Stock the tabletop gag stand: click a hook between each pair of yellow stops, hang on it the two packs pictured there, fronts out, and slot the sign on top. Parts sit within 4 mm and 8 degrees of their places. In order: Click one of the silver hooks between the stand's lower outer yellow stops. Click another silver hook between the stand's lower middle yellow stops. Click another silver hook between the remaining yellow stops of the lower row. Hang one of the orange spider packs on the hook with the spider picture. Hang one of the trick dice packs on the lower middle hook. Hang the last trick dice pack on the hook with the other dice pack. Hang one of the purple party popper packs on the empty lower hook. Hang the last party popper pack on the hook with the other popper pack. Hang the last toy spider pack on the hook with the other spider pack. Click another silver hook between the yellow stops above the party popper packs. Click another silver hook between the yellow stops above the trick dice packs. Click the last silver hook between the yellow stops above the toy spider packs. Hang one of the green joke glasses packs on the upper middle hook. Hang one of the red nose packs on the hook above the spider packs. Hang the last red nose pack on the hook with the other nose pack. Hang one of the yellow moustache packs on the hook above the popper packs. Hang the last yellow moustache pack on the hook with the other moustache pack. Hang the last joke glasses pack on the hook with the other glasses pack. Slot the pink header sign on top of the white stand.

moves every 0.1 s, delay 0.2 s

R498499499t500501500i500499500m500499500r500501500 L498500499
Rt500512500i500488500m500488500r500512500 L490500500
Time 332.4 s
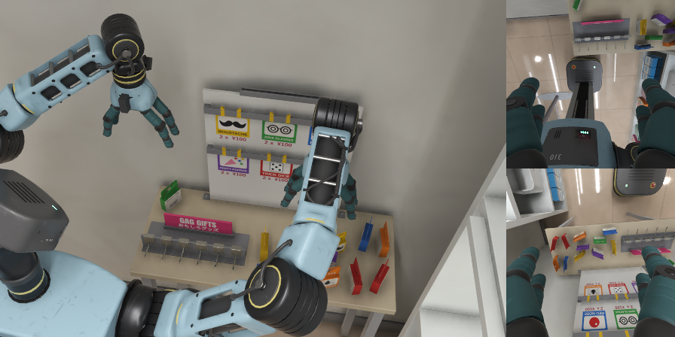C549 R535700406500600500402500521112t519434631i519566631m481566631r481434631e512666335 L444686438500600500598500479112t519566631i519434631m481434631r481566631e382667411

L479500502
Rt500511499i500489499m500489499r500511499 L460499506
Rt500511499i500490499m500490499r500510499 L442499510
Rt500512500i500489500m500489500r500511500 L428499513
R498499499t500513500i500488500m500488500r500512500 L421499514e426493508
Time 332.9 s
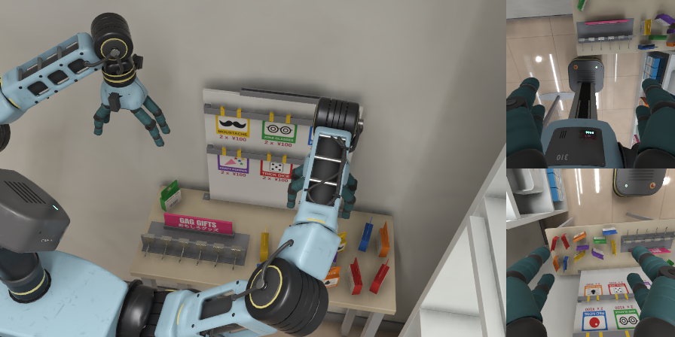C549 R535700406500600500402500522092t519446631i519554631m481554631r481446631e512666335 L439686439500600500598500479112t519566631i519434631m481434631r481566631e375665413

Rt500513500i500488500m500488500r500512500 L419500514e428495500
Rt500512500i500488500m500488500r500512500 L419500514e432500496
Rt500512500i500488500m500488500r500512500 L420500514e436507496
Rt500512500i500488500m500488500r500512500 L420499514e440512495
Rt500505500i500488500m500488500r500512500 L420499515e445511489
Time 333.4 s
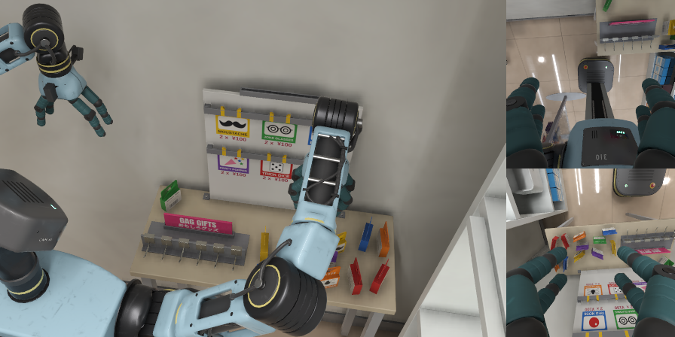C549 R535700406500600500402500522052t519468631i519536631m481536631r481464631e513667335 L405686445501600500598499479112t519566631i519434631m481434631r481566631e344663417

Rt500505500i500495500m500495500r500505500 L421499515e450510485
Ri500495500m500495500r500505500 L430500513e460508483
Rt500507499i500491498m500491498r500509498 L444500509e470505483
Rt500517494i500474490m500474490r500526490 L463500505e482502487
Rt500499500i500499500m500499500r500501500 L480499502
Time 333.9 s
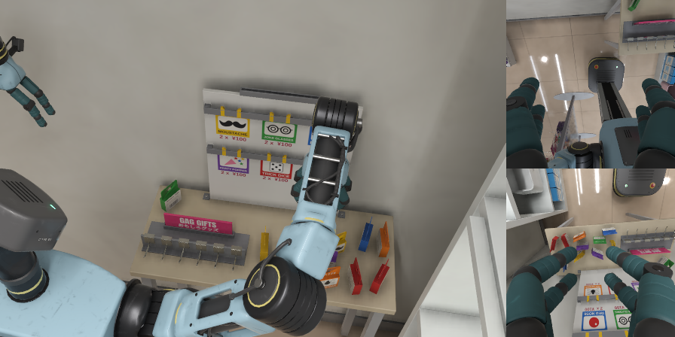C549 R534700406500600500402500522030t519478631i519524631m481524631r481476631e513666335 L374686451501600500598499479112t519566631i519434631m481434631r481566631e321667412

hold
Ri500512504m500512504r500488504
hold
hold
hold
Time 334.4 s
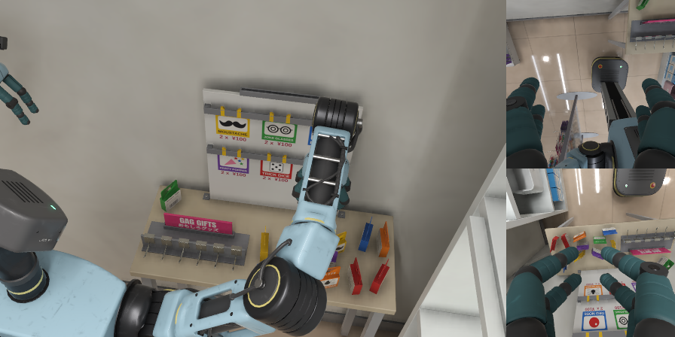C549 R535700406500600500402500522025t519479631i519520631m481520631r481480631e513666335 L367686453500600500598500479112t519566631i519434631m481434631r481566631e316668409

hold
R498499498
L498499498
R498499498
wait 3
B500499501
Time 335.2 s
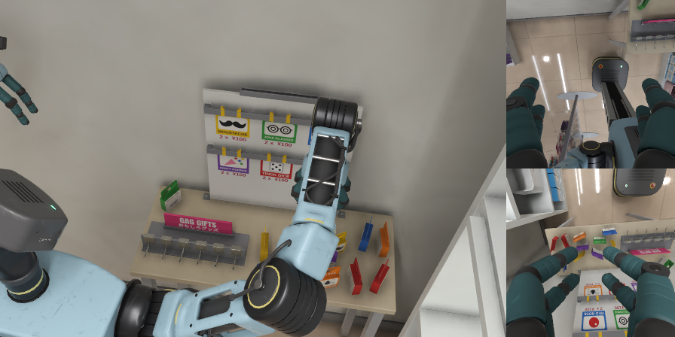C549 R534700405500600500402500522027t519478631i519522631m481522631r481478631e512666335 L367686452500600500598500479112t519566631i519434631m481434631r481566631e316668409

B501490505
B502476511
B503462517
B503455520
B503457519
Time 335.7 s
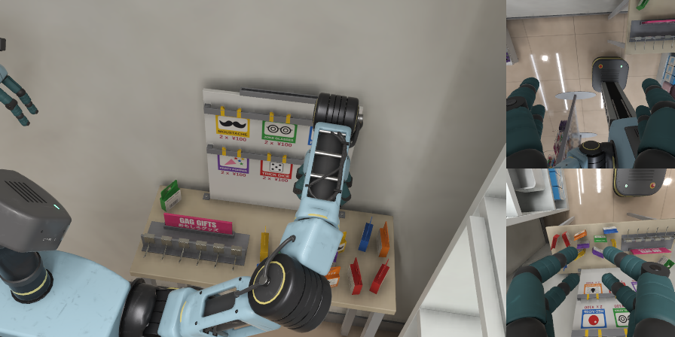C549 R537699408501600500402501519027t519478631i519522631m481522631r481478631e517666336 L368686451501600500598499481112t519566631i519434631m481434631r481566631e319668407

B503467515
B502482508
hold
hold
hold
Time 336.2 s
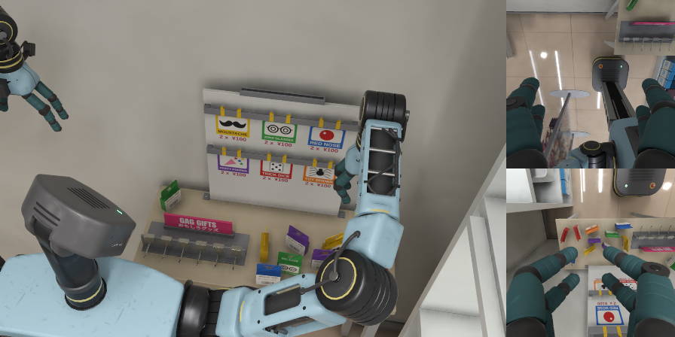C549 R554701412499600500401499515027t519478631i519522631m481522631r481478631e535666340 L384686447499600500599501486112t519566631i519434631m481434631r481566631e334668399

hold
hold
L505499499
hold
hold
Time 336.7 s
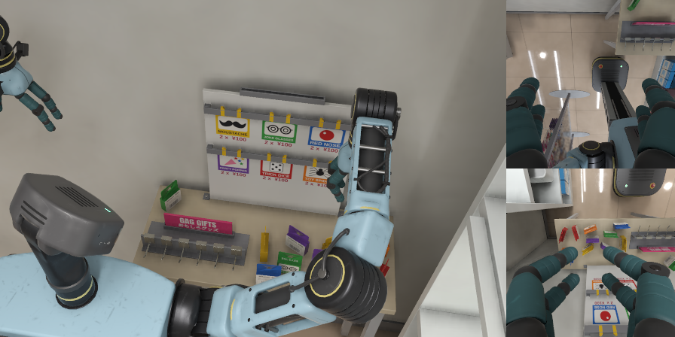C549 R552700412500600500401500515027t519478631i519522631m481522631r481478631e535666340 L382686447500600500599500486112t519566631i519434631m481434631r481566631e334668400

hold
hold
hold
hold
hold
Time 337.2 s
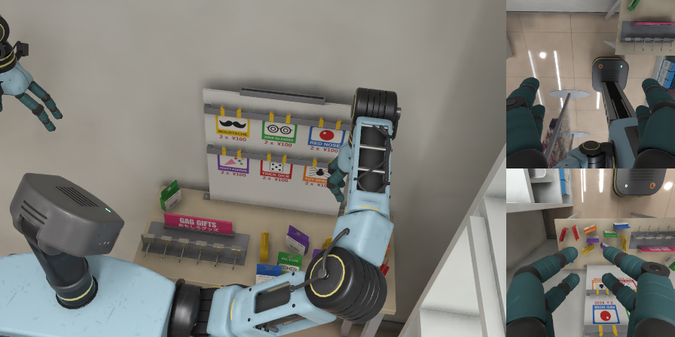C549 R552700412500600500401500515027t519478631i519522631m481522631r481478631e535666340 L381686447500600500599500486112t519566631i519434631m481434631r481566631e334668400

R501501498500501500500
R507507494501504500500
R518519489501509500500e513516490
R529536483501515501500e521528484
R536555482501519502500e529542482
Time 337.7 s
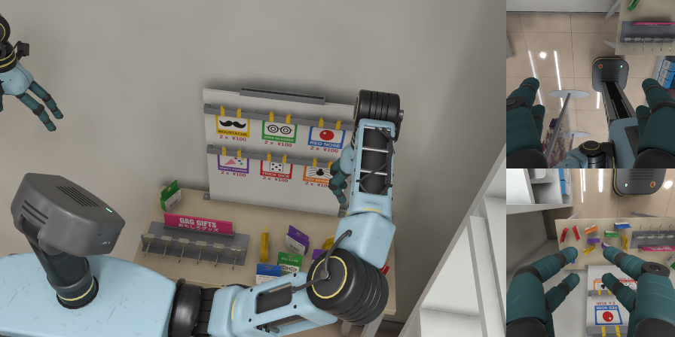C549 R553701411500600500401500517027t519478631i519522631m481522631r481478631e536667340 L381686447500600500599500486112t519566631i519434631m481434631r481566631e334668400

R534573487501520502500e533555483
R522588500502519501500e535567491
R502598518502515500500e534577502
R476598541505509498500e531583522
R449587564508502495500e525580540
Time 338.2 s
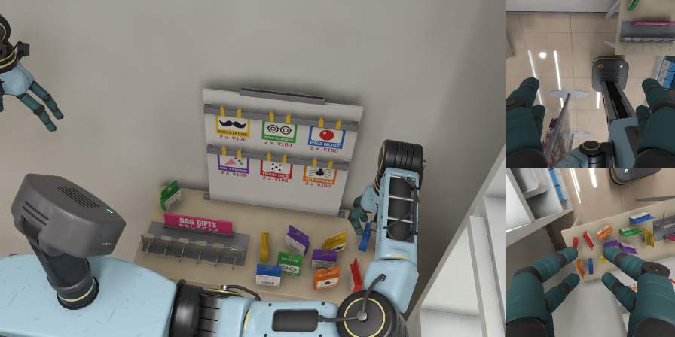C549 R566728407497600503409496542027t519478631i519522631m481522631r481478631e547685333 L382686447500600500599500486112t519566631i519434631m481434631r481566631e334668400

R422567581513495492500e516572558
R402542589519490490500e505560571
R388518587524486489500e496539576
R382497577528484489500e488521576
R385482562529482489500e484505570
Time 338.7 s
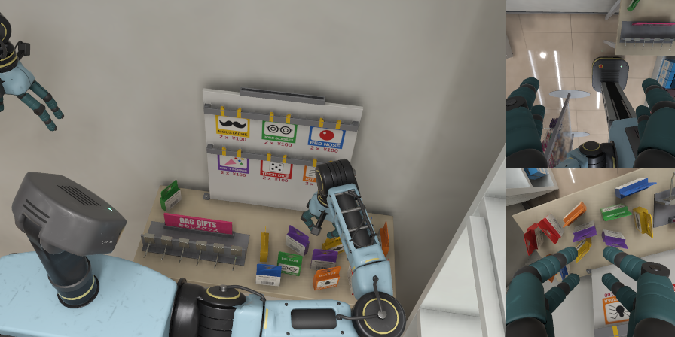C549 R542759435505598517409498540027t519478631i519522631m481522631r481478631e556716349 L382686447500600500599500486112t519566631i519434631m481434631r481566631e334667399

R397476544527483491500e481497561
R416476528523485494500e482492547
R440482516516489496500e487492532
R465488507510493498500
hold
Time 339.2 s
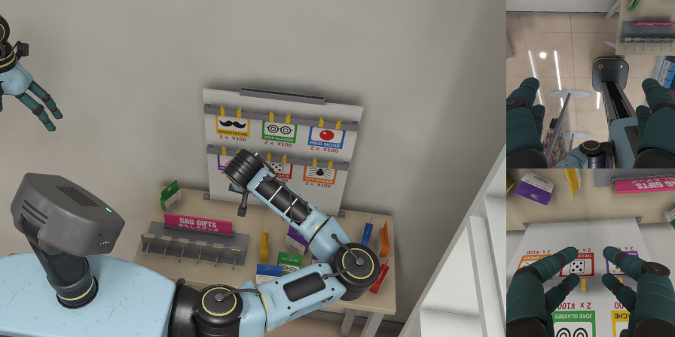C549 R500752458510585552402500519027t519478631i519522631m481522631r481478631e550720377 L381686447500600500599500486112t519566631i519434631m481434631r481566631e334668399

R495498500
hold
hold
hold
hold
hold
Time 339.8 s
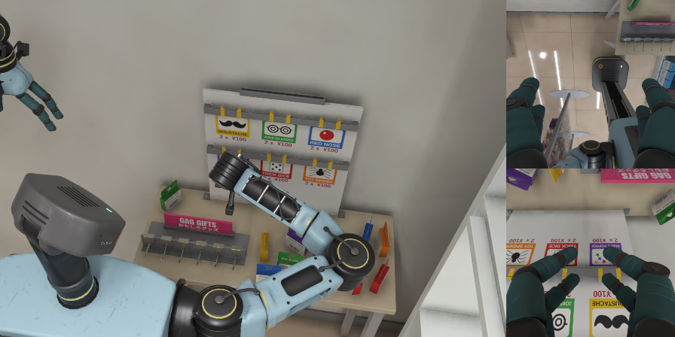C549 R494750460509581557401501514027t519478631i519522631m481522631r481478631e548719381 L381686447500600500599500486112t519566631i519434631m481434631r481566631e334668399

hold
R501499499
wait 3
R499510494504500500500
R498523487509500499500
R497542476516500498500
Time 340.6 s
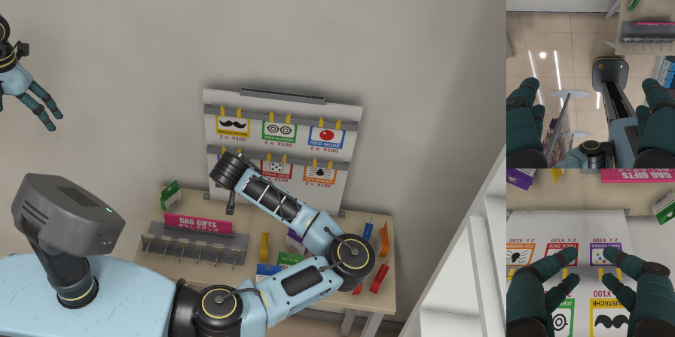C549 R494750460509581558401500514027t519478631i519522631m481522631r481478631e548719381 L381686447500600500599500486112t519566631i519434631m481434631r481566631e334668399

R496556468522500497500
R495566462527500496500
R493570459529500496500
R492571459529500496500
R492570461528499496500e491541486
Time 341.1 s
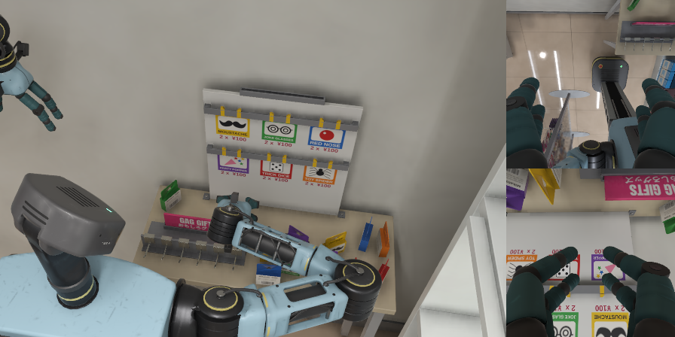C549 R494770450513563577401501516027t519478631i519522631m481522631r481478631e552727371 L381686447500600500599500486112t519566631i519434631m481434631r481566631e334668399

R492563470523499497500
R494553480517498498500
R496542491510498499500
R499533498506499499500
R500521500
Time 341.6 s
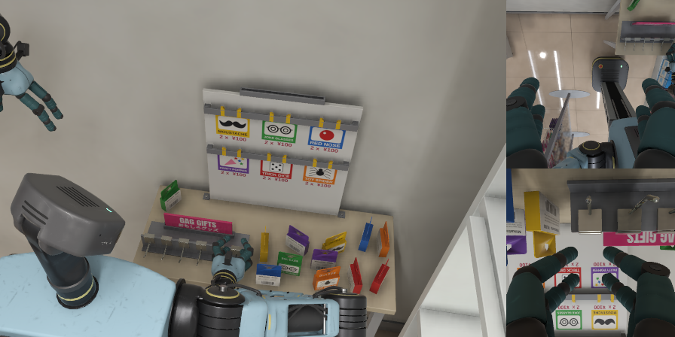C549 R491797438514534593401500515027t519478631i519522631m481522631r481478631e548743365 L381686447500600500599500486112t519566631i519434631m481434631r481566631e334668399

hold
hold
hold
hold
R501502506t500504500i500495500m500495500r500505500
R502504511
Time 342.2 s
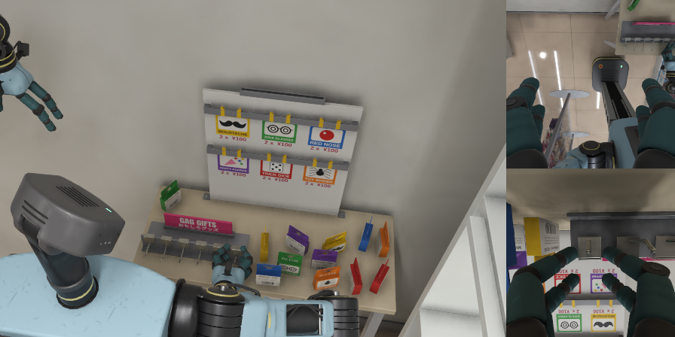C549 R491804438514530594401500515027t519478631i519522631m481522631r481478631e545748366 L381686447500600500599500486112t519566631i519434631m481434631r481566631e334668399

R502504510t500504500i500495500m500495500r500505500
Rt500504500i500495500m500495500r500505500
R501501501t500504500i500495500m500495500r500505500
Rt500504500i500495500m500495500r500505500
Rt500505500i500495500m500495500r500505500
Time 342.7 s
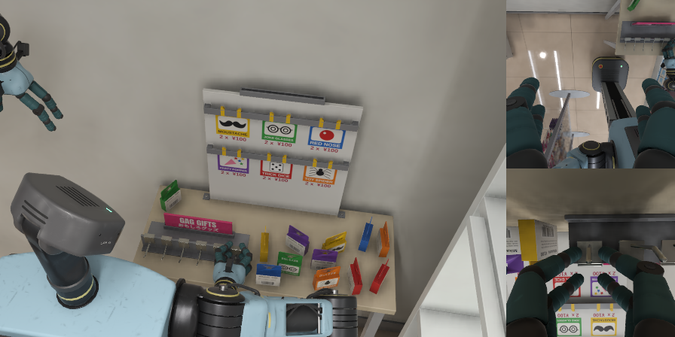C549 R491805441514531594401500514016t519483631i519516631m481515631r481484631e545748367 L381686447500600500599500486112t519566631i519434631m481434631r481566631e334668399

Rt500505500i500495500m500495500r500505500
Rt500499500i500499500m500495500r500505500
Rt500499499m500495500r500505500
R500500501500500500500m500495500r500505500
Rt500506498i500491497m500495497r500505497
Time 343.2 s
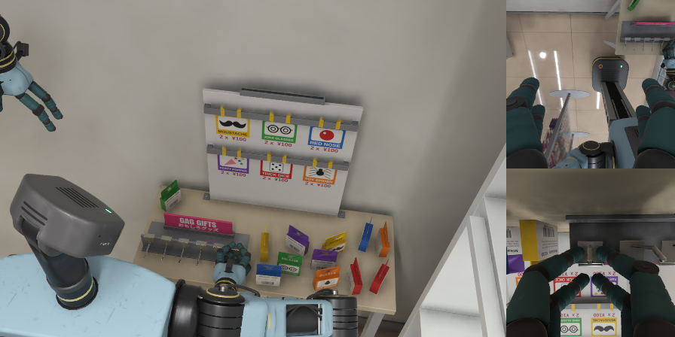C549 R491805441514531594401500514012t519485631i519514632m481508631r481492631e545748367 L381686447500600500599500486112t519566631i519434631m481434631r481566631e334668400

Rt500512496i500485493m500488493r500512493
R501499501t500516494i500479490m500483490r500517490
R501498501
R500496501
R500489501
R500481501
R500468501
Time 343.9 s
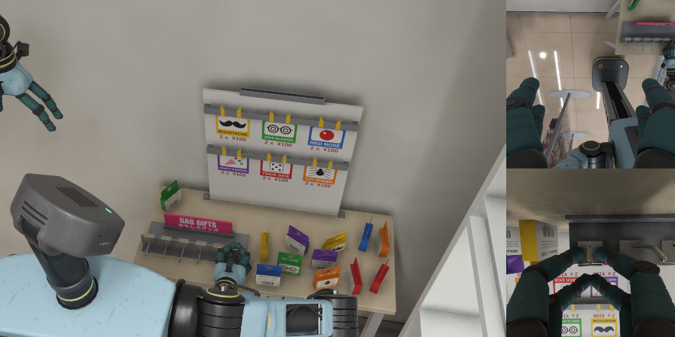C549 R491805441514531594401500514012t519485631i519513631m481505630r481495630e545748367 L381686447500600500599500486112t519566631i519434631m481434631r481566631e334668400

R500457503
R498445514e509479503
R495439526e506479511
R492437538t500513495i500480491m500486493r500514493e502482519
R491438545t500514494i500478489m500484491r500516491e498484524
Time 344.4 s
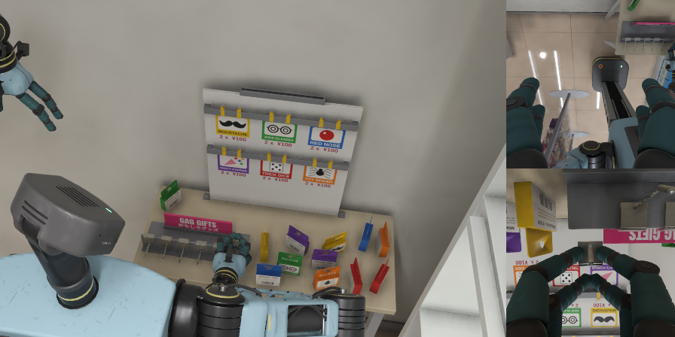C549 R491792442514531594401500514012t519486631i519514632m481505630r481495630e548743365 L381686447500600500599500486112t519566631i519434631m481434631r481566631e334668399

R490439548e495485529
R490440549
R491443549
R492448548
R495460545
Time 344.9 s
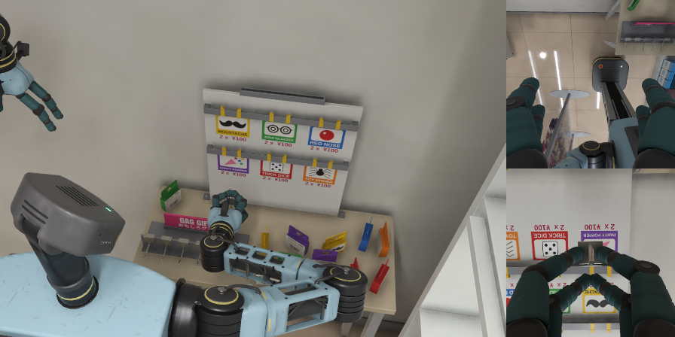C549 R488767461514531594401500515012t519486631i519514632m481505630r481495630e548736375 L381686447500600500599500486112t519566631i519434631m481434631r481566631e334668399

R498471540
R501483535
R503491529
R503497518
R502500508
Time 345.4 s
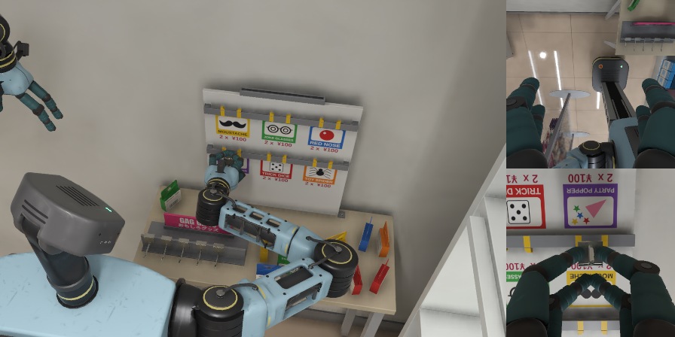C549 R486751479514531594401500515012t519486631i519514632m481505630r481495630e543732386 L381686447500600500599500486112t519566631i519434631m481434631r481566631e334668399

Rt500513495i500481491m500487493r500513493
Rt500509497i500486494m500493496r500507496
Rt500507498i500488496m500495498r500505498
hold
R500499502501499500500
R501499506503498500500m500494497r500506497
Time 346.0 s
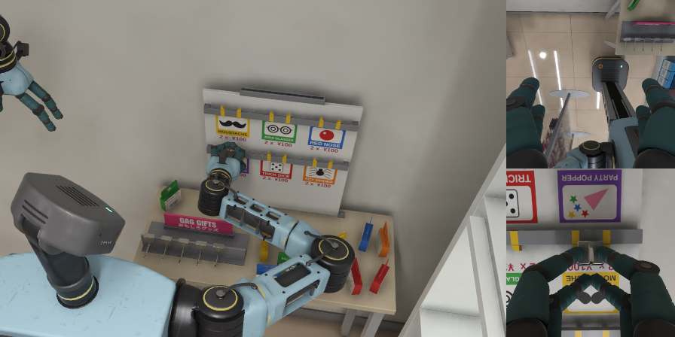C549 R487750484514531594401500514012t519486631i519514632m481506630r481494630e542732388 L381686447500600500599500486112t519566631i519434631m481434631r481566631e334668399

R501499509504498500500e499499502
R501499509
R501499507
R501500504501500500500
R500503501
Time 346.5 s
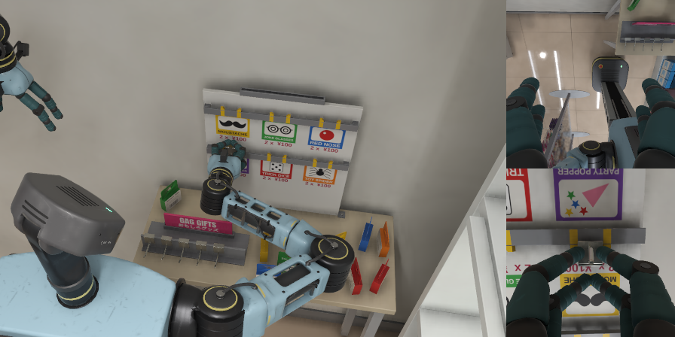C549 R487750487512528595401500513012t519486631i519514632m481506630r481494630e541731388 L381686447500600500599500486112t519566631i519434631m481434631r481566631e334668399

R500505500t500508497i500488495m500493497r500507497
R500508500
R501510500m500494497r500506497
R501513500t500509497i500487494m500492496r500508496
R500514500t500510496i500484493m500490495r500510495
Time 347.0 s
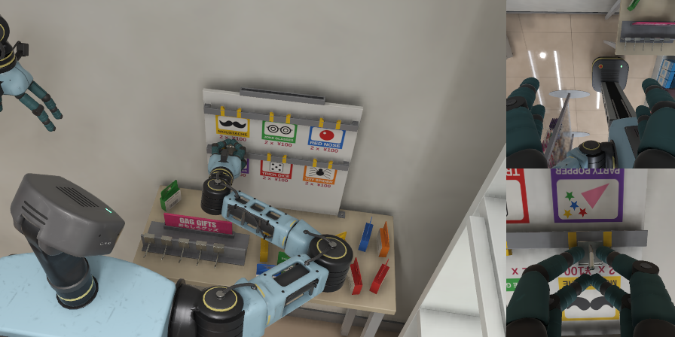C549 R487752488512527595401499513012t519486631i519514632m481506630r481494630e541732389 L381686447500600500599500486112t519566631i519434631m481434631r481566631e334668399

R500514500t500511495i500482492m500488494r500512494
R500513500t500513495i500480491m500487493r500513493
R500513500t500514494i500479490m500485492r500515492
R500517500i500478490m500484492r500516492
R500519500
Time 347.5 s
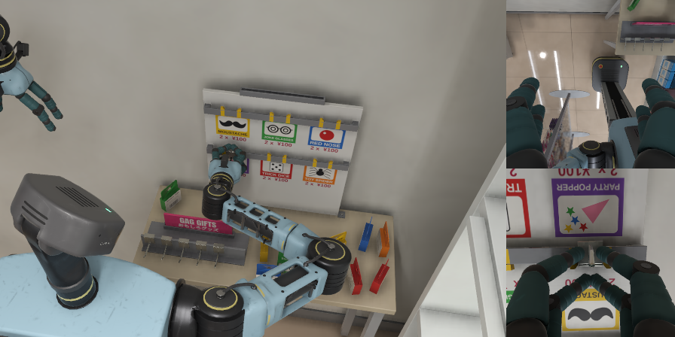C549 R487756488512527596401499513012t518486631i519514632m481506630r481494630e540734388 L381686447500600500599500486112t519566631i519434631m481434631r481566631e334668399

R500519500
R500517500
hold
R500513500
R500507500
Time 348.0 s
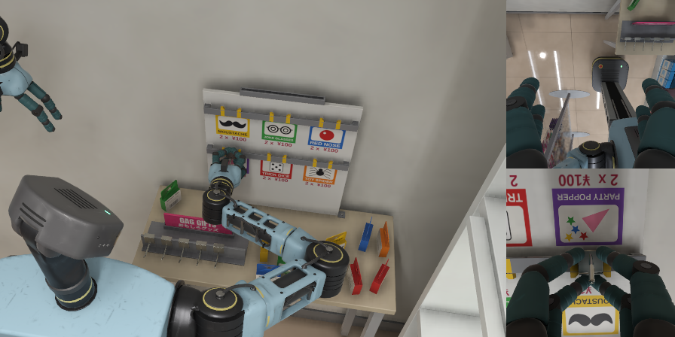C549 R487759488512525596401500513012t517486631i519514632m481505630r481495630e540736388 L381686446500600500599500486112t519566631i519434631m481434631r481566631e334668400

R500502500
R500496500
R500494500
hold
hold
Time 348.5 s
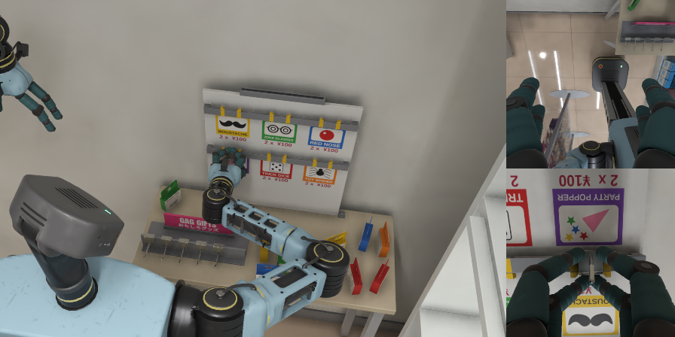C549 R487759488512526596401500513012t518486631i519514632m481505630r481495630e540736388 L381686447500600500599500486112t519566631i519434631m481434631r481566631e334668400

hold
hold
hold
Rm500485492r500515492
R500496498t500509496i500485493m500492495r500508495
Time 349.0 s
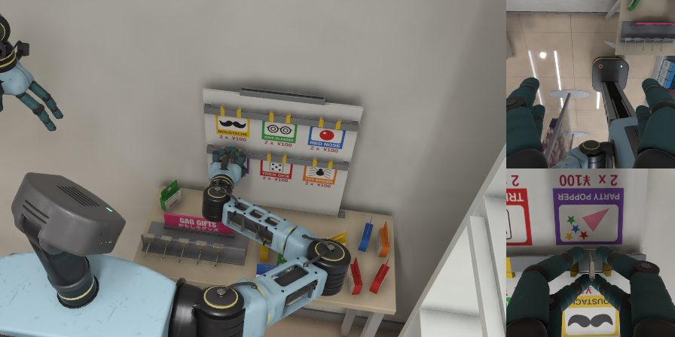C549 R487759488512528595401500513012t519486631i519514632m481505630r481494630e540735388 L381686447500600500599500486112t519566631i519434631m481434631r481566631e334668399

Rt500499499i500498498m500506500r500494500
R499495496t500493500i500507499m500515501r500485501
R499489492t500492501i500509500m500516502r500485502
R498485486t500493501e505492497
R496482473t500497500i500504500e509490492
R494486460m500502500
R491501446
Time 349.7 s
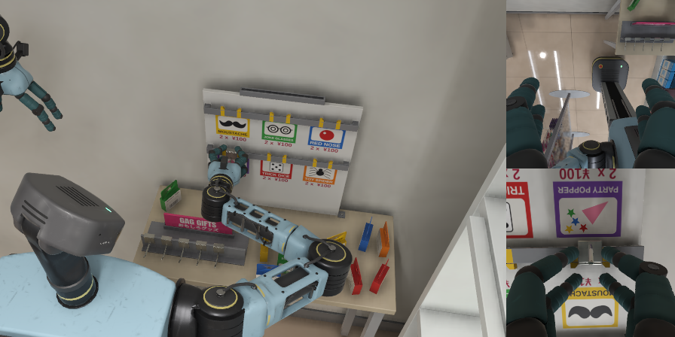C549 R487755486512527596401499513026t519479631i519521631m481520631r481481631e541734387 L381686447500600500599500486112t519566631i519434631m481434631r481566631e334668399

R490518438499501500500
R489538439
R489553444498501500500
R489563448e496526486
R490566450498501500500e494527488
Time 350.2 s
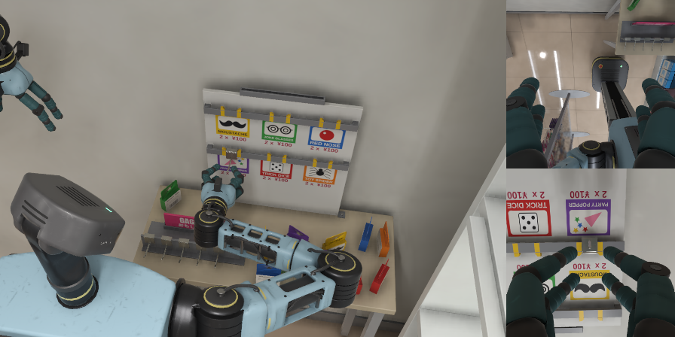C549 R484757466512528595401500513028t519478631i519522631m481522631r481479631e545735380 L381686447500600500599500486112t519566631i519434631m481434631r481566631e334668399

R490566452e491528489
R491564455498501500500e489529490
R492559465
R495552477
R497543489
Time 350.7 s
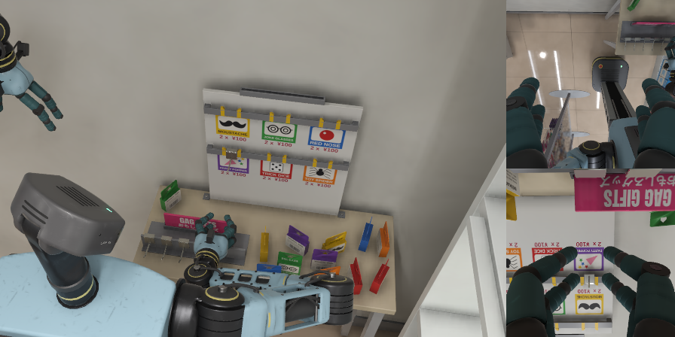C549 R480784446514529595401500514028t519478631i519522631m481522631r481479631e543746375 L381686447500600500599500486112t519566631i519434631m481434631r481566631e334668399

R499534497
R500521500
hold
R500503499
hold
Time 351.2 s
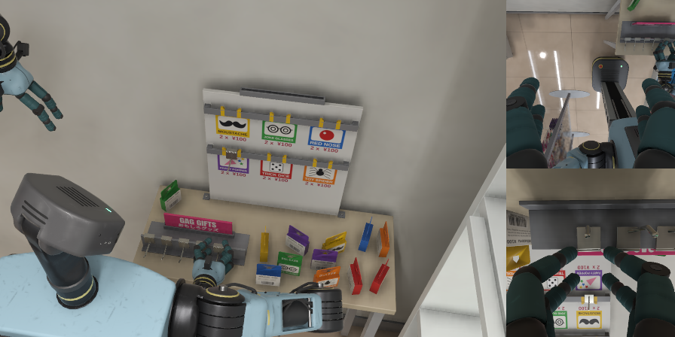C549 R478801441514530594401500515028t519478631i519522631m481522631r481479631e539754373 L381686447500600500599500486112t519566631i519434631m481434631r481566631e334668399

hold
hold
R502504504t500505500i500495500m500495500r500506500
R503509508
R503509508t500505500i500495500m500495500r500506500
Rt500505500i500495500m500495500r500506500
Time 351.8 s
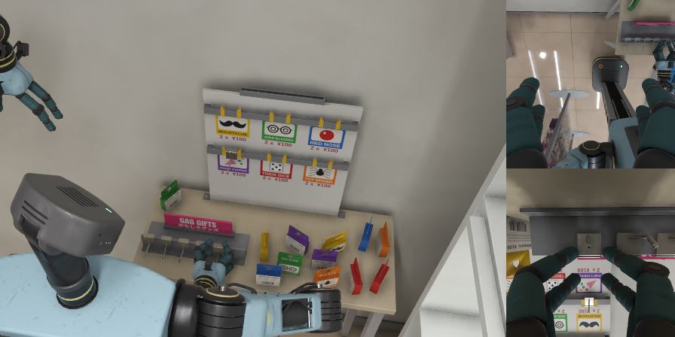C549 R479803441514531594401500515024t519480631i519520631m481520631r481481632e538754373 L381686447500600500599500486112t519566631i519434631m481434631r481566631e334668399

Rt500505500i500495500m500495500r500506500
Rt500505500i500495500m500495500r500506500
Rt500505500i500495500m500495500r500506500
Rt499500500i500495500m500495500r500506500
Ri500499500m500495500r500505500
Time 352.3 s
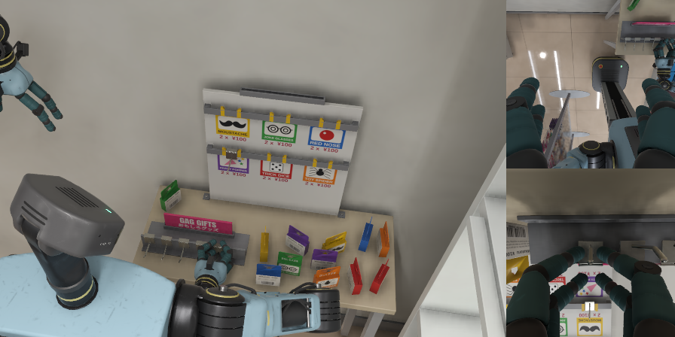C549 R479805443514531594401500515012t519486631i519514631m481513631r481490632e538755374 L381686447500600500599500486112t519566631i519434631m481434631r481566631e334668399

Rt500500499m500495500
R500499501500500500500t500503499i500497499m500498499r500502499
Rt500507497i500489496m500492496r500509495
Rt500512495i500482492m500485492r500516491
Rt500515494i500478490m500482490r500519489
R500498500
R500496500
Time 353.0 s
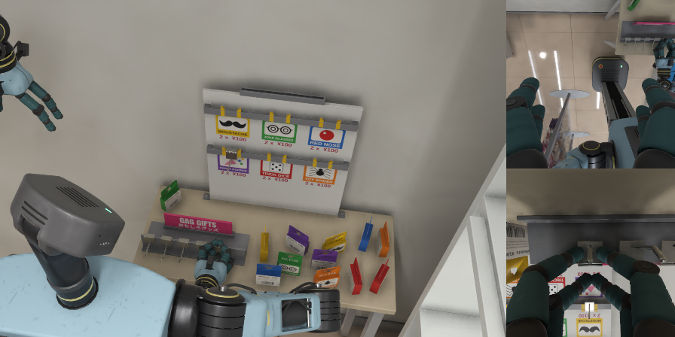C549 R479805443514531594401500514012t519486631i519514631m481507630r481496630e538755374 L381686447500600500599500486112t519566631i519434631m481434631r481566631e334668400

R500488500
R501479501
R502464501e510485501
R506452503e514478500
R518443513e521467496
R532440522
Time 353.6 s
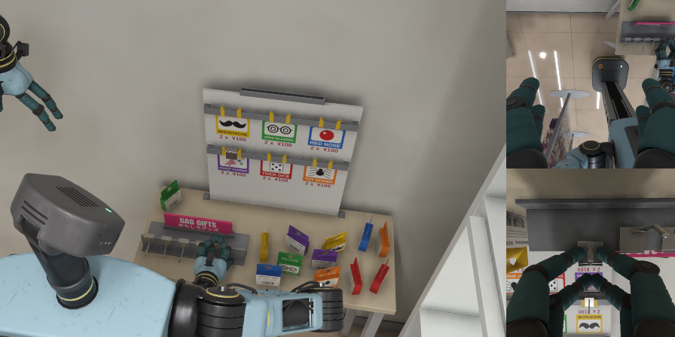C549 R479799443514531594401500514012t519486631i519514632m481507630r481496630e540752373 L381686447500600500599500486112t519566631i519434631m481434631r481566631e334668399

R543440530
R549441534
R551442536
R552443536
R551445537
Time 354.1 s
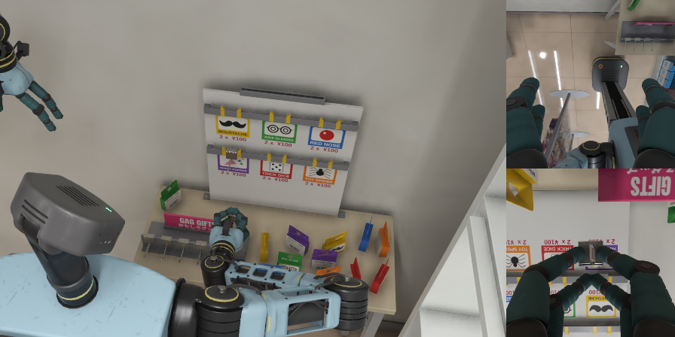C549 R492776452514532594401500514012t519486631i519514632m481507630r481496630e550736368 L381686447500600500599500486112t519566631i519434631m481434631r481566631e334667399

R548448537
R540458537
R530470536
R519482534
R511490531
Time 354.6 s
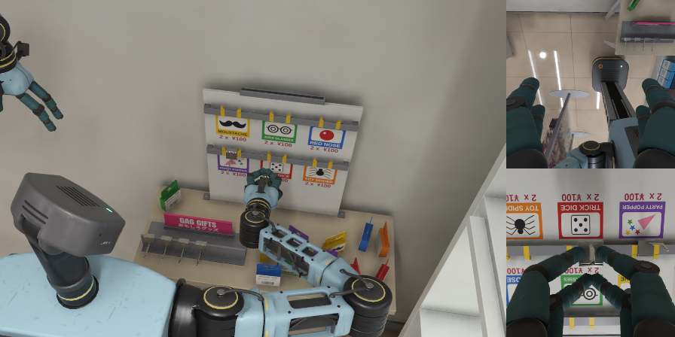C549 R512755468514531594401500514012t519486631i519514632m481507630r481496630e555723360 L381686447500600500599500486112t519566631i519434631m481434631r481566631e334667399

R505496520
R502498510
Rt500512495i500480491m500486493r500515492
Rt500508497i500486494m500491496r500510495
Rt500507498i500488496m500493497r500508497
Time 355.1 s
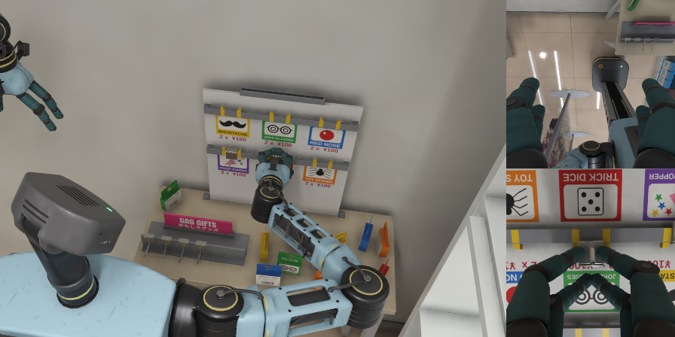C549 R518750479514531594401500514012t519486631i519514632m481507630r481496630e554723365 L381686447500600500599500486112t519566631i519434631m481434631r481566631e334667399

hold
R499500499r500508496
Ri500488495
R499500499
R499500499
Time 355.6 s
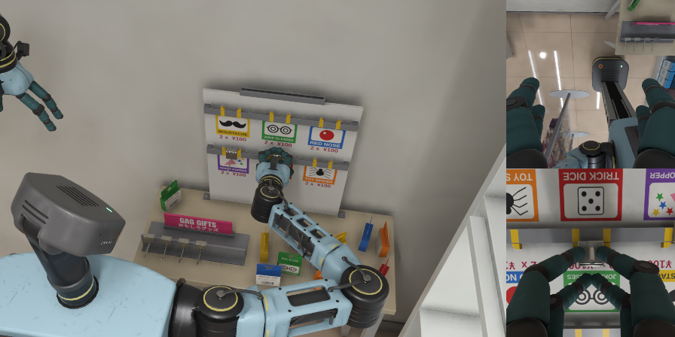C549 R518750480514531594401500515012t519486631i519514632m481507631r481495631e554723365 L381686447500600500599500486112t519566631i519434631m481434631r481566631e334667399

R499500499
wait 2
R500499504502500500500
R500499509503500500500
R500499511
R500500509
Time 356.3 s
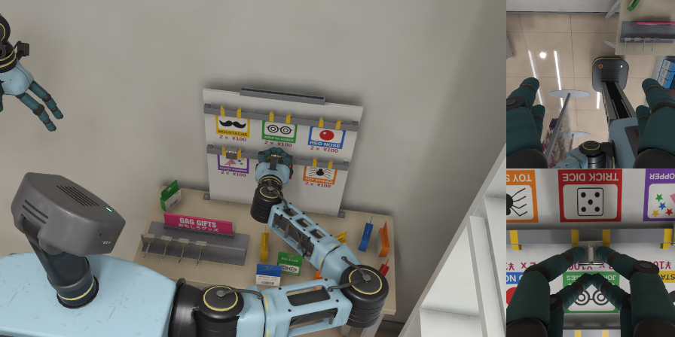C549 R518750480514531594401500515012t519486632i519514632m481507631r481495631e553723366 L381686447500600500599500486112t519566631i519434631m481434631r481566631e334667399

R501501505501500500500e499498505
R500502502
R500503500
R500505501
R500509501
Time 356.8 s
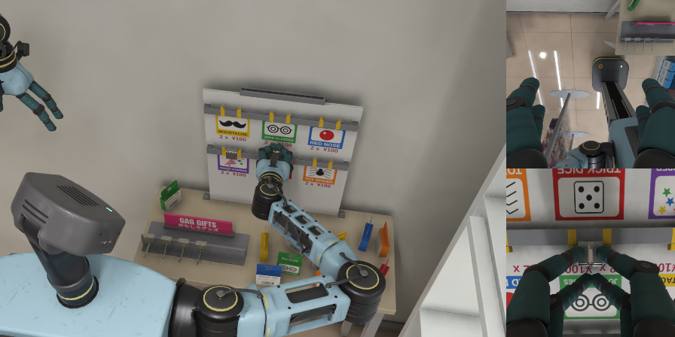C549 R518751483514528595401499514012t519486632i519514632m481507631r481495631e553724368 L381686447500600500599500486112t519566631i519434631m481434631r481566631e334667399

R500512501t500508497i500487495m500492496r500509496
R500514500t500509496i500485494m500490495r500511494
R500514500t500511495i500484493m500488494r500513493
R500514500t500512495i500482492m500486493r500515492
R500514500t500513494i500480491m500484492r500516491
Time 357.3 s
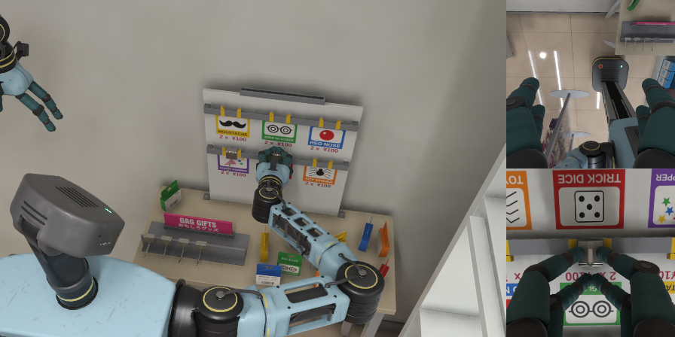C549 R518754483514528595401500514012t519486631i519514632m481507630r481496631e552725369 L381686447500600500599500486112t519566631i519434631m481434631r481566631e334667399

R500515500t500515494i500478490m500483491r500518490
R500519500
R500520500
R500520500
R500518500
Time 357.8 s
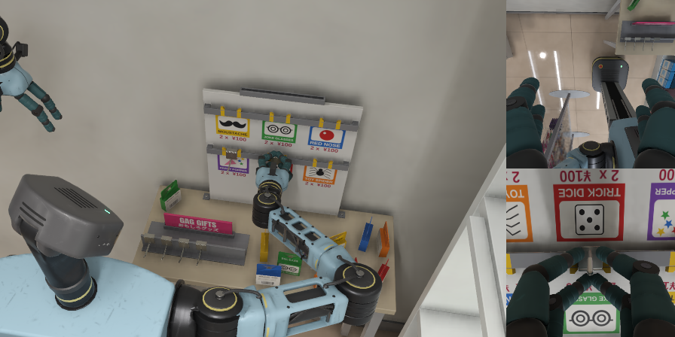C549 R518758483514527595401500514012t518486631i519514632m481507630r481496630e552727369 L381686446500600500599500486112t519566631i519434631m481434631r481566631e334667400

R500516500
R500511500
R500506500
R500500500
R500496500
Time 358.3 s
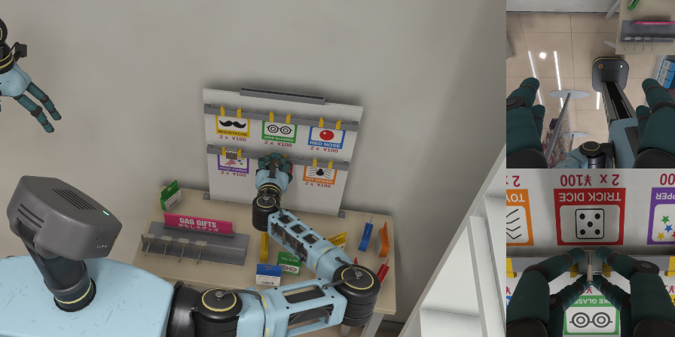C549 R518759483514525596401500515012t517486631i519513632m481507630r481496630e552728370 L381686446500600500599500486112t519566631i519434631m481434631r481566631e334667400

R499495500
hold
hold
hold
hold
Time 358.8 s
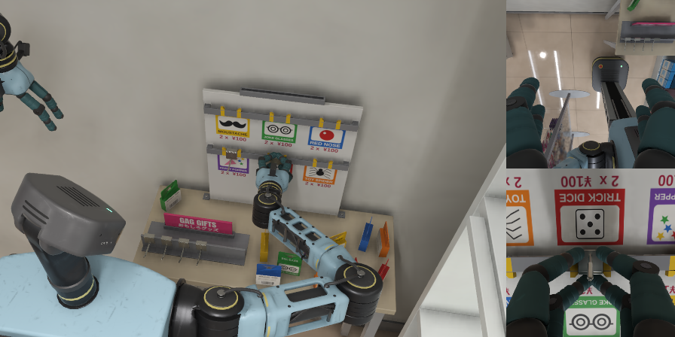C549 R518759483514528595401500514012t518486631i519514632m481507630r481496630e552727369 L382686447500600500599500486112t519566631i519434631m481434631r481566631e334668400

hold
R499496499t500513495i500481491m500486493r500514492
R499496498t500505497i500491495m500497497r500502497
Rt500495499i500504498m500510500r500487500
R499495496t500492500i500508500m500515501r500482501
R498491492t500491500i500510500
R498485486t500496501i500506501r500491501
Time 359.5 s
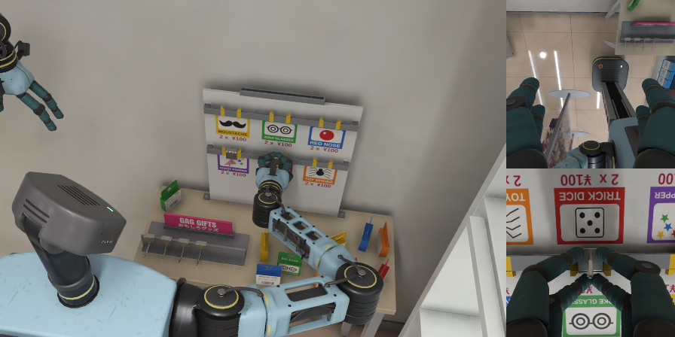C549 R518758483514528595401500514012t518486631i519514631m481508630r481495630e552726369 L382686447500600500599500486112t519566631i519434631m481434631r481566631e334667399

R496482473t500499500
R492485459
R480498448
R467514445
R454531451499500500500
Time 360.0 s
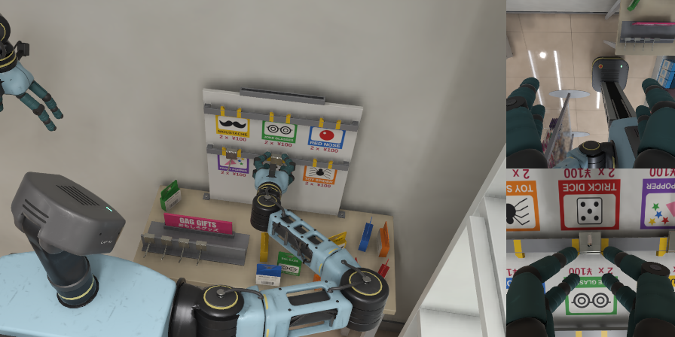C549 R517753476514528595401499515028t518478631i519522631m481522631r481478631e554724363 L381686447500600500599500486112t519566631i519434631m481434631r481566631e334667399

R446543460e492524521
R441550467
R440552470499500500500
R440552469
R440551469498500500500
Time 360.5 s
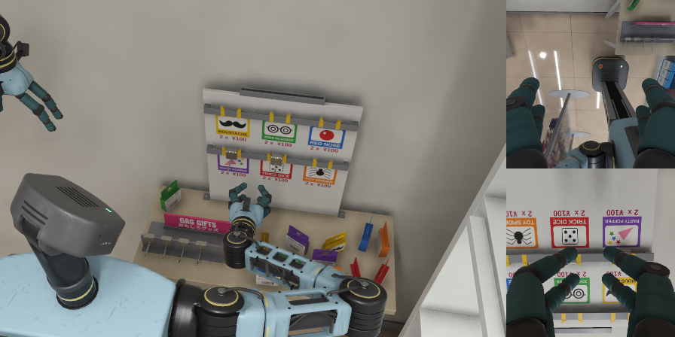C549 R499765457514529595401500515028t518478631i519522631m481522631r481478631e553729364 L381686447500600500599500486112t519566631i519434631m481434631r481566631e334667399

R441551469e462551530
R444551471e458549525
R454549478e462541518
R466545486e468532510
R480539494e478521505
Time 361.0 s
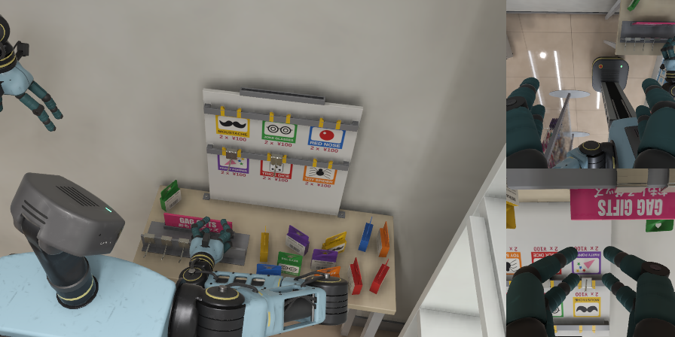C549 R475786445514530594401500515028t518478631i519522631m481522631r481478631e539750377 L381686447500600500599500486112t519566631i519434631m481434631r481566631e334667399

R490533499499500501500
R497521501
R500511500
hold
hold
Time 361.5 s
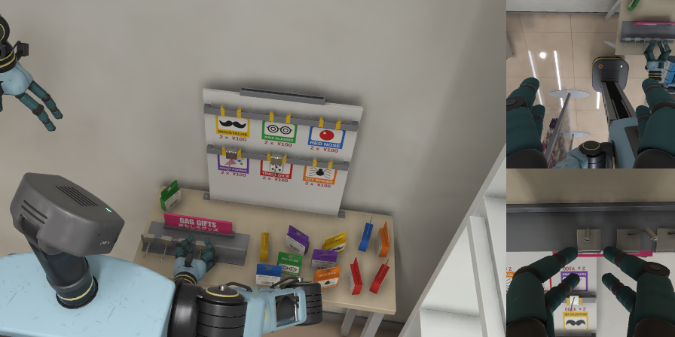C549 R466802442514530594401500515028t518478631i519522631m481522631r481478631e529760380 L381686447500600500599500486112t519566631i519434631m481434631r481566631e334667399

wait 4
R501499500
hold
hold
hold
R501503503t500504500i500495500m500495500r500505500
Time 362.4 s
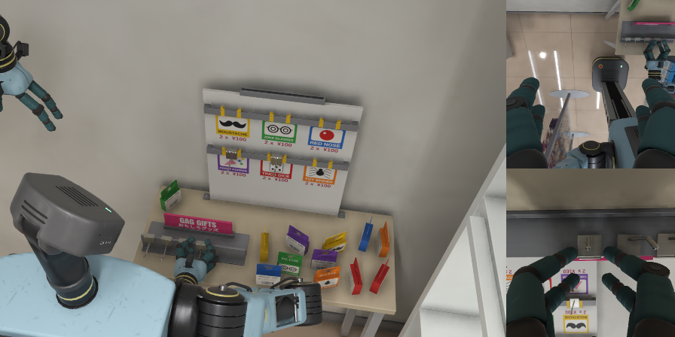C549 R466803443514531594401500515028t518478631i519522631m481522631r481478631e529760380 L381686447500600500599500486112t519566631i519434631m481434631r481566631e334668399

R502506507
R502506507t500504500i500495500m500495500r500505500
Rt500504500i500495500m500495500r500505500
Rt500504500i500495500m500495500r500505500
Rt500504500i500495500m500495500r500505500
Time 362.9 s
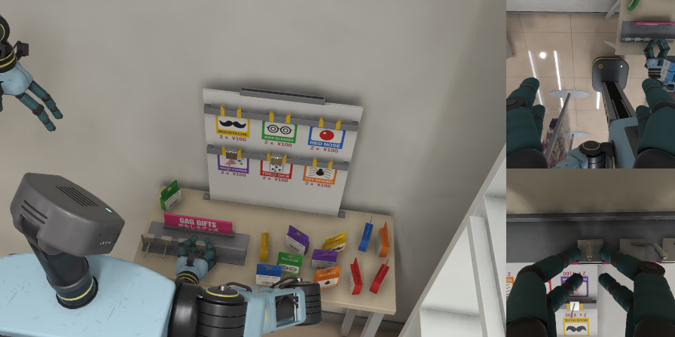C549 R467804444514531594401500515020t518482631i519518631m481518631r481483631e529760380 L381686447500600500599500486112t519566631i519434631m481434631r481566631e334667399

Rt500505500i500494500m500495500r500505500
Rt500502500i500494500m500495500r500505500
Rt500499500i500494500m500495500r500505500
Ri500498499m500495500r500506500
Rt500502500i500497499r500503500
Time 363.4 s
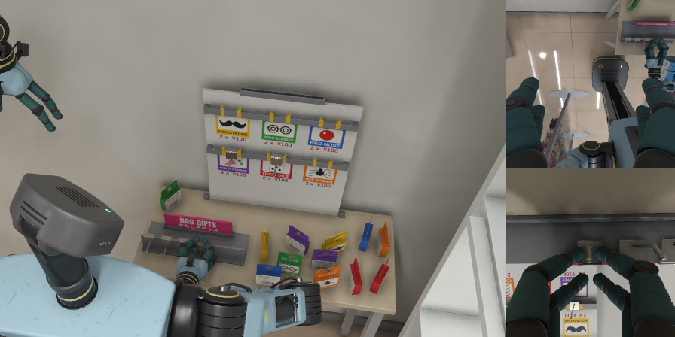C549 R467805444514531594401500515012t518485632i519513632m481510631r481490631e529760380 L381686447500600500599500486112t519566631i519434631m481434631r481566631e334667399

Rt500507498i500490496m500494497r500507497
Rt500512496i500483493m500487493r500513493
Rt500515493i500478489m500483489r500518489
R501498501m500484490r500517490
R501496501m500484491
R501488500
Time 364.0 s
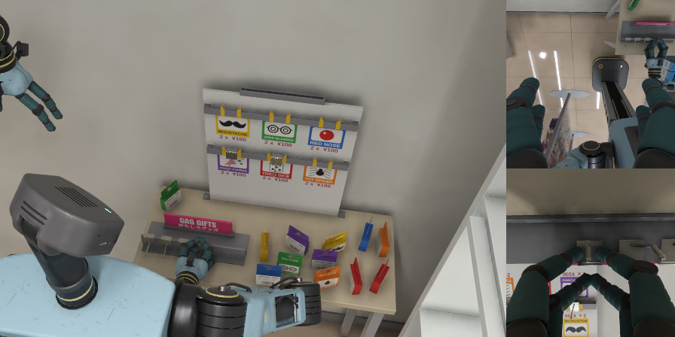C549 R467805444514531594401499515011t518485631i519513632m481506630r481495630e529760380 L381686447500600500599500486112t519566631i519434631m481434631r481566631e334668399

R501479500
R503464501
R509452502e517481502
R528447507e530468495
R548450511e542456482
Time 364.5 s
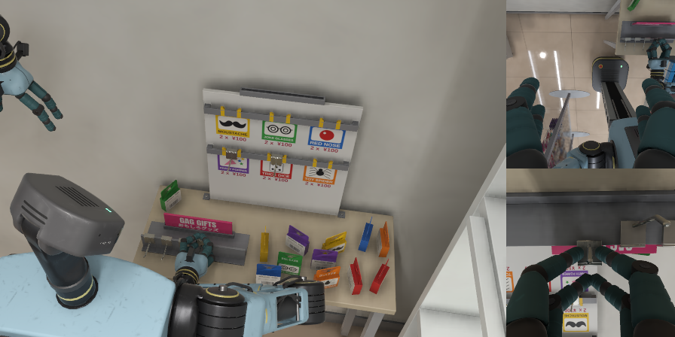C549 R467797445514532594401500515012t518485631i519513632m481506630r481495630e531758380 L381686447500600500599500486112t519566631i519434631m481434631r481566631e334668399

R564455515e548448468
R572459516e545444458
R575461517
R575462517
R575462518
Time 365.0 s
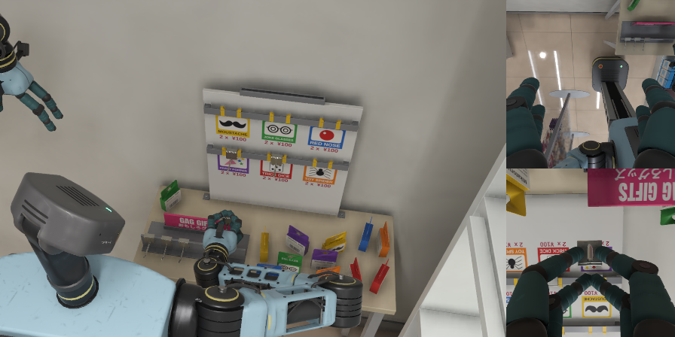C549 R489778450514532594401500515012t518485631i519513632m481506630r481495630e547741372 L381686447500600500599500486112t519566631i519434631m481434631r481566631e334668399

R575462518
R575462518
R575462518
R574463518
R571465519
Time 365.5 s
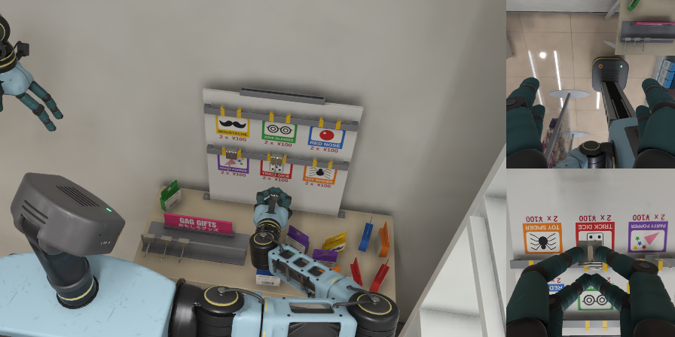C549 R517765458514532594401500515012t518485631i519513632m481506630r481495630e556721351 L381686447500600500599500486112t519566631i519434631m481434631r481566631e334667399

R559470523
R544477528
R528486530
R516493529
R507497520
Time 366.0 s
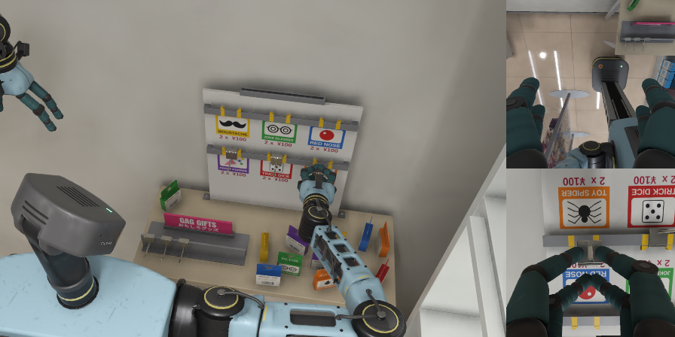C549 R546751468514531594401499515012t518485631i519513632m481506630r481495630e556716343 L382686447500600500599500486112t519566631i519434631m481434631r481566631e334667399

R501498510
hold
Rt500510496i500483492m500489495r500510494
Rt500507497i500488495m500494497r500505497
hold
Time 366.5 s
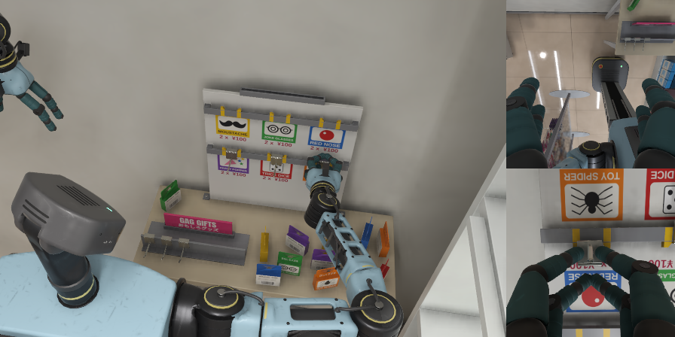C549 R549750475514531594401499515012t518485631i519513632m481506630r481495630e556718349 L381686447500600500599500486112t519566631i519434631m481434631r481566631e334667399

hold
Rt500507498
R498500499
hold
hold
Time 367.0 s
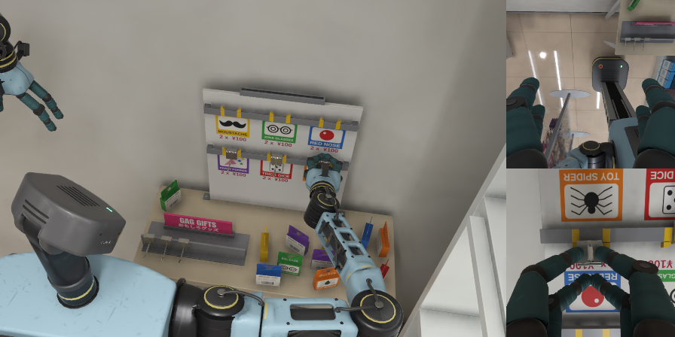C549 R549750475514531594401499515012t518485631i519513632m481506630r481494630e556718349 L381686447500600500599500486112t519566631i519434631m481434631r481566631e334667399

hold
R499498505500499500500
R500497511499498500500
R500498512
R500499510
R500501505
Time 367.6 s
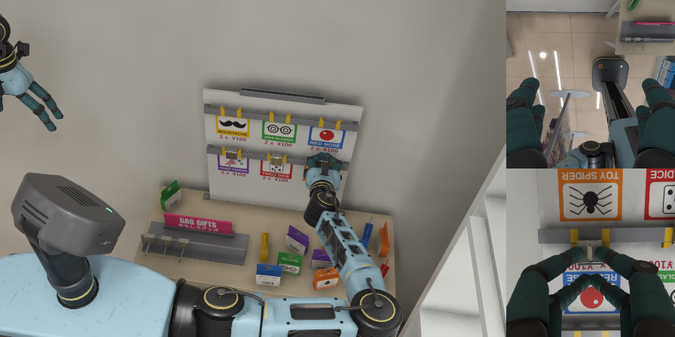C549 R548750476513531594401499514012t518485631i519513632m481506630r481494630e556718351 L381686447500600500599500486112t519566631i519434631m481434631r481566631e334667399

R500501502
R500503500
R499506500
R499509500
R499512500
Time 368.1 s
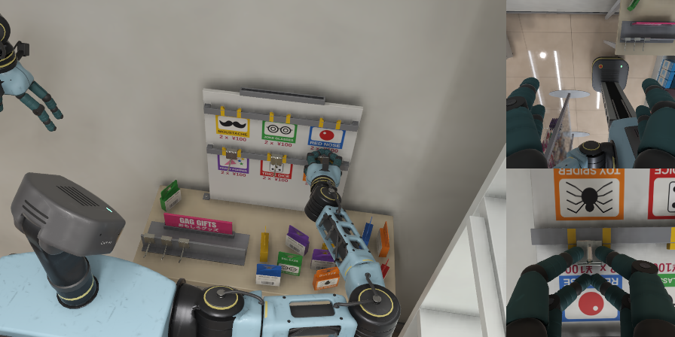C549 R549750479512532594401500513012t518485631i519513632m481506630r481494630e556719353 L381686447500600500599500486112t519566631i519434631m481434631r481566631e334667399

R499513500
R499514500t500509497i500486494m500492496r500509496
R499514500t500508497i500488495m500494497r500507497
R499513500
R499515500t500509497i500486494m500492496r500508496
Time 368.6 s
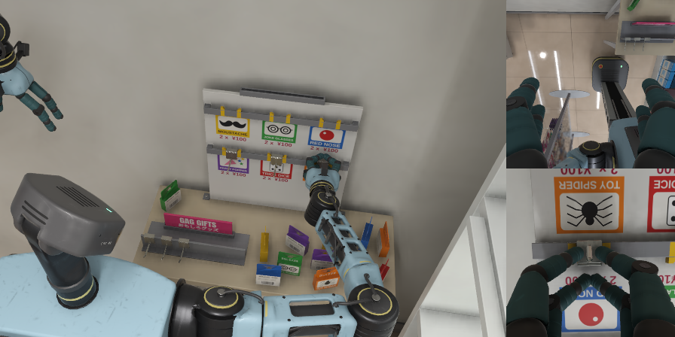C549 R549755479513532594401499513012t518485631i519513632m481506630r481494630e556721354 L381686447500600500599500486112t519566631i519434631m481434631r481566631e334667399

R500516500t501510496i500484493m500490495r500510495
R500517500t501512496i500482492m500488495r500512494
R500517500t501513495i500480491m500487493r500514493
R500518500t501514494i500479490m500485492r500516492
R500516500t501515494i500478489m500484492r500517491
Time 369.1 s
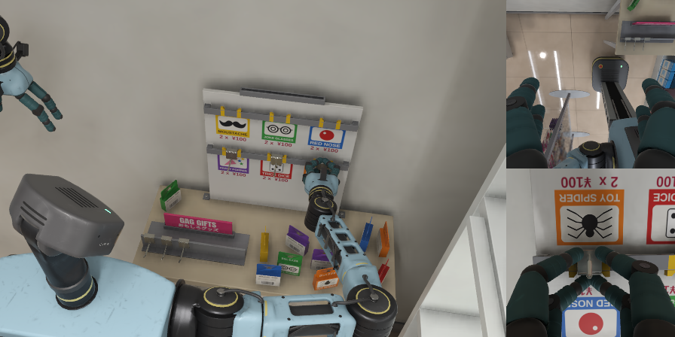C549 R549759479513531594401500513012t518485631i519513632m481506630r481494630e555722355 L381686446500600500599500486112t519566631i519434631m481434631r481566631e334667400

R500511500
R500506500
R500500500
R500496500498500501500
R499495500
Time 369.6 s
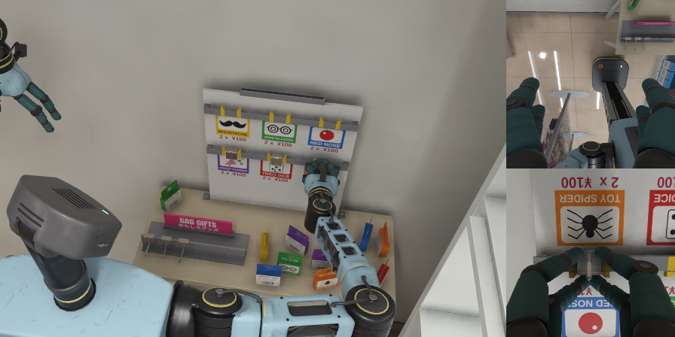C549 R549759479513530594401500514012t518485631i519512632m481505629r481494630e555722355 L381686446500600500599500486112t519566631i519434631m481434631r481566631e334667400

hold
hold
hold
R499496499m500485492r500516491
R499496498t500510496i500484493m500491495r500509495
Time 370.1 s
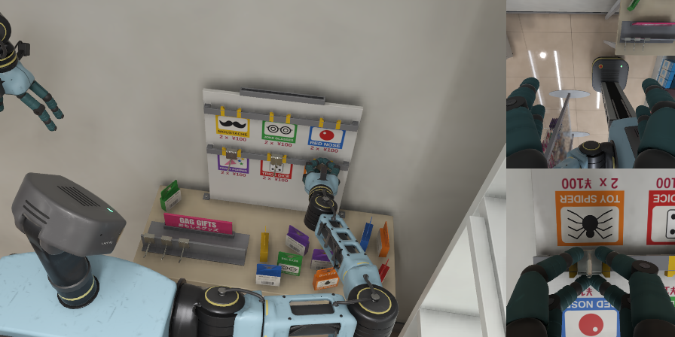C549 R549759479513532594401500514012t518485631i519513632m481505630r481494630e556722354 L382686447500600500599500486112t519566631i519434631m481434631r481566631e334667399

Rt500502498i500497497m500504499r500497499
R499495496t500497500i500505499m500513501r500488501
R498489492t500496500i500507499m500513501r500487501
R497484486t500496501m500510502
R495482474
R494485461499501502500i500501500
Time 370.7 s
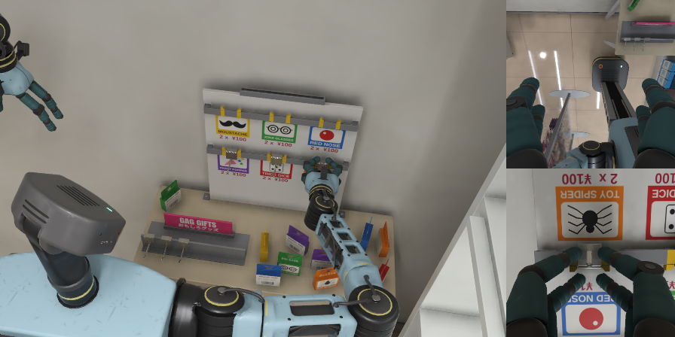C549 R549757478513532594401500514017t519483631i519516631m481514630r481486630e556721353 L381686447500600500599500486112t519566631i519434631m481434631r481566631e334667399

R495495447492504509500
R497506439484508519500e495478454
R502519441475513529500e494483463
R504528448469519535500e495490479
R506534456465524537500
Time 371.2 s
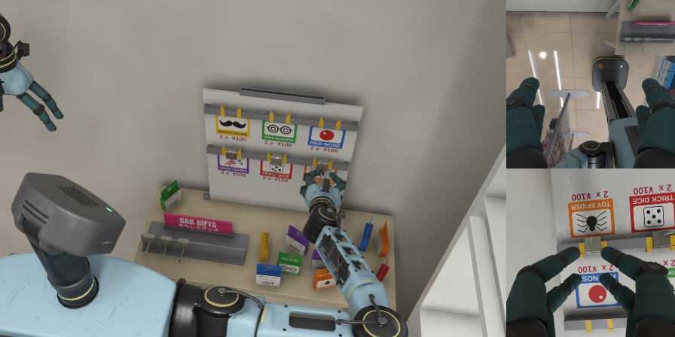C549 R548754460514543589403490520022t519481631i519519631m481519631r481481631e555713339 L381686447500600500599500486112t519566631i519434631m481434631r481566631e334667399

R505537459463527536500
R505537459462531533500
R505537458462535529500
R506537458461538525500
R507537461461538520500
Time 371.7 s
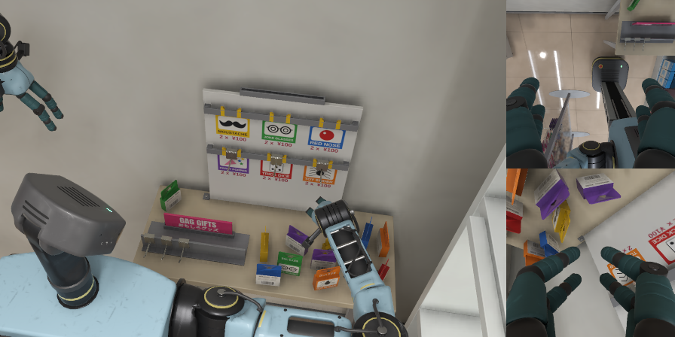C549 R551769441509584553431467564022t519481631i519519631m481519631r481481631e555711335 L381686447500600500599500486112t519566631i519434631m481434631r481566631e334668400

R506539467466533514500
R504540474473526508500
R502538483482517504500
R500533489490510502500
R500521494
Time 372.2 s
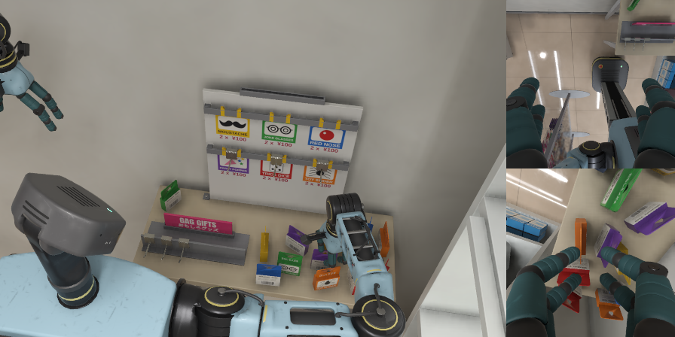C549 R553783427501600509472491596022t519481631i519519631m481519631r481480631e556716346 L382686447500600500599500486112t519566631i519434631m481434631r481566631e334668399

R499510497498502500500
hold
hold
hold
hold
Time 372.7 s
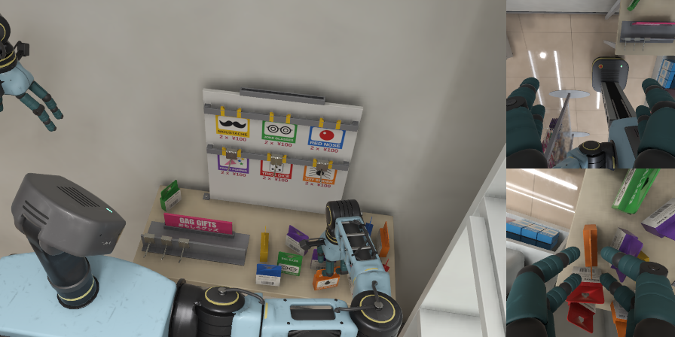C549 R553792424500600500481500598022t519481631i519519631m481519631r481480631e556719350 L381686447500600500599500486112t519566631i519434631m481434631r481566631e334668399

hold
R500512499501498499500t500505500i500496501m500495500r500504501
R500522499501497499500
R499522498t500506500i500496500m500494500r500505500
R499512499500499500500t500506500i500495500m500494500r500506500
Rt500506500i500494500m500494500r500506500
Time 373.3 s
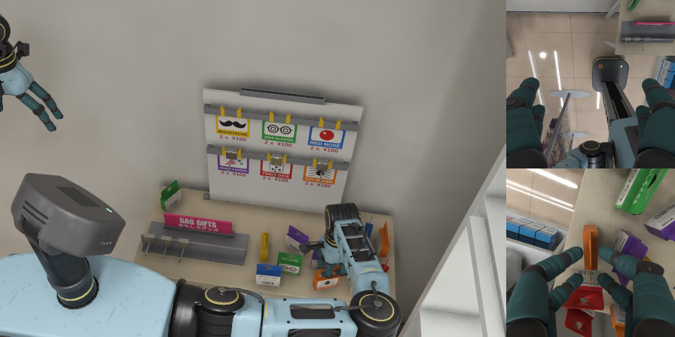C549 R554797424500600500479500598015t519485631i519516631m481515631r481483632e556720350 L381686447500600500599500486112t519566631i519434631m481434631r481566631e334668399

Rt500506500m500494500r500506500
Rt500506500i500495500m500494500r500506500
Ri500494500m500495500r500506500
Rr500505500
R499498499t500503498i500496498m500496498r500504498
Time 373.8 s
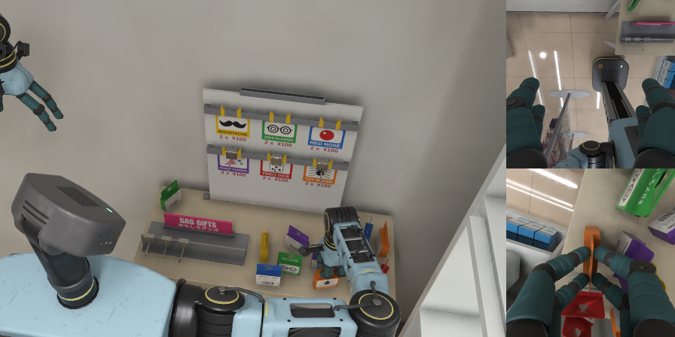C549 R554798424500600500478500598000t519494632i519510631m481507632r481491632e556721351 L381686447500600500599500486112t519566631i519434631m481434631r481566631e334668399

R499493499t500506496i500492495m500491495r500509495
R500484499t500509495i500487493m500486493r500513493
R500469499m500486493r500513493
R499456500
R497444507501502500500
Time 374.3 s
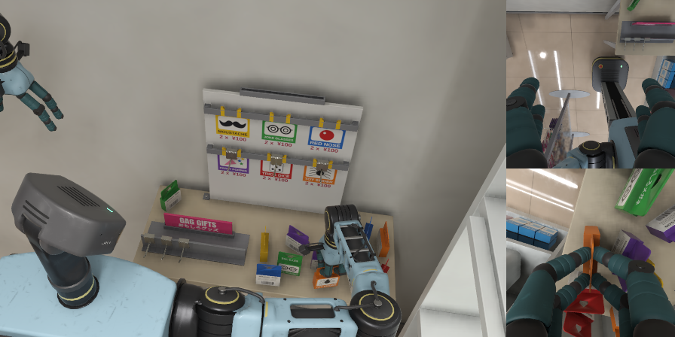C549 R554796424500600500478500598000t519495630i519508631m481506631r481493631e556720350 L382686447500600500599500486112t519566631i519434631m481434631r481566631e334668399

R494439517502506500500
R491442533503511500500
R487450548504516500500
R485458558506519500500e493508553
R484462562506520500500
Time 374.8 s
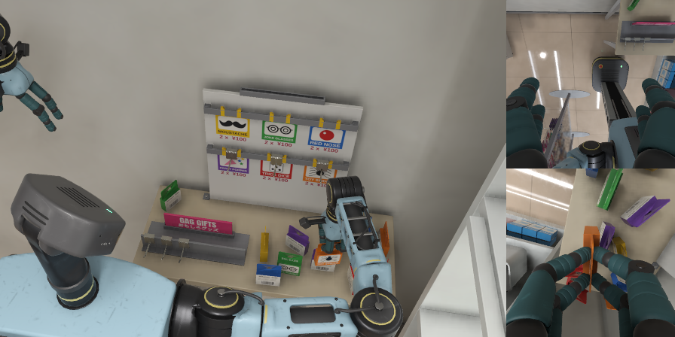C549 R552776429500600502484498599000t519495630i519508631m481506631r481493631e556718351 L381686447500600500599500486112t519566631i519434631m481434631r481566631e334668399

R485467558506518500500
R487473552505515500500
R492482542504510500500
R497489532503506500500
R499495519
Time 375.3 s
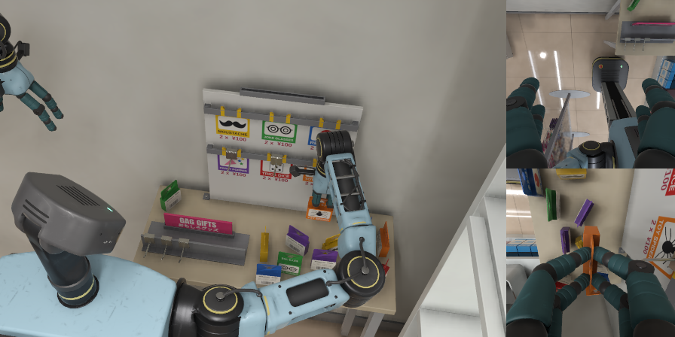C549 R547760455501600509511491599000t519495630i519508631m481506631r481493631e552721373 L381686447500600500599500486112t519566631i519434631m481434631r481566631e334667399

R500498509
R500500502501500499500
hold
hold
hold
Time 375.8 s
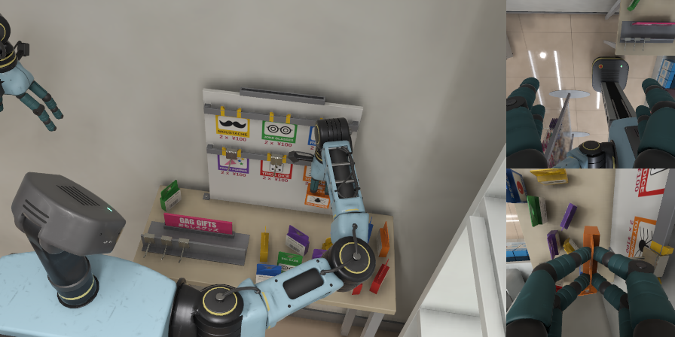C549 R546758462501599511514489598000t519495630i519508631m481506631r481493631e548720381 L381686447500600500599500486112t519566631i519434631m481434631r481566631e334668399

R500500506501498499500
R500500512501496498500
R501501516501496498500
R501502516
R502504515
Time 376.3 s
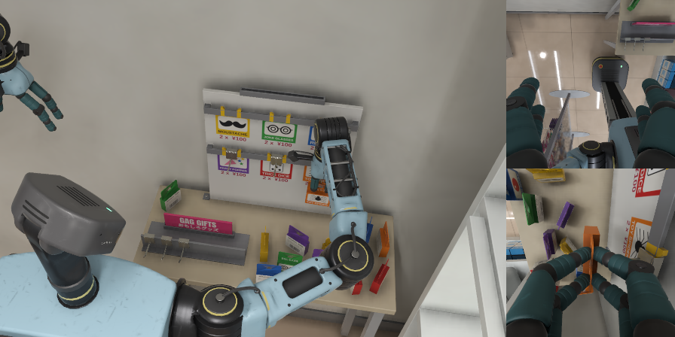C549 R547758464503599512512488599000t519495630i519508631m481506631r481493631e547721382 L381686447500600500599500486112t519566631i519434631m481434631r481566631e334668399

R501505513
R501505512
R501505510
R501503507
hold
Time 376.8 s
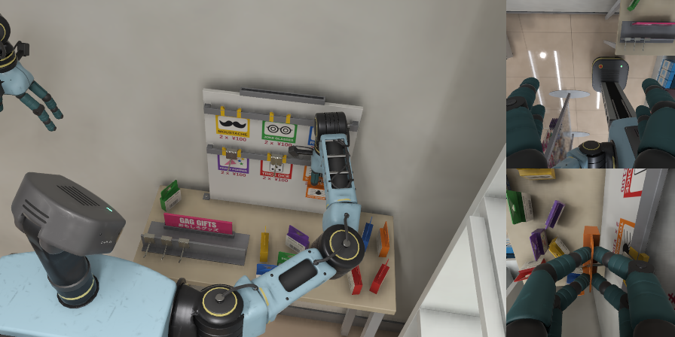C549 R548760471503599512510488599000t519495630i519508631m481506631r481493631e544721388 L381686447500600500599500486112t519566631i519434631m481434631r481566631e334668399

hold
R499499499
Rt500507497m500486493
hold
Rt500504499i500494497m500493497r500506497
R499500499t500501500i500501500m500501500r500501500
R499498499t500498500i500502500m500502500r500498500
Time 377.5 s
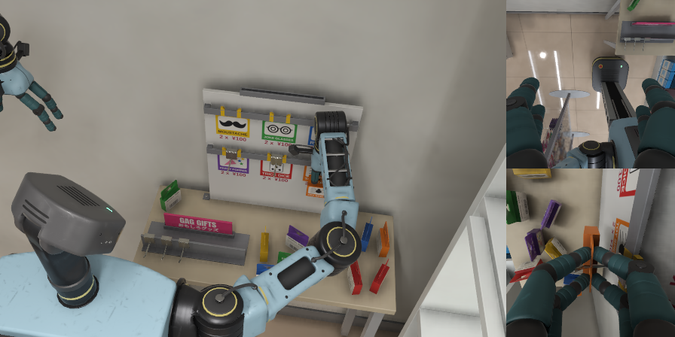C549 R548761472503599512510488599000t519495631i519508631m481506631r481493631e542721390 L381686447500600500599500486112t519566631i519434631m481434631r481566631e334668399

R499495498t500496500i500504500m500504500r500496500
R499488497t500488500i500510500m500511500r500490500
R499482496t500488500i500510500m500511500r500490500
R498478493i500506500
R497477487
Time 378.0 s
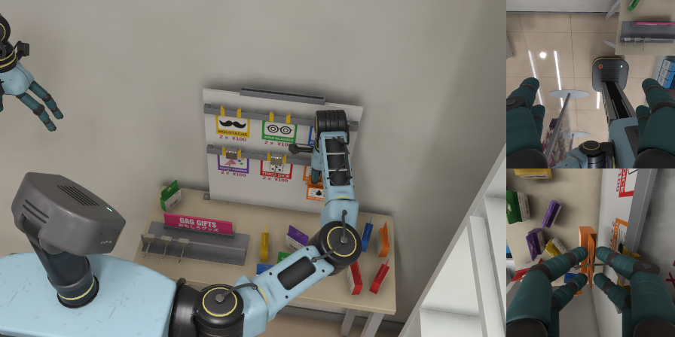C549 R548759472503599512510487599012t519487631i519515631m481513631r481486631e542720390 L381686447500600500599500486112t519566631i519434631m481434631r481566631e334668399

R499483473500495500500e515494478
R503494455500486498500
R510509443501472496500
R519524442501458494500
R526534445500447493500
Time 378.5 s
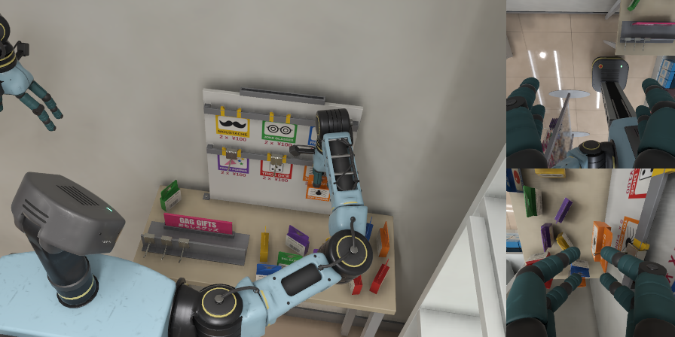C549 R548753463504599513502487599022t519481631i519519631m481519631r481481631e547718383 L381686447500600500599500486112t519566631i519434631m481434631r481566631e334668399

R530539450500442491500
R530540452500440490500
R530540452501440490500
R531540452501439489500
R531540451501440488500
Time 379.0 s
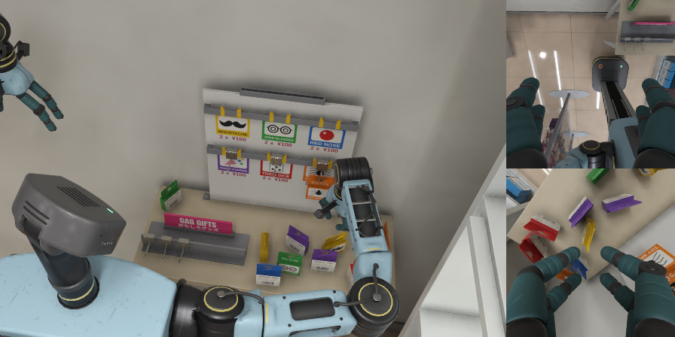C549 R559767441504598518432490573022t519481631i519519631m481519631r481481631e556719357 L382686447500600500599500486112t519566631i519434631m481434631r481566631e334668399

R528540457501445488500
R523541466501455490500
R517540479500468493500
R510536490500481495500
R505527497500490497500
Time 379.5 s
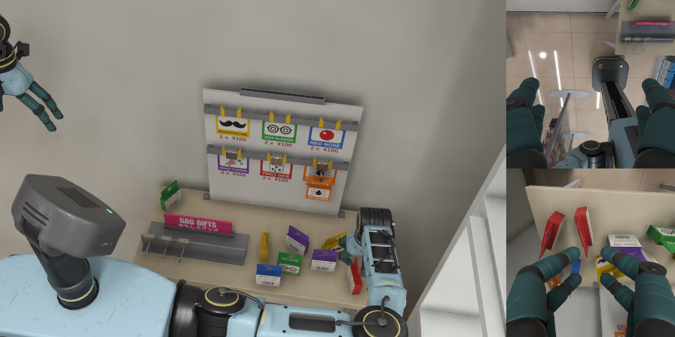C549 R571785424503597522400502504022t519481631i519519631m481519631r481481631e555713339 L382686447500600500599500486112t519566631i519434631m481434631r481566631e334668399

R501515500
R500506499
hold
hold
hold
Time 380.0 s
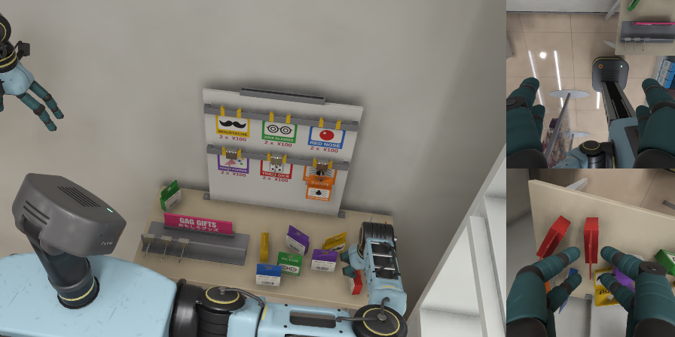C549 R573794423503597523401505491022t519481631i519519631m481519631r481481631e556714340 L382686447500600500599500486112t519566631i519434631m481434631r481566631e334668399

hold
hold
R498498500
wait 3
R500511504t500505500i500495500m500494500r500505500
R501521507500501500500
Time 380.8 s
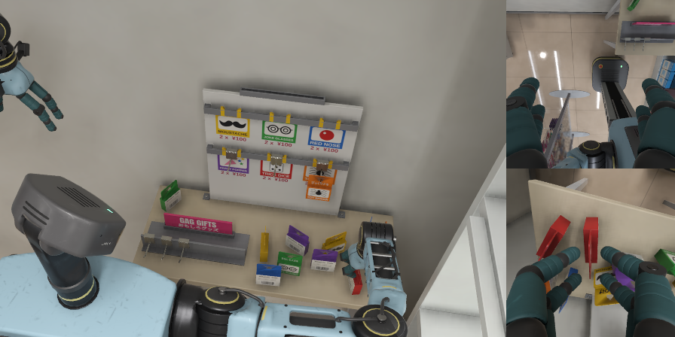C549 R573793423503597523401505492022t519481631i519519631m481519631r481481631e556714340 L382686447500600500599500486112t519566631i519434631m481434631r481566631e334668399

R501521507t500505500i500495500m500494500r500505500
Rt500505500i500495500m500494500r500505500
Rt500505500i500495500m500494500r500505500
Rt500505500i500495500m500494500r500505500
Rt500505500i500495500m500494500r500505500
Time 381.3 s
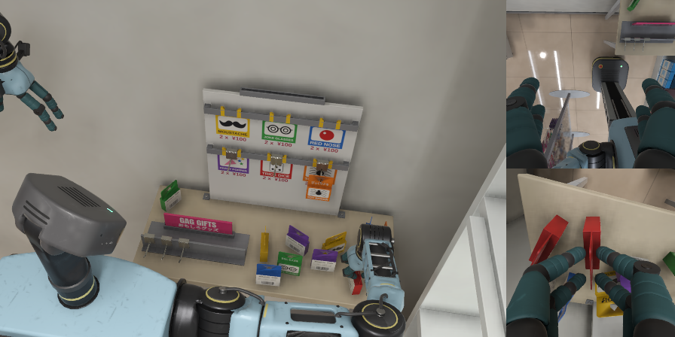C549 R573799426503597522400505492009t519488631i519513631m481512631r481487631e556717344 L382686447500600500599500486112t519566631i519434631m481434631r481566631e334668399

Rt500505500i500495500m500495500r500505500
Rt500504500i500495500r500505500
R499498499t500502498i500495497m500494497r500505497
R499491499t500505497i500491495m500489494r500510495
R498481498t500507496i500487493m500486492r500513493
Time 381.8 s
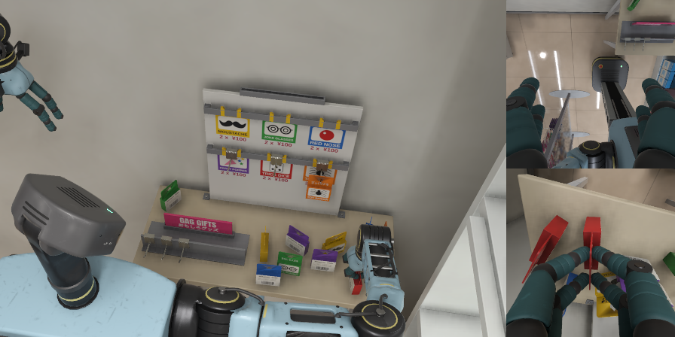C549 R573799425504597522400505493000t519493632i519508632m481507632r481492632e556717344 L381686447500600500599500486112t519566631i519434631m481434631r481566631e334668399

R498464496i500489494m500487493
R495449494500502500500m500488494
R482441497499513502500
R466440503499526503500
R448451511499541504500
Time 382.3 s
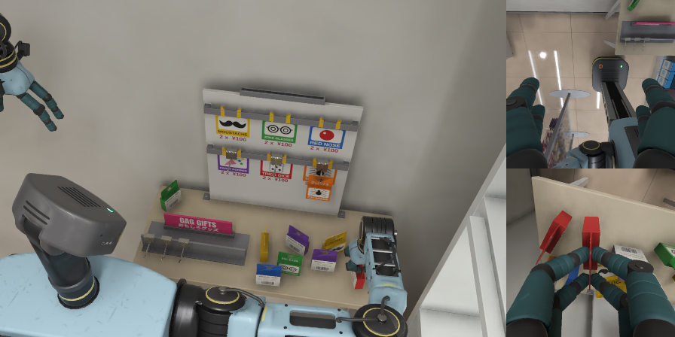C549 R573787424504597523400506494000t519494630i519507630m481505631r481493631e556714340 L382686447500600500599500486112t519566631i519434631m481434631r481566631e334668399

R437464518499551505500
R432474525500557505500
R431478532502559504500e503522553
R432479539503558503500e497523567
R434479545504557502500e489520579
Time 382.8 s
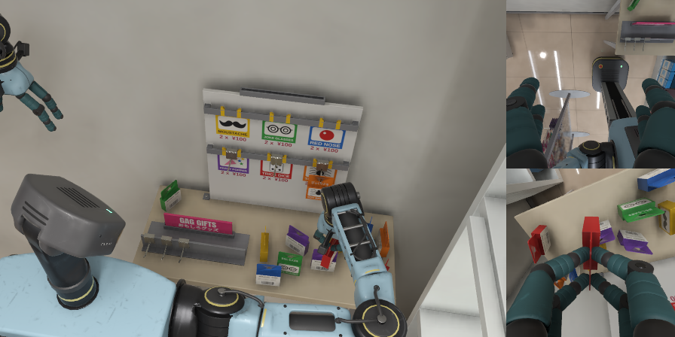C549 R551770430511598517415500553000t519494630i519507630m481505631r481493631e556714343 L381686447500600500599500486112t519566631i519434631m481434631r481566631e334668399

R437480551505555501500e479519586
R440480555506553500500
R446482555506549500500
R453484551506542500500
R468489543505530500500
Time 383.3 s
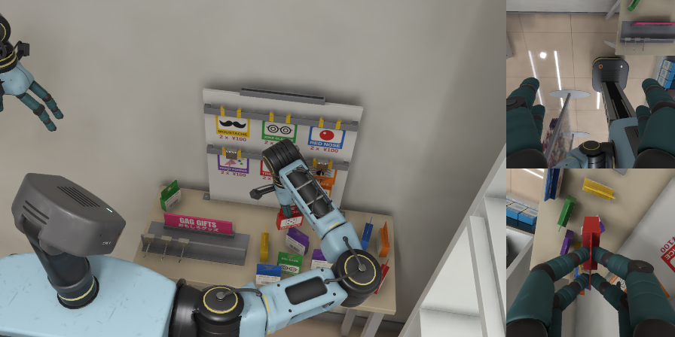C549 R525762450520598510479495598000t519494630i519507630m481505631r481493631e551723375 L381686447500600500599500486112t519566631i519434631m481434631r481566631e334668399

R482494534504518499500
R493497521
hold
hold
hold
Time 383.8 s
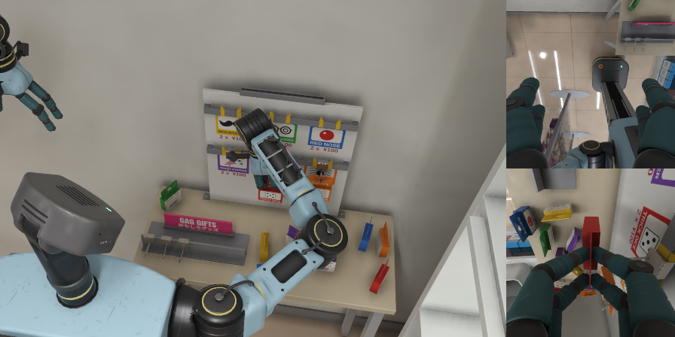C549 R515759466524597507513490599000t519494630i519507630m481505631r481493631e537724396 L381686447500600500599500486112t519566631i519434631m481434631r481566631e334668399

hold
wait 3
R501500499
hold
hold
hold
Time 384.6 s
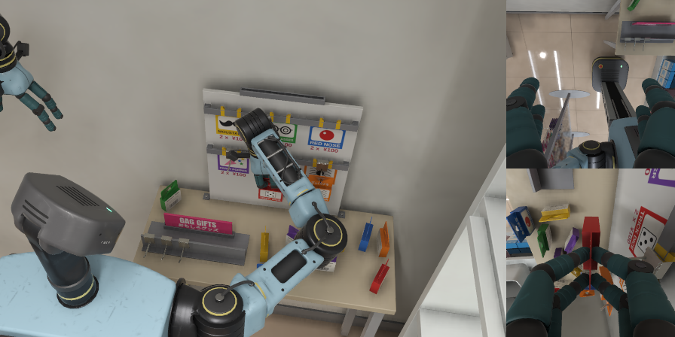C549 R515759466524597508513489599000t519494630i519507630m481505631r481493631e537724396 L381686447500600500599500486112t519566631i519434631m481434631r481566631e334668399

R501500505499499499500
R503500512498498498500i500490496
R503501516
R503502516499498499500
R502504514
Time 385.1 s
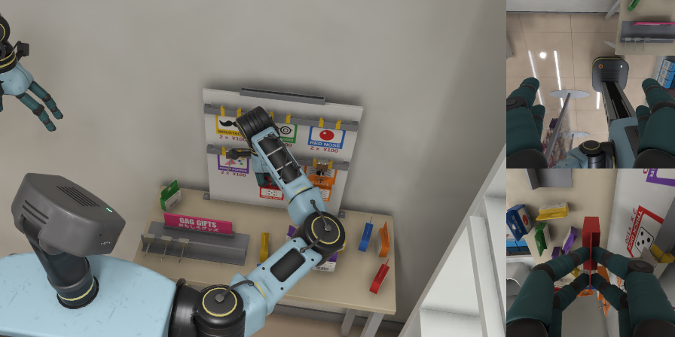C549 R516759468524597507512490599000t519494630i519507630m481505631r481493631e535723398 L381686447500600500599500486112t519566631i519434631m481434631r481566631e334668399

R502505513
R502506512
R501505511
R501504507
hold
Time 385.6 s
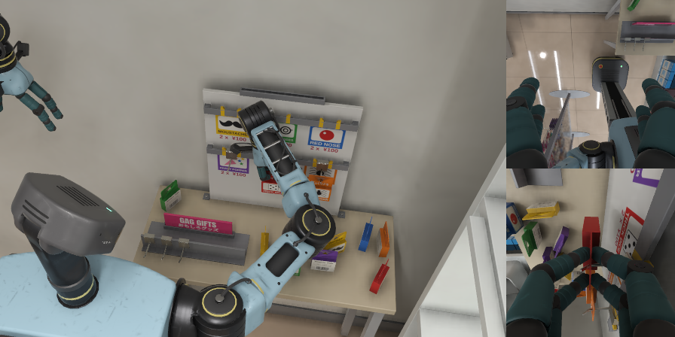C549 R517761475525597506510491599000t519494630i519507631m481505631r481493631e531723402 L381686447500600500599500486112t519566631i519434631m481434631r481566631e334668399

hold
R501500500
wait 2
Rt500503499i500495498m500494497r500507497
R500500499t500501500i500501500m500501500r500501500
R500497499t500498500i500502500m500502500r500498500
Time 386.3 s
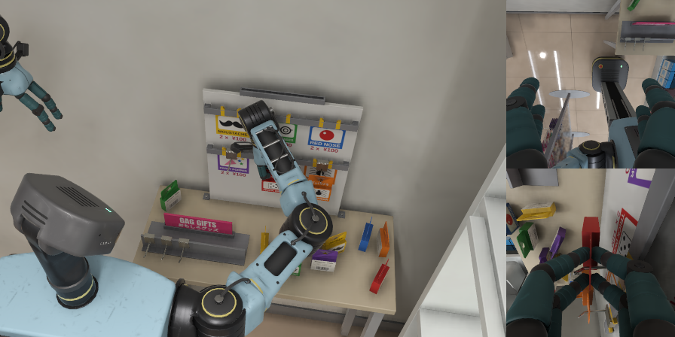C549 R517762477525597507510491599000t519494630i519507631m481505631r481493631e530723403 L381686447500600500599500486112t519566631i519434631m481434631r481566631e334668399

R500493498t500496500i500504500m500503500r500495500
R500486497t500489500i500511500m500511500r500489500
R499480495t500489500i500512500m500511500r500490500
R499477490t500493500i500508500e504488498
R499478483e510485493
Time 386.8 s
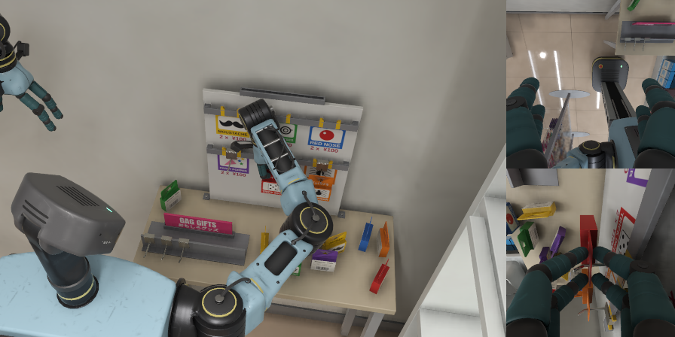C549 R517760477525597506510491599007t519488631i519511631m481511631r481488631e530722403 L381686447500600500599500486112t519566631i519434631m481434631r481566631e334668399

R504485468499497500500r500499500e523484481
R513496453497493501500e535488466
R532509449495485503500
R549519453493479505500
R562525459492475506500
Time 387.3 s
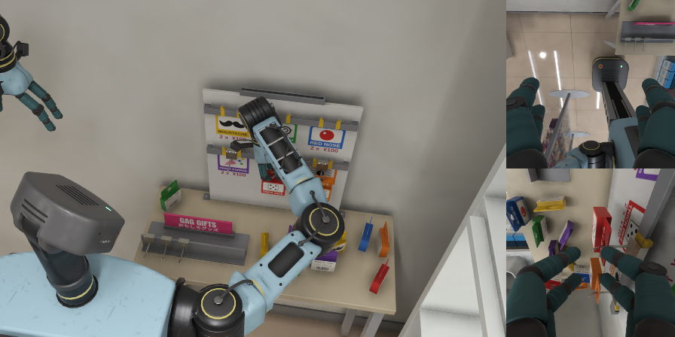C549 R518753468525597507507491599022t519481631i519519631m481519631r481481631e537717397 L381686447500600500599500486112t519566631i519434631m481434631r481566631e334668399

R566528462492473505500
R567528463493472505500
R566528464493472505500
R567527464494472505500
R567527464495471505500
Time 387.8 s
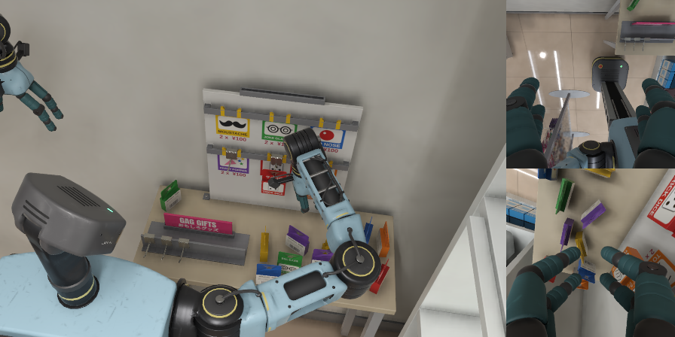C549 R541763451516599504474500596022t519481631i519519631m481519631r481481631e551719375 L382686447500600500599500486112t519566631i519434631m481434631r481566631e334668399

R567527463496471505500
R567527463496471505500
R565527464497472505500
R562527466497473505500
R551529472498477504500
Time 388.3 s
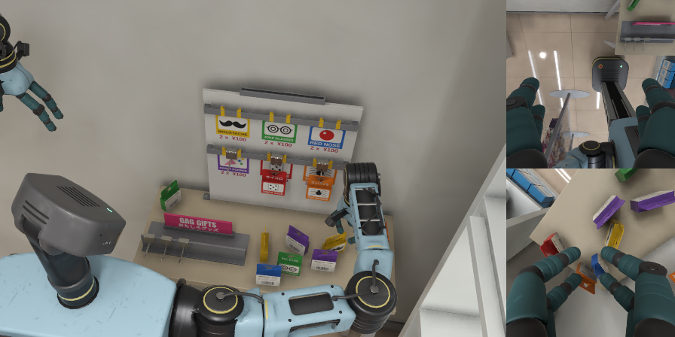C549 R566774438507600502441503580022t519481631i519519631m481519631r481481631e555719359 L381686447500600500599500486112t519566631i519434631m481434631r481566631e334668399

R538531478499483503500
R523531487500489501500
R511528493
R504519497
hold
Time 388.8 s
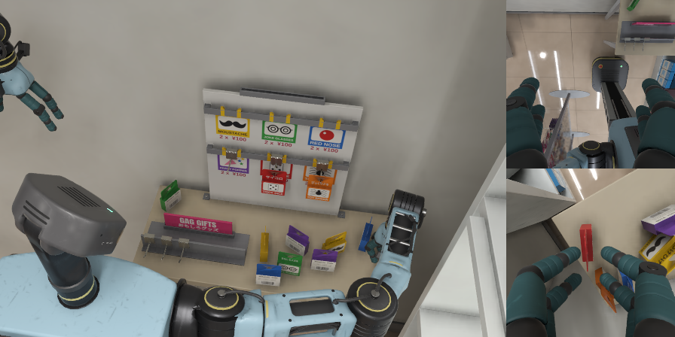C549 R589787426499600500417499556022t519481631i519519631m481519631r481481631e555721358 L382686447500600500599500486112t519566631i519434631m481434631r481566631e334668399

hold
hold
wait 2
R498499499
R497498499
hold
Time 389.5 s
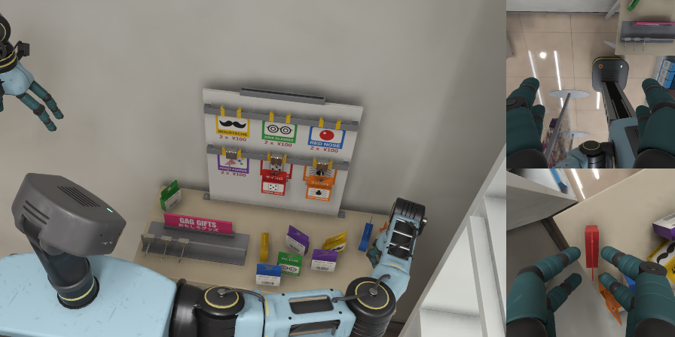C549 R591792425500600500416500554022t519481631i519519631m481519631r481481631e555722358 L382686447500600500599500486112t519566631i519434631m481434631r481566631e334668399

hold
hold
hold
R500511501500499500500t500504500i500495500m500494500r500505500
R500521502
R500521502t500504500i500495500m500494500r500505500
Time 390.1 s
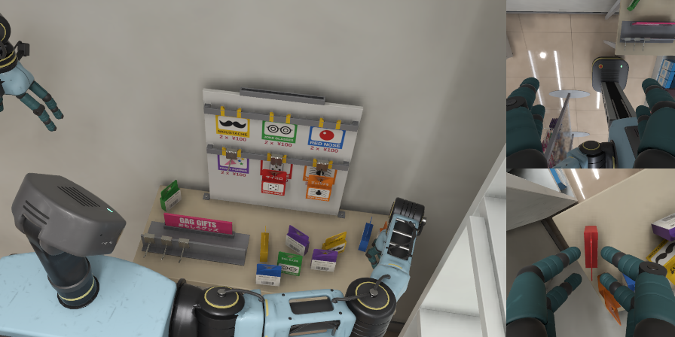C549 R590792425500600500416500554022t519481631i519519631m481519631r481481631e555722358 L382686447500600500599500486112t519566631i519434631m481434631r481566631e334668399

Rt500504500i500495500m500494500r500505500
R499503500t500504500i500495500m500494500r500505500
Rt500504500i500495500m500494500r500505500
Rt500504500i500495500m500494500r500506500
Rt500504500i500495500r500506500
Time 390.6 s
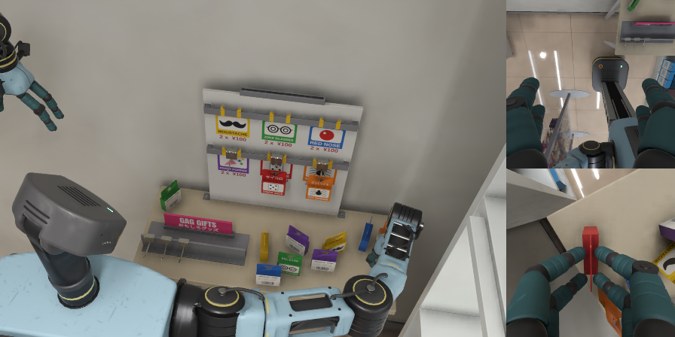C549 R590798426500600500415500553007t519488631i519512631m481510631r481489631e555724361 L382686447500600500599500486112t519566631i519434631m481434631r481566631e334668399

Rt500504500i500495500m500499500r500505500
R499498500t500504500i500496500m500499499r500500499
R499491499t500502499i500496498m500493497r500506497
R499482499t500504497i500491495m500488494r500511495
R499466499t500507496i500486493m500484493r500515493
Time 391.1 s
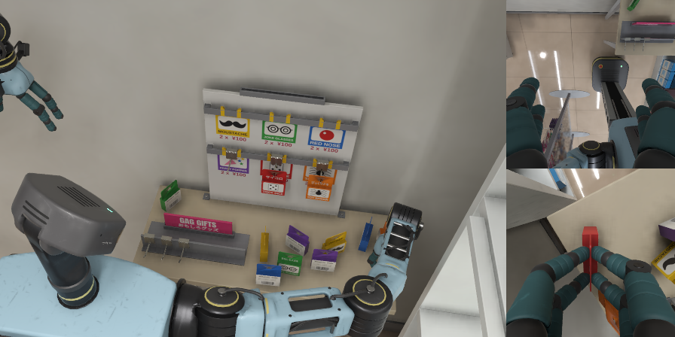C549 R590798426500600500415500553000t519493631i519507632m481507632r481492632e555724360 L382686447500600500599500486112t519566631i519434631m481434631r481566631e334668399

R496452500500501500500i500488493
R485443505500506500500i500489494m500486493
R471442512501512500500
R453453521502520500500
R441466527502526500500e500494504
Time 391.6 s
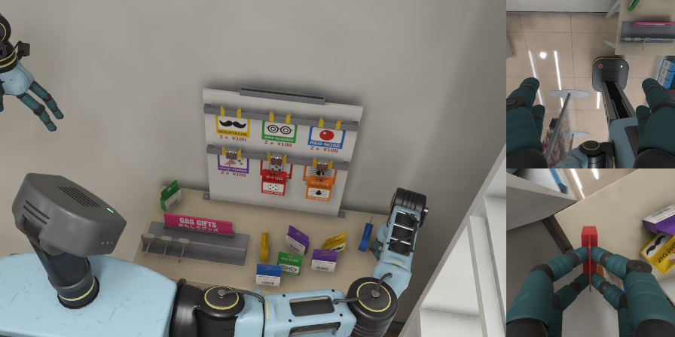C549 R588782427500600501417500556000t519493630i519506630m481506631r481493631e555721358 L382686447500600500599500486112t519566631i519434631m481434631r481566631e334668399

R432476530502529501500e499496511
R428481531503531502500
R427482532503531502500
R426483532503531502500
R426483532503531502500
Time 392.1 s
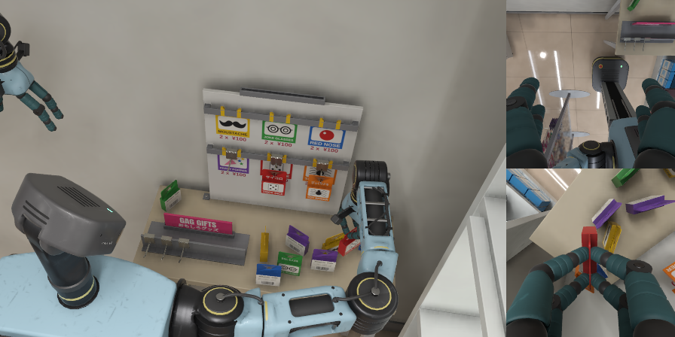C549 R564769438501600504443497582000t519493630i519506630m481505631r481493631e555718359 L382686447500600500599500486112t519566631i519434631m481434631r481566631e334668399

R427483532504531502500
R427483532504531503500
R428483532504531503500
R433484531504529503500e480498544
R442486530503525503500
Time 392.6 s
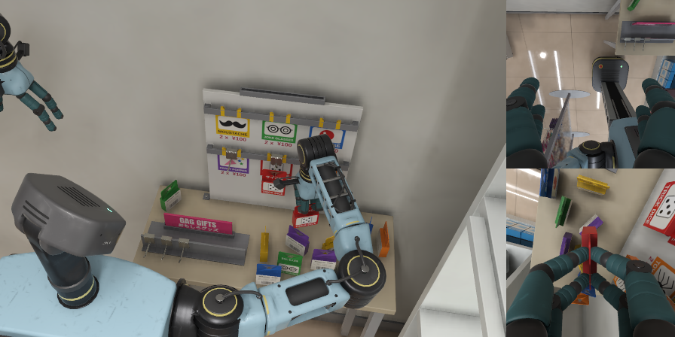C549 R534763452502600508484492598000t519493630i519506630m481505631r481493631e552719372 L381686447500600500599500486112t519566631i519434631m481434631r481566631e334668399

R460489528502518502500
R477493526502511501500
R490497518
R497499509
hold
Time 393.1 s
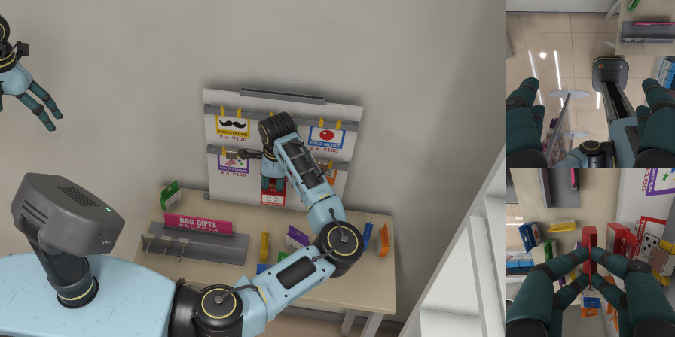C549 R515758465502599510514489599000t519493630i519506630m481505631r481493631e544719388 L381686447500600500599500486112t519566631i519434631m481434631r481566631e334668399

hold
hold
hold
hold
hold
R501500498
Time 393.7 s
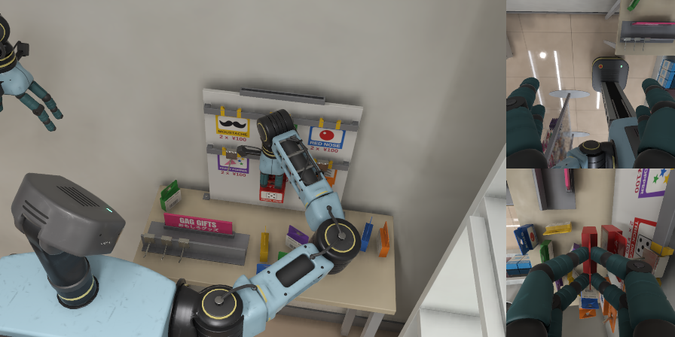C549 R515758466502599511514488598000t519493630i519506630m481505631r481493631e542719390 L381686447500600500599500486112t519566631i519434631m481434631r481566631e334668399

hold
Ri500490495
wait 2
R500498506
R500496513
R501497518
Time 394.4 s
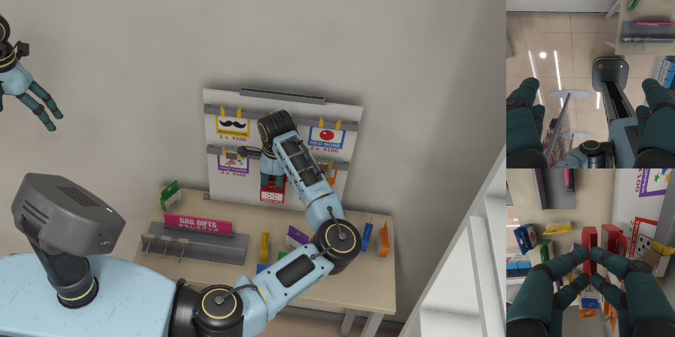C549 R516758466502599511514488598000t519493630i519506630m481505631r481493631e542719390 L381686447500600500599500486112t519566631i519434631m481434631r481566631e334668399

R501500518
R502503517
R502505515
R502505513
R502505511
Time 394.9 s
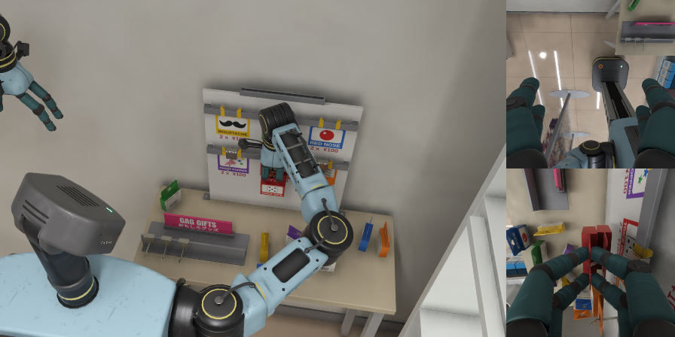C549 R516758473502599511514489598000t519493630i519506630m481505631r481493631e538718395 L381686447500600500599500486112t519566631i519434631m481434631r481566631e334668399

R501503508
hold
hold
hold
hold
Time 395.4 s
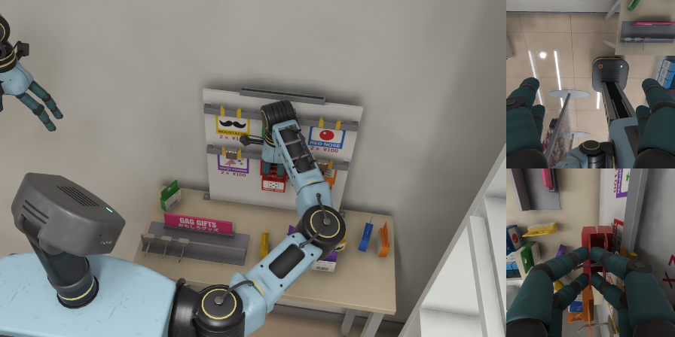C549 R517760477502599511514489598000t519493630i519506630m481505631r481493631e535719398 L381686447500600500599500486112t519566631i519434631m481434631r481566631e334668399

R500500499t500504498i500495498m500493497r500507497
R499500498t500499500i500499500m500499500r500499500
R499497498t500498500i500502500m500502500r500498500
R499492497t500496500i500504500m500504500r500496500
R499485497t500490500i500511500m500513499r500489499
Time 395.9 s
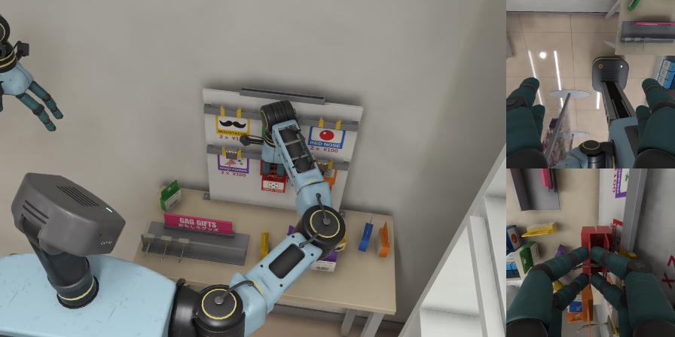C549 R517760478502599511514489598000t519492630i519506631m481506632r481492632e535719398 L381686447500600500599500486112t519566631i519434631m481434631r481566631e334668399

R499480496t500490500i500511500
R499478492t500494500
R499479485r500497500
R501486469m500501500
R506497454499500500500e528502466
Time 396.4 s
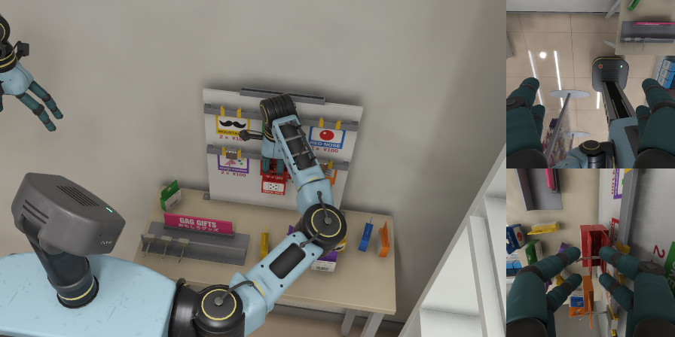C549 R516755476502599511514488598020t519481631i519517631m481518631r481481631e536717398 L381686447500600500599500486112t519566631i519434631m481434631r481566631e334668399

R520515449498500500500e531507459
R534530452496500501500e529509456
R545541458495500501500e524510458
R549545462494499501500
R550545463495499501500
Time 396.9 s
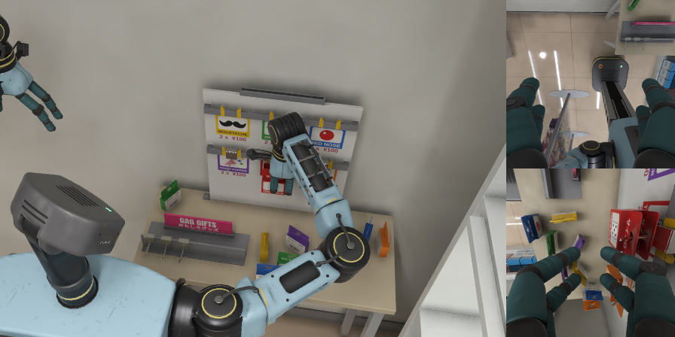C549 R523757459502599510514490598021t519481631i519519631m481519631r481480631e546718385 L381686447500600500599500486112t519566631i519434631m481434631r481566631e334667399

R549545462495499501500
R548544463495499501500
R545543465
R536541473497500500500
R525538481498500500500
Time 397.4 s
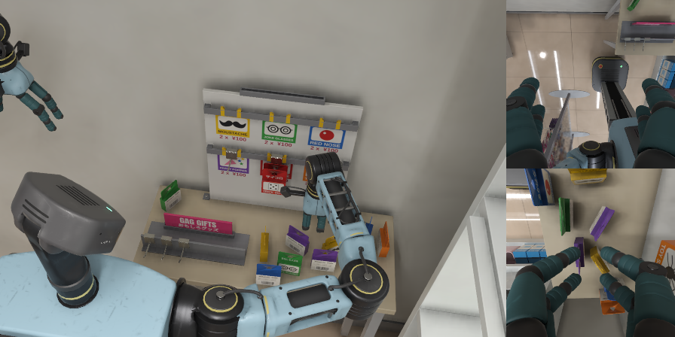C549 R544776444500600503513497599021t519481631i519519631m481519631r481480631e553721368 L381686447500600500599500486112t519566631i519434631m481434631r481566631e334667399

R514534489498500500500
R506528494
R502518497
R500509498
hold
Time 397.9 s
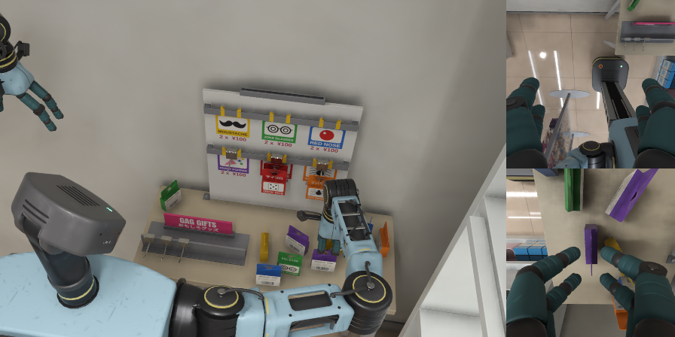C549 R553791438499600500513500599021t519481631i519519631m481519631r481480631e554723362 L382686447500600500599500486112t519566631i519434631m481434631r481566631e334667399

hold
hold
R499499499
hold
hold
R499498499
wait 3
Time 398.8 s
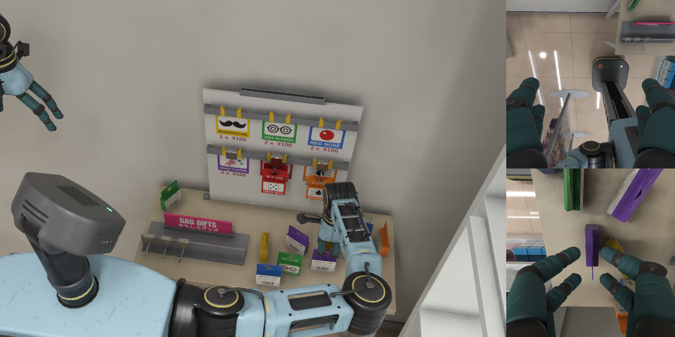C549 R553792438500600500513500599021t519481631i519519631m481519631r481480631e554724362 L381686447500600500599500486112t519566631i519434631m481434631r481566631e334667399

R499511500t500504500i500496500m500495500r500505500
R499521500
R499521500i500496500m500495500r500505500
R499513499t500504500i500496500m500495500r500505500
Ri500496500m500495500r500505500
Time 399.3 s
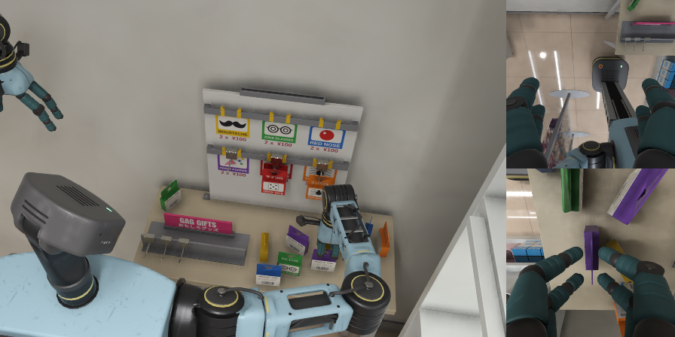C549 R553796438500600500513500599015t519485631i519516631m481515631r481484631e554725363 L381686447500600500599500486112t519566631i519434631m481434631r481566631e334667399

Rt500504500i500496500m500495500r500505500
R499499499t500504500i500496500m500495500r500505500
Rt500504500i500496500m500495500r500505500
Rt500504500i500496500m500495500r500505500
R499498499t500504500i500496500m500498500r500502500
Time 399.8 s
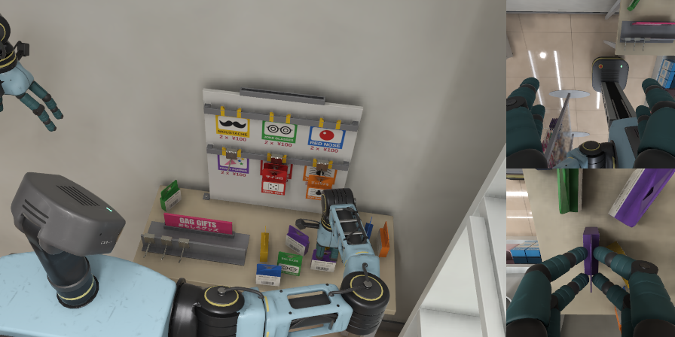C549 R553798438500600500513500599004t519490631i519510631m481509631r481491631e554725363 L381686447500600500599500486112t519566631i519434631m481434631r481566631e334667399

R499491499t500504500i500496500m500500499r500500499
R499481499t500501500i500497499m500495498r500505498
R499464500t500503498i500492496m500489495r500511495
R499448500500499500500t500507496i500488493m500485493r500515493
R498434500500497500500i500488494
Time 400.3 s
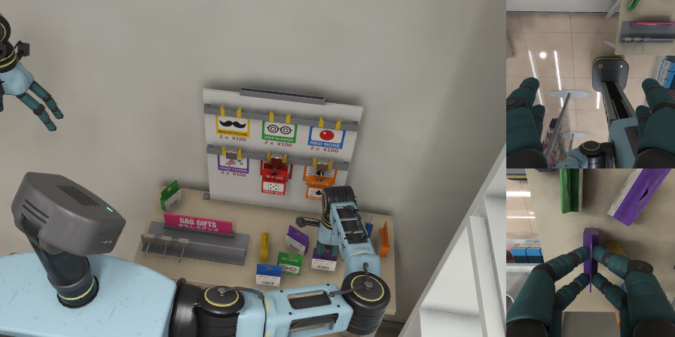C549 R553795438500600500513500599000t519493631i519508631m481507631r481493631e554725363 L382686447500600500599500486112t519566631i519434631m481434631r481566631e334667399

R494428501500492500500i500489495
R482438506501477499500e500488508
R469455511501461499500e498491514
R459474515501448499500
R455485517501443499500
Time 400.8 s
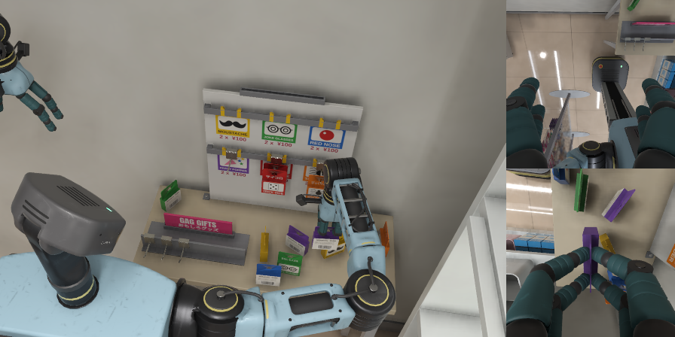C549 R550770439500600501498499600000t519494630i519507630m481506631r481493631e555720362 L381686447500600500599500486112t519566631i519434631m481434631r481566631e334667399

R454491517501441498500
R454493517502441498500
R453493517502441498500
R454493517502441498500
R454493517502441497500
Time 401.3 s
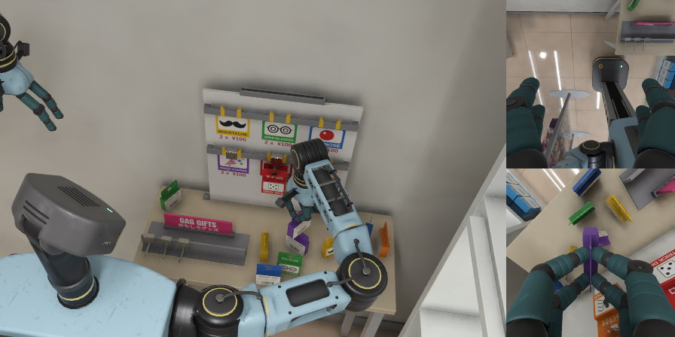C549 R532764447501600503426499567000t519494630i519507630m481506631r481493631e552719371 L381686447500600500599500486112t519566631i519434631m481434631r481566631e334668399

R454493517502441497500
R453493517502441497500e484499530
R454493517502441496500e482497531
R454493517502441496500e481496530
R454494517502441495500
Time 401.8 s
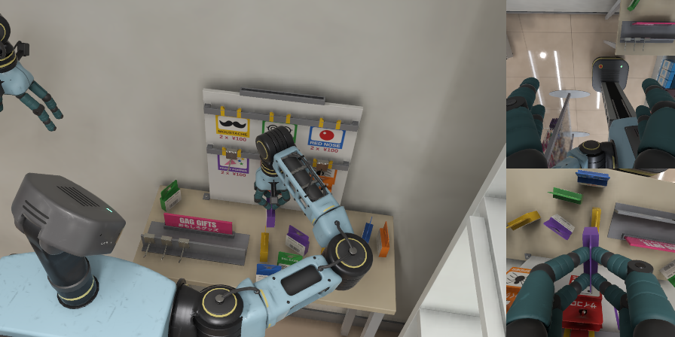C549 R512762454501600506401502489000t519494630i519507630m481506631r481493631e547720382 L381686447500600500599500486112t519566631i519434631m481434631r481566631e334668399

R454494517502441495500
R455494517502441495500
R456494517501443495500
R460494518501448495500
R471495521501461496500
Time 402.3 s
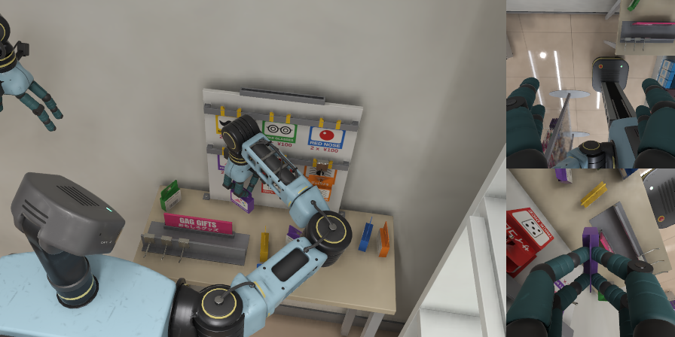C549 R494759462501600509443508418000t519494630i519507630m481506631r481493631e538719395 L381686447500600500599500486112t519566631i519434631m481434631r481566631e334668399

R484496523502475497500
R494498517
hold
R500499502501499500500
hold
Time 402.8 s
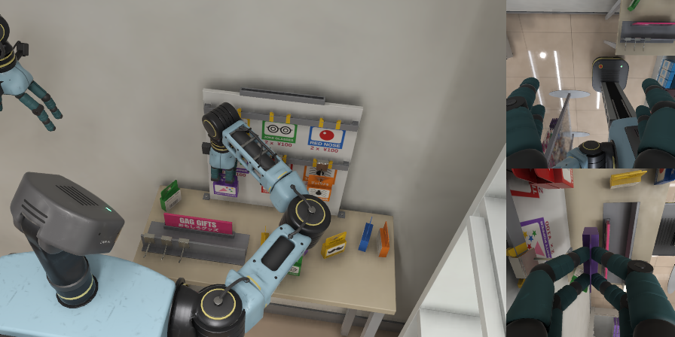C549 R484758470502599511485511402000t519494630i519507630m481506631r481493631e529718404 L381686447500600500599500486112t519566631i519434631m481434631r481566631e334668399

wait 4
R501500499
hold
hold
R503500505500499500500
R505500511499498500500
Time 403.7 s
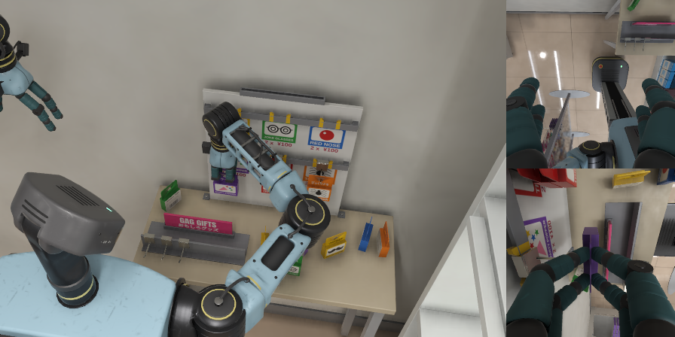C549 R484758471502599511485512402000t519494630i519507630m481506631r481493631e528718404 L381686447500600500599500486112t519566631i519434631m481434631r481566631e334668399

R505501516
R505502516
R503504515
R503505513
R502506512
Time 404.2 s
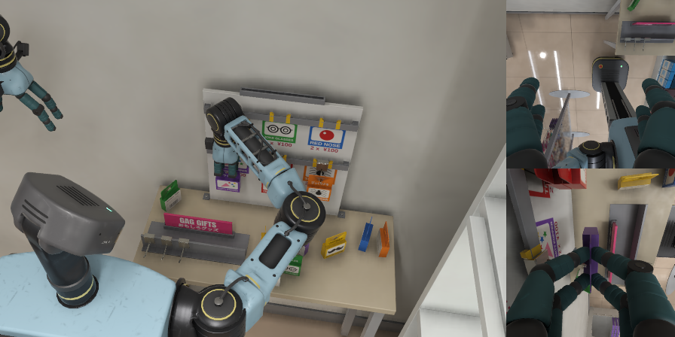C549 R486759475501599510487510401000t519494630i519507630m481506631r481493631e526718406 L381686447500600500599500486112t519566631i519434631m481434631r481566631e334668399

R502505510
R501503507
hold
hold
hold
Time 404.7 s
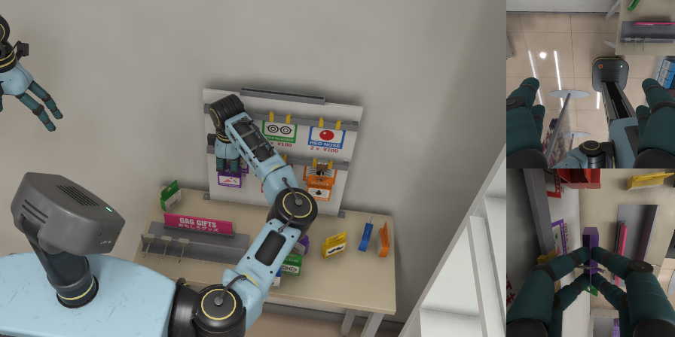C549 R487761481501599510487510401000t519494630i519507630m481506631r481493631e522718408 L381686447500600500599500486112t519566631i519434631m481434631r481566631e334668399

hold
R500500499t500504498i500494497m500493497r500507497
Rt500499500i500501500m500501500r500499500
R500497498t500498500i500502500m500502500r500498500e500495500
R500493497t500496500i500504500m500504500r500496500
R500485496t500489500i500510500m500511500r500489500
R500480495m500511500
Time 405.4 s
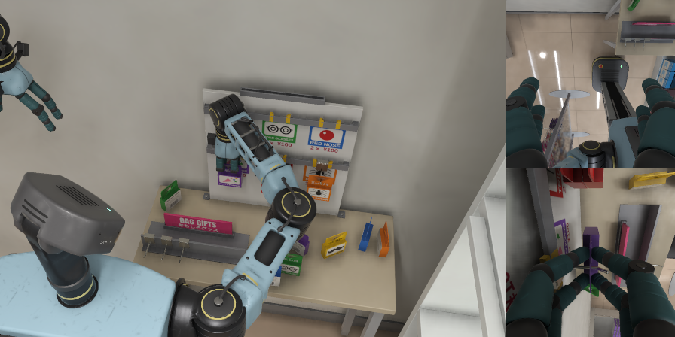C549 R487761481501599510487511401000t519492630i519508631m481508631r481492631e522718408 L381686447500600500599500486112t519566631i519434631m481434631r481566631e334668399

R500477491m500508500
R499479483
R503487466500502500500
R510498452499505501500
R527515446498509501500i500501501
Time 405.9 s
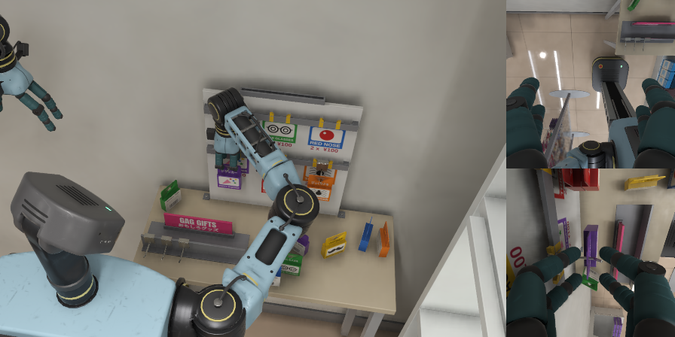C549 R487754479502599511487511401020t519481631i519518631m481519631r481481631e523714408 L381686447500600500599500486112t519566631i519434631m481434631r481566631e334667399

R542528449497514502500
R554537456496517502500
R560541463495519502500
R564542473495519502500e528510458
R565542482495519502500e520508466
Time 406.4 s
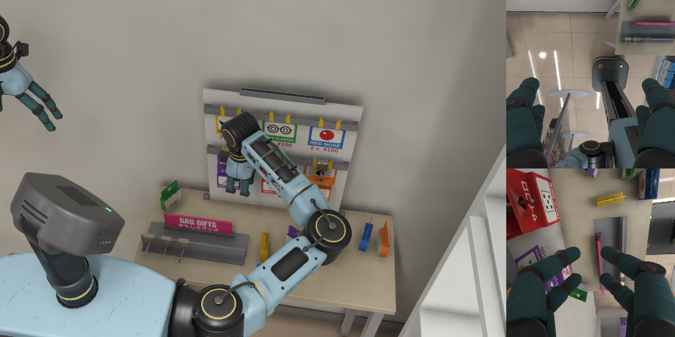C549 R498759460501600509473509404022t519481631i519519632m481519631r481481631e540719393 L381686447500600500599500486112t519566631i519434631m481434631r481566631e334667399

R566542492495519501500e513506475
R563542498496518501500
R552541501497515500500
R539539502498511500500
R523536501499507499500
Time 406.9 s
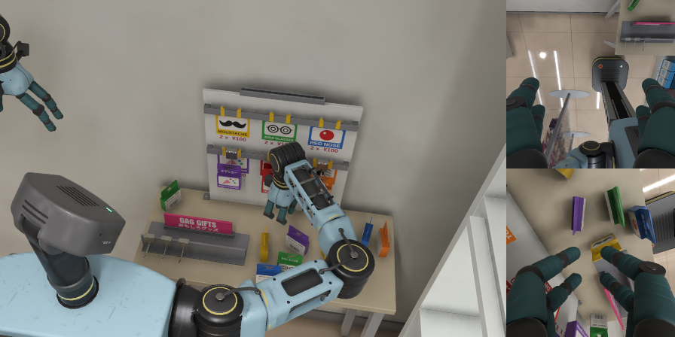C549 R524777453500600502448502414022t519481631i519519632m481519631r481481631e549723379 L381686447500600500599500486112t519566631i519434631m481434631r481566631e334667399

R511531500
R504520499
hold
hold
R499500499
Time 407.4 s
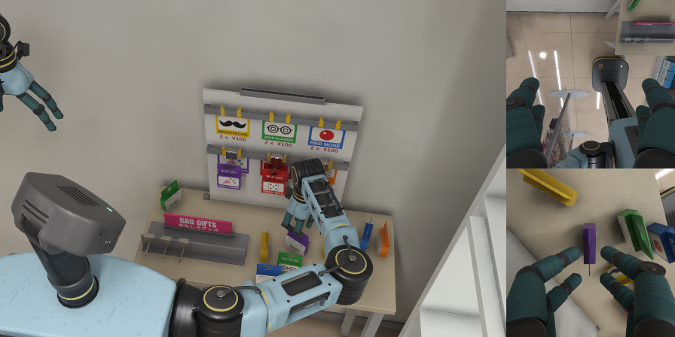C549 R535791454500600500440500420022t519481631i519519632m481519631r481481631e548727379 L381686447500600500599500486112t519566631i519434631m481434631r481566631e334667399

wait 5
R499499499
hold
hold
R499511500500501500500t500504501i500494500m500494500r500506500
R499521501
R500521500t500504501i500493500m500494500r500506500
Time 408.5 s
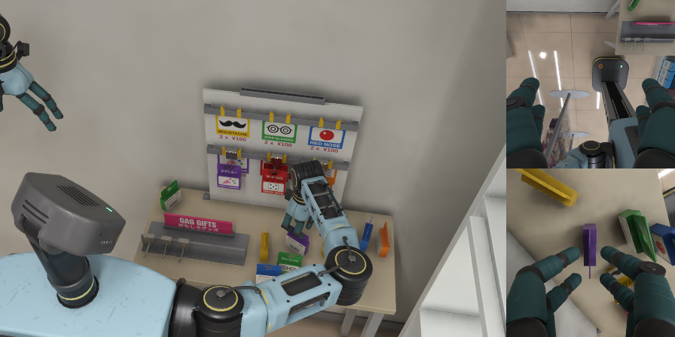C549 R535792454500600500440500420022t519481631i519519632m481519631r481481631e548727379 L381686447500600500599500486112t519566631i519434631m481434631r481566631e334667399

R500512500t500506500i500493500m500494500r500506500
Rt500506500i500494500m500494500r500506500
Rt500506500i500493500m500494500r500506500
Rt500506500m500494500r500506500
Rt500503499i500496499m500497499r500503499
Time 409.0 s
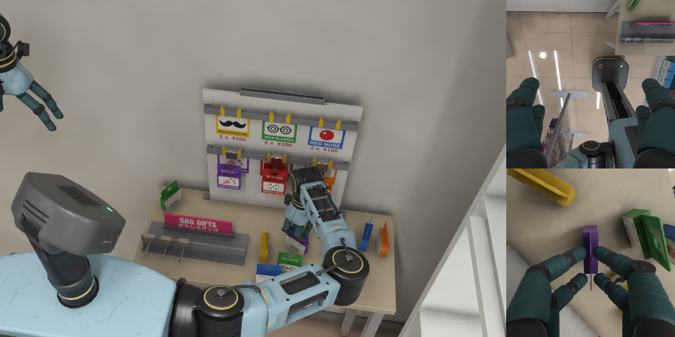C549 R535798454500600500439500421005t519489632i519510632m481511631r481489631e547729380 L381686447500600500599500486112t519566631i519434631m481434631r481566631e334667399

Rt500505497i500492496m500493496r500507496
R500498499t500507496i500487493m500488494r500512494
R499491499t500508496i500486493m500487494r500513494
R499481499i500487493m500488494r500512494
R499465499
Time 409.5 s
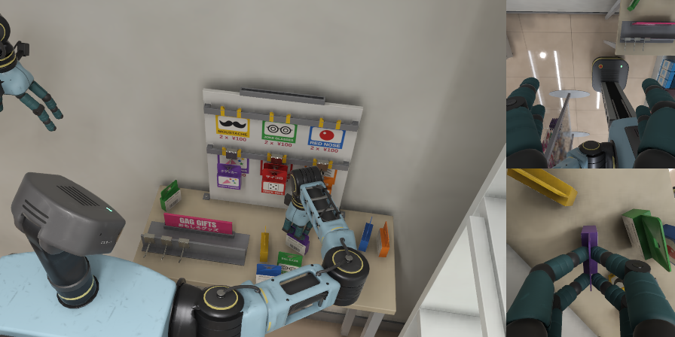C549 R535798454500600500439500421000t519492631i519506632m481507631r481493631e547729380 L381686447500600500599500486112t519566631i519434631m481434631r481566631e334667399

R498451500500503500500
R490442502500515500500
R480443503501528501500e499483508
R470455505502542501500
R464469507502551501500
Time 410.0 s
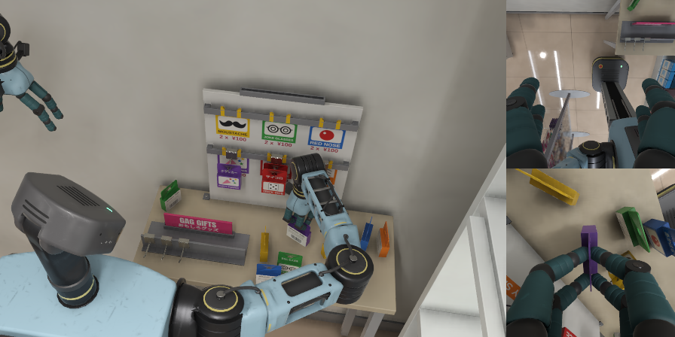C549 R534784454500600500435500424000t519493631i519505631m481506631r481494631e548725379 L381686447500600500599500486112t519566631i519434631m481434631r481566631e334667399

R461480508502556501500
R460485509502558502500
R459486508502559502500
R460486508503559503500e488498519
R460485508503559503500
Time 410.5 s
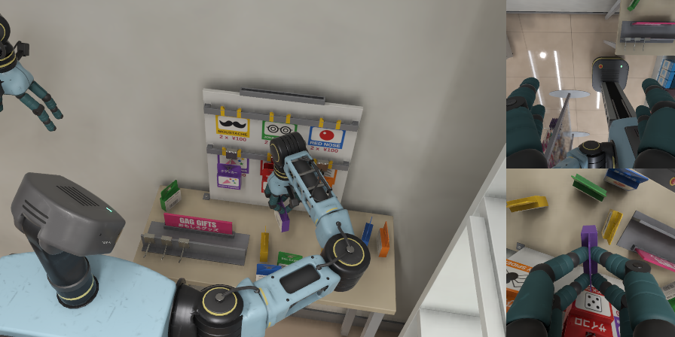C549 R521771458501600503402501482000t519493631i519505631m481506631r481494631e546722384 L381686447500600500599500486112t519566631i519434631m481434631r481566631e334667399

R460485508503559503500
R459486508503559504500
R459486508503559504500
R460486508503559505500
R460486508503559505500e480498521
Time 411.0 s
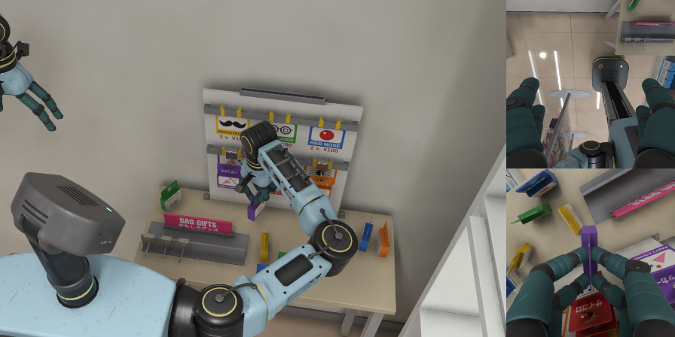C549 R504765462501600507421497562000t519493631i519505631m481506631r481494631e541722392 L381686447500600500599500486112t519566631i519434631m481434631r481566631e334667399

R462486508503557505500e480495520
R465487510503552505500
R475490515503539504500
R486493519502525503500
R494496515502513502500
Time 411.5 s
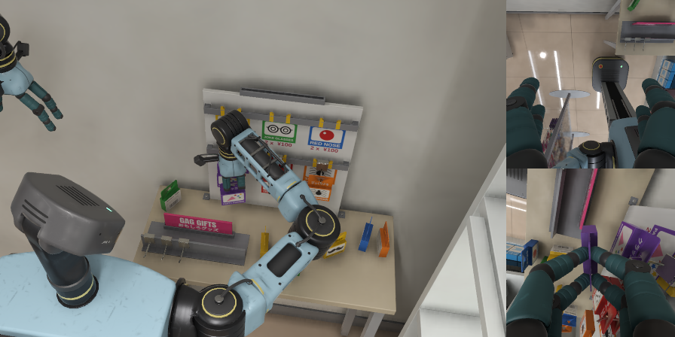C549 R488759466502600509492491599000t519493631i519505631m481506631r481494631e532721401 L381686447500600500599500486112t519566631i519434631m481434631r481566631e334668399

R499498508
hold
hold
hold
R500500499
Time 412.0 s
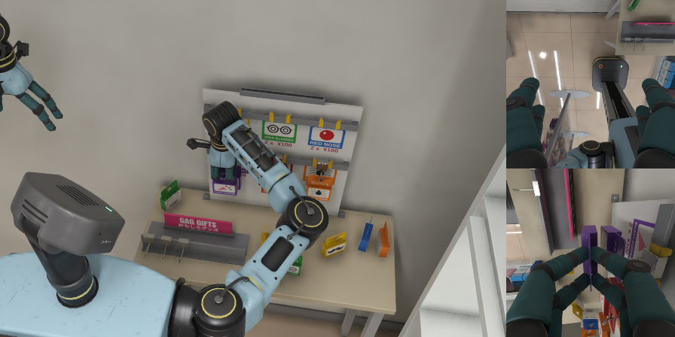C549 R484758471501599511515489598000t519493631i519505631m481506631r481494631e528720404 L381686447500600500599500486112t519566631i519434631m481434631r481566631e334668399

hold
hold
R501500499
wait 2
R503500505500500499500
R505500512501501498500
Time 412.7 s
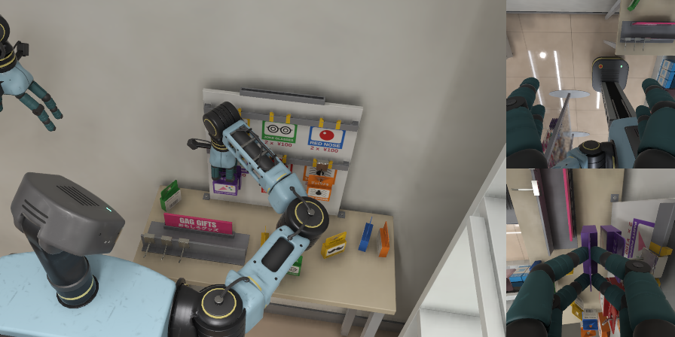C549 R484758471501599511515488598000t519493631i519505631m481506631r481494631e528720404 L381686447500600500599500486112t519566631i519434631m481434631r481566631e334668399

R505501516
R504503516501501498500
R503504515
R503505514
R502505513
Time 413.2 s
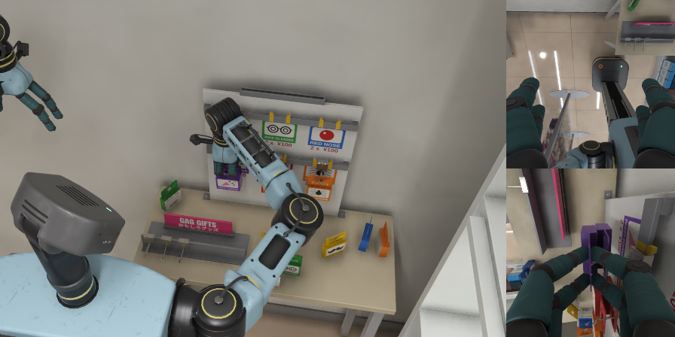C549 R486759477503599512516488598000t519493631i519505631m481506631r481494631e525720406 L381686447500600500599500486112t519566631i519434631m481434631r481566631e334668399

R502505511
R501503508
hold
hold
hold
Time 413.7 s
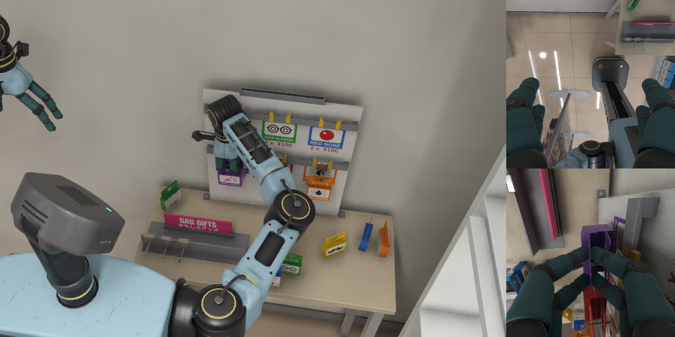C549 R487761482504599512516488598000t519493631i519505631m481506631r481494631e521720409 L381686447500600500599500486112t519566631i519434631m481434631r481566631e334668399

hold
hold
hold
R501499498
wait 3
Rt500505498i500491496m500491496r500509496
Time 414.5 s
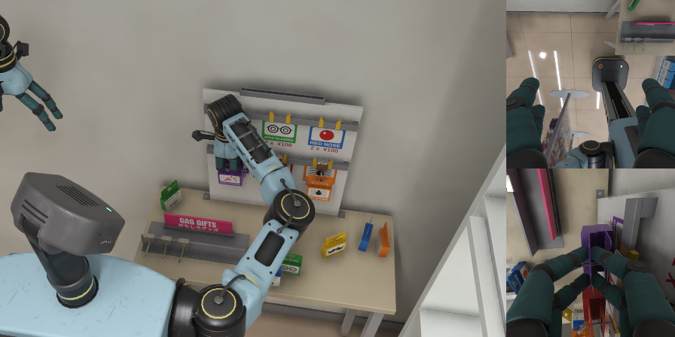C549 R487761482504599512516487598000t519493631i519505631m481506631r481494631e521720409 L381686447500600500599500486112t519566631i519434631m481434631r481566631e334668399

Rt500502500i500497499m500497499r500503499
R500496498t500499500i500501500m500501500r500499500
R500492497t500497500i500503500m500503500r500497500
R500485496t500495500i500505500m500505500r500495500
R499480496t500489500i500513500m500511500r500489500
R499478494t500491500i500511500
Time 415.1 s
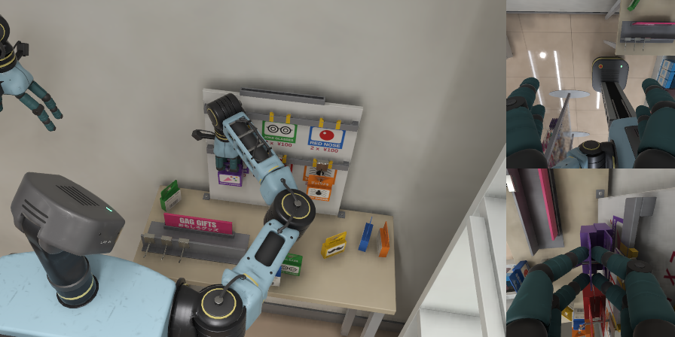C549 R487760482504599512516487598002t519490631i519508631m481509631r481491631e521720409 L381686447500600500599500486112t519566631i519434631m481434631r481566631e334668399

R499480491t500495500
R497484481i500503500
R496489471r500499500
R496493468
R497496472e514499491
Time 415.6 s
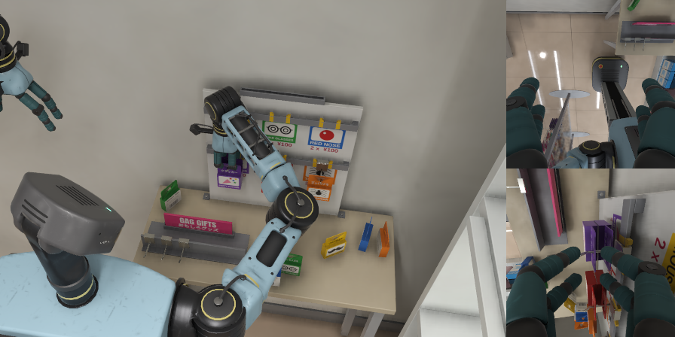C549 R486752478504599513516487598022t519481631i519519631m481519631r481481631e522717408 L381686447500600500599500486112t519566631i519434631m481434631r481566631e334668399

R498497482
hold
hold
hold
hold
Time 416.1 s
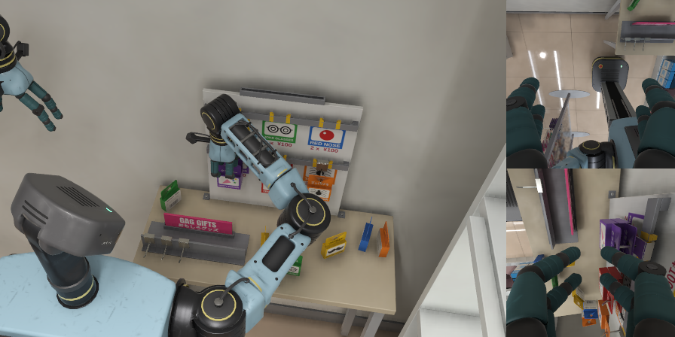C549 R485750470504599513516487598022t519481631i519519631m481519631r481481631e528717404 L381686447500600500599500486112t519566631i519434631m481434631r481566631e334668399

hold
B500496500
B500486498
B501475497
B501473497
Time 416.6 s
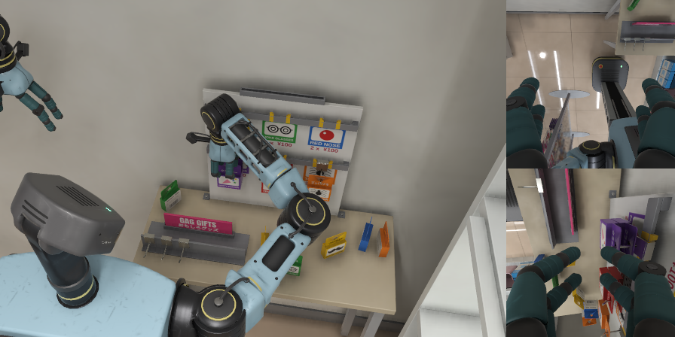C549 R485750469504599512516487598022t519481631i519519631m481519631r481481631e528717404 L381686447500600500599500486112t519566631i519434631m481434631r481566631e334668399

B500483498
hold
hold
hold
hold
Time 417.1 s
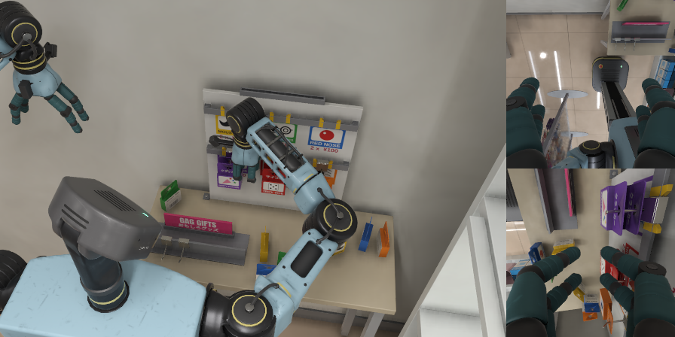C549 R498751467503599512517487598022t519481631i519519631m481519631r481481631e538717402 L394685446499600500599501485112t519566631i519434631m481434631r481566631e344668399

hold
hold
hold
hold
hold
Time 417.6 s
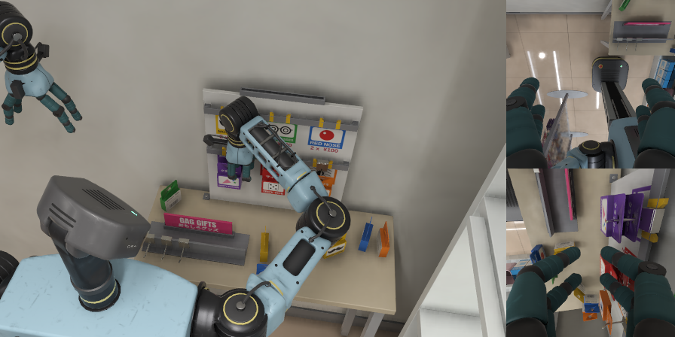C549 R496751468504599512517487598022t519481631i519519631m481519631r481481631e538717402 L392686446500600500599500485112t519566631i519434631m481434631r481566631e344668399

hold
hold
hold
R511500494500495500500
R521500489500490499500
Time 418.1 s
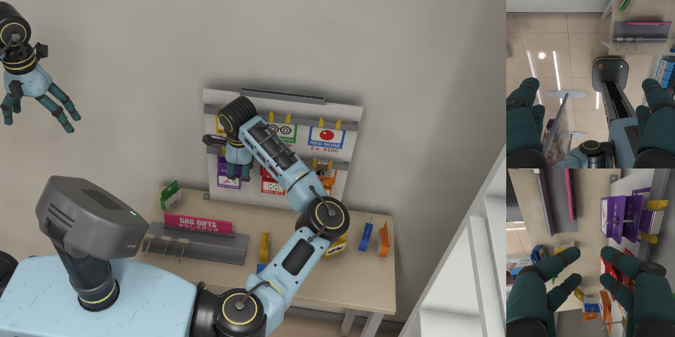C549 R495750468504599512516487598022t519481631i519519631m481519631r481481631e538717402 L391686446500600500599500485112t519566631i519434631m481434631r481566631e344668399

R539501482501481498500
R553502476501475496500
R565503472501469496500
R571504470500466495500
R573507471500465494500
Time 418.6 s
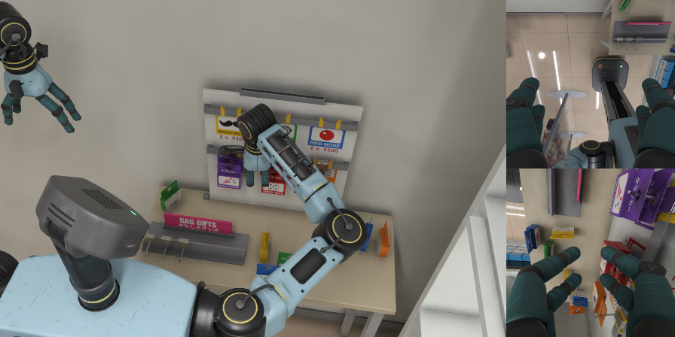C549 R508751462504599514495486599022t519481631i519519631m481519631r481481631e546718395 L391686446500600500599500485112t519566631i519434631m481434631r481566631e344668399

R574510473500464494500
R574514477500465494500
R574518481500465494500e518497456
R573523485501465493500
R573527489501466493500
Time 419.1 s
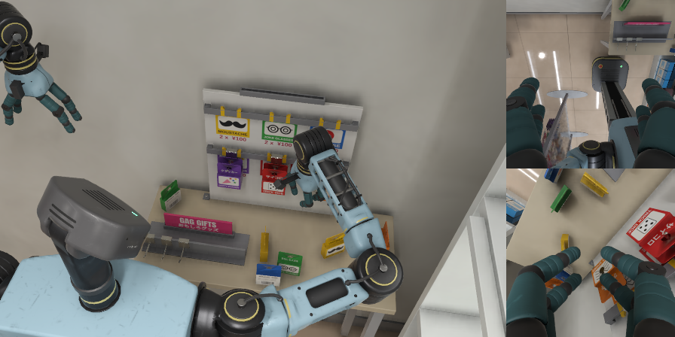C549 R539755452503599517447487584022t519481631i519519631m481519631r481481631e560719374 L391686446500600500599500485112t519566631i519434631m481434631r481566631e344668399

R572532493501467493500
R570534497501468493500
R568538500501468493500
R567539502501469492500
R565540504502470492500
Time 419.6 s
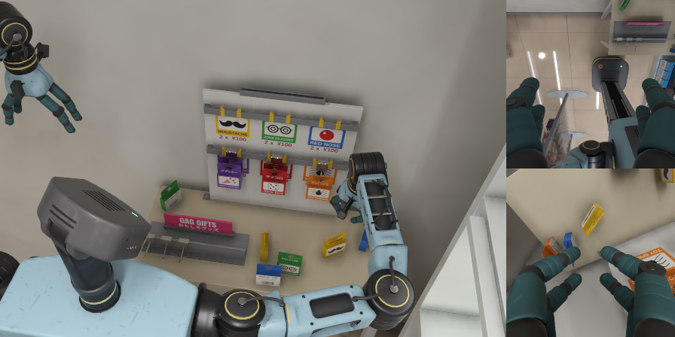C549 R569767449502598519413492549022t519481631i519519631m481519631r481481631e564719362 L392686446500600500599500485112t519566631i519434631m481434631r481566631e344668399

R561540505502472493500
R549540505501478494500
R534538505501484495500
R519534506501491496500
R509528506
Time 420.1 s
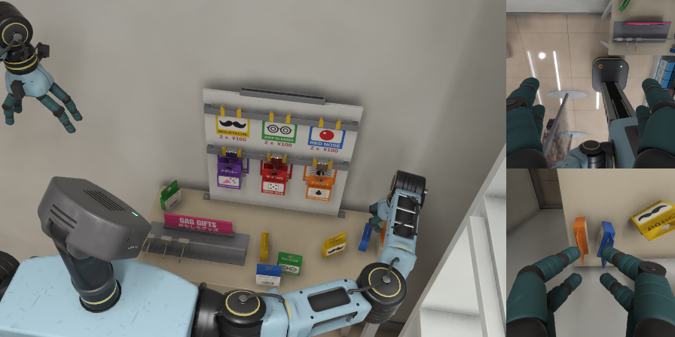C549 R594784451502598522401499512022t519481631i519519631m481519631r481481631e562724368 L392686446500600500599500485112t519566631i519434631m481434631r481566631e344668399

R502519504500498498500
hold
R498503501
hold
hold
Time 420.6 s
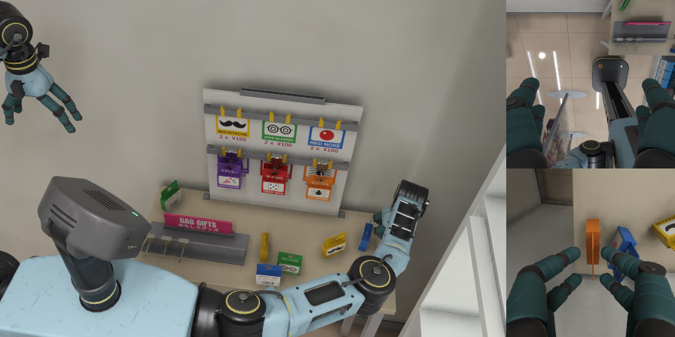C549 R598794453503597522400502506022t519481631i519519631m481519631r481481631e559728374 L392686446500600500599500485112t519566631i519434631m481434631r481566631e344668399

hold
R498510504t500505500i500494500m500495500r500505500
R498520508
R498520508t500505500i500494500m500495500r500505500
Rt500505500i500494500m500495500r500505500
Rt500505500i500494500m500495500r500505500
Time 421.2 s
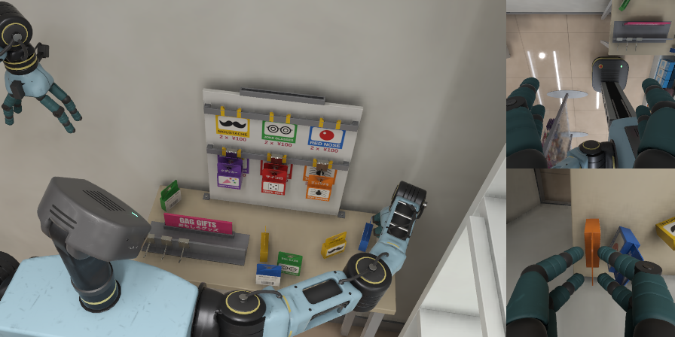C549 R598798454503597522400502506013t519485631i519515632m481515631r481485631e557730377 L392686446500600500599500485112t519566631i519434631m481434631r481566631e344668399

Rt500505500i500494500m500495500r500505500
Rt500505500i500494500m500495500r500505500
Rt500505500i500495500m500495500r500505500
Rt500501500i500498499m500495500r500505500
R499498499t500503498i500494497m500496498r500504498
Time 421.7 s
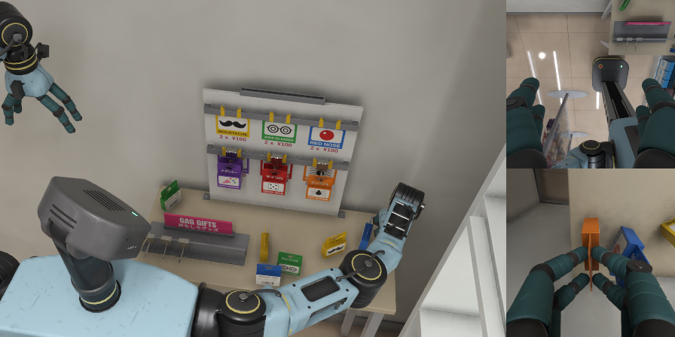C549 R598799455503597522400502506000t519492632i519508632m481509631r481492631e556731379 L392686446500600500599500485112t519566631i519434631m481434631r481566631e344668399

R499492499t500506496i500488494m500492495r500508495
R499482498t500509495i500485492m500488493r500512493
R498465496i500486493e509483490
R497450493m500489495r500511495
R496436491500501501500t500508497
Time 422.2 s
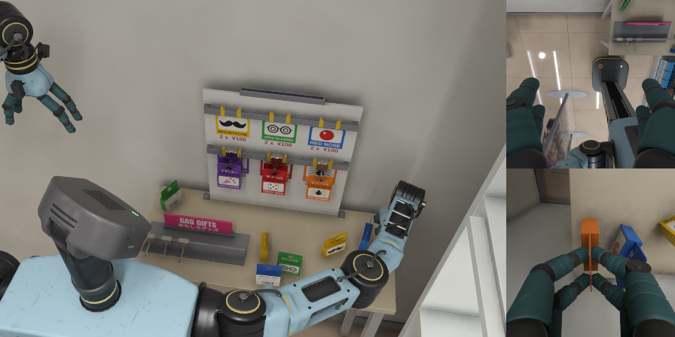C549 R598796455504597522400502506000t519493630i519506631m481507630r481494630e556730378 L392686446500600500599500485112t519566631i519434631m481434631r481566631e344668399

R492429490500505501500
R477436494500519502500
R460450498499535503500
R445467502499548504500
R439478505499554505500
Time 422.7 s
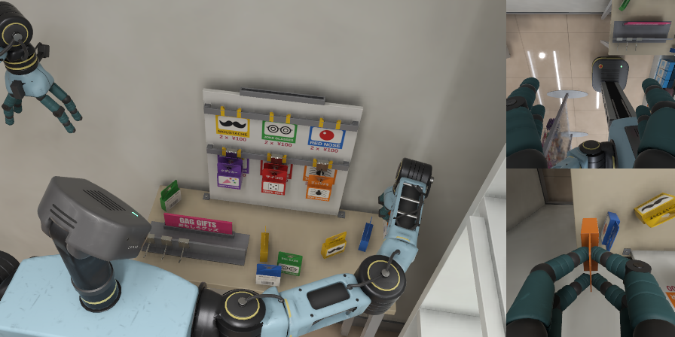C549 R594772453505597522401501517000t519493631i519506631m481507630r481494630e561721370 L392686446500600500599500485112t519566631i519434631m481434631r481566631e344668399

R436485507501557504500
R436488507502557503500
R436488507504558502500e493498520
R436488507505557502500
R438489508506555501500
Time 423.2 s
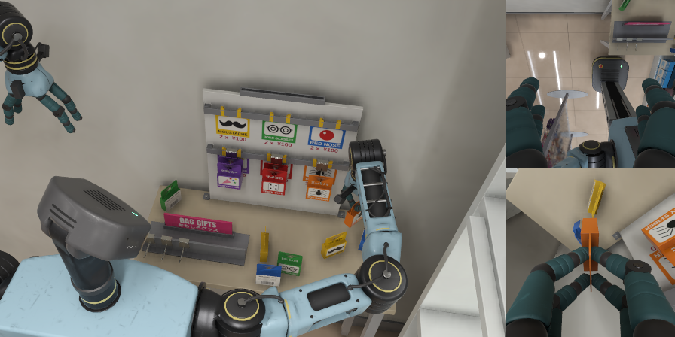C549 R570763455515598515441497581000t519493631i519506631m481507630r481494630e562719370 L392686446500600500599500485112t519566631i519434631m481434631r481566631e344668399

R444490509506550500500
R459492514504538500500
R475495518503525500500
R489497515
R496499509501505500500
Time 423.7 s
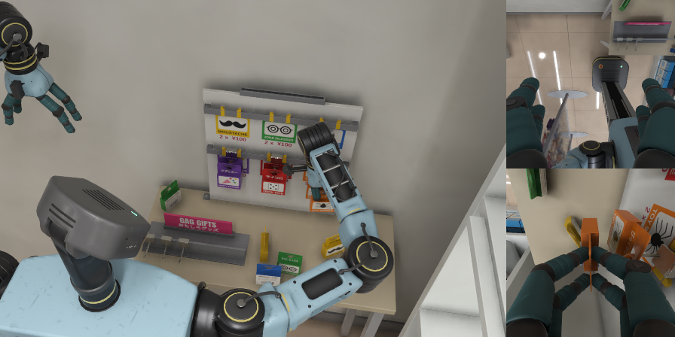C549 R548759459523597508507490599000t519493631i519506631m481507630r481494630e557719380 L391686446500600500599500485112t519566631i519434631m481434631r481566631e344668399

R499499502
hold
hold
hold
R500500506
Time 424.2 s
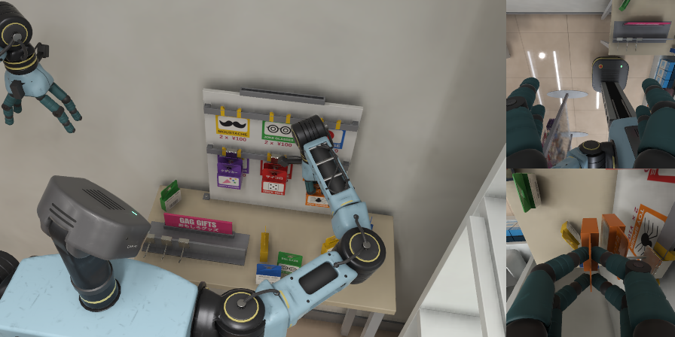C549 R546759462524597507514489598000t519493631i519506631m481507630r481494630e554720385 L391686446500600500599500485112t519566631i519434631m481434631r481566631e343668399

R500500512501500499500
R501501516
R501502516
R501503515
R501503513
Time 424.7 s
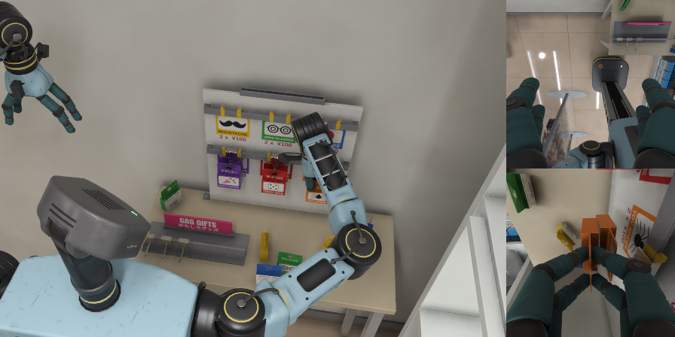C549 R547760466524597508514489598000t519493631i519506631m481507630r481494630e552720388 L391686446500600500599500485112t519566631i519434631m481434631r481566631e344668399

R501503512
R501501511
R501500508
hold
hold
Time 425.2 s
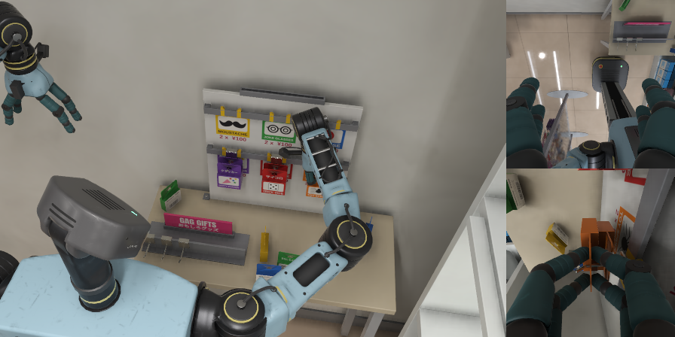C549 R547761472524597508514488598000t519493631i519506631m481507630r481494630e548720393 L391686446500600500599500485112t519566631i519434631m481434631r481566631e344668399

hold
hold
hold
R499500499
Rt500504498i500493497m500495498r500505498
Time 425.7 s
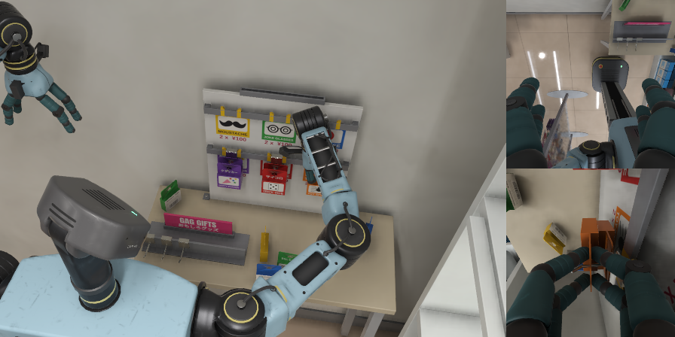C549 R548761473524597508514488598000t519493631i519506631m481507630r481494630e547720393 L391686446500600500599500485112t519566631i519434631m481434631r481566631e343668399

Rt500501500i500501500m500501500r500501500
R499498498t500498500i500502500m500502500r500498500
R500495498t500496500i500504500m500504500r500496500
R500489497t500489500i500511500m500510500r500489500
R499482497t500489500i500511499m500510500r500489500
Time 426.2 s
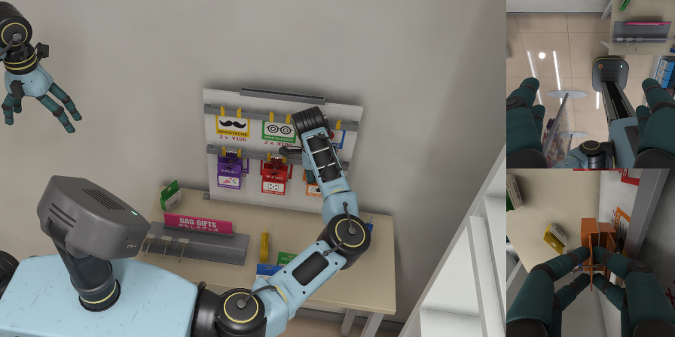C549 R547761473524597508514488598000t519492631i519508632m481509631r481492631e547720393 L391686446500600500599500485112t519566631i519434631m481434631r481566631e343668399

R499478495t500493500m500507500r500492500
R499477493e502488499
R498481486i500501500
R496486475
R495492469
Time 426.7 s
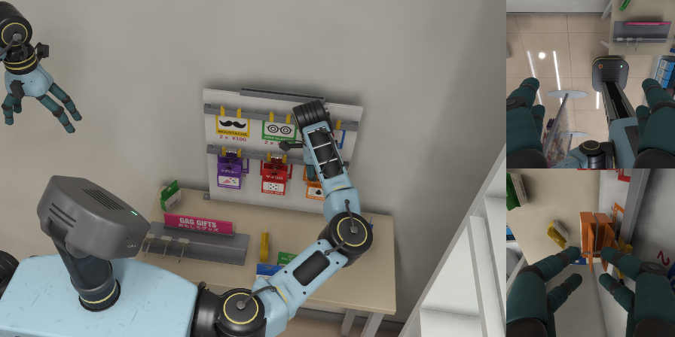C549 R547754471524597509514488598022t519481631i519519631m481518631r481481631e548717393 L391686446500600500599500485112t519566631i519434631m481434631r481566631e343668399

R495495470
R497497477
R498498487
hold
hold
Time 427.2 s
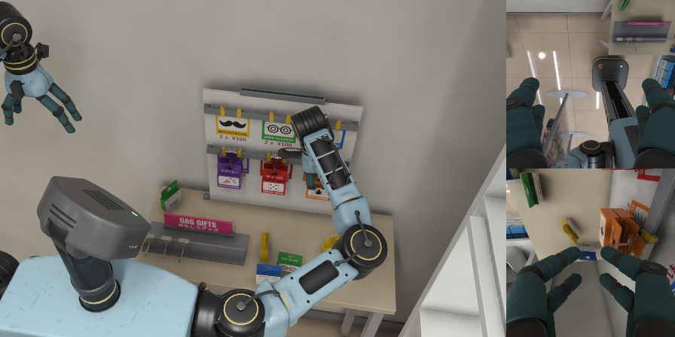C549 R546751461525596509513487598022t519481631i519519631m481519631r481481631e554716386 L392686446500600500599500485112t519566631i519434631m481434631r481566631e344668399

hold
hold
R490504496502496499500t500497500i500503500m500503500r500497500
R478509494505490499500
R461518490509481497500
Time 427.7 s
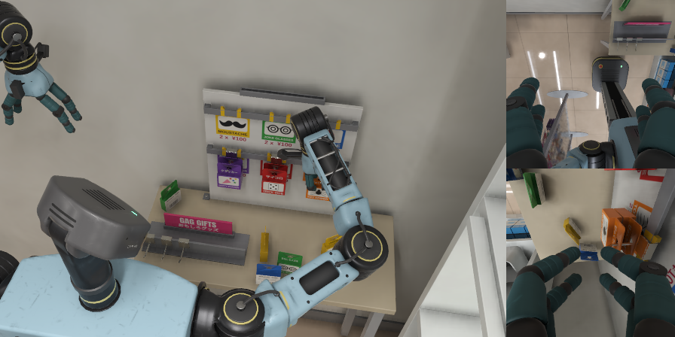C549 R546751461524597508513488598022t519481631i519519631m481519631r481481631e554716385 L391686446500600500599500485112t519566631i519434631m481434631r481566631e344668399

R447524487513473496500
R436530484515468493500m500501500
R430532482516465491500
R427534482517465489500
R426535482517465487500e496516503
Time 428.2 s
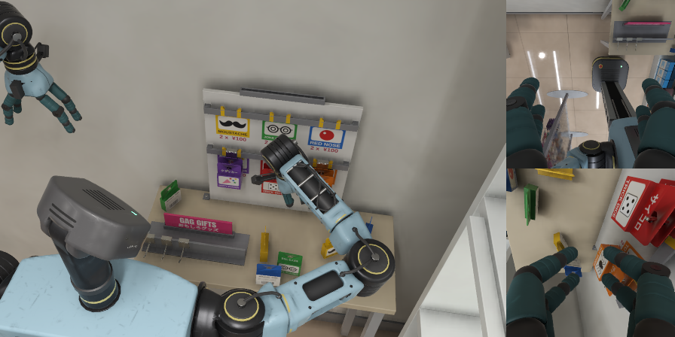C549 R528759457525592531481473595028t519478631i519522631m481522631r481478631e557720379 L391686446500600500599500485112t519566631i519434631m481434631r481566631e344668399

R426535482517466484500e490519513
R427535482518467481500e482523522
R427535482518469479500e474530530
R427535483519471478500e464533536
R427534483519474476500e453535541
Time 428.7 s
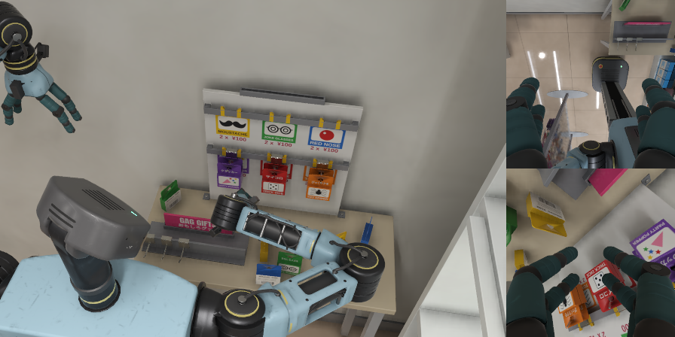C549 R498774451522575563434464566028t519478631i519522631m481522631r481478631e555728381 L391686446500600500599500485112t519566631i519434631m481434631r481566631e344668399

R427534483519476474500
R428534483519478472500
R432535485519480472500
R444535489516485476500
R459535494512489482500e448522511
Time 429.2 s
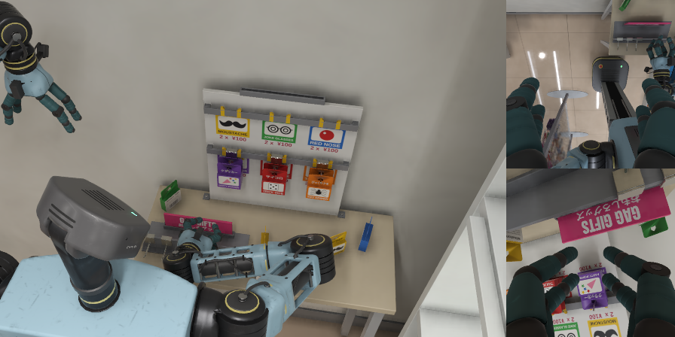C549 R468788445518547586406482529028t519478631i519522631m481522631r481478631e535742397 L391686446500600500599500485112t519566631i519434631m481434631r481566631e344668399

R476533499507494489500e466516504
R489529502504497495500e480511500
R497520502
R500510501500499500500
hold
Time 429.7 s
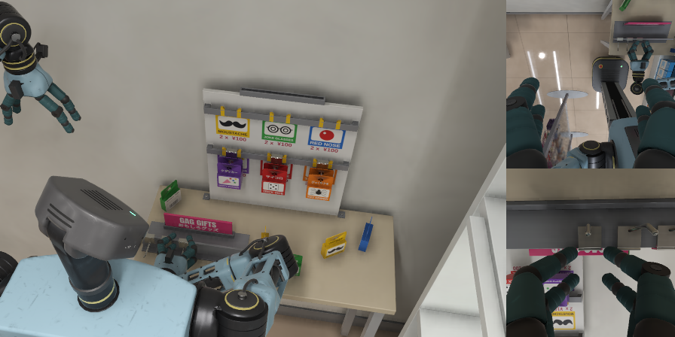C549 R454801444515531594401500516028t519478631i519522631m481522631r481478631e515752402 L391686446500600500599500485112t519566631i519434631m481434631r481566631e344668399

hold
hold
R502503503t500505500i500496500m500495500r500505500
R503506507
R504506507t500505500i500496500
Rt500505500i500496500m500495500r500505500
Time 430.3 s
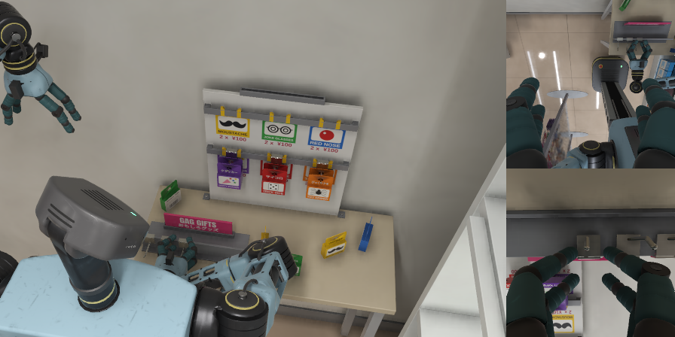C549 R454803445514531594401500515026t519479631i519521631m481521631r481479631e514753402 L391686446500600500599500485112t519566631i519434631m481434631r481566631e344668399

Rt500505500i500496500m500495500r500505500
Rt500505500i500496500
R500500500t500505500i500495500m500495500r500505500
Rt500505500m500495500r500505500
Rt500501500i500501500
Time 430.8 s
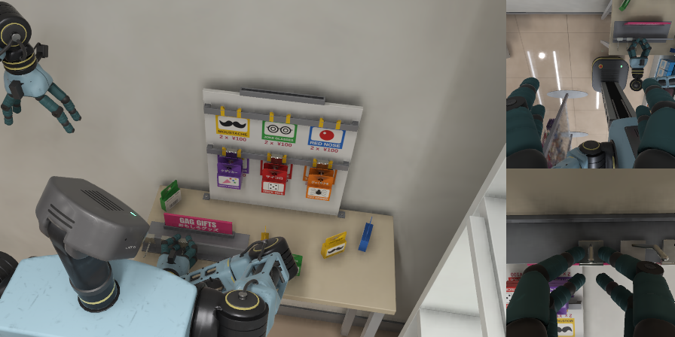C549 R455805446514531594401500515014t519486631i519516631m481514631r481486631e514753402 L391686446500600500599500485112t519566631i519434631m481434631r481566631e344668399

Ri500500499m500495500r500505500
Rm500495500r500505500
Rm500495500r500505500
Rt500506498i500493498m500495498r500505498
Rt500511495i500486494m500488493r500512493
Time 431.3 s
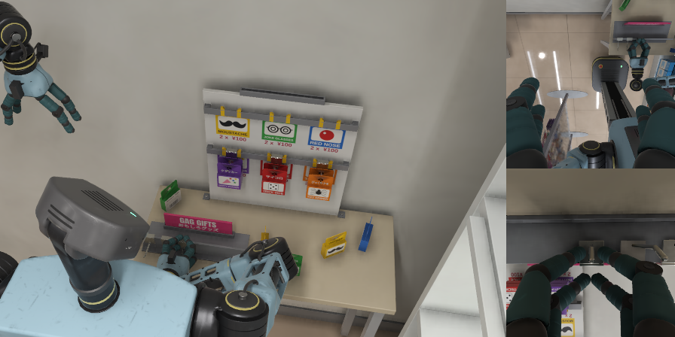C549 R455805446514531594401500515012t518487632i519516631m481507631r481493631e514753402 L391686446500600500599500485112t519566631i519434631m481434631r481566631e344668399

R500498501t500515493i500480491m500483489r500517489
R500496500
R500489500m500484491r500516491
R500480500
R501465500
R503451502e512478509
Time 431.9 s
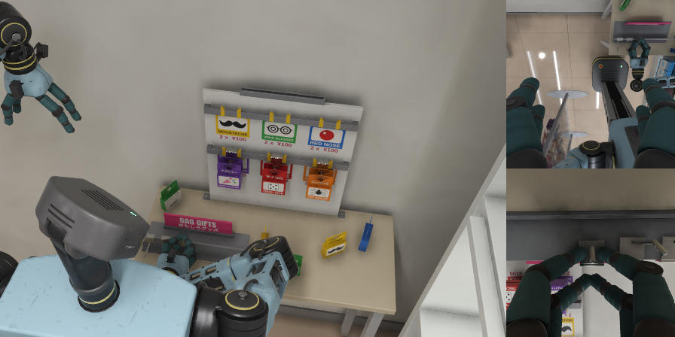C549 R454804446514531594401500515012t518488631i519516631m481505630r481495630e515753402 L391686446500600500599500485112t519566631i519434631m481434631r481566631e344668399

R510438508e520468510
R518430515e528461508
R525426520e534457504
R528425523e537456499
R529424525e536457494
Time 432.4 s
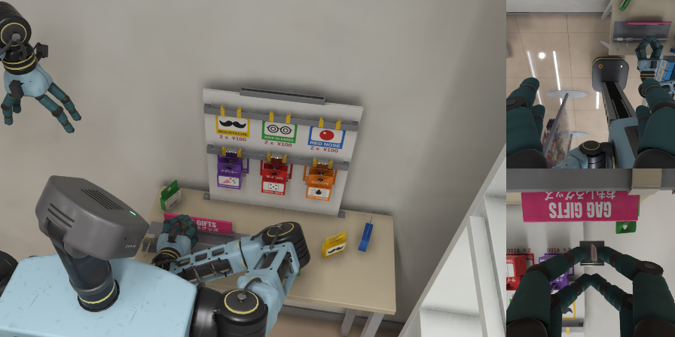C549 R458781450514532594401500515012t518488631i519516631m481505630r481495630e521743405 L391686446500600500599500485112t519566631i519434631m481434631r481566631e344668399

R530424525e534456490
R530425525
R530425525
R530425526
R530425526e522465482 Le501500501
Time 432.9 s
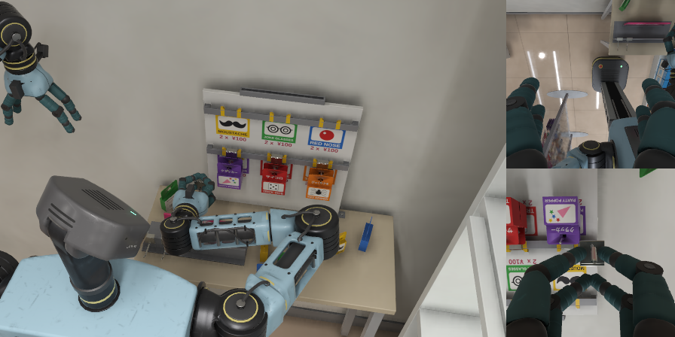C549 R470751460514532594401500515012t518488631i519516631m481505630r481495630e536725403 L391686446500600500599500485112t519566631i519434631m481434631r481566631e344668399

R529427526e518467483
R528431526e513469485
R524444529
R519459531
R513476532
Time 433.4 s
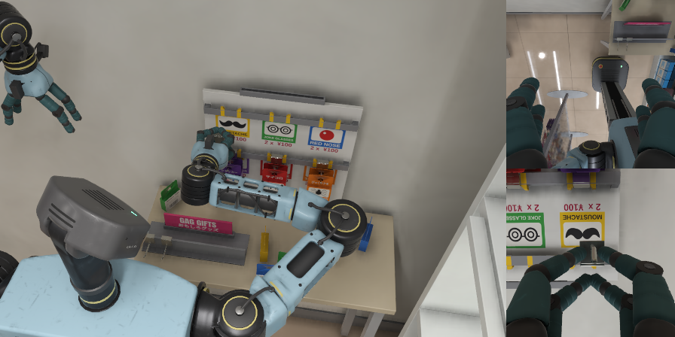C549 R482721472514532594401500515012t518488631i519516631m481505630r481495630e545711396 L391686446500600500599500485112t519566631i519434631m481434631r481566631e344668399

R509487529
R505495520
hold
Rt500512495i500482493m500487494r500513494
Rt500509497i500488496m500493497r500507497
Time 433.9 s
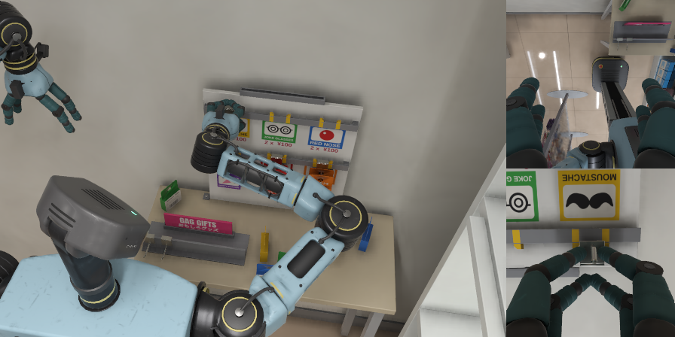C549 R487712484514532594401500515012t518488631i519516631m481505630r481495630e545707395 L391686446500600500599500485112t519566631i519434631m481434631r481566631e344668399

Rt500507497i500490496m500494497r500505497
Rm500494497r500506497
Ri500489496
R501500500
R503500504501498500500
R505501509501497500500
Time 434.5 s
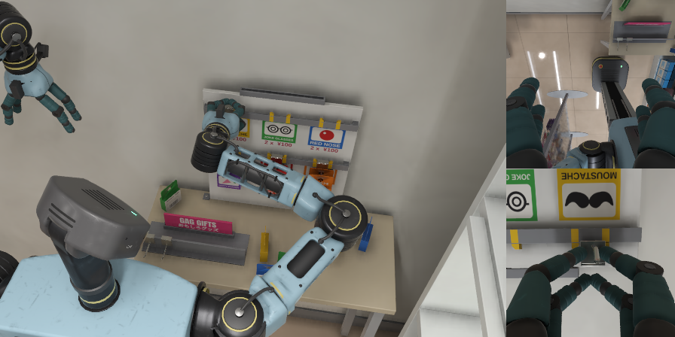C549 R486712484514531594401500515012t518489631i519517631m481506630r481494630e545707396 L391686446500600500599500485112t519566631i519434631m481434631r481566631e344668399

R505501510501497500500
R504501508
R502501505
R501502502
R500503500
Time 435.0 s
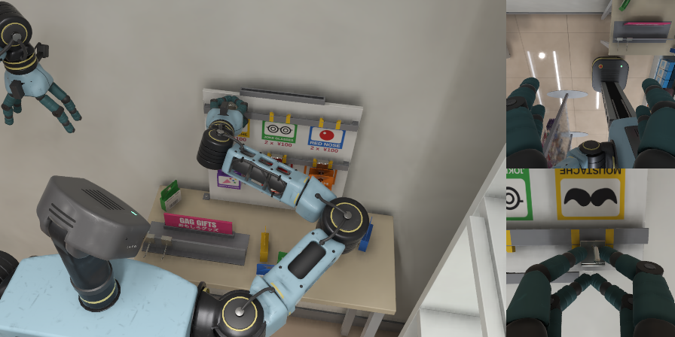C549 R488713488511530595401500512012t518489631i519517631m481506630r481494630e545708395 L391686446500600500599500485112t519566631i519434631m481434631r481566631e344668399

R500506500
R500509500
R500512500
R500513500t500507498i500488496m500493497r500507497
R500513500t500509497i500486495m500491496r500509496
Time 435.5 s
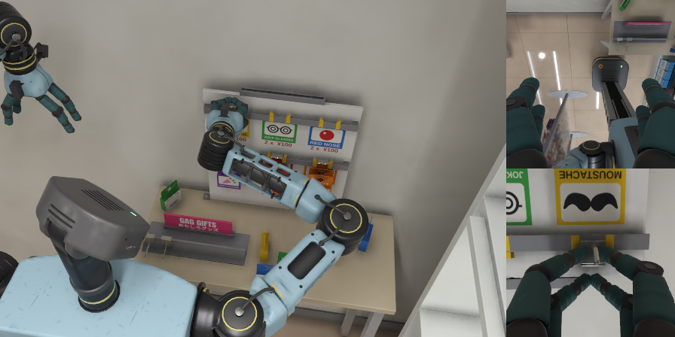C549 R488715488511530595401500512012t518489631i519517631m481506630r481494630e546709395 L391686446500600500599500485112t519566631i519434631m481434631r481566631e344668399

R501513500t500510496i500484494m500489495r500511495
R501513500t500511496i500482493m500487494r500513494
R500516500t500512495i500480492m500486493r500514493
R500517500t501513494i500478490m500484491r500516491
R500518500
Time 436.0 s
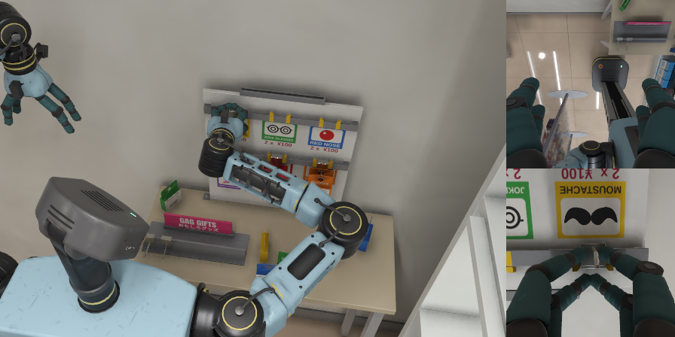C549 R488720488511530595401500512012t518489631i519517632m481505630r481494630e546711395 L391686446500600500599500485112t519566631i519434631m481434631r481566631e344668399

R500518500
R500518500
R500516500
R500511500
R500506500e500497500
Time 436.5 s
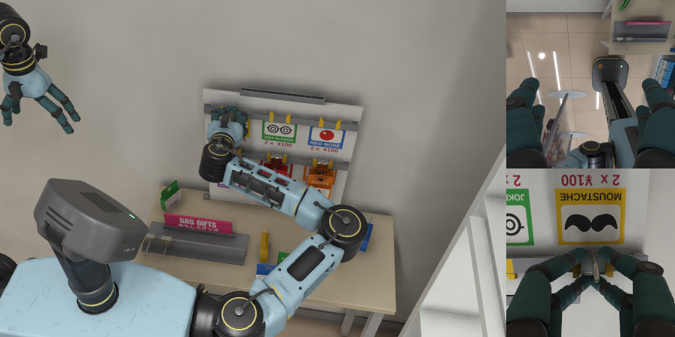C549 R488722488512527596401500512012t518489631i519517631m481505630r481494630e546713395 L391686445500600500599500485112t519566631i519434631m481434631r481566631e344668399

R500501500e500495500
R500496500e500494500
R500495500e501494499
hold
hold
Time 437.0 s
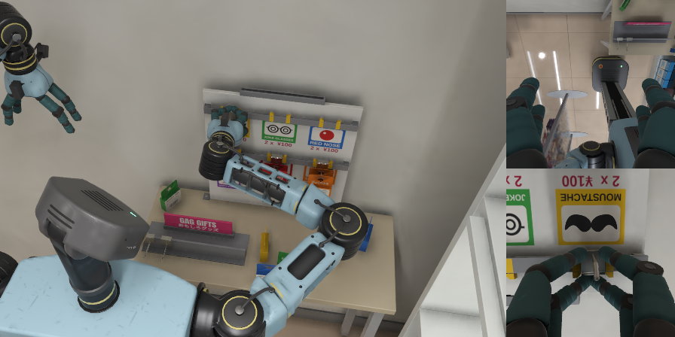C549 R488721488511530595401500512012t518489631i519517631m481505630r481495630e546712395 L391686446500600500599500485112t519566631i519434631m481434631r481566631e344668399

R500496499500500501500
hold
hold
hold
R500497498t500511495i500480492m500487493r500513493
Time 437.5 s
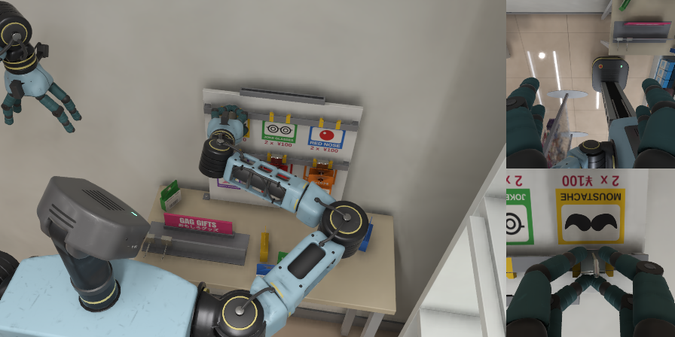C549 R488721488511531594401500512012t519489631i519517631m481505630r481495630e546711395 L391686446500600500599500485112t519566631i519434631m481434631r481566631e344668399

Rt500503498i500490496m500499498r500502498
R500498497t499493500i500501499m500512501r500488501
R499497496t499489500i500505499m500516501r500484501
R499492491t499489501i500507500
R498485486t500494501i500505501
R496482473t500499500i500502500
R493486460
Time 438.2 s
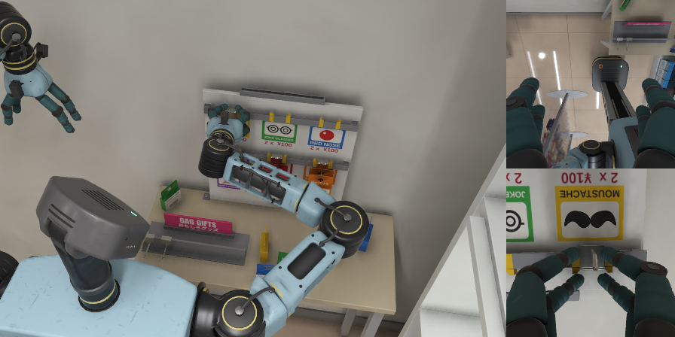C549 R488720487511530595401499512024t518479631i519520631m481518631r481482631e546711395 L391686446500600500599500485112t519566631i519434631m481434631r481566631e344668399

R485503450
R477522447
R470544455e490515512
R465559466499501500500e480520522
R462568474e472527527
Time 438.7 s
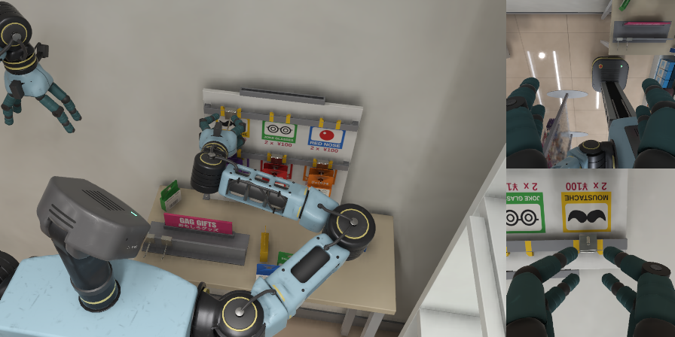C549 R484717472511530595401499512027t518478631i519522631m481522631r481478631e548709392 L391686446500600500599500485112t519566631i519434631m481434631r481566631e344668399

R461571476e467533528
R462571476500501500500e462535527
R462570476
R462570476
R462570476
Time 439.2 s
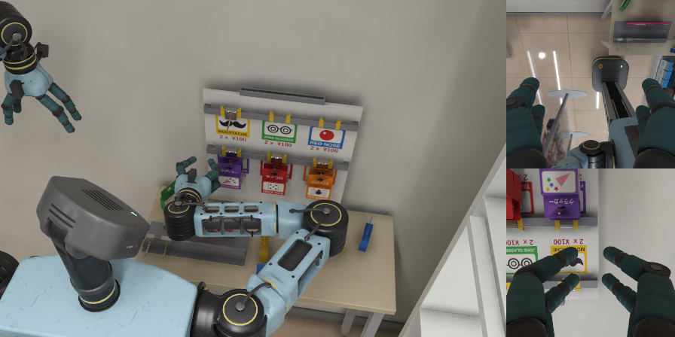C549 R470741461512531594401499513027t518478631i519522631m481522631r481478631e538720402 L391686446500600500599500485112t519566631i519434631m481434631r481566631e344668399

R462570476499500500500
R463570476499501500500e452543504
R464569477e452541499
R466567479e454539494
R473560484e464534491
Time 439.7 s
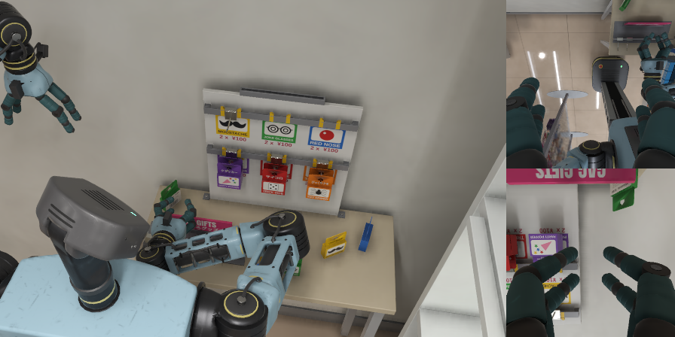C549 R453773451514531594401500514027t518478631i519522631m481522631r481478631e519738408 L391686446500600500599500485112t519566631i519434631m481434631r481566631e344668399

R481552491e473527490
R490542497
R496534501
R500521501
R501511500
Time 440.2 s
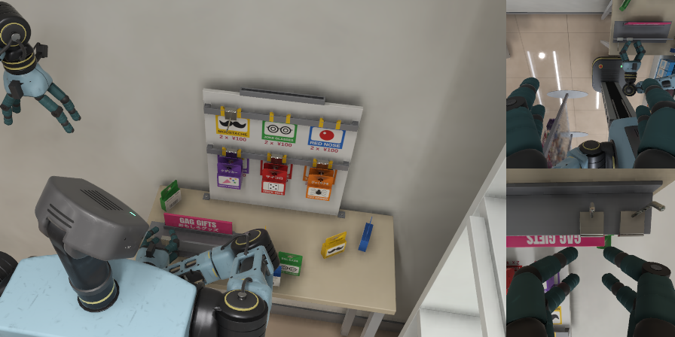C549 R442798446514530594401500515027t518478631i519522631m481522631r481478631e504752405 L391686446500600500599500485112t519566631i519434631m481434631r481566631e344667399

hold
R501500500
hold
hold
hold
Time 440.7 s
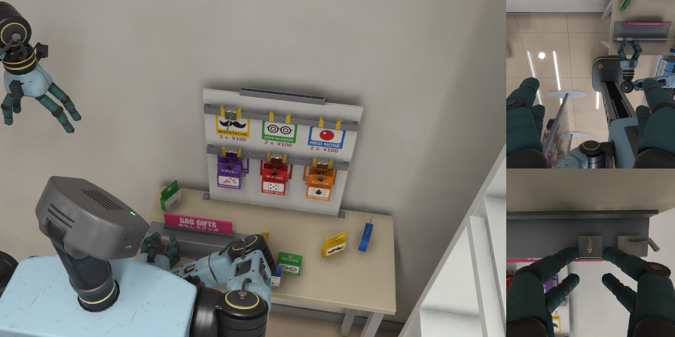C549 R442803446514531594401500515027t518478631i519522631m481522631r481478631e503754404 L391686446500600500599500485112t519566631i519434631m481434631r481566631e344667399

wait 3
R502503503t500505500i500496500m500496500r500504500
R503506507500501499500
Rt500505500i500496500m500496500r500504500
Rt500505500i500496500m500496500r500504500
Rt500505500i500496500m500496500r500504500
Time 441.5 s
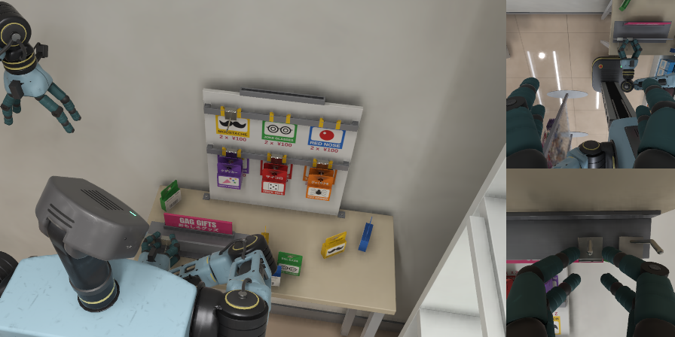C549 R442804448514531594401500515021t518482631i519520631m481519631r481481631e503754404 L391686446500600500599500485112t519566631i519434631m481434631r481566631e344667399

R501500500t500505500i500496500m500496500r500504500
Rt500505500i500496500m500496500r500504500
Rt500501500i500496500m500496500r500504500
R501500501i500501500m500496500r500504500
Rm500496501r500504501
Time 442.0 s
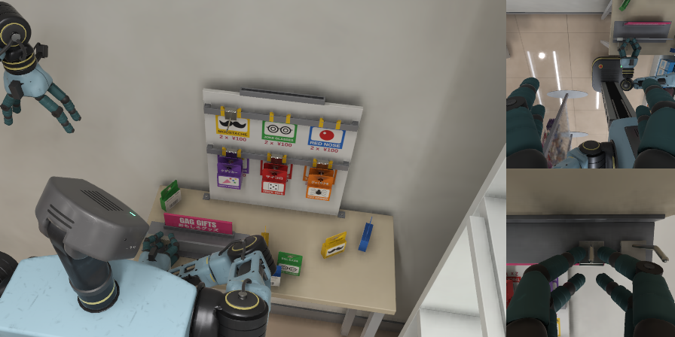C549 R442805448515531594401501516012t518487631i519515631m481514631r481486631e502754403 L391686446500600500599500485112t519566631i519434631m481434631r481566631e344667399

Ri500501500m500496501r500504501
Rm500495500r500505500
hold
Rt500505498i500493498m500493497r500507497
R501498501t500510496i500486495m500487493r500513493
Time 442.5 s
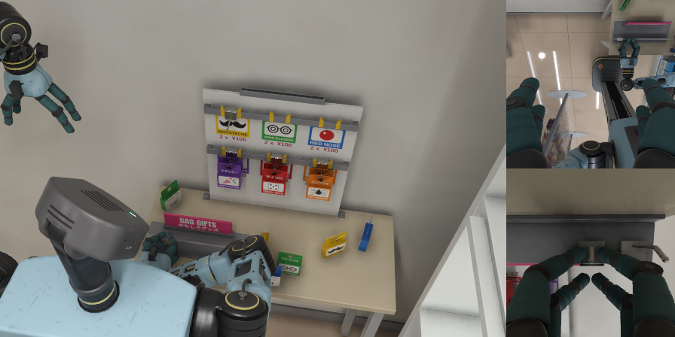C549 R442805448515531594401501516012t518487631i519516631m481508631r481492631e502754403 L391686446500600500599500485112t519566631i519434631m481434631r481566631e344668399

R501496501t500514494i500480492m500483490r500517490
R501489501
R501481501
R501468500t500513494
R504456501i500480491e512479511
R516445504e524471512
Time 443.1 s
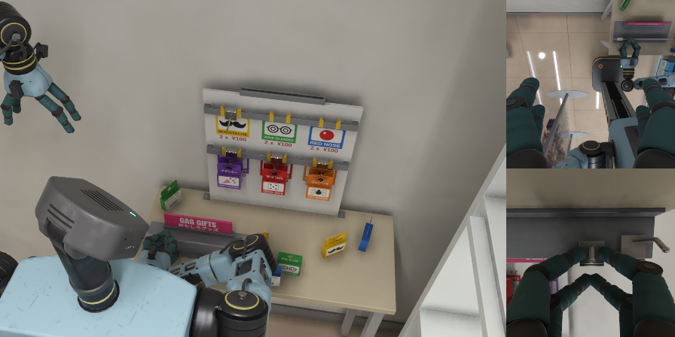C549 R442802448515532594401501515012t518487631i519515631m481505630r481495630e503753404 L391686446500600500599500485112t519566631i519434631m481434631r481566631e344668399

R530440508e538465510
R543439511501500500500e550461505
R551439513e557459498
R555440514e560458490
R556441514e560458482
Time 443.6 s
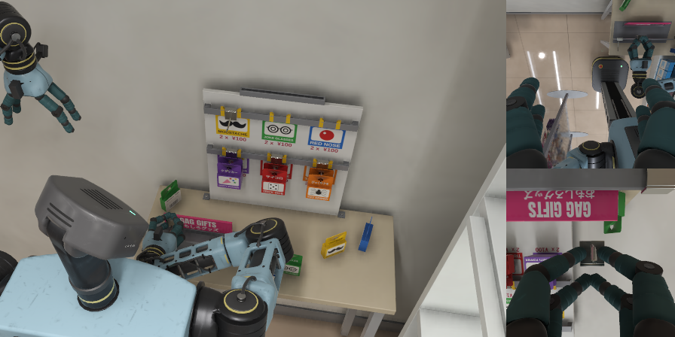C549 R450782451514532594401501515012t518488631i519516631m481505630r481495630e514742408 L391686446500600500599500485112t519566631i519434631m481434631r481566631e344667399

R556442514e558457475
R555442514
R555442514
R555442514
R555442514
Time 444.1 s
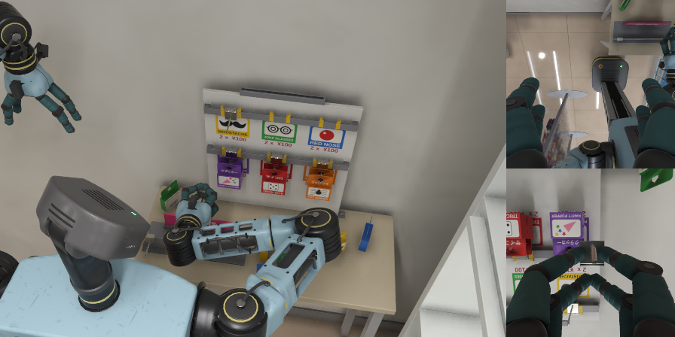C549 R472758457514532594401500515012t518488631i519516631m481505630r481495630e539725401 L391686446500600500599500485112t519566631i519434631m481434631r481566631e344668399

R555442514
R555442514
R555443514e523479452
R553444515
R550447517
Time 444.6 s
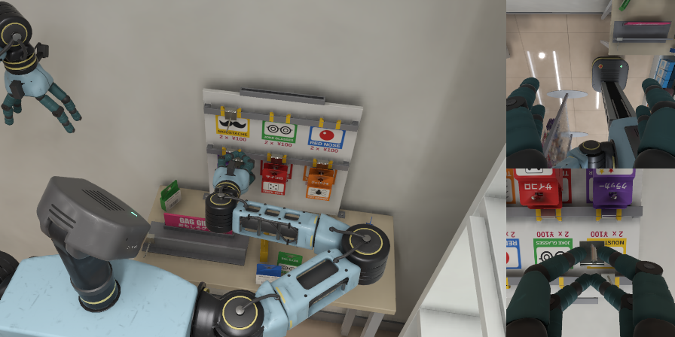C549 R495734464514531594401500515012t518488631i519516631m481505630r481495630e557713380 L391686446500600500599500485112t519566631i519434631m481434631r481566631e344668399

R541458521
R531469526
R520482528
R512490527
R506496518
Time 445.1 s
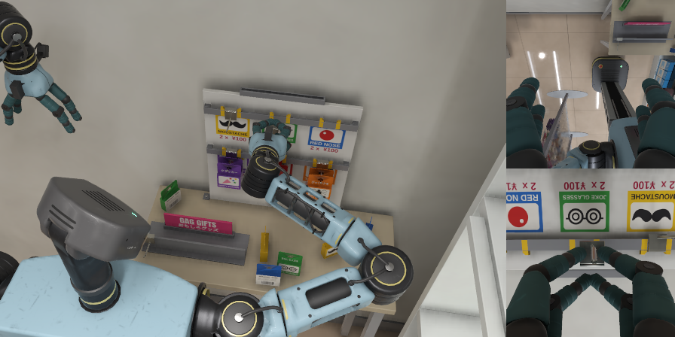C549 R515715472514531594401500515012t518488631i519516631m481505630r481495630e562708368 L391686446500600500599500485112t519566631i519434631m481434631r481566631e344668399

hold
Rt500511496i500483493m500487493r500513493
Rt500507497i500489495m500492496r500507496
Rt500506498i500491496m500494497r500506497
hold
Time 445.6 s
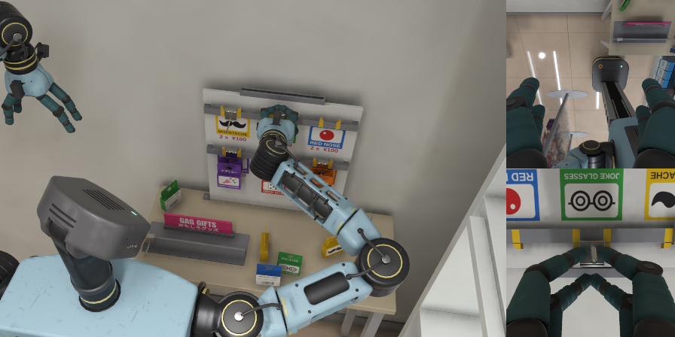C549 R518712479514531594401500515012t518488631i519516631m481505630r481495630e561707371 L391686446500600500599500485112t519566631i519434631m481434631r481566631e344668399

hold
hold
R498499499
hold
hold
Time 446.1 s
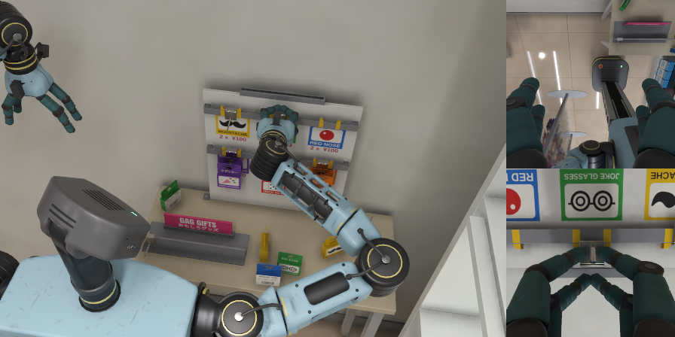C549 R518713479515531594401500515012t518488631i519516631m481506630r481494630e561707371 L391686446500600500599500485112t519566631i519434631m481434631r481566631e344668399

hold
hold
R501500504
R503501510
R503501511
R502501509
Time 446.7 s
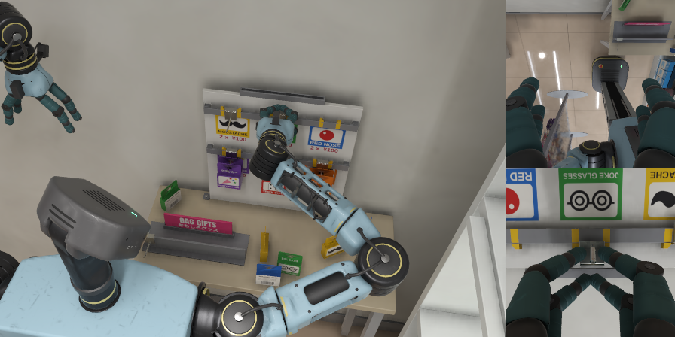C549 R518713480515531594401500515012t518488631i519516631m481506630r481494630e560707372 L391686446500600500599500485112t519566631i519434631m481434631r481566631e344668399

R501501505500501500500
R500502502
R500503500
R499505500
R499509500
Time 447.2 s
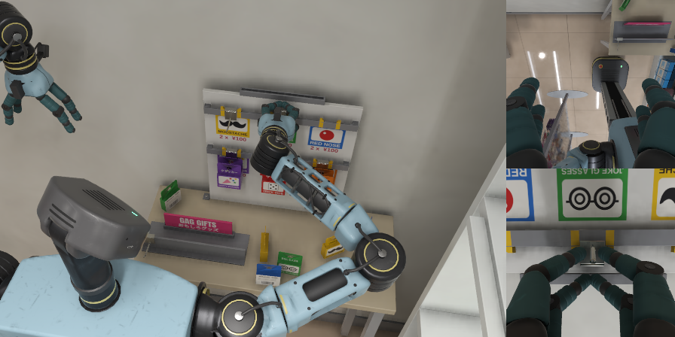C549 R519713484515531594401500516012t518488631i519516631m481506630r481494630e559707374 L391686446500600500599500485112t519566631i519434631m481434631r481566631e344668399

R499512499
R500513499
R500513499
R500513499
R500513499
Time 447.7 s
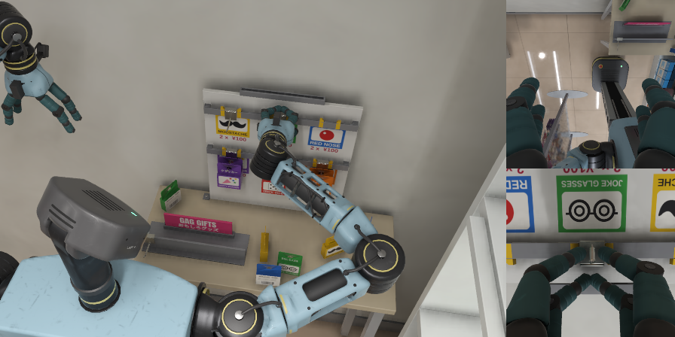C549 R518718484515531594401500516012t518488631i519516631m481506630r481494630e560708374 L391686446500600500599500485112t519566631i519434631m481434631r481566631e344668399

R500515499t501507497i500489496m500492496r500508496
R500515499t501509496i500487495m500490495r500510495
R500515499t501510496i500485494m500488494r500512494
R500518499t500511495i500483493m500487493r500514493
R500518499t500512495i500481492m500485492r500516492
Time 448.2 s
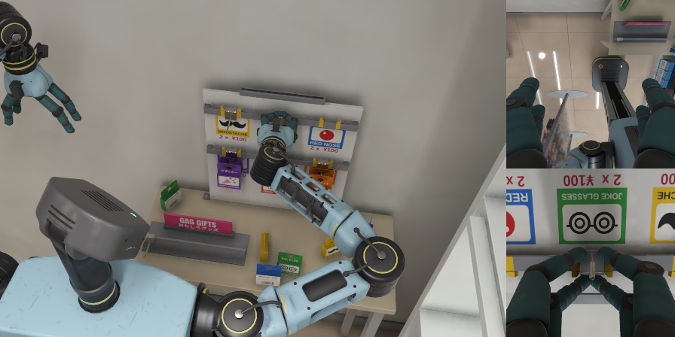C549 R518721484515530594401500516012t518488631i519516631m481506630r481494630e560710374 L391686446500600500599500485112t519566631i519434631m481434631r481566631e344668399

Rt500513494i500480491m500484491r500516491
R500512499e499497501
R500506499
R500501499
R500496499
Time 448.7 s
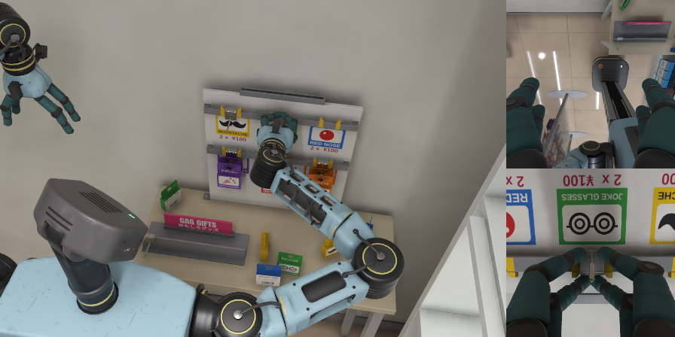C549 R518722483516528595401500516012t518488631i519516631m481506630r481494630e560711374 L391686445500600500599500485112t519566631i519434631m481434631r481566631e344668399

R500495499
hold
hold
hold
hold
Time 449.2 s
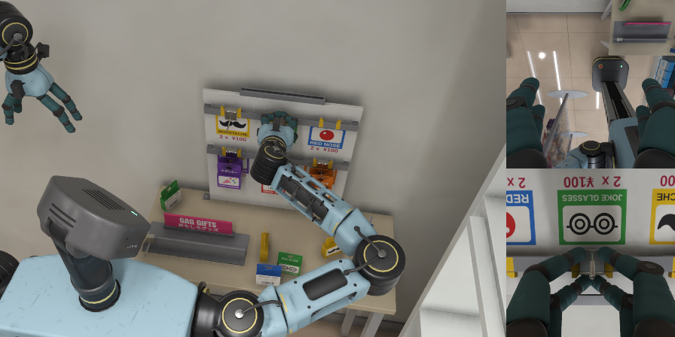C549 R518721484515531594401500516012t518488631i519516631m481505630r481495630e560709374 L392686446500600500599500485112t519566631i519434631m481434631r481566631e344667399

R499496497t500511495i500482493m500487493r500513493
Rt500503498i500491497m500499498r500502498
Rt500494500i500502500m500512501r500488501
R499496495t500490500i500506500m500516501r500484501
R499492492t500490501i500507501
R498486487t500495501m500508501r500492501
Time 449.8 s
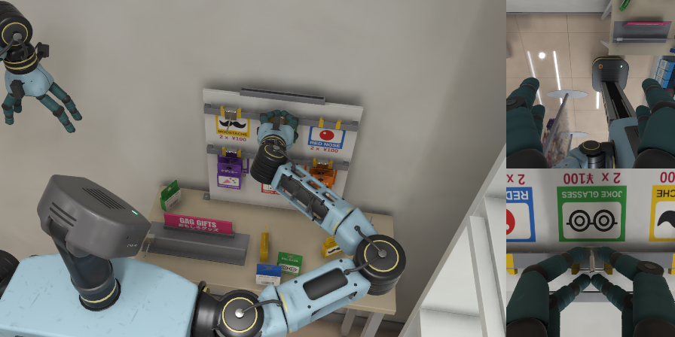C549 R518720483515531594401500516015t519485630i519516631m481511630r481489630e560709374 L391686446500600500599500485112t519566631i519434631m481434631r481566631e343667398

R496483475i500502500
R492486462
R481498452
R468514450
R455532461
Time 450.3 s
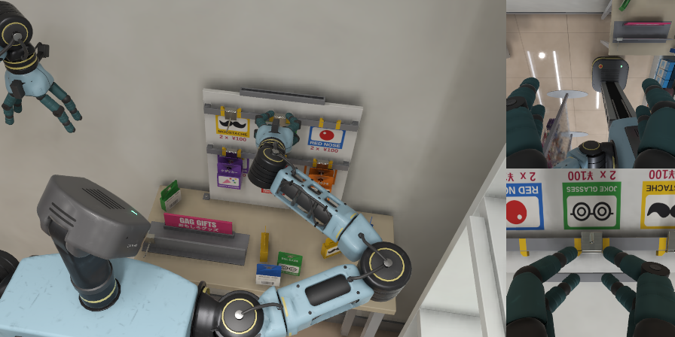C549 R517715474515531594401500516028t519478631i519522631m481521631r481479631e561708370 L391686446500600500599500485112t519566631i519434631m481434631r481566631e344667399

R447544473e489506532
R442552483e481509548
R440554486e474512556
R440555486500499500500e466519559
R440554485e459522558
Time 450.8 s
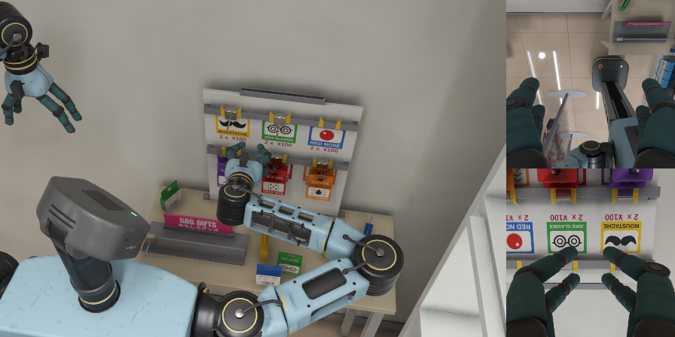C549 R498730461516531594401501516028t519478631i519522631m481521631r481479631e559710375 L391686446500600500599500485112t519566631i519434631m481434631r481566631e344667399

R441555484
R441554485
R441555486
R441554486
R441554485e437539527
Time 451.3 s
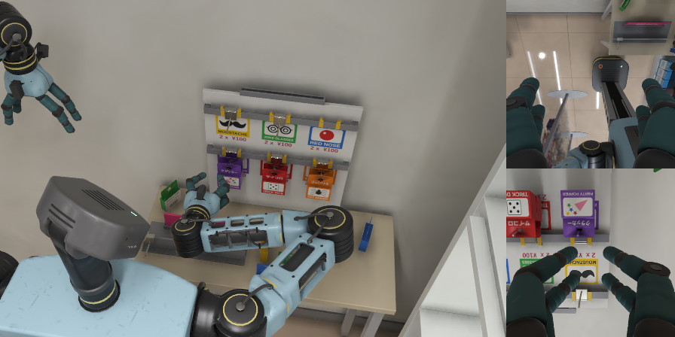C549 R473753456515531594401501516028t519478631i519522631m481521631r481479631e542720398 L391686446500600500599500485112t519566631i519434631m481434631r481566631e344667399

R441554485e436538519
R441554485e436538511
R442554485500499501500e437539503
R443554486e440537496
R447553487
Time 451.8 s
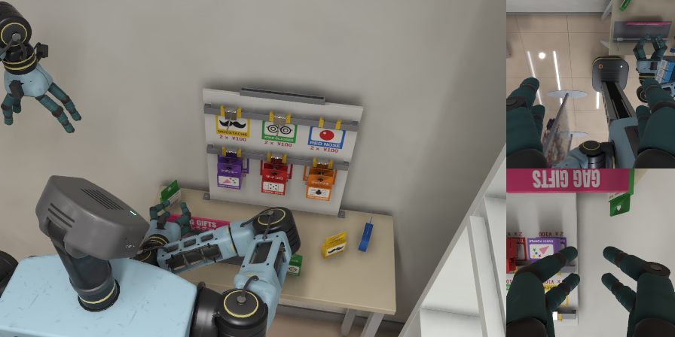C549 R449775451516530594401501516028t519478631i519522631m481521631r481479631e516737410 L391686446500600500599500485112t519566631i519434631m481434631r481566631e344667399

R458549491
R471544496
R484538501
R494532503
R499522503
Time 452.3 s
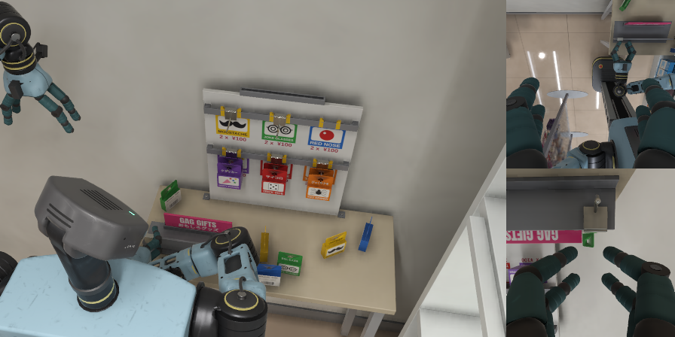C549 R430796447515530594401500516028t519478631i519522631m481521631r481479631e493751406 L391686446500600500599500485112t519566631i519434631m481434631r481566631e344667399

hold
hold
hold
hold
hold
hold
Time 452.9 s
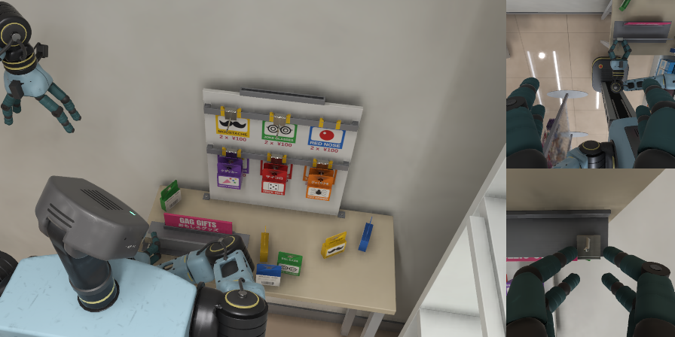C549 R429803448515531594401500515028t519478631i519522631m481521631r481479631e490755403 L391686446500600500599500485112t519566631i519434631m481434631r481566631e344667399

R502499499
hold
R502499499
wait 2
R502503504t500506500i500495500m500495500r500505500
R503506507
R503506507t500506500m500495500r500505500
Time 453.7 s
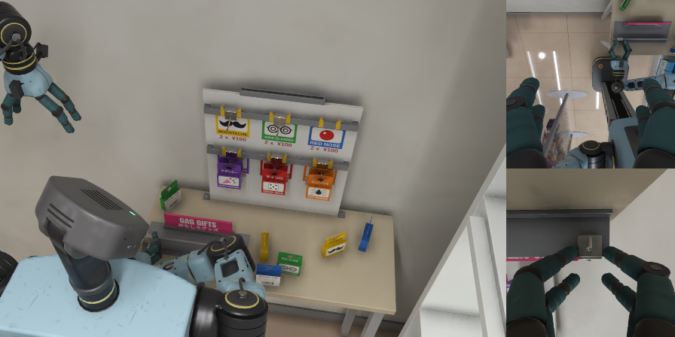C549 R429803448514531594401500515028t519478631i519522631m481521631r481479631e490754403 L391686446500600500599500485112t519566631i519434631m481434631r481566631e344667399

Rt500506500i500495500m500495500r500505500
Rt500506500i500495500m500495500r500505500
Rt500506500m500495500r500505500
Rt500506500i500495500m500495500r500505500
Rt500501499i500499500m500495500r500505500
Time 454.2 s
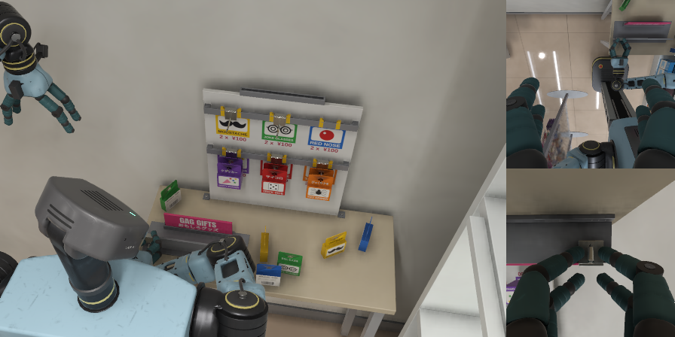C549 R430805450515531594401500515013t519486632i519515631m481514631r481486631e491755403 L391686446500600500599500485112t519566631i519434631m481434631r481566631e344667399

R501500502m500495500r500505500
Ri500500499m500495500r500505500
Rt500504499i500496499m500497499r500503499
Rt500509497i500488496m500491495r500509495
Rt500514494i500481492m500485491r500515491
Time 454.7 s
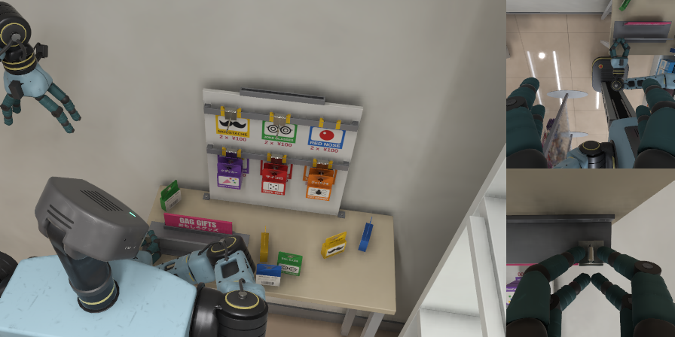C549 R430805450514531594401500515012t519487631i519515631m481507631r481493631e491755403 L391686446500600500599500485112t519566631i519434631m481434631r481566631e344667399

Rt500515493i500479490m500483490r500517490
R501499501m500484491r500516491
R501496501
R501489501
R501480501e503489508
R503466501
R507455501
R523447503
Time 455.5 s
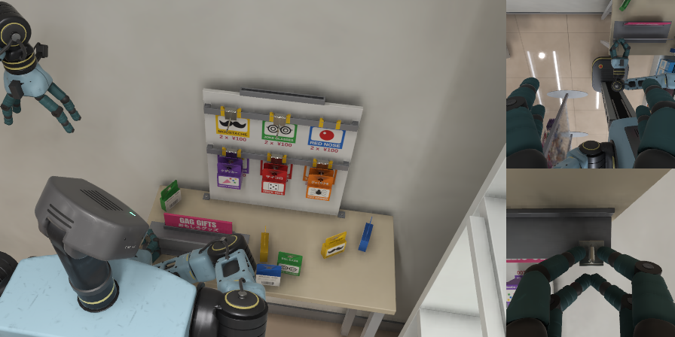C549 R430802450514531594401500515012t519487631i519515631m481505630r481495630e491754404 L391686446500600500599500485112t519566631i519434631m481434631r481566631e344667399

R541446504
R557447505e559465510
R566450506e567462503
R569452507e570460495
R570453507e570460486
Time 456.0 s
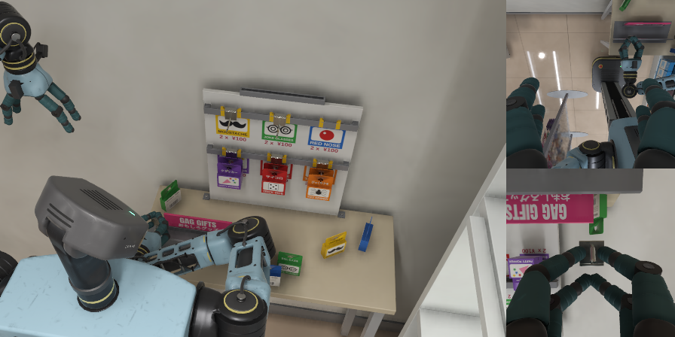C549 R440783452514531594401500515012t519487631i519515631m481505630r481495630e505743410 L391686446500600500599500485112t519566631i519434631m481434631r481566631e344668399

R570453507
R570453507
R570454507
R570454507
R569454507e558467438
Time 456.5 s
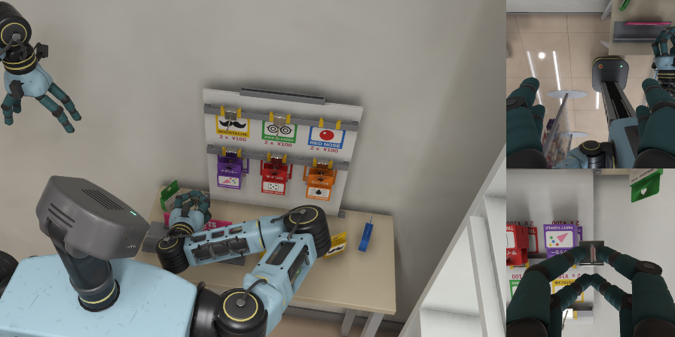C549 R468764455514531594401500514012t519487631i519515631m481505630r481495630e535727403 L391686446500600500599500485112t519566631i519434631m481434631r481566631e344668399

R569454507
R568454507
R568454507
R569454507
R569454507
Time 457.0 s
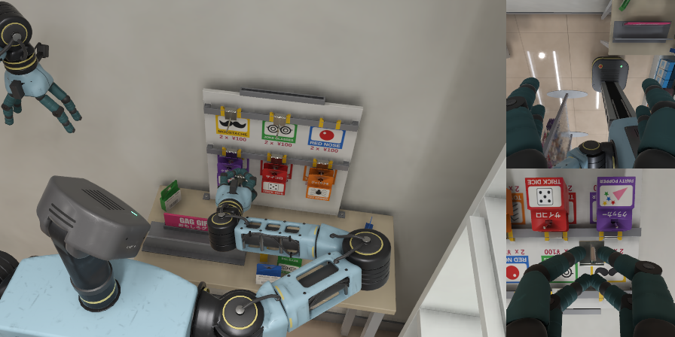C549 R497745459514531594401500515012t519487631i519515631m481505630r481495630e558714378 L391686446500600500599500485112t519566631i519434631m481434631r481566631e344667399

R569454507
R568454507
R567455508
R564457510
R553465516
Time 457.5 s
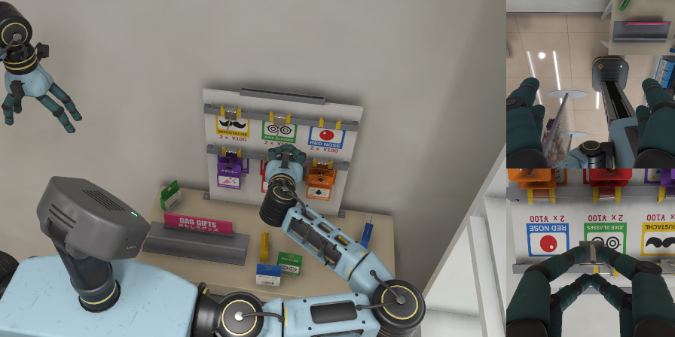C549 R526727462514531594401500515012t519487631i519515631m481505630r481495630e565713351 L392686446500600500599500485112t519566631i519434631m481434631r481566631e344667399

R540474522
R525484526
R515491526
R506496518
hold
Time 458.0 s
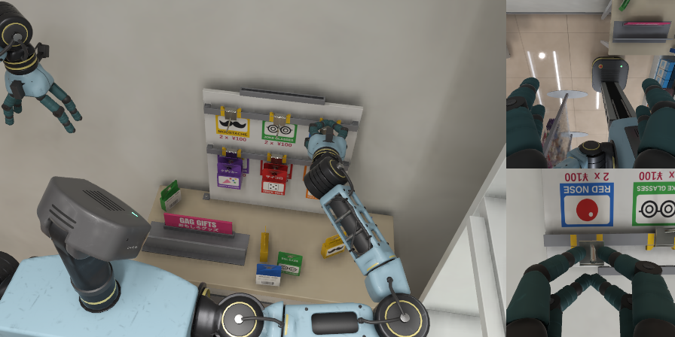C549 R547713470514531594401500515012t519487631i519515631m481505630r481495630e565712348 L392686446500600500599500485112t519566631i519434631m481434631r481566631e344667399

R499499502t500513495i500481492m500487493r500513493
R499499499t500509497i500487496m500493497r500507497
Rt500508497i500489496m500494497r500505497
hold
Rm500494497r500506497
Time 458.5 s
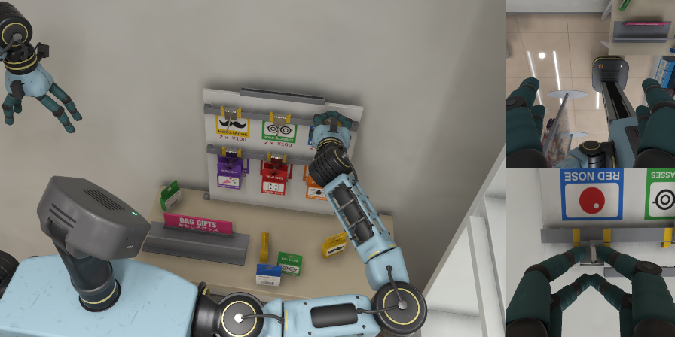C549 R549712475514531594401500515012t519488631i519516632m481506630r481494630e565711352 L392686446500600500599500485112t519566631i519434631m481434631r481566631e344667399

hold
R497500499
hold
hold
R498499499
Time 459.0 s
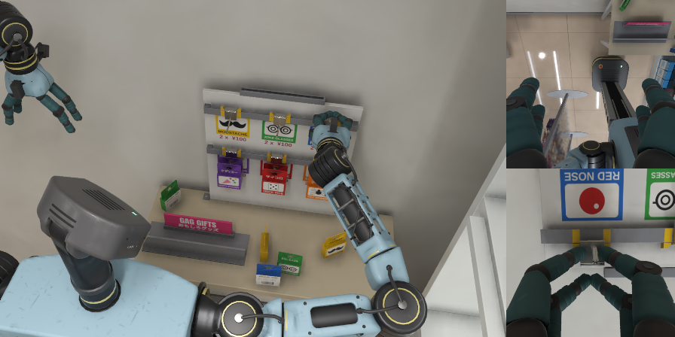C549 R549713475514531594401500515012t519488631i519516632m481506630r481494630e565711352 L392686446500600500599500485112t519566631i519434631m481434631r481566631e344667399

hold
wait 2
R502499504500498500500
R504498509500497500500
R505499511
R503499509
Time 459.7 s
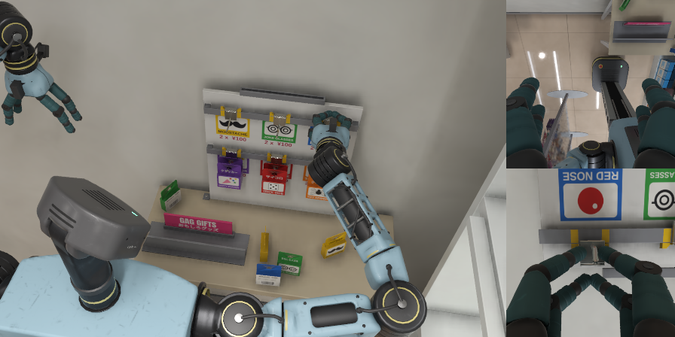C549 R548713476514531594401500514012t519488631i519516632m481506630r481494630e565711352 L392686446500600500599500485112t519566631i519434631m481434631r481566631e344667399

R501501506501499500500
R499501503
R499503500
R500505499
R500509500
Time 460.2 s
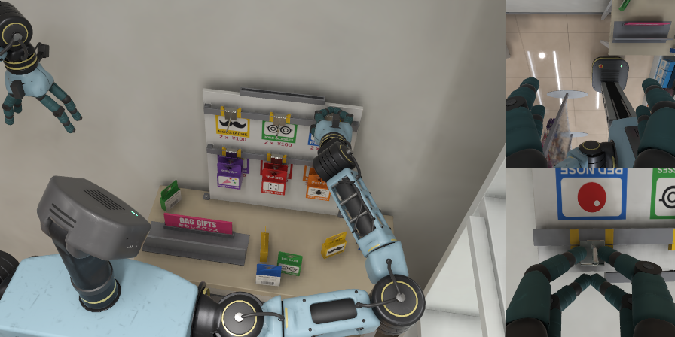C549 R550713479511530595401500512012t519488631i519516632m481506630r481494630e565711355 L392686446500600500599500485112t519566631i519434631m481434631r481566631e344667399

R499511500
R499513500
R499514499
R499514499
R499514499
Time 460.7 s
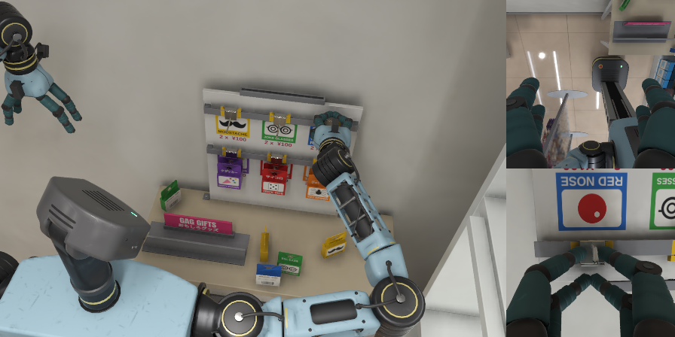C549 R550717479511530595401500512012t519488631i519516632m481506630r481494630e565711354 L392686446500600500599500485112t519566631i519434631m481434631r481566631e344667399

R499515499i500487495m500493497r500507497
R499516500t500509497i500485494m500491496r500509496
R500516499t500510496i500483493m500489495r500511495
R500517499t500512495i500481492m500488494r500513494
R500518500498500501500t500513494i500480491m500486492r500515492
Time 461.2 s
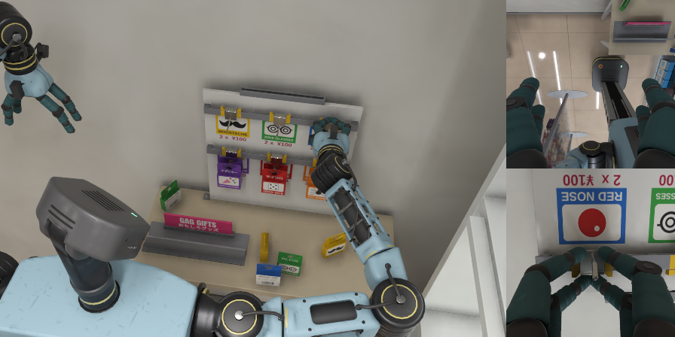C549 R549721479511529595401500512012t518488631i519516632m481506630r481494630e565713354 L391686446500600500599500485112t519566631i519434631m481434631r481566631e344667399

R500516500t500515493i500478490m500484491r500517491
R500511500
R500506500t500515494m500485492
R500500500e499495500
R500496499
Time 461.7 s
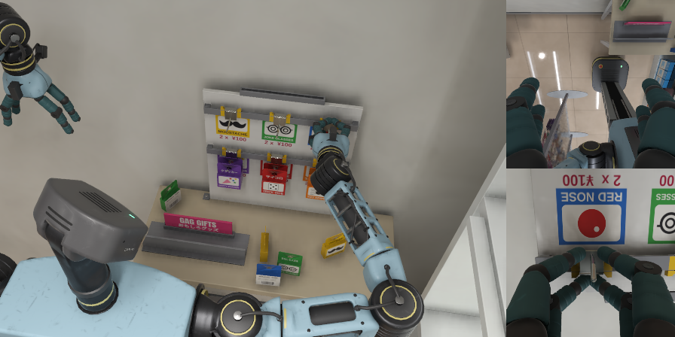C549 R549722479511528595401500512012t518487631i519515631m481505629r481493630e565713354 L391686445500600500599500485112t519566631i519434631m481434631r481566631e344667399

R500495499
hold
hold
hold
hold
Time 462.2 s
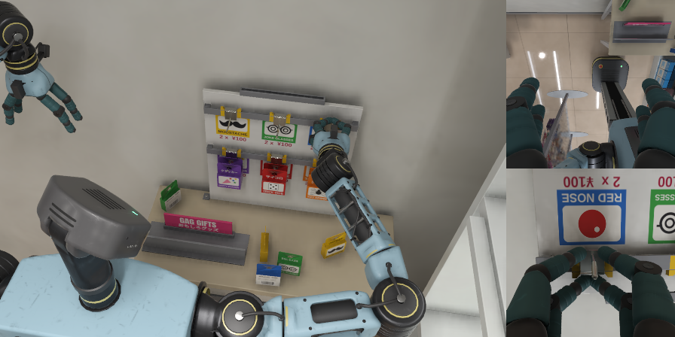C549 R550721479511531595401499512012t518488631i519516632m481505630r481494630e565712353 L392686446500600500599500485112t519566631i519434631m481434631r481566631e344667399

Rt500512494i500480491m500488493r500514493
R499496498t500505497i500489495m500498497r500503497
R499496497t500496500i500499499m500510501r500491501
R498495495t500493500i500503499m500513501r500487501
R498491491t500492501i500504500m500512502
R497485486t500496500r500493501
R495483474i500502500
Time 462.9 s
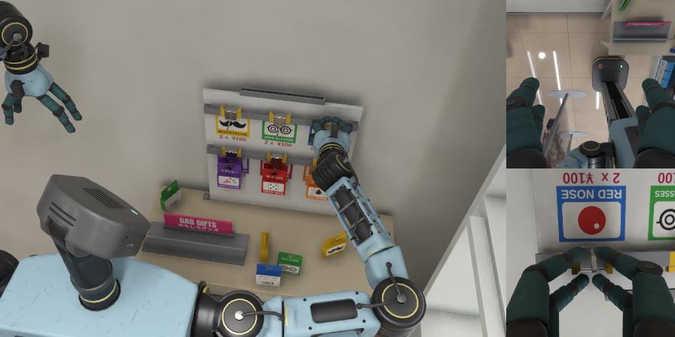C549 R549720478511530595401499512015t519485631i519516631m481512630r481488630e565711353 L391686446500600500599500485112t519566631i519434631m481434631r481566631e343667399

R493486461498501502500
R488502449493504511500
R484522446486509522500e498511468
R481543453478515533500e499507484
R481558464473520539500e500503500
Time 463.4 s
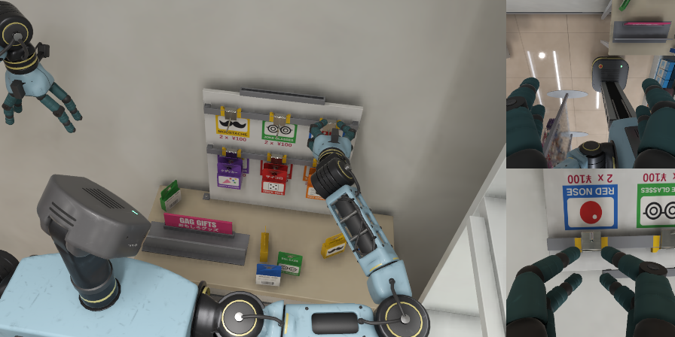C549 R548715467512533594401496513022t519481631i519520631m481519631r481481631e565713344 L392686446500600500599500485112t519566631i519434631m481434631r481566631e343667399

R480566472469526541500
R480569476468530541500
R480570475467535538500
R481569475467538534500
R480569475467541529500e498494536
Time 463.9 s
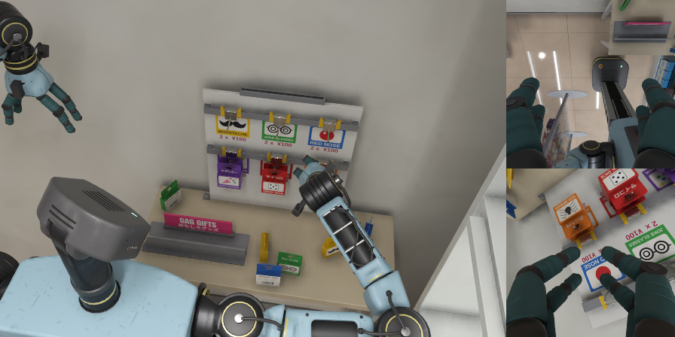C549 R540738451509568572422460548022t519481631i519520631m481519631r481481631e565714343 L392686446500600500599500485112t519566631i519434631m481434631r481566631e344668399

R481569476466543525500e496494541
R482568476467544519500e495497543
R483567478468542515500e492499544
R486560482474535509500e493504537
R490552486481525506500e492506531
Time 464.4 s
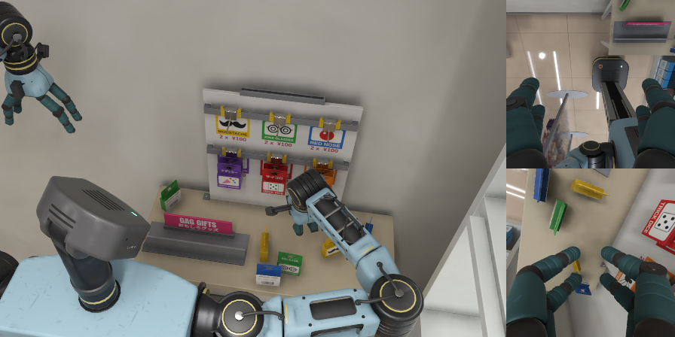C549 R533768441504596528483473595022t519481631i519520631m481519631r481481631e565712357 L392686446500600500599500485112t519566631i519434631m481434631r481566631e344667399

R494542491489515503500
R496534494494508501500
R498521497
R499511498
hold
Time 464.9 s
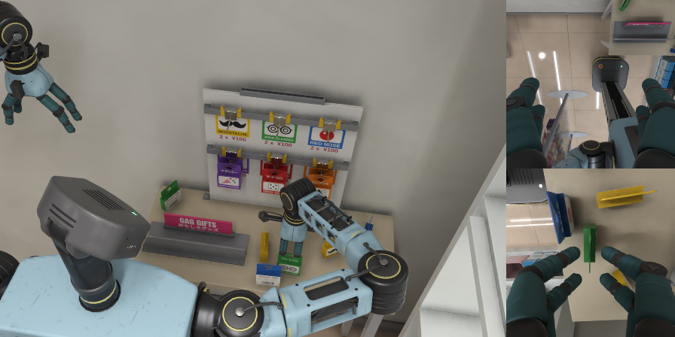C549 R529790435500600501519499598022t519481631i519520631m481519631r481481631e562715369 L391686446500600500599500485112t519566631i519434631m481434631r481566631e344668399

hold
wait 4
R500498500
hold
hold
R500499499
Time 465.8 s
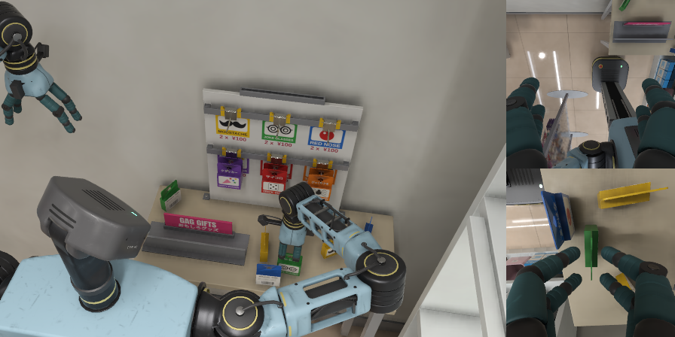C549 R528792435500600500520500598022t519481631i519520631m481519631r481481631e562715369 L391686446500600500599500485112t519566631i519434631m481434631r481566631e344668399

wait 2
R500512499t500504500i500495500m500495500r500505500
R501522498500501500500
R501521498t500504500i500495500m500495500r500505500
R500512498t500504500i500495500m500495500r500505500
Rt500504500i500495500m500495500r500505500
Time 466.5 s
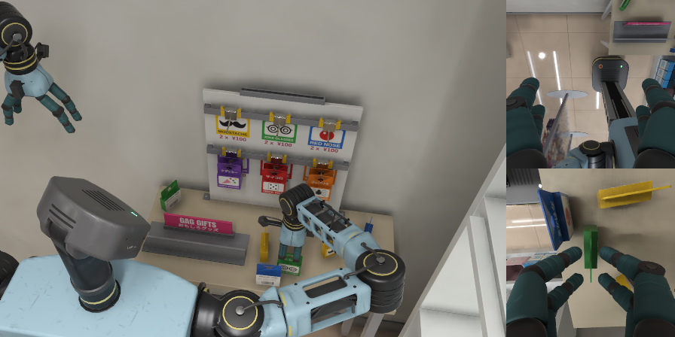C549 R529795435500600500520500598016t519484631i519517631m481516631r481484631e562716370 L391686446500600500599500485112t519566631i519434631m481434631r481566631e344668399

Rt500504500i500495500m500495500r500505500
Rt500504500i500495500m500495500r500505500
Rt500504500i500495500m500495500r500505500
Rt500504500i500495500m500495500r500505500
R500498500t500504500i500496500m500499500r500500499
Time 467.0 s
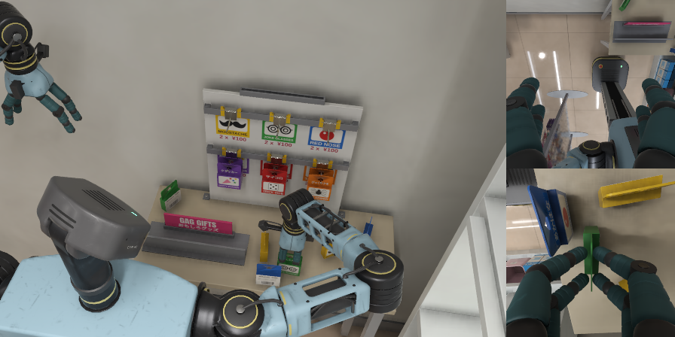C549 R529798435500600500521500598004t519490631i519510631m481509631r481491631e561717370 L391686446500600500599500485112t519566631i519434631m481434631r481566631e344668399

R500491500t500501499i500497498m500496498r500503498
R500481500t500504498i500492496m500491496r500509496
R499463499t500507496i500488493m500487493r500514493
R498446500i500488494r500514494
R496432505501500500500
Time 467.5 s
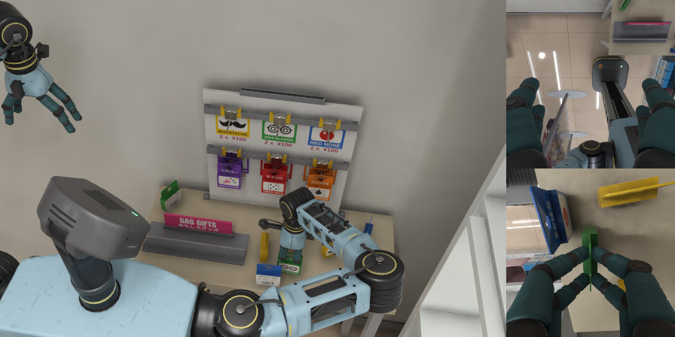C549 R529797435500600500521500598000t519492631i519507631m481507631r481492631e562717370 L391686446500600500599500485112t519566631i519434631m481434631r481566631e344668399

R492424512501499500500e497479506
R488422521502499500500e493477516
R484422528503498499500e488473525
R481423533504498499500e484472530
R480423535504497499500
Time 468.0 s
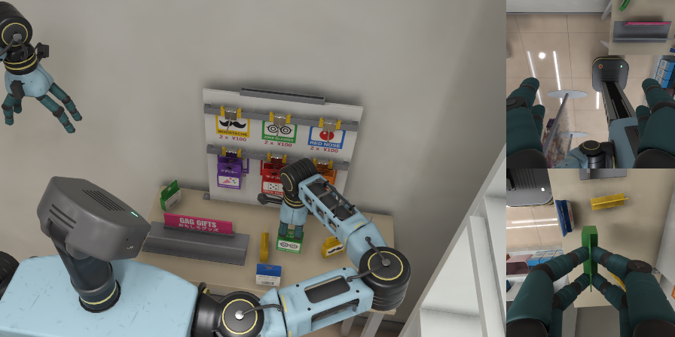C549 R527770438500600502520498598000t519493630i519506630m481506631r481494631e562710369 L392686446500600500599500485112t519566631i519434631m481434631r481566631e344667399

R480424535504497499500
R480425534504497499500
R481429533504498499500
R483437532504498499500e467471530
R488454531
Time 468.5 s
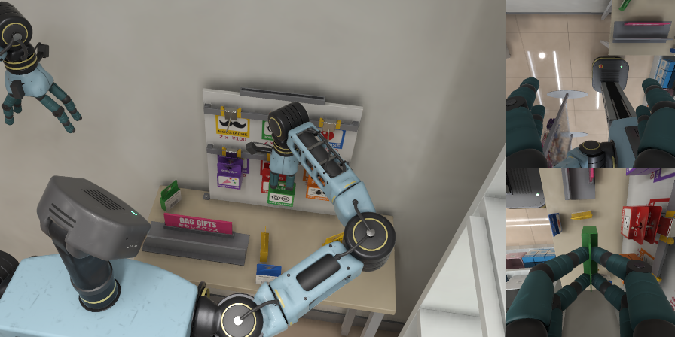C549 R520739453501600507517493598000t519493630i519506630m481506631r481494631e554699382 L391686446500600500599500485112t519566631i519434631m481434631r481566631e344667399

R494472528503499499500
R499487519
R501495510
R501498502501500500500
R500499499
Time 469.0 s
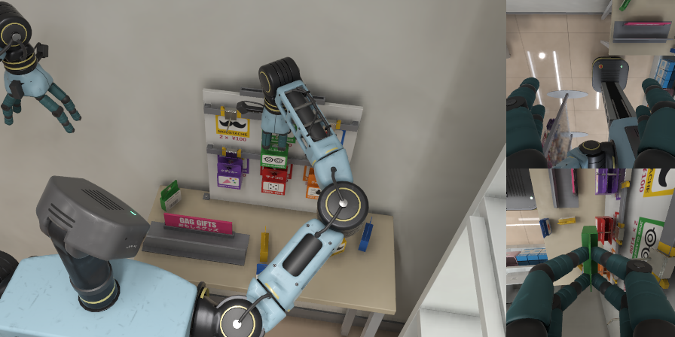C549 R515721465502599510515489598000t519493630i519506630m481507631r481494631e542690392 L391686446500600500599500485112t519566631i519434631m481434631r481566631e344668399

hold
hold
R500500506501501499500
R501500512
R502501516500502499500
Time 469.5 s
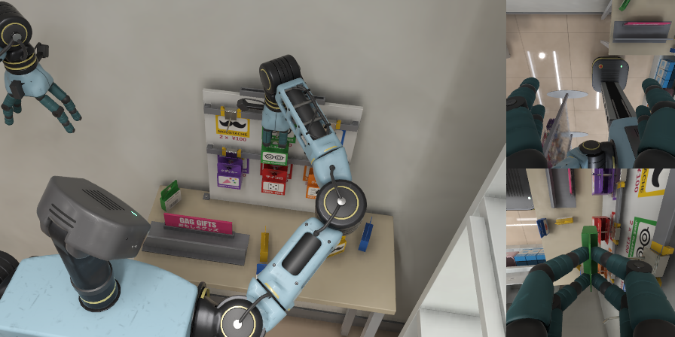C549 R515720466502599511515489598000t519493630i519506630m481507631r481494631e542690393 L391686446500600500599500485112t519566631i519434631m481434631r481566631e344668399

R502502516500501499500
R502504515
R502506513
R502506512
R502505510
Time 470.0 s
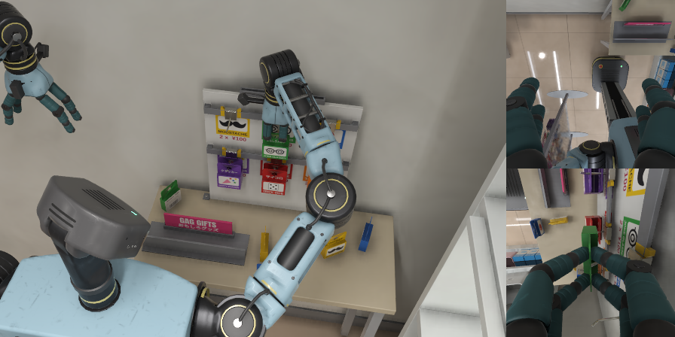C549 R516721472503599511516489598000t519493630i519506630m481507631r481494631e537690397 L391686446500600500599500485112t519566631i519434631m481434631r481566631e344668399

R501503507
hold
hold
hold
hold
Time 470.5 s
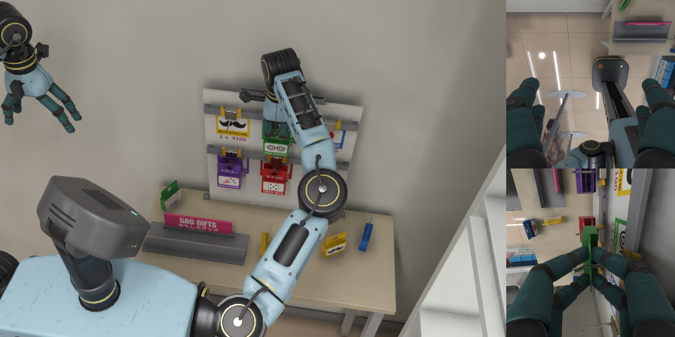C549 R517723477503599511516488598000t519493630i519506630m481507631r481494631e534691399 L391686446500600500599500485112t519566631i519434631m481434631r481566631e344668399

hold
hold
R500500498
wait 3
Rt500505498i500492497m500490496r500510496
Rt500502500i500497499m500497499r500503499
R500497498t500499500i500501500m500501500r500499500
R500492497t500497500i500503500m500503500r500497500
R500485496t500495499i500505499m500505499r500495499
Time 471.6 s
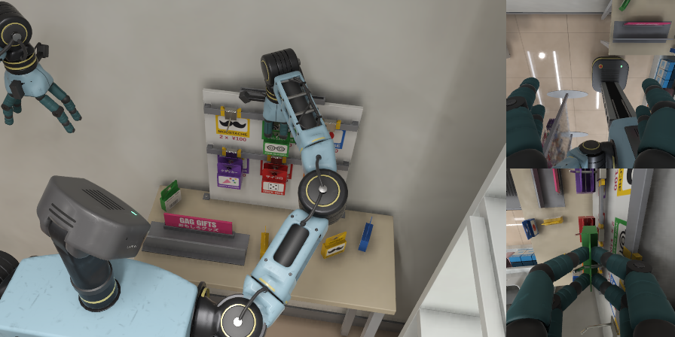C549 R517723477503599512516488598000t519493631i519506631m481507631r481493631e534691399 L391686446500600500599500485112t519566631i519434631m481434631r481566631e344668399

R499480495t500489500i500512500m500511500r500488500
R498478490t500491500i500510500r500490500
R499479483500499500500
R504487467500495499500t500499501e523494478
R514497453501489498500t500500501m500501500
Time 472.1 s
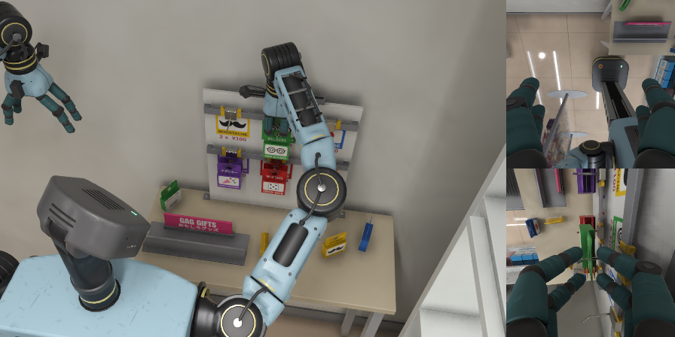C549 R517718475503599512516488598017t519483630i519516631m481516631r481483631e533689399 L391686446500600500599500485112t519566631i519434631m481434631r481566631e344668399

R531510448501479497500
R549522452501471497500
R560531459500465496500
R565537466500463495500
R564542472501462494500
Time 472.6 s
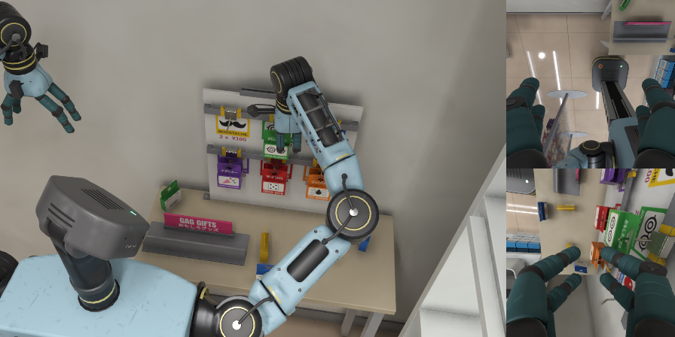C549 R524718460504599514496486599021t519481631i519519631m481519631r481481631e549691385 L391686446500600500599500485112t519566631i519434631m481434631r481566631e343667399

R562546478501464494500e523526459
R559551486501466494500
R557555493501468493500
R554559500501470493500
R552562504501472494500
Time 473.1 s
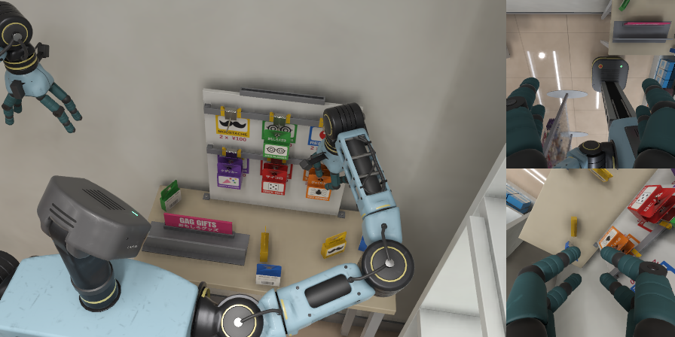C549 R551735449503598518447486583022t519481631i519519631m481519631r481481631e561703367 L392686446500600500599500485112t519566631i519434631m481434631r481566631e344667399

R550563507501474494500
R548563508502475494500
R542561508502478494500
R535557508502481495500
R525551508501486496500e495510517 Le501500500
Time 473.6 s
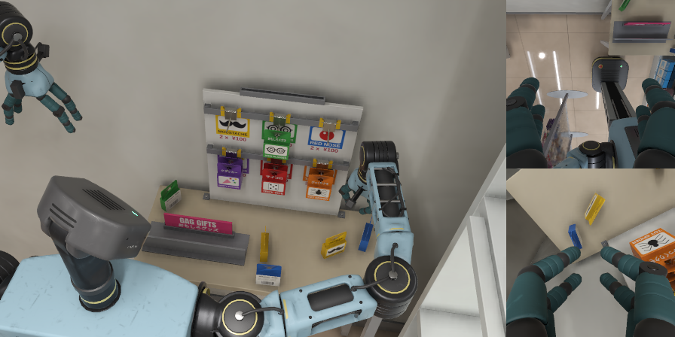C549 R573761451502598520417491555022t519481631i519519631m481519631r481481631e563711364 L392686446500600500599500485112t519566631i519434631m481434631r481566631e344667399

R517544508501490497500e495509518
R511540508501494497500e494509518
R508537508501496498500
R504534508
R502530507
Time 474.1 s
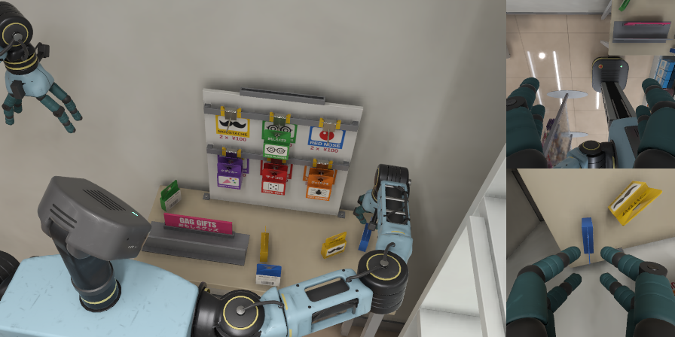C549 R584782454503598521407494537022t519481631i519519631m481519631r481481631e562716369 L392686446500600500599500485112t519566631i519434631m481434631r481566631e344667398

R500519505
R499509502
R499502500
hold
hold
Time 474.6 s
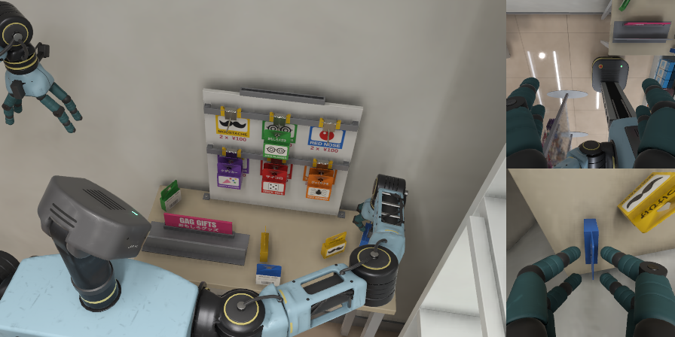C549 R586793457503598522406495535022t519481631i519519631m481519631r481481631e560719375 L392686446500600500599500485112t519566631i519434631m481434631r481566631e344667398

hold
hold
hold
R498498500
hold
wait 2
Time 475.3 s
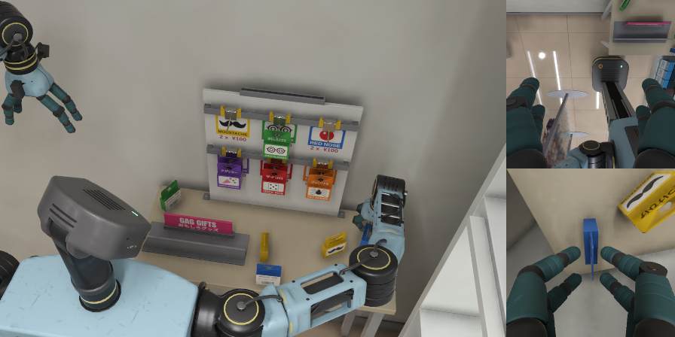C549 R585793457503597522407495535022t519481631i519519631m481519631r481481631e560720375 L392686446500600500599500485112t519566631i519434631m481434631r481566631e344667398

hold
R499511504t500506500i500496500m500494500r500505500
R500521507500499500500
R500521507t500506500i500496500m500494500r500505500
Rt500506500i500496500m500494500r500505500
Rt500506500i500496500m500494500r500505500
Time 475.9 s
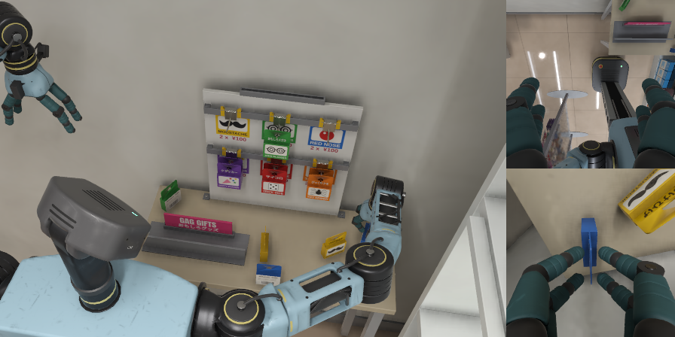C549 R585797459503598522406495535013t519486631i519516631m481515631r481484631e558721377 L392686446500600500599500485112t519566631i519434631m481434631r481566631e344667398

R499499499501500499500t500506500i500496500m500494500r500505500
Rt500505499i500496500m500494499r500505500
Ri500496500r500505500
Rt500502500i500496500m500497500r500505500
R499498499t500502499i500498499m500497499r500503499
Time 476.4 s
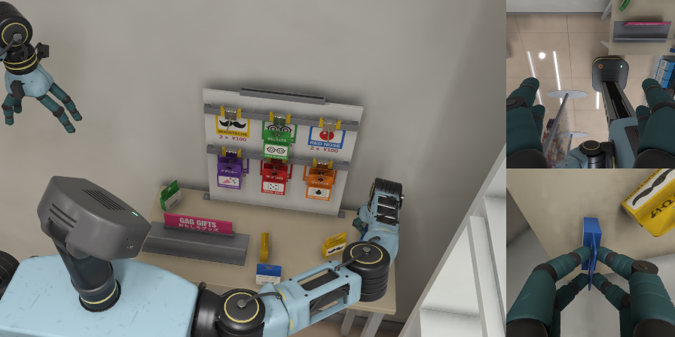C549 R586799460503597523406495534000t519494631i519511631m481507631r481491631e557723379 L392686446500600500599500485112t519566631i519434631m481434631r481566631e344667398

R499491499t500505497i500494497m500491496r500507496
R498481497t500508496i500489495m500486493r500511494
R495463495500503500500t500508496i500488494r500512493
R489448492499508501500i500489495r500512494
R478436491499519502500e509474480 Le501500501
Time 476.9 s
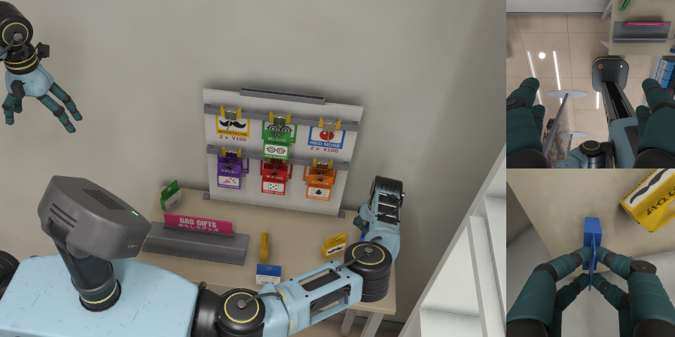C549 R585796460504597523406496534000t519496630i519509630m481506631r481493631e558722378 L392686446500600500599500485112t519566631i519434631m481434631r481566631e344667398

R466430490498530502500e507474483
R458428490499538502500t500507497e505476485
R454428489499542502500e502479490
R454428489500543502500e499478498
R453428489500543501500
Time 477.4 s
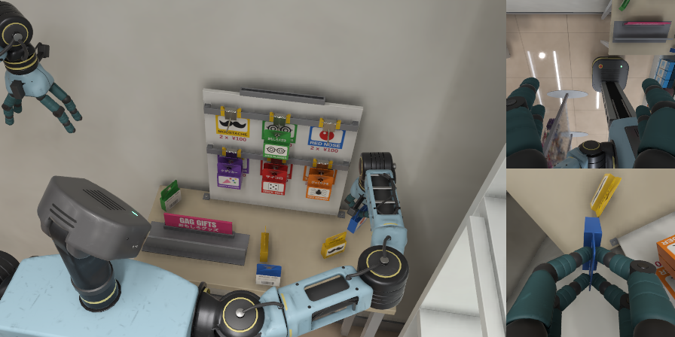C549 R575770456509598519423494564000t519496630i519509630m481506631r481493630e562712370 L392686446500600500599500485112t519566631i519434631m481434631r481566631e344667398

R454428489501543501500
R453428490502543500500
R455429492503542500500
R458433497503540499500e482470525
R467446507502532499500
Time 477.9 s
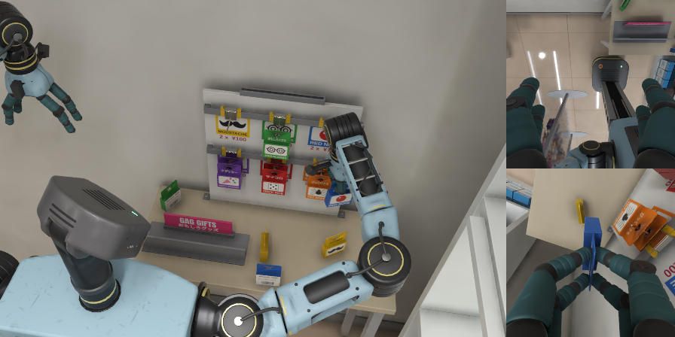C549 R556741452518597514474491596000t519496630i519509630m481506631r481493630e561704370 L392686446500600500599500485112t519566631i519434631m481434631r481566631e344667398

R477460519502524499500
R488476526501514499500
R495487528501508500500
R499495519
hold
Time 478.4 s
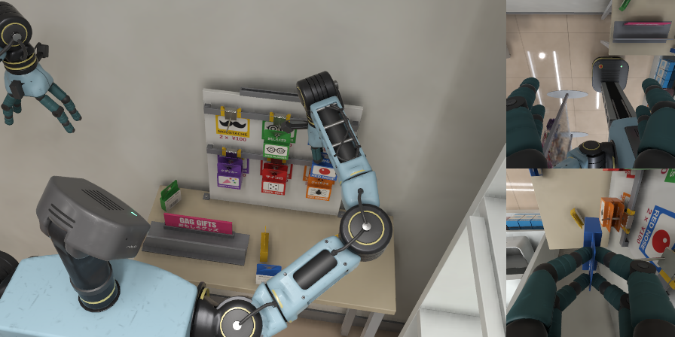C549 R546722458523597508512489599000t519496630i519509630m481506631r481493630e552693381 L391686446500600500599500485112t519566631i519434631m481434631r481566631e344667398

hold
R500499499
hold
hold
hold
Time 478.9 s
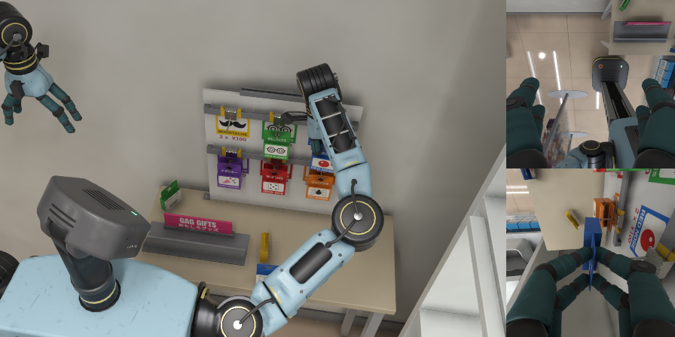C549 R546722461523597508514488598000t519496630i519509630m481506631r481493630e549692386 L391686446500600500599500485112t519566631i519434631m481434631r481566631e344667398

hold
hold
R500499498
hold
R500500498
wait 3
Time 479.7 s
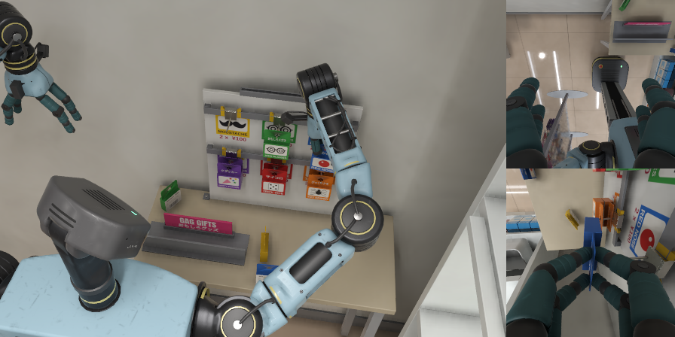C549 R546722461523597508514488598000t519496630i519509630m481506631r481493630e549692386 L391686446500600500599500485112t519566631i519434631m481434631r481566631e344667398

R500499505500496498500
R501499512500492497500
R502500516500492497500
R502502517
R502504515t500506497m500487493r500511495
R502505513501499500500
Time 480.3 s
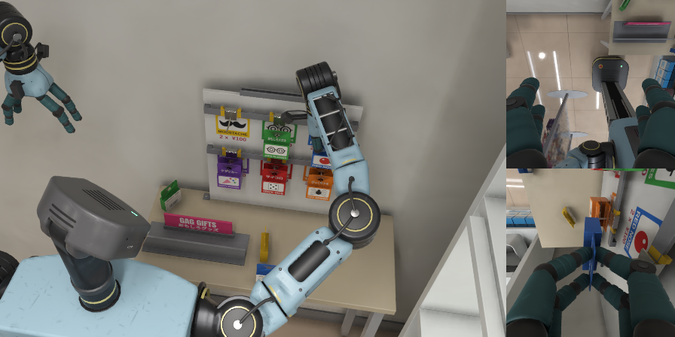C549 R546722465525596510507488599000t519496630i519509630m481506631r481493630e547692388 L391686446500600500599500485112t519566631i519434631m481434631r481566631e344667398

R502506512
R502505510
R501503507
hold
R499500500
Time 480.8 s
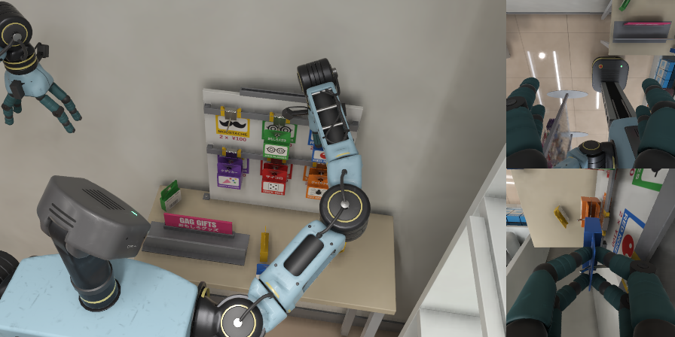C549 R548724471525596510505488599000t519496630i519509630m481505631r481493631e544693392 L391686446500600500599500485112t519566631i519434631m481434631r481566631e344667398

hold
hold
hold
R500500499t500503499i500494498m500493497r500506498
Rt500501500i500501500m500501500r500500501
R499497498t500498500i500502500m500502500r500498500
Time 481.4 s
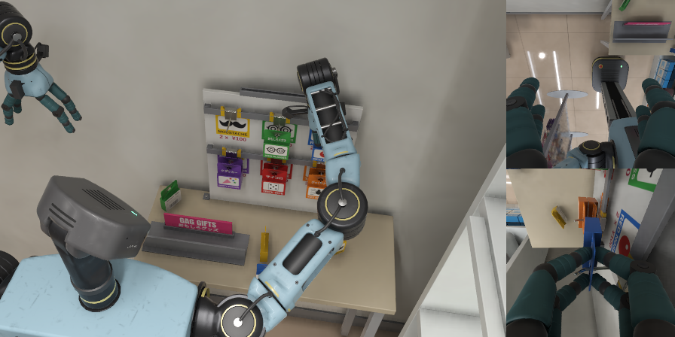C549 R548725472525596511505488599000t519496630i519509630m481505631r481493631e543693393 L391686446500600500599500485112t519566631i519434631m481434631r481566631e344667398

R499492497t500496500i500504500m500504500r500496500
R499485496t500487500i500510500m500511500r500489499
R499480495t500487500i500511500m500511500
R498477490t500491500i500505500r500493500e497488497
R496479482500499500500
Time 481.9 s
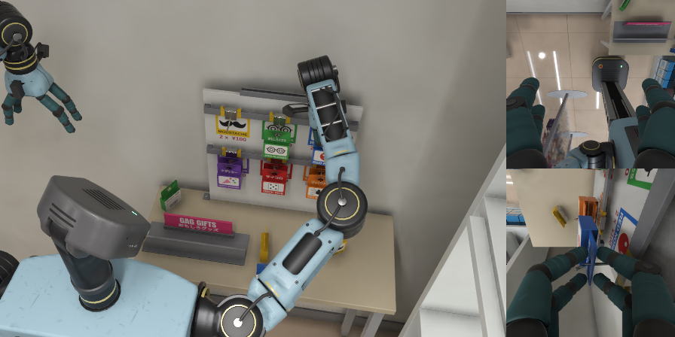C549 R548722471525596511505488599013t519487631i519516631m481513631r481485631e543692393 L391686446500600500599500485112t519566631i519434631m481434631r481566631e344667398

R492489468497491500500
R487503456494481500500
R484521456490466499500
R481534463487454499500
R479543471485446499500e519519480
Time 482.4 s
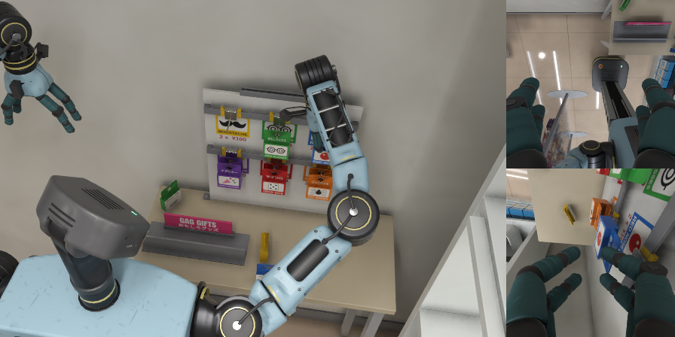C549 R545717461524596511493491599022t519481631i519519631m481519631r481481631e547690387 L391686446500600500599500485112t519566631i519434631m481434631r481566631e344667398

R478546475485442500500e515517484
R478547476486441501500
R478547476486441501500
R478546475487441501500
R478546476488441501500
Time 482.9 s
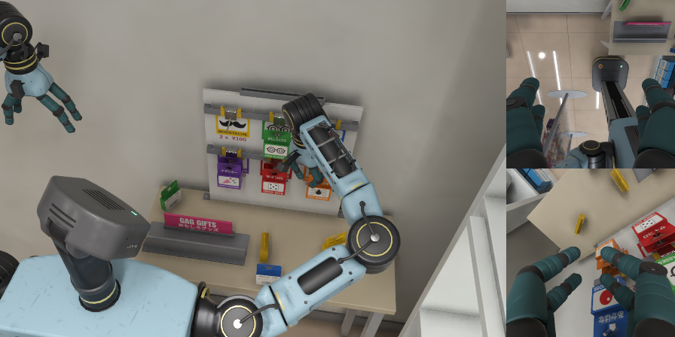C549 R536735450518598508425508566022t519481631i519519631m481519631r481481631e556697377 L391686446500600500599500485112t519566631i519434631m481434631r481566631e344667398

R478546476489441502500e508515489
R478546477490441502500e507513489
R478545476491440503500
R479545476492440503500
R479545476493440503500
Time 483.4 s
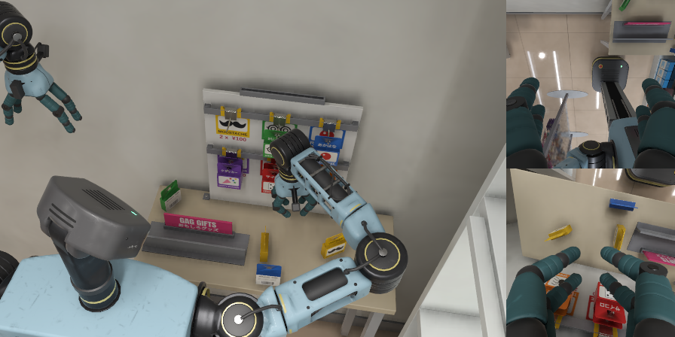C549 R527755440511599505402512486022t519481631i519519631m481519631r481481631e560705372 L391686446500600500599500485112t519566631i519434631m481434631r481566631e344667398

R479546476494440503500
R478546477495441504500
R479545477496442504500e502511496
R482545480497451504500
R486544484498462503500
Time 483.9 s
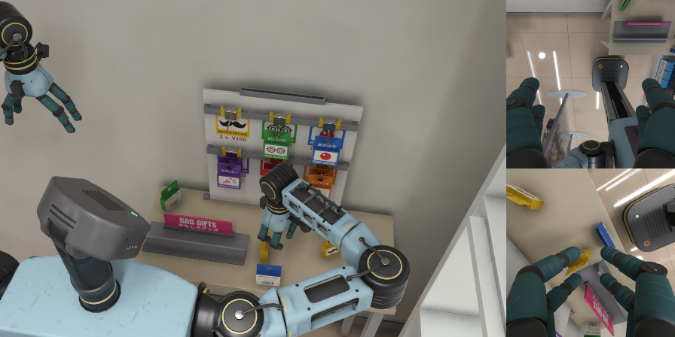C549 R518774431504600502447504415022t519481631i519519631m481519631r481481631e562711369 L391686446500600500599500485112t519566631i519434631m481434631r481566631e344667398

R491540490499476502500
R495534494500486501500
R498522497500494501500
hold
hold
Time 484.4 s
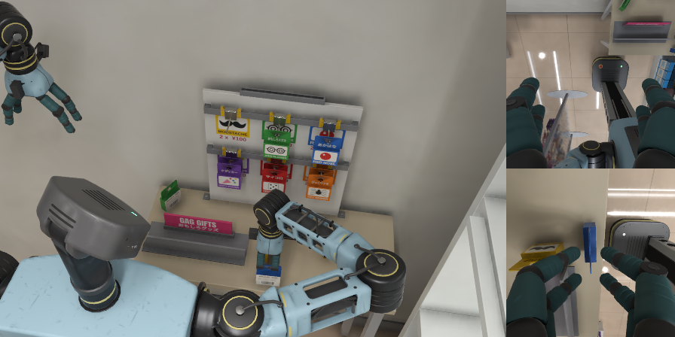C549 R514791426501600500489500401022t519481631i519519631m481519631r481481631e562715370 L391686446500600500599500485112t519566631i519434631m481434631r481566631e344667398

hold
hold
R500511500t500504500i500496500m500495500r500505500
R501521501500499500500
R501521501t500504500i500496500m500495500r500505500
Rt500504500i500496500m500495500r500505500
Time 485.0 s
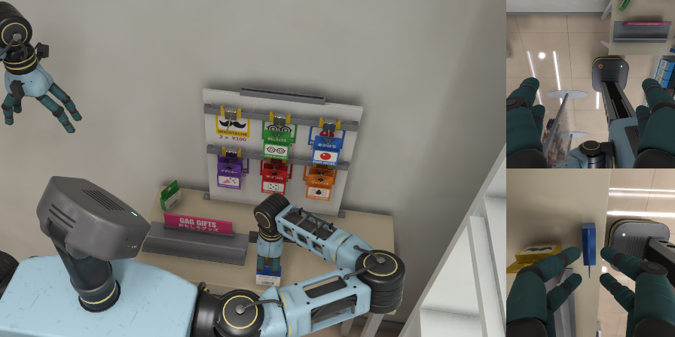C549 R514793426500600500489500401020t519482631i519518631m481518631r481482631e562717370 L391686446500600500599500485112t519566631i519434631m481434631r481566631e344667398

R500504499t500504500i500496500m500495500r500505500
Rt500504500i500496500m500495500r500505500
Rt500504500i500496500m500495500r500505500
Rt500504500i500496500m500495500r500505500
Rt500504500i500496500m500495500r500505500
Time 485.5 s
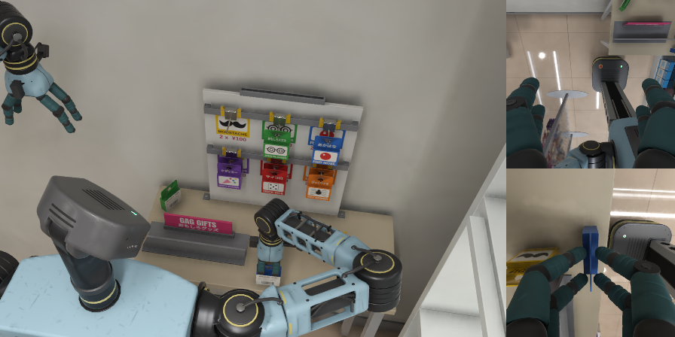C549 R514799426500600500490500400008t519488631i519513631m481511631r481489631e561718371 L391686446500600500599500485112t519566631i519434631m481434631r481566631e344667398

R500498500t500504500i500496500m500499500r500501500
R500491500t500502500i500496500
R500482500500501500500i500498499m500495498r500504498
R501465501501506500500t500504498i500493497m500490496r500510496
R504452503501514500500t500507496i500489494m500486493r500514493e503485493 Le501500501
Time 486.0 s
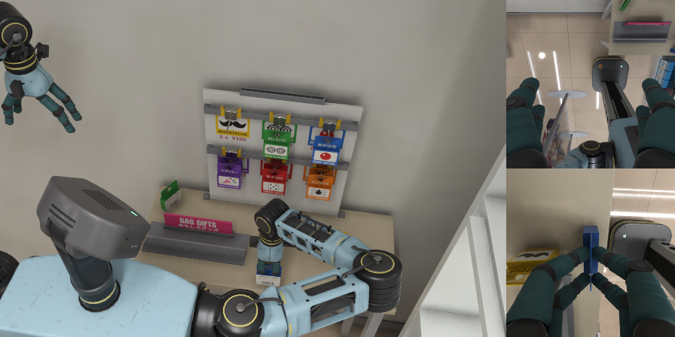C549 R514798426500600500490500400000t519493631i519508631m481508632r481492632e561718371 L391686446500600500599500485112t519566631i519434631m481434631r481566631e344667398

R509448508501529500500t500508496i500488494m500486493r500515493
R514451513501543500500
R518455517501554500500
R520457518502558501500
R520457518502559501500
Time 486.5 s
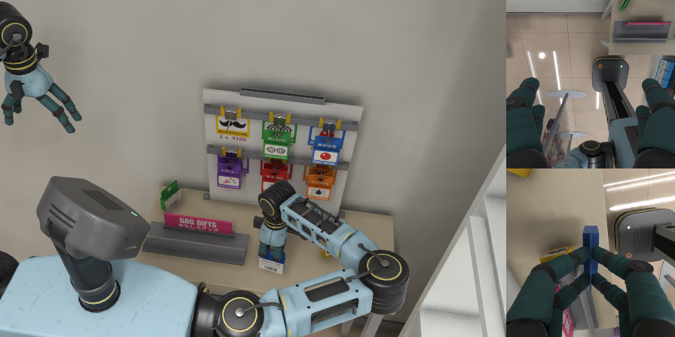C549 R517781429500600502464501407000t519494630i519507630m481506631r481494631e562713368 L391686446500600500599500485112t519566631i519434631m481434631r481566631e344667398

R520457518502559502500e498489503
R520457518502560502500e497486505
R520457518502560502500
R519457518503560502500
R519457518503559502500
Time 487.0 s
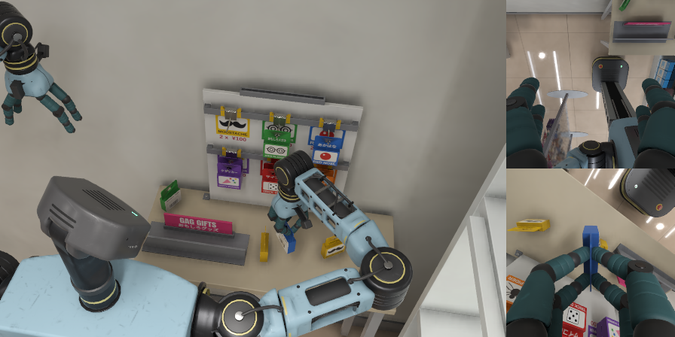C549 R525763437500600504406502465000t519494630i519507630m481506631r481494631e562709368 L392686446500600500599500485112t519566631i519434631m481434631r481566631e344667398

R520457519503559503500
R520458518503559503500e493484512
R519457518503559504500
R519457518503560504500
R519457518503560505500
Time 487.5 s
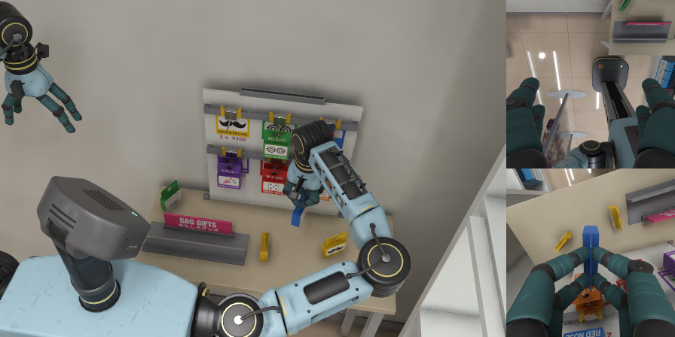C549 R534745445501600507412497548000t519494630i519507630m481506631r481494631e560704371 L392686446500600500599500485112t519566631i519434631m481434631r481566631e344667398

R520458518503559505500
R519459518503557505500e487482516
R518463519503552504500e485481518
R514472521502539503500
R510482523502524501500
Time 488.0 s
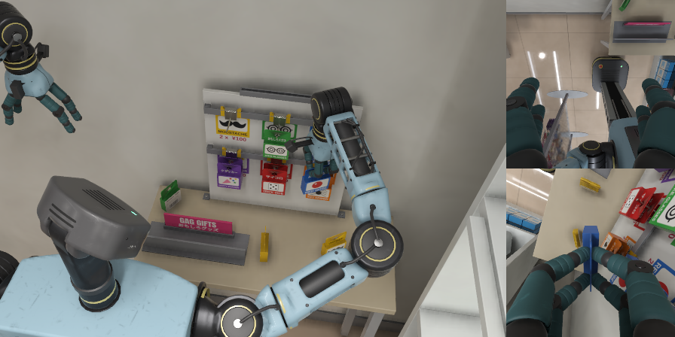C549 R542728453501600510478491597000t519494630i519507630m481506631r481494631e556697376 L392686446500600500599500485112t519566631i519434631m481434631r481566631e344667398

R505492517501511500500
hold
R500499502501501500500
hold
hold
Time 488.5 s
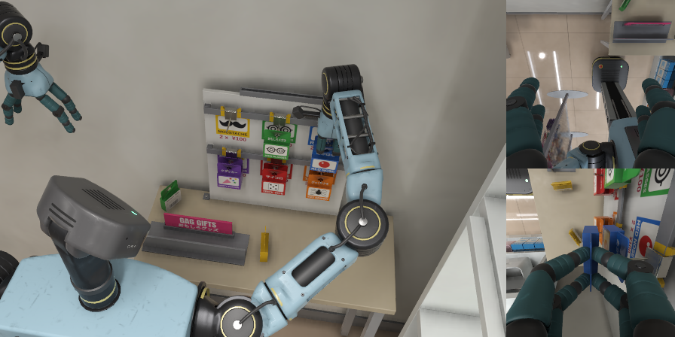C549 R546721461502599511514489598000t519494630i519507630m481506631r481494631e551693383 L391686446500600500599500485112t519566631i519434631m481434631r481566631e344667398

hold
R501499507500500499500
R502500514500499498500
R503501518
R502503518
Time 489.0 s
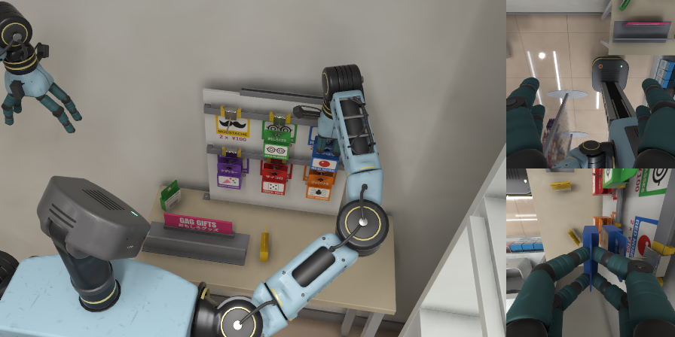C549 R546720462502599511515489598000t519494630i519507630m481506631r481494631e550693384 L392686446500600500599500485112t519566631i519434631m481434631r481566631e344667398

R502504516
R502505514
R502505512
R501505511
R500503508
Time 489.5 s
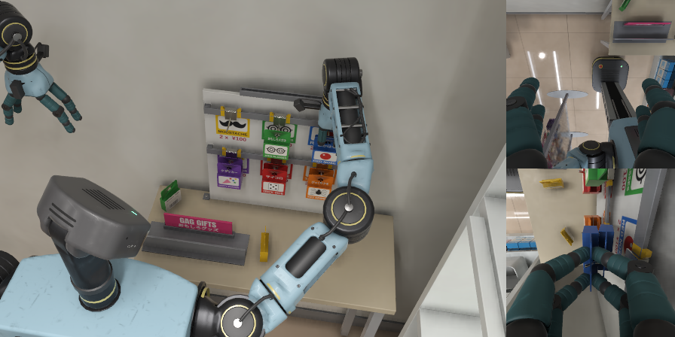C549 R548722469503599511514489598000t519494630i519507630m481506631r481494631e545692391 L391686446500600500599500485112t519566631i519434631m481434631r481566631e344667398

R500502504500500500500
hold
hold
R499499498
hold
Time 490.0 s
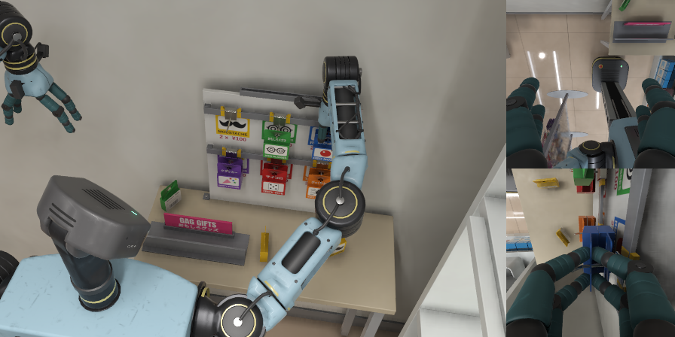C549 R548723473503599511514489598000t519494630i519507630m481506631r481494631e542693394 L391686446500600500599500485112t519566631i519434631m481434631r481566631e344667398

Rt500504498i500494497m500493497r500507497
R499500499t500499500i500499500m500499500r500499500
R499498498t500498500i500502500m500502500r500498500
R499495497t500496500i500504500m500504500r500496500
R499489497t500490500i500511500m500512499r500489499
R499482496t500490500i500511500
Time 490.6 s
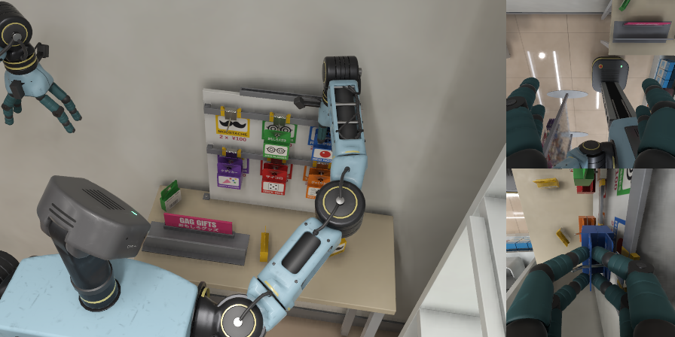C549 R548723473503599511514489598001t519492631i519508631m481508632r481491632e542693394 L391686446500600500599500485112t519566631i519434631m481434631r481566631e344667398

R499478493i500507501m500508500
R498477489i500503500r500497500
R497484477500499500500e512493484
R497496461499498500500
R500517451498494500500
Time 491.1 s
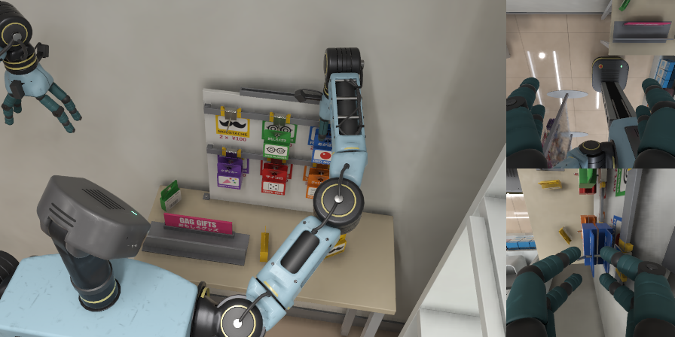C549 R548716471503599511514489598021t519481631i519519631m481519631r481481631e541690394 L391686446500600500599500485112t519566631i519434631m481434631r481566631e344667398

R505539451497489500500
R510558458496485500500
R513568466495483500500
R515572474495482500500e520528472
R516573481495482500500e514525478
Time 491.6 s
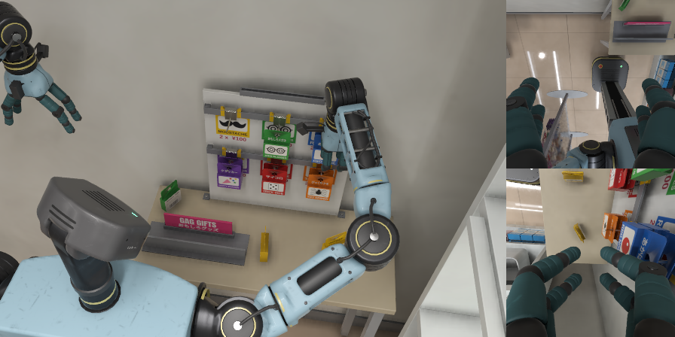C549 R549728453503600509501491600021t519481631i519519631m481519631r481481631e555696378 L392686446500600500599500485112t519566631i519434631m481434631r481566631e344667398

R517574489496482500500e508520490
R518574497496482501500
R518571503497483501500
R515566506497486500500
R511557505498490500500
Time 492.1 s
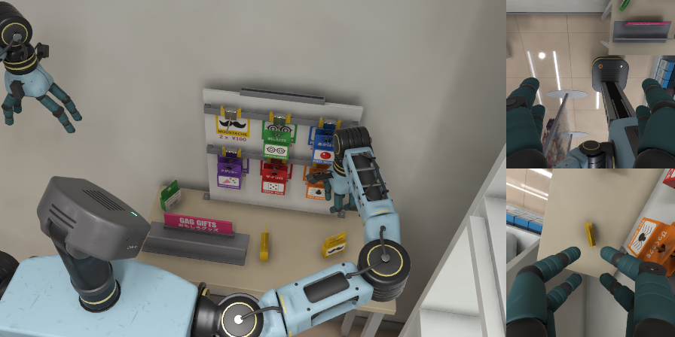C549 R557759448501600503475497597021t519481631i519519631m481519631r481481631e561706370 L392686446500600500599500485112t519566631i519434631m481434631r481566631e344667398

R507548504499493500500
R505541502500495500500
R503539501
R502536500
R500533500e497507508
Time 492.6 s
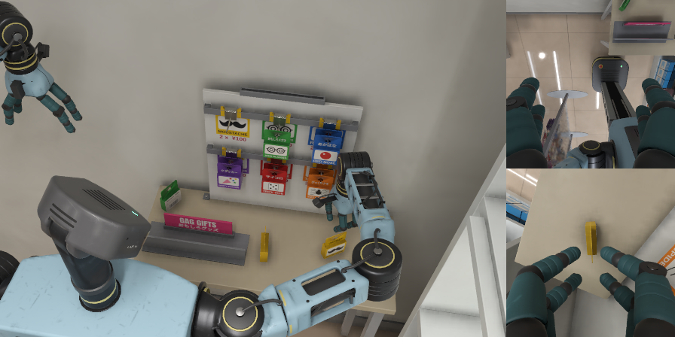C549 R561781450500600500463500593021t519481631i519519631m481519631r481481631e560713374 L392686446500600500599500485112t519566631i519434631m481434631r481566631e344667398

R500524500500499500500
R499514499
hold
hold
hold
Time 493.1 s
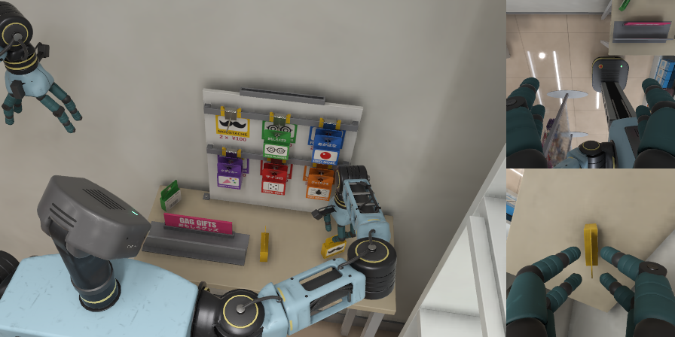C549 R561792450500600500462500592021t519481631i519519631m481519631r481481631e559716377 L392686446500600500599500485112t519566631i519434631m481434631r481566631e344667398

hold
R500510500501499500500t500504500i500496500m500495500r500505500
R500520500501498500500
R499521499t500504500i500496500m500494500r500505500
Rt500504500i500496500m500494500r500505500
Rt500504500i500496500m500494500r500505500
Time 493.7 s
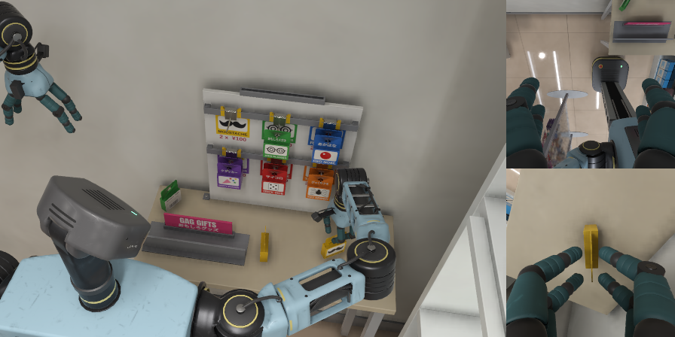C549 R562795450500600500461500592016t519484631i519516631m481516631r481484631e559717377 L391686446500600500599500485112t519566631i519434631m481434631r481566631e344667398

Rt500504500i500496500m500494500r500505500
Rt500504500i500496500m500494500r500505500
Rt500504500i500496500m500495500r500505500
Rt500504500i500496500r500505500
R500498500t500504500i500496500m500499499r500500499
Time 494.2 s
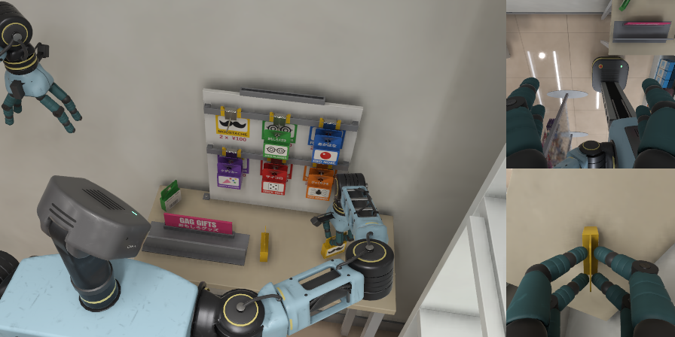C549 R561798450500600501460499592005t519490631i519511631m481508631r481491631e558718377 L392686446500600500599500485112t519566631i519434631m481434631r481566631e344667398

R500490499t500500501i500496500r500499499
R498480499t500502499i500496498m500493497r500506497
R493463499500501500500t500505497i500492496m500489495r500512495
R484449498500503499500t500509495i500488493m500485493r500516493
R467442497501507499500t500508496i500489494r500515494
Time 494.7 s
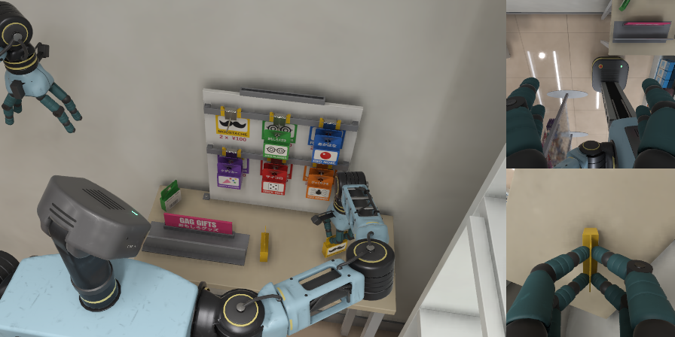C549 R561796451500600501460499592000t519492632i519508631m481507631r481491631e559718377 L392686446500600500599500485112t519566631i519434631m481434631r481566631e344667398

R449442496502510500500r500514494e502480493
R438444496502512500500i500489495
R433445496502513500500
R432445498502513500500
R432444501502514501500
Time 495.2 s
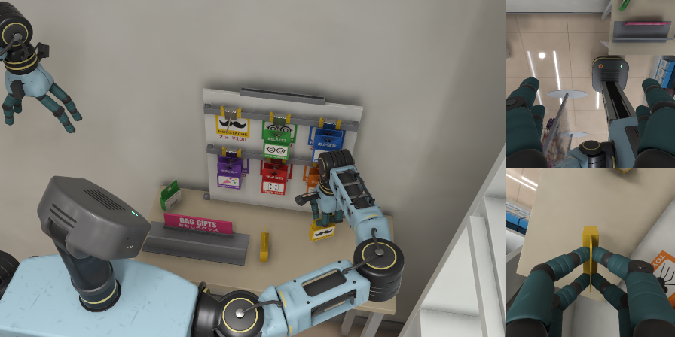C549 R548775450501600503469497595000t519494630i519507630m481506631r481493631e560711373 L392686446500600500599500485112t519566631i519434631m481434631r481566631e344667398

R433444506502514501500
R433444510502514501500e477473532
R434445515503513501500e471471536
R435445519503513501500e465470537
R436446522503513501500e458470538
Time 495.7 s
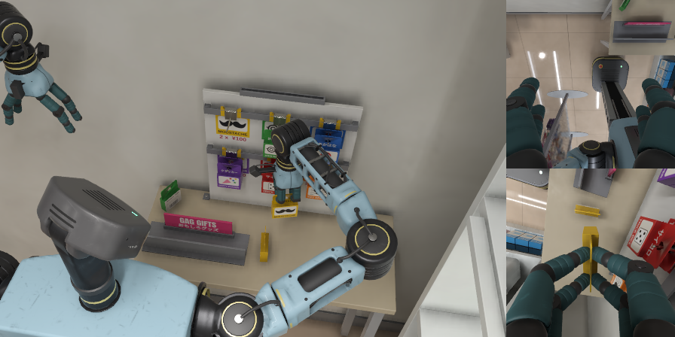C549 R520752451502600506488494599000t519494630i519507630m481506631r481493631e555703381 L392686446500600500599500485112t519566631i519434631m481434631r481566631e344667398

R438447524503513502500
R441449526503512502500
R447454526503511502500
R463466527502508501500
R479479525502505500500
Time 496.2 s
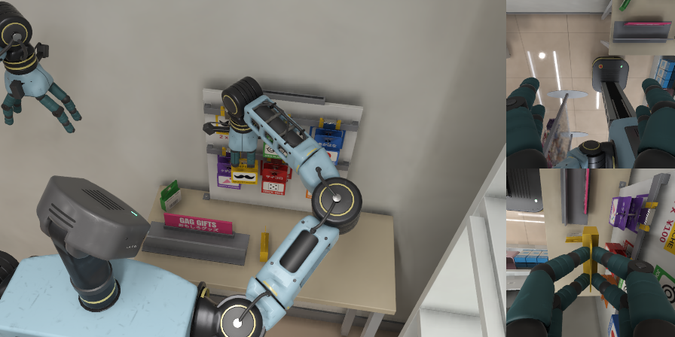C549 R494730461502600509507490599000t519494630i519507630m481506631r481493631e538690396 L391686446500600500599500485112t519566631i519434631m481434631r481566631e344667398

R492490518
hold
R501499502
hold
hold
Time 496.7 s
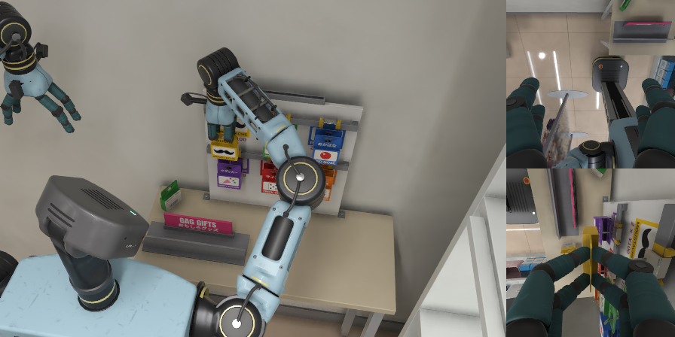C549 R484720471502599511515489598000t519494630i519507630m481506631r481493631e524686403 L391686446500600500599500485112t519566631i519434631m481434631r481566631e344667398

hold
R502500506501500500500
R503500512501499500500
R503501516
R503502516
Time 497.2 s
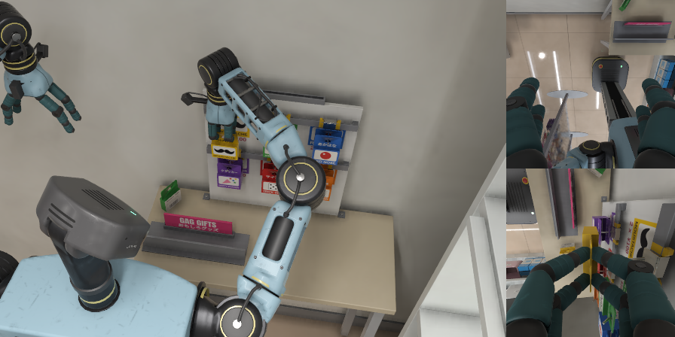C549 R484720471502599511514488598000t519494630i519507630m481506631r481493631e524686403 L391686446500600500599500485112t519566631i519434631m481434631r481566631e344667398

R503504515
R503506513
R502506512501500499500
R502506511
hold
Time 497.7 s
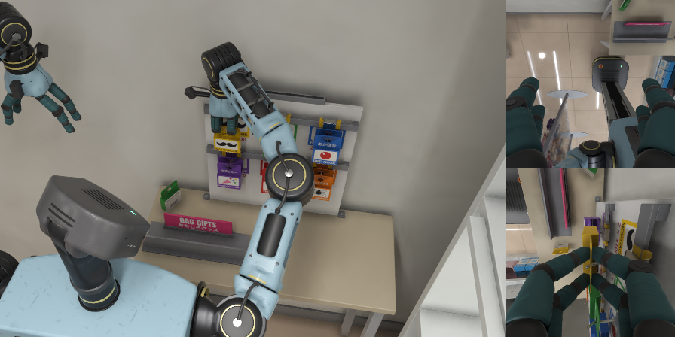C549 R485722478502599512513488598000t519494630i519507630m481506631r481493631e519688406 L391686446500600500599500485112t519566631i519434631m481434631r481566631e344667398

hold
R501500500
hold
hold
hold
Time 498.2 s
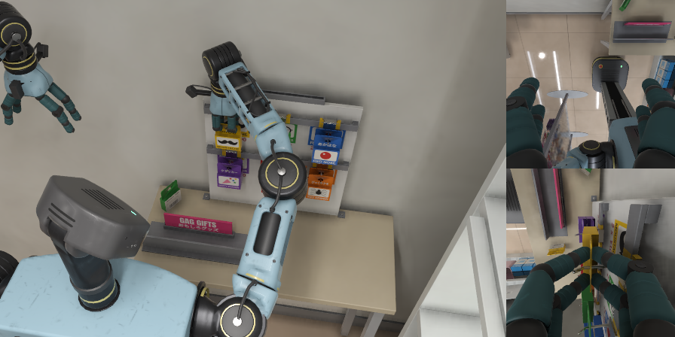C549 R486724481503599512513488598000t519494630i519507630m481506631r481493631e516689408 L391686446500600500599500485112t519566631i519434631m481434631r481566631e344667398

R500500498t500503498i500494497m500493497r500507497
Rt500501500i500501500m500501500r500501500
R500497497t500498500i500502500m500502500r500498500
R500492497t500496500i500504500m500504500r500496500
R500485496t500489500i500510500m500511499r500488499e494492498
R500480495t500489500i500510500m500511499
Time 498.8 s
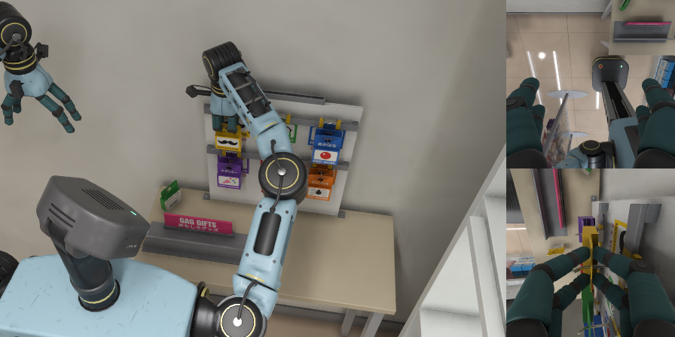C549 R486723481503599512513487598001t519492630i519509631m481509632r481492631e516689408 L391686446500600500599500485112t519566631i519434631m481434631r481566631e344667398

R499477489t500493501m500508500r500492500
R499480482500499500500i500503500
R500492465499494500500m500501500
R503509451498486499500
R511533447497474498500e556512477
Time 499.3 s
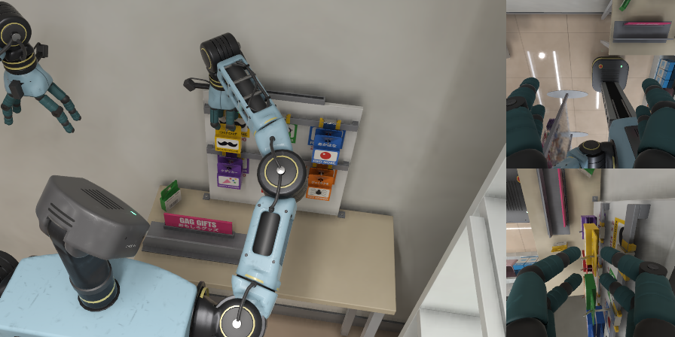C549 R485716478503599513513487598021t519481631i519519631m481519631r481481631e516685406 L391686446500600500599500485112t519566631i519434631m481434631r481566631e344667398

R519552451496463497500e555521477
R523566457495456497500t500499500e550529478
R525571461494453497500e544534479
R526574467494451497500e538535479
R528575473494450497500
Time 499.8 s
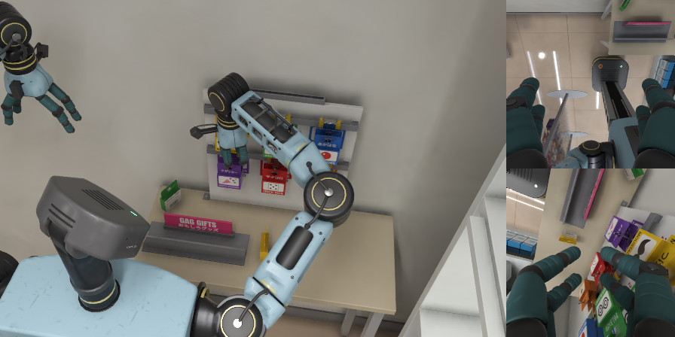C549 R491732459502599510470491595021t519481631i519519631m481519631r481481631e537690397 L391686446500600500599500485112t519566631i519434631m481434631r481566631e344667398

R529576480495449498500
R530576487495449498500
R531576493496449499500
R530573496496452499500e509529493
R524565498497462499500e505523496
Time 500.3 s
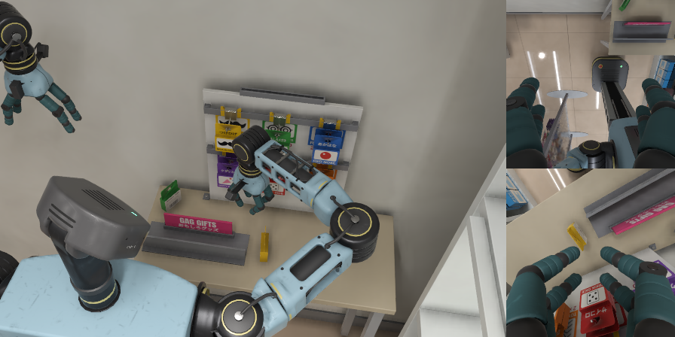C549 R501760450501600504418498558022t519481631i519519631m481519631r481481631e550705389 L391686446500600500599500485112t519566631i519434631m481434631r481566631e344667398

R517555498498473500500e501518500
R510544499500484500500e499514502
R505534499500491500500
R502521499
R500510499
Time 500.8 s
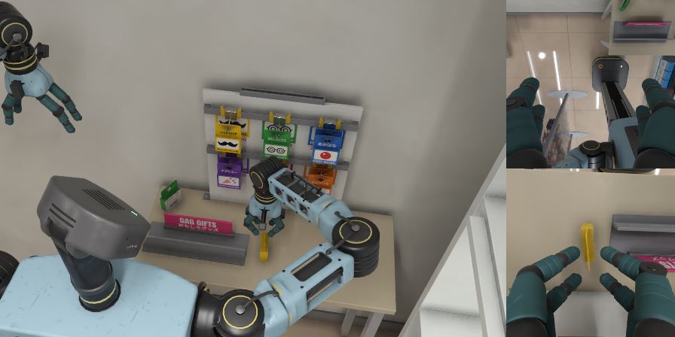C549 R511788450500600500400500509022t519481631i519519631m481519631r481481631e552715387 L391686446500600500599500485112t519566631i519434631m481434631r481566631e344667398

hold
hold
hold
R501511501501499500500t500506500i500496501m500495500r500505500
R502521502
R502521501500499500500t500506500i500496500m500495500r500505500
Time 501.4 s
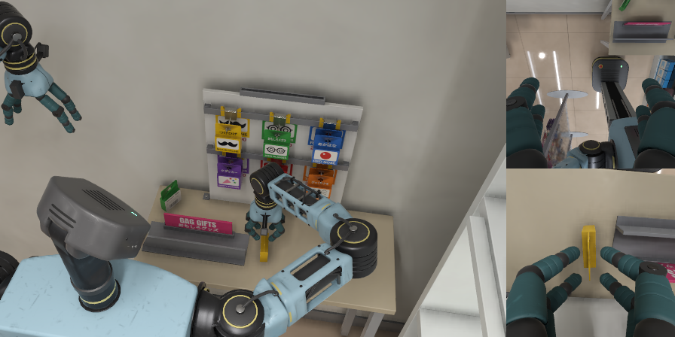C549 R511792449500600500400500507022t519481631i519519631m481519631r481481631e552716388 L391686446500600500599500485112t519566631i519434631m481434631r481566631e344667398

R501512500t500506500i500494500m500495500r500505500
Rt500506500i500494500m500495500r500505500
Rt500506500i500495500m500495500r500505500
Rt500506500i500494500m500495500r500505500
Ri500494500m500495500r500505500
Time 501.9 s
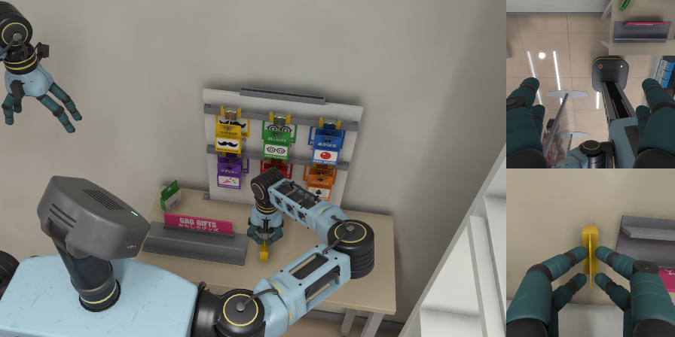C549 R512798450500600500400500506006t519490631i519512631m481512631r481488631e551719389 L391686446500600500599500485112t519566631i519434631m481434631r481566631e344667398

R500500499t500501500i500499500m500495500r500505500
R500499499t500504498i500495497m500496498r500504498
R500492499t500507496i500490495m500492496r500508496
R499482499t500510495i500486493m500488494r500512494
R497465500501503500500r500511494
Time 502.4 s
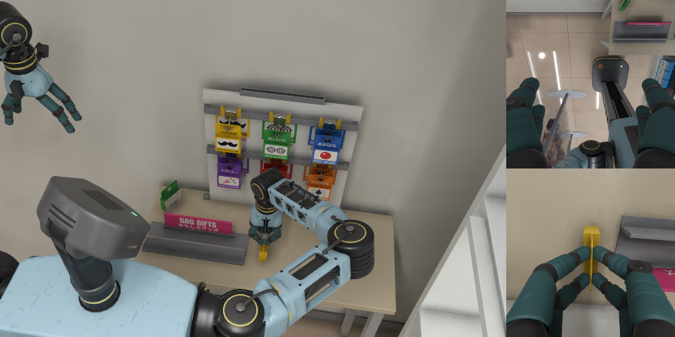C549 R512798450500600500400500506000t519494632i519509632m481507632r481493632e551719389 L391686446500600500599500485112t519566631i519434631m481434631r481566631e344667398

R494450501501509500500t500508496m500489494
R485437503502523500500e498476502
R477430505502537500500e494472506
R470426507503548501500e488470512
R467425507503553501500e485469513
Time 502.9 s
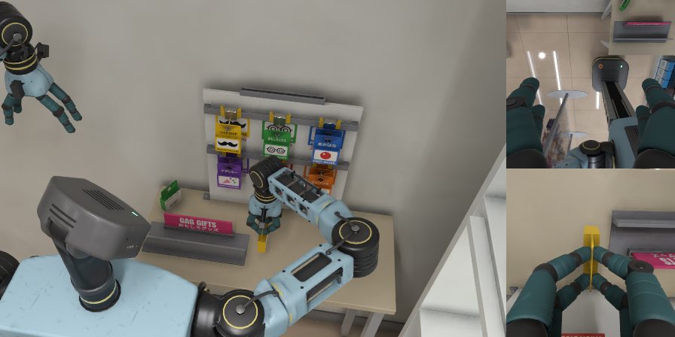C549 R510784451500600501401500515000t519495631i519508631m481506630r481493630e552714388 L391686446500600500599500485112t519566631i519434631m481434631r481566631e344667398

R467425508503555502500
R467425507504555503500
R467425507504555503500
R467426508504554504500
R469430511504551504500e468466515
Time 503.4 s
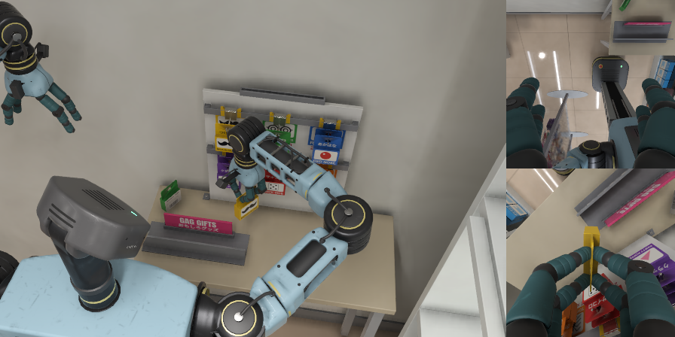C549 R499756454501600505430497572000t519495631i519508631m481507630r481494630e546701393 L391686446500600500599500485112t519566631i519434631m481434631r481566631e344667398

R472437515504546504500e465467514
R480451522503536503500
R489466527502526502500
R496481530502515502500
R501490528502508501500
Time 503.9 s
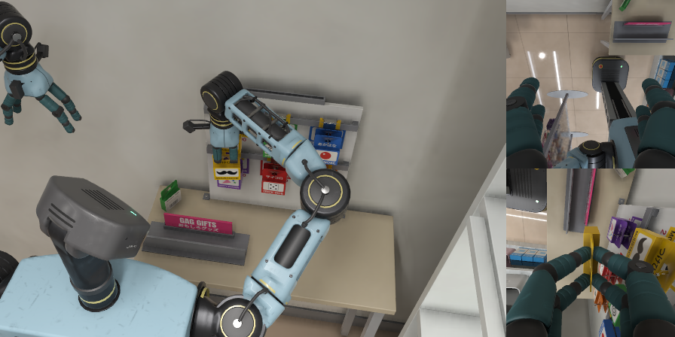C549 R485726460502599510501490599000t519495631i519508631m481507630r481494630e534688398 L391686446500600500599500485112t519566631i519434631m481434631r481566631e344667398

R502496520
hold
R501500502
hold
hold
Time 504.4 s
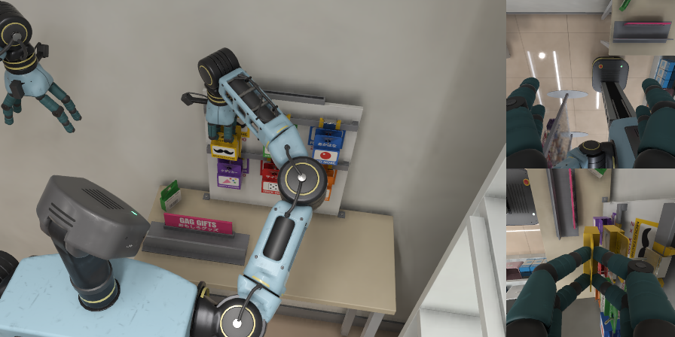C549 R484720470502599511515489598000t519495631i519508631m481507630r481494630e525686403 L391686446500600500599500485112t519566631i519434631m481434631r481566631e344667398

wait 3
R501500499
hold
hold
R503499505500498500500
R504500512500497500500
R504501516500497499500
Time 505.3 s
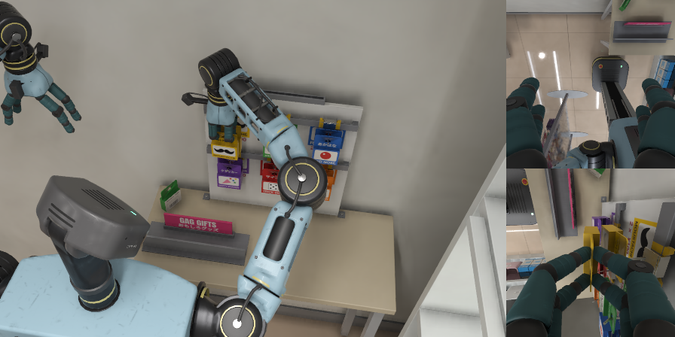C549 R484721471502599512515488598000t519495631i519508631m481507630r481494630e525687403 L391686446500600500599500485112t519566631i519434631m481434631r481566631e344667398

R503503517i500486493m500490495r500510495
R503505515
R503506513
R503505512
R503505511
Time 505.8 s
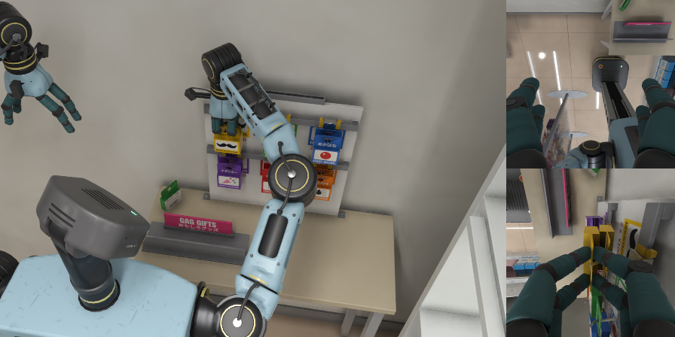C549 R486722477502599511512489599000t519495631i519508631m481507630r481494630e520688406 L391686446500600500599500485112t519566631i519434631m481434631r481566631e344667398

R502503508
hold
hold
hold
hold
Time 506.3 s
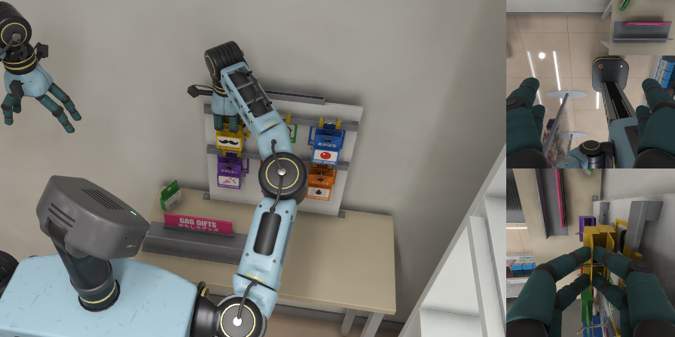C549 R487724482502599511512488599000t519495631i519508631m481507630r481494630e516689408 L391686446500600500599500485112t519566631i519434631m481434631r481566631e344667398

hold
R500500498t500506497i500489495m500492496r500507496
Rt500502499i500496499m500497499r500503499
R500497497t500499500i500501500m500501500r500499500
R500492497t500497500i500503500m500503500r500497500
R500485496t500495500i500505500m500505500r500495500
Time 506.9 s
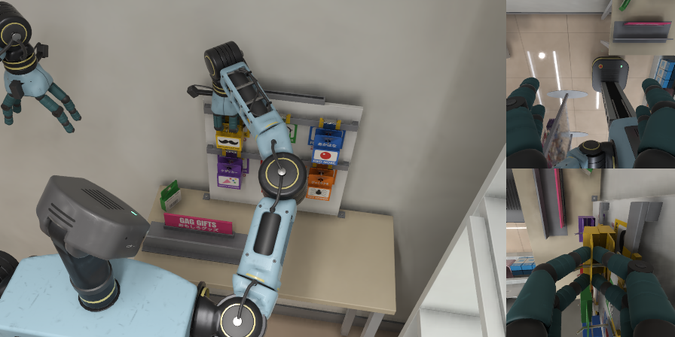C549 R486724482502599512512488599000t519495631i519508631m481507630r481493630e516689408 L391686446500600500599500485112t519566631i519434631m481434631r481566631e344667398

R500480495t500486499i500512499m500513500r500488500
R499478489t500489500i500509500m500509501r500491501
R498478480i500505500m500506500e507487491
R495482462m500502500e525487484
R493488447e537489478
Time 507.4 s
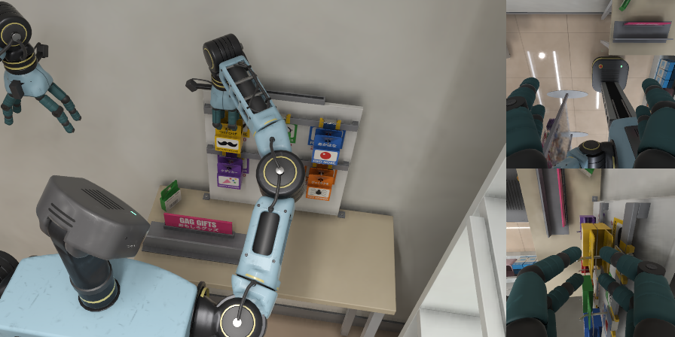C549 R486717480502599512512488599021t519482631i519519631m481518631r481483631e515687407 L391686446500600500599500485112t519566631i519434631m481434631r481566631e344667398

R494494444r500499500e538493478
R495497452
R497499469
hold
hold
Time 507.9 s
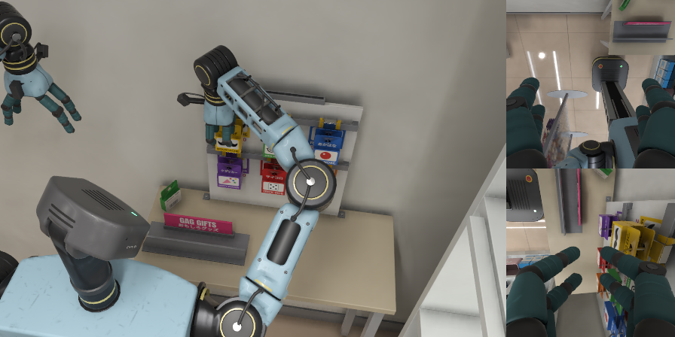C549 R484713461503599513512487598022t519481631i519519631m481519631r481481631e528683399 L391686446500600500599500485112t519566631i519434631m481434631r481566631e344667398

hold
hold
hold
hold
hold
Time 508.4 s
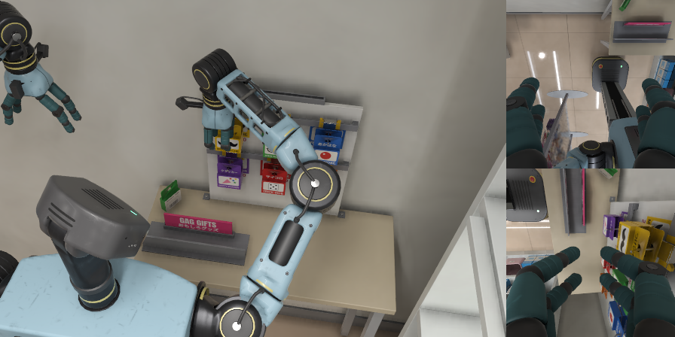C549 R483713459502599512512488599022t519481631i519519631m481519631r481481631e530683398 L391686446500600500599500485112t519566631i519434631m481434631r481566631e344667398

hold
hold
R500499498 B504502500
R500499498 B513507501
B526514501
B536519502
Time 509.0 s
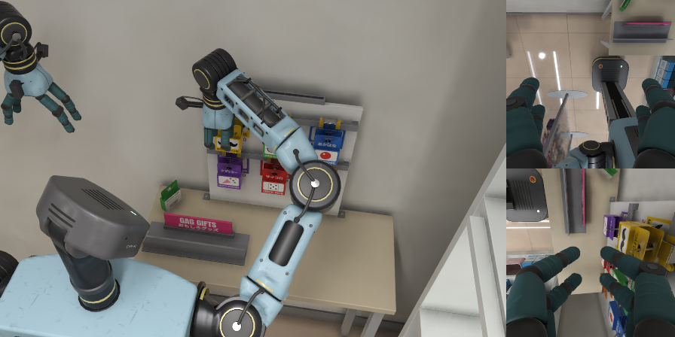C549 R483713460502599512512488599022t519481631i519519631m481519631r481481631e530683398 L391686446500600500599500485112t519566631i519434631m481434631r481566631e343667399

R497502506499500500500 B540521502
B535519502
B524513501
B510505500
hold
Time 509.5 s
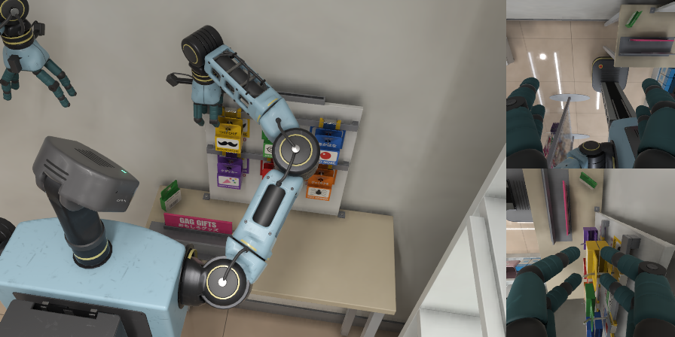C549 R475714482502599510511489599022t519481631i519519631m481519631r481481631e523683417 L383687468500600499599500486112t519566631i519434631m481434631r481566631e337667416

hold
hold
hold
hold
hold
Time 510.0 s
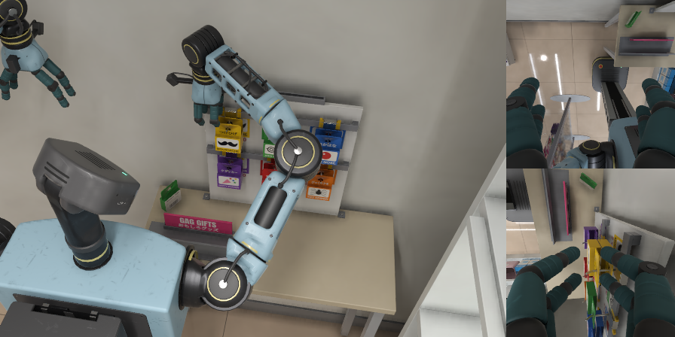C549 R476712479502599512511488599022t519481631i519519631m481519631r481481631e522683419 L384685465500600500599500485112t519566631i519434631m481434631r481566631e336667418

hold
hold
hold
hold
hold
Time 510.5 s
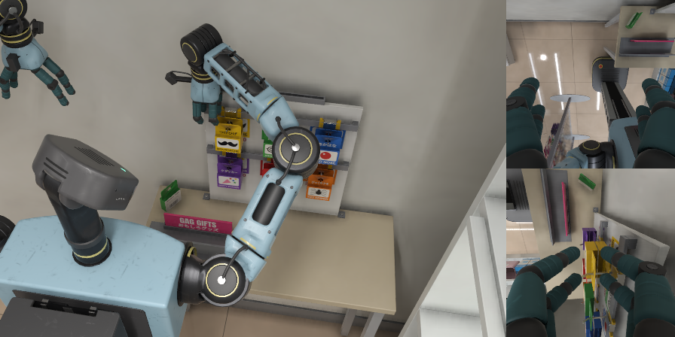C549 R475713480502599512511488599022t519481631i519519631m481519631r481481631e522683419 L383686466500600500599500485112t519566631i519434631m481434631r481566631e336667419

hold
R491505496499493499500
R481512492498485499500
R465525491497473498500
R454536492496465498500
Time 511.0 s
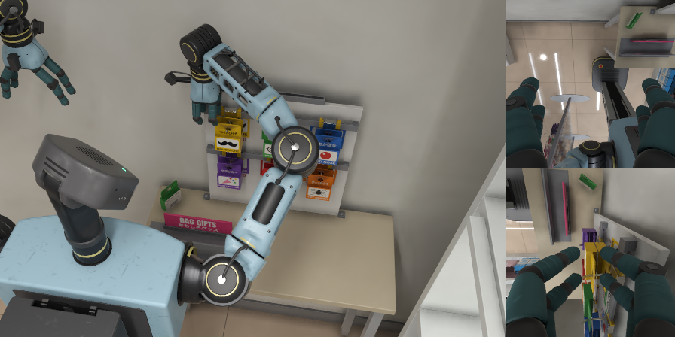C549 R474714480502599511508489599022t519481631i519519631m481519631r481481631e522683420 L383686467500600500599500485112t519566631i519434631m481434631r481566631e336667419

R449549498495460498500
R449557504495460498500e469524525
R455564513495463499500e467528524
R462567519496467500500e465531523
R470570523497472500500e466534520
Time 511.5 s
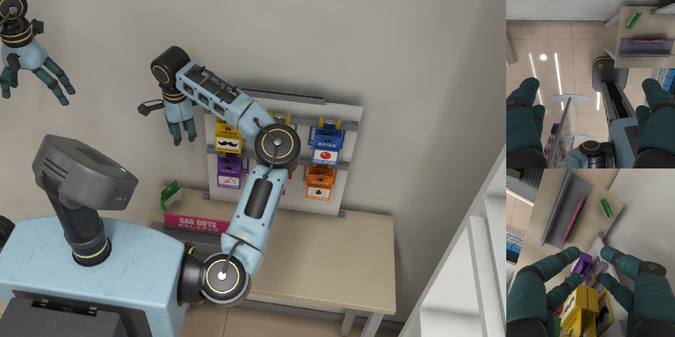C549 R455731479501600505459496591022t519481631i519519631m481519631r481481631e514689427 L383686467500600500599500485112t519566631i519434631m481434631r481566631e336667419

R476571524498476501500
R482567521499481501500
R486560516500486501500
R491551511500490500500
R494545508501493500500
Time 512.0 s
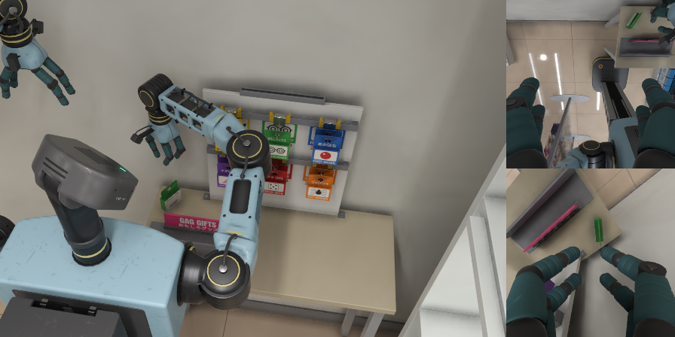C549 R443760488500600500428500570022t519481631i519519631m481519631r481481631e500703435 L383686467500600500599500485112t519566631i519434631m481434631r481566631e336667419

R496541506501495500500
R498540504e489519502
R498540502500498501500e490519501
R500539501
R500537500
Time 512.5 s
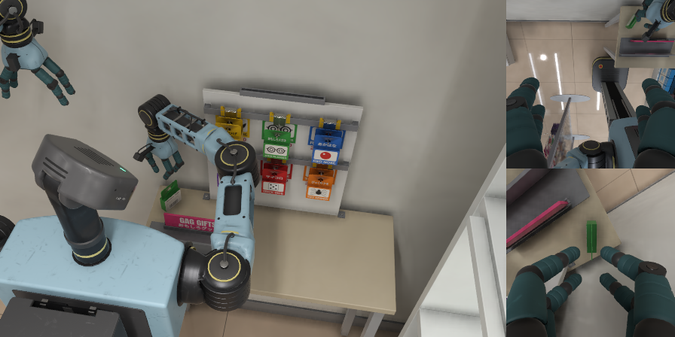C549 R440779492501600500422501563022t519481631i519519631m481519631r481481631e494714437 L383686467500600500599500485112t519566631i519434631m481434631r481566631e336667419

R501531499501499500500
R501520499
R501510499
hold
hold
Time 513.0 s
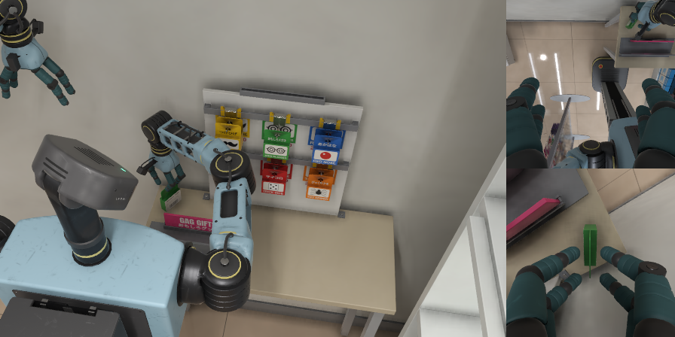C549 R440791492500600500422500562022t519481631i519519631m481519631r481481631e491721437 L383686467500600500599500485112t519566631i519434631m481434631r481566631e336667419

hold
R502511498500501500500t500505500i500495500m500495500r500505500
R502521498500502500500
R502521498t500505500i500495500m500495500r500505500
Rt500505500i500495500m500495500r500506500
Rt500505500i500495500m500495500r500505500
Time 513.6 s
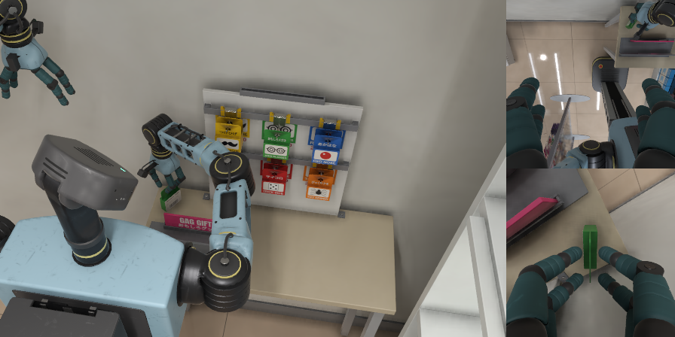C549 R440795492500600500422500563015t519484631i519516631m481516631r481484631e490723437 L383686467500600500599500485112t519566631i519434631m481434631r481566631e336667419

R501500499t500505500i500495500m500495500r500506500
Rt500505500i500495500m500495500r500506500
Rt500505500i500495500m500495500r500506500
Rt500504500i500495500m500495500
R501498499t500502499i500496498m500496498r500504498
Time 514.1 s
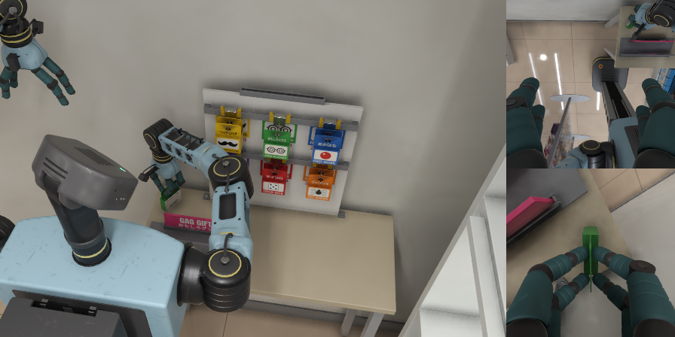C549 R440799492500600500423500563001t519492631i519509631m481509631r481492631e490725437 L383686467500600500599500485112t519566631i519434631m481434631r481566631e336667419

R501491499t500505497i500491495m500492495r500509495
R501482498t500508495i500487492m500487493r500514492
R504466495500497500500i500488494m500488494r500513493e513480500
R509453488500492500500r500512494e522472501
R521446475501482500500t500507497e543466496
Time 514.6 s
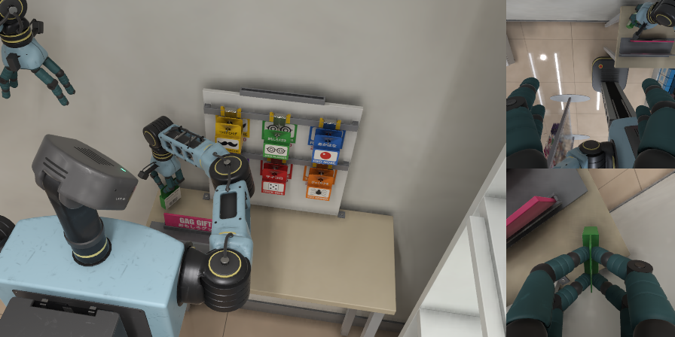C549 R440795492500600500423500563000t519494630i519507630m481507631r481494631e490723437 L383686467500600500599500485112t519566631i519434631m481434631r481566631e336667419

R532446461501473500500e558465490
R540449451501466499500
R544450447501462499500
R544451446501461498500
R544450447501460498500
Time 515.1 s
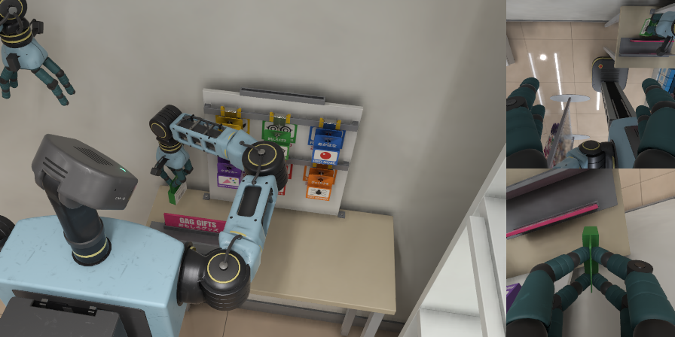C549 R450774480500600503407499536000t519494630i519507630m481507631r481494631e509710434 L383686467500600500599500485112t519566631i519434631m481434631r481566631e336667419

R547450451500459497500
R551450456500456497500
R556449465500454497500e545487455
R560449474501452496500e539488454
R563449485501450495500
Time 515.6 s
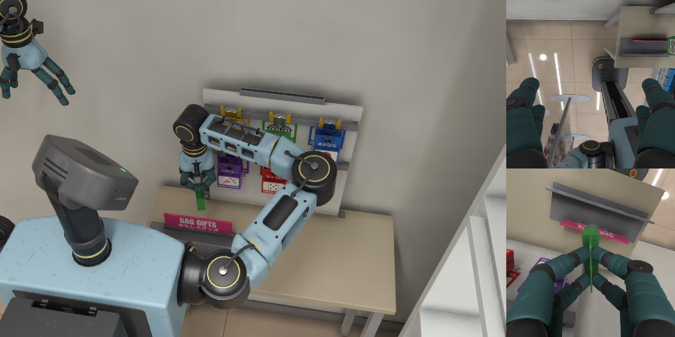C549 R470754461500600506402502479000t519494630i519507630m481507631r481494631e533702420 L383686467500600500599500485112t519566631i519434631m481434631r481566631e336667419

R565450494501449495500
R566452503501449495500
R567454509501450494500
R564457513502453494500
R558461515502458494500
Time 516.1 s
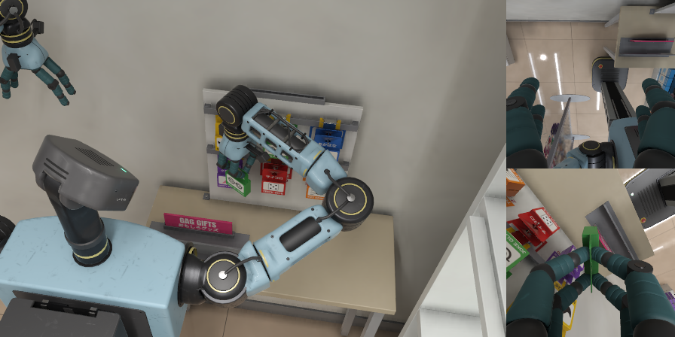C549 R496733457500600509440507420000t519494630i519507630m481507631r481494631e547699402 L383686467500600500599500485112t519566631i519434631m481434631r481566631e336667419

R543472518501470496500
R527483520500481497500e495493506
R513492516
hold
R501498502501499499500
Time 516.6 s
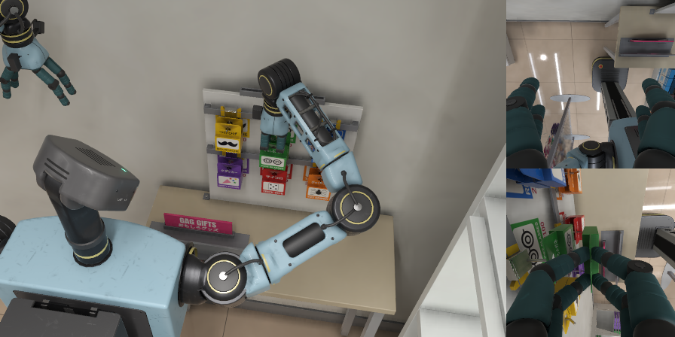C549 R515721464501599510483510402000t519494630i519507630m481507631r481494631e549699398 L384686467500600500599500485112t519566631i519434631m481434631r481566631e336667419

R500499499
hold
hold
R501500507501501500500
R502500514
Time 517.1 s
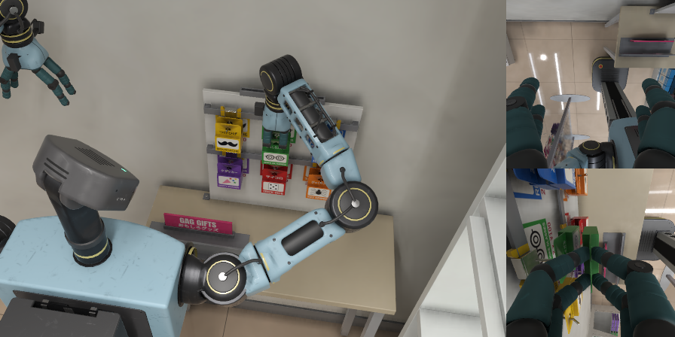C549 R516721466502599511485511402000t519494630i519507630m481507631r481494631e549697399 L384686467500600500599500485112t519566631i519434631m481434631r481566631e336667419

R502501518501501501500
R502503517
R502504515
R502505514
R502505513
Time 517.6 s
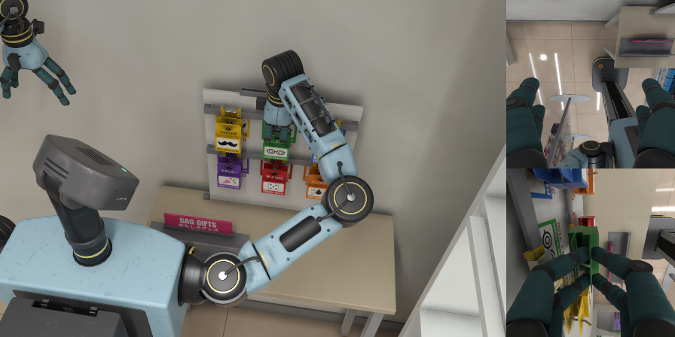C549 R517721472501599512484512402000t519494630i519507630m481507631r481494631e547697402 L383686467500600500599500485112t519566631i519434631m481434631r481566631e336667419

R501505512
R501503508
hold
R500500501
hold
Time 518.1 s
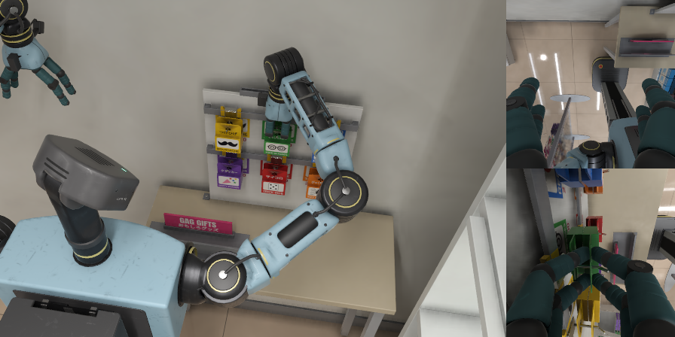C549 R517723477501599512484512402000t519494630i519507630m481507631r481494631e545698405 L383686467500600500599500485112t519566631i519434631m481434631r481566631e336667419

hold
hold
R500500499t500503498i500494497m500494497r500506497
R500500498t500499500i500499500m500499500r500499500
R499497498t500498500i500502500m500502500r500498500
R499492497t500496500i500504500m500504500r500496500
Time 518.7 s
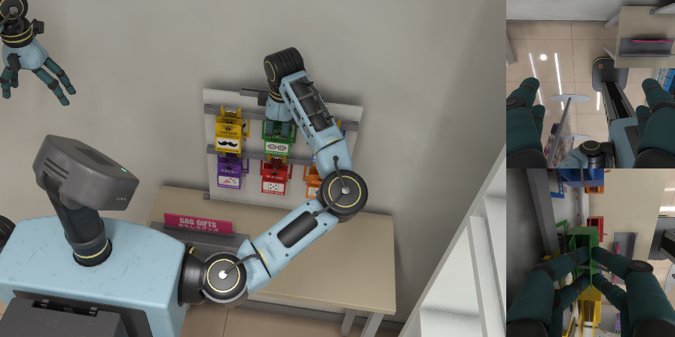C549 R517723477501599512484512402000t519494630i519507630m481507631r481494631e545698405 L383686467500600500599500485112t519566631i519434631m481434631r481566631e336667419

R499485497t500490500i500511500m500511500r500489500
R499480496t500490500i500511500r500489500
R499478494i500508500
R498479490t500497501
R496484480
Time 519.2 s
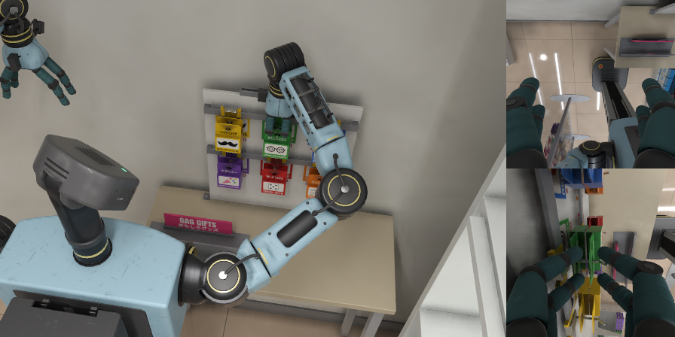C549 R517719477501599512484512402018t519483630i519517631m481517631r481483631e544696406 L384686467500600500599500485112t519566631i519434631m481434631r481566631e336667419

R495489471e508496485
R496493469e510495481
R496495473e508494482
R497497482499500500500e504495489
hold
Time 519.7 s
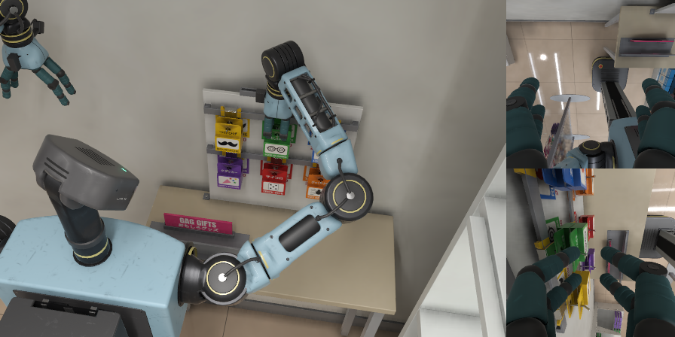C549 R516713468501599513484513402022t519481631i519519631m481519631r481481631e546694401 L383686467500600500599500485112t519566631i519434631m481434631r481566631e336667419

hold
hold
hold
hold
R493504496500509501500t500497500i500503500m500503500r500497500
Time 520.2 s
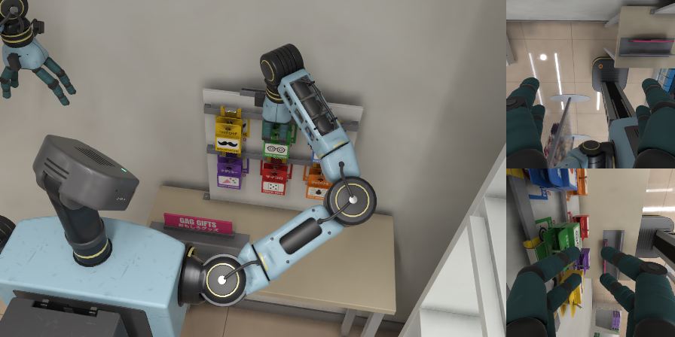C549 R516713465501599512484512402022t519481631i519519631m481519631r481481631e547693398 L383686467500600500599500485112t519566631i519434631m481434631r481566631e336667419

R484509494500520502500
R472517490500536504500
R463523488500547506500
R456527485500556507500e498499504
R453529485500560507500e495497507
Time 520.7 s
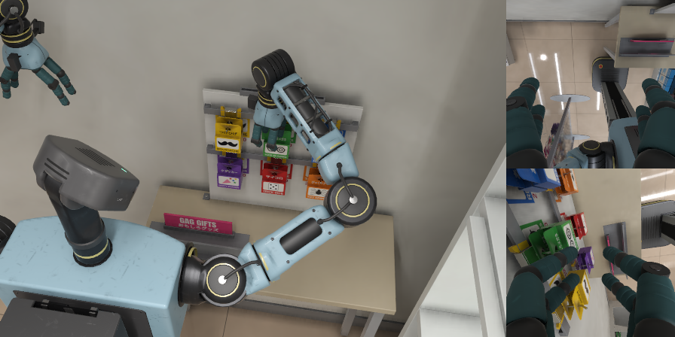C549 R510717463502599512459511409028t519478631i519522631m481522631r481478631e547694399 L384686467500600500599500485112t519566631i519434631m481434631r481566631e336667419

R452531486499561507500e493496510
R453535488499562507500e491497514
R453539492499562507500e488497518
R454543495500562507500
R454548499500562507500
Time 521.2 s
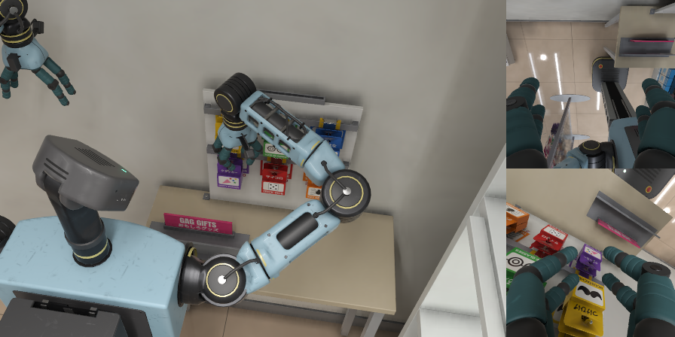C549 R491730458502599510404505471028t519478631i519522631m481522631r481478631e545693402 L383686467500600500599500485112t519566631i519434631m481434631r481566631e336667419

R455552502500562507500
R455557506500562507500e475506532
R456561509500562506500e470509535
R456565513500562506500e467513536
R457568516501562506500e462519537
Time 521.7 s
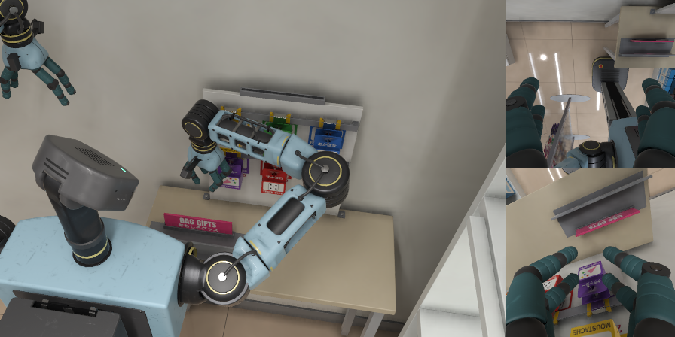C549 R474748459502600508413498549028t519478631i519522631m481522631r481478631e537694413 L383686467500600500599500485112t519566631i519434631m481434631r481566631e336667419

R458570517501561506500e459525536
R460569517501558505500e459529532
R468563513501547504500e463530526
R476555509501534503500e472529518
R486546505502521502500e482525511
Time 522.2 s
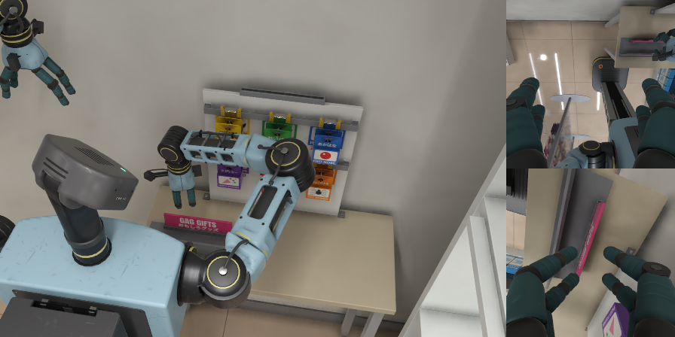C549 R457776465502600506482494598028t519478631i519522631m481522631r481478631e521701428 L383686467500600500599500485112t519566631i519434631m481434631r481566631e336667419

R493537502502511502500e488520507
R498524501501505501500
hold
hold
hold
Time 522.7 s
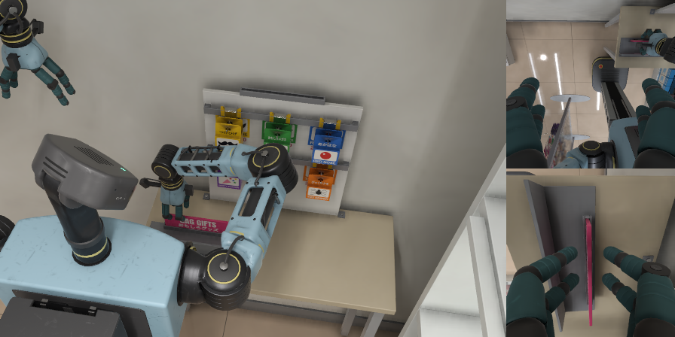C549 R450795468501600506515494599028t519478631i519522631m481522631r481478631e513710433 L383686467500600500599500485112t519566631i519434631m481434631r481566631e336667419

hold
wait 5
R500510499t500506500i500496500m500495500r500505500
R499520499501499500500
R498521499t500506500i500496500m500495500r500505500
R499515499t500506500i500496500m500495500r500505500
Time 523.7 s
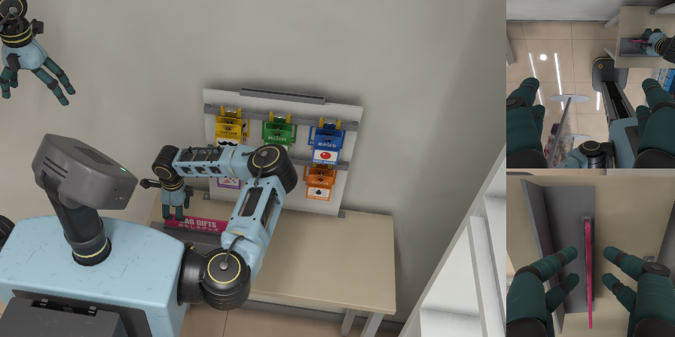C549 R450796468501600507515493599026t519479631i519522631m481521631r481479631e513711433 L383686467500600500599500485112t519566631i519434631m481434631r481566631e336667419

Rt500506500i500496500m500495500r500505500
Rt500506500i500496500m500495500r500505500
Rt500506500i500496500m500495500r500505500
Rt500506499i500496500m500495500r500505500
Rt500505499i500496500m500495500r500505500
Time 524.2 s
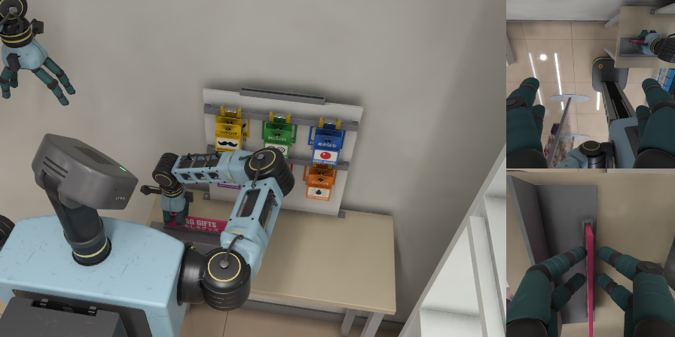C549 R449802468501600507514493599010t519489632i519515631m481514631r481486631e511715434 L383686467500600500599500485112t519566631i519434631m481434631r481566631e336667419

R500498499t500501500i500496501m500500499r500505500
R500493499i500501500m500500499r500505500
R500485499t500507496i500492496m500489495r500508496
R501475499t500513493i500483491m500480491r500516491
R501466498t500517491i500476487m500473486r500522486e505480497
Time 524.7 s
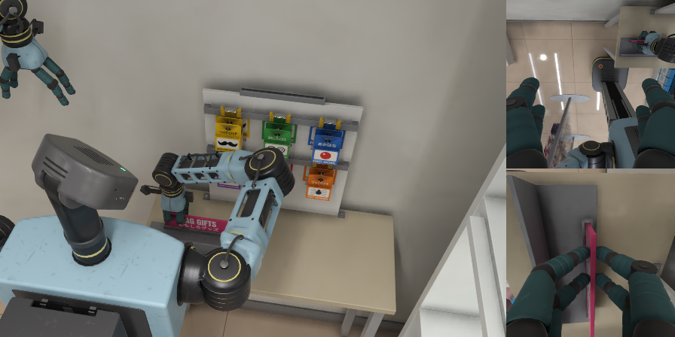C549 R449802468501600507514493599004t519492632i519512632m481512631r481492632e511714434 L383686467500600500599500485112t519566631i519434631m481434631r481566631e336667419

R505452497t500515492m500475487r500521487
R511439495
R520430493501500499500
R529427490r500522487e530465477
R535426488502500498500e532464472
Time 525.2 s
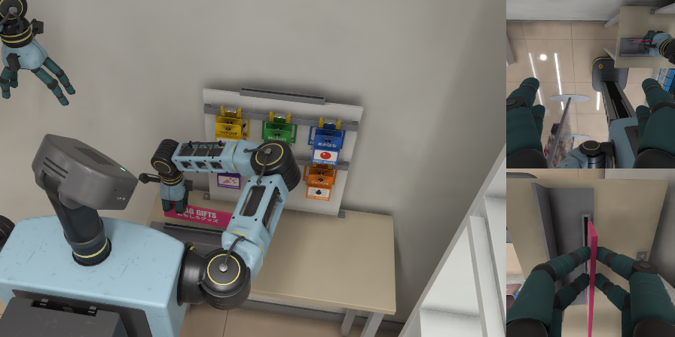C549 R451786468501600508514492599000t519494630i519511630m481509631r481493631e515706432 L383686467500600500599500485112t519566631i519434631m481434631r481566631e336667419

R537426487
R537426488501500498500
R537426490501500498500
R538426494502500497500
R539426497e516479472
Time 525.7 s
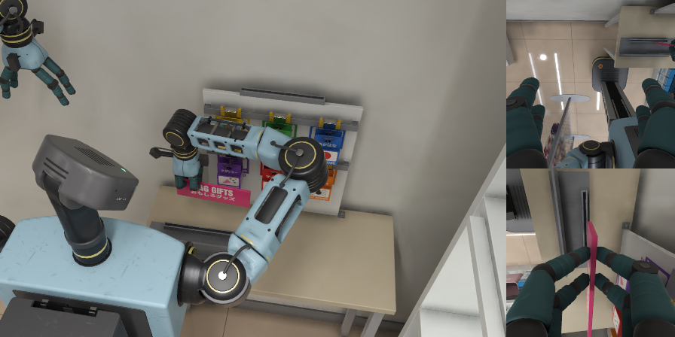C549 R464756464502599511514489598000t519495630i519511630m481509631r481493631e528692420 L383686467500600500599500485112t519566631i519434631m481434631r481566631e336667419

R540427501501501497500e511480475
R540426504501501498500e506481479
R539427508502500498500e502483485
R539427510502500498500e497482489
R540428513502500497500e492481493
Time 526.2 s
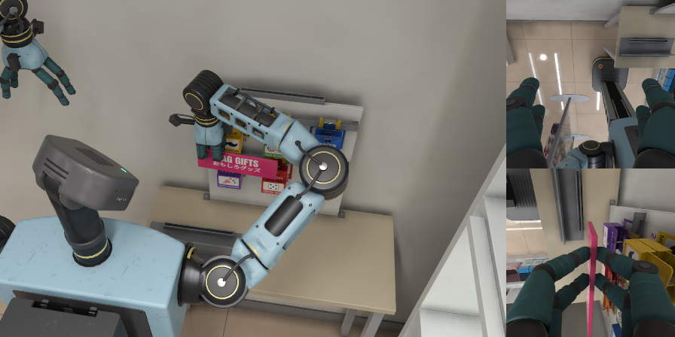C549 R480726463505599513514486598000t519495630i519511630m481509631r481493631e536684409 L383686467500600500599500485112t519566631i519434631m481434631r481566631e336667419

R540430515502500497500e485475493
R537436518e478472495
R532445523502500498500e473472500
R526459528e470480509
R520472532
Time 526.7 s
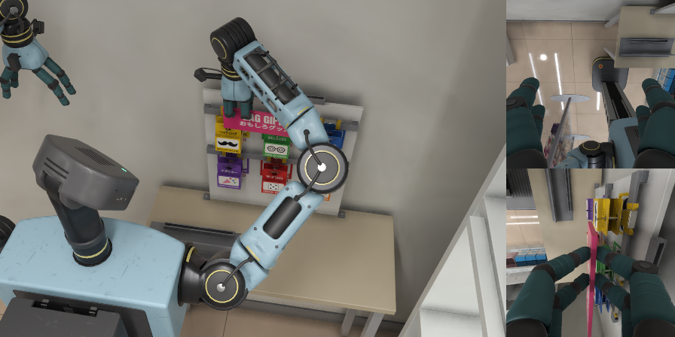C549 R496697469507599515514484598000t519495630i519511630m481509631r481493631e532676405 L383686467500600500599500485112t519566631i519434631m481434631r481566631e336667419

R514485536
R510494538
R508499536
R506501531
R504501520
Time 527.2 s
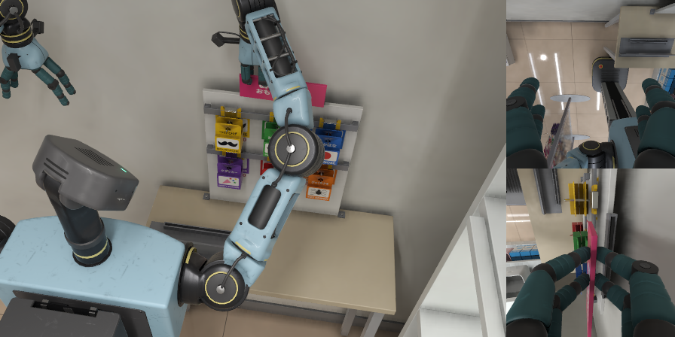C549 R504686483507598516513483598000t519495630i519511630m481509631r481493631e520671411 L383686467500600500599500485112t519566631i519434631m481434631r481566631e336667419

R502501510
hold
hold
R500500499501500499500
hold
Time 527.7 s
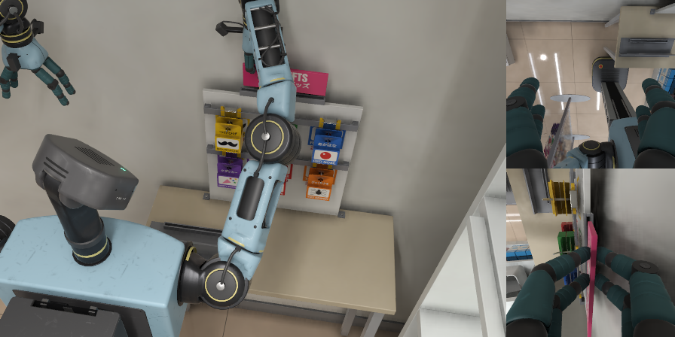C549 R505686491508598516513483598000t519495630i519511630m481509631r481493631e511672418 L383686467500600500599500485112t519566631i519434631m481434631r481566631e336667419

hold
hold
hold
hold
R500500496
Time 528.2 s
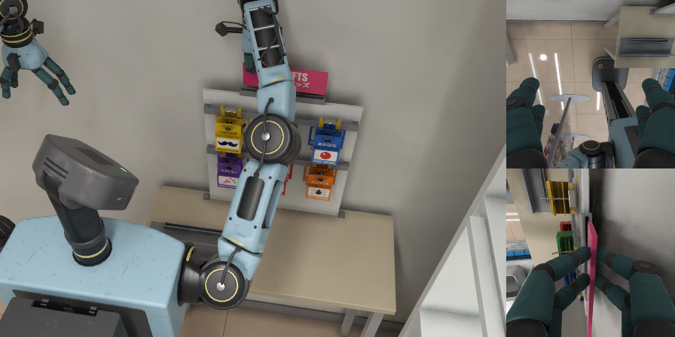C549 R505686492508598517513482597000t519495630i519511630m481509631r481493631e511672417 L383686467500600500599500485112t519566631i519434631m481434631r481566631e336667419

hold
Rt500514493m500477488r500523486
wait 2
R500500498
R499502498501499499500
R498503498501498498500
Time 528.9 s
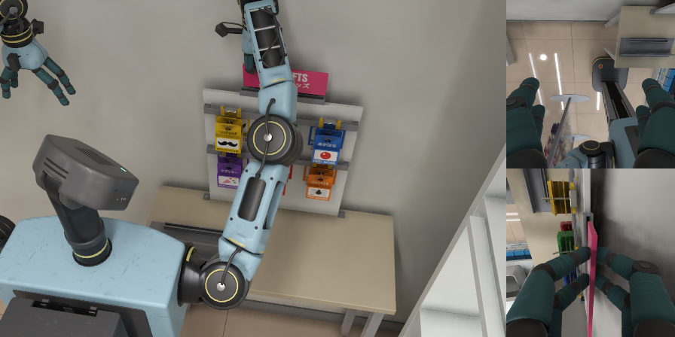C549 R505686491508598517513482597000t519495630i519511630m481509631r481493631e512672417 L383686467500600500599500485112t519566631i519434631m481434631r481566631e336667419

R498504499501498497500
R498503499501498497500
hold
R499502498
R499503498
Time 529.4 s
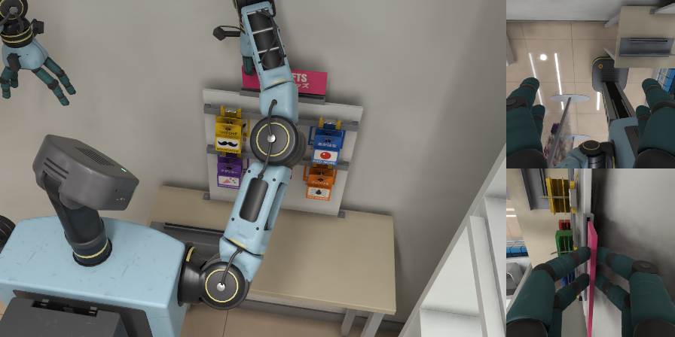C549 R505687491511598519510480597000t519495630i519511630m481509631r481493631e513672416 L383686467500600500599500485112t519566631i519434631m481434631r481566631e336667419

R500505498
R500506498
R500506498500500501500
R498505499
R499504499501500502500
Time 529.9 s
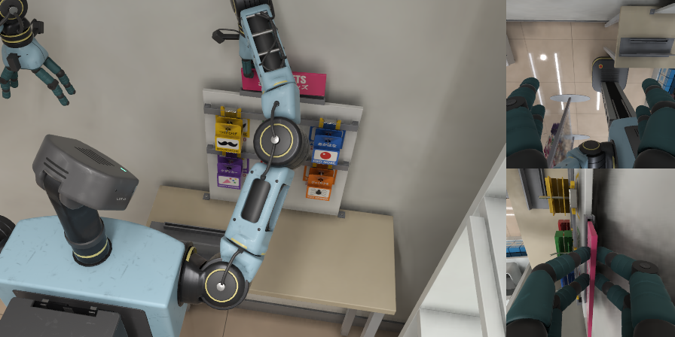C549 R504689491512598519510480597000t519495630i519511630m481509631r481493631e515672416 L383686467500600500599500485112t519566631i519434631m481434631r481566631e336667419

R500504499502500503500
R502504499503500503500
R502504499504500502500
R502505500505500501500e511500493
R501505500506500500500
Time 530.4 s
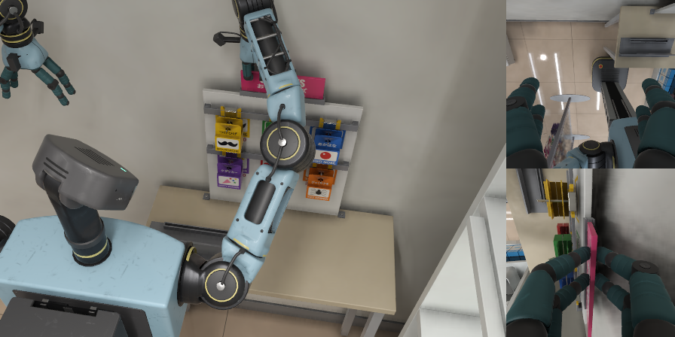C549 R504691492508597521511478597000t519494630i519511630m481509631r481493631e518674415 L383686467500600500599500485112t519566631i519434631m481434631r481566631e336667419

R501505501506500499500
R500505501506500499500t500513494
R501503501505500500500
R500502500504500500500
hold
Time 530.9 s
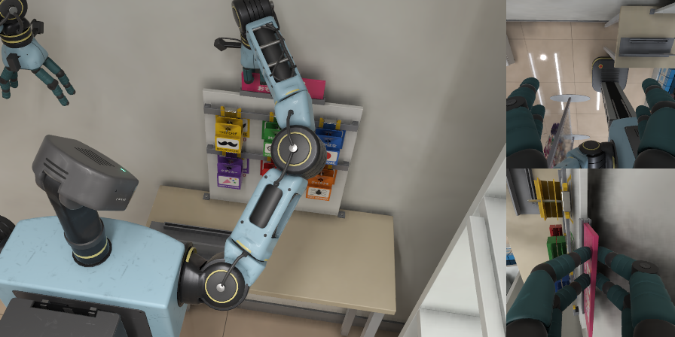C549 R505693492509596527510472595000t519495630i519511630m481510631r481493630e523674412 L383686467500600500599500485112t519566631i519434631m481434631r481566631e336667419

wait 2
R500500500
Rt500510496i500481491m500481491r500517491
Rt500503498i500493497m500493497r500506497
R500501499t500499500i500501500m500501500r500499500
Rt500497500i500503500m500503500r500497500
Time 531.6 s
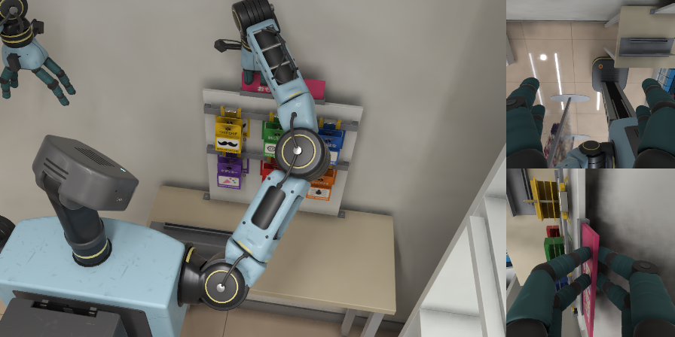C549 R505694493508595530511469594001t519495630i519511631m481510631r481494630e524674411 L383686467500600500599500485112t519566631i519434631m481434631r481566631e336667419

Rt500495500i500504500m500504500r500495500
R500499498
R500495497t500496500r500496500
R500485496t500497501i500498500m500500499
R499477494t500497501i500498500r500498501
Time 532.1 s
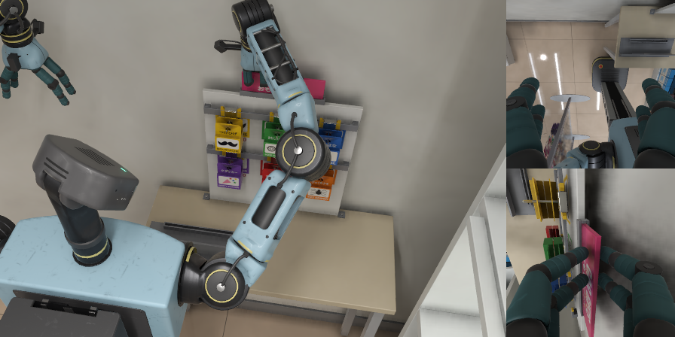C549 R505694493509595531510469594010t519490630i519516631m481515632r481489630e525674411 L383686467500600500599500485112t519566631i519434631m481434631r481566631e336667419

R498475489
R497478483
R498486485r500499500
hold
hold
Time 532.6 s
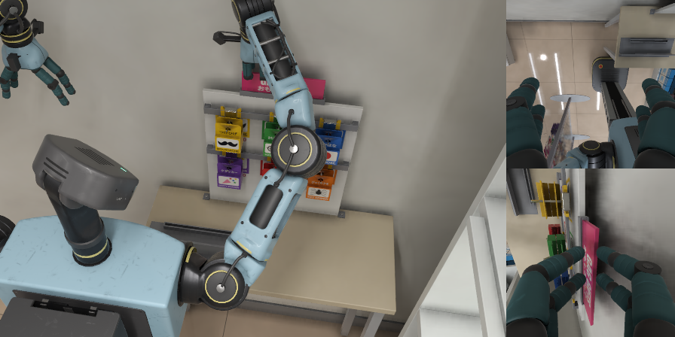C549 R504687490508595531510468594012t519486631i519514631m481515631r481486631e523672410 L383686467500600500599500485112t519566631i519434631m481434631r481566631e336667419

hold
hold
hold
hold
hold
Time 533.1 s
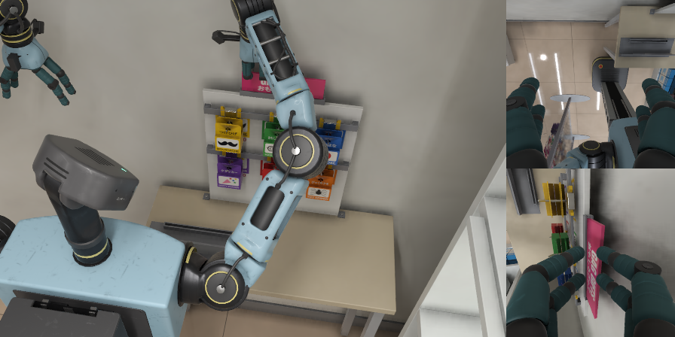C549 R504685488509595531510468594012t519486631i519514631m481514631r481485631e523671409 L383686467500600500599500485112t519566631i519434631m481434631r481566631e336667419

R500499498
hold
hold
hold
R498500486t500489500i500511500m500510500r500490500
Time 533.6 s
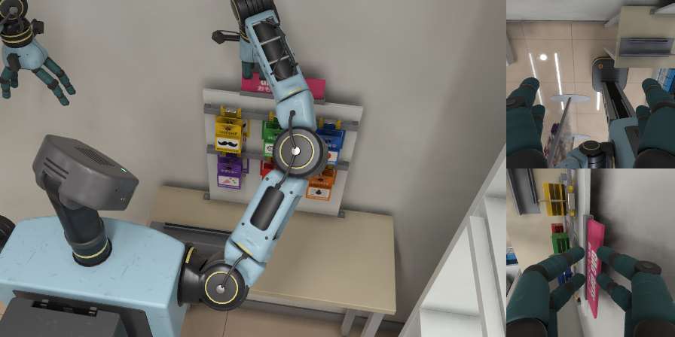C549 R504685488509595531510468594012t519486631i519514631m481514631r481485631e523671409 L383686467500600500599500485112t519566631i519434631m481434631r481566631e336667419

R496501472t500477500i500523500m500522500r500478500e516498483
R493502452t500474500i500527500m500527500r500473500e528499470
R491504436m500520500e533502463
R490508425e536507460
R490511424e533510461
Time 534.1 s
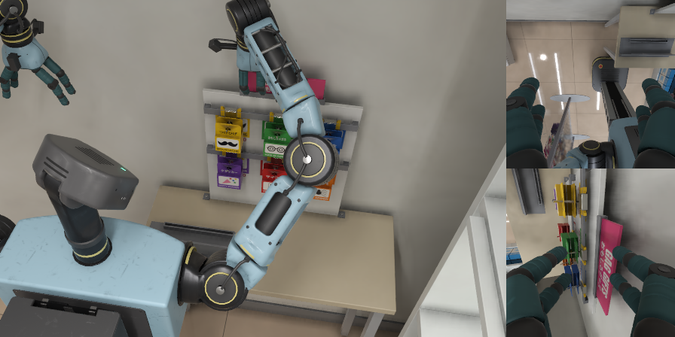C549 R502685479509595531510468594057t519462632i519536632m481536631r481464632e528671404 L383686467500600500599500485112t519566631i519434631m481434631r481566631e336667419

R491512436e525510468
R493510451
R495507471
hold
hold
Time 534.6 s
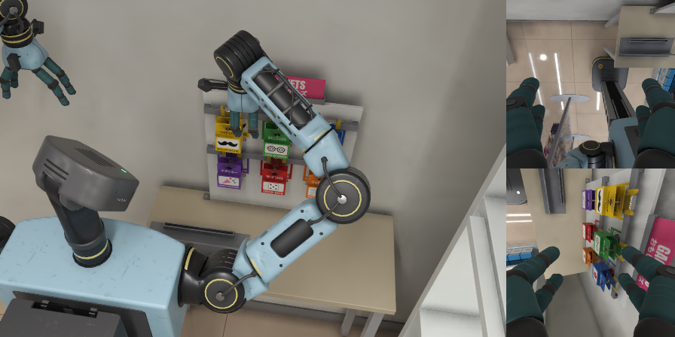C549 R499689453509594532510467594069t519458631i519543631m481543631r481457631e541674389 L384686466500600500599500485112t519566631i519434631m481434631r481566631e336667419

hold
R500499498
hold
hold
hold
R500499499
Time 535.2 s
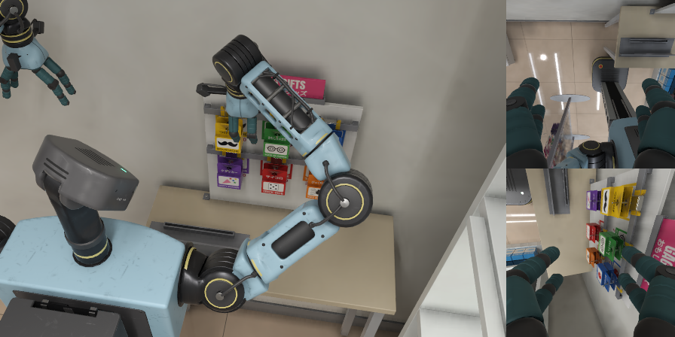C549 R498690451509595531510468594069t519458631i519543631m481543631r481457631e542675387 L383686467500600500599500485112t519566631i519434631m481434631r481566631e336667419

hold
R499499499
hold
hold
hold
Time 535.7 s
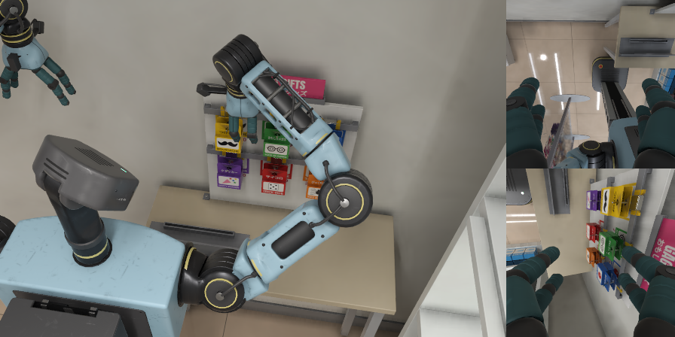C549 R498690451509595531510468594069t519458631i519543631m481543631r481457631e542675387 L383686467500600500599500485112t519566631i519434631m481434631r481566631e336667419

hold
hold
hold
hold
hold
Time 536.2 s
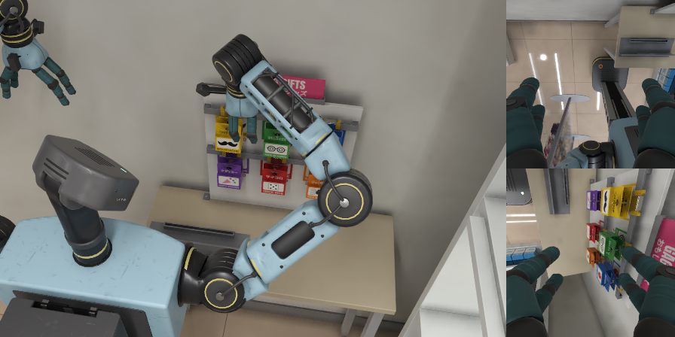C549 R498690451509595531510468594069t519458631i519543631m481543631r481457631e542675388 L383686467500600500599500485112t519566631i519434631m481434631r481566631e336667419

done
